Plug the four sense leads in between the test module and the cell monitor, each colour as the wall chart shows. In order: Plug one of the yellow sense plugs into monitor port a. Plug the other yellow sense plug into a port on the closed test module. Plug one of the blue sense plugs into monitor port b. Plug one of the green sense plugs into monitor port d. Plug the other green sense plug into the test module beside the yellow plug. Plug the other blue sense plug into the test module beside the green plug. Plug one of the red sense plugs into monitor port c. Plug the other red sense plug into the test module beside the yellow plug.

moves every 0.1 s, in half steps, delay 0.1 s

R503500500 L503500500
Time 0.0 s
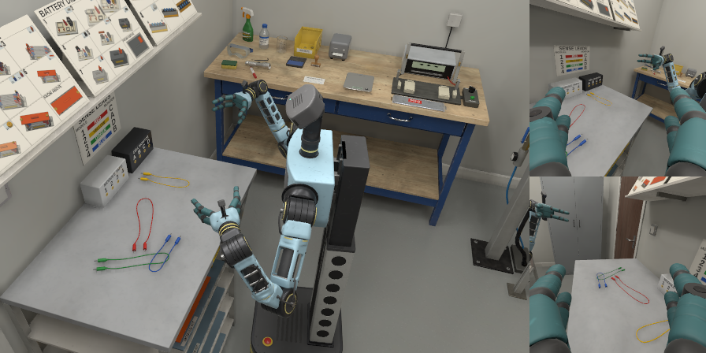C538 R470739655443507418418489556112t519434631i519566631m481566631r481434631e541796676 L468729508470507595594486530112t519566631i519434631m481434631r481566631e518793466

R503494500 L503494500
R503480500e500482500 L503480500e500482500
R502466499e500466500 L502466499e500466500
R502460499e500460497 L502462499e501460502
R503470500e500470497 L503470500e501470502
R503484500 L503484500
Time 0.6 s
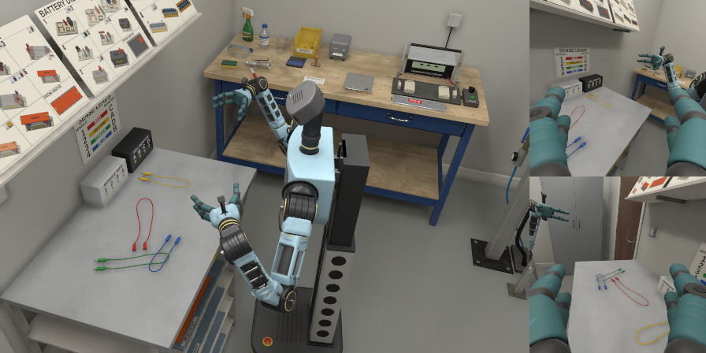C538 R470734655443507418418489556112t519434631i519566631m481566631r481434631e541791676 L468725508470507595594486530112t519566631i519434631m481434631r481566631e518789465

hold
hold
hold
hold
B500500498
B500499490
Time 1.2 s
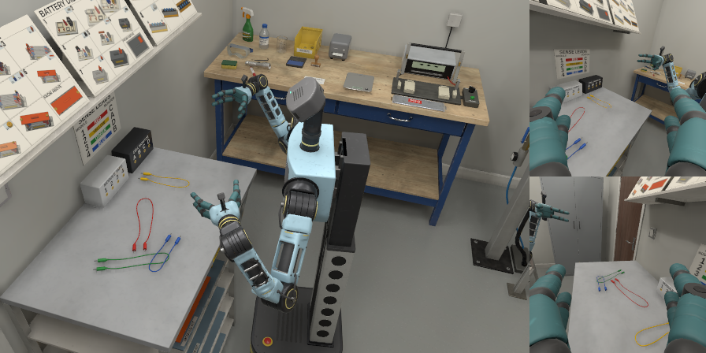C538 R470732655443507418418489556112t519434631i519566631m481566631r481434631e541789676 L468723509470507595594486530112t519566631i519434631m481434631r481566631e518787466

B501498480
B501497469
B501496460
B501495451
B501494442
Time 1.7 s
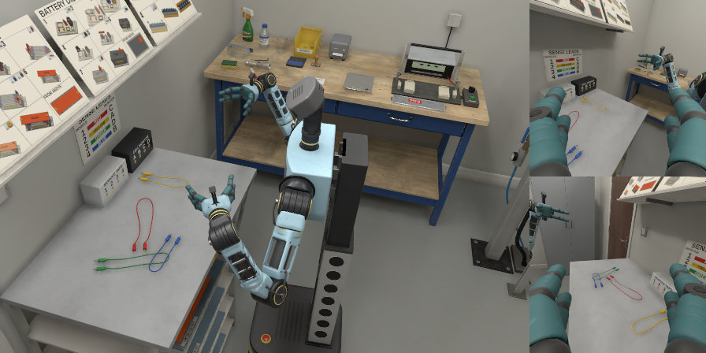C538 R478732663436507423423489563112t519434631i519566631m481566631r481434631e550789678 L463723518479507598597486522112t519566631i519434631m481434631r481566631e509787471

B501494435
B501493430
B501493425
B502492422
B502492421
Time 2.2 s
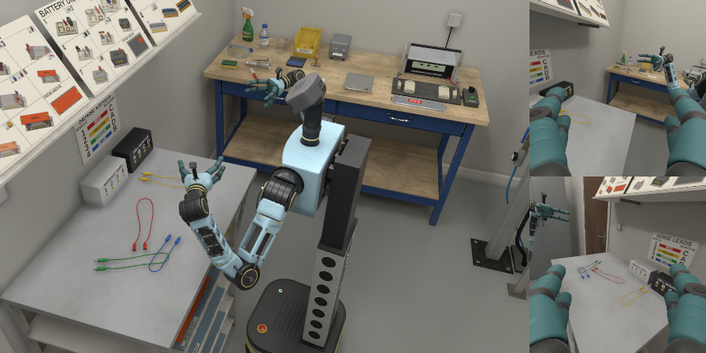C538 R504732684419507442441489580112t519434631i519566631m481566631r481434631e577789680 L453723546504507600599486497112t519566631i519434631m481434631r481566631e486787489

B501492421
B501493422
B502493424
B502493429
B501493435
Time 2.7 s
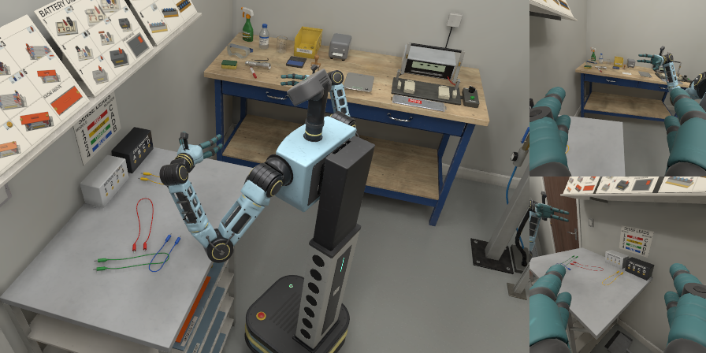C538 R540732699406507468467489594112t519434631i519566631m481566631r481434631e609789673 L451723582533507594594486468112t519566631i519434631m481434631r481566631e466787518

B501494442
B501495449
B501496458
L499500496 B501497468
B500498478
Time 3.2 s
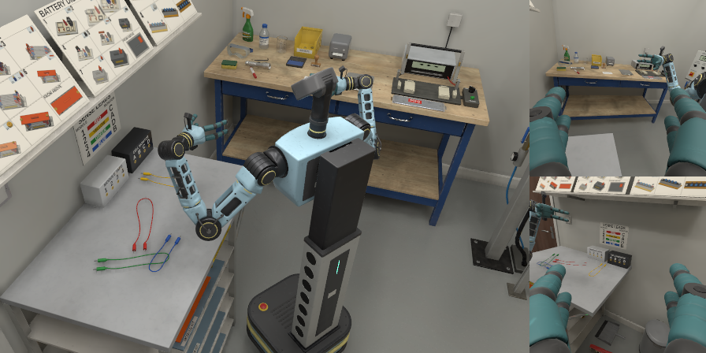C538 R567732703401507488488489599112t519434631i519566631m481566631r481434631e630789663 L456723607552507585585486449112t519566631i519434631m481434631r481566631e457787541

B500499489
hold
hold
hold
hold
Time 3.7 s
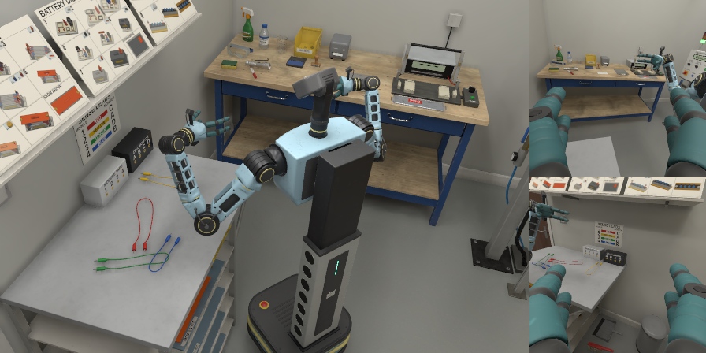C538 R573732702401507493492489599112t519434631i519566631m481566631r481434631e633789661 L458723612555507583583486446112t519566631i519434631m481434631r481566631e456787546

hold
L496508501497494503500t500493500i500507500m500507500r500493500
L488518507493486508500t500488500i500512500m500512500r500488500
L473534517486474511500t500488500i500512500m500512500r500488500
L459548525481464515500t500489500i500511500m500511500r500489500
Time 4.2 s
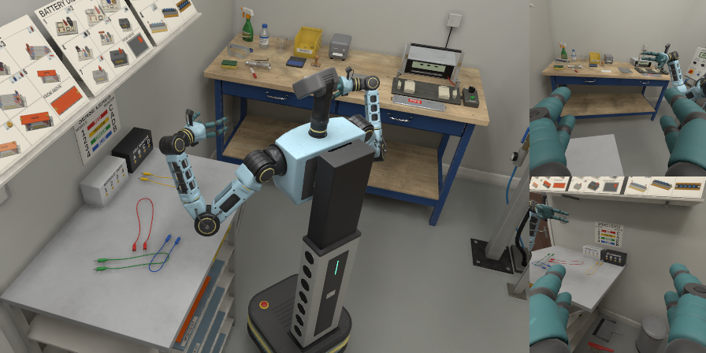C538 R573732702401507492492489599112t519434631i519566631m481566631r481434631e633789661 L456725613551510585586487450099t519557631i519442631m481442631r481558631e456787545

L445562534476454514500t500489500i500511500m500511500r500489500
L435572540471446515500t500489500i500511500m500511500r500489500
L428580545467440514500t500489500i500511500m500511500r500489500
L424582549464436513500t500489500i500511500m500511500r500489500
L422582550463436509500t500489500i500511500m500511500r500489500
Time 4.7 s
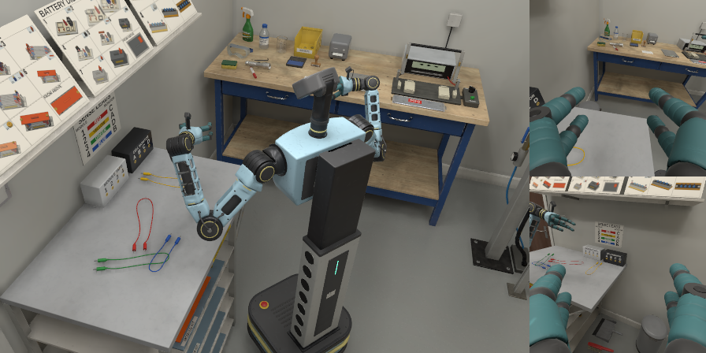C538 R573732702401507492492489599112t519434631i519566631m481566631r481434631e633789661 L442740622517531594598490486067t519541631i519457631m481457631r481543631e459787539

L420582551465436508500t500495500i500510500m500510500r500490500
L419584550468434502500t500496500i500505500m500505500r500495500
L416586549473432501500
L414590549478430502500t500493499i500508499m500508499r500492499
L412592550484428503500t500499500i500501500m500501500r500499500
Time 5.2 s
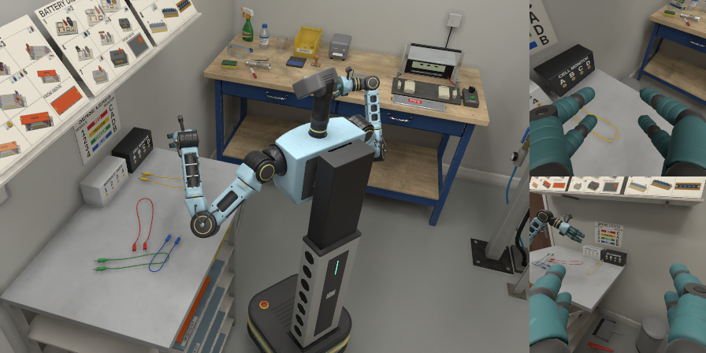C538 R573732703401507493492489599112t519434631i519566631m481566631r481434631e633789661 L424759633474553581594494534048t519532631i519467631m481467631r481533631e456780533

L412594550491426505500i500501500m500501500r500499500
L411594549497426505500r500502500
L410594547501426507500
L411594549502426509500
L416590549502430509500
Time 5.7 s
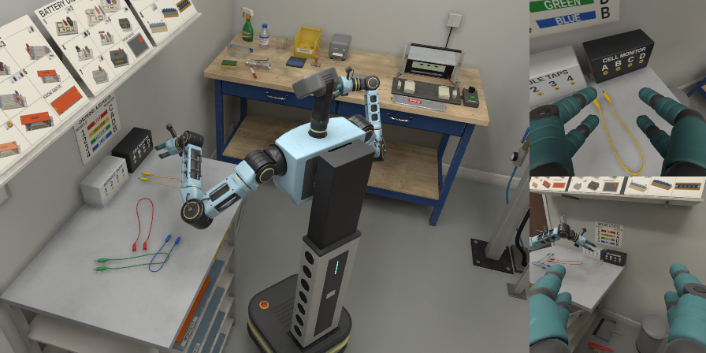C538 R573732702401507493492489599112t519434631i519566631m481566631r481434631e633789661 L403779643437557553563499577046t519531631i519469631m481469631r481531631e448776542

L422588550500434510500
L431582545502440509500
L440576538502448509500
L451570529501460507500
L461564521501472507500
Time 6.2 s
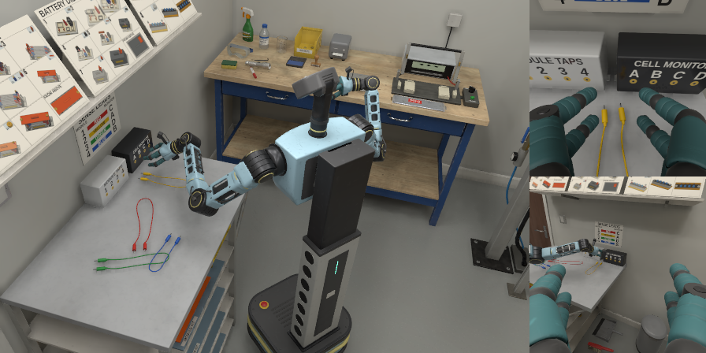C538 R573732703401507493492489599112t519434631i519566631m481566631r481434631e633789661 L386798652417553519523500597046t519531631i519469631m481469631r481531631e452786568

L470554514502484506500
L479544506
L488526502503496503500
L496514498
hold
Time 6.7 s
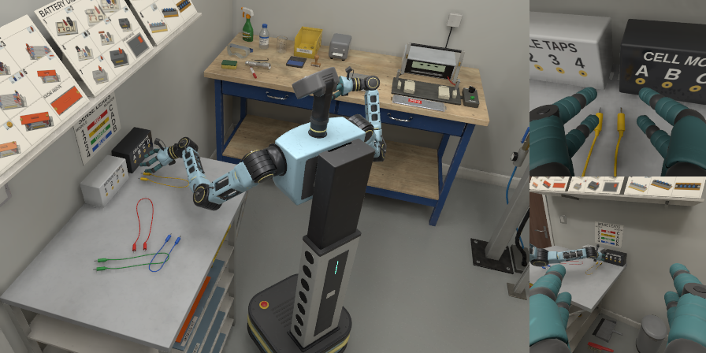C538 R573732703401507492492489599112t519434631i519566631m481566631r481434631e633789661 L381807655414550511513500599046t519531631i519469631m481469631r481531631e455787577

hold
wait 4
L502498496
hold
hold
hold
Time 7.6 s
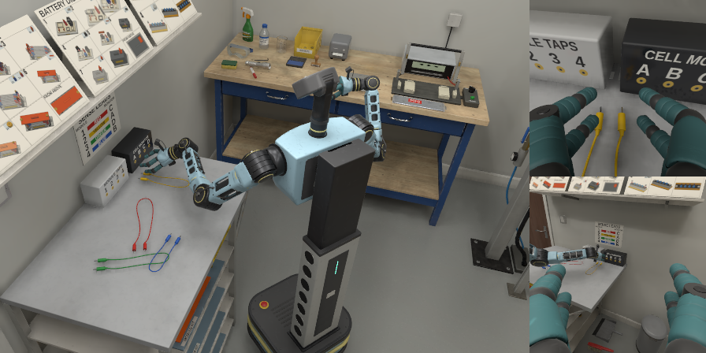C538 R573732703401507492492489599112t519434631i519566631m481566631r481434631e633789661 L381808654414550511513500599046t519531631i519469631m481469631r481531631e455787577

L497514503t500495500i500505500m500505500r500495500
L494532505500502500500e514510514
L492544506t500494500i500506500m500506500r500495500
L494546505t500494500i500506500m500506500r500495500
L495540504i500505500m500505500r500495500
L498536501t500497499i500504499m500504499r500496499e516508513
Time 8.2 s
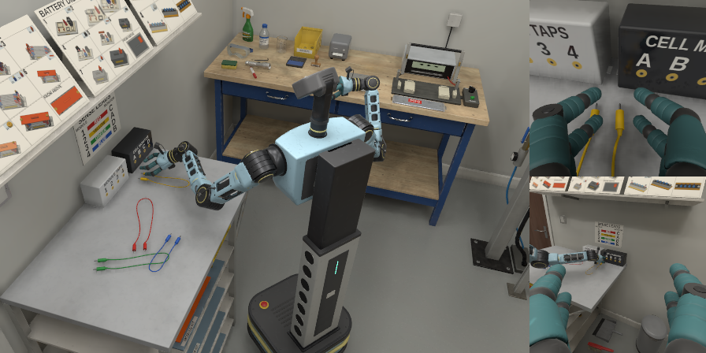C538 R573732703401507492492489599112t519434631i519566631m481566631r481434631e633789661 L380814656414550511513500599033t519524631i519475631m481475631r481526631e457789579

L500528500t500491497i500513496m500513496r500487496e517510512
L502522499t500499500i500501500m500501500r500498500e516510510
L502514499e511506507
Lm500495502r500504502
Lm500494502r500505502
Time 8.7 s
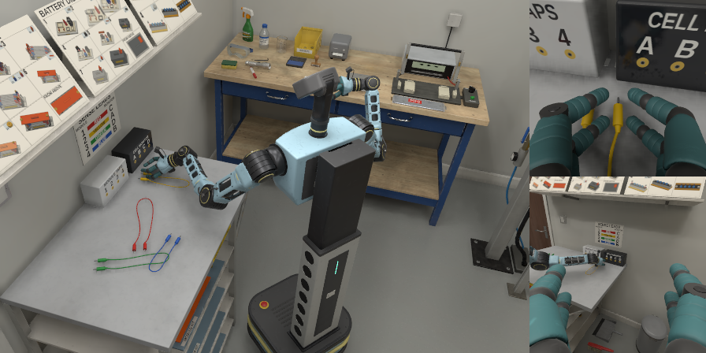C538 R573732702401507492492489599112t519434631i519566631m481566631r481434631e633789661 L379819656414549512514500599022t519519631i519481630m481483630r481518630e460790581

Lt500501500m500493502
Lr500506502
Lm500492502r500507502
L500508497t500497499i500505499m500501500r500499500
L500500497t500489497i500516495m500513496r500487496
L500496497t500481493i500527488m500525489r500475489
L502498496t500479490i500531483m500531483r500468483
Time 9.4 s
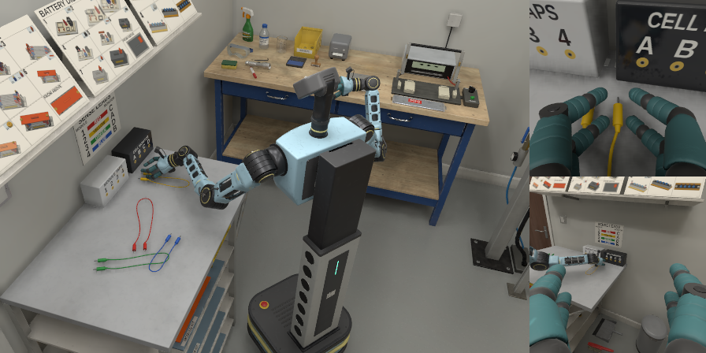C538 R573732703401507492492489599112t519434631i519566631m481566631r481434631e633789661 L379819656414549512514500599018t519518630i519484630m481484630r481517630e460791581

L502498496t500506503i500491504m500494503r500506503
L502500496m500492503r500507503
Lt500509504i500486505m500491503r500508503
Lm500494502r500506502
Li500497501m500499501r500506502
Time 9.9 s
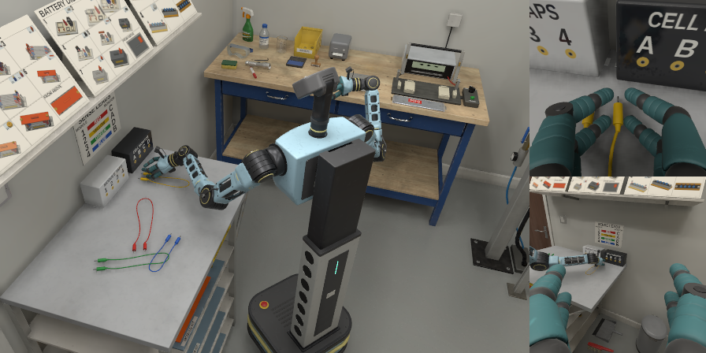C538 R573732702401507492492489599112t519434631i519566631m481566631r481434631e633789661 L380818656414550512513500599014t519516631i519486630m481483631r481516631e460791581

hold
Lt500495500i500504500m500506499r500496500
Lm500507499r500494499
L499500498t500495500i500505500r500493499
Lt500495500i500504500m500505500r500493499
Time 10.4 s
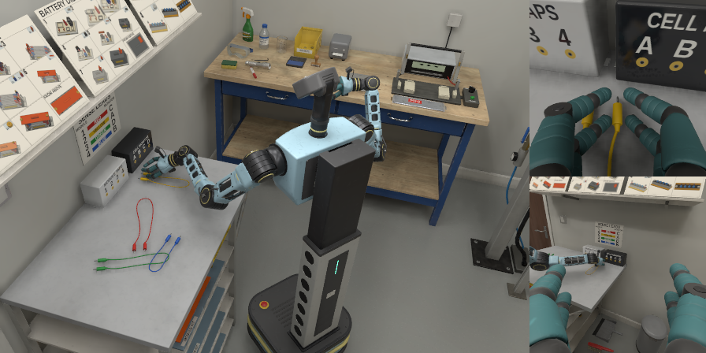C538 R573732703401507492492489599112t519434631i519566631m481566631r481434631e633789661 L380818656414550512514500599011t519513631i519486631m481486631r481516632e460791581

Lt500495500i500504500m500505500r500494499
Lt500495500i500504500m500499500r500499499
Lt500495500i500504500m500500499r500500499
Lt500496500i500504500
Li500504500r500499500
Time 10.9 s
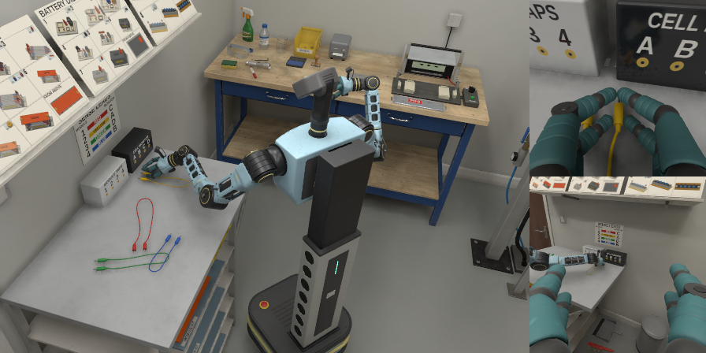C538 R573732703401507492492489599112t519434631i519566631m481566631r481434631e633789661 L380818656414550512513500599000t519506631i519491631m481487631r481514631e460791581

Lt500497498i500504498m500505498r500495498
Lt500495497i500507496m500509497r500491497
Lt500497498i500504497m500505498r500495498
hold
Li500504499
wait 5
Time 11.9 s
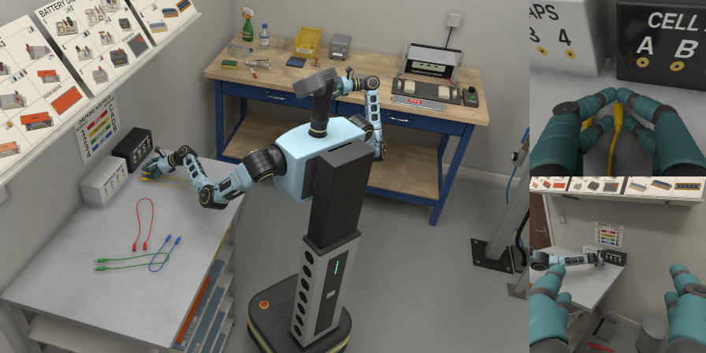C538 R573732703401507492492489599112t519434631i519566631m481566631r481434631e633789661 L379818656414550512513500599000t519505630i519492631m481488631r481513631e460791581

hold
L500496497t500498499i500503498
L500486497
L500474497
L500456497
L500446497
L500444497
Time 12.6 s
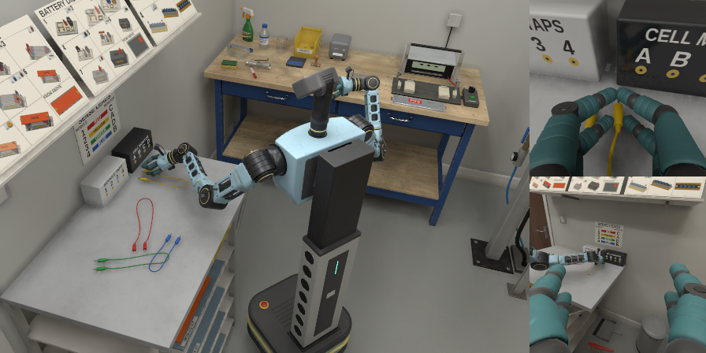C538 R573732703401507492492489599112t519434631i519566631m481566631r481434631e633789661 L380814656414550512514500599000t519505630i519492630m481488631r481513631e460790581

L502452499
L499468498
L499482498
hold
hold
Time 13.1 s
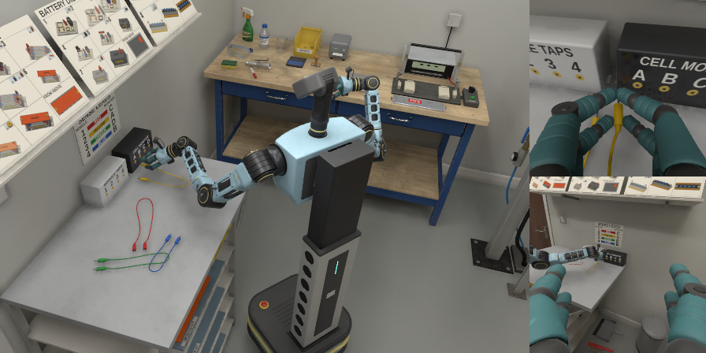C538 R573732703401507492492489599112t519434631i519566631m481566631r481434631e633789661 L379806656414550512514500599000t519505630i519492630m481488631r481513631e459789581

hold
Lt500510501i500491501m500509498r500491499
Lt500516500i500490500m500516493r500484493
Lt500516501
Lt500514500i500490500
Li500489500
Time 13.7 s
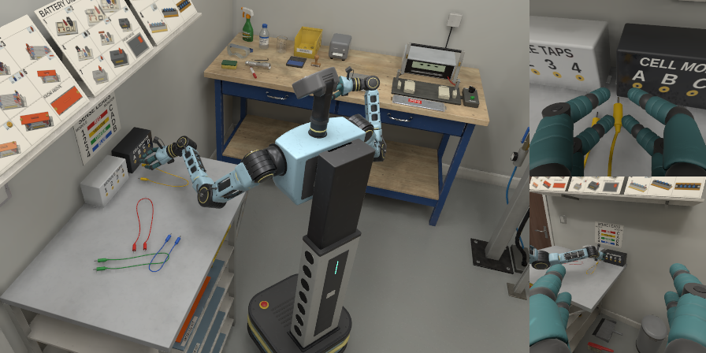C538 R573732703401507492492489599112t519434631i519566631m481566631r481434631e633789661 L379806656414550512513500599021t519520631i519483630m481489631r481512631e459789581

hold
hold
hold
hold
L520488497502506499500
L539480497502514499500
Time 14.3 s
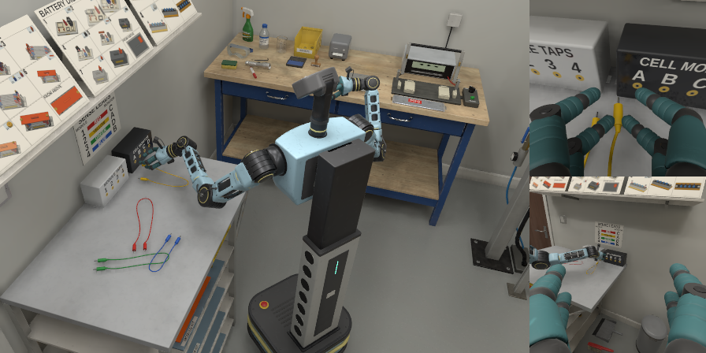C538 R573732703401507492492489599112t519434631i519566631m481566631r481434631e633789661 L379806656414550512513500599037t519527631i519473631m481489631r481512631e459789581

L557474498500524500500e501514453
L558478502500528500500e498510450
L522504508500522500500
L478530515500514500500
L453540518
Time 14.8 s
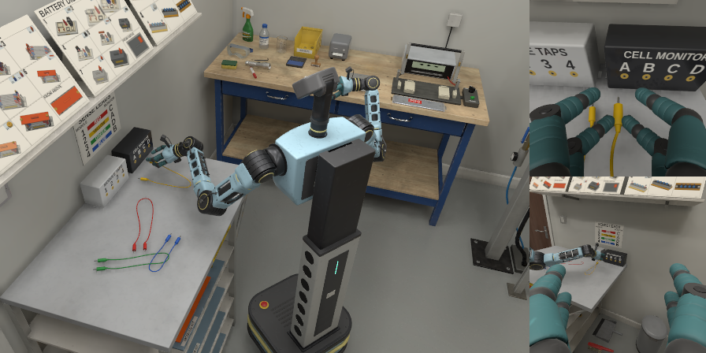C538 R573732702401507492492489599112t519434631i519566631m481566631r481434631e633789661 L388802657417550524528499596038t519527631i519473631m481489631r481512631e459791573

L453532515
L471516508
hold
hold
hold
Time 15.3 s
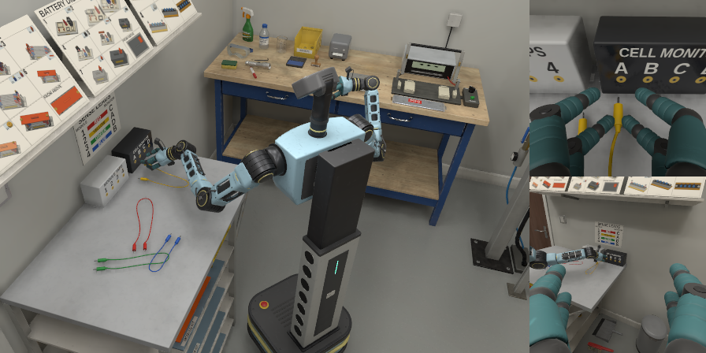C538 R573732703401507492492489599112t519434631i519566631m481566631r481434631e633789661 L381809660417550526530500595038t519527631i519473631m481489631r481512631e458790576

hold
hold
L488500504500498500500
L476500512
L468500515
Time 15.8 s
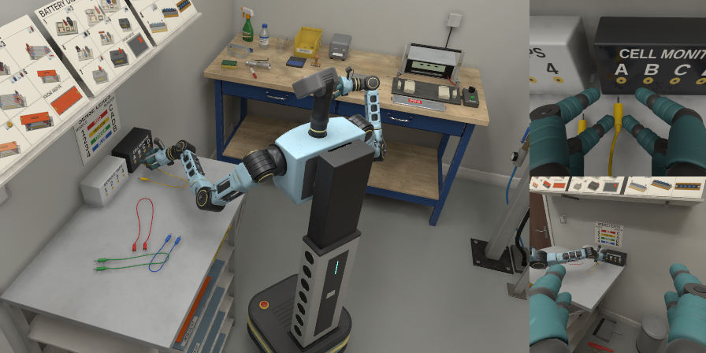C538 R573732703401507492492489599112t519434631i519566631m481566631r481434631e633789661 L380809661417550526530500595038t519527631i519473631m481489631r481512631e458790577

L467500516
L473500511
L479498506
L487498503
L488498502
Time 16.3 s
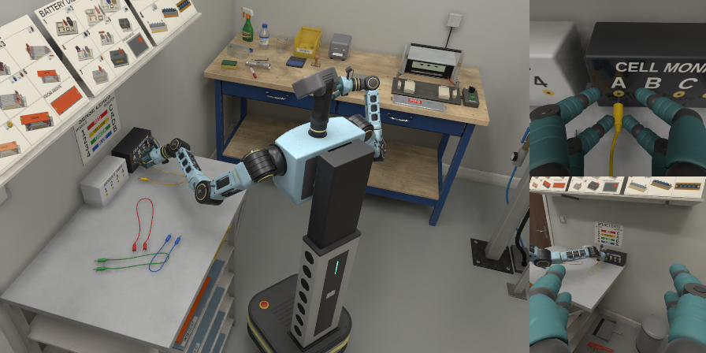C538 R573732703401507492492489599112t519434631i519566631m481566631r481434631e633789661 L373809664417550525529500596038t519527631i519473631m481489631r481512631e456787582

L488498502
L486500501
L484498503
L484498503
hold
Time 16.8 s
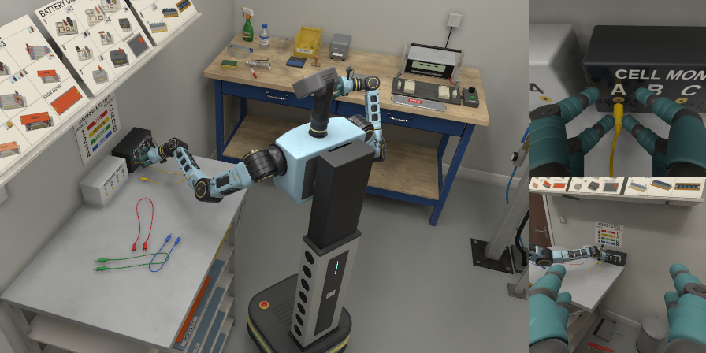C538 R573732702401507492492489599112t519434631i519566631m481566631r481434631e633789661 L371809665417550526529500596038t519527631i519473631m481489630r481512631e456785584

hold
hold
Lt500494500i500505500m500498500r500501500
L496500498t500498499i500503499m500502499r500497499
L497500497t500489497i500517496m500516493r500483493
L499500496500498500500t500480492i500530487m500531482r500469482
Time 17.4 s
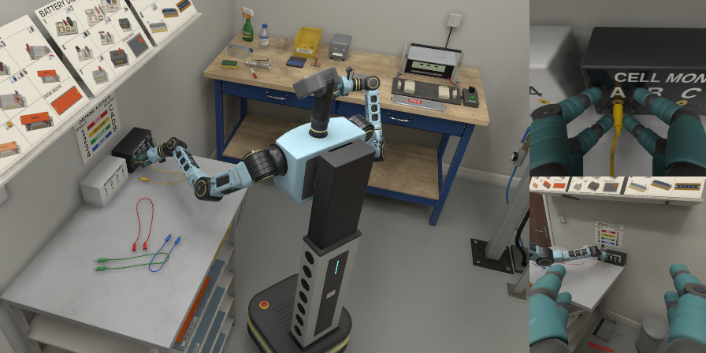C538 R573732703401507492492489599112t519434631i519566631m481566631r481434631e633789661 L370809665417550526530500595032t518524631i519476630m481488631r481513631e455784585

L502500496t500474488i500538478m500539471r500461471
L505500496t500483492i500525485m500537474r500463474
L509502495t500508506i500486509m500492501r500506501
L515512493t500509506i500484509m500486503r500513503
L519512492t500509505m500483503r500515503
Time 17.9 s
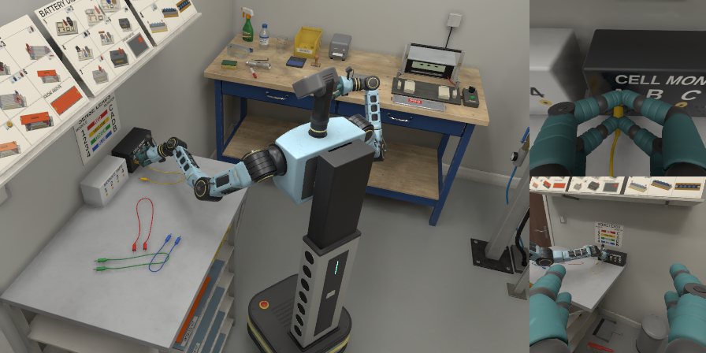C538 R573732703401507492492489599112t519434631i519566631m481566631r481434631e633789661 L370808665417550525529500596000t518509626i519497623m481495628r481507628e455785585

L515508493t500504502m500486502r500512502
Lm500496501r500504501
Lm500502500r500498500
Lt500499500i500500501m500505500r500496500
hold
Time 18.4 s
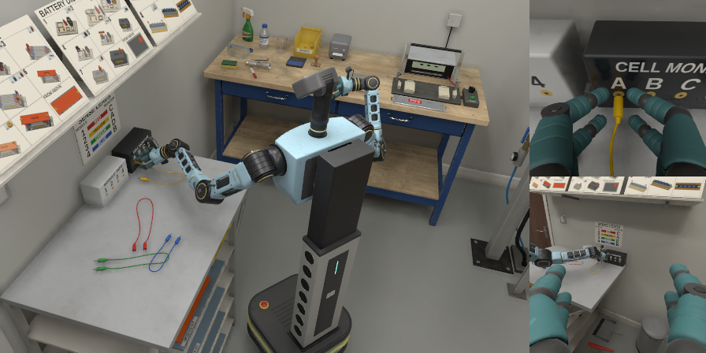C538 R573732703401507492492489599112t519434631i519566631m481566631r481434631e633789661 L373810664417550525529500596019t518517631i519483631m481479631r481520632e456786583

Li500501500
hold
L503498497t500495500i500506500m500505500r500494500
L507498497i500505500m500505500
Lt500495500i500505500m500505500r500494500
Lt500495500i500505500m500505500r500494500
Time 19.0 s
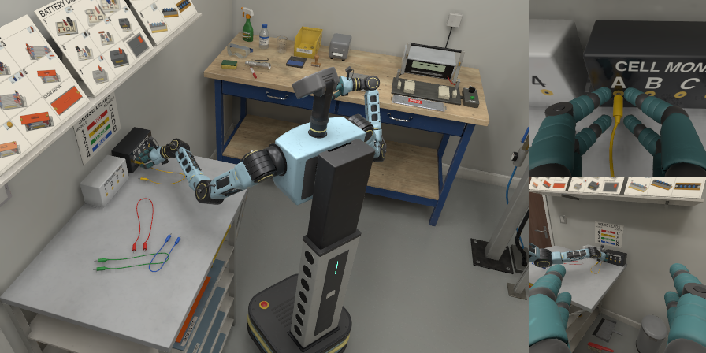C538 R573732703401507492492489599112t519434631i519566631m481566631r481434631e633789661 L373810664417550525529500596011t518513631i519486631m481486631r481514631e457787583

L499498498t500495500i500505500m500505500r500494500
L496500498t500495500i500505500m500505500r500494500
L493500501t500495500i500505500m500506500r500499500
L487500500t500495500i500505500m500501499r500500499
L480500503t500494500i500506500m500501499
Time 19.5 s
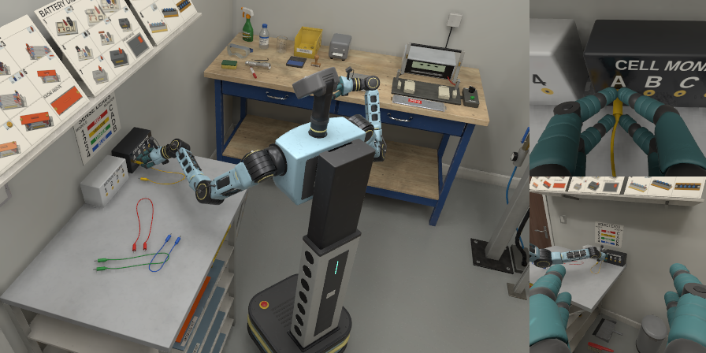C538 R573732703401507492492489599112t519434631i519566631m481566631r481434631e633789661 L374810664417550525529500596000t518507631i519492632m481490632r481509632e457787583

L475500504i500507499
L473500504t500495497i500509496m500509497r500491497
L471500505t500494496i500511494m500512496r500489496
L473502504
L478502502t500493496i500511494m500512496r500489496
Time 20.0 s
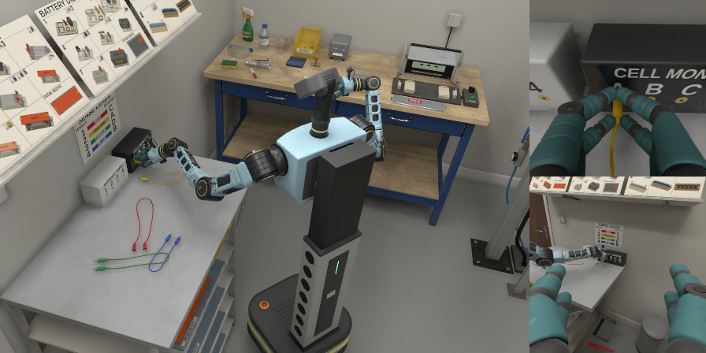C538 R574732702401507492492489599112t519434631i519566631m481566631r481434631e633789661 L371810665418551525529500596000t518505632i519493633m481490631r481509631e456784586

L484502500t500493497i500511495
L493502498e495500491
L501502494
L505502493
L508502494
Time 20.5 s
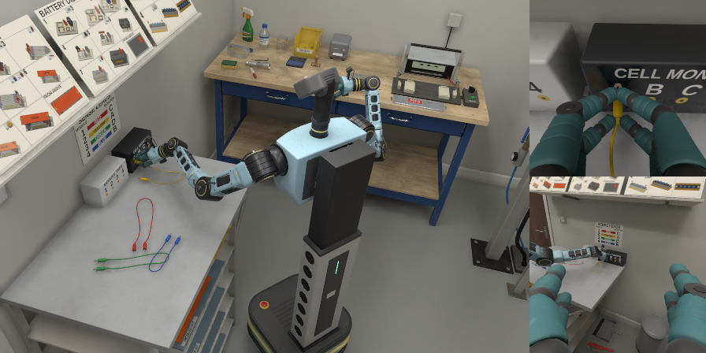C538 R573732703401507492492489599112t519434631i519566631m481566631r481434631e633789661 L371809665418551525529500596000t518505631i519493632m481491631r481510631e455785585

hold
L506500495m500512495r500488496
Lt500492496i500513494m500513494r500487495
Lt500491496i500514493m500514494r500485494
Lt500490496i500515493m500515493r500484493
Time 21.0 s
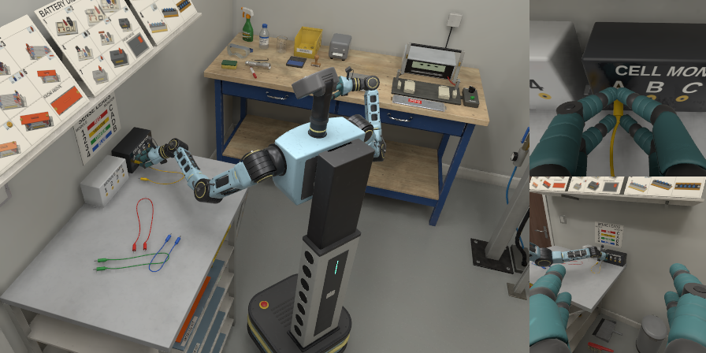C538 R572732703401507492492489599112t519434631i519566631m481566631r481434631e633789661 L372810664417550525529500596000t518505631i519494632m481492632r481510632e455786584

hold
L500498497t500499498i500506496m500507496r500493496
Lt500515500i500489499m500490499r500509499
Lt500524499i500477499m500479499r500520499
L505496496t500524500i500476500m500477499r500522499
L517486492m500483500r500516500
L531470488t500506500m500492500
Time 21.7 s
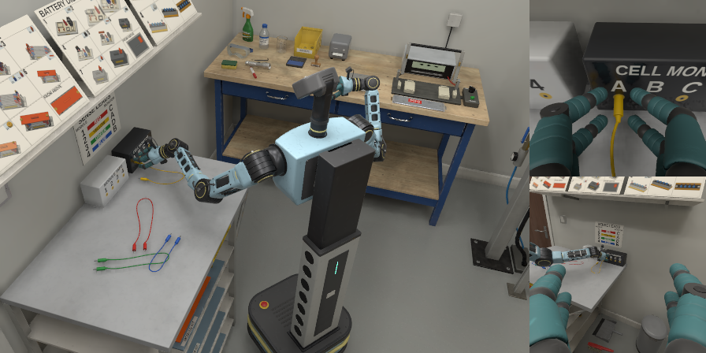C538 R573732702401507492492489599112t519434631i519566631m481566631r481434631e633789661 L372810664417550525529500596032t518525631i519477631m481476631r481524631e456786584

L555448482r500502500
L569438470
L557458449501500504500
L535490428502500506500e506520421
L508520424504500512500e505516417
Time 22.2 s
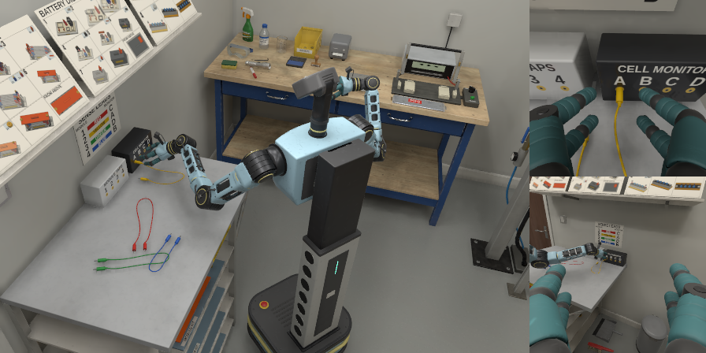C538 R573732703401507492492489599112t519434631i519566631m481566631r481434631e633789661 L382801660417550526529500596046t518531631i519469631m481469631r481531631e457789576

L495532433504500515500
L490532449504500515500
L491524463503500513500e519514467
L495514478502500509500
hold
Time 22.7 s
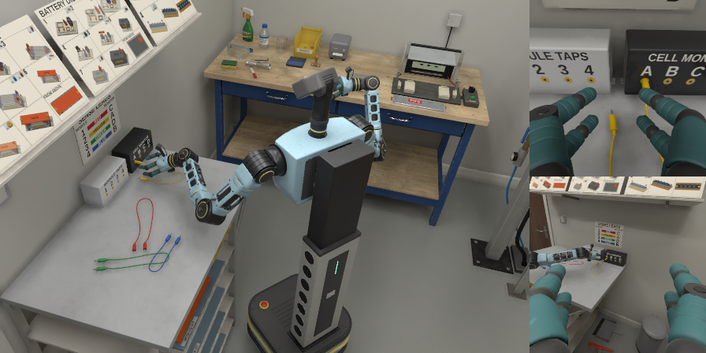C538 R573732702401507492492489599112t519434631i519566631m481566631r481434631e633789661 L382805647413541527530500595046t518531631i519469631m481469631r481531631e459792561

hold
hold
L496510498499494496500t500494500i500506500m500506500r500494500
L490520500497488493500t500488500i500512500m500512500r500488500
L486534501496484488500t500488500i500512500m500512500r500488500
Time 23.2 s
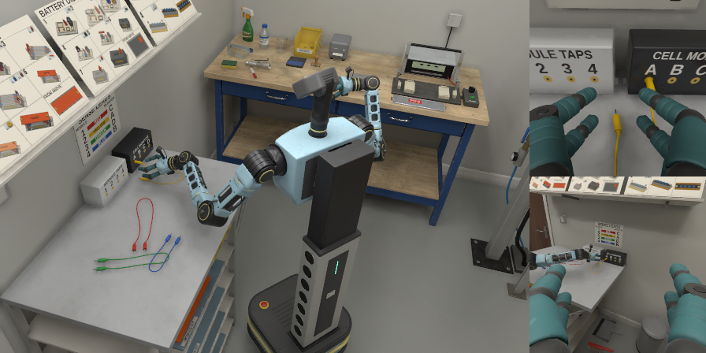C538 R573732703401507492492489599112t519434631i519566631m481566631r481434631e633789661 L382807646412540527529500596044t518530631i519469631m481469631r481530631e460793561

L485540504496482485500t500497499i500505499m500505499r500495499
L487542503499484486500t500487495i500519493m500520493r500481493
L490540503498486488500t500496499i500506498m500506498r500494498
L494534499t500487496i500519493m500519493r500481493
L496526498t500504502i500495503m500494503r500506503
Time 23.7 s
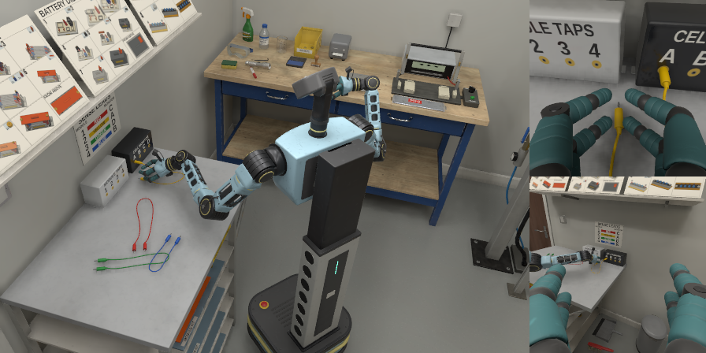C538 R573732703401507493492489599112t519434631i519566631m481566631r481434631e633789661 L379815646414548515518500598009t518514628i519488628m481488628r481512628e461794570

L500518497t500497500i500505499m500506499r500495499
Lt500507503i500490505m500489505r500511505
Li500493503m500491503r500509504
Lm500491503r500510504
hold
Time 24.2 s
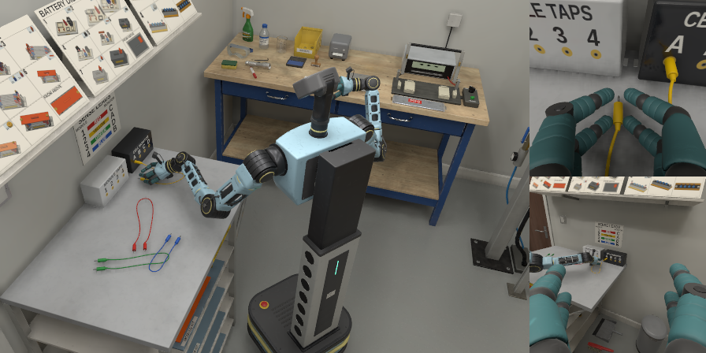C538 R573732703401507492492489599112t519434631i519566631m481566631r481434631e633789661 L378819647414549514516500599013t518516630i519487630m481485630r481515630e462794571

hold
Lt500496500i500505500m500505500r500496500
Lr500494500
L499502498t500495500i500505500m500507499r500493499
Lt500495500i500505500m500507499r500493499
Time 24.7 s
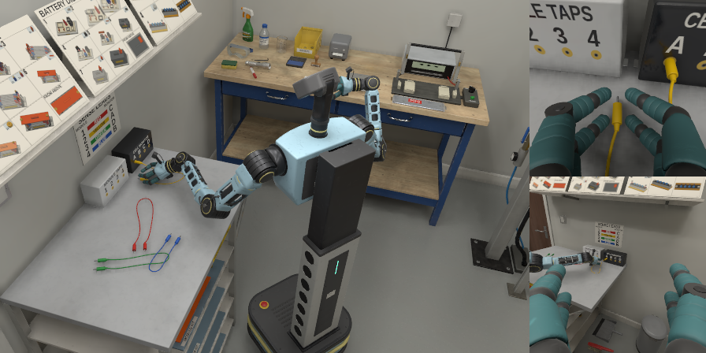C538 R573732703401507492492489599112t519434631i519566631m481566631r481434631e633789661 L378818647414549514516500599012t518515631i519486631m481484632r481516632e462794571

Lt500495500i500505500m500506500r500493499
Lt500495500i500505500m500501500r500498499
Lt500495500i500505500
Lt500495500i500504500m500500499
Lt500496498i500507496m500510496r500489496
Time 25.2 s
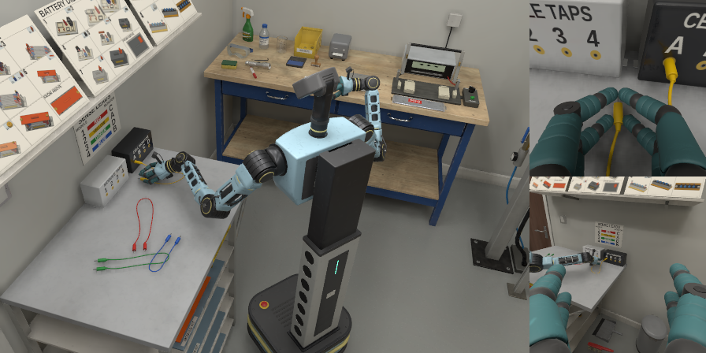C538 R573732703401507492492489599112t519434631i519566631m481566631r481434631e633789661 L378818647414549514516500599000t518508631i519493631m481488632r481514632e462794571

Lt500489494i500519489m500522490r500477490
Lt500496497i500509495m500512496r500487496
Lt500500499i500503498m500506498r500493498
hold
Li500502499
hold
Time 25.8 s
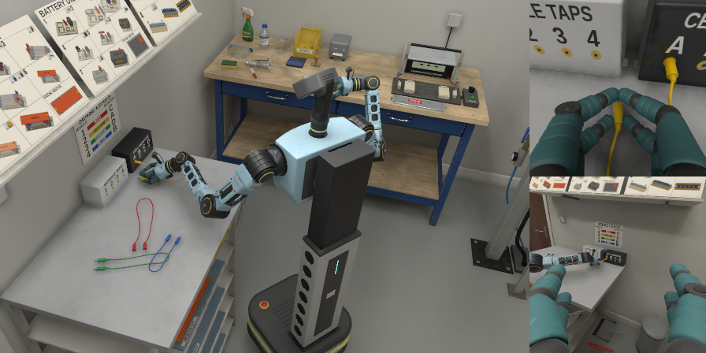C538 R573732703401507492492489599112t519434631i519566631m481566631r481434631e633789661 L378818646414549514516500599000t518507630i519494630m481488631r481513632e462794571

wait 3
L499498498
L500488497
L500472497i500503499
L500454497e486490498
L500444497
L500444497
L500452497
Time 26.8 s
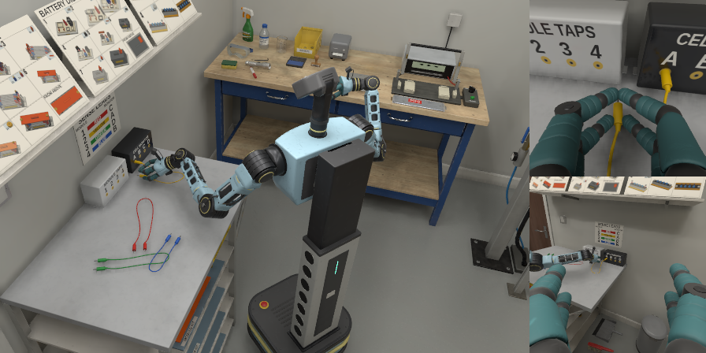C538 R573732703401507492492489599112t519434631i519566631m481566631r481434631e633789661 L378812646414549514516500599000t518507630i519494631m481488631r481513632e460793571

L500470500
hold
hold
hold
Lt500504500i500496500m500502499r500498499
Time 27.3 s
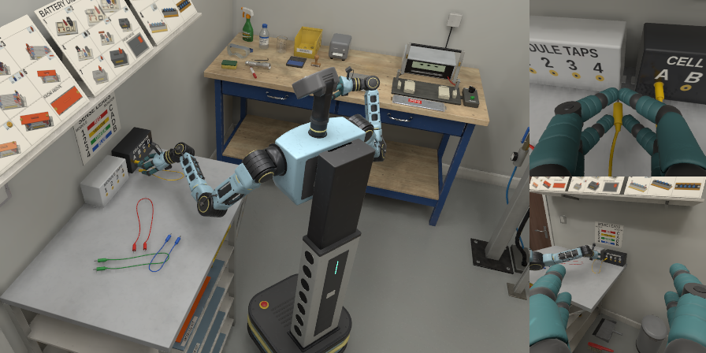C538 R573732703401507492492489599112t519434631i519566631m481566631r481434631e633789661 L378806647414549514516500599000t518507630i519494631m481488631r481513632e459792571

Lt500517501i500492499m500515493r500484493
Lt500517501i500492500
Lt500514500i500491500
Li500489501m500514494
Lt500503500i500489501
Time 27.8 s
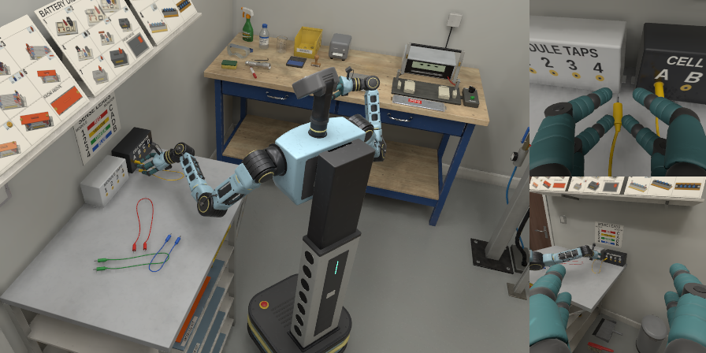C538 R573732703401507492492489599112t519434631i519566631m481566631r481434631e633789661 L378806647414549514516500599024t518525631i519485630m481489631r481512631e459792571

Li500490501
L500498497
hold
hold
L500496477502502499500
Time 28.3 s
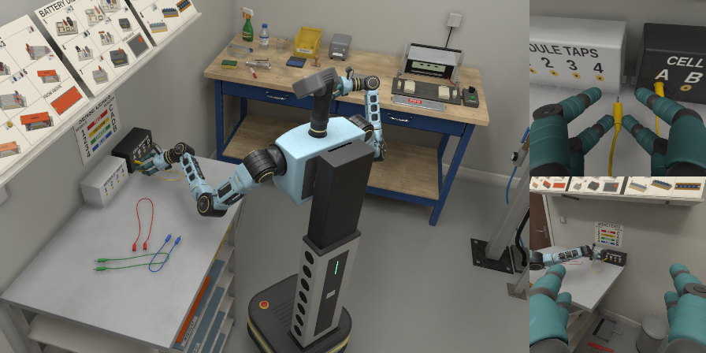C538 R573732703401507492492489599112t519434631i519566631m481566631r481434631e633789661 L378806647414549514516500599037t518527631i519474631m481489631r481512631e459792571

L498490456502504499500
L494484423502508499500
L490478398500512500500e492490391
L488472376500516500500e495478366
L484472372500518500500e501466361
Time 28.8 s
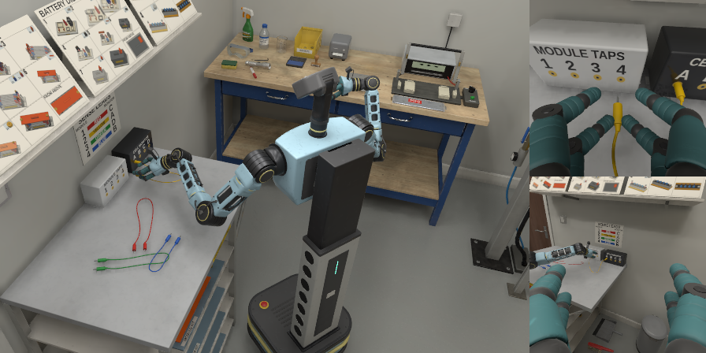C538 R573732703401507492492489599112t519434631i519566631m481566631r481434631e633789661 L377804633415550519521499598037t518527631i519474631m481489631r481512631e459792559

L471488387500516500500e505464385
L455508413498512501500e503468423
L443528451498508501500e495480471
L439538485e486492508
L447534504e483498527
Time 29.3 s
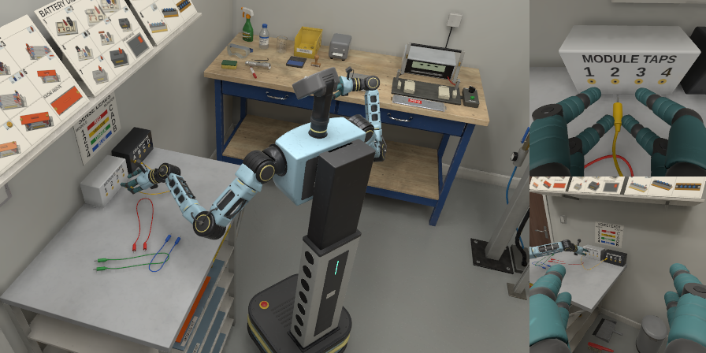C538 R573732702401507492492489599112t519434631i519566631m481566631r481434631e633789661 L369805615418550527531500595037t518527631i519474631m481489631r481512631e459786538

L461522509e484500528
L478510505e489500519
Le495500509
hold
hold
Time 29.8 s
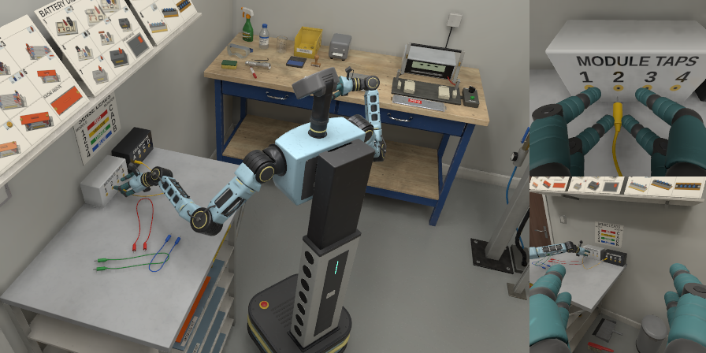C538 R573732702401507492492489599112t519434631i519566631m481566631r481434631e633789661 L362809616418550527531500595037t518527631i519474631m481489631r481512631e456786542

L500498500
hold
L497498500
L493498503
L488498504
L487498506
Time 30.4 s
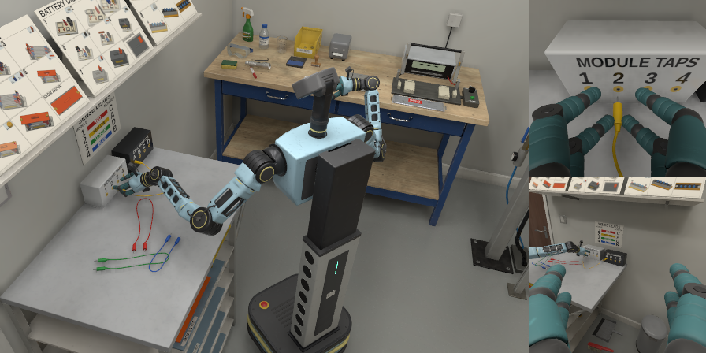C538 R573732702401507492492489599112t519434631i519566631m481566631r481434631e633789661 L361809616418550527531500595037t518527631i519474631m481489631r481512631e456786543

L488500504
L490498503
L488498502
L488498502
L487498503
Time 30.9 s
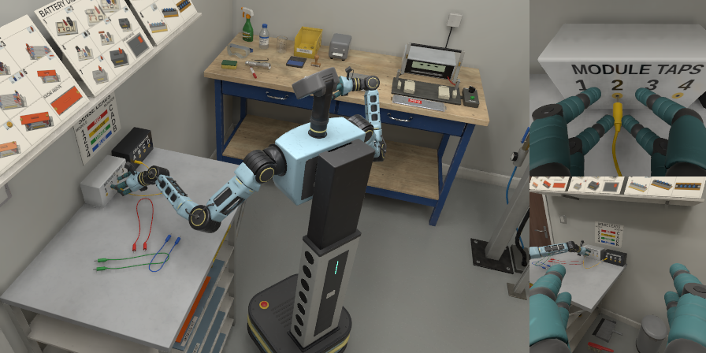C538 R573732702401507492492489599112t519434631i519566631m481566631r481434631e633789661 L358809617418550527531500595037t518527631i519474631m481489631r481512631e454785545

L485498504
L485498504
hold
hold
hold
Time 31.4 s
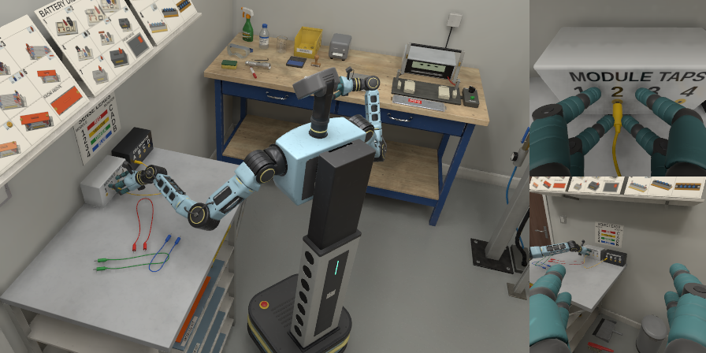C538 R573732702401507492492489599112t519434631i519566631m481566631r481434631e633789661 L356809618418550527531500595037t518527631i519474631m481489631r481512631e453785547

L496500498t500494500i500506500m500499500r500499500
Lt500490500m500499500r500499500
L499500498t500495500i500506500m500501500r500499500
Lt500495500i500506500m500501500r500499500
L502500499i500506500
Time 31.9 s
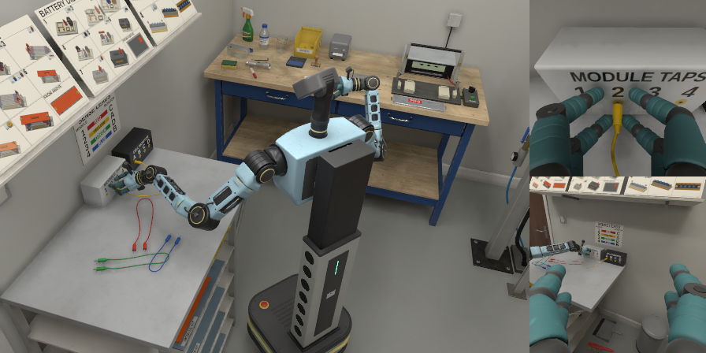C538 R573732702401507492492489599112t519434631i519566631m481566631r481434631e633789661 L356809618418550527531500595026t518520631i519478632m481487632r481513632e453785547

L503500497i500506499m500496499r500505499
L509502495500500500500i500505499m500495499r500505499
L515504493i500502499r500505499
L518504493m500498500r500502500
L516502495i500499500
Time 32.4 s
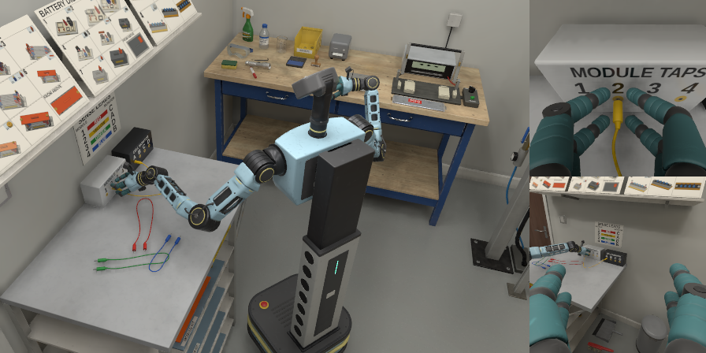C538 R572732703401507492492489599112t519434631i519566631m481566631r481434631e633789661 L357809618418550527531500595017t518517631i519484631m481482631r481517631e454785546

Lm500501500r500499500
L506500498
hold
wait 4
L503498500
hold
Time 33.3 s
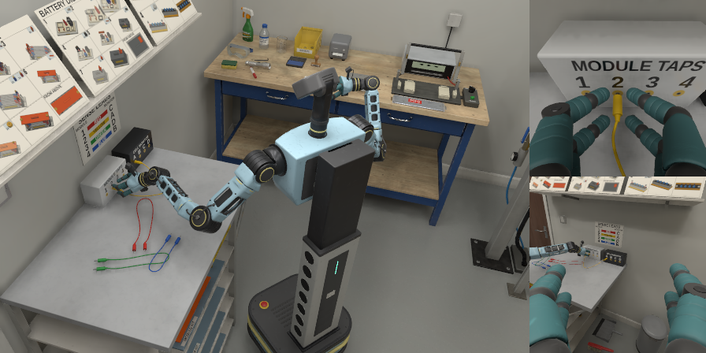C538 R573732702401507492492489599112t519434631i519566631m481566631r481434631e633789661 L359810617418550527531500595018t518517631i519483631m481483631r481517631e455786545

hold
hold
L503498497t500495500i500504500m500504500r500495500
hold
Lt500495500m500504500
Lt500495500i500504500m500504500r500495500
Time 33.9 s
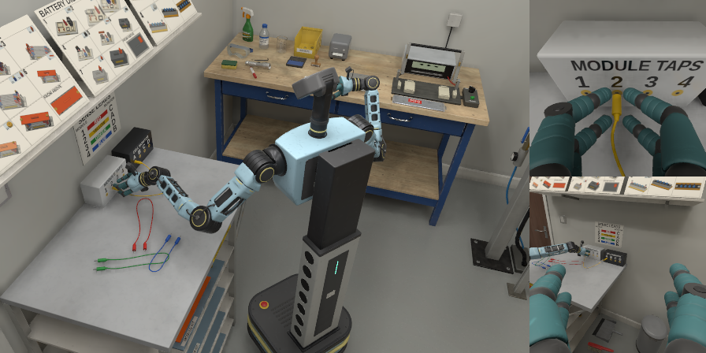C538 R573732702401507492492489599112t519434631i519566631m481566631r481434631e633789661 L359810617418550527531500595011t518513631i519486631m481486631r481513631e455786545

L499500498t500495500i500504500m500504500r500495500
L497500500t500495500i500504500m500504500r500495500
L493498501t500495500i500504500m500504500r500495500
L487498503t500495500i500504500m500505500r500501500
L481498505t500495500i500504501m500499500r500501500e486490514
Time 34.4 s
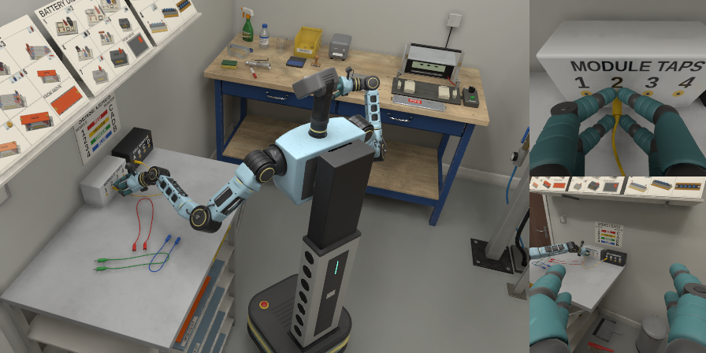C538 R573732702401507492492489599112t519434631i519566631m481566631r481434631e633789661 L359810618418550527531500595000t518506631i519491631m481490631r481509632e455786546

L477500506t500495499i500505500m500500499
L474500506i500506500m500499500
L474502506t500496499i500508499
L478504505t500497499i500505498r500499500
L484502503t500492496i500511494m500508497r500491496
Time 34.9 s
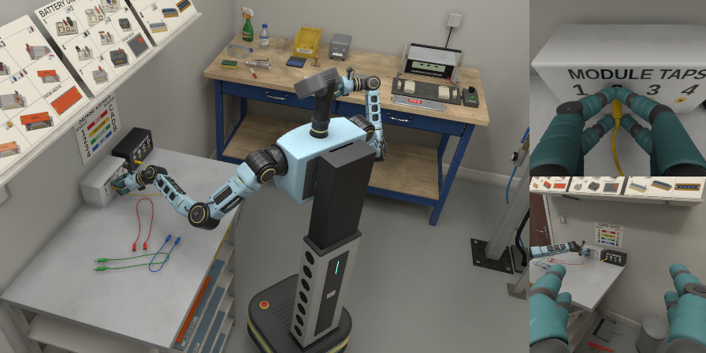C538 R573732702401507492492489599112t519434631i519566631m481566631r481434631e633789661 L356809618418550526531500595000t518505632i519492633m481489631r481511631e453784548

L490502500t500494497i500508496m500505499r500494498
L500502497t500492496i500511495m500508497r500490496
L509502495
L513502494
Lr500492497
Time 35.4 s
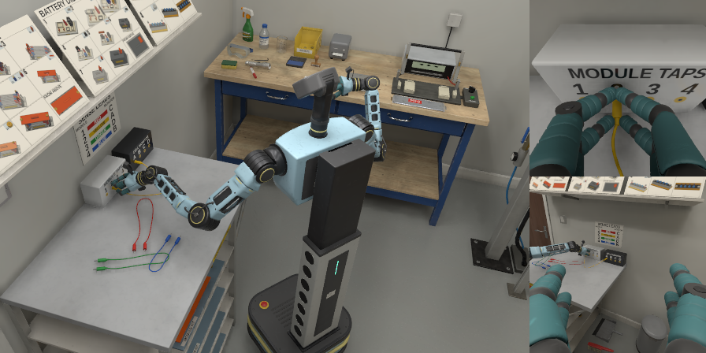C538 R573732703401507492492489599112t519434631i519566631m481566631r481434631e633789661 L357810618418550527531500595000t518504632i519492632m481489631r481509630e453785547

Li500512495m500508497r500492497
Lt500491496i500513494m500509496r500491496
Lt500491495i500514493m500510495r500490495
Lt500490495i500516493m500512495r500489495
Lt500489494i500517491m500513494r500487494
Lt500493496i500513493m500510495r500491495
L503498497t500507499i500499498m500497499r500503499
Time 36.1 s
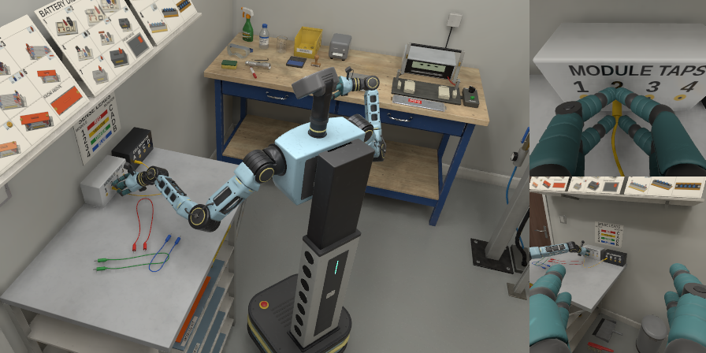C538 R572732703401507492492489599112t519434631i519566631m481566631r481434631e633789661 L357810618417550527531500595000t518503631i519493632m481490630r481508630e454785546

Lt500522500i500482500m500484501r500518501
Lt500526500i500476500m500479501r500522501
L512490496m500481501r500520501
L527476491m500489500r500511500
L549456484
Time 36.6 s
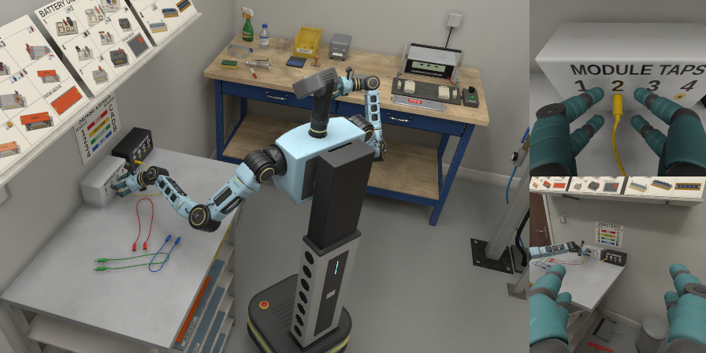C538 R573732702401507492492489599112t519434631i519566631m481566631r481434631e633789661 L358809618417550527531500595038t518528631i519474632m481473631r481527631e454785546

L571434471500504497500e517484435
L587434448498518494500e526468402
L592448426494538489500e544450372
L587470410492558486500e559434363
L576486403490568485500
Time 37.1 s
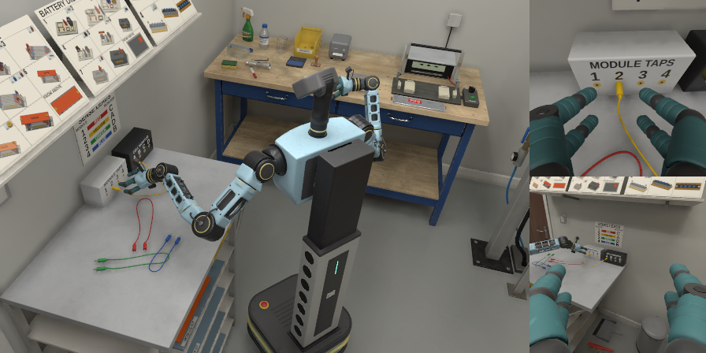C538 R573732703401507492492489599112t519434631i519566631m481566631r481434631e633789661 L372799610422552534539500592046t518531631i519469631m481468631r481531631e460781530

L566492400489572486500e566436400
L561494400489572486500e568474438
L562496399491574492500e568504466
L565498396496576495500e559514481
L567500395502578499500
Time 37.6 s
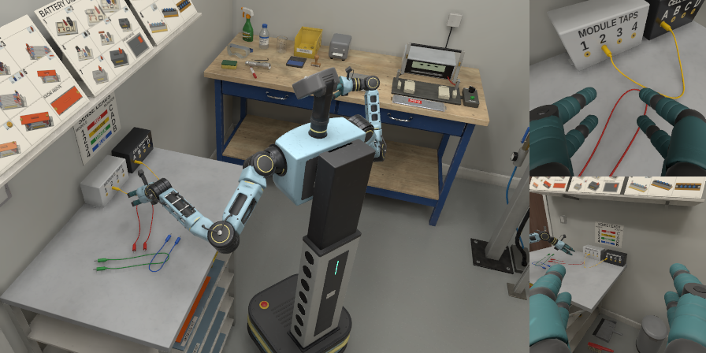C538 R573732702401507492492489599112t519434631i519566631m481566631r481434631e633789661 L388798589452564561579500561046t518531631i519469631m481468631r481532631e475772510

L568500394508578501500
L567502392513576503500
L566502393517574502500
L562504399518570501500
L558506410519566498500
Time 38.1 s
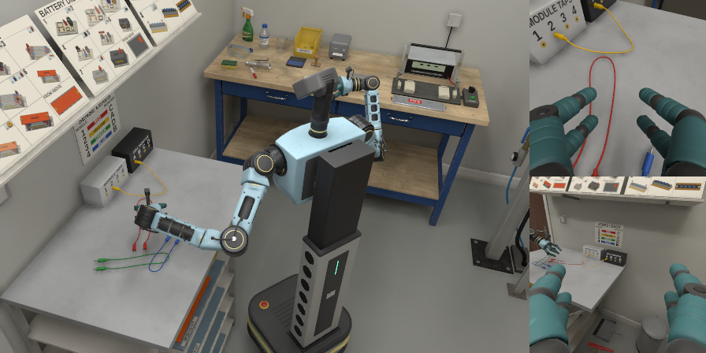C538 R573732702401507492492489599112t519434631i519566631m481566631r481434631e633789661 L403799567491560579599500511046t518531631i519469631m481468631r481532631e482775509

L549512424516558497500e466478499
L543522442513548497500e468476498
L531532462509534498500e476484502
L520536484506520498500e484496505
L513532497502510499500
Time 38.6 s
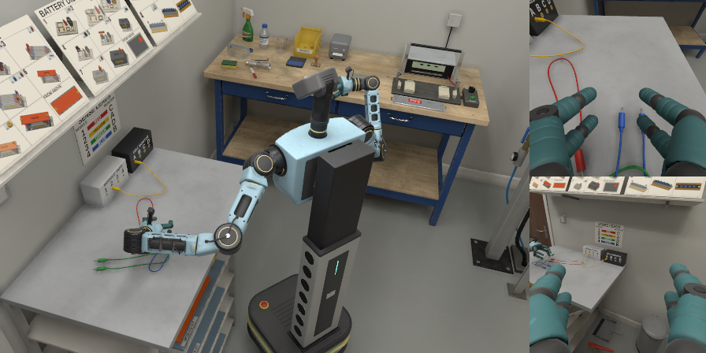C538 R572732702401507492492489599112t519434631i519566631m481566631r481434631e633789661 L413802552524551583596500472046t518531631i519469631m481468631r481532631e476771509

L507520502
hold
hold
hold
L502516509t500494500i500506500m500506500r500494500
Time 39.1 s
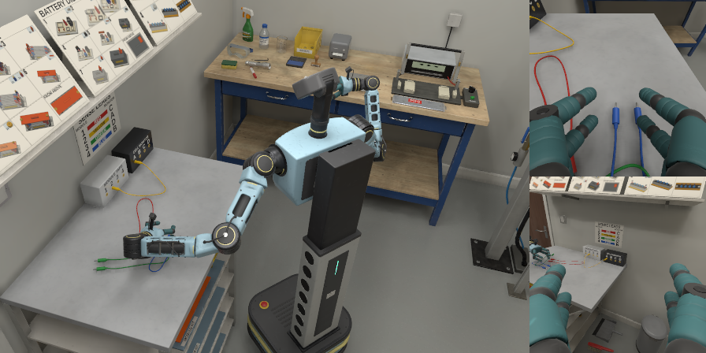C538 R573732702401507492492489599112t519434631i519566631m481566631r481434631e633789661 L415806551528550582595500468046t518531631i519469631m481468631r481532631e476772509

L503534520500498500500t500488500i500512500m500512500r500488500
L504550525t500488500i500512500m500512500r500488500
L506556523t500497499i500505499m500505499r500495499
L503548516t500488495i500519493m500519493r500481493
L503538507t500496499i500507498m500506498r500494498
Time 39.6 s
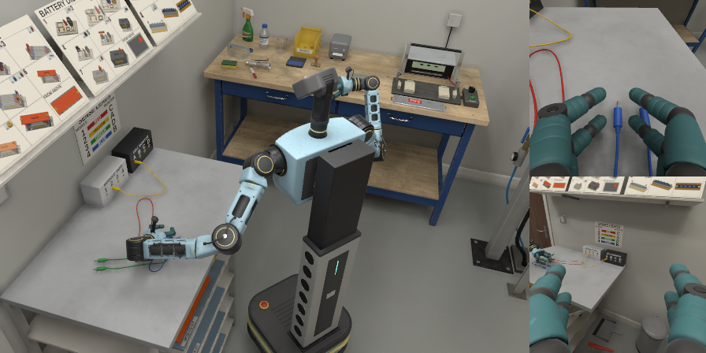C538 R573732702401507492492489599112t519434631i519566631m481566631r481434631e633789661 L415815556527550582595500469025t518520631i519480631m481479631r481521631e476775511

L501522502498498501500t500487496i500519493m500519493r500481493
Lt500503503i500494503m500495503r500505503
Lt500498500i500506499m500506499r500494499
Lt500507503i500490504m500493503r500507503
Lm500494503r500507503
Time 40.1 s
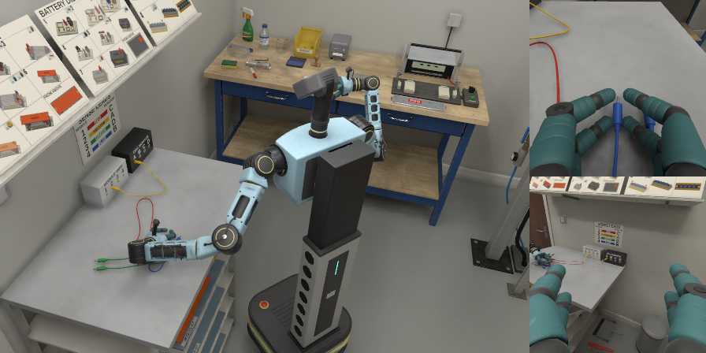C538 R573732702401507492492489599112t519434631i519566631m481566631r481434631e633789661 L416819556526550582595500469006t518513630i519491628m481487629r481512629e476776512

Lm500492503r500508503
Lt500496500i500502501m500497501r500503501
Lt500495500i500503501m500499500r500501500
hold
Lt500496500i500504500
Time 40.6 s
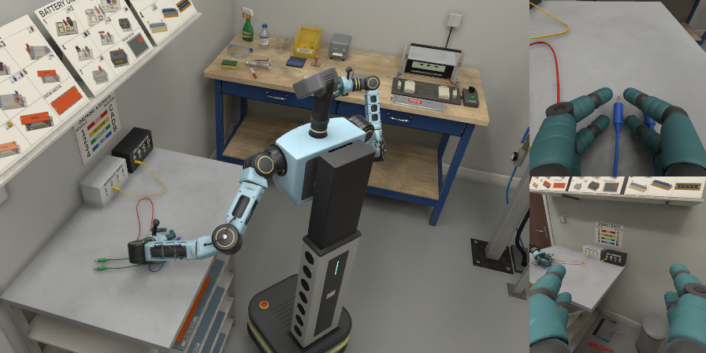C538 R573732702401507492492489599112t519434631i519566631m481566631r481434631e633789661 L415819556526550582595500469010t518513631i519487631m481482631r481517631e476776512

Lt500495500i500505500
Li500505500
Lt500495500i500505500
Lt500497500i500503500
Lt500494498i500509496m500510497r500490497
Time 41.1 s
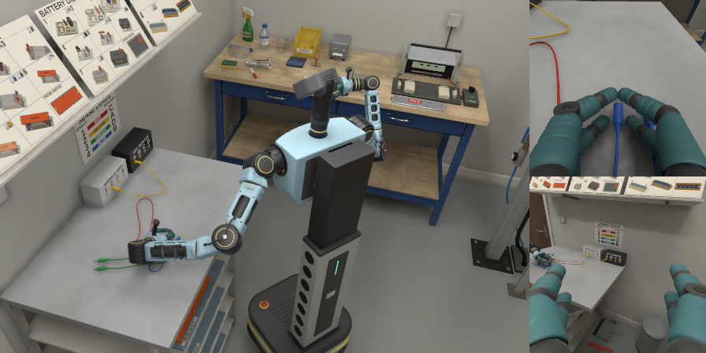C538 R573732702401507492492489599112t519434631i519566631m481566631r481434631e633789661 L415819556526550582595500469000t518507631i519493631m481483631r481517631e476776512

Lt500485492i500523486m500525489r500475489
Lt500479487i500532478m500534481r500467481
Lt500485492i500523487m500521490r500479490
Lt500493496i500513493m500511495r500489495
Lt500500499i500503499m500501500r500499500
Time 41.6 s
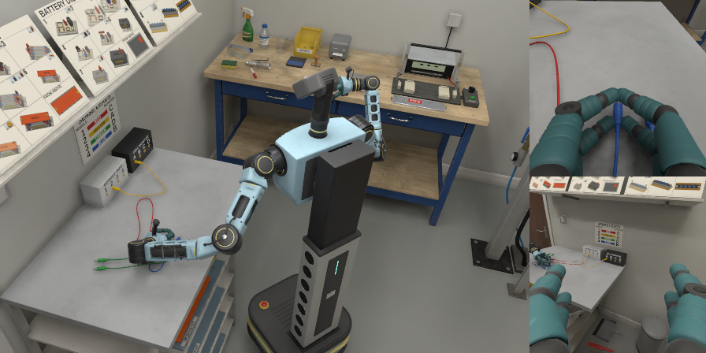C538 R573732702401507492492489599112t519434631i519566631m481566631r481434631e633789661 L415819556526550582595500469000t518505630i519495630m481489629r481511629e476776512

Lt500501500i500502499m500501500
hold
L500496500
L501484502
L501470502
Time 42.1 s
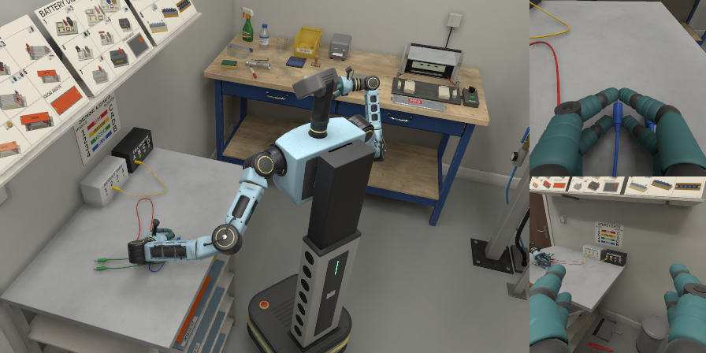C538 R573732702401507492492489599112t519434631i519566631m481566631r481434631e633789661 L415818556526550582595500470000t518507630i519494631m481487630r481513630e476776512

L503454500
L502446499
L502444499
L502454499e501484489
hold
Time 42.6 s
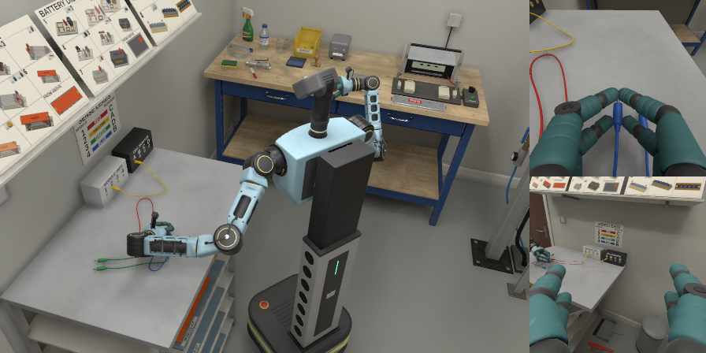C538 R573732702401507492492489599112t519434631i519566631m481566631r481434631e633789661 L415809556526551582595500470000t518507630i519494631m481487630r481513630e477774510

L501488502t500498499
hold
hold
hold
hold
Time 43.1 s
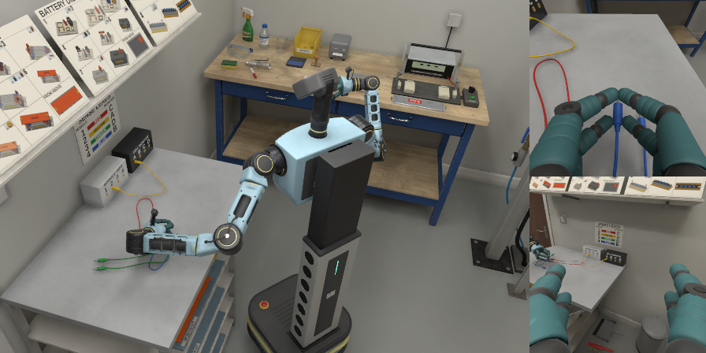C538 R572732702401507492492489599112t519434631i519566631m481566631r481434631e633789661 L415806556526550582595500469000t518507630i519494631m481487630r481513630e477773509

Lt500504501i500496500m500503501r500497501
Lt500518501i500491500m500516493r500484493
hold
Lt500515500i500490500
Li500489501r500486493
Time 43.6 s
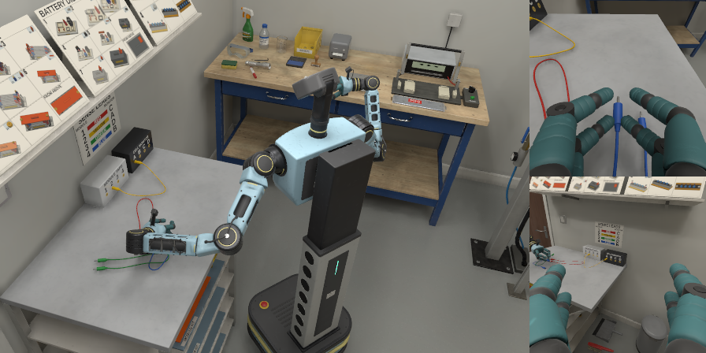C538 R572732702401507492492489599112t519434631i519566631m481566631r481434631e633789661 L415806556526550582595500469020t518523631i519486631m481489630r481511630e477773509

Li500489501
Li500491500
Lm500514493
hold
hold
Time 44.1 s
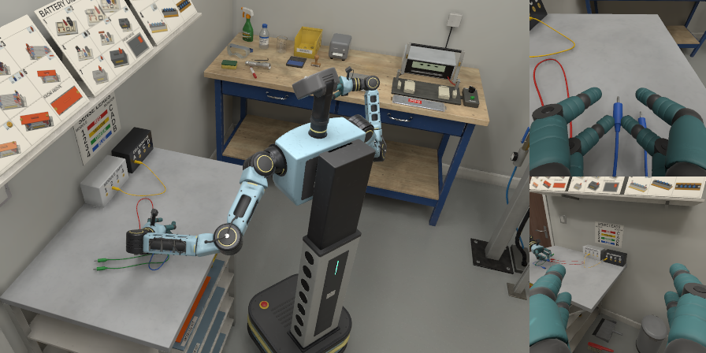C538 R572732702401507492492489599112t519434631i519566631m481566631r481434631e633789661 L415806556526550582595500469037t518527631i519474631m481489630r481511630e477773509

L502480499504498499500
L502460499507494497500
L500432500513488497500
L501414502515484496500
L500400503517482496500
L501392504520480497500e524498491
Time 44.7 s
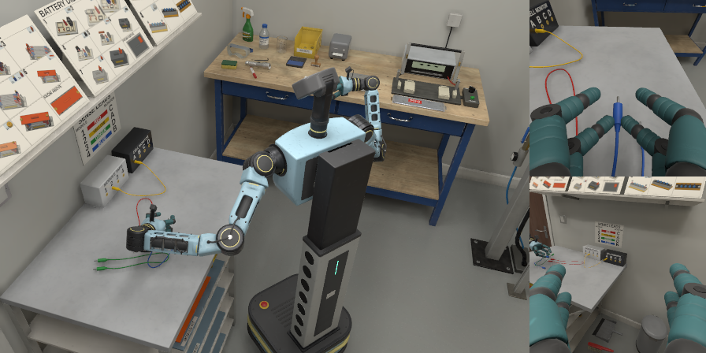C538 R572732702401507492492489599112t519434631i519566631m481566631r481434631e633789661 L415797556522545586597500475038t518527631i519473631m481489630r481511630e479773508

L499388508522480495500e521498491
L498388510522478495500e518500493
L496390514522478498500e515502496
L495390517520478499500e510506500
L493390521520480499500e499518511
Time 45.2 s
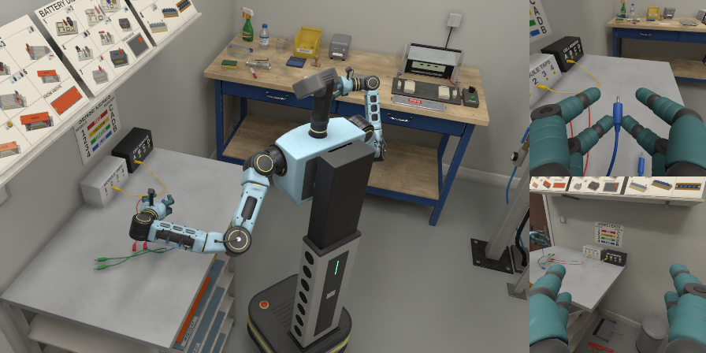C538 R573732702401507492492489599112t519434631i519566631m481566631r481434631e633789661 L414774558509532594600500491038t518527631i519473631m481489630r481511630e483773507

L493390523520480499500e493520516
L490392526518478501500e490514513
L490394529518478501500e491502505
L490394529517478502500
L490396529517478502500
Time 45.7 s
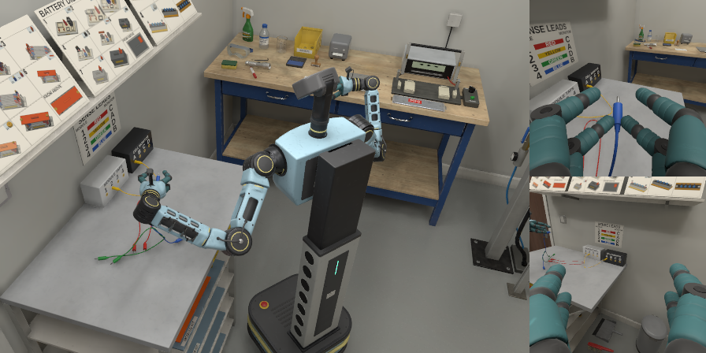C538 R572732702401507492492489599112t519434631i519566631m481566631r481434631e633789661 L412751563494521598600500506038t518527631i519473631m481489630r481511630e482775508

L493406526515480503500
L493418523514484502500
L495436517513486503500
L496452511510490502500
L498472507
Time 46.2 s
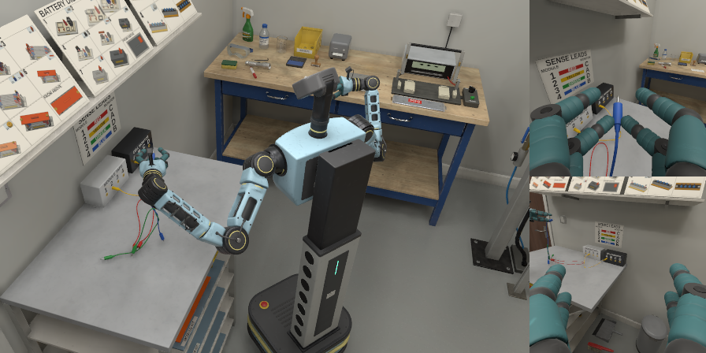C538 R573732702401507492492489599112t519434631i519566631m481566631r481434631e633789661 L409732569481511598598500519038t518527631i519473631m481489630r481511630e479773508

L500486503
hold
hold
hold
hold
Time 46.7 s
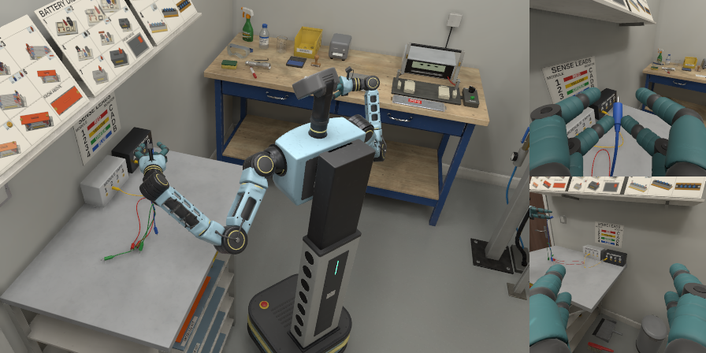C538 R573732702401507492492489599112t519434631i519566631m481566631r481434631e633789661 L409728570478509597598500522038t518527631i519473631m481489630r481511630e478773509

hold
hold
hold
hold
hold
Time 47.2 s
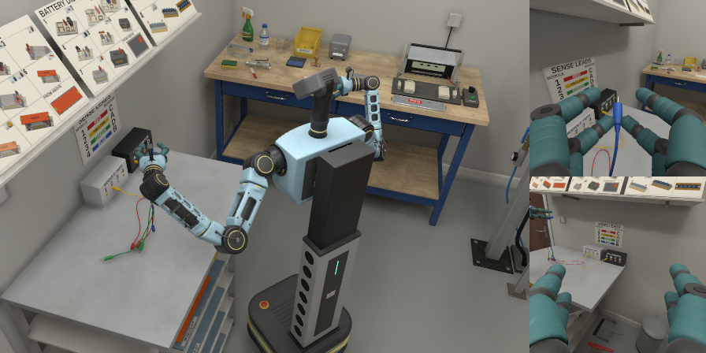C538 R573732702401507492492489599112t519434631i519566631m481566631r481434631e633789661 L409728570478508597598500522038t518527631i519473631m481489630r481511630e478773509

hold
hold
hold
hold
hold
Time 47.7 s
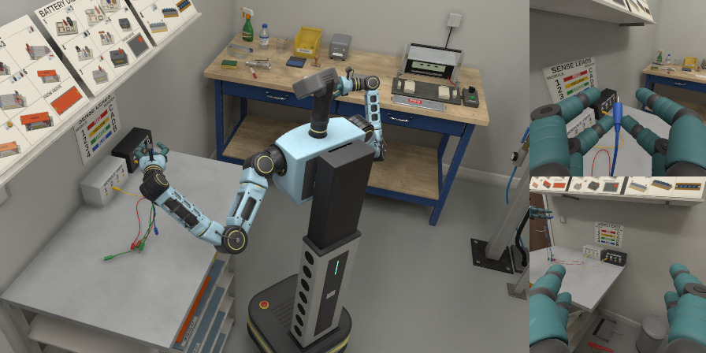C538 R573732702401507492492489599112t519434631i519566631m481566631r481434631e633789661 L409728570478508597598500522038t518527631i519473631m481489630r481511630e478773509

hold
hold
hold
hold
hold
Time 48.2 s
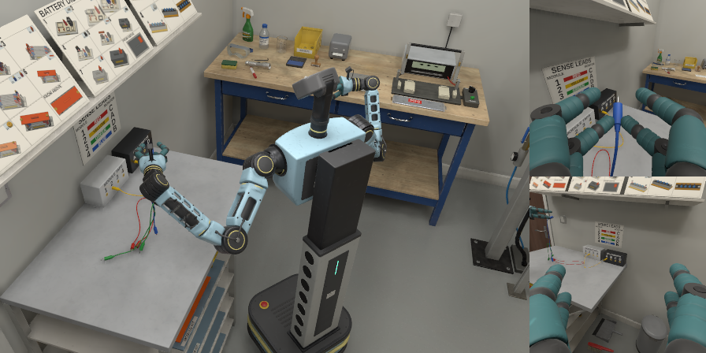C538 R573732702401507492492489599112t519434631i519566631m481566631r481434631e633789661 L409728570478508597598500522038t518527631i519473631m481489630r481511630e478773509

hold
hold
hold
hold
hold
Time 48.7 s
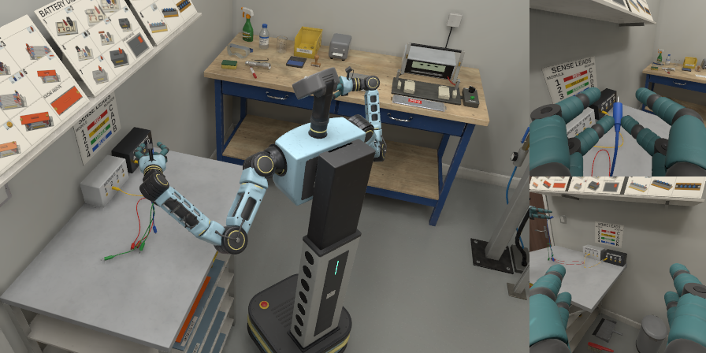C538 R573732702401507492492489599112t519434631i519566631m481566631r481434631e633789661 L409728570478508597598500522038t518527631i519473631m481489630r481511630e478773509

hold
hold
hold
hold
hold
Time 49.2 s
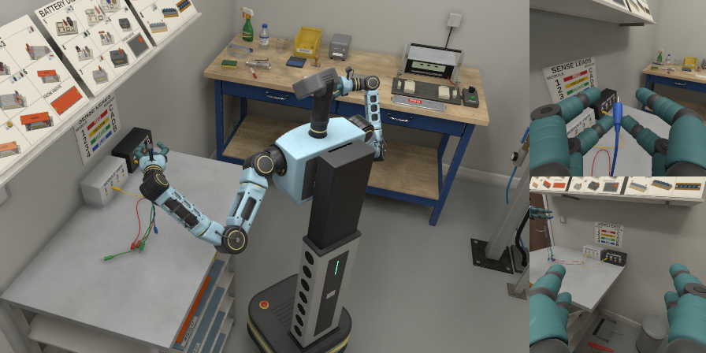C538 R573732702401507492492489599112t519434631i519566631m481566631r481434631e633789661 L409728570478508597598500522038t518527631i519473631m481489630r481511630e478773509

hold
hold
hold
hold
hold
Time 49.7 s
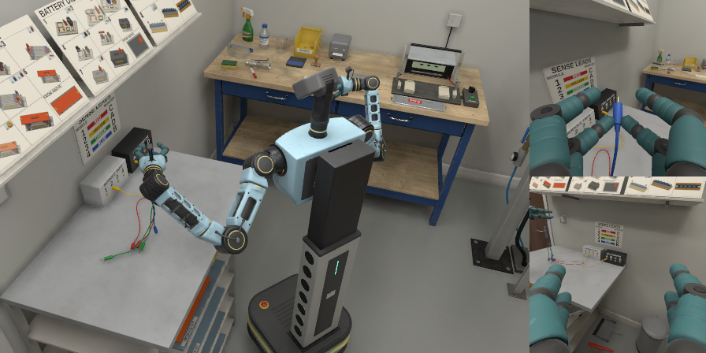C538 R573732702401507492492489599112t519434631i519566631m481566631r481434631e633789661 L409728570478508597598500522038t518527631i519473631m481489630r481511630e478773509

hold
hold
hold
hold
hold
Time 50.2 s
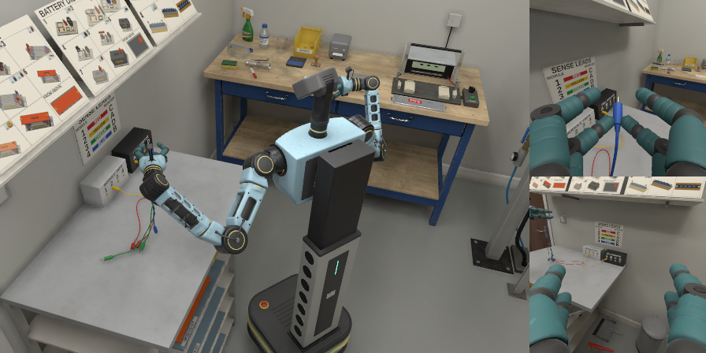C538 R573732702401507492492489599112t519434631i519566631m481566631r481434631e633789661 L409728570478508597598500522038t518527631i519473631m481489630r481511630e478773509

hold
L513512510500504500500
L525526521500508500500
L540544537500516500500e527522504
L553556550500520500500
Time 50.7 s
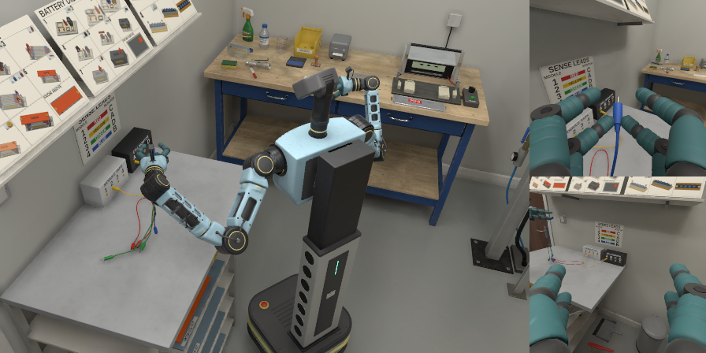C538 R572732702401507492492489599112t519434631i519566631m481566631r481434631e633789661 L410730571480508598598500520038t518527631i519473631m481489630r481511630e479774509

L561566556500524500500
L565568561502526499500
L560570565500524500500
L555572571499522498500
L546572576496516501500e522518508
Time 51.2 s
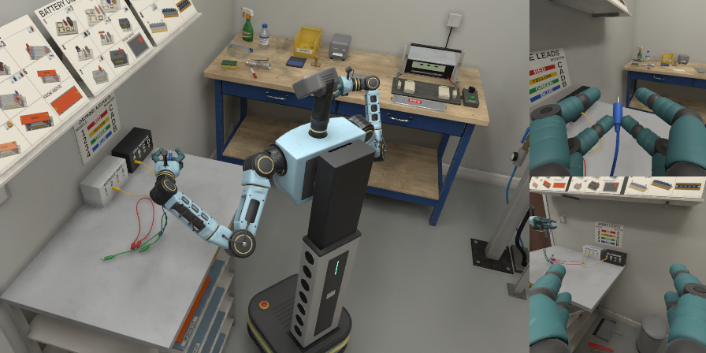C538 R573732702401507492492489599112t519434631i519566631m481566631r481434631e633789661 L423743583496508600600500504038t518527631i519473631m481489630r481511630e486781512

L540570581494512499500
L531568586492508499500
L521566591490504500500
L512564595487498500500
L507562597486494501500
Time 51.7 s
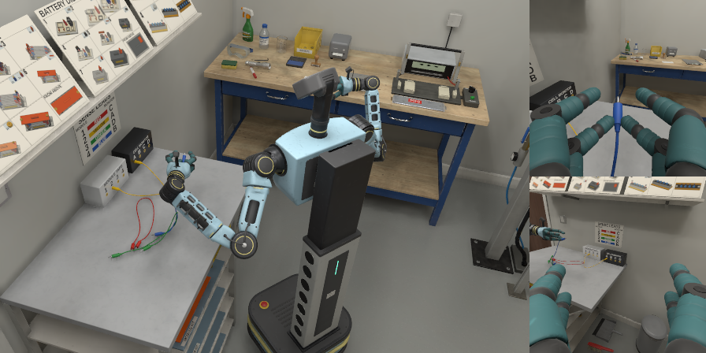C538 R573732702401507492492489599112t519434631i519566631m481566631r481434631e633789661 L430758601504511599600499496038t518527631i519473631m481489630r481511630e489784514

L502560598486492501500
L498560599486490501500e449480500
L495560599486488501500
L495558599486486501500
L495556599484486500500
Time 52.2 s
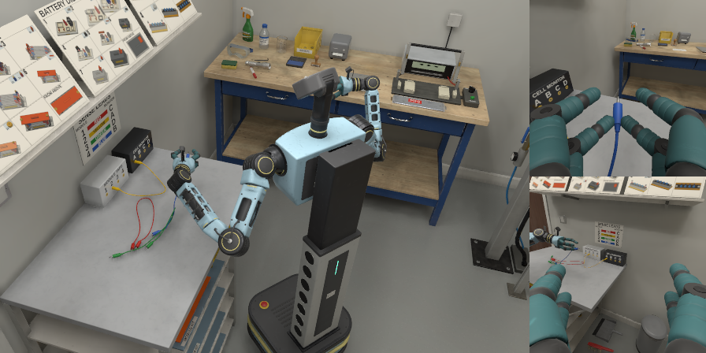C538 R573732702401507493492489599112t519434631i519566631m481566631r481434631e633789661 L430772623499521598600500501038t518527631i519473631m481489630r481511630e480782515

L493554600484484500500
L490552603484480500500
L487548602486478498500e416488565
L485544602487474500500e445532591
L480540603487472500500e475572615
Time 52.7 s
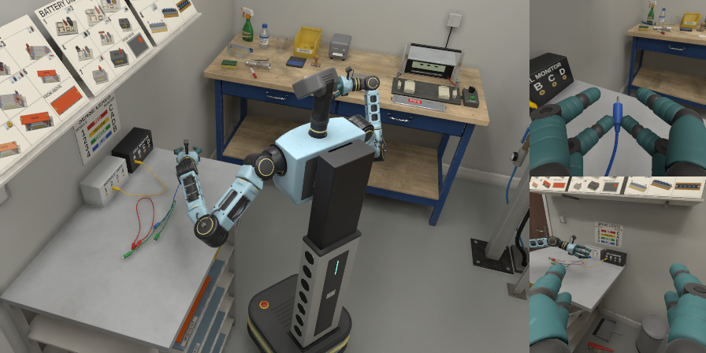C538 R572732702401507493492489599112t519434631i519566631m481566631r481434631e633789661 L428784645488532594599499513038t518527631i519473631m481489630r481511630e461775522

L480536606486468498500e495588635
L480532609487466497500
L480530609486466496500
L480528606486466496500
L482524596489470496500
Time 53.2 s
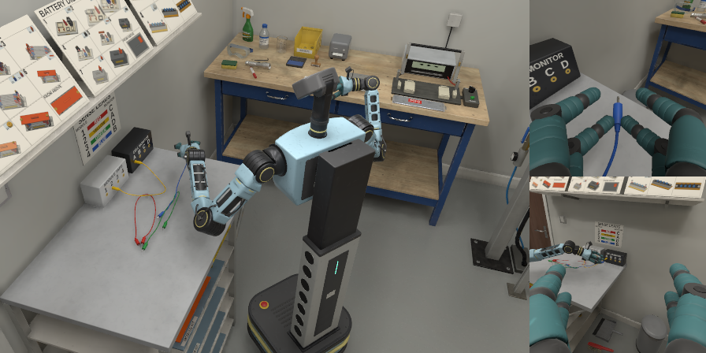C538 R573732703401507493492489599112t519434631i519566631m481566631r481434631e633789661 L424793668470541586594499534038t518527631i519473631m481489630r481511630e459791549

L486520581490474498500
L489516560493480498500
L491512543496484498500
L493508523
L498502510499494498500
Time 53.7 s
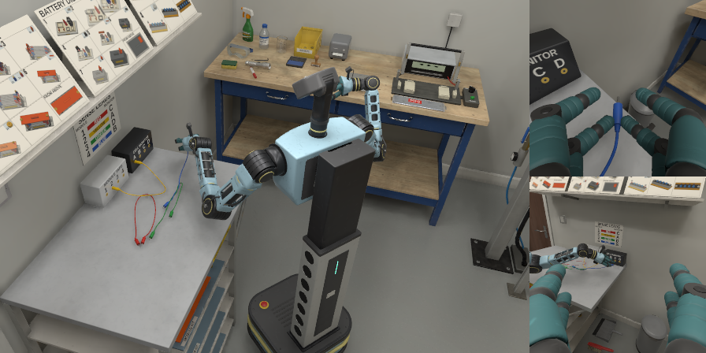C538 R573732703401507493492489599112t519434631i519566631m481566631r481434631e633789661 L420798685457548576587500549038t518527631i519473631m481489630r481511630e463795572

hold
hold
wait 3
L497500497
hold
hold
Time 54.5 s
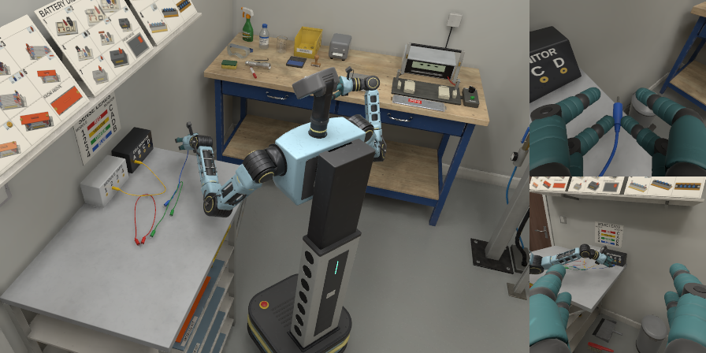C538 R573732703401507492492489599112t519434631i519566631m481566631r481434631e633789661 L420798686455549575586500551038t518527631i519473631m481489630r481511630e464795575

hold
L490500490500492500500
L477500485500482500500
L462500474501468502500e513504513
L447500466500456503500
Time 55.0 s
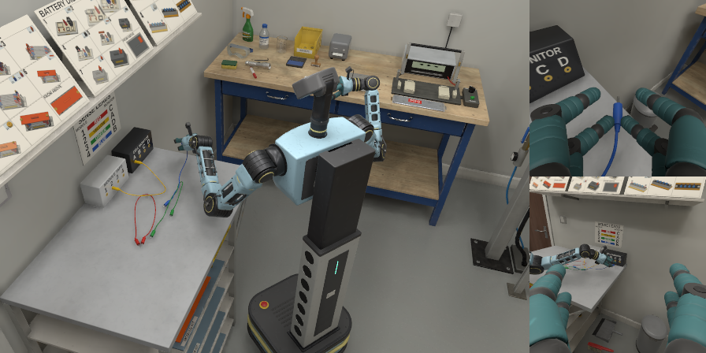C538 R573732703401507492492489599112t519434631i519566631m481566631r481434631e633789661 L418798685452549573584500555038t518527631i519473631m481489630r481511630e465796575

L435500457498444501500
L424500453500434500500
L419502450500430500500
L416508452501430502500e510486557
L415518461501440502500
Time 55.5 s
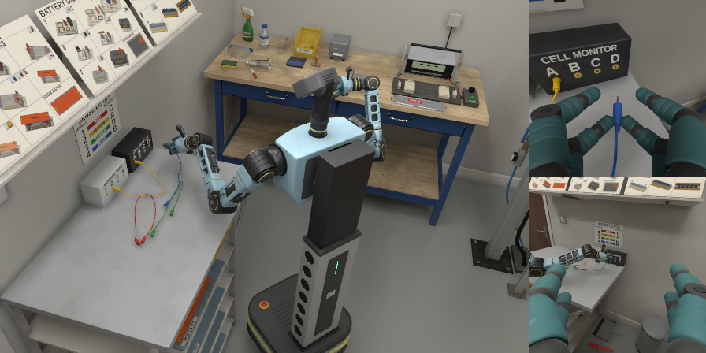C538 R573732703401507493492489599112t519434631i519566631m481566631r481434631e633789661 L403799677428549549556500583038t518527631i519473631m481489630r481511630e469796582

L414532476501454502500
L420542493500472500500
L430544505
L443536510
L458524508
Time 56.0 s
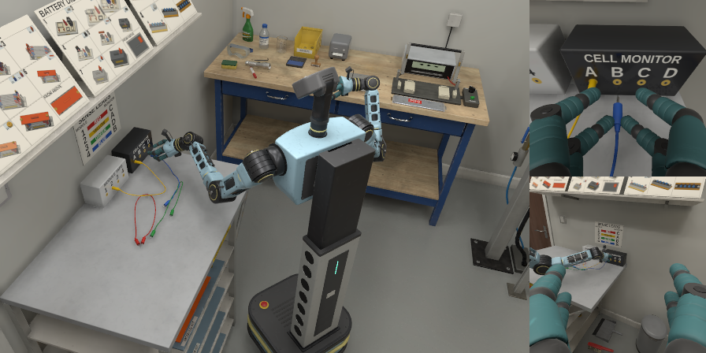C538 R573732703401507493492489599112t519434631i519566631m481566631r481434631e633789661 L385806672416549525528500596038t518527631i519473631m481489630r481511630e467791592

L474512506
hold
hold
hold
hold
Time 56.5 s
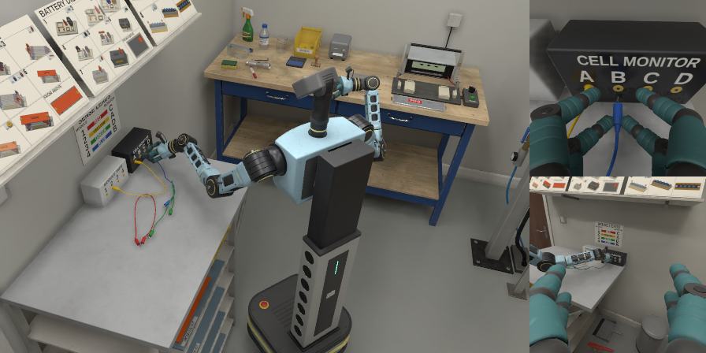C538 R573732703401507492492489599112t519434631i519566631m481566631r481434631e633789661 L380809674416549524528500596038t518527631i519473631m481489630r481511630e465788595

L493500498
L489500499500502500500
L486500501
L486498501
L486500501
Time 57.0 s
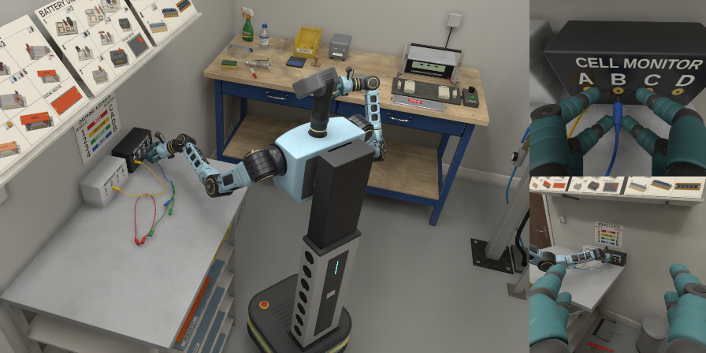C538 R573732703401507492492489599112t519434631i519566631m481566631r481434631e633789661 L378809674416549525529500596038t518527631i519473631m481489630r481511630e465787595

L487498500
L486498501
L487498503
L486500501
L484498503
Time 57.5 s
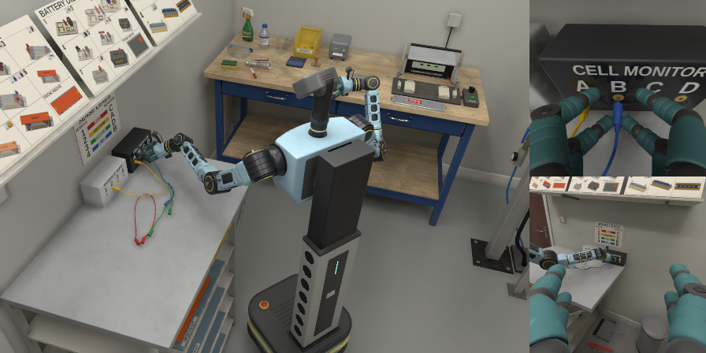C538 R573732703401507492492489599112t519434631i519566631m481566631r481434631e633789661 L375809675416549525529500596038t518527631i519473631m481489630r481511630e463785597

hold
hold
hold
L493500498
hold
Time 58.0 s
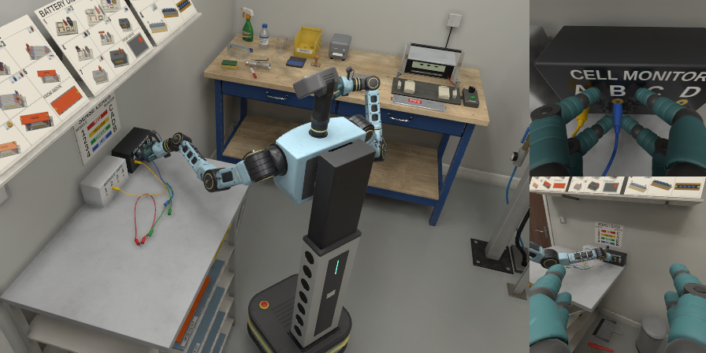C538 R573732703401507492492489599112t519434631i519566631m481566631r481434631e633789661 L374809676417549525529500596038t518527631i519473631m481489630r481511629e463783598

hold
L496500498t500489500i500510500m500497501r500504502
L497500497t500492498i500511497m500508497r500493497
Lt500484494i500525491m500522489r500478489
L502500496t500479489i500534481m500535477r500465477
Lt500484493i500525487m500532480r500468480
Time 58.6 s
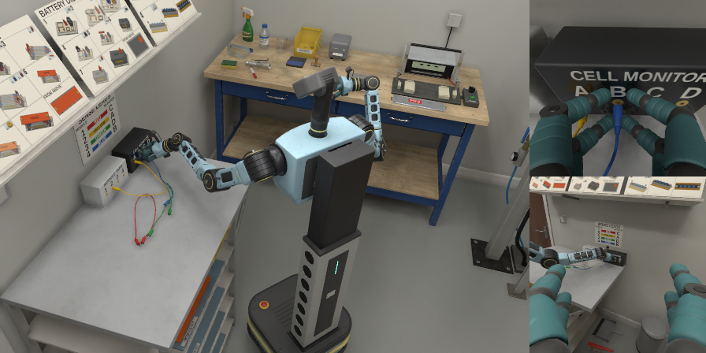C538 R573732703401507492492489599112t519434631i519566631m481566631r481434631e633789661 L374809676416549525529500596008t518514628i519490627m481489630r481511630e462783598

L505502496t500496498i500508496m500527483r500473483
L511504494t500508506i500485509m500492502r500508502
L517504492499500498500t500508506i500485508m500491502r500509502
L521504491m500490502r500509502
L518500493m500494501
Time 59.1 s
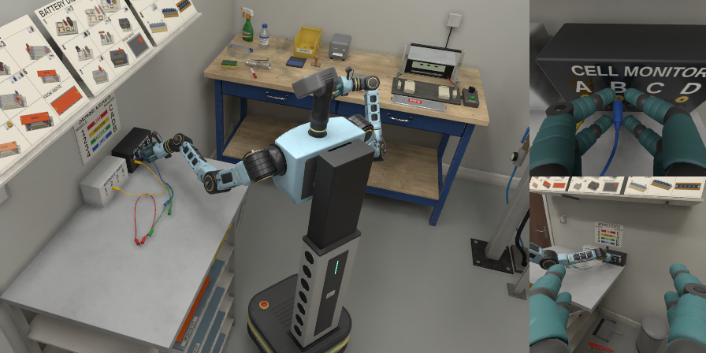C538 R573732703401507492492489599112t519434631i519566631m481566631r481434631e633789661 L375810675417549525529500596012t518516630i519488629m481484631r481516631e463785597

L512500496m500499500r500501500
Lm500502500r500498500
hold
L500498497
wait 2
L502498496t500495500i500504501m500506500r500494500
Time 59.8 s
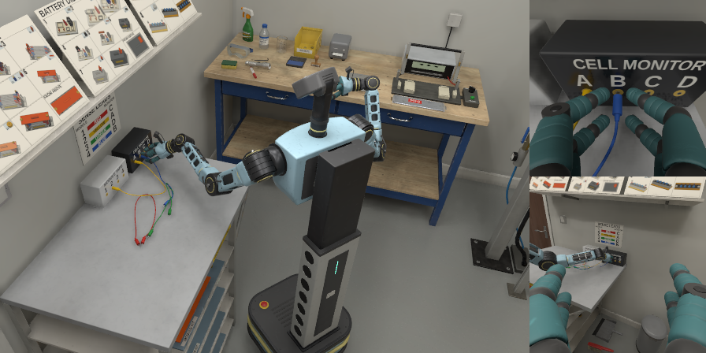C538 R573732703401507492492489599112t519434631i519566631m481566631r481434631e633789661 L377810675417549525529500596017t518517631i519483631m481483631r481517631e464786596

hold
Lt500494500m500506500r500494500
L500500497t500494500i500505500m500506500r500494500
L499500498t500494500i500506500m500506500r500494500
L494500499t500494500i500506500m500506500r500494500
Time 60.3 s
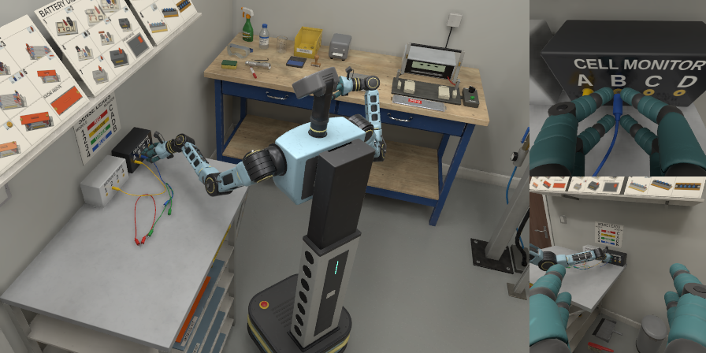C538 R573732703401507492492489599112t519434631i519566631m481566631r481434631e633789661 L377810674417549525529500596005t518509631i519488631m481490631r481510632e464786596

L488498502t500494500i500506500m500501500r500499500
L481498502t500494500i500506500m500500499r500500499
L475500504t500494499i500507499
L473502504t500497498i500505498m500504498r500496498
L473500504t500493496i500512494m500512496r500487495
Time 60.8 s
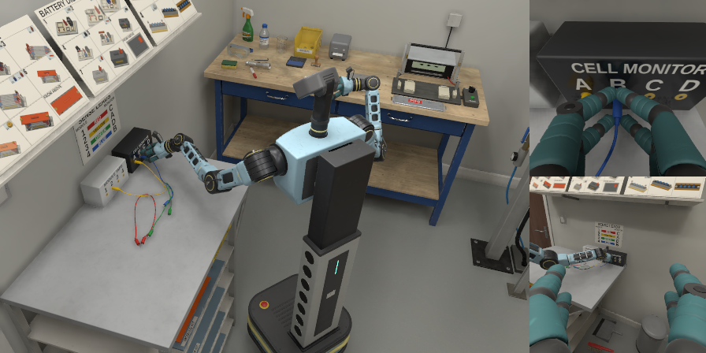C538 R573732703401507492492489599112t519434631i519566631m481566631r481434631e633789661 L375810675417550525529501596000t518504633i519492633m481488632r481512632e463785597

L475502504t500492496m500515495
Lt500491496i500513494m500516494r500484494
L484500503i500514493m500517493r500483493
L492500499t500490495i500515492m500518492r500482492
L500498497i500517492m500520492r500481492
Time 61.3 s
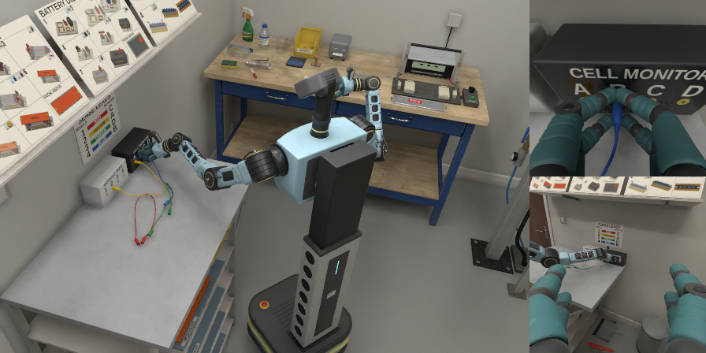C538 R574732702401507492492489599112t519434631i519566631m481566631r481434631e633789661 L374810676417550525528500596000t518504632i519493632m481488632r481511632e462782599

L508498494t501489494i500518491m500521491r500479491
L512498493t501488494i500519491m500522490r500478490
L512498493t500487494i500520490m500523489r500477489
Lt500487493i500521489m500524488r500475488
Lt500486493i500523488m500525487r500474487
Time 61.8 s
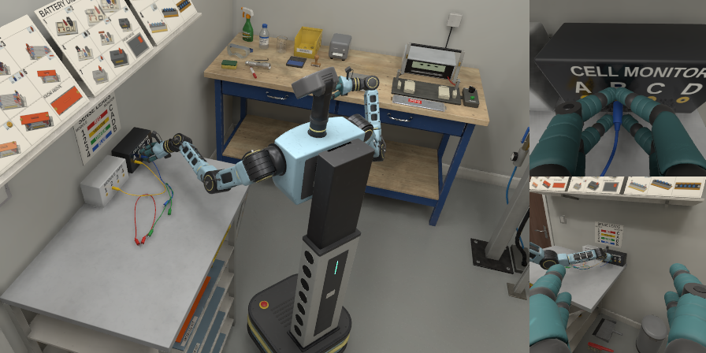C538 R572732703401507492492489599112t519434631i519566631m481566631r481434631e633789661 L375810675417549525529500596000t518503631i519493632m481488632r481511633e463784598

Lt500485492i500524487m500527486r500473486
Lt500484491i500525486m500528485r500472485
Lt500487492i500521488m500525487r500475487
Lt500494496i500512494m500515493r500484493
Lt500498498i500506497m500510496r500490496
L499500498t500502499i500501498m500507497r500493497
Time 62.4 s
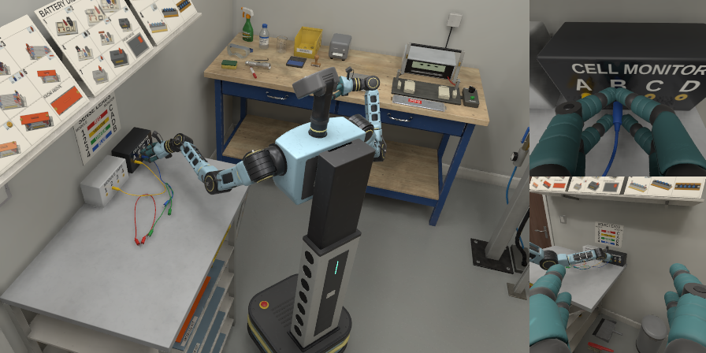C538 R573732703401507492492489599112t519434631i519566631m481566631r481434631e633789661 L376810675417549525529500596000t518504631i519493632m481488632r481511633e464785597

L496500498t500509500i500493499m500501498r500500498
Lt500513500i500489499m500496498r500504498
L500498497i500489501m500496499r500505499
L509498495i500493500m500496499r500505499
L517498492i500497500m500498500r500502500
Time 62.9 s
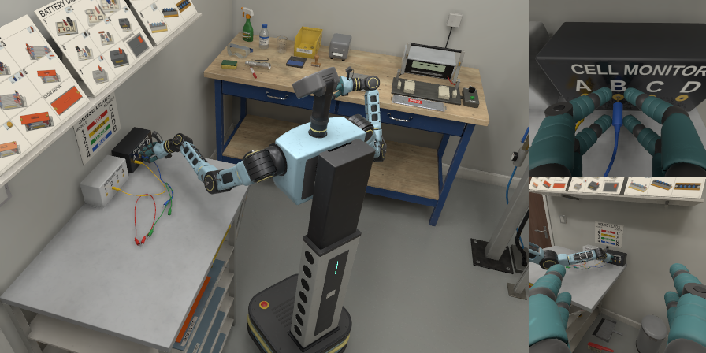C538 R573732703401507492492489599112t519434631i519566631m481566631r481434631e633789661 L375810675417549525529500596016t518516631i519484631m481485631r481515631e464785597

Li500499500
L508500494i500501500
Lt500499500
hold
Li500501500
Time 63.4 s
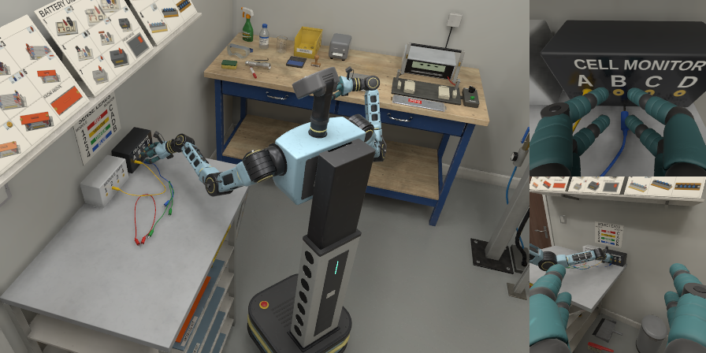C538 R573732703401507492492489599112t519434631i519566631m481566631r481434631e633789661 L377810674417549525529500596019t518518631i519482631m481483631r481517631e465786596

hold
L509490495500500497500t500512500i500488500m500487500r500513500e495500494
L519476492t500514500i500486500m500486500r500514500
L538456487499500496500
L556436480499500496500t500505500
L571426476497500490500
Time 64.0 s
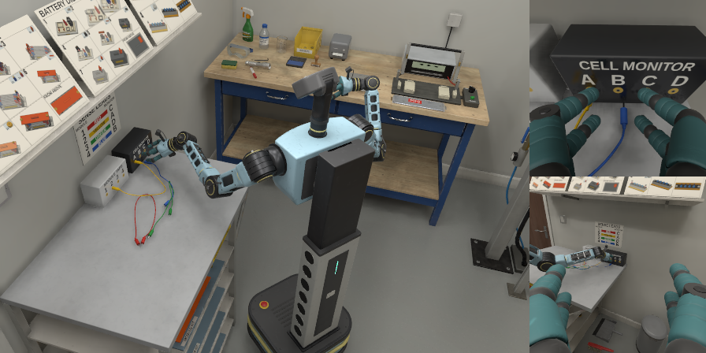C538 R573732703401507492492489599112t519434631i519566631m481566631r481434631e633789661 L381805673418551525529500596044t518530631i519470631m481470631r481529631e465788594

L575430475494500479500
L572442475491500473500r500501500
L565452479491500473500
L553464480494500479500
L544474485496500485500
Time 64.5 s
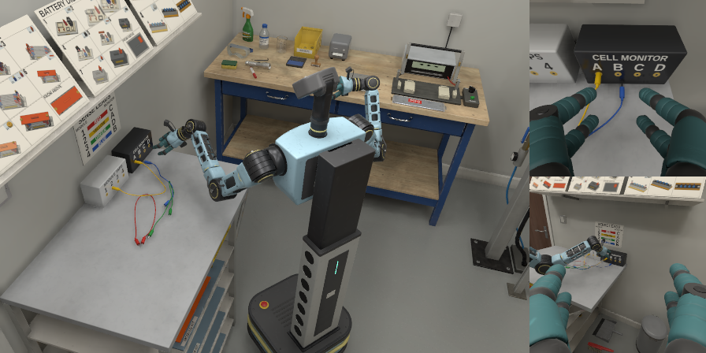C538 R573732703401507492492489599112t519434631i519566631m481566631r481434631e633789661 L397793669426563523530500596046t518531631i519469631m481469631r481531631e468791593

L528482487
L515490493498498494500
Le494496502
hold
L500498497500500500500
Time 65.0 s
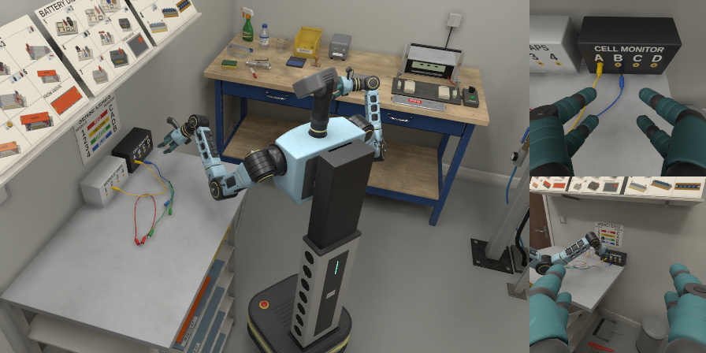C538 R573732703401507492492489599112t519434631i519566631m481566631r481434631e633789661 L401790667429567522529500596046t518531631i519469631m481469631r481531631e469790595

hold
hold
L485510504501500504500t500494500i500506500m500506500r500494500
L469524509502500506500t500488500i500512500m500512500r500488500
L447540520503500513500t500488500i500512500m500512500r500488500
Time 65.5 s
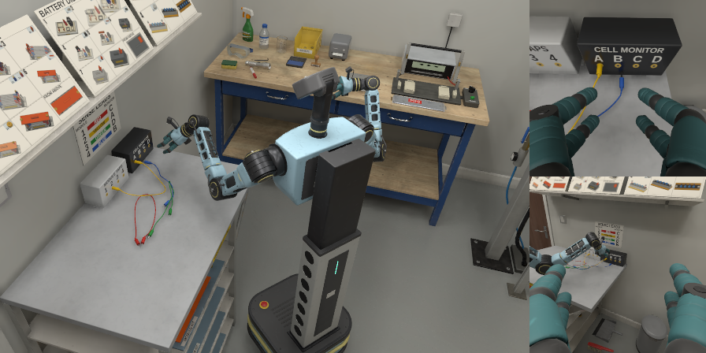C538 R573732703401507492492489599112t519434631i519566631m481566631r481434631e633789661 L400791668429567522529500596041t518528631i519471631m481471631r481529631e468790595

L433552525506502521500t500497499i500505499m500506499r500494499
L427558528510502528500t500488496i500520493m500520493r500480493
L429558526512502534500t500496499i500506498m500506498r500494498
L436554523512502534500t500487496i500518493m500518493r500482493
L447554520511502532500t500501501i500500501m500500501r500500501
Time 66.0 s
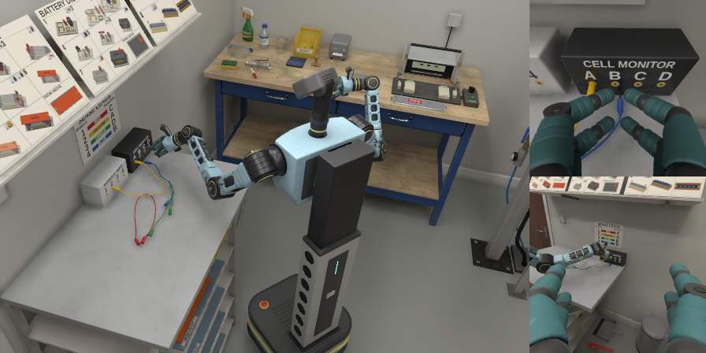C538 R573732703401507493492489599112t519434631i519566631m481566631r481434631e633789661 L386802674418552524529500596009t518514629i519489628m481489628r481511628e467789594

L459556515509504524500t500505503i500493504m500492504r500508504
L468560511505502516500t500507503i500489505r500511504
L477558506m500492503
L485552504
L493542501
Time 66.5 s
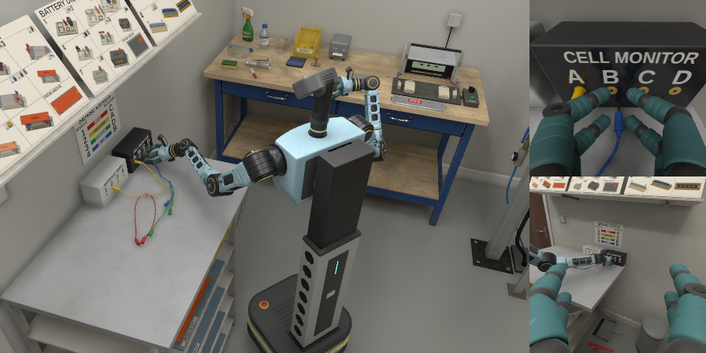C538 R573732703401507493492489599112t519434631i519566631m481566631r481434631e633789661 L378813677412539527530501596017t518517631i519484631m481483631r481517631e466787596

L499532498
L500518497
hold
hold
hold
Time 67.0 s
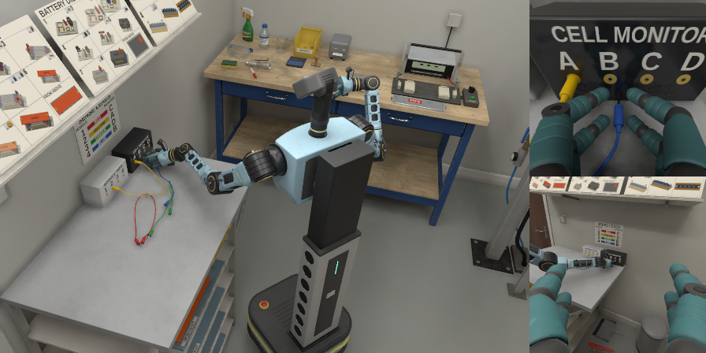C538 R573732703401507492492489599112t519434631i519566631m481566631r481434631e633789661 L377818677412539527530500595018t518517631i519483631m481483631r481518631e466786598

hold
Lt500496500i500505500m500505500r500496500
hold
Lt500496500i500505500m500505500
Lt500496500i500505500m500506499r500496500
Lt500496500i500505500m500506499r500496500
Lt500496500i500505500m500506499r500496500
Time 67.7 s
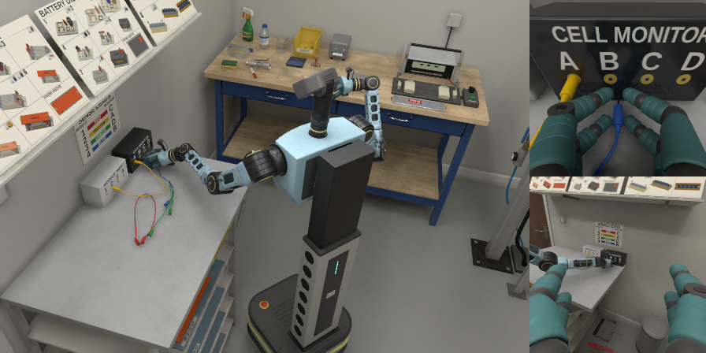C538 R573732703401507492492489599112t519434631i519566631m481566631r481434631e633789661 L377818677412539527530501595008t518513631i519488631m481486632r481514631e466786598

Lt500496500i500505500m500501500r500501500
Lt500496500i500505500r500501500
Lt500496500
Lt500497498i500505497m500508497r500493497
Lt500495497i500509495m500511495r500489496
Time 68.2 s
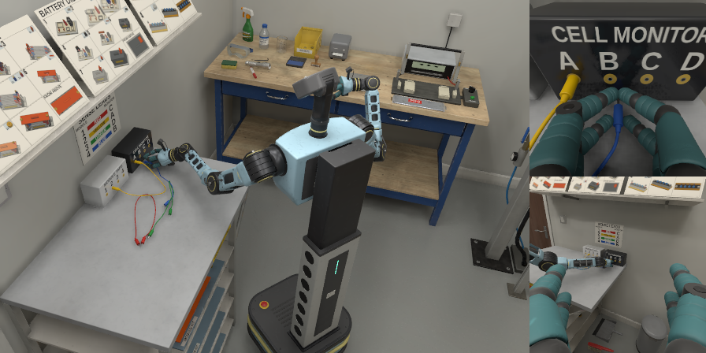C538 R573732703401507492492489599112t519434631i519566631m481566631r481434631e633789661 L377818677412539527530500595000t518507631i519494632m481487632r481514631e466786598

Lt500499498i500504497m500507497r500494498
Lt500499499m500506498
hold
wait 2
L502496496
L504486492
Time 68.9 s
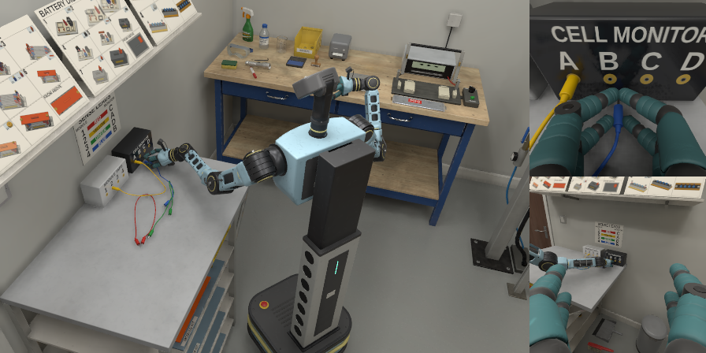C538 R573732703401507492492489599112t519434631i519566631m481566631r481434631e633789661 L377818677412539527530500595000t518508630i519495630m481488631r481513631e466786598

L507472487
L513458482e497516471
L515452480e499514473
L513454482
L510464487
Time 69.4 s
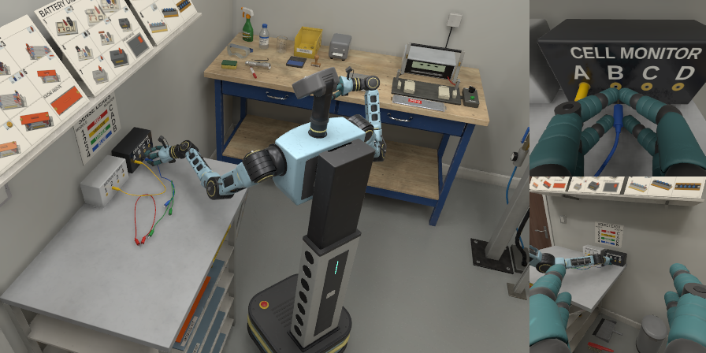C538 R573732703401507492492489599112t519434631i519566631m481566631r481434631e633789661 L379812675412539527530500595000t518508630i519495630m481488631r481513631e466789593

L505480491
hold
hold
hold
Lt500508501i500492501m500507498r500493499
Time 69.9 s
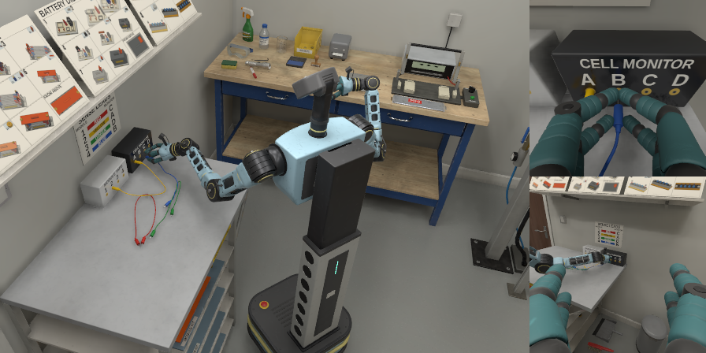C538 R573732703401507492492489599112t519434631i519566631m481566631r481434631e633789661 L380808673412539527530500595000t518508630i519495630m481488631r481513631e466790591

Lt500517501i500492500m500515493r500484493
Lt500518501i500491500
Li500490500
Li500489501
Li500488501
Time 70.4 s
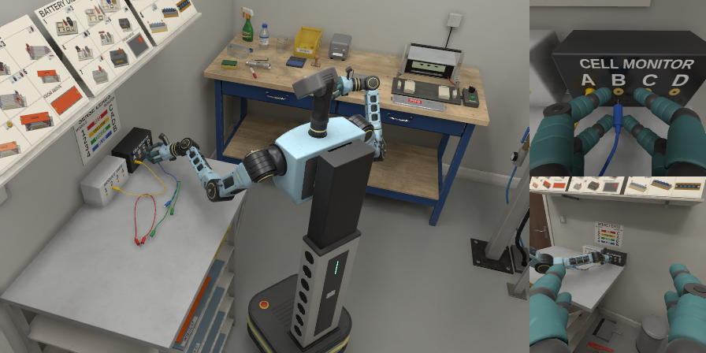C538 R573732703401507492492489599112t519434631i519566631m481566631r481434631e633789661 L380808673412539527530500595026t518526631i519484630m481489631r481512631e466790591

hold
hold
hold
L492500499501500494500
L484500503500500490500
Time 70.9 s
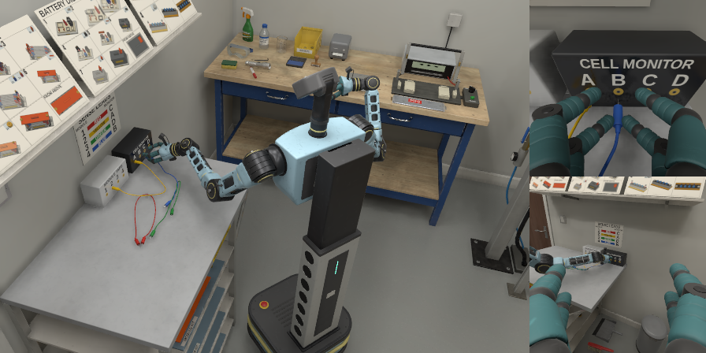C538 R573732703401507492492489599112t519434631i519566631m481566631r481434631e633789661 L380808674412539527530500595037t518527631i519474631m481489631r481512631e466790591

L483498504498500491500
L485498504
L487498503
L487498500
L487498500
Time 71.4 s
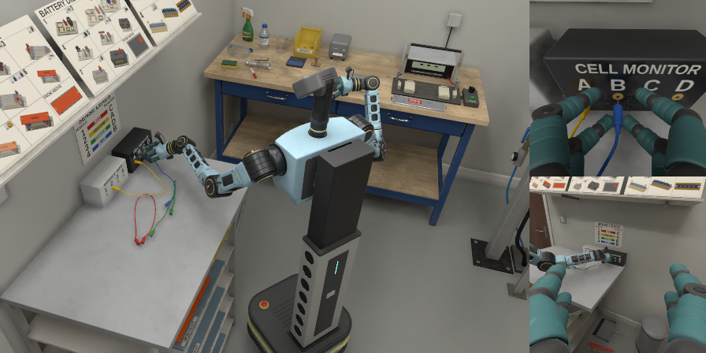C538 R573732703401507492492489599112t519434631i519566631m481566631r481434631e633789661 L377809675414543527530500595037t518527631i519474631m481489631r481512631e464787594

L487498500
L488500502
L491498502
hold
L494500499
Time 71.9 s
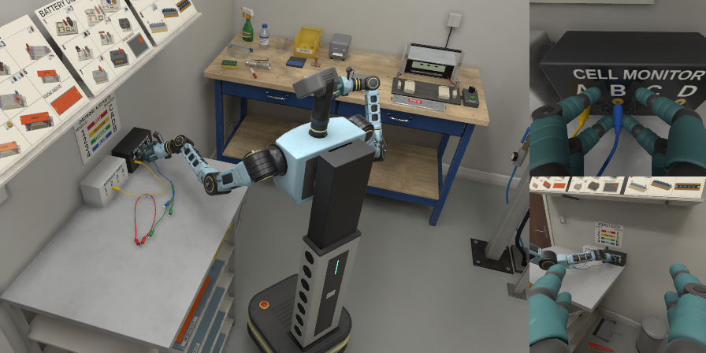C538 R573732703401507492492489599112t519434631i519566631m481566631r481434631e633789661 L375808675414544527530500595037t518527631i519474631m481489631r481512630e463786596

hold
hold
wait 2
L495500497
hold
hold
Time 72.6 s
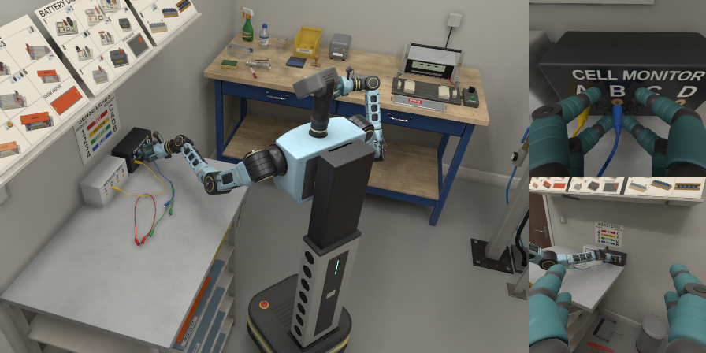C538 R573732703401507492492489599112t519434631i519566631m481566631r481434631e633789661 L375808676414544527530500595037t518527631i519474631m481489631r481512630e463785596

L493500498
L492500499
hold
hold
L496498498
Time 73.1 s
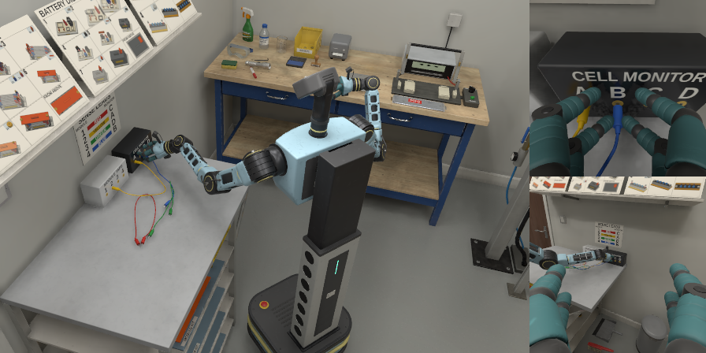C538 R573732703401507492492489599112t519434631i519566631m481566631r481434631e633789661 L374809676414544527530500595037t518527631i519474631m481489631r481512630e463785596

hold
hold
Lt500495500i500505500m500499501r500502501
L497498497
Lt500495500i500505500
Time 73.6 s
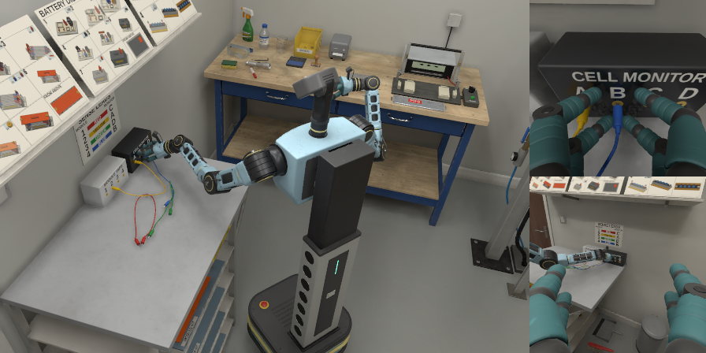C538 R573732703401507492492489599112t519434631i519566631m481566631r481434631e633789661 L374808676414544527530500595033t518525631i519475631m481488631r481513631e463785597

L502500496t500495500i500505500m500501500
L503500495502500499500t500497500i500503500m500502499r500499500
L505500496500500497500t500495498i500508497m500510496r500491496
L511502494498500491500t500497500i500503500m500495499r500503500
L515506493497500490500m500493500r500504500
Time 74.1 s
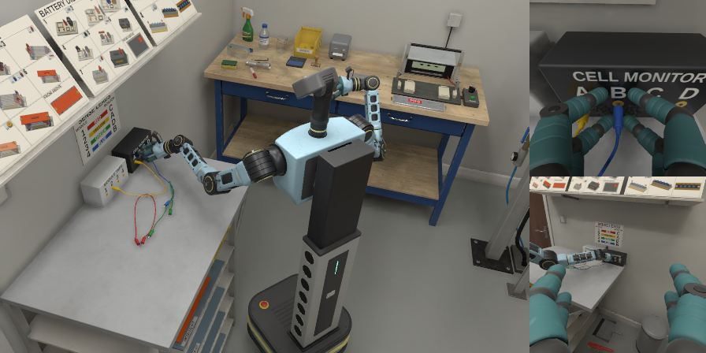C538 R573732703401507492492489599112t519434631i519566631m481566631r481434631e633789661 L374808675414544527530500595019t518518630i519483630m481489631r481513631e463785596

L518506493497500490500m500492500r500505500
L515504493m500497500r500503500
L509500495499500496500r500501500
Lm500501500
hold
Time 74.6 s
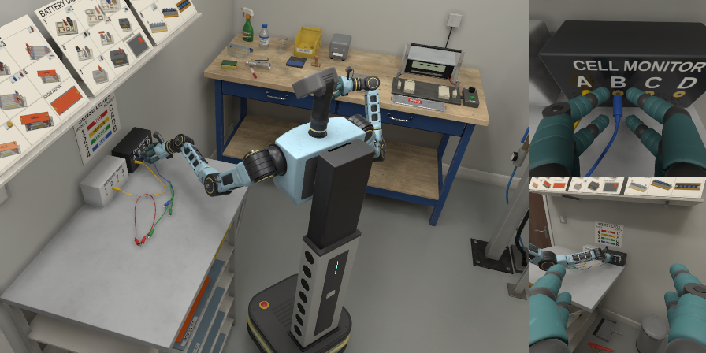C538 R573732703401507492492489599112t519434631i519566631m481566631r481434631e633789661 L377810675417550526530499595017t518517631i519483631m481482631r481517631e464786595

Lr500499500
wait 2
L502498496t500495500i500505500m500505500r500495500
L505498496
Lt500495500i500505500r500495500
L500500497t500494500i500505500m500505500r500495500
Lt500495500i500505500m500505500r500495500
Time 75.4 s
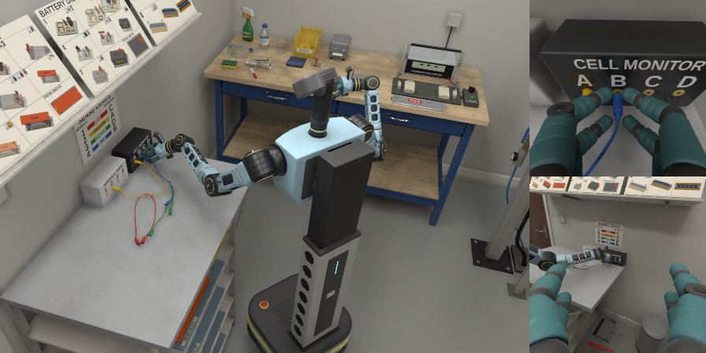C538 R573732703401507492492489599112t519434631i519566631m481566631r481434631e633789661 L377810674417550526530499595008t518512631i519487631m481487631r481513631e464787595

L494498499t500494500i500505500r500495500
L490498500t500494500i500505500m500505500r500495500
L484498503t500494500i500505500m500499500r500500499
L478500505t500494499i500506499m500500499r500500499
L475500504t500495499i500508499m500500499
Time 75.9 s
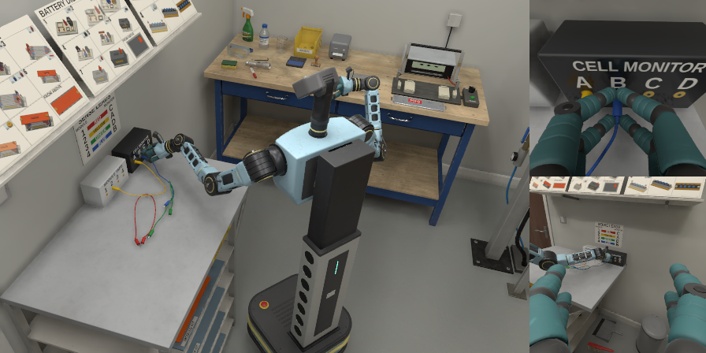C538 R573732703401507492492489599112t519434631i519566631m481566631r481434631e633789661 L376810675417550526530499595000t518505632i519492632m481490632r481509632e463786596

L473502504t500495497i500508496m500507497r500494498
L477502503t500491496i500513494m500514496r500488496
L481502502t500490495i500513493m500515495r500486495
Li500514493m500515494r500485494
Lt500489494i500516492m500516493r500484493
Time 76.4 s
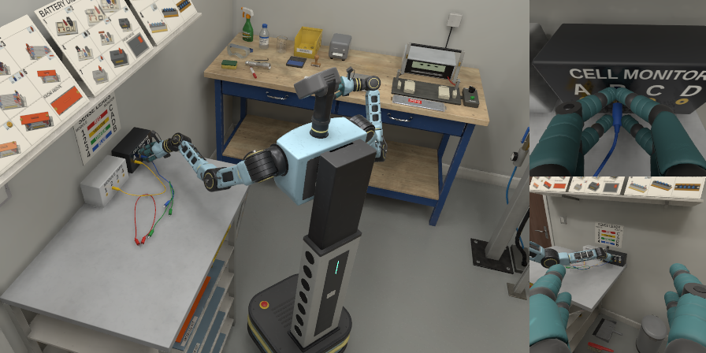C538 R574732702401507492492489599112t519434631i519566631m481566631r481434631e633789661 L374809676417550526530500596000t518504632i519493632m481488632r481511631e462783599

Li500517492m500518492r500483493
Lt501488494i500518491m500519492r500482492
Lt501487494i500519491m500520491r500480491
L487500500t500490495i500517492m500518492r500483492
L493500498t500499498i500507496m500509496r500492496
L497500497t500510499i500495499m500499499r500502499
L500500497t500513500i500491500m500495500r500505500
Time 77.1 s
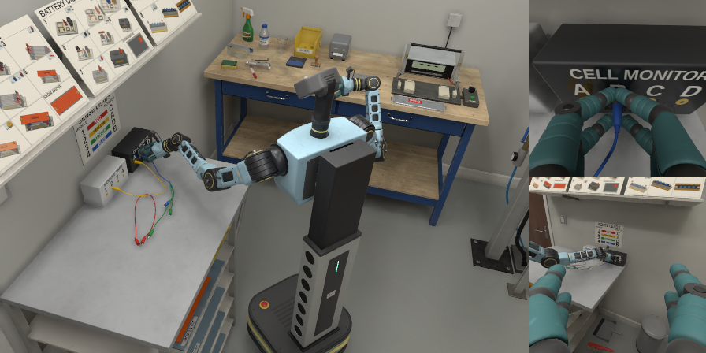C538 R573732702401507492492489599112t519434631i519566631m481566631r481434631e633789661 L374809676417550526530499596000t518504631i519493631m481488632r481511631e462783598

Lr500505500
L502498496t500509501i500491501m500496500r500505500
L506498495i500492501r500502500
L512500493t501504500m500500499
L517500492t501500500i500499500
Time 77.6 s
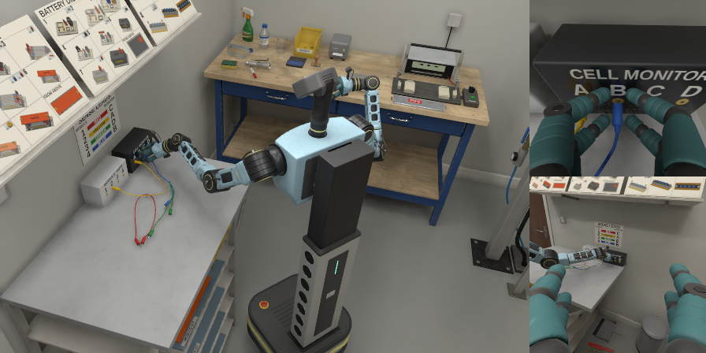C538 R573732703401507492492489599112t519434631i519566631m481566631r481434631e633789661 L374809676417550526530499595018t518518631i519483631m481483631r481517631e463784598

L517500492t500498500i500501500
L513498494i500502500
hold
hold
L500500497
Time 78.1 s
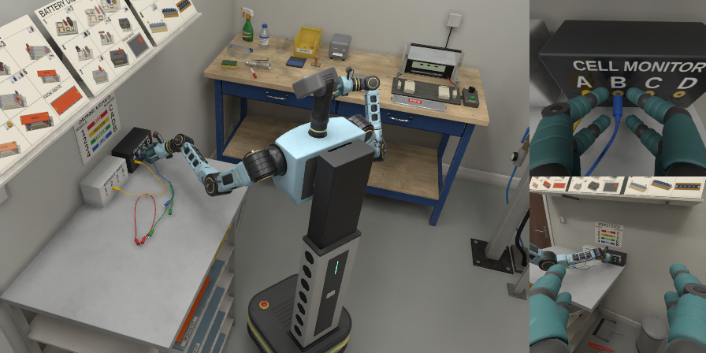C538 R573732703401507492492489599112t519434631i519566631m481566631r481434631e633789661 L377810675417550526530499595018t518517631i519483631m481484631r481517631e464786596

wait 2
Lt500510500i500490500m500515495r500486496
Lr500484495
Lm500514495r500485494
Lm500513494r500485493
Lm500515493r500485492
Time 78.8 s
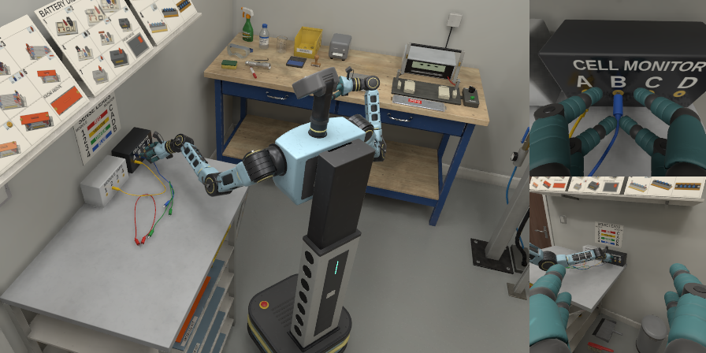C538 R573732703401507492492489599112t519434631i519566631m481566631r481434631e633789661 L377810675417550526530499595035t518526631i519474631m481492628r481509629e464786596

hold
Lm500514493
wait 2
L496498498
L490498500
L486498501
L481498502
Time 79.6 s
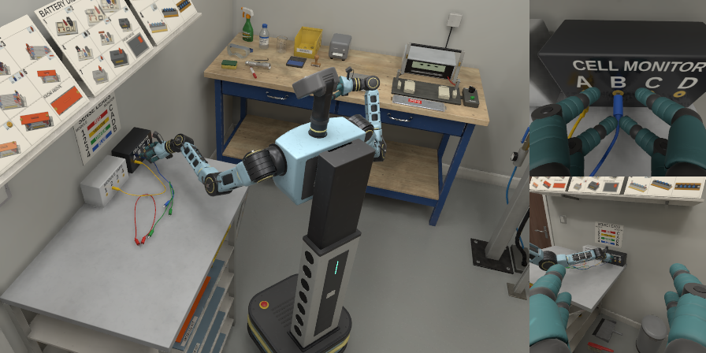C538 R573732703401507492492489599112t519434631i519566631m481566631r481434631e633789661 L377810675417550526530499595038t518527631i519473631m481492628r481509629e464786596

L478500505
L477502503
L477502503
L476502502
hold
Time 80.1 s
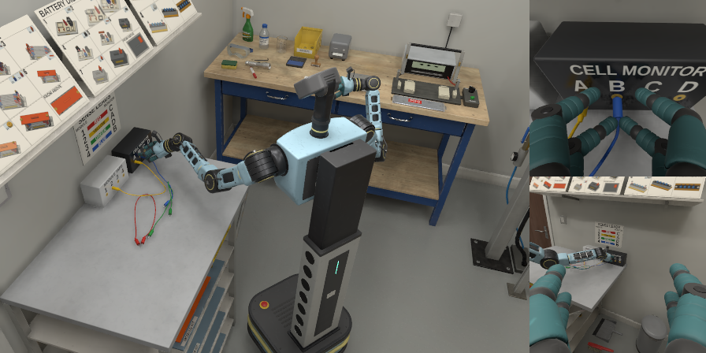C538 R574732702401507492492489599112t519434631i519566631m481566631r481434631e633789661 L375809676418551526530500595038t518527631i519473631m481493628r481509628e463784598

L483500501
hold
hold
hold
L490502498
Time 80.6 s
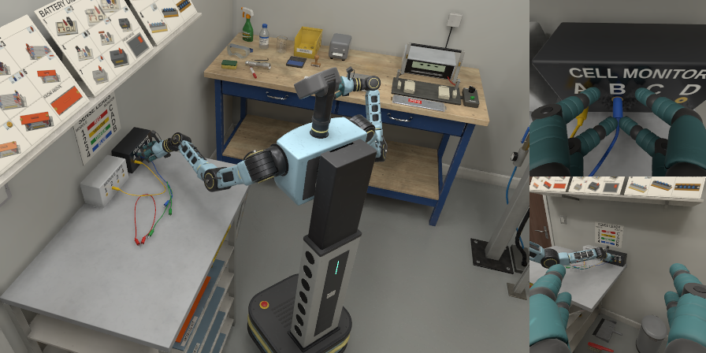C538 R574732702401507492492489599112t519434631i519566631m481566631r481434631e633789661 L374809676418551526530500595038t518527631i519473631m481492627r481509628e462783599

L497500497
L502500496
L505500493
hold
L503500495
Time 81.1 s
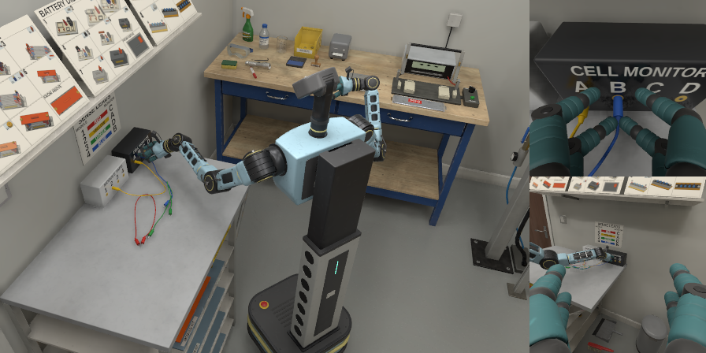C538 R572732703401507492492489599112t519434631i519566631m481566631r481434631e633789661 L375810675418550526530499595038t518527631i519473631m481493628r481509628e463784597

hold
hold
hold
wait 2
L499500498t500505500i500496500m500472503r500526502
Lm500467503r500530502
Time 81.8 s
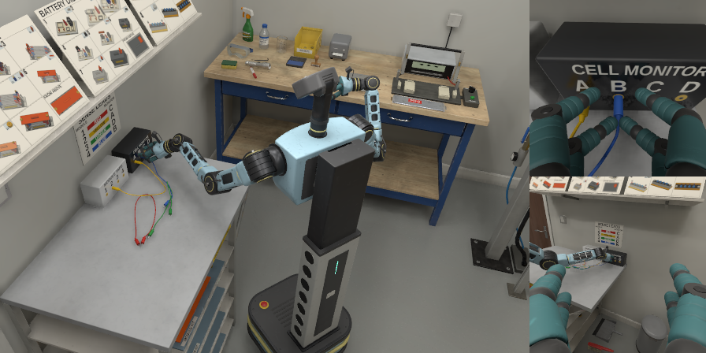C538 R573732703401507492492489599112t519434631i519566631m481566631r481434631e633789661 L375810675417550526530499595038t518527631i519473631m481493628r481510629e463785597

Lm500466502r500533501
L503496497t500501500m500488500r500511500
L515484493m500501500r500499500e498506488
L532468485r500493501
L554448477500502500500m500504501
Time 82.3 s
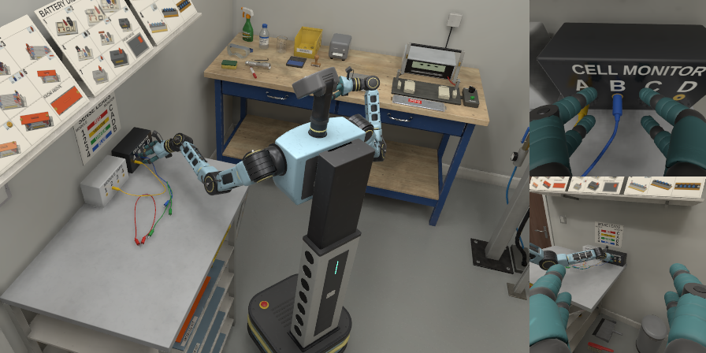C538 R573732703401507492492489599112t519434631i519566631m481566631r481434631e633789661 L376808675417550526530499595046t518531631i519469631m481466631r481535631e463785596

L572434468499504498500m500502500
L581434448497510490500r500499500
L585444424492520481500
L580460402487530472500e502532416
L576472390485536468500e496526406
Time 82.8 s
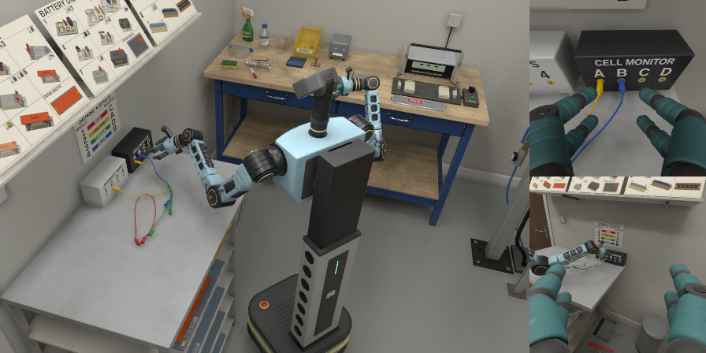C538 R573732703401507492492489599112t519434631i519566631m481566631r481434631e633789661 L392796665423556531537499593046t518531631i519469631m481468631r481531631e467793586

L574480384484540474500
L572482385487540480500
L569484391490538488500
L563486400494534492500
L555490415496530495500e524506414
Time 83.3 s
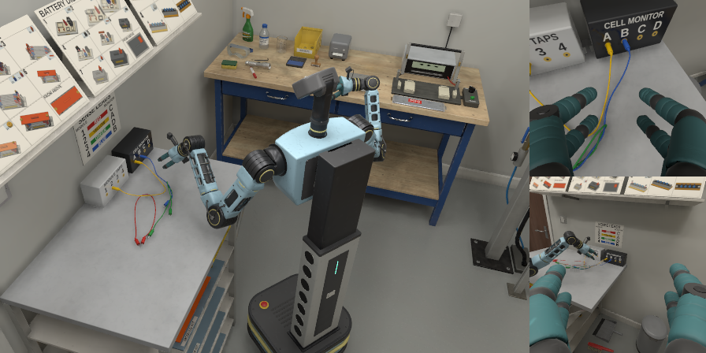C538 R573732702401507492492489599112t519434631i519566631m481566631r481434631e633789661 L408793642443569545561499579046t518531631i519469631m481468631r481531631e469799565

L546492430497526497500
L534494447497520500500
L524496460498514501500
L514498476
hold
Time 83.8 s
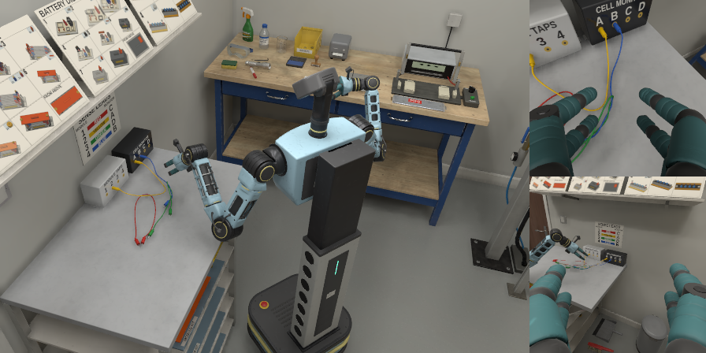C538 R573732702401507492492489599112t519434631i519566631m481566631r481434631e633789661 L416791629451570552573500568046t518531631i519469631m481468631r481531631e474800550

hold
hold
hold
L500498497 B500500505
B499499513
B498499522
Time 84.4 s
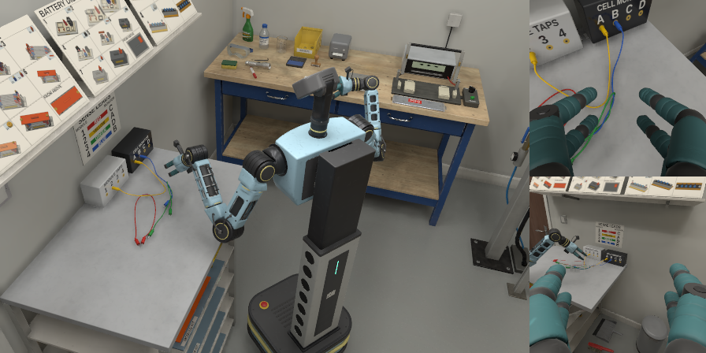C538 R571732703401507491491489599112t519434631i519566631m481566631r481434631e633789661 L417791627451570552573500568046t518531631i519469631m481468631r481531631e475800548

B498499531
B497498541
B497497549
B496497556
B496497562
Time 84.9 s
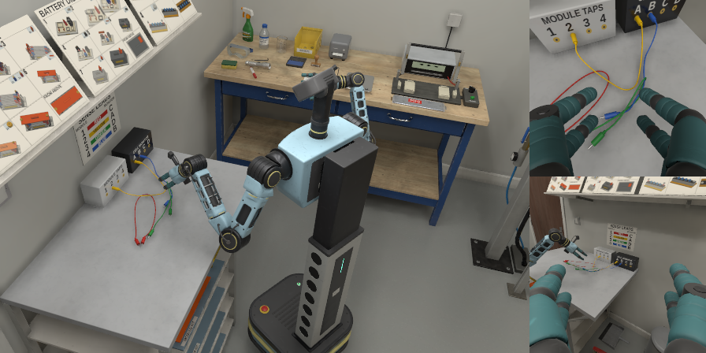C538 R555732702403507477476489597112t519434631i519566631m481566631r481434631e623789669 L413791605444570544562500578046t518531631i519469631m481468631r481531631e481800537

B495497568
B495496573
B495496577
B495496579
B495496581
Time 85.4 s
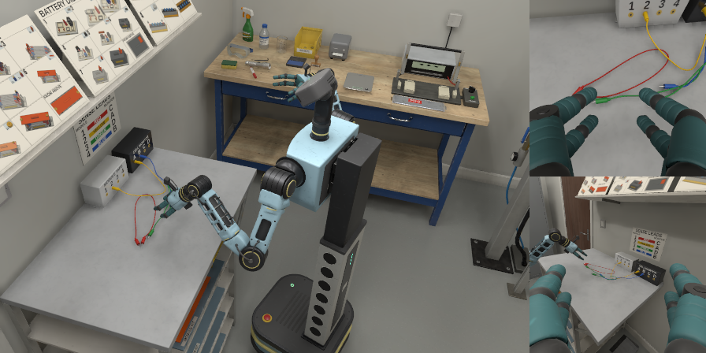C538 R526732695413507452451489587112t519434631i519566631m481566631r481434631e601789682 L415791563434570528539500592046t518531631i519469631m481468631r481531631e499800517

B495496581
B495496581
B494496579
B495496576
B495496571
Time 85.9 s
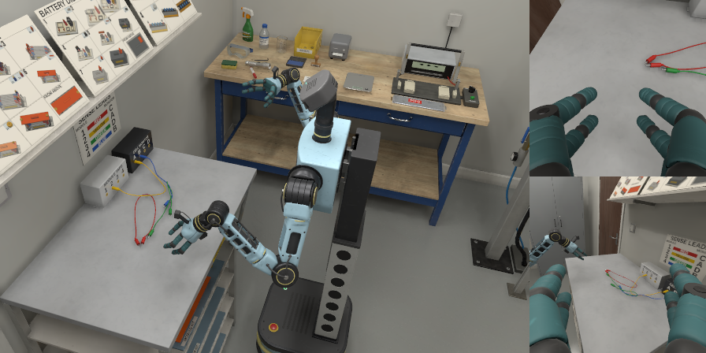C538 R497732679431507428427489568112t519434631i519566631m481566631r481434631e572789688 L430791519429570507510500600046t518531631i519469631m481468631r481531631e524800500

B495497566
B496497561
B497497554
B497498546
B497499538
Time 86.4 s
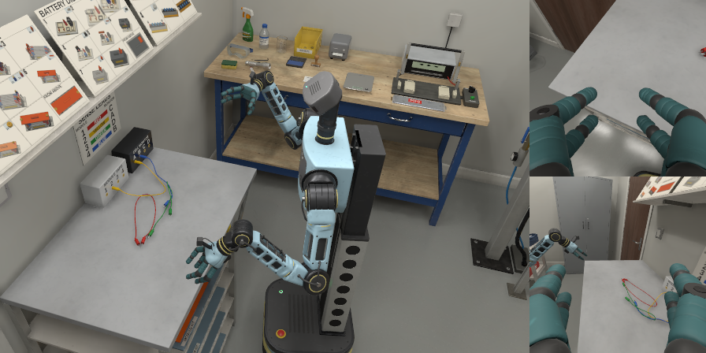C538 R478732660450507414414489550112t519434631i519566631m481566631r481434631e549789687 L451791490429570490486500599046t518531631i519469631m481468631r481531631e548800493

B498499529
B499499520
B499499511
B500499506
B501499508
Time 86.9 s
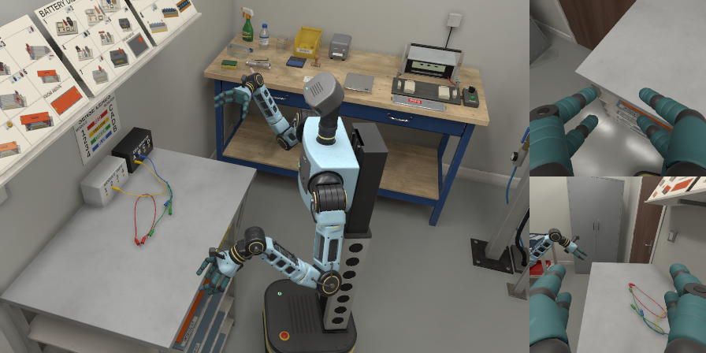C538 R473732653457507410410489542112t519434631i519566631m481566631r481434631e540789685 L460791481431570484478500598046t518531631i519469631m481468631r481531631e557800491

B502498517
B502496527
B503494536
B504493544
B505493552
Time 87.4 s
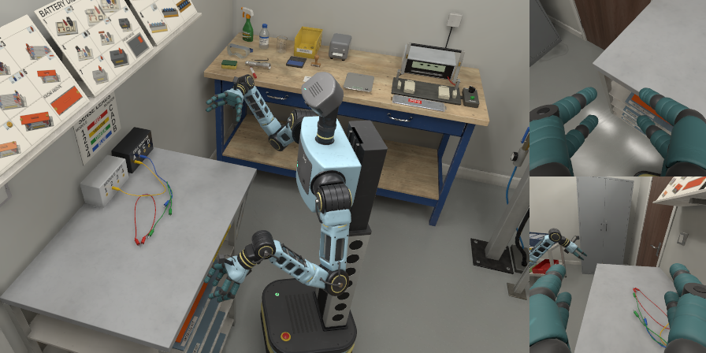C538 R466732645466507406406489534112t519434631i519566631m481566631r481434631e530789684 L468791473432570478469500595046t518531631i519469631m481468631r481531631e563800492

B505492559
B506491565
B506490570
B507489575
B507489578
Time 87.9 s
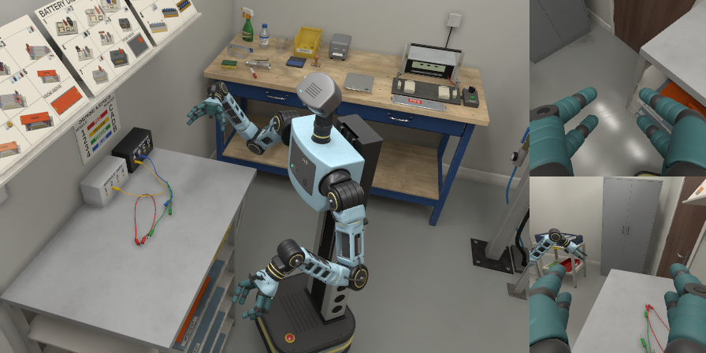C538 R450732622489507401401489510112t519434631i519566631m481566631r481434631e505789676 L494791455440570462447500585046t518531631i519469631m481468631r481531631e581800497

B507489580
B507488581
B508488581
B508489580
B507489578
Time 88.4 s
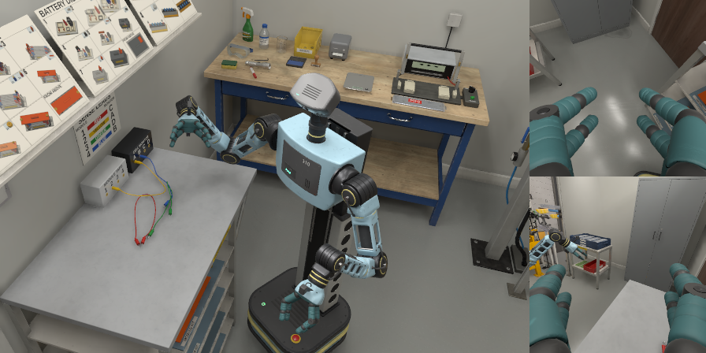C538 R439732589519507402403489480112t519434631i519566631m481566631r481434631e475789657 L531791443454570446424500565046t518531631i519469631m481468631r481531631e601800509

B507489574
B507490570
B506491564
L503500500 B505492558
B504493551
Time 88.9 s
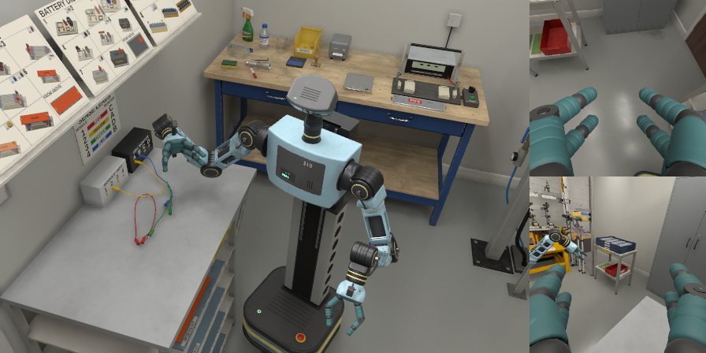C538 R437732558544507411411489455112t519434631i519566631m481566631r481434631e454789632 L564791442470570436410500543046t518531631i519469631m481468631r481531631e616800524

B504494543
B503495534
B502496525
B501497516
B501499507
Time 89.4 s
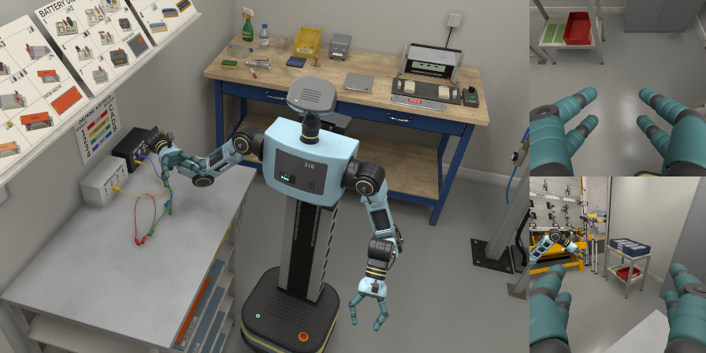C538 R440732543556507418418489443112t519434631i519566631m481566631r481434631e446789617 L582791445479570432405500530046t518531631i519469631m481468631r481531631e622800534

hold
hold
R502518499504504502500t500504500i500496500m500496500r500504500
R500542500507510502500t500512500i500488500m500488500r500512500
R501576502514518504500t500512500
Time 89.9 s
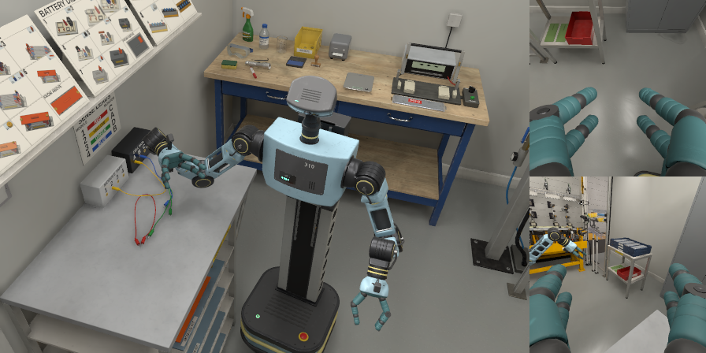C538 R440734542556508417418489444111t519437631i519564631m481564631r481436631e446789616 L583791445479570432404500530046t518531631i519469631m481468631r481531631e622800535

R503604503518526506500t500511500i500489500m500489500r500511500
R500626513522530508500t500511499i500490499m500490499r500510499
R494636528525532508500t500511500i500489500m500489500r500511500
R481632553526532507500t500511500i500489500m500489500r500511500
R469622579526528507500t500512500i500488500m500488500r500512500
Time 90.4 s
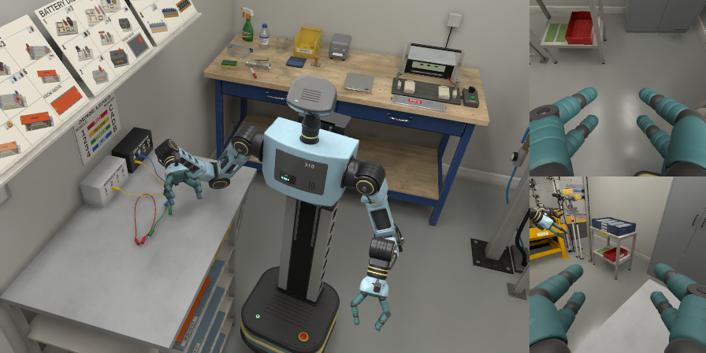C538 R439758544538522410409492460075t519456631i519547631m481547631r481453631e462798624 L583791445479570432404500530046t518531631i519469631m481468631r481531631e622800535

R458604601524524504500t500512500i500489500m500489500r500511500
R451588614520520502500t500505500i500489500m500489500r500511500
R447576622518518501500t500504500i500495500m500495500r500505500
R445572626518516501500t500501500i500499500m500499500r500501500e534478555
R444568628517516502500t500507499i500493499m500493499r500507499e525468562
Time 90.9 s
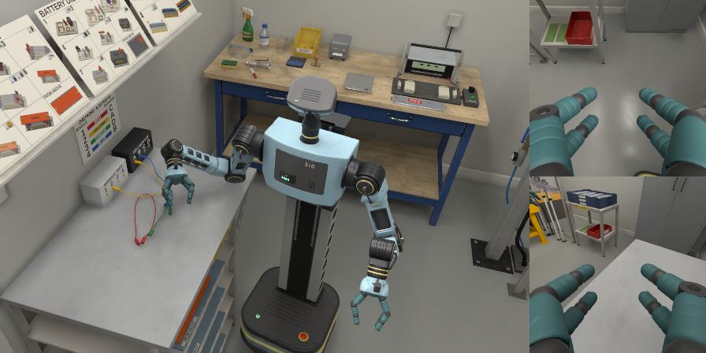C538 R429779566521536409403495476050t519467631i519533631m481533631r481467631e479799635 L583791445479570432405500530046t518531631i519469631m481468631r481531631e622800535

R442568626516514500500t500501500i500499500m500499500r500501500e517468556
R444568622516514500500t500505499i500491498m500491498r500509498e511462555
R447570612514514499500t500498500i500501500m500501500r500499500e506460552
R454570593514512499500e503468542
R464568570512510498500
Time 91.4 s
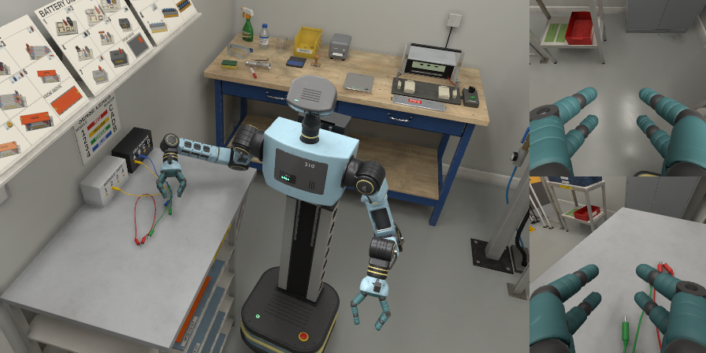C538 R417795592512545412401498486041t519471631i519529631m481529631r481471631e483792647 L583791445479570432405500530046t518531631i519469631m481468631r481531631e622800535

R477560539509506498500
R487550513506504498500
R497530500504502499500
R500514497
hold
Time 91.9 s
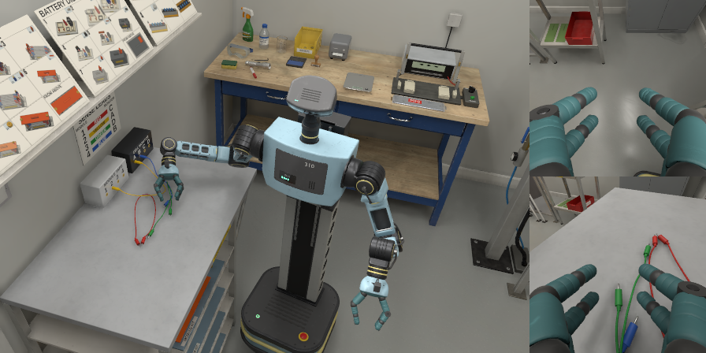C538 R413806599509549414401500489046t519469631i519531631m481531631r481469631e483790649 L583791445479570432405500530046t518531631i519469631m481468631r481531631e622800535

hold
hold
R501518494t500511500i500488500m500488500r500512500
R500538490
R500554487t500511500i500488500m500488500r500512500
R500556487502500499500t500507498i500489497m500489497r500511497
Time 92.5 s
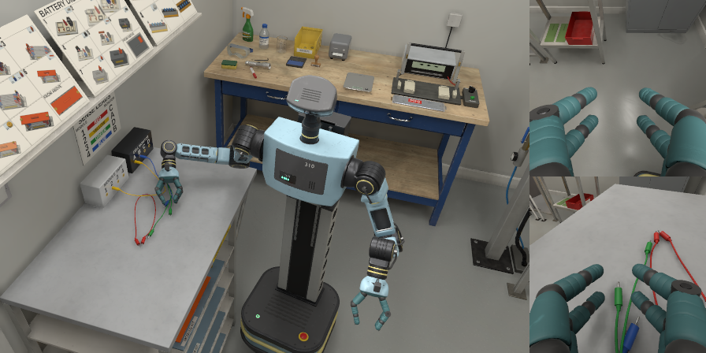C538 R413810597509550414401500489027t519478631i519522631m481522631r481478631e483791649 L583791445479570432405500530046t518531631i519469631m481468631r481531631e622800535

R501548492t500503500i500497500m500497500r500503500
R500538497t500508497i500487495m500487495r500513495
R502522499t500500501i500501501m500501501r500499501
R501510502501500502500t500505499i500490497m500491497r500510497
Rt500496502i500506502m500506502r500494502
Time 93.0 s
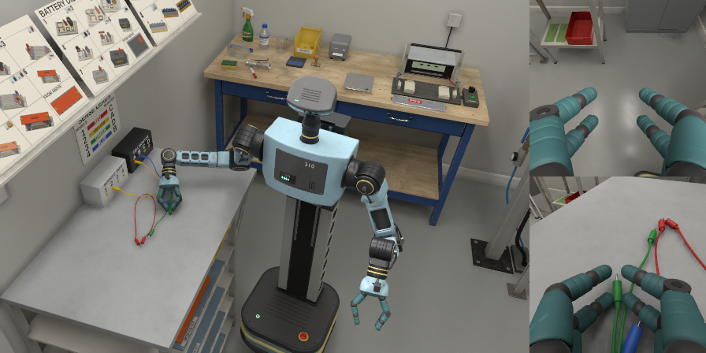C538 R413818596509550414401500489011t519485630i519512629m481513629r481487629e484793646 L583791445479570432405500530046t518531631i519469631m481468631r481531631e622800535

Ri500505502m500506503r500494502
Rm500507503r500492502
Rm500507503r500497501
Rt500505500i500496500m500500502r500504500
Rt500505500m500498501
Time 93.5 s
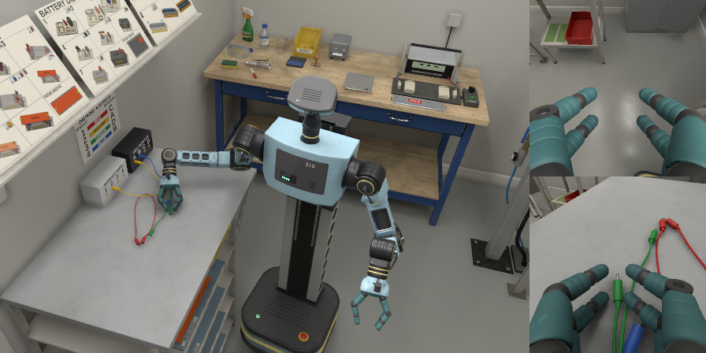C538 R413818596509550414401499489018t519483631i519516631m481514630r481481631e484793647 L583791445479570432404500530046t518531631i519469631m481468631r481531631e622800535

R497502500t500505500i500495500m500497501r500505500
Rt500505500i500496500m500497501r500505500
R502502499t500505500i500496500m500496500r500502500
Rt500505500i500496500m500501500r500500499
Rt500505500i500496500r500500499
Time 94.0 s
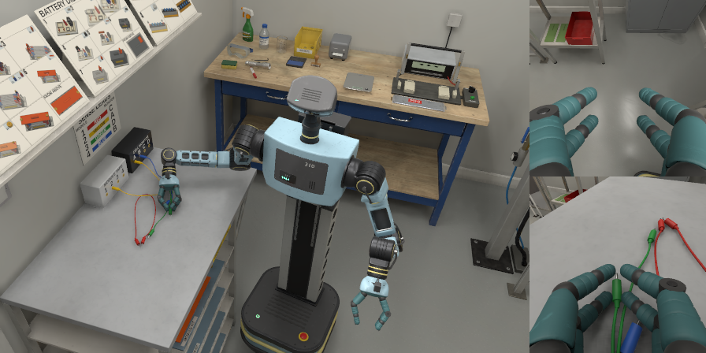C538 R412818596509551414401499489003t519491631i519510631m481512631r481486632e484793647 L583791445479570432405500530046t518531631i519469631m481468631r481531631e622800535

R502502499t500505500i500496500
Rt500505500i500496500
Rt500506500i500495500m500501501
Ri500494499
Ri500493499
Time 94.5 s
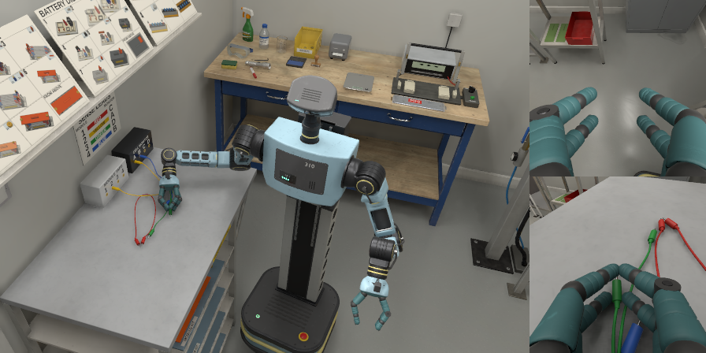C538 R413818596509551414401499489000t519496632i519508632m481512630r481485631e484793647 L583791445479570432404500530046t518531631i519469631m481468631r481531631e622800535

R502498499t500505497i500493497m500498499r500503499
R502488499t500514493i500481490m500485494r500515494
R502474499t500523486i500467478m500472484r500529484
R500456500t500531478i500457464m500461472r500539472
R500444500t500530478i500457464m500463472
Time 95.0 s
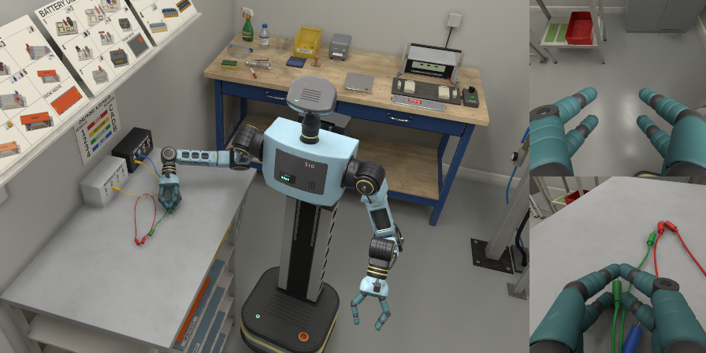C538 R413816596509551414401500489000t519498632i519507632m481510630r481489630e484793647 L582791445479570432404500530046t518531631i519469631m481468631r481531631e622800535

R501444502m500463472
R503454500m500469476r500531476
R503472500t500524480i500458465m500471477r500530477
R500486500t500519485i500465474m500478484r500523484
Rt500513490i500473482m500486491r500515491
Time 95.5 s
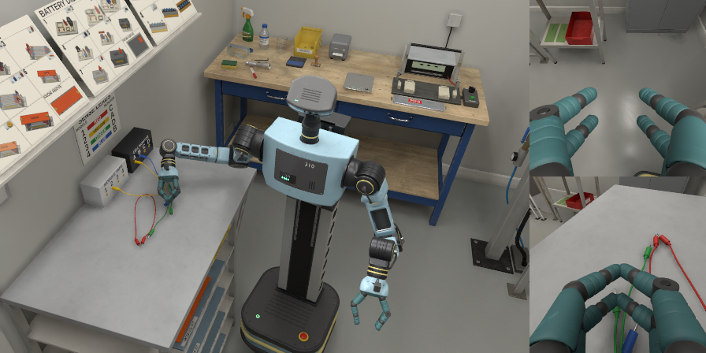C538 R413806596509551414401500489000t519498630i519507632m481504628r481494628e483791649 L583791445479570432404500530046t518531631i519469631m481468631r481531631e622800535

Rt500507495i500483490m500495496r500506496
Rt500501499i500494497m500505501r500496501
Rt500500499i500497498m500507502r500493502
R501496504t500496500i500502499m500509502r500491502
R502492509t500484501i500515501m500516503r500485503
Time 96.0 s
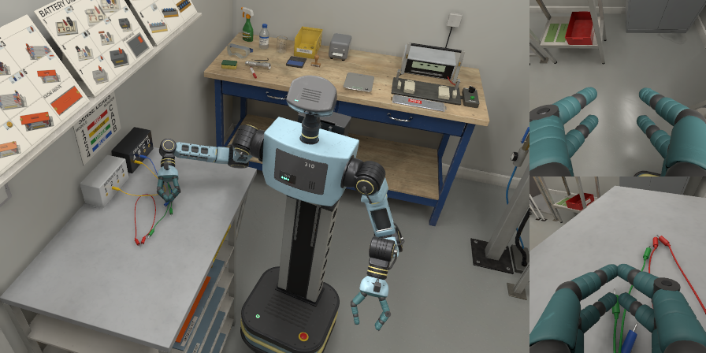C538 R413806596509551414401500489000t519494630i519506631m481509629r481490629e482791649 L583791445479570432404500530046t518531631i519469631m481468631r481531631e622800535

R500490513t500474501i500526501m500521502r500480502
R498488514t500476500i500526500m500519501r500482501
R500488516t500486499i500517499
R500488516i500507499m500505500
Rt500499500r500498500
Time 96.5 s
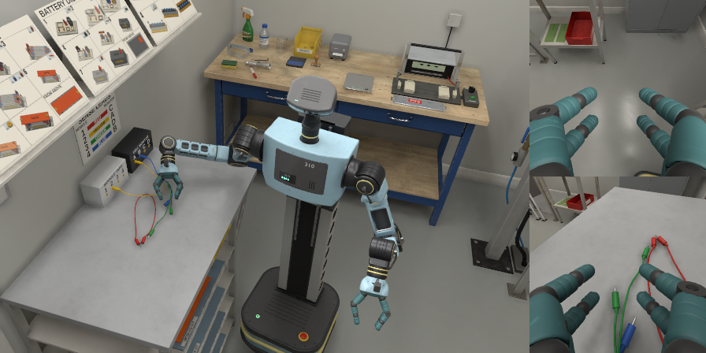C538 R412804599509551414401500489050t519467631i519533631m481532631r481469631e482790650 L583791445479570432404500530046t518531631i519469631m481468631r481531631e622800535

R499494506t500501500i500499500
Rr500501500
R501498502
Rt500501500
Ri500499500
Rt500502500m500499500
Ri500497500m500498500r500502500
R504510489500498500500t500512500i500488500m500488500r500512500
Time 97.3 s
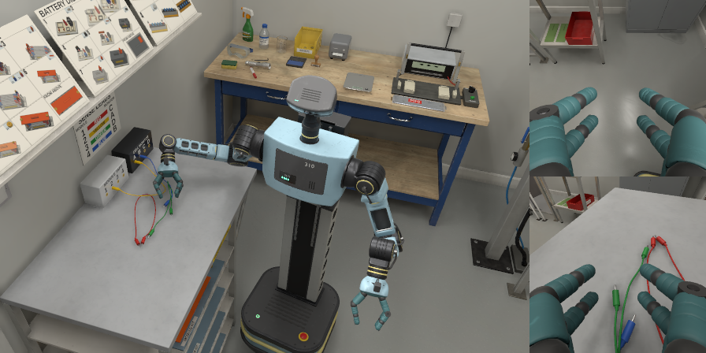C538 R412803600509551414401500489048t519468631i519532631m481532631r481468631e482790650 L583791445479570432404500530046t518531631i519469631m481468631r481531631e622800535

R508522475500494500500i500488500
R511538460498492501500t500511500i500488500m500488500r500512500
R514548450497490500500t500505499i500491498m500492498r500508498
R514554450499490498500t500500501i500498500m500499500r500501500
R513556459500492500500t500505498i500491497m500492497r500509497
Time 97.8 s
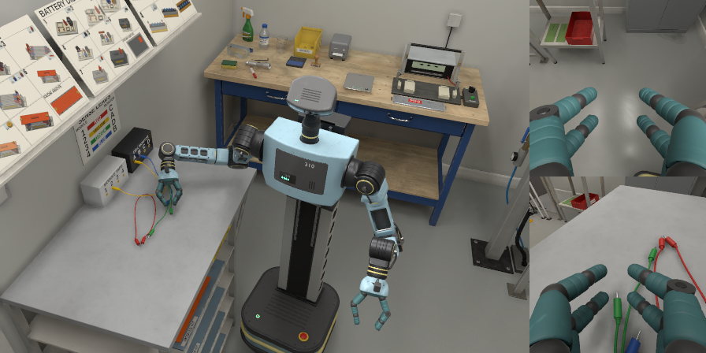C538 R414810593514550414401500484020t519481630i519518631m481518630r481482630e482791648 L583791445479570432404500530046t518531631i519469631m481468631r481531631e622800535

R509550472t500500501i500500501m500501501r500499501
R506540488t500505498i500492497m500493498r500507498
R502526499t500499501i500503501m500502501r500497501
R499512508500500500500m500502501r500498501
R497504518
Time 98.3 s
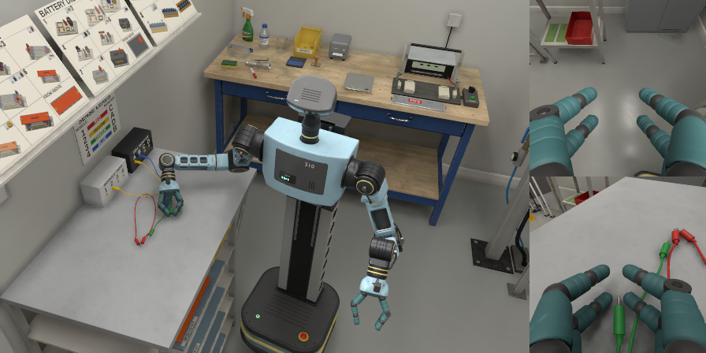C538 R415818588516550415402500482014t519483630i519514630m481515630r481486630e482794645 L583791445479570432405500530046t518531631i519469631m481468631r481531631e622800535

R494502528r500497502
R492502532r500497501
R492504535m500502501r500497501
R494504531r500497501
R496504527
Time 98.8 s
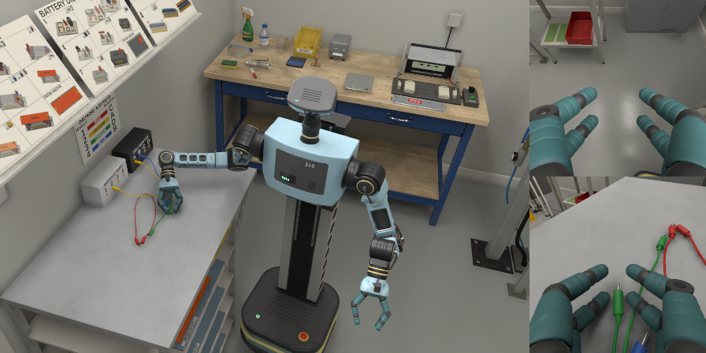C538 R414818593516549414402500481019t519482631i519517631m481518631r481483631e481793646 L583791445479570432404500530046t518531631i519469631m481468631r481531631e622800535

R495504519
R497504513
hold
Rr500499500
hold
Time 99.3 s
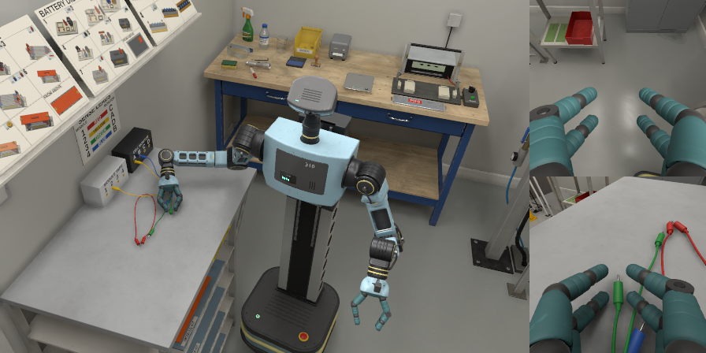C538 R414818596516549414402500482019t519482631i519517631m481518631r481482632e481792647 L583791445479570432404500530046t518531631i519469631m481468631r481531631e622800535

hold
R500502503t500505500i500496500m500495500r500505500
hold
Rt500505500i500496500m500494499r500506499
R500502503t500505500i500496500m500494499r500507499
Rt500505500i500496500m500494499r500507499
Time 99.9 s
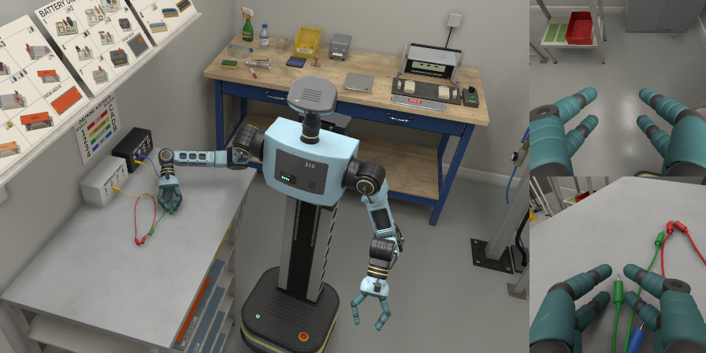C538 R414818596516549415402500482011t519487631i519514631m481515631r481483632e481792647 L583791445479570432405500530046t518531631i519469631m481468631r481531631e622800535

Rt500505500i500496500m500495500
Rt500505500i500496500m500501500r500501499
Rt500505500i500496500m500501500r500501499
Rt500505500i500496500
R500500500t500505500i500495500
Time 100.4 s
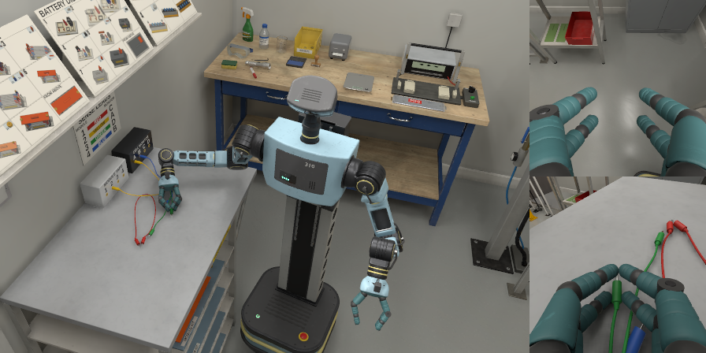C538 R414818596516550415402500482000t519494631i519509631m481512631r481485632e481792647 L583791445479570432405500530046t518531631i519469631m481468631r481531631e622800535

Rt500505500i500494500
Ri500493499
Ri500492499
Rt500511495i500485493m500489496r500512496
Rt500520488i500471482m500474487r500527487
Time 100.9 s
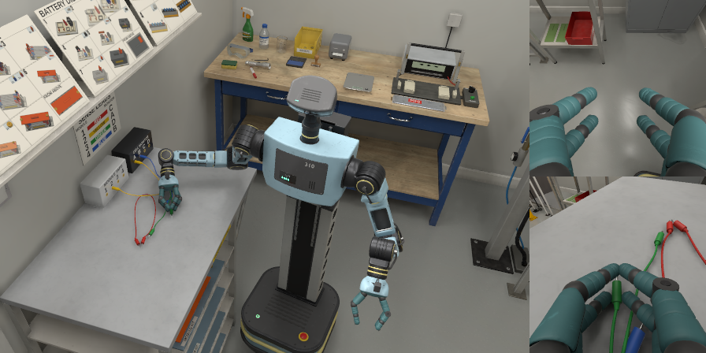C538 R413818596516550415402500482000t519496633i519508633m481512631r481485631e481792647 L583791445479570432404500530046t518531631i519469631m481468631r481531631e622800535

R500498500t500529479i500460467m500462473r500538474
R501488502t500531477i500457463m500460469r500540470
R501476502r500540470
R501458502
R500446500
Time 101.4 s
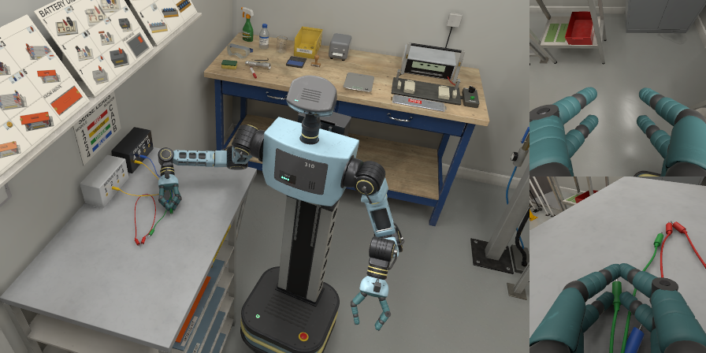C538 R413817596516550415402500481000t519498631i519507633m481509630r481488631e481792647 L583791445479570432404500530046t518531631i519469631m481468631r481531631e622800535

R500444500
R502452499
R503468500t500527480i500460467m500464473r500537474
Rt500521485i500467475m500470481r500530481
R501494502t500515490i500475483m500478488r500522488
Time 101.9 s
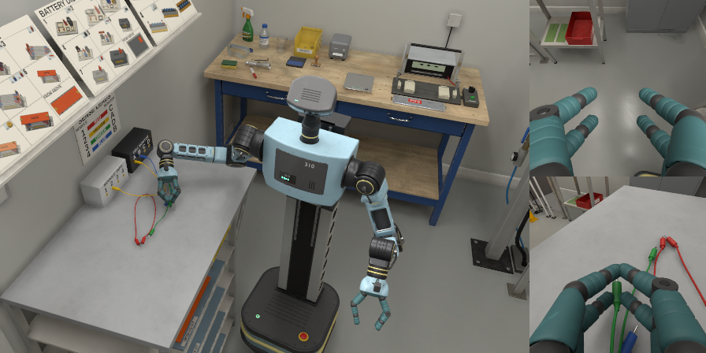C538 R413807596516550415402500482000t519498631i519507633m481509630r481488631e480790649 L583791445479570432404500530046t518531631i519469631m481468631r481531631e622800535

Rt500508495i500485491m500487494r500513494
Rt500502499i500495497m500496499r500504499
Rt500502498i500495497
Rt500483499i500510499m500486493r500516493
hold
Rt500482501i500510500
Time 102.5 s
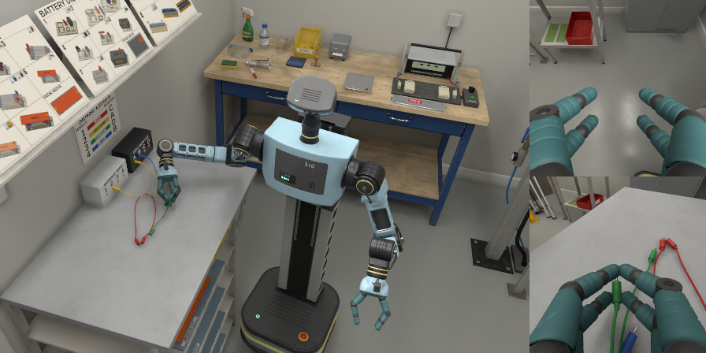C538 R413806596516550415402500481000t519494630i519509631m481511631r481487631e480790649 L583791445479570432404500530046t518531631i519469631m481468631r481531631e622800535

Rt500486500i500512500
Ri500512500
Rt500495500
Ri500505500
Rt500499500i500503500
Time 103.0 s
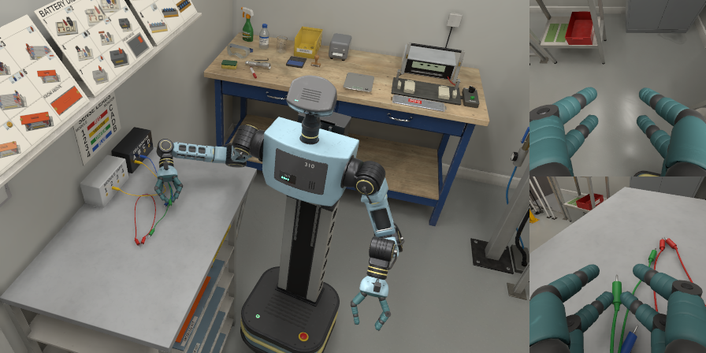C538 R413806596516550415402500481038t519472630i519526631m481510631r481487631e480790649 L583791445479570432404500530046t518531631i519469631m481468631r481531631e622800535

Rt500499500i500502500
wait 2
R500498513500508500500
R500496528500518500500
R499496552500532500500
R498494571498544501500
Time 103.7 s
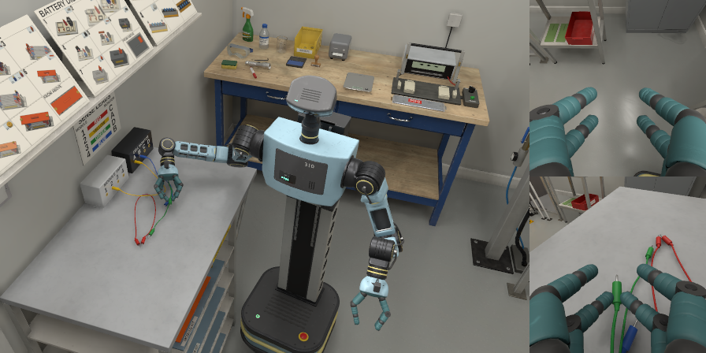C538 R413806599511550414401500488042t519471631i519529631m481510631r481487631e482790649 L582791445479570432404500530046t518531631i519469631m481468631r481531631e622800535

R496492588498556501500
R498492599498566501500
R496492606500570500500
R495492609499572498500
R495492609497572500500
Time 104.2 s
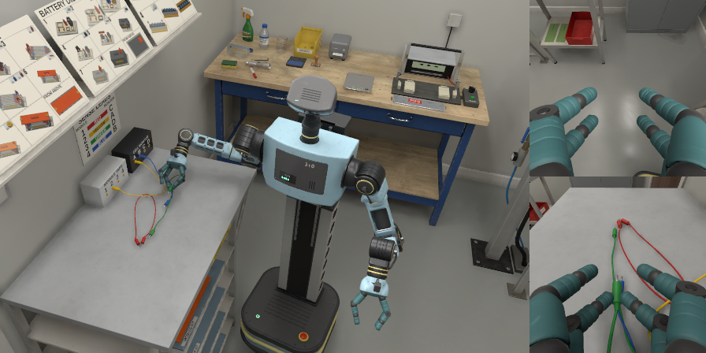C538 R411804619473549417405500531042t519471631i519529631m481510631r481487631e498791649 L583791445479570432404500530046t518531631i519469631m481468631r481531631e622800535

R495492609498572501500
R494492607500572503500
R492492609500572503500
R492492609498572501500
R492492609498572501500
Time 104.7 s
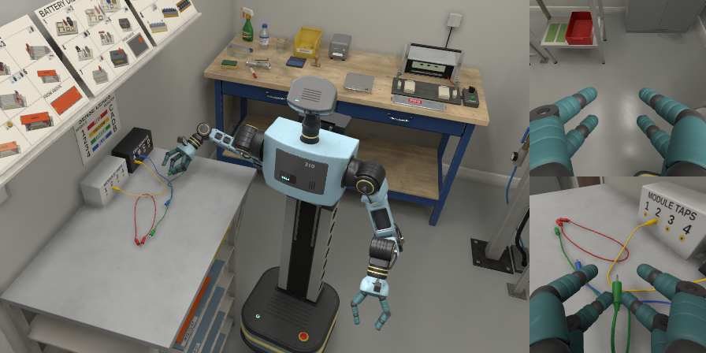C538 R409802643434548442434500575042t519471631i519529631m481510631r481487631e512791644 L583791445479570432404500530046t518531631i519469631m481468631r481531631e622800535

R491492607500572500500
R493492606501574502500
R493492606501574502500e508518465
R491492607500574503500e490528462
R488494607500572503500e476530468
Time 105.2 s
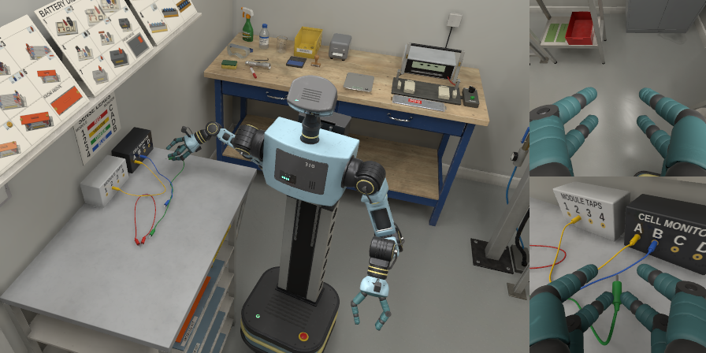C538 R407801667414548483481500598042t519471631i519529631m481510631r481487631e518792639 L583791445479570432404500530046t518531631i519469631m481468631r481531631e622800535

R483498603501570502500e468528477
R473510594501562502500
R460524581501552502500
R447538558501534502500e445514505
R439544539
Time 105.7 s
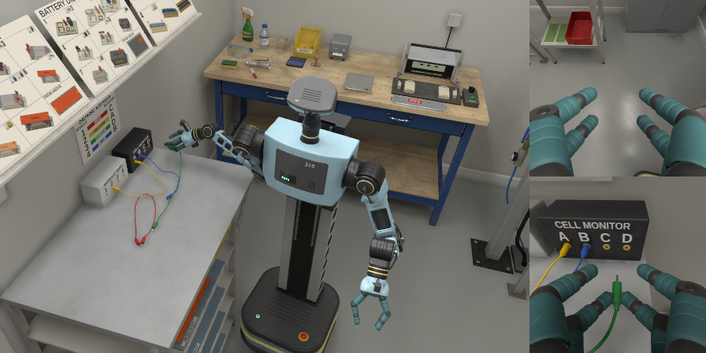C538 R402803688415547522525501597042t519471631i519529631m481510631r481487631e511797634 L583791445479570432405500530046t518531631i519469631m481468631r481531631e622800535

R444538522
R453526512
R471514505
hold
R494502499
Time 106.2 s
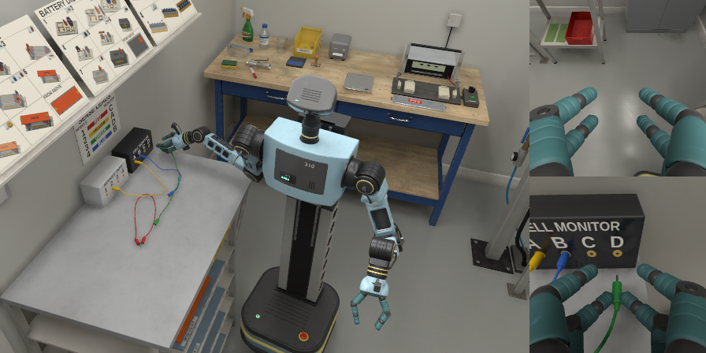C538 R393809693416547526530500595042t519471631i519529631m481510631r481487631e502798637 L583791445479570432405500530046t518531631i519469631m481468631r481531631e622800535

hold
hold
hold
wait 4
R490498503
R478498508500498500500
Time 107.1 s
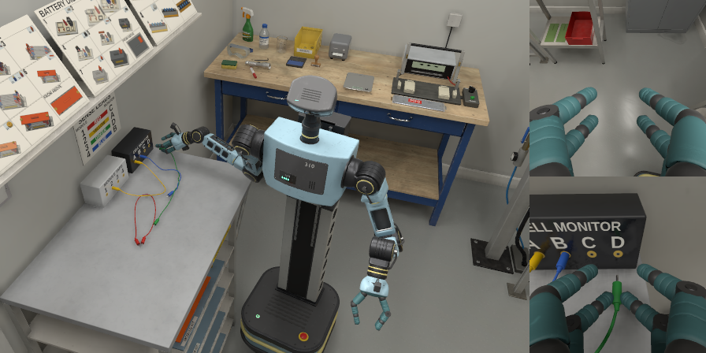C538 R392809693416547527530500595042t519471631i519529631m481510631r481487631e501798637 L583791445479570432404500530046t518531631i519469631m481468631r481531631e622800535

R470498511
R469500512500498500500
R469500512500498500500
R470498511
R475498510
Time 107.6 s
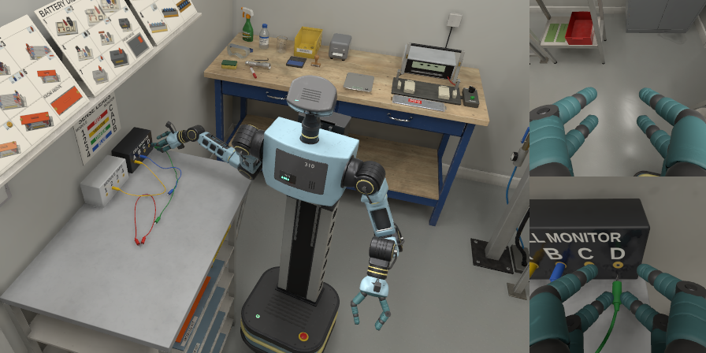C538 R386809695415547525529500596042t519471631i519529631m481510631r481487631e496797640 L583791445479570432405500530046t518531631i519469631m481468631r481531631e622800535

R481498508
R485500504
R488500504
R488500504
R485498504
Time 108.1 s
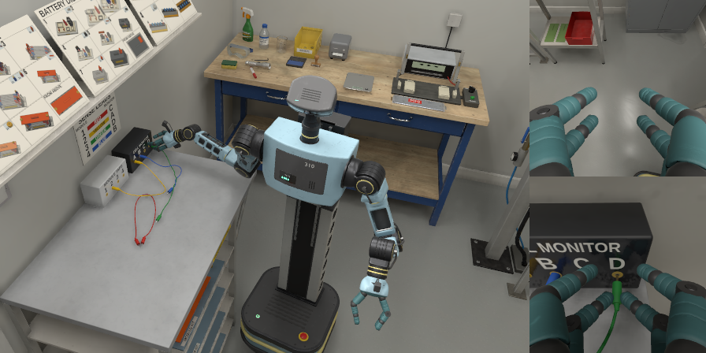C538 R382809697415547525528500596042t519471631i519529631m481510631r481487631e492797642 L583791445479570432405500530046t518531631i519469631m481468631r481531631e622800535

R484498505
R484500505
R485502504
hold
Rt500502500i500497500
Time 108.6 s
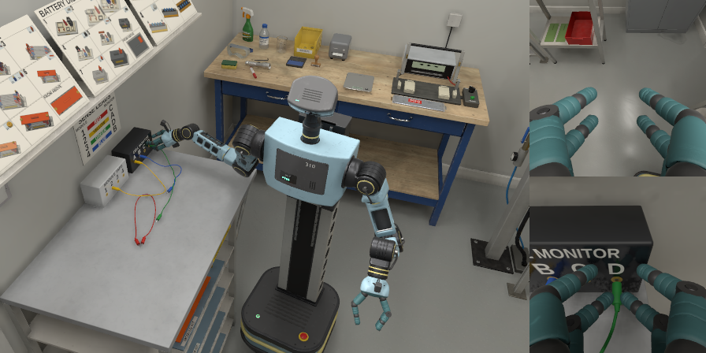C538 R380809697415547525529500596042t519471631i519529631m481510630r481488631e489796643 L583791445479570432405500530046t518531631i519469631m481468631r481531631e622800535

Ri500495501
Ri500493501
Ri500492501
Rt500507501i500492500m500502501r500499501
R493502501t500504499i500492498m500495498r500505498
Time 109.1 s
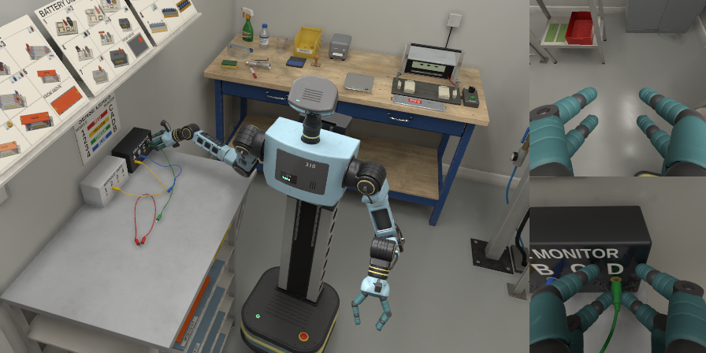C538 R380809698415547526529500596038t519473631i519527632m481510630r481488631e489796642 L583791445479570432405500530046t518531631i519469631m481468631r481531631e622800535

R496502498t500513496i500477492m500481490r500520490
R497502497t500520491i500464483m500467479r500534479
R500502497t500521490i500467481m500465475r500536475
Rt500511495i500483490m500467478r500533478
R504502499500498497500t500493506i500516509m500508501r500494501
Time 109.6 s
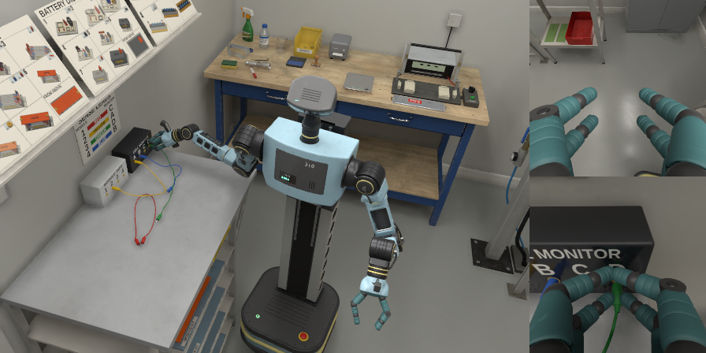C538 R380809697415547525529500596000t519490625i519501622m481510630r481489630e490796642 L583791445479570432404500530046t518531631i519469631m481468631r481531631e622800535

R512504496499500496500t500492506i500517509m500510501r500493501
R516504495498500494500m500510501r500492501
R519502495m500507501r500494501
R516500497499500496500m500501500r500499500
R510500497t500501500i500501501m500498500r500501500
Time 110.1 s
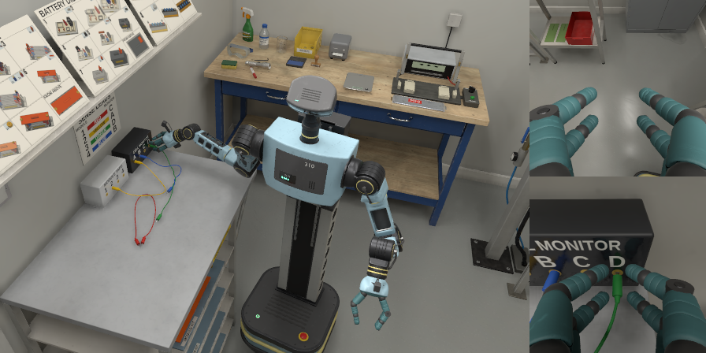C538 R383810696417549525529500596018t519483631i519517630m481519631r481481631e491796642 L583791445479570432404500530046t518531631i519469631m481468631r481531631e622800535

Rt500501500r500502500
R502500499
Ri500499500
hold
Rt500495500i500504500m500497500r500503500
Rt500489500i500510500m500485494r500516494
Rm500484494
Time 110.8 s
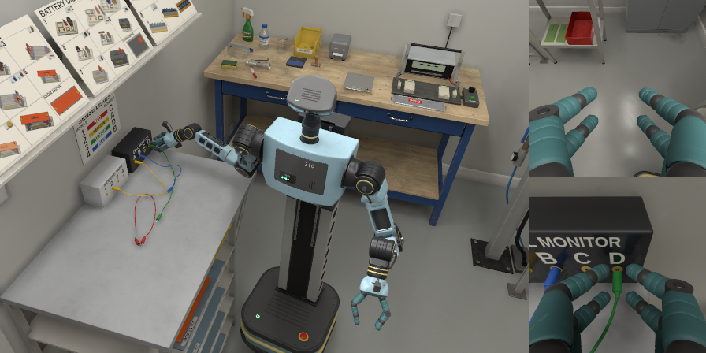C538 R383810696417550525529500596018t519483631i519517631m481517631r481483631e492796642 L583791445479570432404500530046t518531631i519469631m481468631r481531631e622800535

Rt500494500m500485494r500515494
Rm500486494r500515493
Rm500485493r500515492
hold
hold
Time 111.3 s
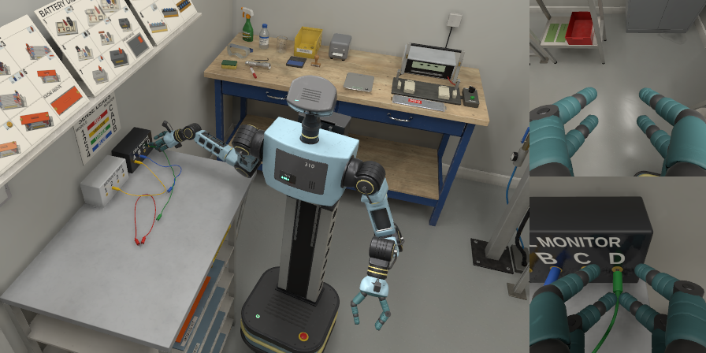C538 R383810696417550525529500596037t519473631i519527631m481508629r481491629e492796642 L583791445479570432404500530046t518531631i519469631m481468631r481531631e622800535

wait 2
R496500501
R490500503
R484498505
R478498508
R472500507
R471502508
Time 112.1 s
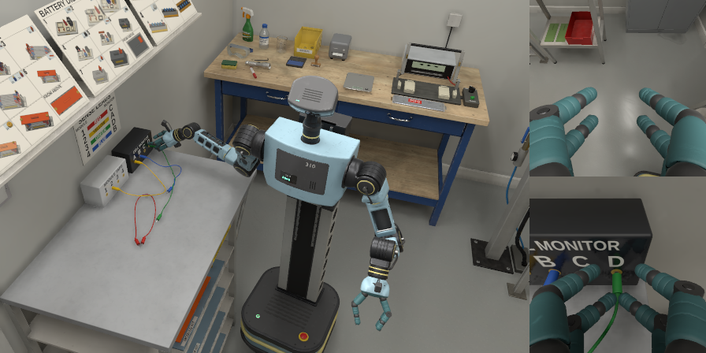C538 R382809697417551525529500596037t519473631i519527631m481508628r481491628e491796643 L583791445479570432405500530046t518531631i519469631m481468631r481531631e622800535

R472504507
R477504506
hold
hold
R487502503
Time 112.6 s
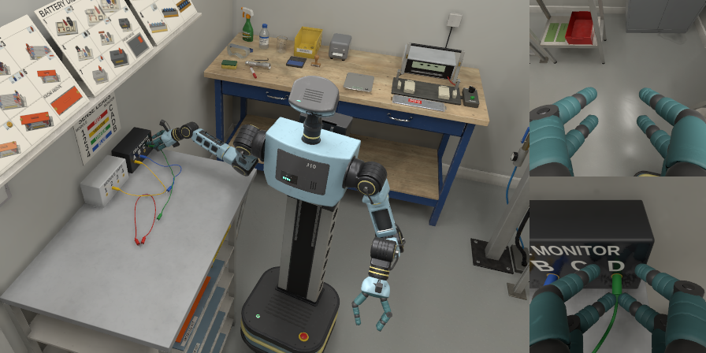C538 R381809697418551525529500596037t519473631i519527631m481508628r481491628e488795644 L584791445479570432405500530046t518531631i519469631m481468631r481531631e622800535

R496502501
R502502499
R503502497
hold
R502500499
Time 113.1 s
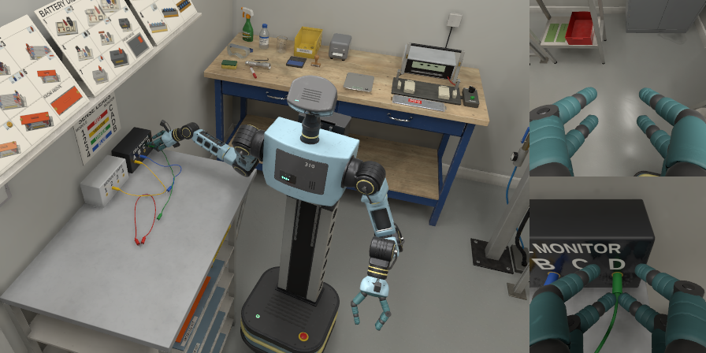C538 R381809697417551525529500596037t519473631i519527631m481508628r481491628e490796643 L583791445479570432404500530046t518531631i519469631m481468631r481531631e622800535

hold
hold
hold
R498500501t500496500i500504500m500528503r500474503
Rm500532502r500470502
Rt500496500i500504500m500535501r500467501
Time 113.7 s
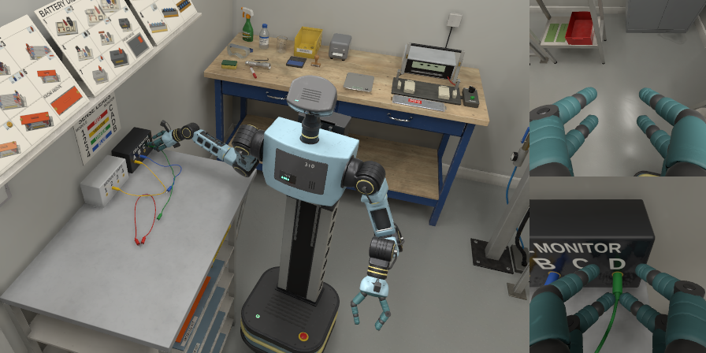C538 R381809697417550525529500596041t519471631i519528631m481516630r481484630e490796643 L583791445479570432404500530046t518531631i519469631m481468631r481531631e622800535

R503498500m500512500r500489500
R516486495m500498500r500501500
R532468489r500506501
R555446479500498500500r500505500
R572432465499492498500m500497500r500503500
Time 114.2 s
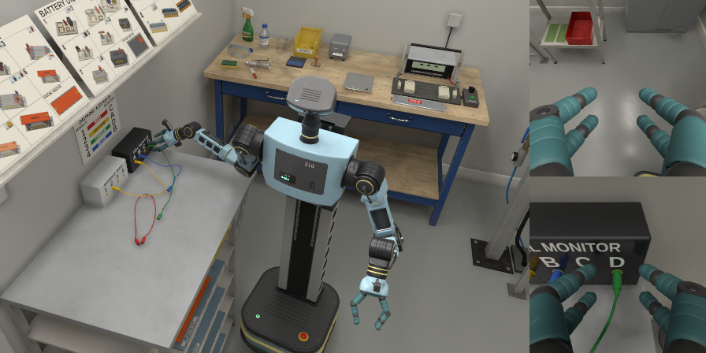C538 R384806696417550525529500596046t519469631i519531631m481533631r481467631e492796642 L582791445479570432404500530046t518531631i519469631m481468631r481531631e622800535

R570438434498476494500
R556454401497458487500
R536476376498444481500
R522490364498434478500
R512498359500430477500
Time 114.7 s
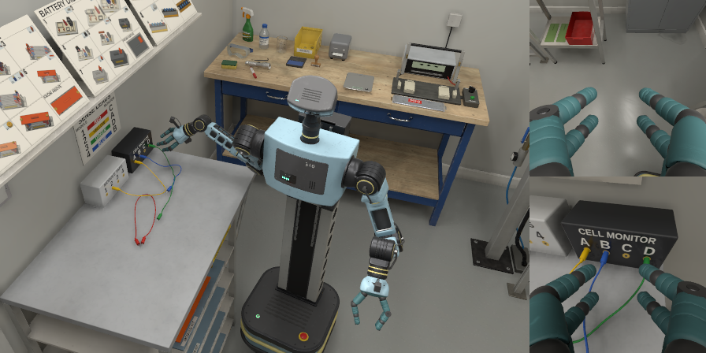C538 R396797678418557505506499600046t519469631i519531631m481531631r481469631e504794643 L583791445479570432404500530046t518531631i519469631m481468631r481531631e622800535

R510504356501428479500
R511504355503428482500
R515504352502428486500
R516504351499428496500
R517504353496426501500
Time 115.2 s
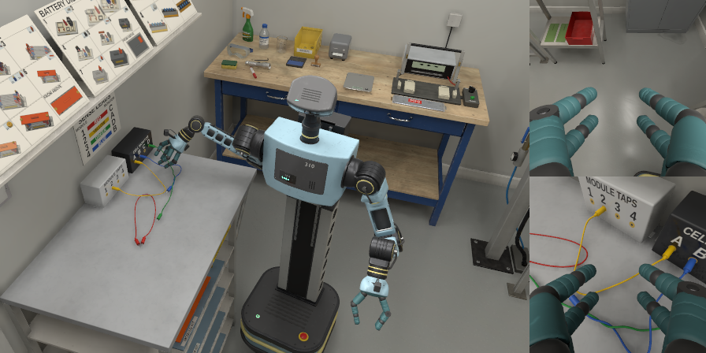C538 R399797646433567468456499590046t519469631i519531631m481531631r481469631e505790648 L583791445479570432404500530046t518531631i519469631m481468631r481531631e622800535

R517504355491426508500
R517502358486428511500
R516504364482432512500
R515504372482436512500
R514508386482442509500
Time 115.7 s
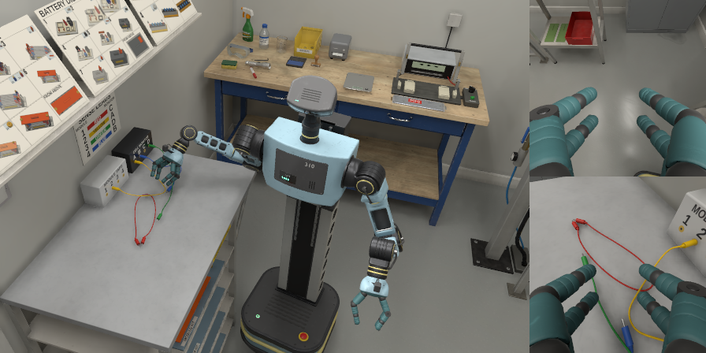C538 R403798615454560434418500557046t519469631i519531631m481531631r481469631e500792647 L583791445479570432404500530046t518531631i519469631m481468631r481531631e622800535

R511512399485450507500
R508520417488460504500
R504528432490468503500
R504534453
R502534470496490501500
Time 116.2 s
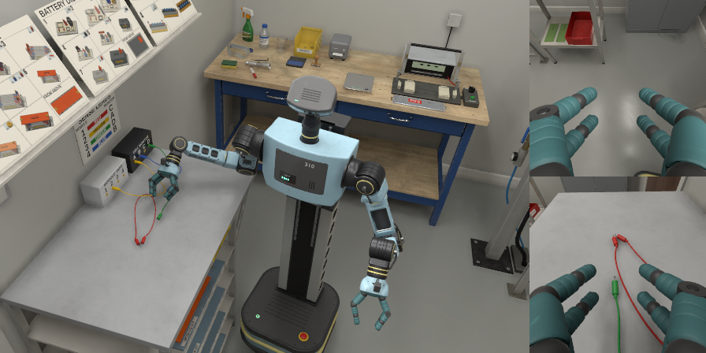C538 R405802596475551418404500529046t519469631i519531631m481531631r481469631e492795643 L583791445479570432405500530046t518531631i519469631m481468631r481531631e622800535

R500524484
hold
hold
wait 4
R503498503
hold
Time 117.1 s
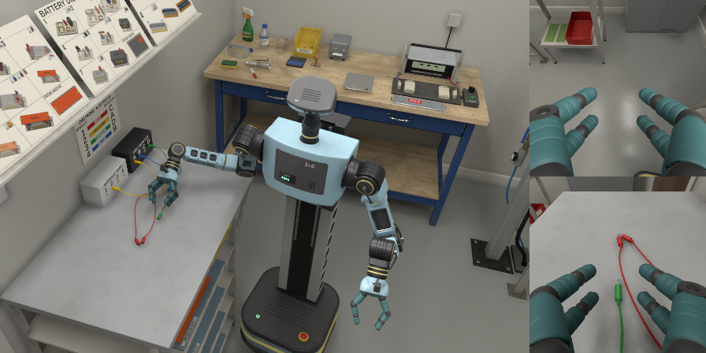C538 R405806593477550416404500526046t519469631i519531631m481531631r481469631e491797642 L583791445479570432404500530046t518531631i519469631m481468631r481531631e622800535

hold
hold
R498518491t500506500i500494500m500494500r500506500
R495536481500498500500t500512500i500488500m500488500r500512500
R494552474t500512500i500488500m500488500r500512500
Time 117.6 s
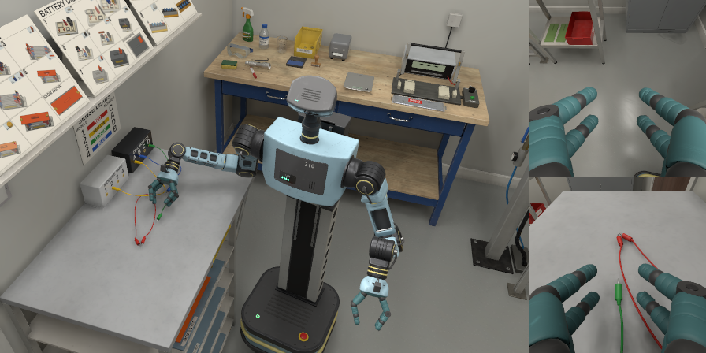C538 R405808592477550416404500526041t519471631i519529631m481529631r481471631e492797641 L583791445479570432404500530046t518531631i519469631m481468631r481531631e622800535

R496556475t500503499i500495499m500496499r500504499
R497550484t500512496i500481493m500482494r500519494
R499540493t500503500i500495499m500495499r500505499
R500524497t500513496i500481493m500481493r500519493
Rt500497502i500505503m500504503r500495503
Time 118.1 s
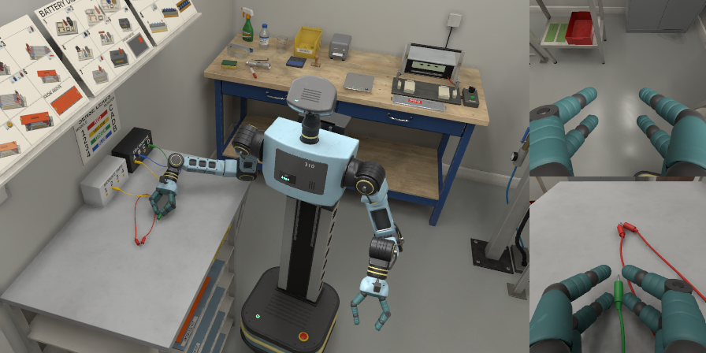C538 R404818588478550416403500525011t519485629i519512628m481513628r481487629e491799638 L583791445479570432405500530046t518531631i519469631m481468631r481531631e622800535

Rt500504499i500493498m500493498r500508498
Rt500494503i500510504m500506503r500494503
Rm500506503r500493503
Rm500507503r500492503
Rt500504500i500498501m500504501r500497501
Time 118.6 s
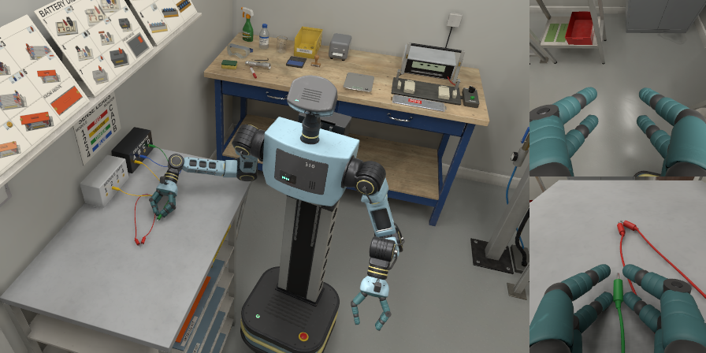C538 R404818588478550416403500525015t519484631i519515630m481515630r481486630e492799638 L583791445479570432404500530046t518531631i519469631m481468631r481531631e622800535

R500502500t500505500i500496501m500502501
Rt500505500m500502500
Rt500505500i500495500
Rt500505500i500494500
Rt500505500i500494500
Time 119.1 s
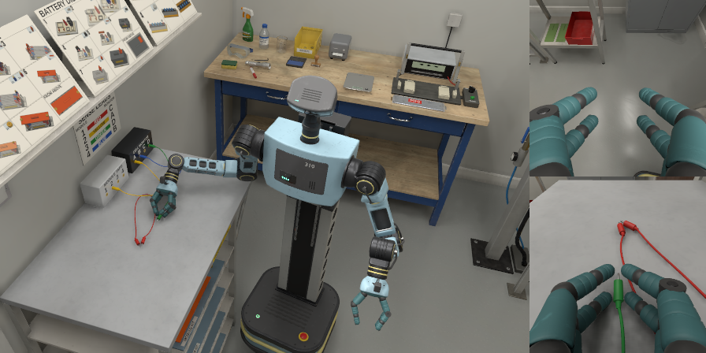C538 R404818588478550416403500525004t519490631i519511631m481516630r481485630e492799638 L583791445479570432404500530046t518531631i519469631m481468631r481531631e622800535

Rt500505500i500495500
Rt500506497i500490495m500490497r500510497
Rt500516491i500475485m500475489r500525488
Rt500511494i500482490m500482493r500518493
Rt500504499i500493497m500495499r500506499
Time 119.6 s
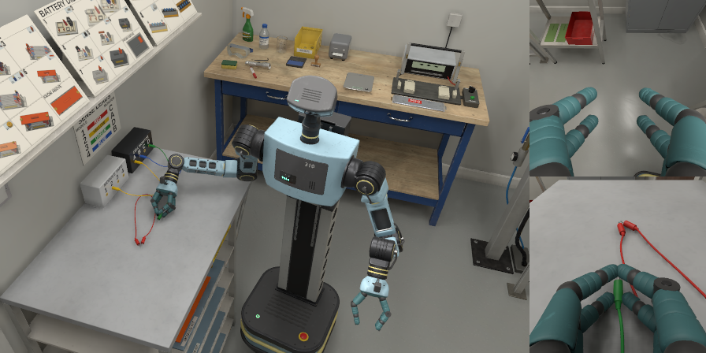C538 R404818588478550416403500525000t519495630i519505631m481512629r481489630e492799638 L583791445479570432404500530046t518531631i519469631m481468631r481531631e622800535

Rt500501500i500497498m500498500r500502500
Rt500501499
Rt500501499i500497498
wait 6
R500494503
R498482507
R496466511
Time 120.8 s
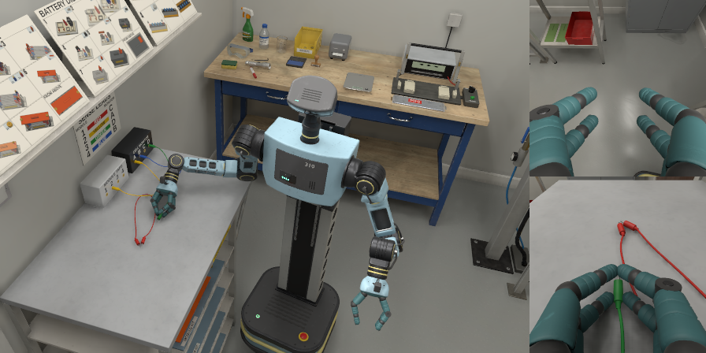C538 R404818588478550416403500525000t519493631i519507630m481513630r481488630e492799638 L583791445479570432404500530046t518531631i519469631m481468631r481531631e622800535

R497452515
R498444517
R498446517
R499458511
hold
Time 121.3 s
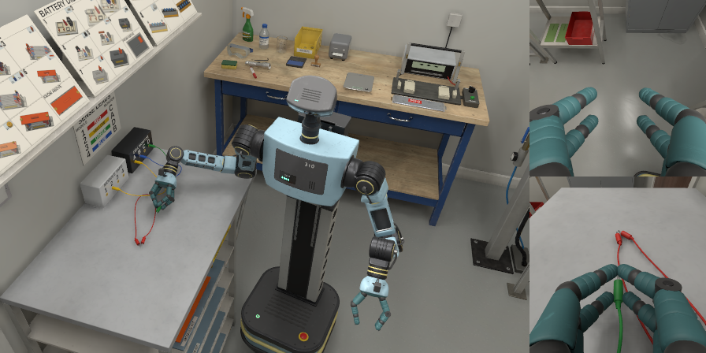C538 R403809591478550416403500526000t519493631i519507630m481513630r481488631e490797641 L583791445479570432404500530046t518531631i519469631m481468631r481531631e622800535

R500490503
hold
hold
hold
Rt500483501i500509500m500484493r500516493
hold
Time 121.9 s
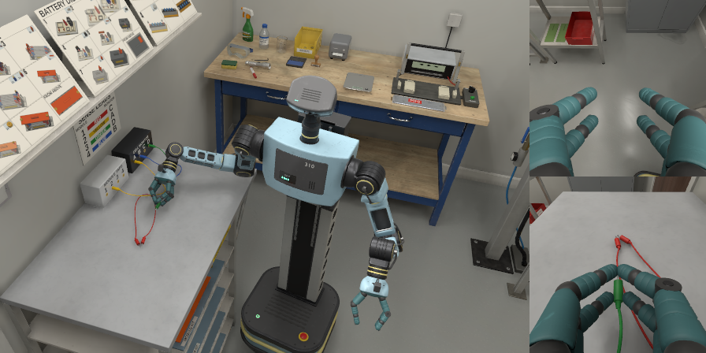C538 R403806592478550416403500525000t519493631i519507630m481513630r481488631e489797642 L583791445479570432404500530046t518531631i519469631m481468631r481531631e622800535

Rt500483500i500510500
Rt500491499i500511500
Ri500511500
Rt500498500i500510500
hold
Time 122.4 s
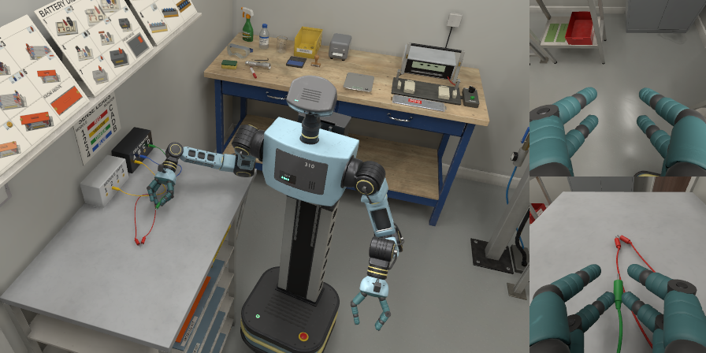C538 R403806592478550416403500525031t519474631i519520630m481512630r481489630e489797642 L583791445479570432404500530046t518531631i519469631m481468631r481531631e622800535

hold
hold
R496498508500510500500
R490496516500524500500
R481492528500542500500
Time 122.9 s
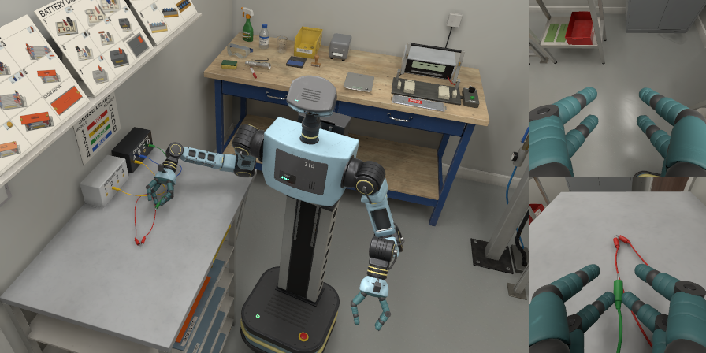C538 R402806593476550417404500528038t519473631i519527630m481512630r481489630e489797642 L583791445479570432404500530046t518531631i519469631m481468631r481531631e622800535

R474490534498556501500
R469488541498566501500
R465488543500572503500
R464486547501576502500
R462486549500578500500
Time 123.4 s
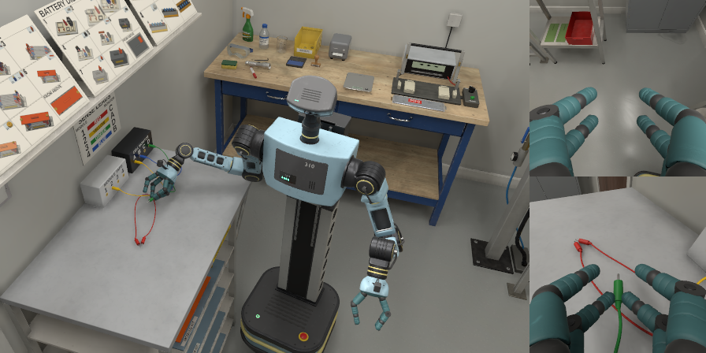C538 R395804601443550435425500566038t519473631i519527630m481512630r481489630e499799637 L583791445479570432404500530046t518531631i519469631m481468631r481531631e622800535

R462486549498578501500
R461486547498578501500
R461486547501578502500
R461486547501578502500
R458488547501578502500
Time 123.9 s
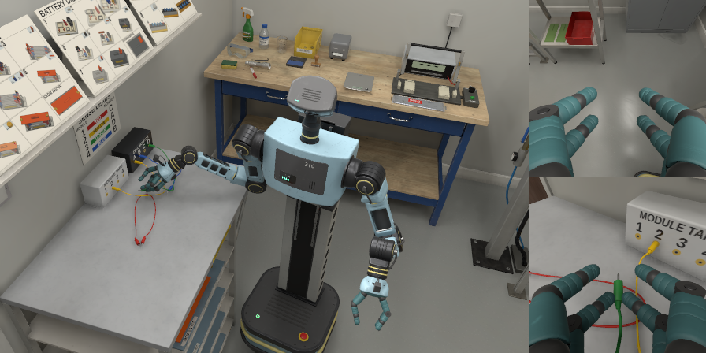C538 R386802612417550475472500596038t519473631i519527630m481512630r481489630e502803625 L583791445479570432404500530046t518531631i519469631m481468631r481531631e622800535

R456492548500578500500
R448502547500574500500
R440514546500564500500
R433532538502544499500
R433542531503524500500
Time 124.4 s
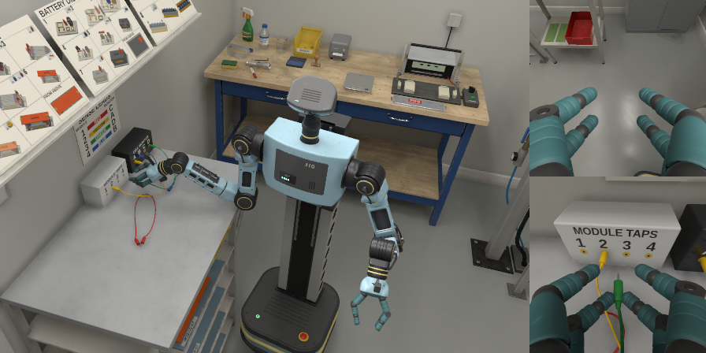C538 R375802623416550519522501597038t519473631i519527630m481512630r481489630e491807603 L583791445479570432405500530046t518531631i519469631m481468631r481531631e622800535

R442540524
R453528518
R470516511500502500500
hold
hold
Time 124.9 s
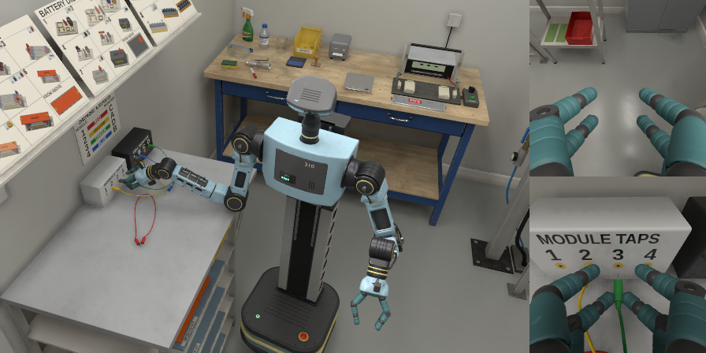C538 R364809627417550525529500596038t519473631i519527630m481512630r481489630e481807600 L583791445479570432405500530046t518531631i519469631m481468631r481531631e622800535

hold
hold
R498498504
R494498505500498500500
R489498506
R488498507
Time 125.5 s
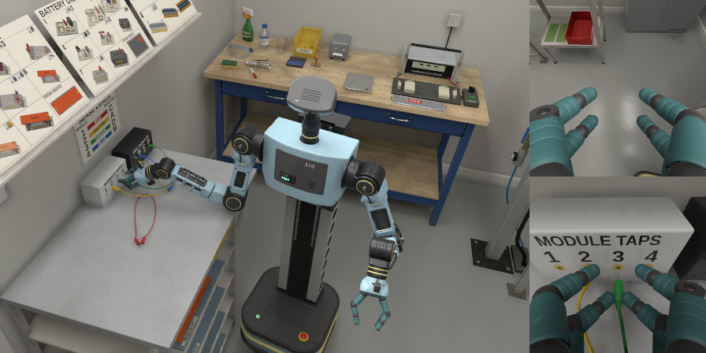C538 R363809627417550525529500596038t519473631i519527630m481512630r481489630e480806600 L583791445479570432404500530046t518531631i519469631m481468631r481531631e622800535

R488498507
R488498504
R488500504
R487498506
R485498507
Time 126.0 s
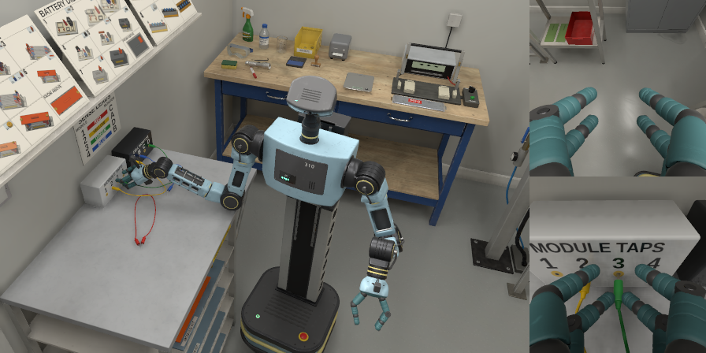C538 R361809628417550525529500596038t519473631i519527630m481512630r481489630e477806601 L583791445479570432405500530046t518531631i519469631m481468631r481531631e622800535

R485498507e486498511
R487500506
hold
hold
Ri500500501
hold
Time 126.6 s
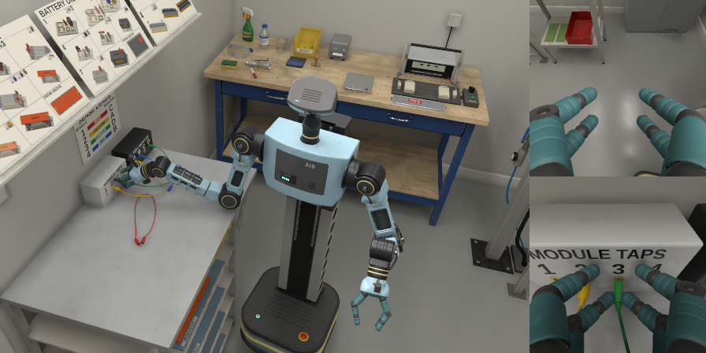C538 R359808629417550525529500596038t519473631i519527630m481512630r481489630e475806602 L583791445479570432404500530046t518531631i519469631m481468631r481531631e622800535

Rt500501501i500501502
R495502504t500510500i500490500m500503501r500498501
R497502503t500511497i500484495m500487494r500513494
R500502503t500520492i500468486m500472484r500529483
Rt500521489i500465480m500464476r500536475
R503500500t500511495i500481490m500470482r500530481
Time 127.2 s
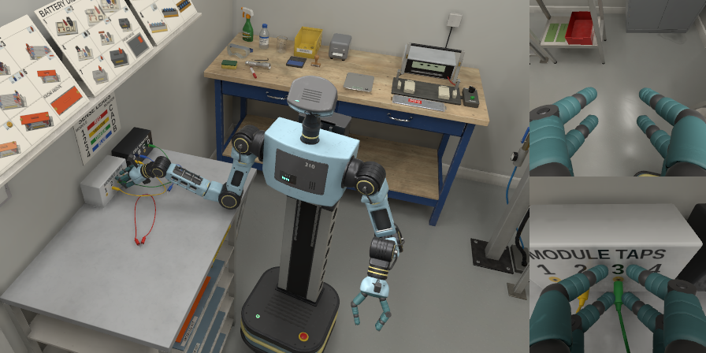C538 R359809629417550525529500596010t519485628i519512627m481511630r481490630e475806602 L583791445479570432405500530046t518531631i519469631m481468631r481531631e622800535

R503500500t500492506i500515509m500506502r500492502
R507502499i500515509m500508502r500491502
R513510497m500514503r500485503
R516508497m500511502r500487502
R516504497m500503501r500497501
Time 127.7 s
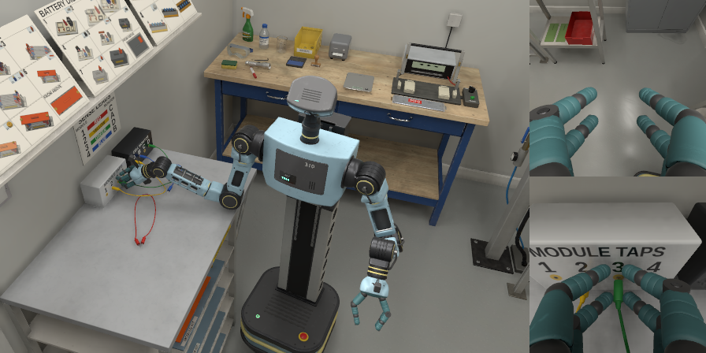C538 R360809628417550525529500596014t519484631i519514630m481516631r481485631e477806602 L583791445479570432404500530046t518531631i519469631m481468631r481531631e622800535

R514502499m500499500r500502500
Rm500497500
hold
hold
hold
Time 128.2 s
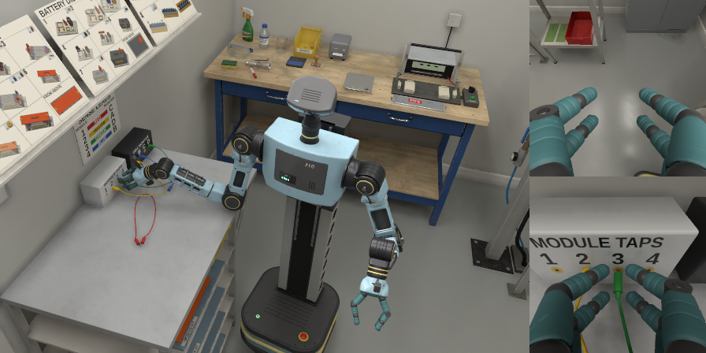C538 R362810628417550525529500596017t519483631i519516631m481517631r481483631e479806601 L583791445479570432404500530046t518531631i519469631m481468631r481531631e622800535

Rt500490500i500511500m500485495r500515495
Rm500484494r500516494
Rm500484494r500515494
Rm500485493r500515493
Rm500485492r500515492
hold
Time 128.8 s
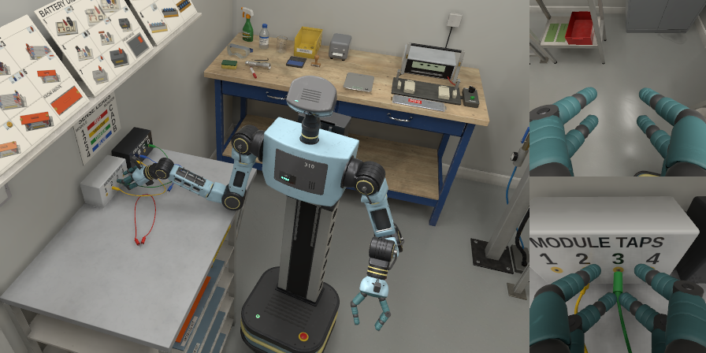C538 R362810628417550525529500596037t519473631i519527631m481508629r481491629e479806601 L583791445479570432404500530046t518531631i519469631m481468631r481531631e622800535

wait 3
R497498503
R491498505
R487498506
R481498508
R478500510
R475502510
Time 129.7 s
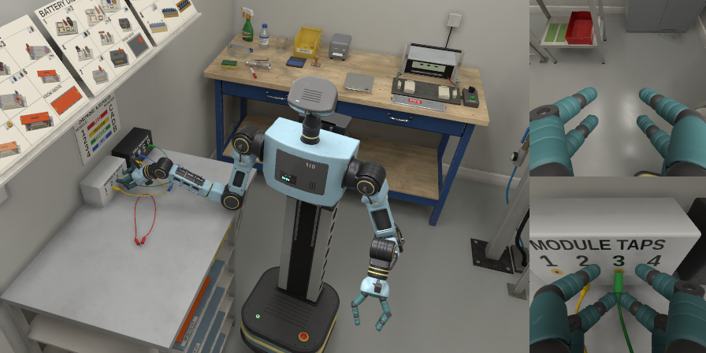C538 R361809628417550525529500596037t519473631i519527631m481508628r481492628e477806601 L583791445479570432404500530046t518531631i519469631m481468631r481531631e622800535

R475504510
hold
R483502508
R485502507
R491502505
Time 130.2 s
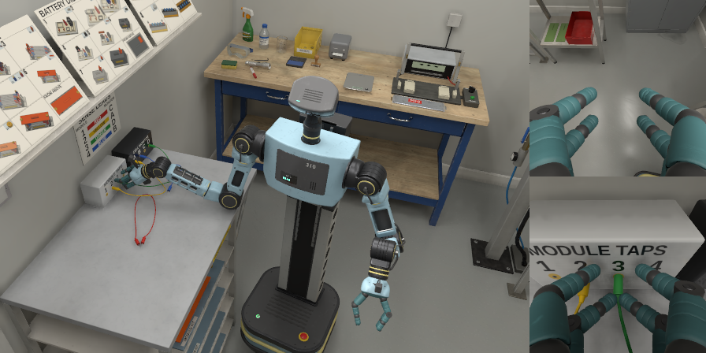C538 R359809628418551525529500596037t519473631i519527631m481509628r481492628e475806602 L583791445479570432404500530046t518531631i519469631m481468631r481531631e622800535

R498502501
R506502501
R509502498
R507500499
hold
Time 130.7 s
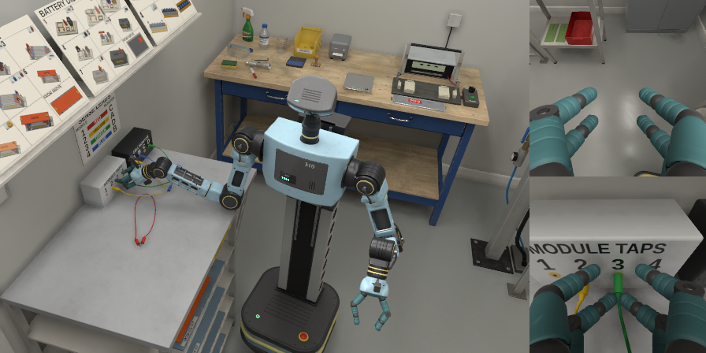C538 R360809628417550525529500596037t519473631i519527631m481509628r481492628e477806601 L582791445479570432405500530046t518531631i519469631m481468631r481531631e622800535

hold
hold
Rt500495500i500504500m500526503r500473503
Rm500531502r500468502
Rm500534501r500467502
R504496502m500512500r500489500
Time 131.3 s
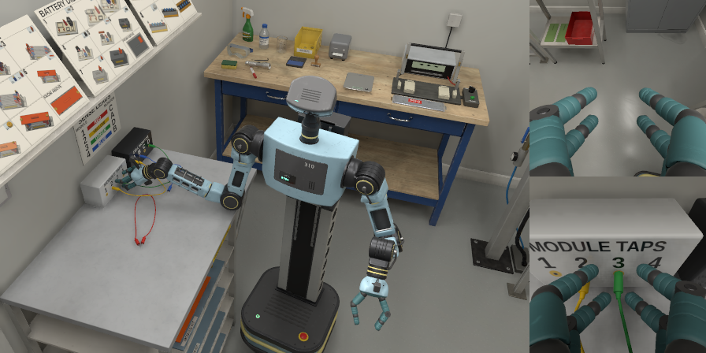C538 R361810628417550525529500596043t519470631i519529631m481523631r481477631e477806601 L582791445479570432404500530046t518531631i519469631m481468631r481531631e622800535

R516484497m500499500r500501500
R534468491m500493501r500504501
R561444484500496500500r500504500e540506501
R581432483500488500500m500497500r500502500
R589440495500468500500
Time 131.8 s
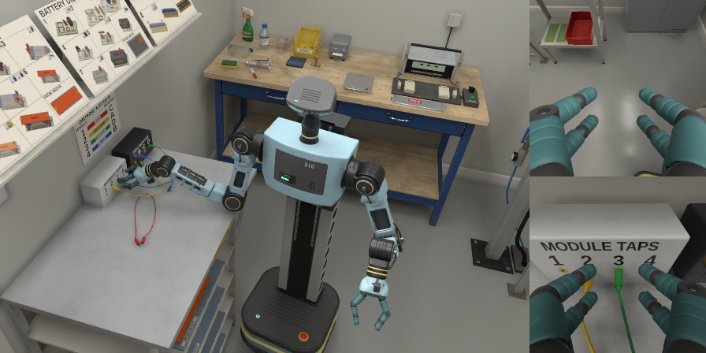C538 R365805627417550525528500596046t519469631i519531631m481533631r481468631e481807600 L582791445479570432404500530046t518531631i519469631m481468631r481531631e622800535

R583460508500448500500
R572480519500434500500
R563492524500426500500
R555498527500424500500
R553498527498424501500
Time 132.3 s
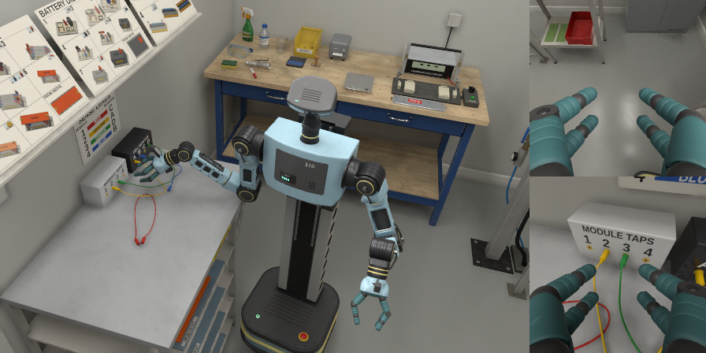C538 R382797627414550495494500600046t519469631i519531631m481531631r481468631e495806618 L583791445479570432404500530046t518531631i519469631m481468631r481531631e622800535

R551500528498424501500
R552500530498424501500
R549500530498424501500
R549500530498424501500
R548500528498424501500
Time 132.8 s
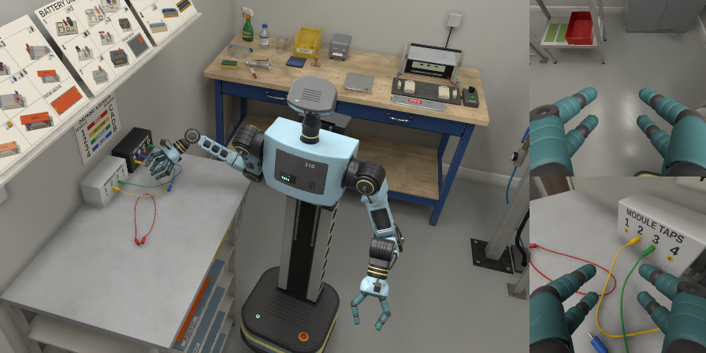C538 R393798631429551450442499582046t519469631i519531631m481531631r481468631e501798639 L583791445479570432405500530046t518531631i519469631m481468631r481531631e622800535

R548500528498424501500
R546504525499428498500
R543510522499432498500
R537520514500440500500e457464539
R531528506500452500500e469466535
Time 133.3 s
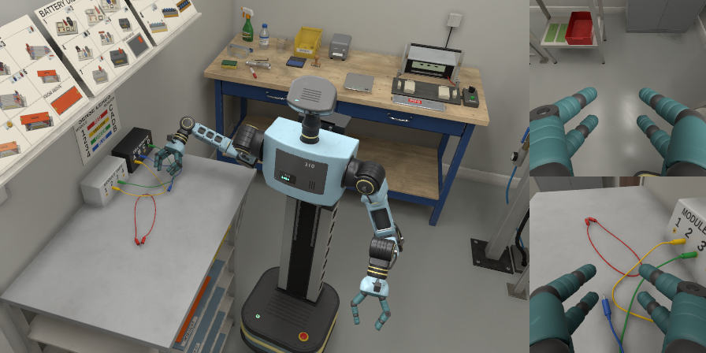C538 R404799636464550421409500541046t519469631i519531631m481531631r481468631e492790651 L583791445479570432405500530046t518531631i519469631m481468631r481531631e622800535

R520534499500468500500e482478522
R511534494
R502524493
hold
R500504497
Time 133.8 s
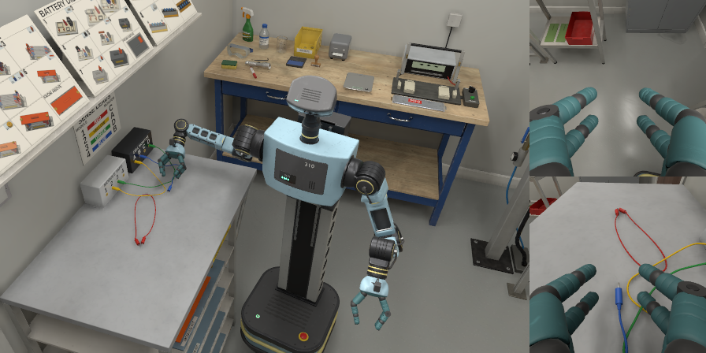C538 R408806636483549415402500519046t519469631i519531631m481531631r481468631e488786655 L583791445479570432405500530046t518531631i519469631m481468631r481531631e622800535

hold
hold
R501500502
R500510497500498500500t500512500i500488500m500488500r500512500
R498528491502496499500
R497544484t500512500i500488500m500488500r500512500
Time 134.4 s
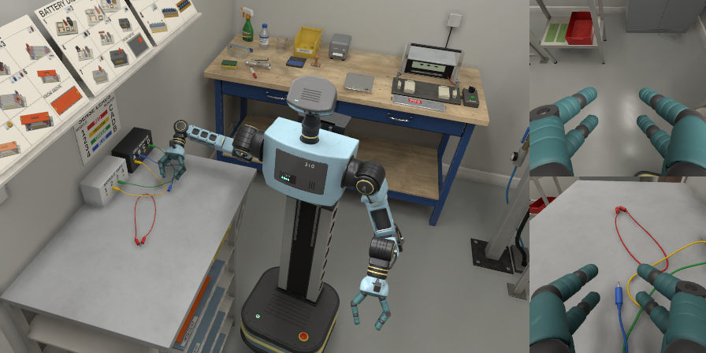C538 R408807635484550415402500519036t519474632i519526631m481527631r481473631e488786654 L583791445479570432404500530046t518531631i519469631m481468631r481531631e622800535

R497554484502496499500t500505498i500493498m500493498r500507498
R498552488t500514495i500480493m500480493r500520493
R499544493t500505498i500494498m500494498r500506498
R500530497t500509497i500487495m500487495r500513495
R502516499t500494503i500508504m500508504r500492504
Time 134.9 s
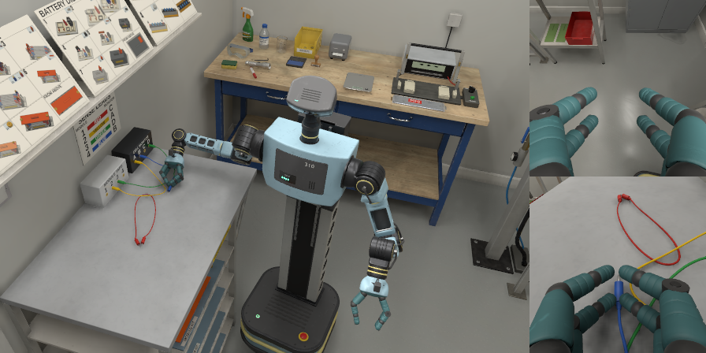C538 R408817633486550415401500517004t519489628i519509628m481510627r481490628e487788652 L583791445479570432405500530046t518531631i519469631m481468631r481531631e622800535

Rm500509505r500491504
Rt500493503i500510504m500510505r500489505
R499502498500500500500
Rm500507502r500494502
hold
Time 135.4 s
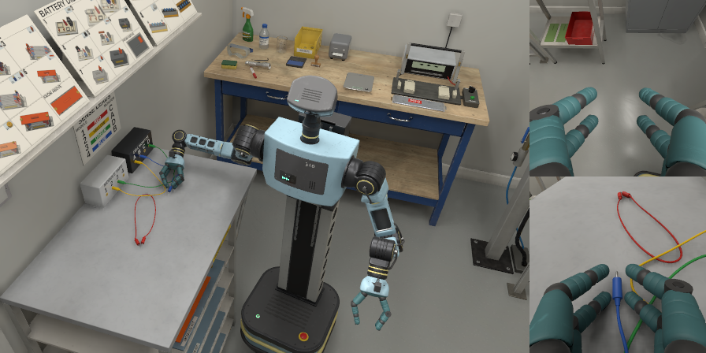C538 R408818633486550415401500516017t519483631i519517631m481516631r481484631e487789652 L583791445479570432404500530046t518531631i519469631m481468631r481531631e622800535

R502502496r500495501
R505500496
R505502496m500504501
R503504497
Rm500502500
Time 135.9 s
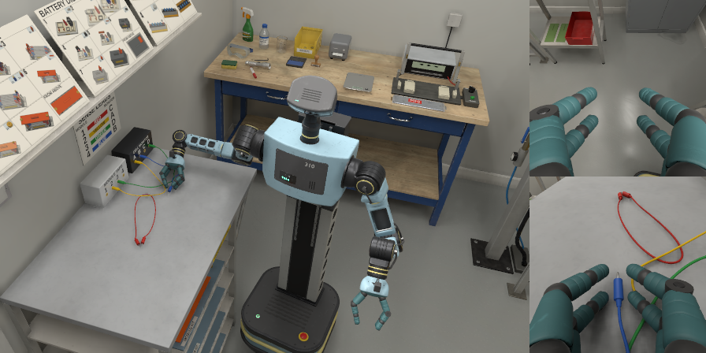C538 R408818632486550415401500517018t519483631i519517631m481520632r481481632e487789652 L583791445479570432404500530046t518531631i519469631m481468631r481531631e622800535

Rm500501500
R500504497m500500501r500498500
Rm500499500
Rr500498500
Rm500498500r500499500
Rt500505500i500495500m500494500r500505500
R502502499
Rt500505500i500495500m500493499r500505500
R502502499t500505500i500495500m500492499r500506500
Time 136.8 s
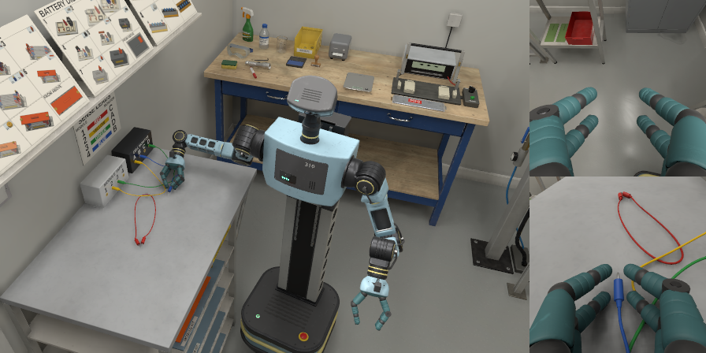C538 R408818632485550415401499517010t519487631i519514631m481518632r481484631e487789652 L583791445479570432404500530046t518531631i519469631m481468631r481531631e622800535

Rt500505500i500495500m500492499r500505500
Rt500505500i500495500m500493499r500505500
Rt500505500i500495500m500498500r500501500
Rt500503499i500496498m500494498r500505498
Rt500510494i500483491m500480491r500519491
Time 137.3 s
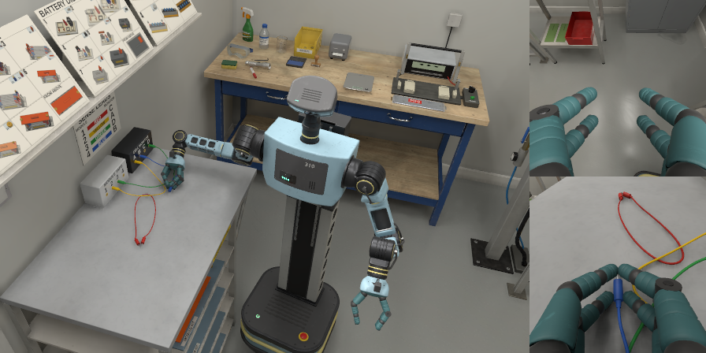C538 R408818632486550415401500516000t519494631i519508632m481514632r481488632e487789652 L583791445479570432404500530046t518531631i519469631m481468631r481531631e622800535

Rt500513492i500479487m500475487r500524487
R500500500t500506496i500489494m500485493r500513494
Rt500499500i500498499m500494498r500505498
Ri500499499
Ri500499499
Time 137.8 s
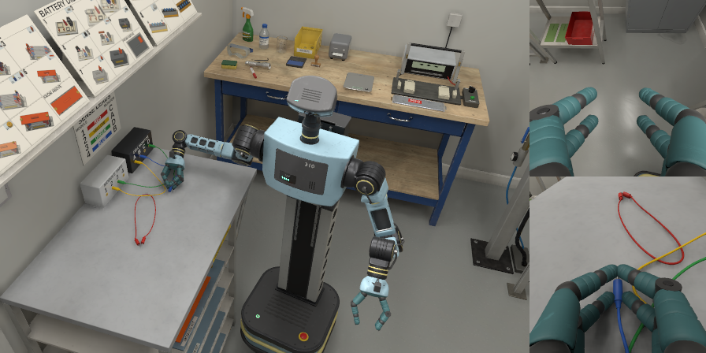C538 R408818632486550415401500516000t519493630i519506630m481512631r481488631e487789652 L583791445479570432404500530046t518531631i519469631m481468631r481531631e622800535

R502494499r500506498
R502482499
R502466499
R500452500
R500444500
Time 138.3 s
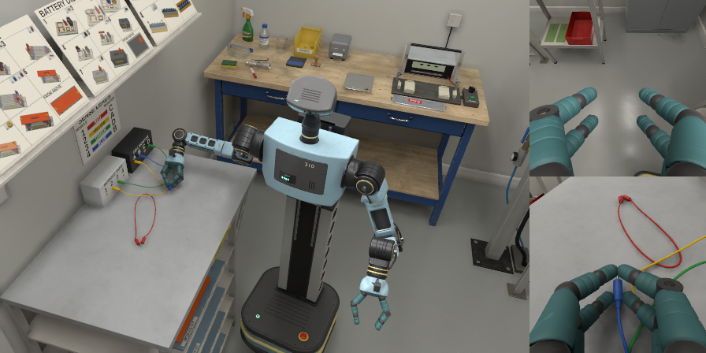C538 R408815632486550415401500516000t519493630i519507630m481513632r481488631e488788652 L583791445479570432404500530046t518531631i519469631m481468631r481531631e622800535

R500446500t500502499i500497499
R502458499
hold
Rt500502500
hold
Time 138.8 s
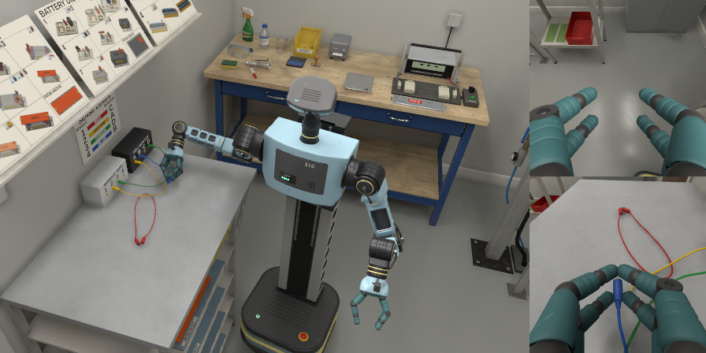C538 R408806632486551415401500517000t519493630i519507630m481513632r481488631e488787654 L583791445479570432404500530046t518531631i519469631m481468631r481531631e622800535

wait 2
Rt500490501i500510501m500492498r500509497
Rt500484500i500509500m500484493r500516493
Rt500484500i500509500
Rt500487500i500510500r500515493
Ri500512501
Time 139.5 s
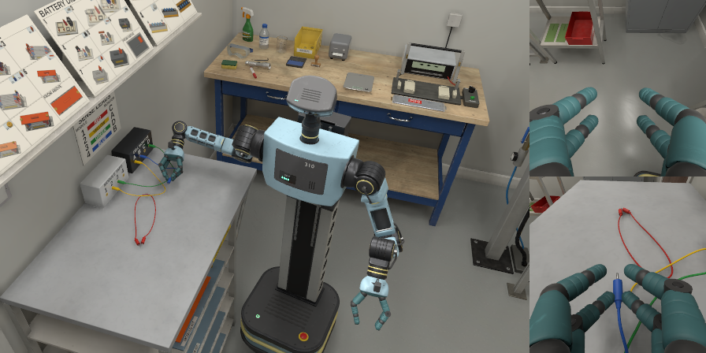C538 R408806632486550415401500516021t519478631i519516630m481512632r481489631e488787654 L583791445479570432404500530046t518531631i519469631m481468631r481531631e622800535

hold
hold
hold
hold
R496498501500510500500
R490496500500522500500
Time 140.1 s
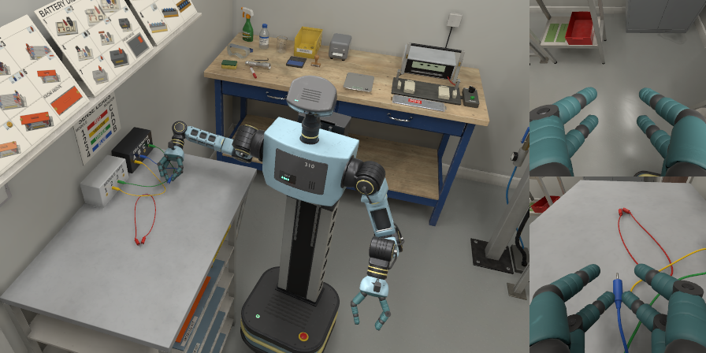C538 R408806632486550415401500516037t519473631i519526631m481512632r481489631e488787654 L583791445479570432404500530046t518531631i519469631m481468631r481531631e622800535

R480492501500540500500
R476492502500554500500
R470490501500564500500
R469490499498570501500
R466488499500572503500
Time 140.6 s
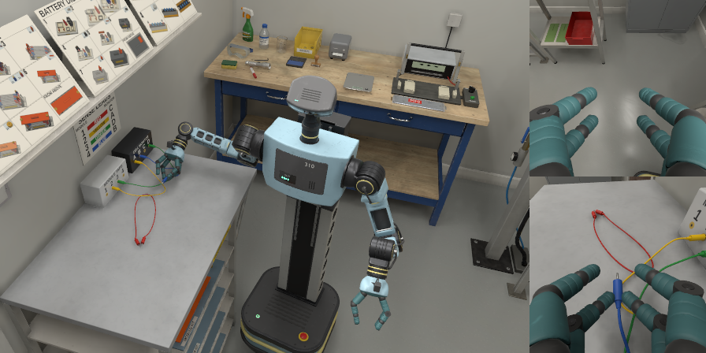C538 R403805632462551423410500544037t519473631i519527631m481512632r481489631e495790650 L583791445479570432404500530046t518531631i519469631m481468631r481531631e622800535

R466488499500574503500
R466488499498574501500
R463488499498574501500
R463488499498574501500
R462488497501574502500e506534431
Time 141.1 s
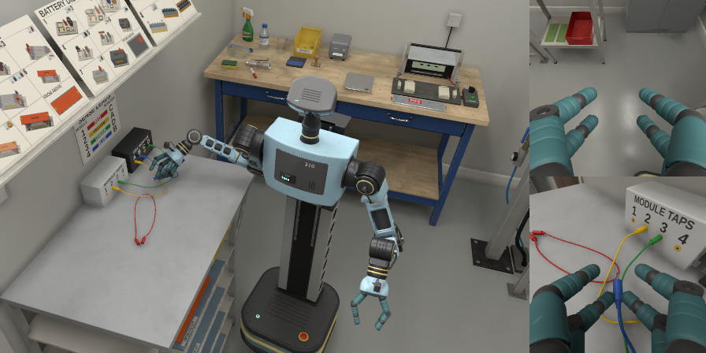C538 R395803632428551453445501584037t519473631i519527631m481512632r481489631e506796640 L583791445479570432404500530046t518531631i519469631m481468631r481531631e622800535

R462488497501574502500e489540416
R462488497501574502500e471544403
R459490500500574503500e452544390
R457494501500574503500
R448506506501568502500
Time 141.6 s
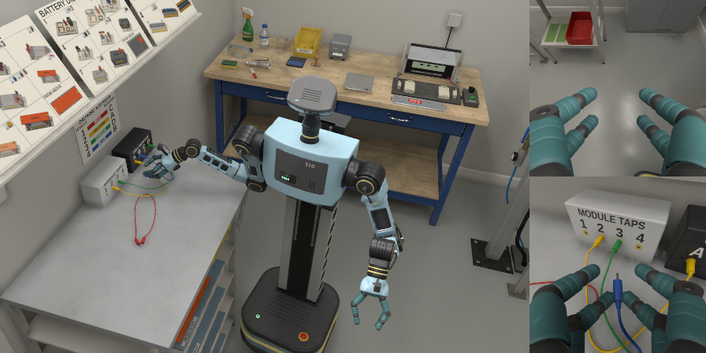C538 R386801633414551496495500600037t519473631i519527631m481512632r481489631e503804623 L583791445479570432404500530046t518531631i519469631m481468631r481531631e622800535

R441518509500560500500
R434534514502540499500
R434542517
R444538517e456498499
R457526514
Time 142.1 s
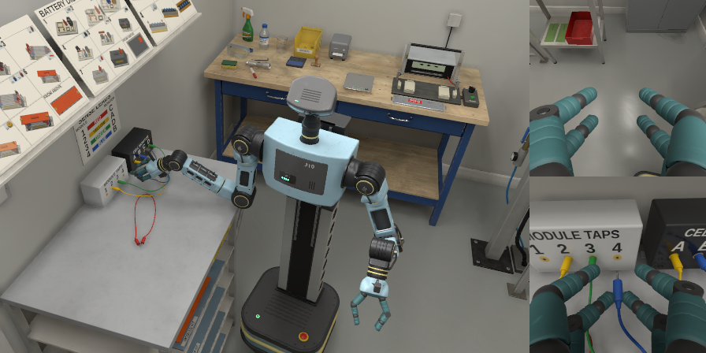C538 R374805636418550527532500595037t519473631i519527631m481512632r481489631e488807605 L582791445479570432405500530046t518531631i519469631m481468631r481531631e622800535

R475514510
hold
R497502503
hold
hold
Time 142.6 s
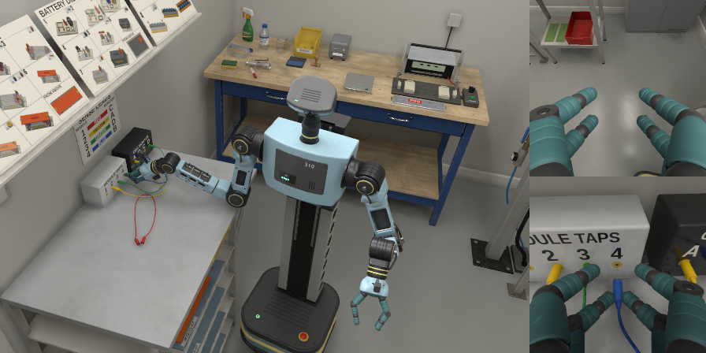C538 R368809638418551528533500595037t519473631i519527631m481512632r481489631e483807607 L583791445479570432404500530046t518531631i519469631m481468631r481531631e622800535

R495498504
R489498506498502501500
R485498507
R487498506
R488500504
R488500504
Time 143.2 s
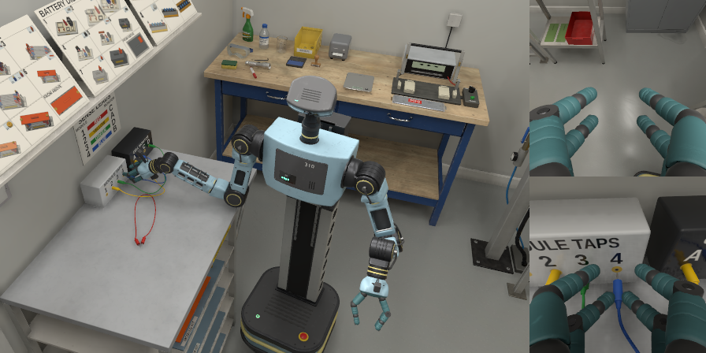C538 R366809638418550529533500594037t519473631i519527631m481512632r481489631e481807607 L583791445479570432405500530046t518531631i519469631m481468631r481531631e622800535

R488498504
R489498506
R489500506
R489500506
hold
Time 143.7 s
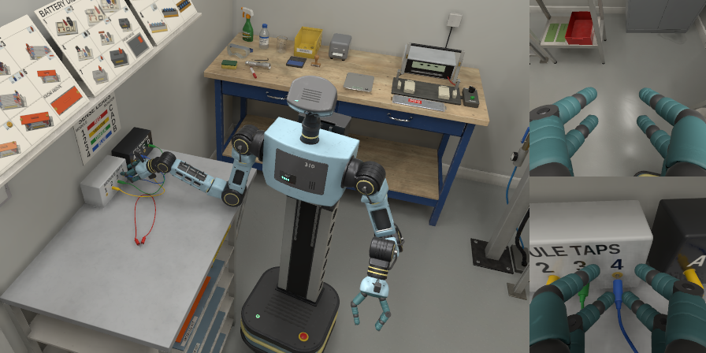C538 R364809639419550529533500594037t519473631i519527631m481512631r481489631e478806607 L583791445479570432405500530046t518531631i519469631m481468631r481531631e622800535

hold
hold
hold
Rt500506500i500494500m500499500r500499500
Rt500510500
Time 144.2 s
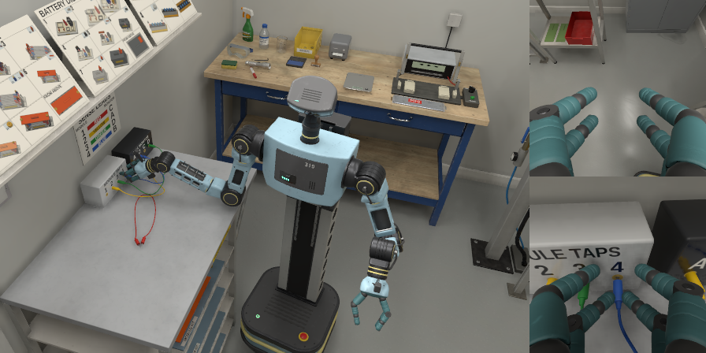C538 R363809639419550529533501594037t519473631i519527631m481512631r481489631e478806607 L583791445479570432404500530046t518531631i519469631m481468631r481531631e622800535

Rt500505500
Rt500505500i500494500
Rt500503500m500504499r500496500
Rt500504500m500505499r500495500
R501500502t500503500m500505499r500495500
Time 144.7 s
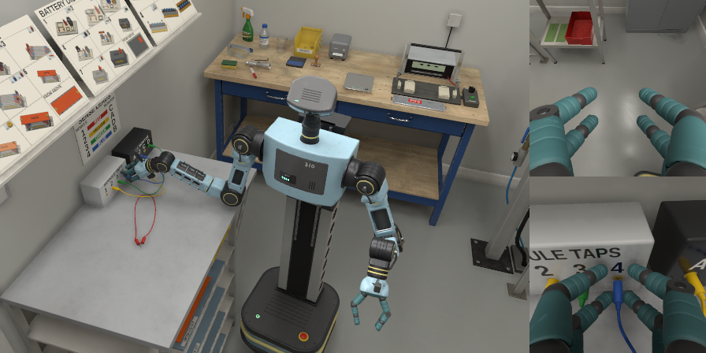C538 R363809639418550529533501594020t518482631i519518631m481514632r481486631e478806607 L583791445479570432404500530046t518531631i519469631m481468631r481531631e622800535

R504500502m500502500r500498500
R506502501
R510502500m500499500
R516502497501500502500t500499500
R517502496
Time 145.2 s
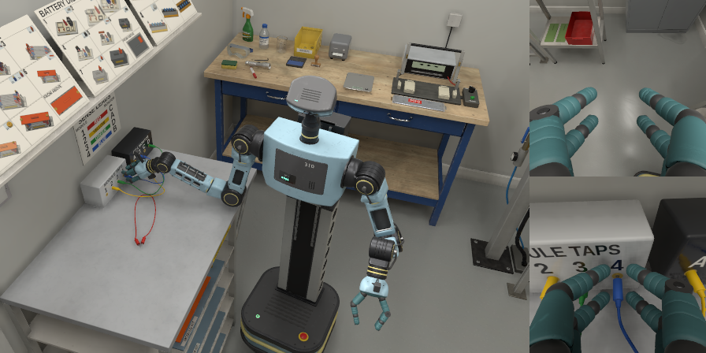C538 R363809639418550529533500594016t518484631i519517631m481517631r481483631e478806607 L582791445479570432404500530046t518531631i519469631m481468631r481531631e622800535

R515502496
hold
hold
hold
Rt500490500i500510500m500493500r500508500
Rm500484494r500516494
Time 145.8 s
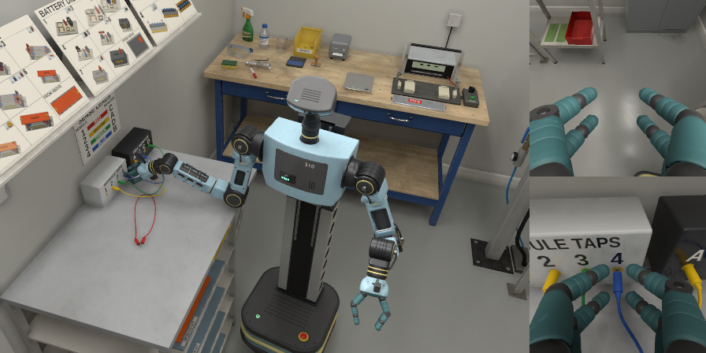C538 R365810638418550529533500594017t518483631i519517631m481517631r481483631e481807606 L583791445479570432404500530046t518531631i519469631m481468631r481531631e622800535

Rm500484494r500516494
Rm500487494r500513494
Rm500485492r500515492
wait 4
R498500504
R494500505
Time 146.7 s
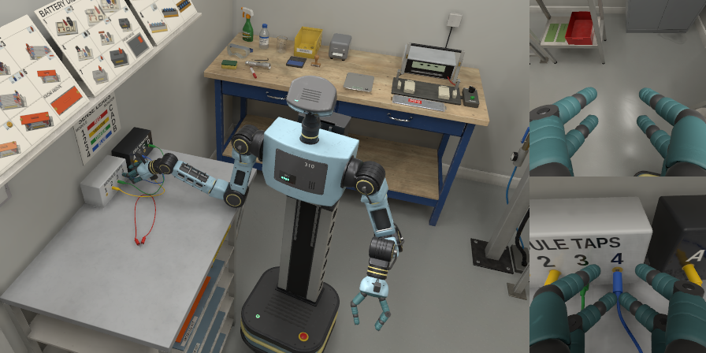C538 R365810638418550529533500594037t518474631i519527631m481509629r481492629e481807606 L582791445479570432404500530046t518531631i519469631m481468631r481531631e622800535

R485498507
R479498509
R475500510
R475502510
R475504510
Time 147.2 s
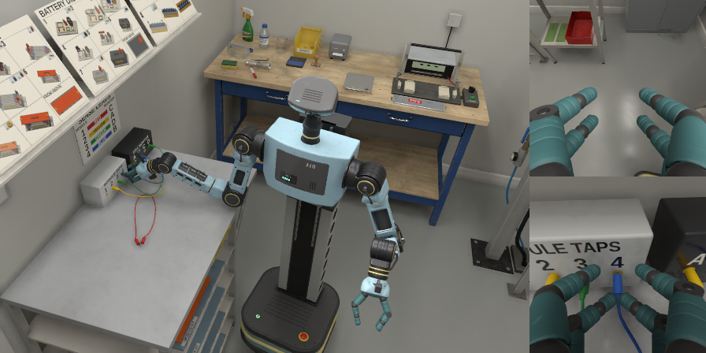C538 R364809639418550529533500594037t518474631i519527631m481509628r481492628e479806606 L583791445479570432404500530046t518531631i519469631m481468631r481531631e622800535

R479504509
hold
hold
R491502505e501500507
R498502501
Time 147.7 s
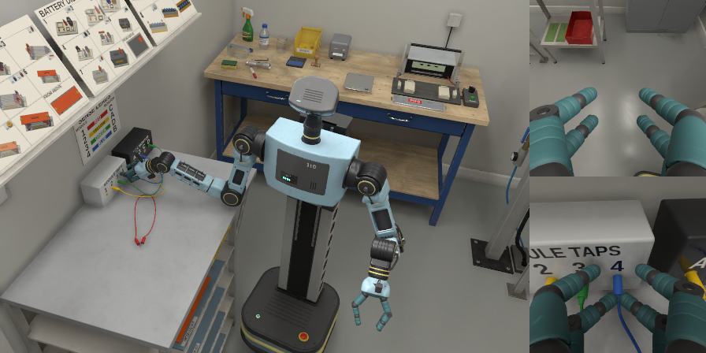C538 R363809639419551529533500594037t518474631i519527631m481509628r481492628e477806607 L583791445479570432404500530046t518531631i519469631m481468631r481531631e622800535

R503502500
R507502499
R507502499
hold
hold
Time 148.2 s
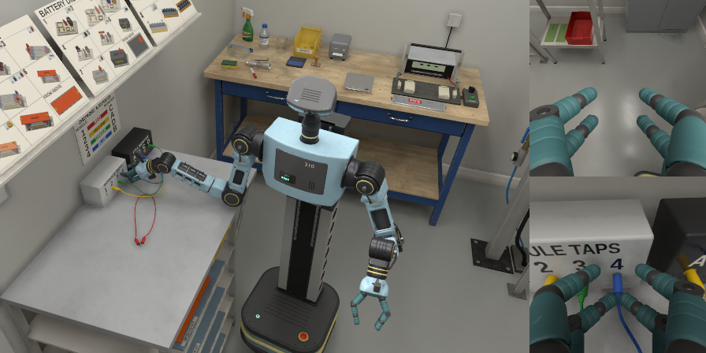C538 R363810639418550529533500594037t518474631i519527631m481509628r481492628e479806607 L582791445479570432405500530046t518531631i519469631m481468631r481531631e622800535

hold
Rt500495500i500504500m500526503r500473503
R501500502m500531502r500468502
Rm500534501r500467502
R503496500m500512500r500489500
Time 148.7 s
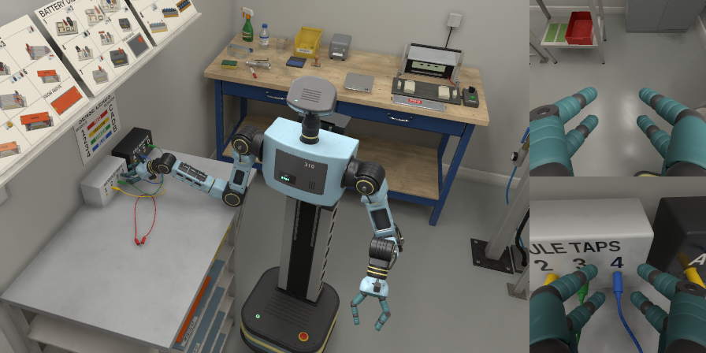C538 R364810639418550529533500594044t518470631i519530631m481529631r481471631e479807607 L583791445479570432404500530046t518531631i519469631m481468631r481531631e622800535

R517482496m500499500
R534466488m500493500r500501500
R559444478499496498500r500502500
R576432464499490498500m500497500r500503500e545504502
R574438443498470494500
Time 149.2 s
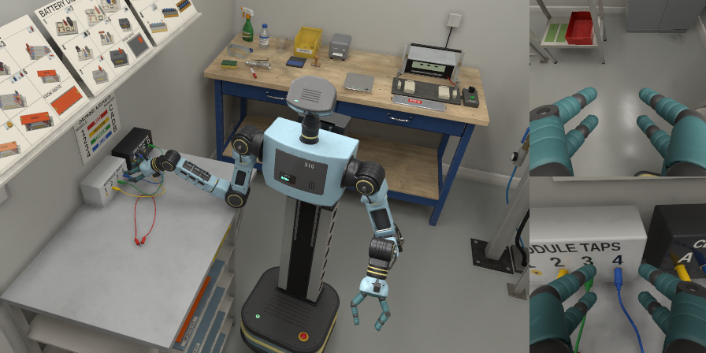C538 R370803636418550528532500595046t518469631i519531631m481532631r481467631e482807606 L582791445479570432404500530046t518531631i519469631m481468631r481531631e622800535

R561458420498452488500
R540478406497436484500
R528492401499428483500
R519500400502426483500
R518504398502424483500
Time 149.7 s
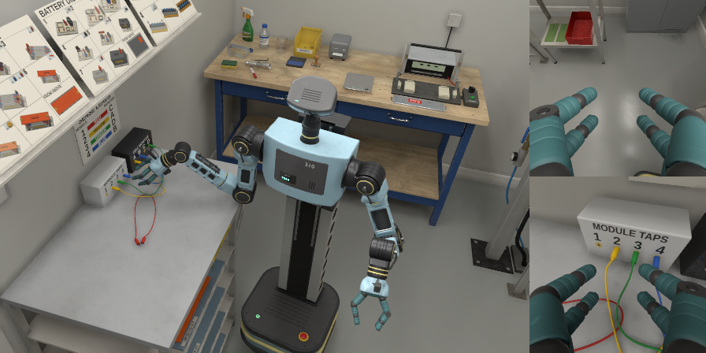C538 R381797618418557496495500600046t518469631i519531631m481532631r481469631e489807613 L583791445479570432404500530046t518531631i519469631m481468631r481531631e622800535

R518504398503424487500e473488553
R521504398502424490500
R521504398501424494500
R523504397497424500500
R522502400494424505500
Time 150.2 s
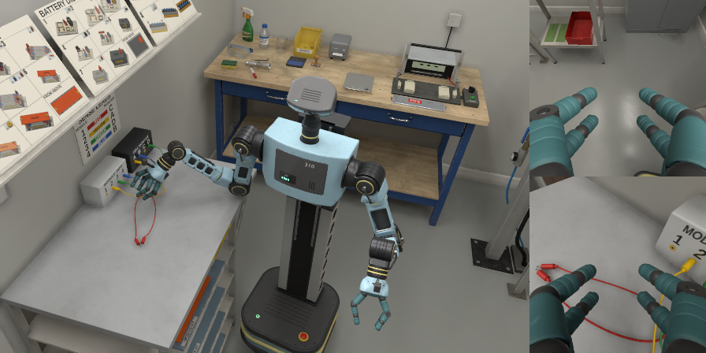C538 R385798595436564457444499583046t518469631i519531631m481532631r481469631e485805622 L583791445479570432405500530046t518531631i519469631m481468631r481531631e622800535

R523502402491424508500
R522502403486424508500
R522504406485426507500
R520508410485432507500
R517512419485438504500
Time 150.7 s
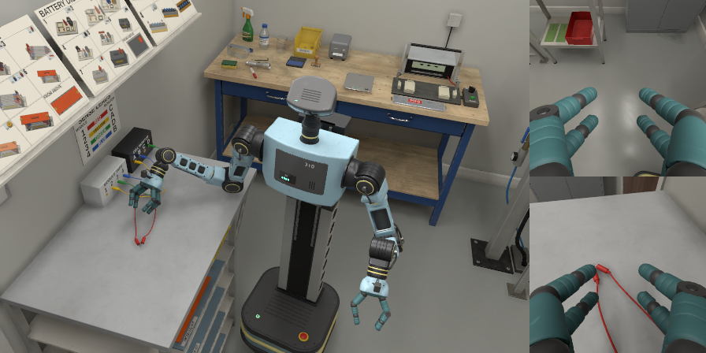C538 R390799573465557425409500542046t518469631i519531631m481532631r481469631e477803624 L583791445479570432405500530046t518531631i519469631m481468631r481531631e622800535

R513520430487450503500
R510526443490460503500
R507534458494476502500
R504534473
R502524486498496501500
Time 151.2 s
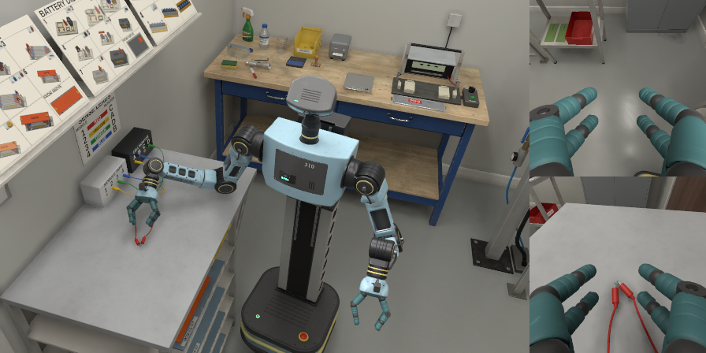C538 R392804559489550414401500512046t518469631i519531631m481532631r481469631e469802621 L582791445479570432405500530046t518531631i519469631m481468631r481531631e622800535

R501512494500498500500
hold
R501500502
hold
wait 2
R503514507498498501500t500506500i500494500m500494500r500506500
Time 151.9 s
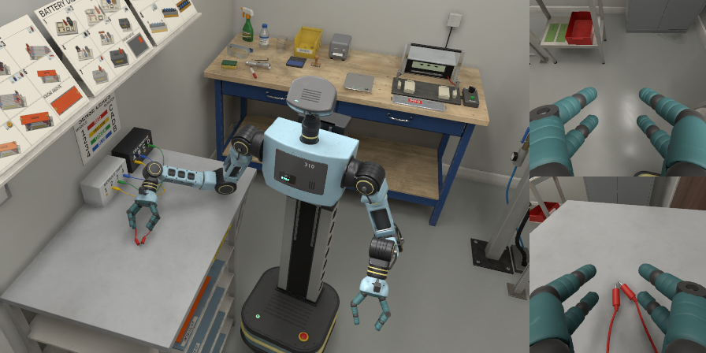C538 R392806558490550414401500511046t518469631i519531631m481532631r481469631e469802621 L583791445479570432404500530046t518531631i519469631m481468631r481531631e622800535

R507530512498496501500t500512500i500488500m500488500r500512500
R508544514t500512500i500487500m500488500r500512500
R506550511500496500500t500503499i500495499m500496499r500504499
R503546497t500512496i500481493m500481494r500519494
R502536483t500505499i500493498m500494499r500506499
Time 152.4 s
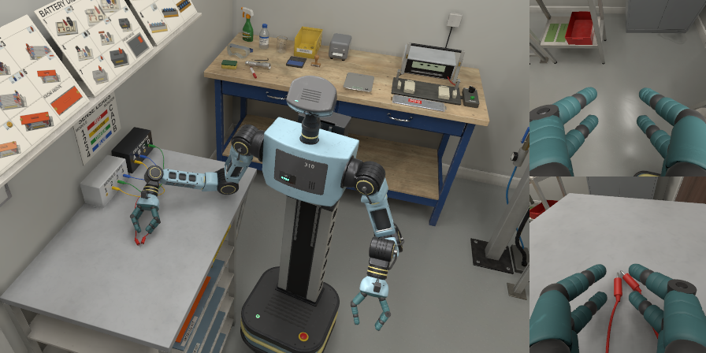C538 R393814560492550414400500509024t518479631i519520631m481521631r481479631e471803621 L583791445479570432405500530046t518531631i519469631m481468631r481531631e622800535

R501524476t500514496i500480492m500481493r500519493
R501516479t500496502i500505503m500504503r500496503
R500506487t500495502i500508503m500506503r500494503
Rm500510504r500490504
Rr500493502
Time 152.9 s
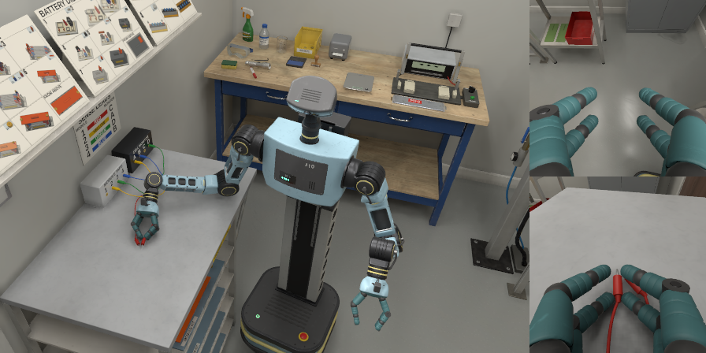C538 R393818556493550414400500508013t518484630i519513630m481514630r481487630e471803619 L583791445479570432405500530046t518531631i519469631m481468631r481531631e622800535

Ri500503501m500505501
Rm500504501r500495501
hold
R502500499r500496501
R501498494
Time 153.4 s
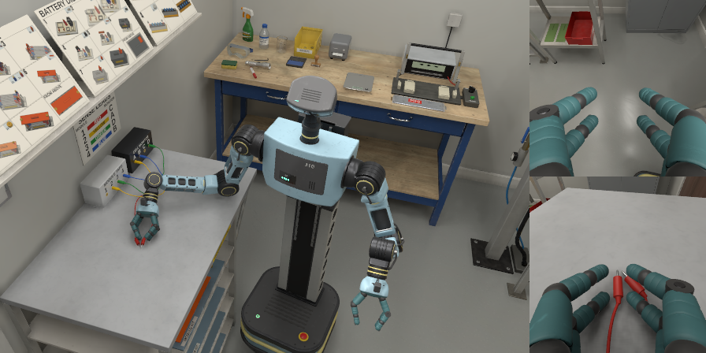C538 R393818555492550414400500508018t518483631i519517631m481518631r481482631e471803619 L583791445479570432404500530046t518531631i519469631m481468631r481531631e622800535

R502498490
R501500492
R502502496m500499500r500500501
hold
Rm500498500r500501501
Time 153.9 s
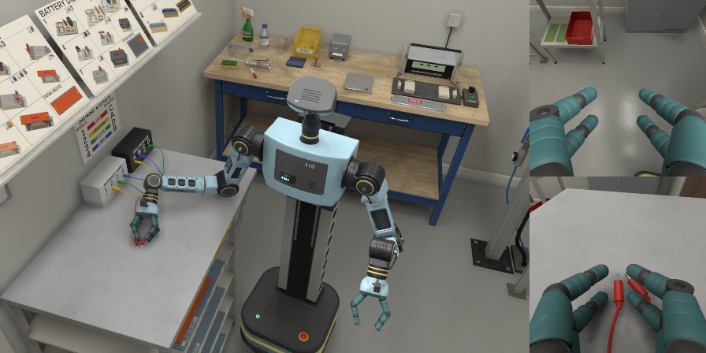C538 R393818554493550414400500508019t518483631i519517631m481519632r481480632e471803618 L583791445479570432404500530046t518531631i519469631m481468631r481531631e622800535

hold
Rr500501500
hold
Rt500502500i500498500m500497499r500504499
Rt500504500i500495500m500494499r500507499
R498500501t500504500m500494500
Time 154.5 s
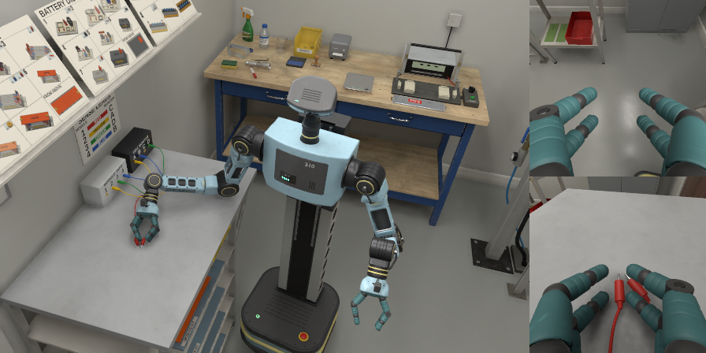C538 R394818554493550414400500508018t518483631i519517631m481517631r481482632e471803618 L583791445479570432404500530046t518531631i519469631m481468631r481531631e622800535

Rt500505500i500495500
R500498503t500504500i500495500m500496500r500506500
Rt500505500i500495500m500500499r500501500
Rt500505500i500495500m500500499
Rt500505500i500495500r500500499
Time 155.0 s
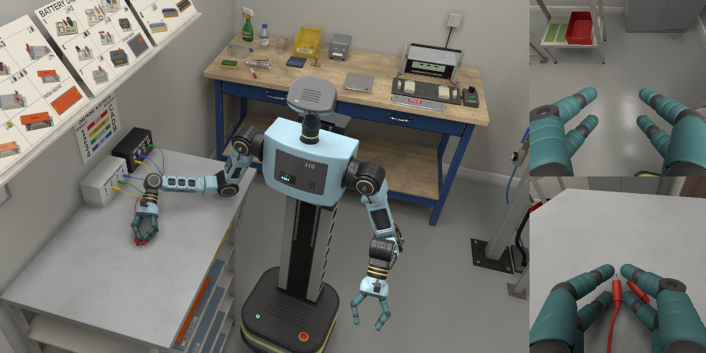C538 R393818554493550414400500508004t518490631i519510631m481513632r481486632e471803618 L583791445479570432404500530046t518531631i519469631m481468631r481531631e622800535

Rt500505500i500496500
Rt500504498i500493497m500492497r500510496
Rt500511493i500482489m500480491r500522490
Rt500504497i500492495m500491496r500511496
Rt500500499i500497499m500496499r500505499
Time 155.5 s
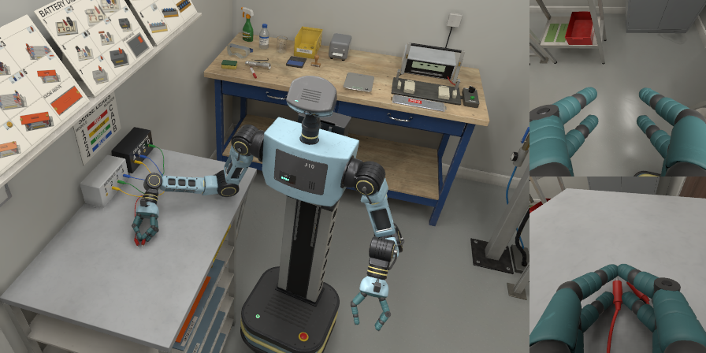C538 R393818554493550414400500508000t518494630i519506631m481512630r481488631e471803618 L583791445479570432404500530046t518531631i519469631m481468631r481531631e622800535

R500498500i500498499
Ri500498499
R500490500t500501500
R501478502
R501462502
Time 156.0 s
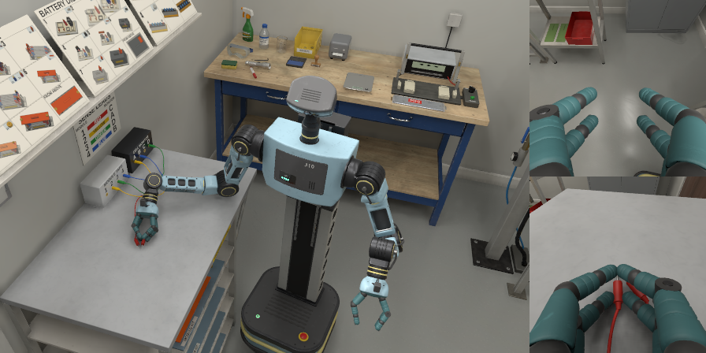C538 R393818554493550414400500508000t518493630i519506630m481513631r481488631e471803618 L583791445479570432404500530046t518531631i519469631m481468631r481531631e622800535

R503448503t500502499i500497499
R501444502r500505498
R501448502
R503462500
hold
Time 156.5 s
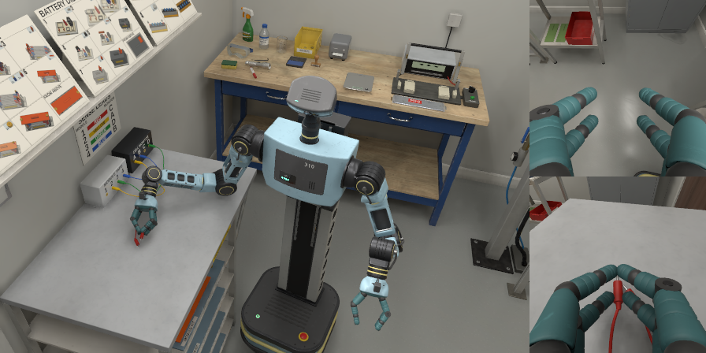C538 R393808554492550414400499509000t518493630i519506630m481513631r481488631e469802619 L583791445479570432404500530046t518531631i519469631m481468631r481531631e622800535

hold
R501496502
hold
hold
Rt500490501i500509500m500490497r500511495
Rt500483501i500508500m500484493r500515493
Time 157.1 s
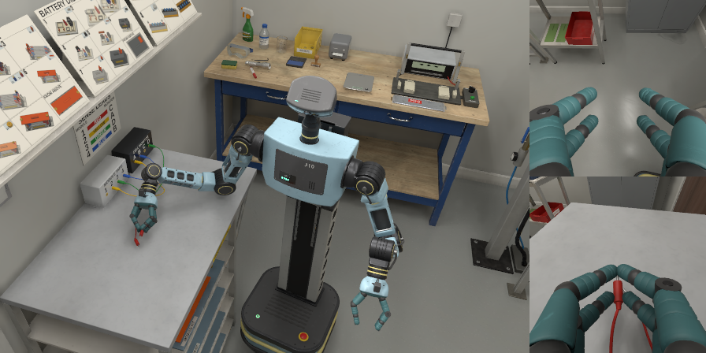C538 R393806554493550414400500508000t518493630i519506630m481513631r481488631e468802619 L583791445479570432404500530046t518531631i519469631m481468631r481531631e622800535

Rt500482501i500509500
Ri500510500
Ri500511501
Ri500511501
hold
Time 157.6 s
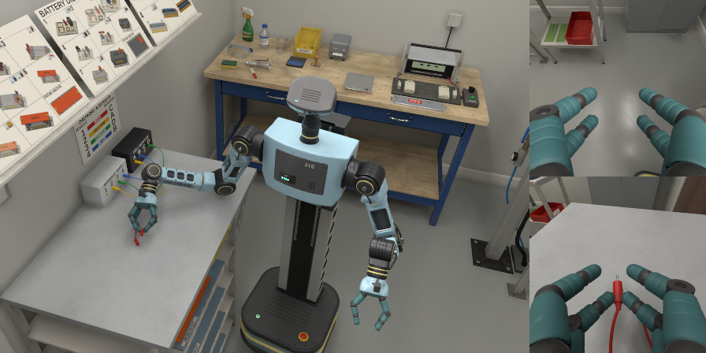C538 R393806554493550414400500508029t518474631i519519631m481512631r481489631e468802619 L583791445479570432404500530046t518531631i519469631m481468631r481531631e622800535

hold
hold
R502498519499508498500
R503496539499516498500
R503496567500528500500
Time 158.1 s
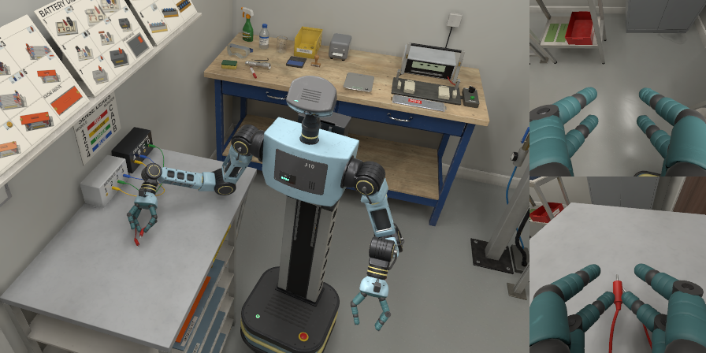C538 R393806554492550414400500509036t518473631i519526631m481512631r481489631e468802620 L582791445479570432404500530046t518531631i519469631m481468631r481531631e622800535

R504494592500538500500
R506494619500548500500e582512519
R507492636500556500500
R505492647500562500500
R506492651500564500500
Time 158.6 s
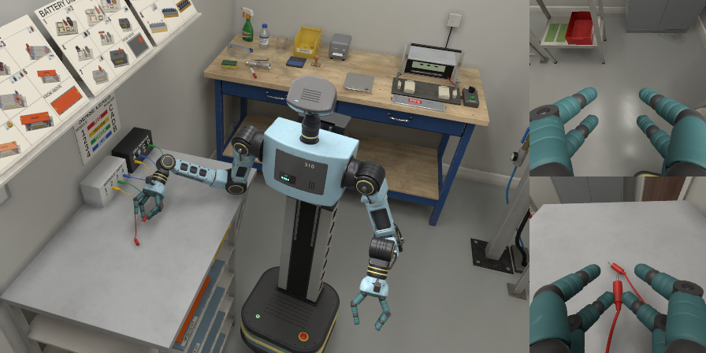C538 R394804574468549419407500537037t518473631i519526631m481512631r481489631e483804624 L583791445479570432404500530046t518531631i519469631m481468631r481531631e622800535

R505492653500564500500
R506492654500564500500
R505492653500564500500
R505492653500566500500
R505492653500566500500
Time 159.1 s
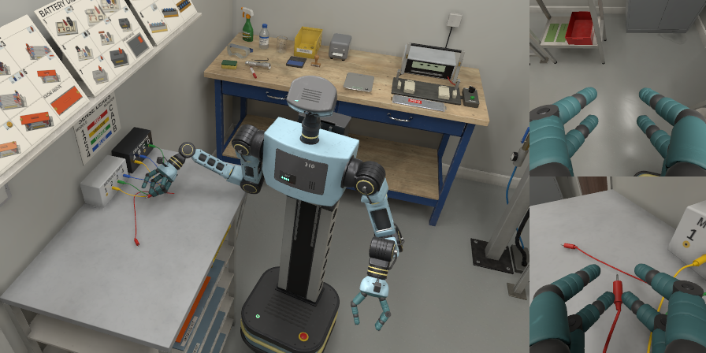C538 R394803607435549442434501575037t518473631i519526631m481512631r481489631e499804625 L583791445479570432404500530046t518531631i519469631m481468631r481531631e622800535

R505492653500566500500
R505494653500566500500e514500486
R505494653501566502500e504502486
R505494653503566500500e494504489
R505494653502566499500
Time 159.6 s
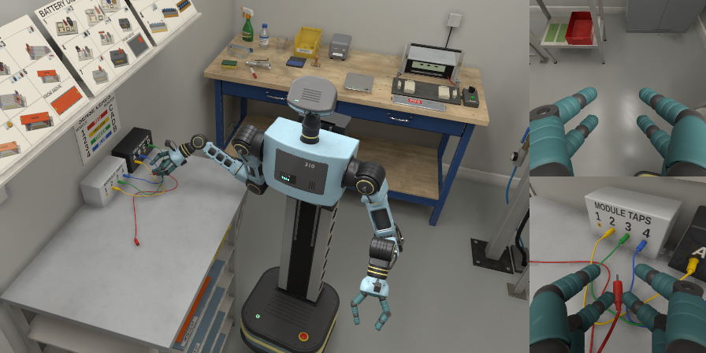C538 R394801640416549478475501597037t518473631i519526631m481512631r481489631e504804623 L583791445479570432405500530046t518531631i519469631m481468631r481531631e622800535

R501494651500566500500
R497498646501564502500
R486510632501556502500
R472522612503546500500
R454538580502530499500
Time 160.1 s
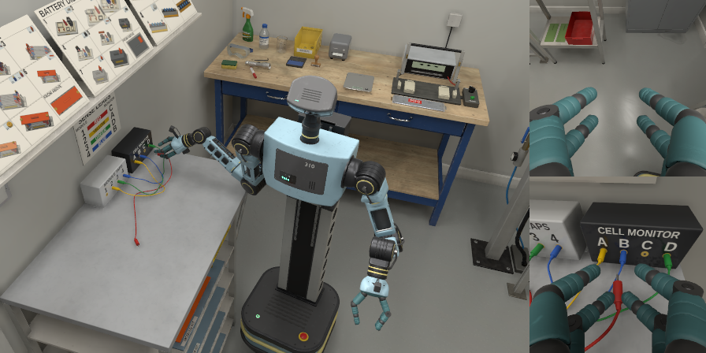C538 R394801672415549517520501598037t518473631i519526631m481512631r481489631e498804623 L583791445479570432405500530046t518531631i519469631m481468631r481531631e622800535

R443544551
R446540528
R454528516
R471516508
hold
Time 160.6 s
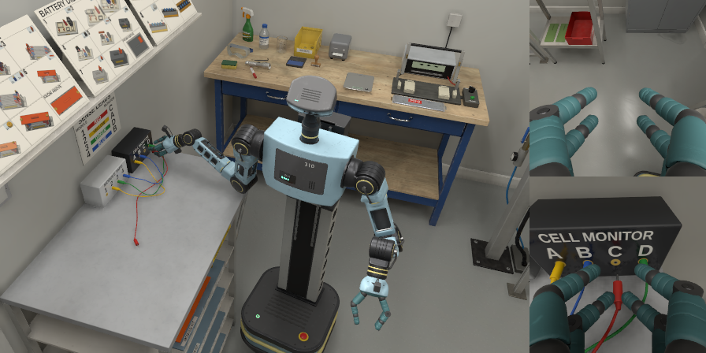C538 R384808684418550528533500595037t518473631i519526631m481512631r481489631e488804626 L582791445479570432405500530046t518531631i519469631m481468631r481531631e622800535

hold
hold
hold
hold
R494498502
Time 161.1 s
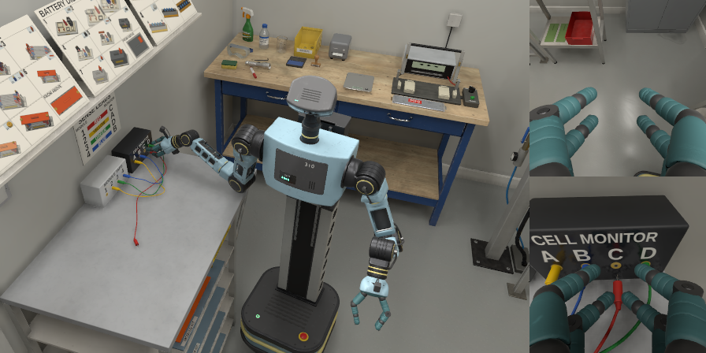C538 R382809685418550528533500594037t518473631i519526631m481512631r481489631e486804626 L583791445479570432404500530046t518531631i519469631m481468631r481531631e622800535

R488496502
R484496503
R485498504
R488498504
R488498504
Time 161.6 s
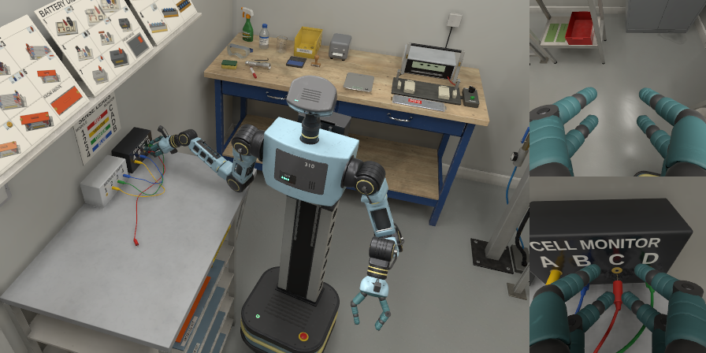C538 R380809685418550528533500594037t518473631i519526631m481512631r481489631e484804627 L583791445479570432405500530046t518531631i519469631m481468631r481531631e622800535

R488498504
R485500504
R485500504
R484500505
R487500506
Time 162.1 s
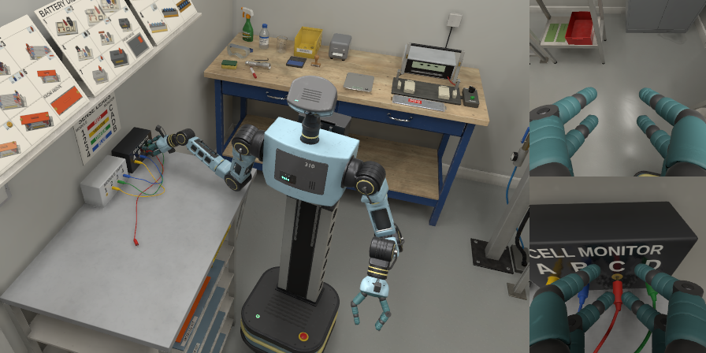C538 R377809686418550528533500594037t518473631i519526631m481512631r481489631e482803628 L583791445479570432405500530046t518531631i519469631m481468631r481531631e622800535

hold
R491502505t501499500
Rt502499500
hold
Rt503498501
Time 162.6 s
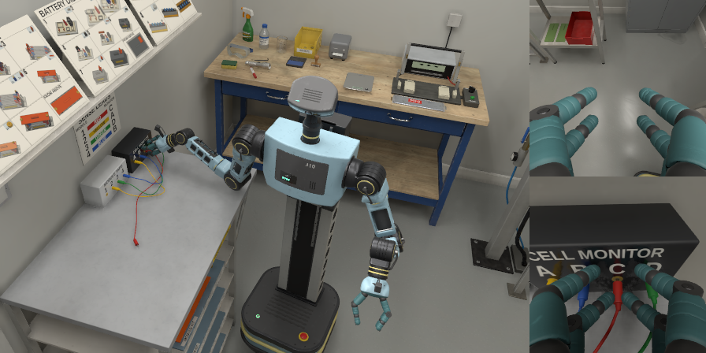C538 R377809686418550528532500595037t518473631i519526631m481511631r481489631e481803628 L583791445479570432405500530046t518531631i519469631m481468631r481531631e622800535

R493500503t500510500i500494499m500501500r500499500
R497500503
R498500501t500505500i500494500
Rt500505500i500495500
R501502502i500496500m500500501
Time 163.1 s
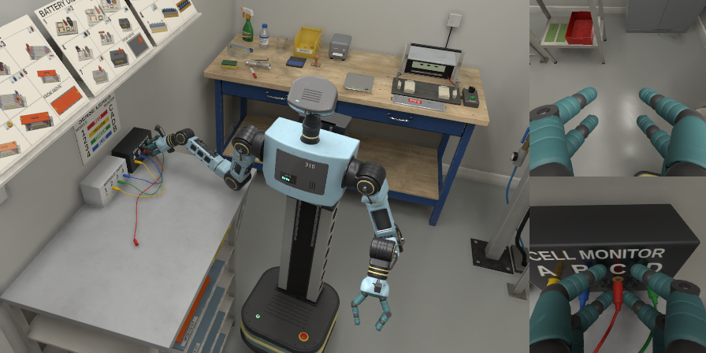C538 R377808686418549528532500595025t518480631i519521631m481513631r481487631e481803628 L583791445479570432404500530046t518531631i519469631m481468631r481531631e622800535

R501502502t500502500i500498499m500497499r500503499
R506504501t500502500i500498500m500504500r500496500
R513504497r500495500
R517504496m500505500r500494500
R519504495m500502500r500498500
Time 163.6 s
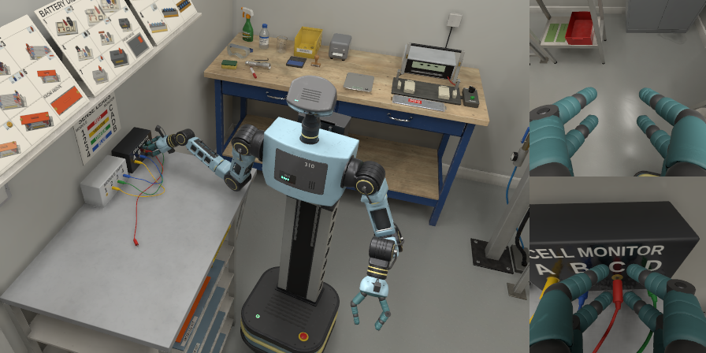C538 R378809686418550528533500595018t518483631i519518631m481515631r481485631e482803627 L582791445479570432404500530046t518531631i519469631m481468631r481531631e622800535

R515502496
Rm500499500
hold
hold
Rt500489500i500510500m500493500r500508500
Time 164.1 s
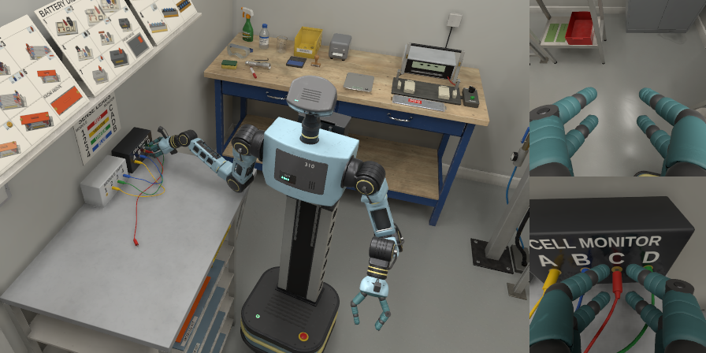C538 R380810685418550528533500594017t518484631i519517631m481517631r481483631e484804626 L583791445479570432404500530046t518531631i519469631m481468631r481531631e622800535

Rm500484494r500515494
Rm500484494r500516494
Rt500497500m500487494r500513494
Rm500485492r500515492
hold
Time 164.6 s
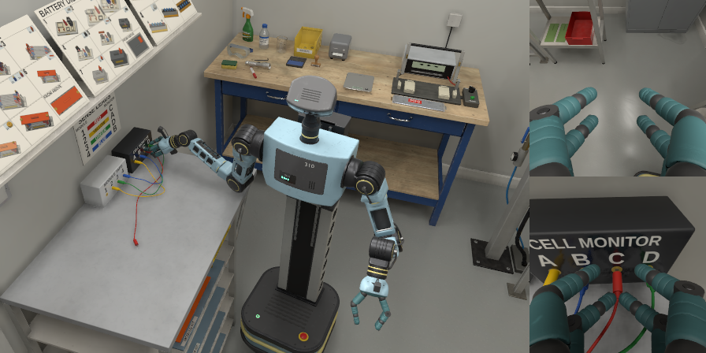C538 R380810685418550528533500594037t518473631i519527631m481509629r481491629e484804626 L583791445479570432404500530046t518531631i519469631m481468631r481531631e622800535

hold
hold
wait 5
R497500500
R491498502
R485498504
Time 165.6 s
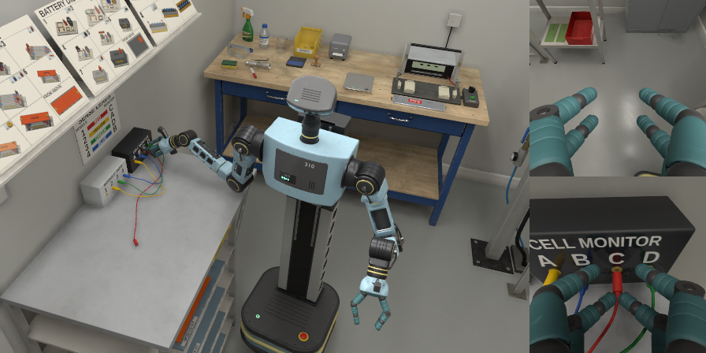C538 R380810685418550529533500594038t518473631i519527631m481508629r481491629e484804626 L583791445479570432404500530046t518531631i519469631m481468631r481531631e622800535

R479498506
R475500507
R473502509
R475504507
R478504508
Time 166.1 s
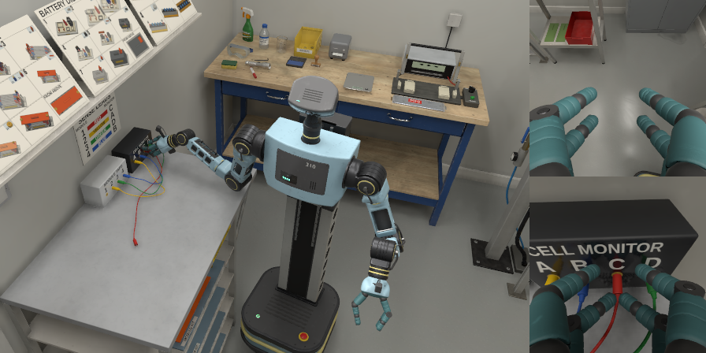C538 R378809686418550528533500594038t518473631i519527631m481508628r481491628e482803627 L583791445479570432405500530046t518531631i519469631m481468631r481531631e622800535

hold
hold
R491504502
R500504500
R506504498
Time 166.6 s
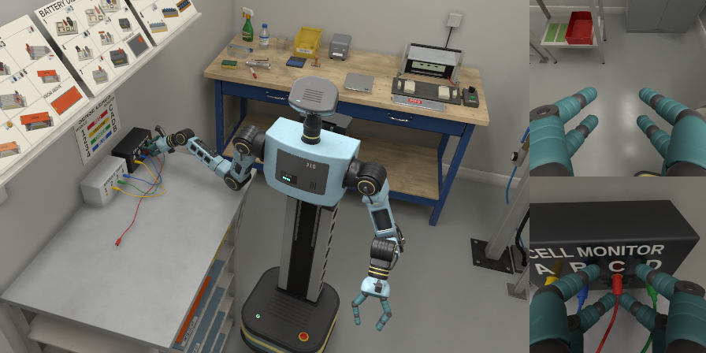C538 R377809686418550528533500594038t518473631i519527631m481508628r481491628e481803628 L583791445479570432404500530046t518531631i519469631m481468631r481531631e622800535

R507502497
R507502497
hold
R504500499
hold
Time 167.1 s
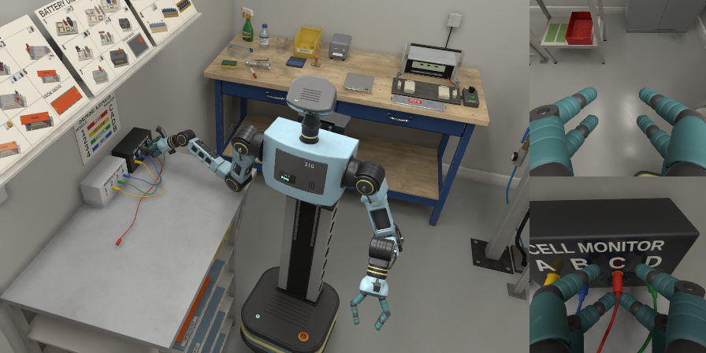C538 R378810686418549528533500594038t518473631i519527631m481508628r481491628e483803627 L582791445479570432404500530046t518531631i519469631m481468631r481531631e622800535

hold
Rt500496500i500504500m500527502r500474502
Rm500532502r500469502
Rm500535501r500467501
R503496500m500512500r500489500
R516482495m500500501r500501500
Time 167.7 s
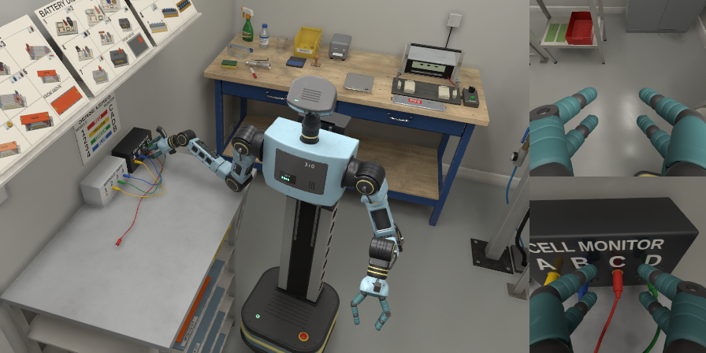C538 R379810685418550528533500594045t518469631i519530631m481536630r481465631e483803627 L583791445479570432404500530046t518531631i519469631m481468631r481531631e622800535

R534464488m500496501r500503501
R558442474499496498500m500497501r500503501
R570430454499490496500m500497500
R554438418498474491500
R524458383497458487500e534496514
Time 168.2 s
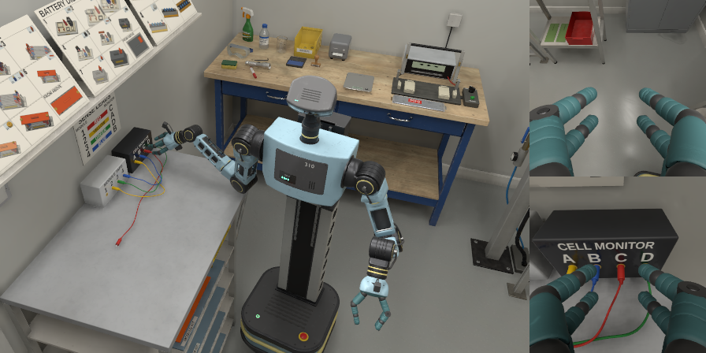C538 R388800680418551526530500595045t518469631i519531631m481532631r481468631e488804625 L583791445479570432404500530046t518531631i519469631m481468631r481531631e622800535

R495480360497446484500
R479494350498440481500
R471502346499436480500
R467504344499436480500
R469504343501436482500
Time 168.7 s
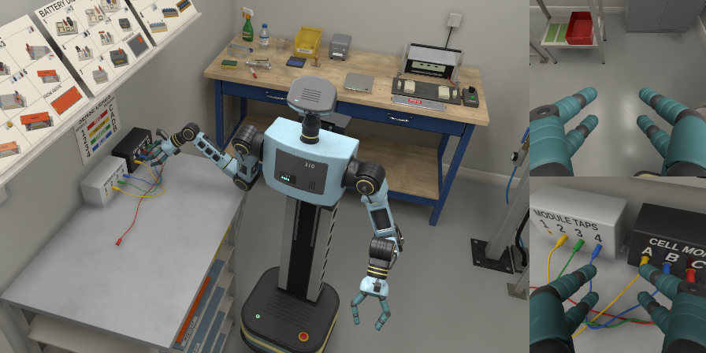C538 R386797649421561494491499600045t518469631i519531631m481532631r481469631e491803628 L583791445479570432404500530046t518531631i519469631m481468631r481531631e622800535

R469502343503436485500
R471502343502434490500
R473502345502436496500
R473502345497436503500
R474502346492436506500
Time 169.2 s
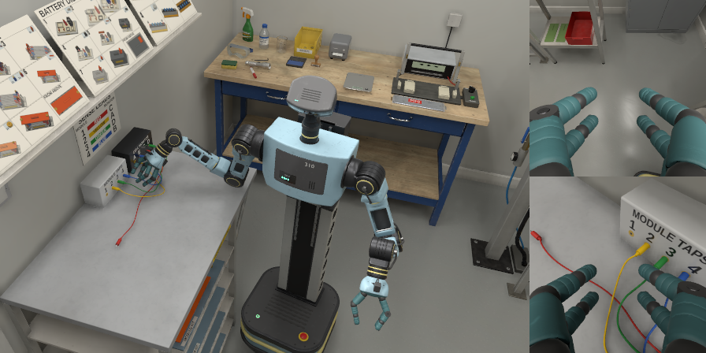C538 R380798615437567462448499585045t518469631i519531631m481532631r481469631e480801632 L583791445479570432405500530046t518531631i519469631m481468631r481531631e622800535

R474502346488436510500
R475502348486436511500
R475502351484438513500
R476502355483440511500
R477504367483444511500
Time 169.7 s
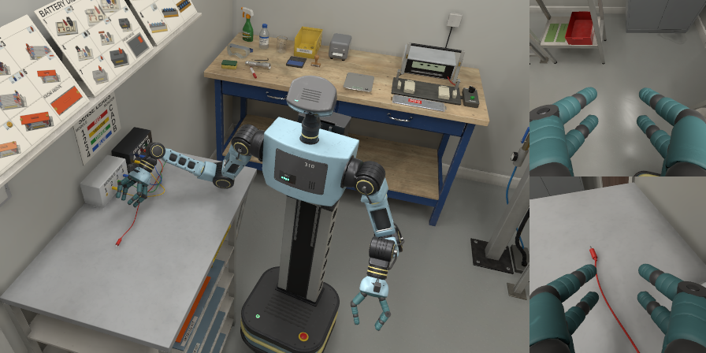C538 R374799582457560432416500554045t518469631i519531631m481532631r481469631e468799627 L583791445479570432405500530046t518531631i519469631m481468631r481531631e622800535

R479508381485450507500
R482518401487460506500
R484526420491470505500
R489532445493482503500
R495532465
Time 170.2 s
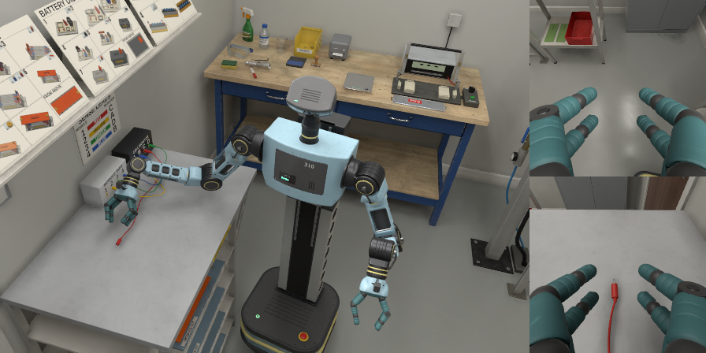C538 R370802559479551417403500524045t518469631i519531631m481532631r481469631e455795619 L582791445479570432405500530046t518531631i519469631m481468631r481531631e622800535

R499524483
hold
hold
R501500502
hold
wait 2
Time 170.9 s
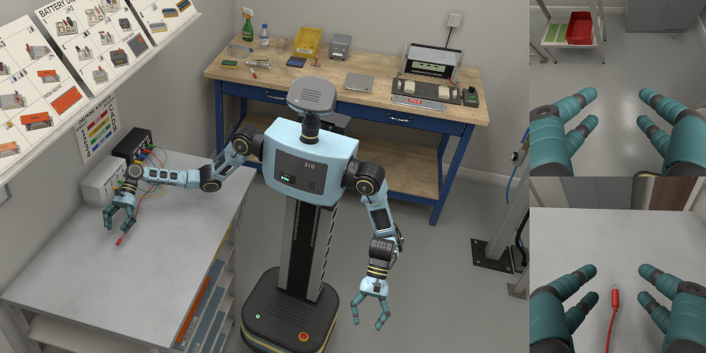C538 R370806555481550416403500522045t518469631i519531631m481532631r481469631e454795616 L582791445479570432404500530046t518531631i519469631m481468631r481531631e622800535

hold
R503498503
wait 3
R503516495500496500500t500506500i500494500m500494500r500506500
R504534489500494500500t500512500i500488500m500488500r500512500
R504550486500494500500t500512500i500488500m500488500r500513500
R504554489500496500500t500503499i500496499m500495499r500505499
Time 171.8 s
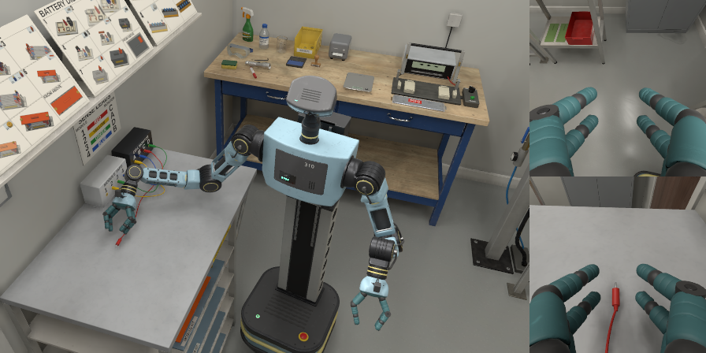C538 R370809555482550415402500521036t518474631i519526631m481527631r481473632e454795616 L583791445479570432404500530046t518531631i519469631m481468631r481531631e622800535

R505548493t500512496i500481494m500481494r500520493
R505536496500498500500t500504499i500494499m500494499r500507498
R503520500t500513496i500482493m500481493r500519492
Rt500499501i500499501m500499501r500501501
R501504502t500496502i500507503m500506503r500492503
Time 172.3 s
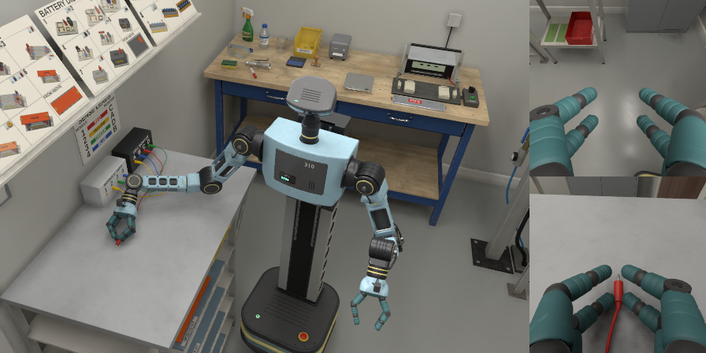C538 R370818553484550415402500518007t518487629i519510628m481512629r481489628e454796614 L583791445479570432405500530046t518531631i519469631m481468631r481531631e622800535

Rt500493503m500507503r500491504
Rm500506502r500491503
Rm500506502r500495502
Rt500504501i500496501m500497501r500503501
Rt500504500m500495500r500505500
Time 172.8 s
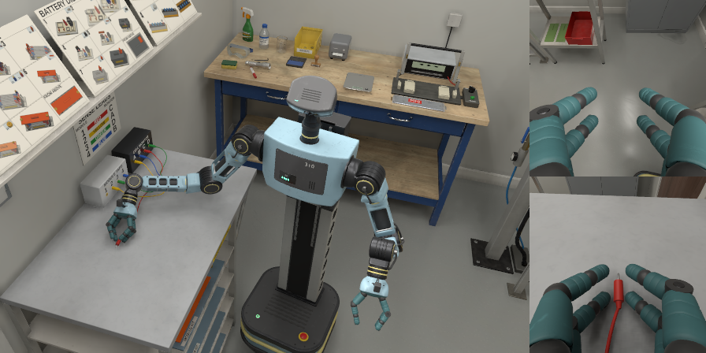C538 R370818553484550415402500518017t518483631i519517631m481517631r481483631e454796614 L583791445479570432404500530046t518531631i519469631m481468631r481531631e622800535

R500500500t500505500i500495500m500494500r500506500
Rt500506499i500494499m500493499r500507499
Rt500505500i500494500m500494500r500506500
Rt500505500m500499499r500501499
R501500502t500504500i500495500m500499499r500501499
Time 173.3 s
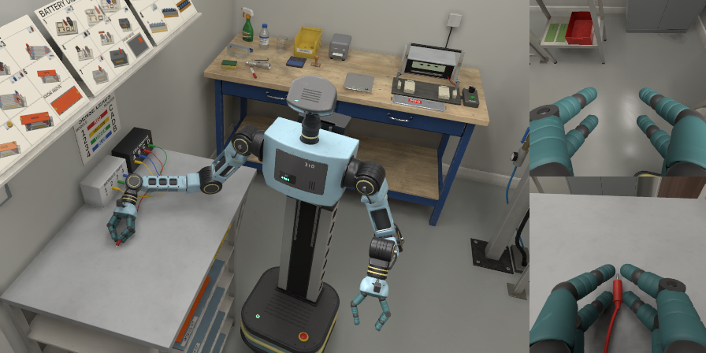C538 R370818553484550415402500518003t518491631i519510631m481513632r481487632e454796614 L583791445479570432404500530046t518531631i519469631m481468631r481531631e622800535

Rt500501500i500497499m500494498r500506498
Rt500508495i500485492m500481492r500519492
Rt500518489i500472481m500467481r500533481
Rt500523484i500465473m500460472r500540472
Rt500516490i500474482m500468480r500532480
R503494503t500509495i500483489m500476488r500524488
R502484506t500502498i500492495m500485494r500515494
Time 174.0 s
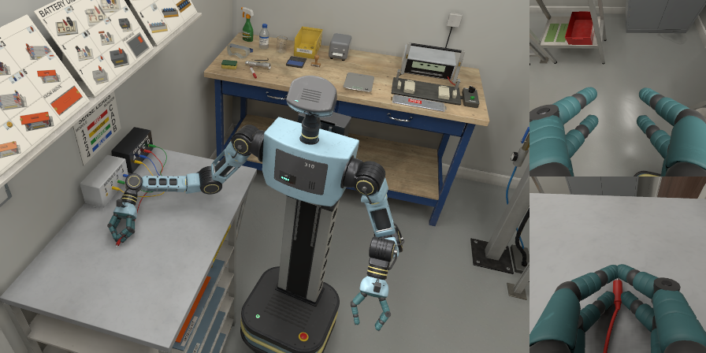C538 R370818553484550415402500518000t518495629i519505630m481511631r481489631e454796614 L583791445479570432404500530046t518531631i519469631m481468631r481531631e622800535

R502468512t500497501i500501500m500493498r500507498
R501452514i500501500
R504444517
R503444516t500502499i500497498m500489496r500511496
R503454513t500513493i500480488m500473485r500527485
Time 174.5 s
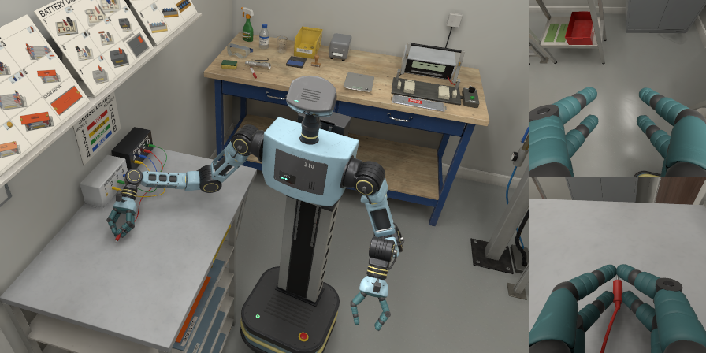C538 R370812555484550415402500519000t518491630i519506630m481512632r481488632e454795616 L582791445479570432404500530046t518531631i519469631m481468631r481531631e622800535

R502472509t500522485i500468474m500460471r500540471
Rt500520487i500471477m500462473r500538473
Rt500513493i500480486m500470482r500530482
Rt500506497i500489493m500478489r500522489
Rt500499500i500498499m500488495r500512495
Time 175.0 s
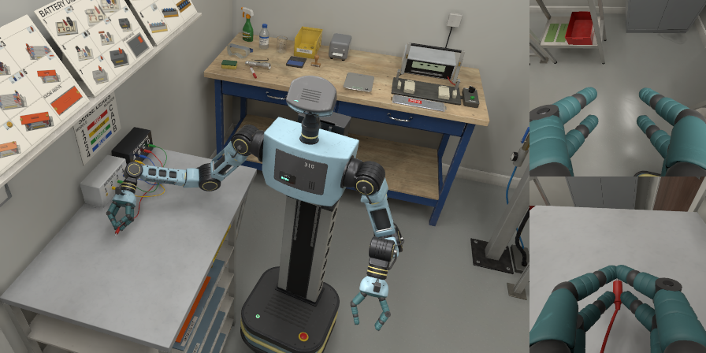C538 R371806557484550415402500518000t518494628i519504628m481511631r481489631e453795617 L582791445479570432404500530046t518531631i519469631m481468631r481531631e622800535

Rt500491502i500509503m500497499r500503499
Rt500477503i500515503m500487494r500514494
Rt500480502i500514502
R501498502i500513501
Rt500496500i500513500r500514494
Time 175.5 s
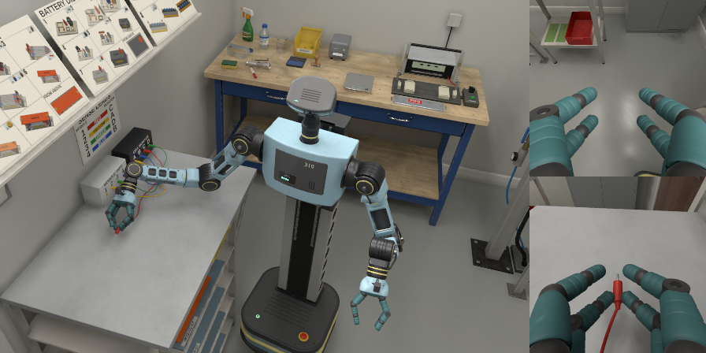C538 R371806557484550415402500518024t518475631i519516631m481511632r481488632e453795617 L582791445479570432404500530046t518531631i519469631m481468631r481531631e622800535

hold
Rt500501500i500506500m500487494
hold
Ri500501500
Ri500501500
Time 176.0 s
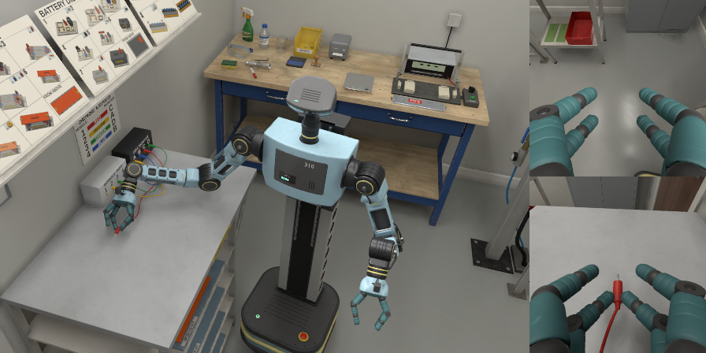C538 R370806557484550415402500518040t518472631i519528631m481511632r481488632e453795617 L582791445479570432404500530046t518531631i519469631m481468631r481531631e622800535

hold
hold
R503496510501510502500
R503494520501520502500
R504492533500536500500
R505490545498550501500
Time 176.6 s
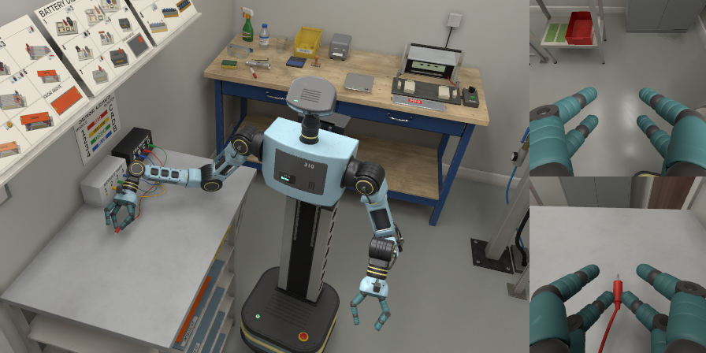C538 R370806559478550416403500525040t518472631i519528631m481511631r481488632e455796618 L582791445479570432404500530046t518531631i519469631m481468631r481531631e622800535

R505488555498560501500
R505488560498566501500
R505486563500570500500
R505488563500572500500
R505486563498572501500
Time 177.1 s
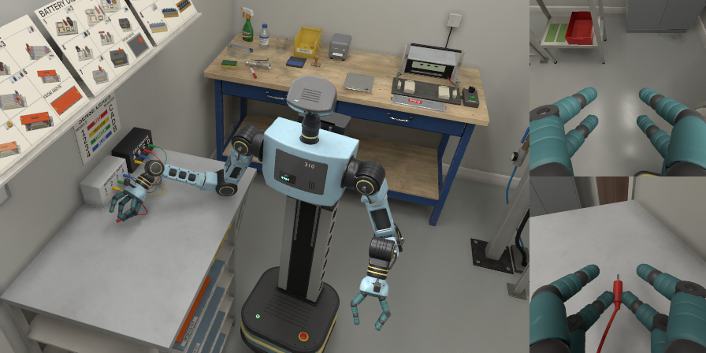C538 R370804571443550435424500565040t518472631i519529631m481511631r481488632e470803619 L583791445479570432404500530046t518531631i519469631m481468631r481531631e622800535

R505488563498572501500
R503488562501572502500
R503488562501572502500
R503488562500572500500
R503488562500572500500
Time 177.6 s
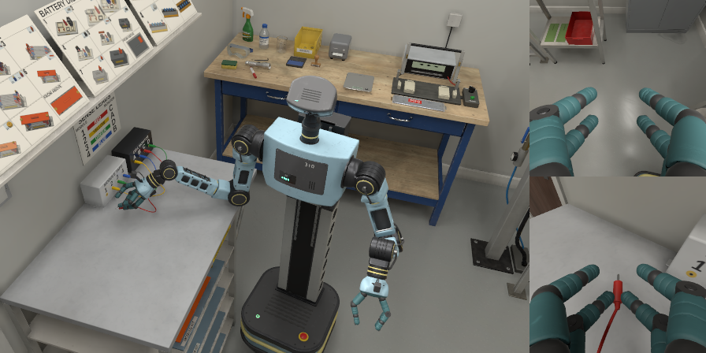C538 R370801585418550472467500594040t518472631i519529631m481511631r481488632e483807609 L583791445479570432404500530046t518531631i519469631m481468631r481531631e622800535

R499490562500574500500
R495496563500572500500
R482508561501566502500
R470522555503556500500e474484442
R455536544502536499500
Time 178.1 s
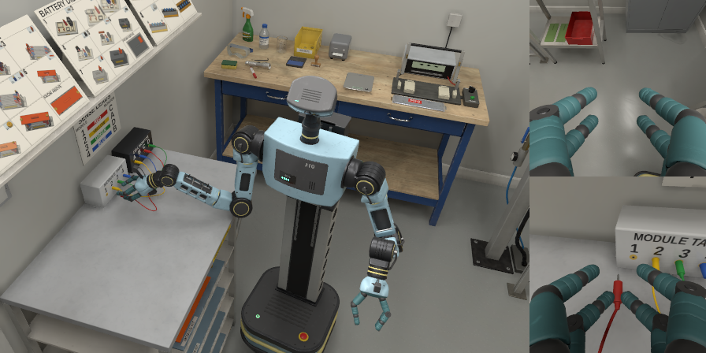C538 R369801599414549515517501599040t518472631i519529631m481511631r481488632e486806590 L583791445479570432404500530046t518531631i519469631m481468631r481531631e622800535

R444542532
R446538523
R456526515500502500500
R473514509
hold
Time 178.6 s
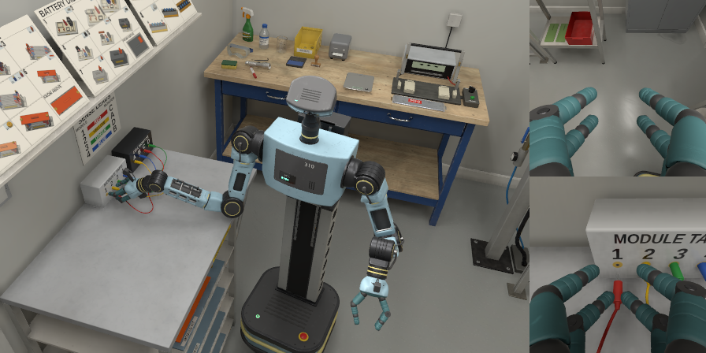C538 R359808606417550525529500596040t518472631i519529631m481511631r481488632e478804588 L582791445479570432405500530046t518531631i519469631m481468631r481531631e622800535

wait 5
R500500500
hold
hold
hold
R497498505500498500500
R492498509500496500500
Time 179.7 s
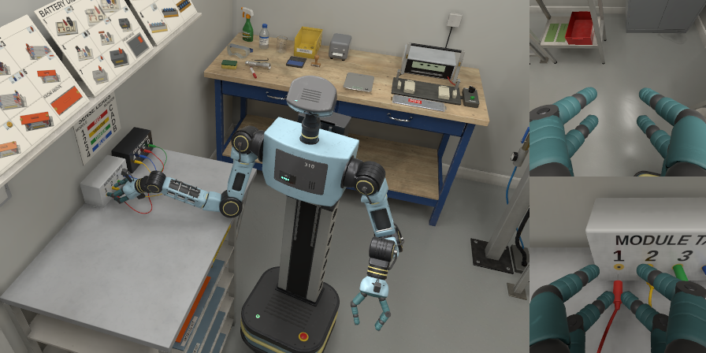C538 R357809605417550525529500596040t518472631i519529631m481511631r481488632e476804588 L583791445479570432404500530046t518531631i519469631m481468631r481531631e622800535

R489500509500496500500
R488500507
R488500507
R488498507
R488498507
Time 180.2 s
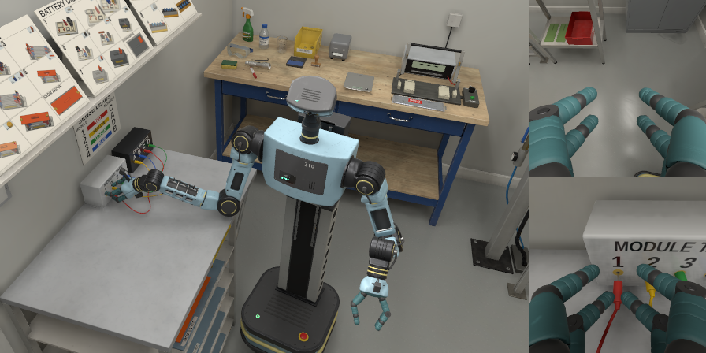C538 R355809607416550523527500596040t518472631i519529631m481511631r481488632e474803589 L583791445479570432405500530046t518531631i519469631m481468631r481531631e622800535

R487500506
R487500506
R485500507
R485500507
Rt500501500i500498500
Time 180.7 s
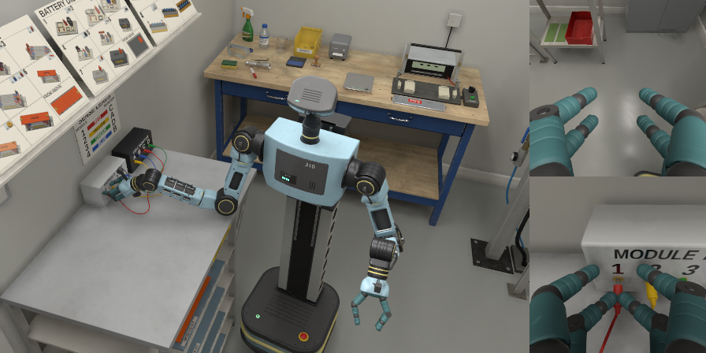C538 R352808607417550523527500596040t518472631i519528631m481506629r481494630e471803590 L583791445479570432404500530046t518531631i519469631m481468631r481531631e622800535

Ri500497501
Ri500496502
Ri500495502
Ri500495502
R494502502i500494501
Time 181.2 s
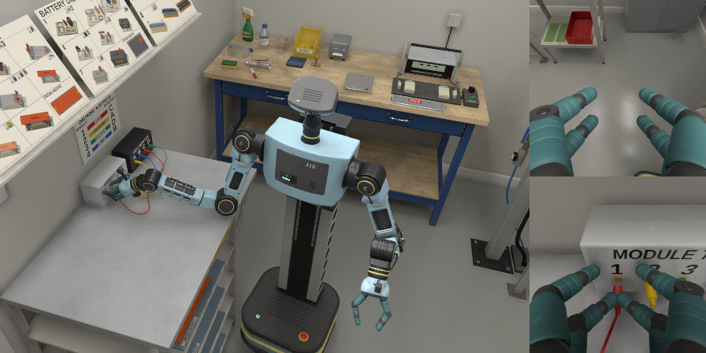C538 R353808607417549524528500596038t518473631i519527632m481506629r481494630e471803589 L583791445479570432404500530046t518531631i519469631m481468631r481531631e622800535

R503502500
R513504497i500495499
R519504495i500496497
R526500494i500502498
R526498494i500504499
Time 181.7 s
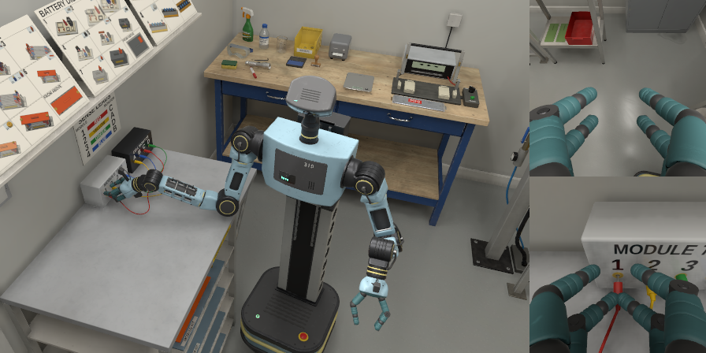C538 R354809607416550524527500596033t518473631i519522631m481506629r481494630e473803589 L582791445479570432404500530046t518531631i519469631m481468631r481531631e622800535

R520498497e517506505
Re509504505
Ri500502500
hold
hold
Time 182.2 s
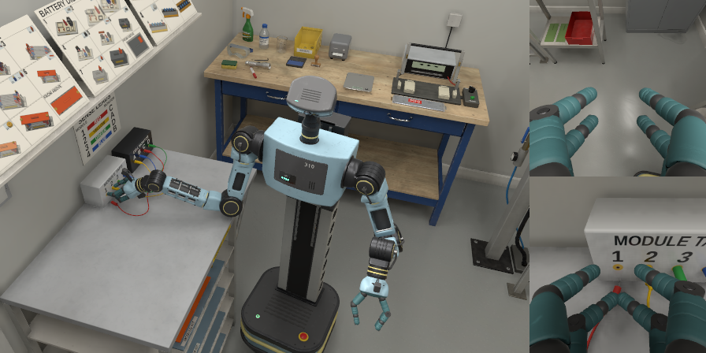C538 R357809606416550523527500596037t518473631i519526630m481506629r481494630e476804589 L583791445479570432404500530046t518531631i519469631m481468631r481531631e622800535

R507494499t500502500i500498501m500503500r500498499
R512490498t500496500i500505500m500526502r500474501
R513488497
R514488499i500505500r500479501
R514488499m500509500r500491500
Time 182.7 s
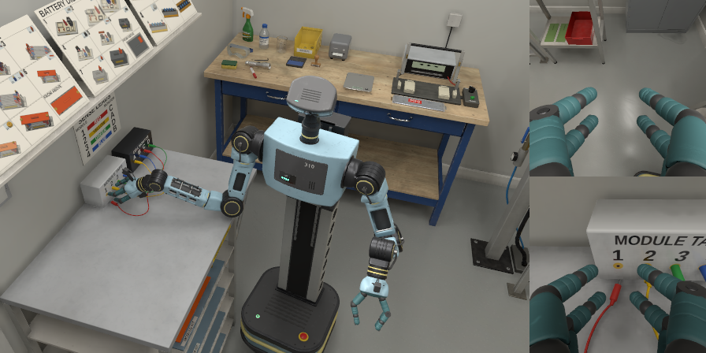C538 R359807605416550523527500596044t518470631i519530631m481526631r481474631e477804589 L583791445479570432404500530046t518531631i519469631m481468631r481531631e622800535

R514488499
hold
hold
R503498500
hold
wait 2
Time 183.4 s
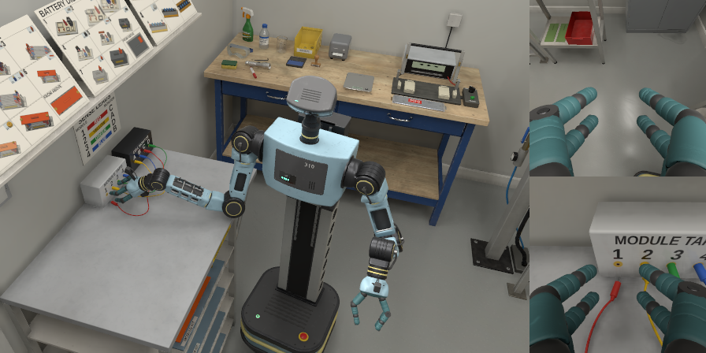C538 R361806605416550523527500596046t518469631i519531631m481531631r481469631e479804588 L583791445479570432404500530046t518531631i519469631m481468631r481531631e622800535

R494506502500508503500t500512500i500488500m500488500r500512500
R487516503501518504500
R480528501502528506500t500511500i500488500m500488500r500512500
R476532499503534510500t500507498i500489497m500488497r500511497
R478532498504534512500t500502500i500497500m500497500r500503500
R481532495506530513500t500508498i500489496m500488496r500511496
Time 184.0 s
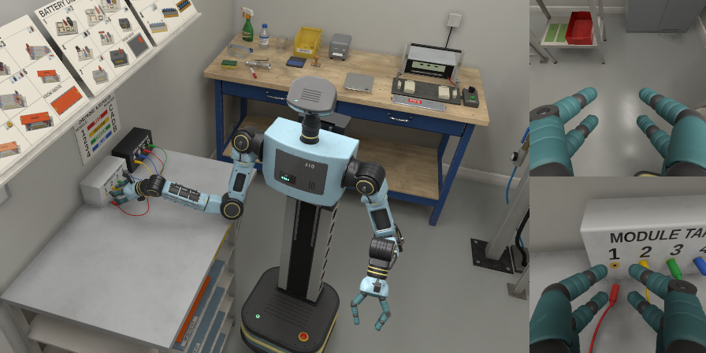C538 R358810606419547535540500592020t518482631i519518631m481518631r481482631e477802582 L583791445479570432405500530046t518531631i519469631m481468631r481531631e622800535

R486532496506522511500t500498501i500502501m500501501r500498501
R490532498505516509500t500498501i500502501m500503501
R494530499504510505500
R497526500
R500516500
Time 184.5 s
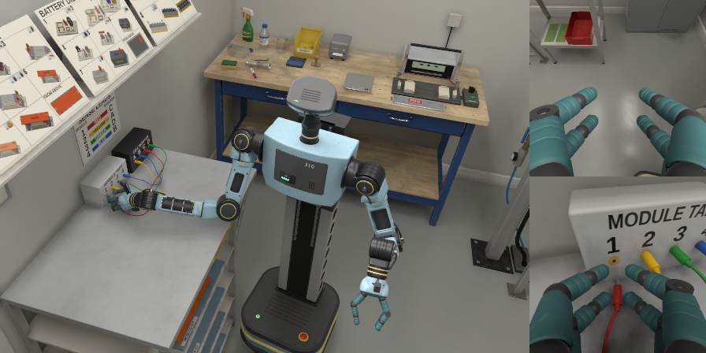C538 R355816605423539550554500584017t518483631i519516630m481516631r481484630e474800578 L583791445479570432405500530046t518531631i519469631m481468631r481531631e622800535

R501508502
hold
hold
Rt500505500i500496500m500495500r500504500
hold
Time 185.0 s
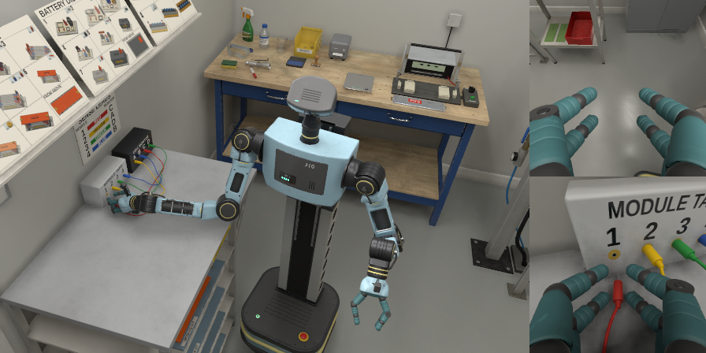C538 R355818605423539551555500584018t518483631i519517631m481517631r481482631e474800578 L583791445479570432404500530046t518531631i519469631m481468631r481531631e622800535

Rt500505500
Rt500505500i500496500m500495500r500504500
Rt500505500i500496500m500495500r500504500
Rt500505500m500494500r500504501
R498500501t500505500i500496500m500499499r500499500
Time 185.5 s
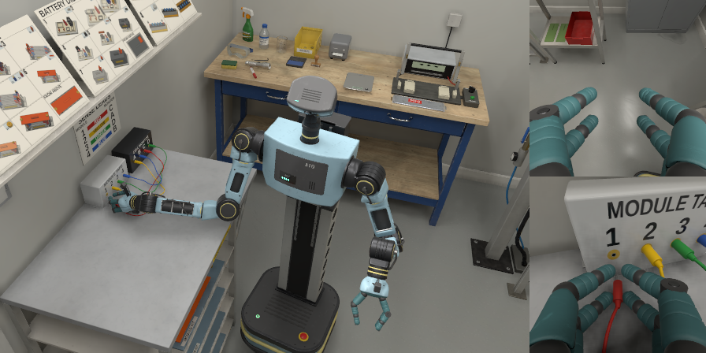C538 R355818605423539551555500584004t518491631i519511631m481513632r481487631e474800578 L583791445479570432404500530046t518531631i519469631m481468631r481531631e622800535

Rt500504500i500496501
Ri500496500
Ri500495500
Rt500507496i500490495m500488495r500512496
Rt500511494i500486492m500483493r500517493
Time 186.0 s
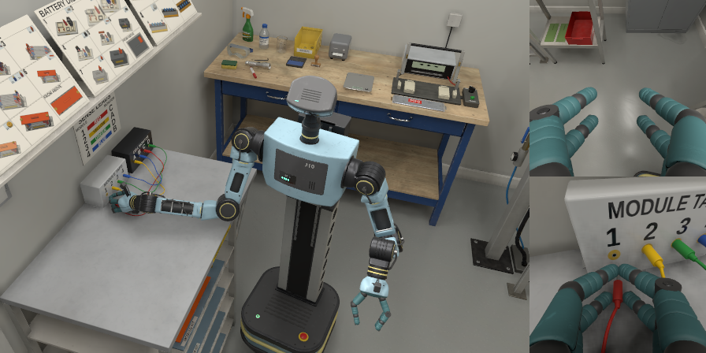C538 R355818605423539551555500584000t518494632i519508632m481513631r481486631e473800578 L583791445479570432404500530046t518531631i519469631m481468631r481531631e622800535

Rt500504498i500496497m500494498r500506498
Ri500497498
Rt500502499
Ri500496498
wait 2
Rt500502499
R501498502
Ri500497498
hold
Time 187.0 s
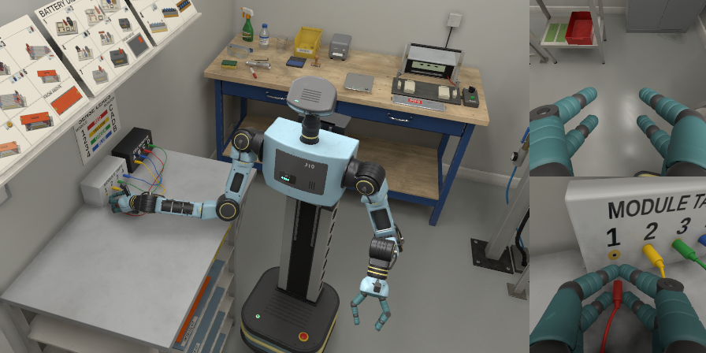C538 R355818605423539551555500584000t518495631i519508630m481512631r481487631e473800578 L583791445479570432404500530046t518531631i519469631m481468631r481531631e622800535

R501496502
R501486502
R501474502
R501458502i500496499
R501448502
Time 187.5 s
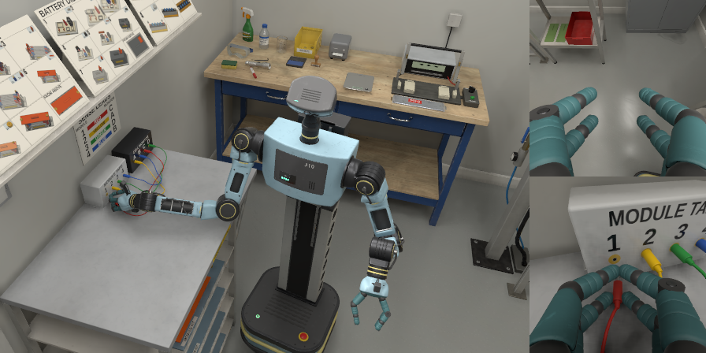C538 R355816605423539550555500584000t518495630i519509630m481512631r481487631e473799577 L583791445479570432404500530046t518531631i519469631m481468631r481531631e622800535

R501444502
R501450502
R500466503
hold
hold
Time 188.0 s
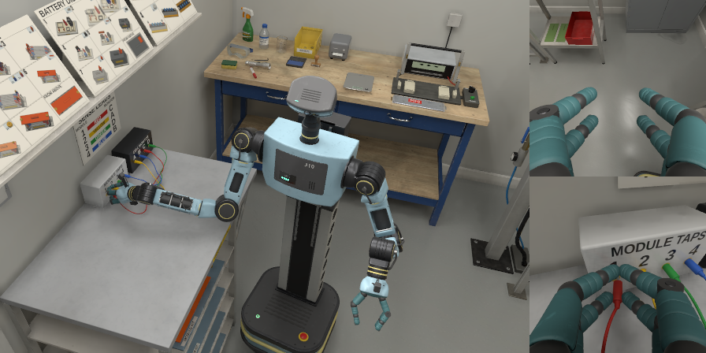C538 R355806605423539550555500584000t518495630i519508630m481512631r481487631e472798575 L583791445479570432404500530046t518531631i519469631m481468631r481531631e622800535

R501498502
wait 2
Rt500484500i500510500m500484493r500516493
hold
Rt500483500i500510500
Rt500488501i500512501
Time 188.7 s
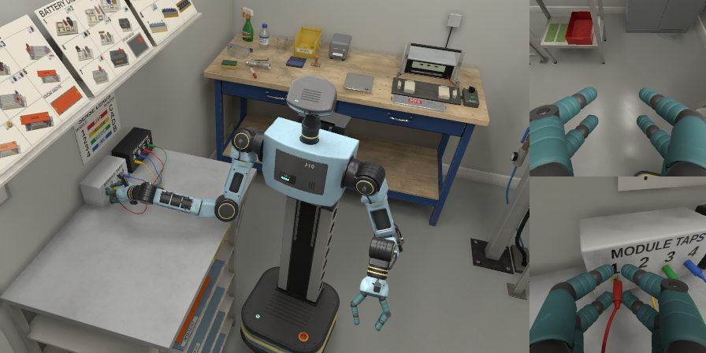C538 R355806605423539551555500584013t518485631i519514630m481511631r481488631e472798575 L583791445479570432404500530046t518531631i519469631m481468631r481531631e622800535

Ri500510501
hold
Rt500499500
hold
hold
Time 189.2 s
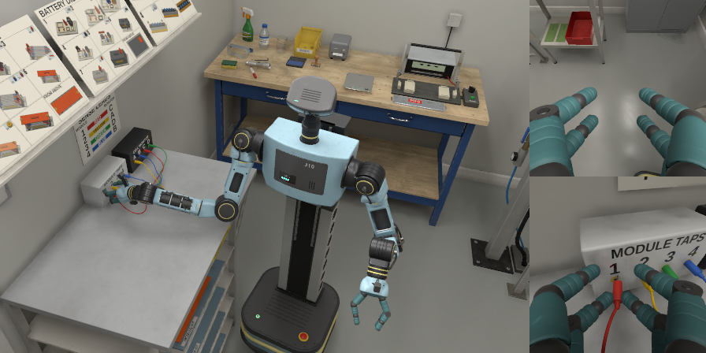C538 R355806605423539551555500584037t518473631i519526631m481511631r481488631e472798575 L583791445479570432404500530046t518531631i519469631m481468631r481531631e622800535

R516492500500494500500e516508507
R532486498499484498500e534514511
R553476493496474495500e558522518
R568470492495466494500
R559482496497462493500
R537500501497462493500
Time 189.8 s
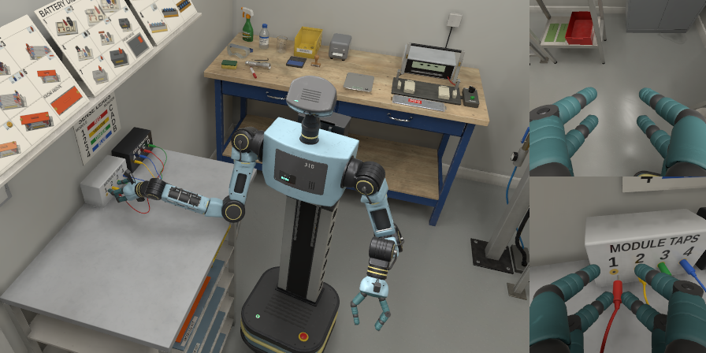C538 R362803604418542540544500590037t518473631i519526631m481511631r481488631e480801578 L583791445479570432404500530046t518531631i519469631m481468631r481531631e622800535

R496522508499472496500
R466536515
R454536516
R460526514
R476512512
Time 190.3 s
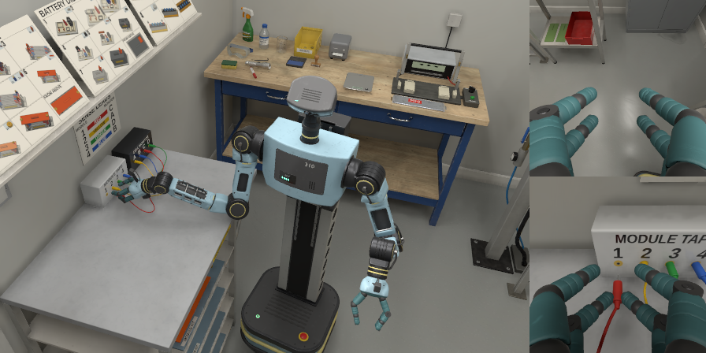C538 R362807604414544525527500596037t518473631i519526631m481511631r481488631e482804586 L583791445479570432405500530046t518531631i519469631m481468631r481531631e622800535

hold
hold
hold
hold
R494500502
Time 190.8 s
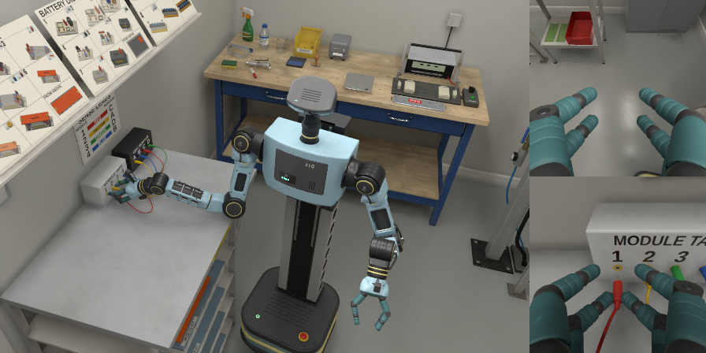C538 R358808606414544524527500596037t518473631i519526631m481511631r481488631e479804587 L583791445479570432404500530046t518531631i519469631m481468631r481531631e622800535

R487502503
R485502504
R487500506
R487498506
R488498504
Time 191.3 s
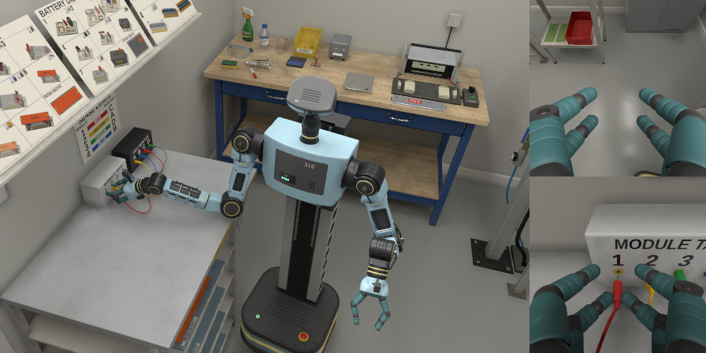C538 R356809606414544525527500596037t518473631i519526631m481511631r481488631e477804587 L583791445479570432405500530046t518531631i519469631m481468631r481531631e622800535

R488498504
R489498506
R489498506
R491500505
R491500505
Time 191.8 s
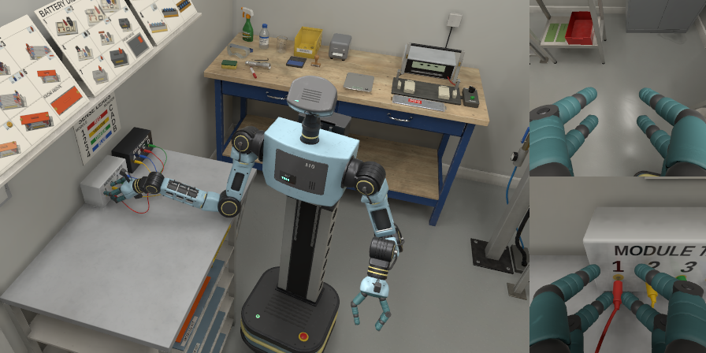C538 R354808607414545524527500596037t518473631i519526631m481511630r481488631e475803587 L583791445479570432404500530046t518531631i519469631m481468631r481531631e622800535

hold
R495500504500500500500
hold
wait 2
Rt500506500i500494500m500501501r500499501
hold
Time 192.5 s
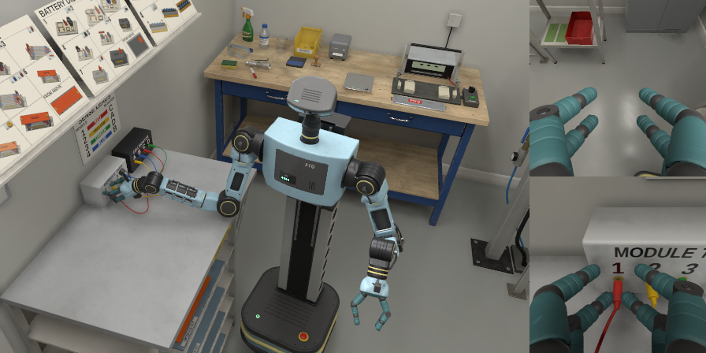C538 R353808607414545525527500596037t518473631i519526631m481511630r481488631e474803587 L583791445479570432404500530046t518531631i519469631m481468631r481531631e622800535

Rt500506500i500494500
Rt500506500i500494500
R501500502t500502499i500496499m500495498r500506498
Rt500503500i500497500m500505500r500497500
R504500502m500506499r500496499
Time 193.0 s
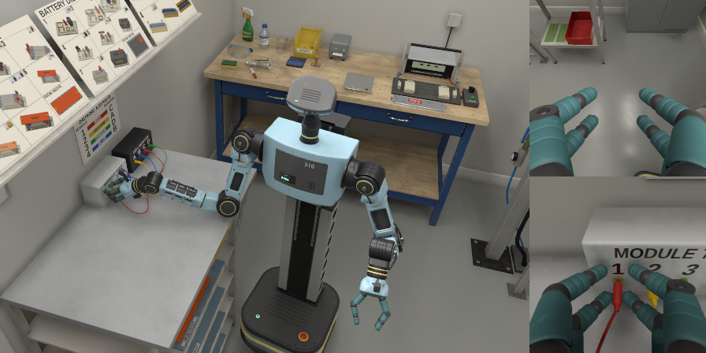C538 R353809607414545525527500596021t518482631i519518631m481512631r481486632e474803587 L582791445479570432405500530046t518531631i519469631m481468631r481531631e622800535

R506500501499500498500i500499500m500507499r500495499
R507502499499500496500m500503500r500498500
R510504497498500491500m500500501
R513504497497500490500m500499501
R513502497m500499500e503502503
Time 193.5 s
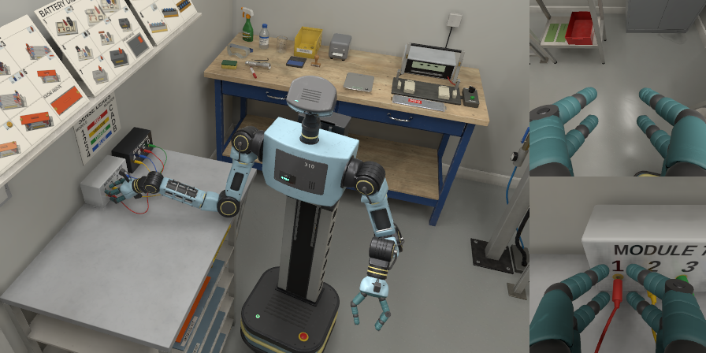C538 R354809607415547524527500596018t518483631i519517631m481518631r481483631e474803587 L583791445479570432404500530046t518531631i519469631m481468631r481531631e622800535

R512502498498500494500
hold
hold
hold
Rt500490500i500510500m500493500r500508500
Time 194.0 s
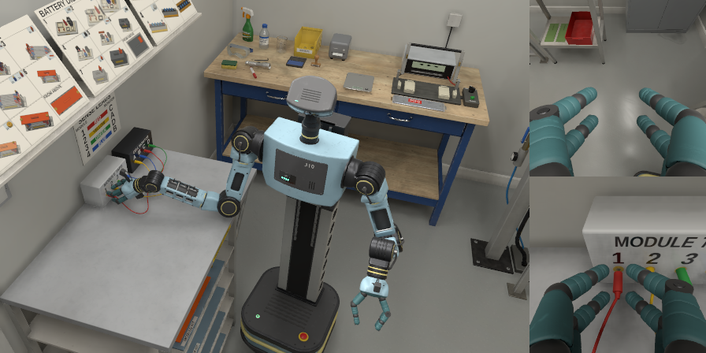C538 R356810606417551524527500596018t518483631i519517631m481517631r481483631e474803587 L583791445479570432404500530046t518531631i519469631m481468631r481531631e622800535

Rm500484494r500516494
Rm500484494r500516494
Rm500487494r500513494
Rm500485492r500515492
hold
hold
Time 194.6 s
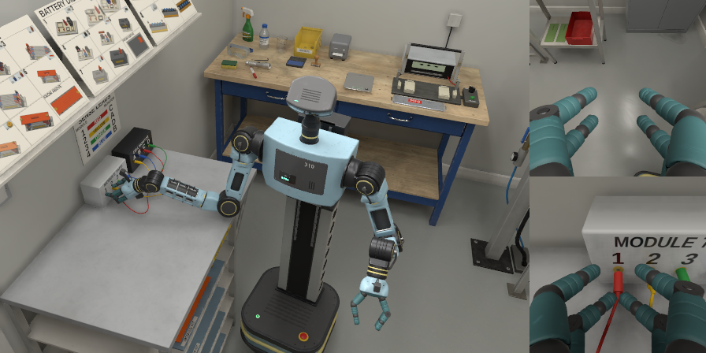C538 R355810606417551524527500596037t518473631i519527631m481509629r481491629e474803588 L582791445479570432404500530046t518531631i519469631m481468631r481531631e622800535

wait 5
R504498502
hold
hold
R503498500
hold
hold
R498498501
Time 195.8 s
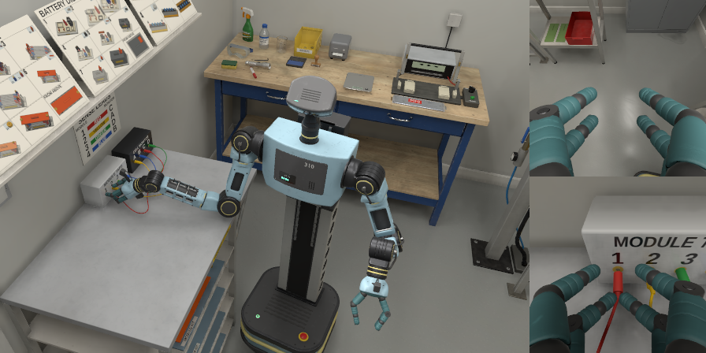C538 R355810606417551524527500596037t518473631i519527631m481509629r481491629e474803588 L582791445479570432404500530046t518531631i519469631m481468631r481531631e622800535

R493498503
R487498506
R481498508
R478500510
R475502510
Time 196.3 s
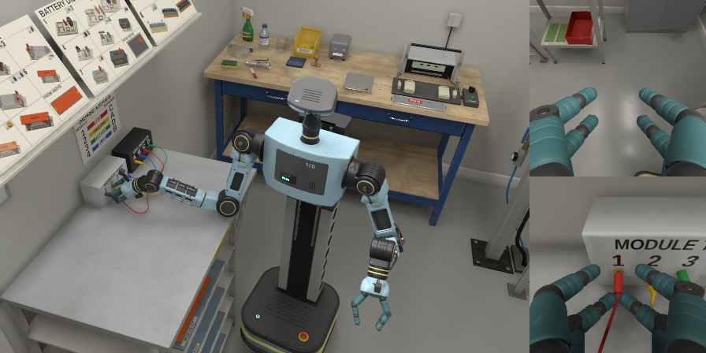C538 R355809606417551524527500596037t518473631i519527631m481509629r481492629e473803588 L583791445479570432404500530046t518531631i519469631m481468631r481531631e622800535

R478502510
R479504509
hold
hold
R492500506
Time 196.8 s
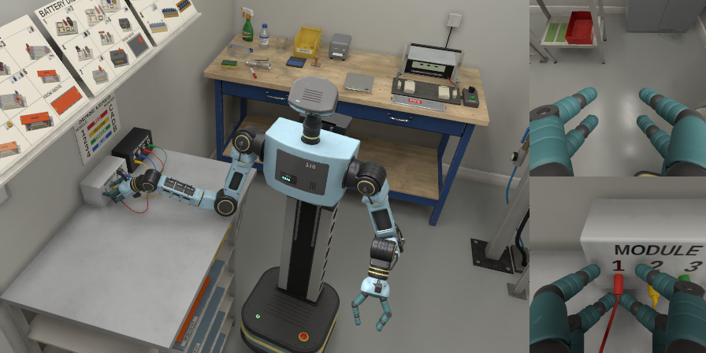C538 R353810607418551524527500596037t518473631i519527631m481509628r481492628e471802588 L583791445479570432404500530046t518531631i519469631m481468631r481531631e622800535

R500500503
R507500502
R510500500
R510500500
hold
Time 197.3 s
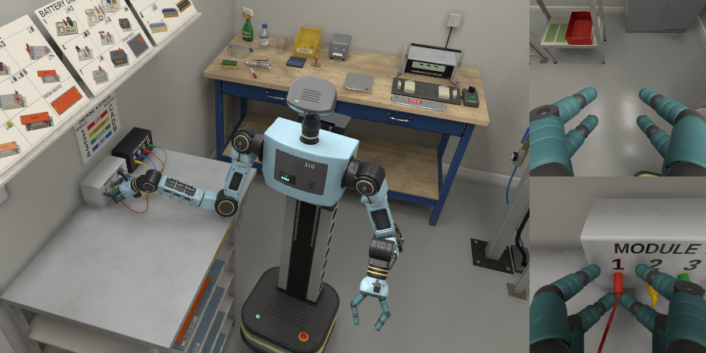C538 R353810607417551524527500596037t518473631i519527631m481509628r481491629e472803588 L582791445479570432405500530046t518531631i519469631m481468631r481531631e622800535

hold
hold
R504498502t500493500i500507500m500529502r500472502
Rt500481500i500519500m500548500r500452500
Rt500474500i500527500m500560497r500438495
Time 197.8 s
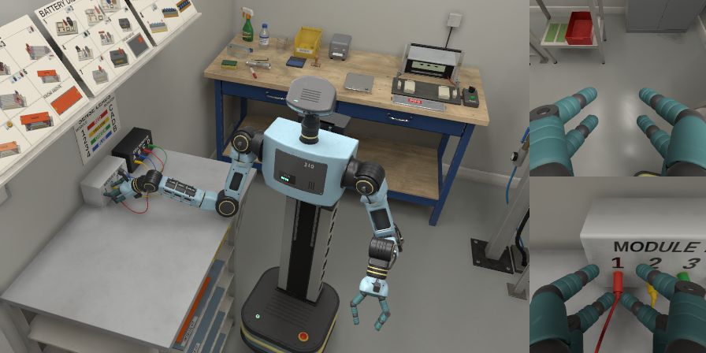C538 R354810607417551524527500596044t518470631i519530631m481517630r481483630e473803587 L582791445479570432405500530046t518531631i519469631m481468631r481531631e622800535

R504496499m500532499r500467498
R517484499m500525497r500491499
R534466501m500523496r500505502
R559442494m500523495r500506502
R581424483500500497500m500523495e541502477
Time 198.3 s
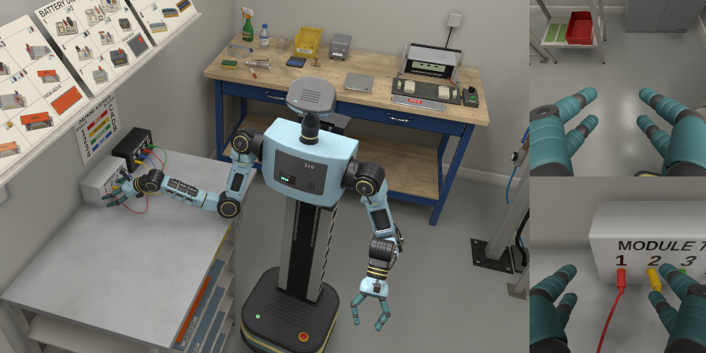C538 R357807605417551523527501596092t518446631i519554631m481548632r481443630e475803586 L582791445479570432404500530046t518531631i519469631m481468631r481531631e622800535

R592420474497500487500m500510498e529496469
R588428473494502477500m500494502e508488465
R578444479493502472500m500489503
R567458482493502472500
R554468487494500479500
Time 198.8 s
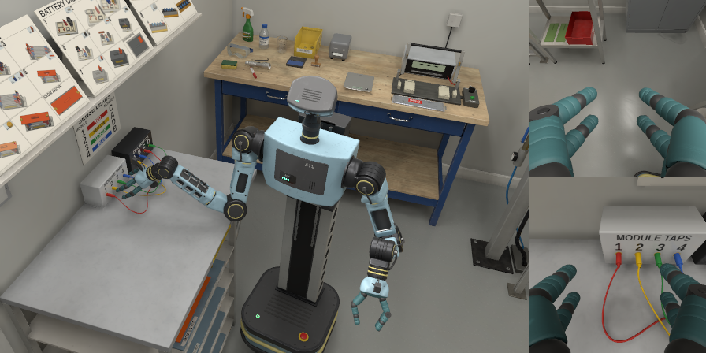C538 R375792600423560522527500596092t518446631i519555631m481558630r481445631e480802581 L583791445479570432404500530046t518531631i519469631m481468631r481531631e622800535

R542476492496500485500
R526484494
Rm500499500
hold
hold
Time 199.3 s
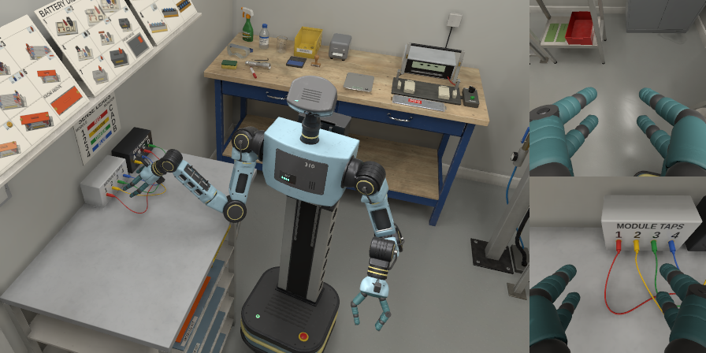C538 R382788598428567520527500596092t518446631i519555631m481555631r481445631e479800577 L583791445479570432404500530046t518531631i519469631m481468631r481531631e622800535

R503500503499500498500
hold
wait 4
R498500504
hold
hold
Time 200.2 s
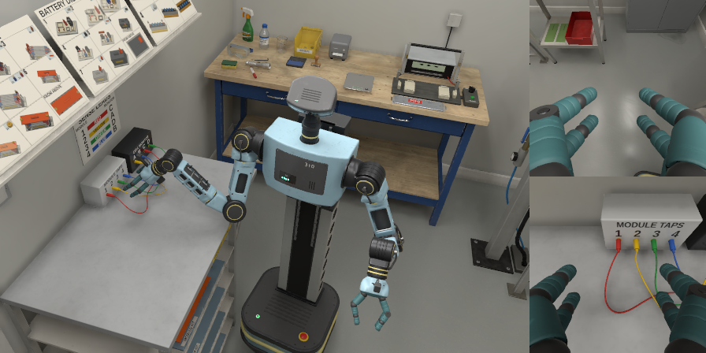C538 R382789598429567520527500596092t518446631i519555631m481555631r481445631e479800576 L583791445479570432404500530046t518531631i519469631m481468631r481531631e622800535

hold
hold
hold
hold
hold
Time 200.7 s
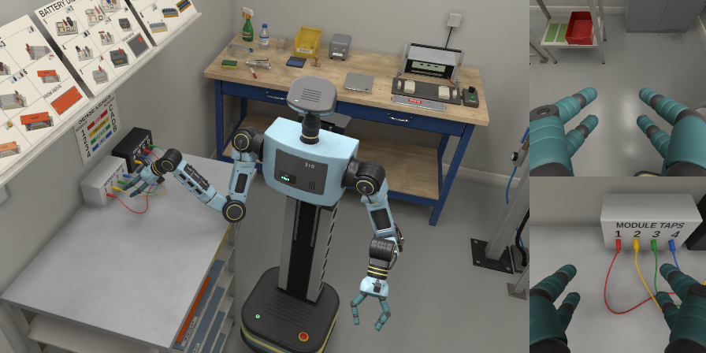C538 R382789599429567520527500596092t518446631i519555631m481555631r481445631e479800577 L583791445479570432404500530046t518531631i519469631m481468631r481531631e622800535

hold
hold
hold
hold
hold
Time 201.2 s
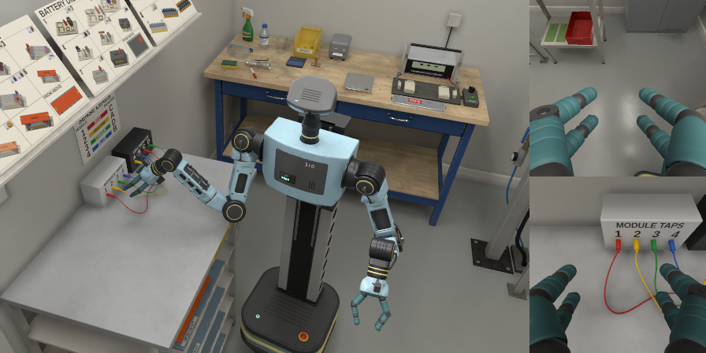C538 R382789599429567520527500596092t518446631i519555631m481555631r481445631e479800577 L583791445479570432404500530046t518531631i519469631m481468631r481531631e622800535

done
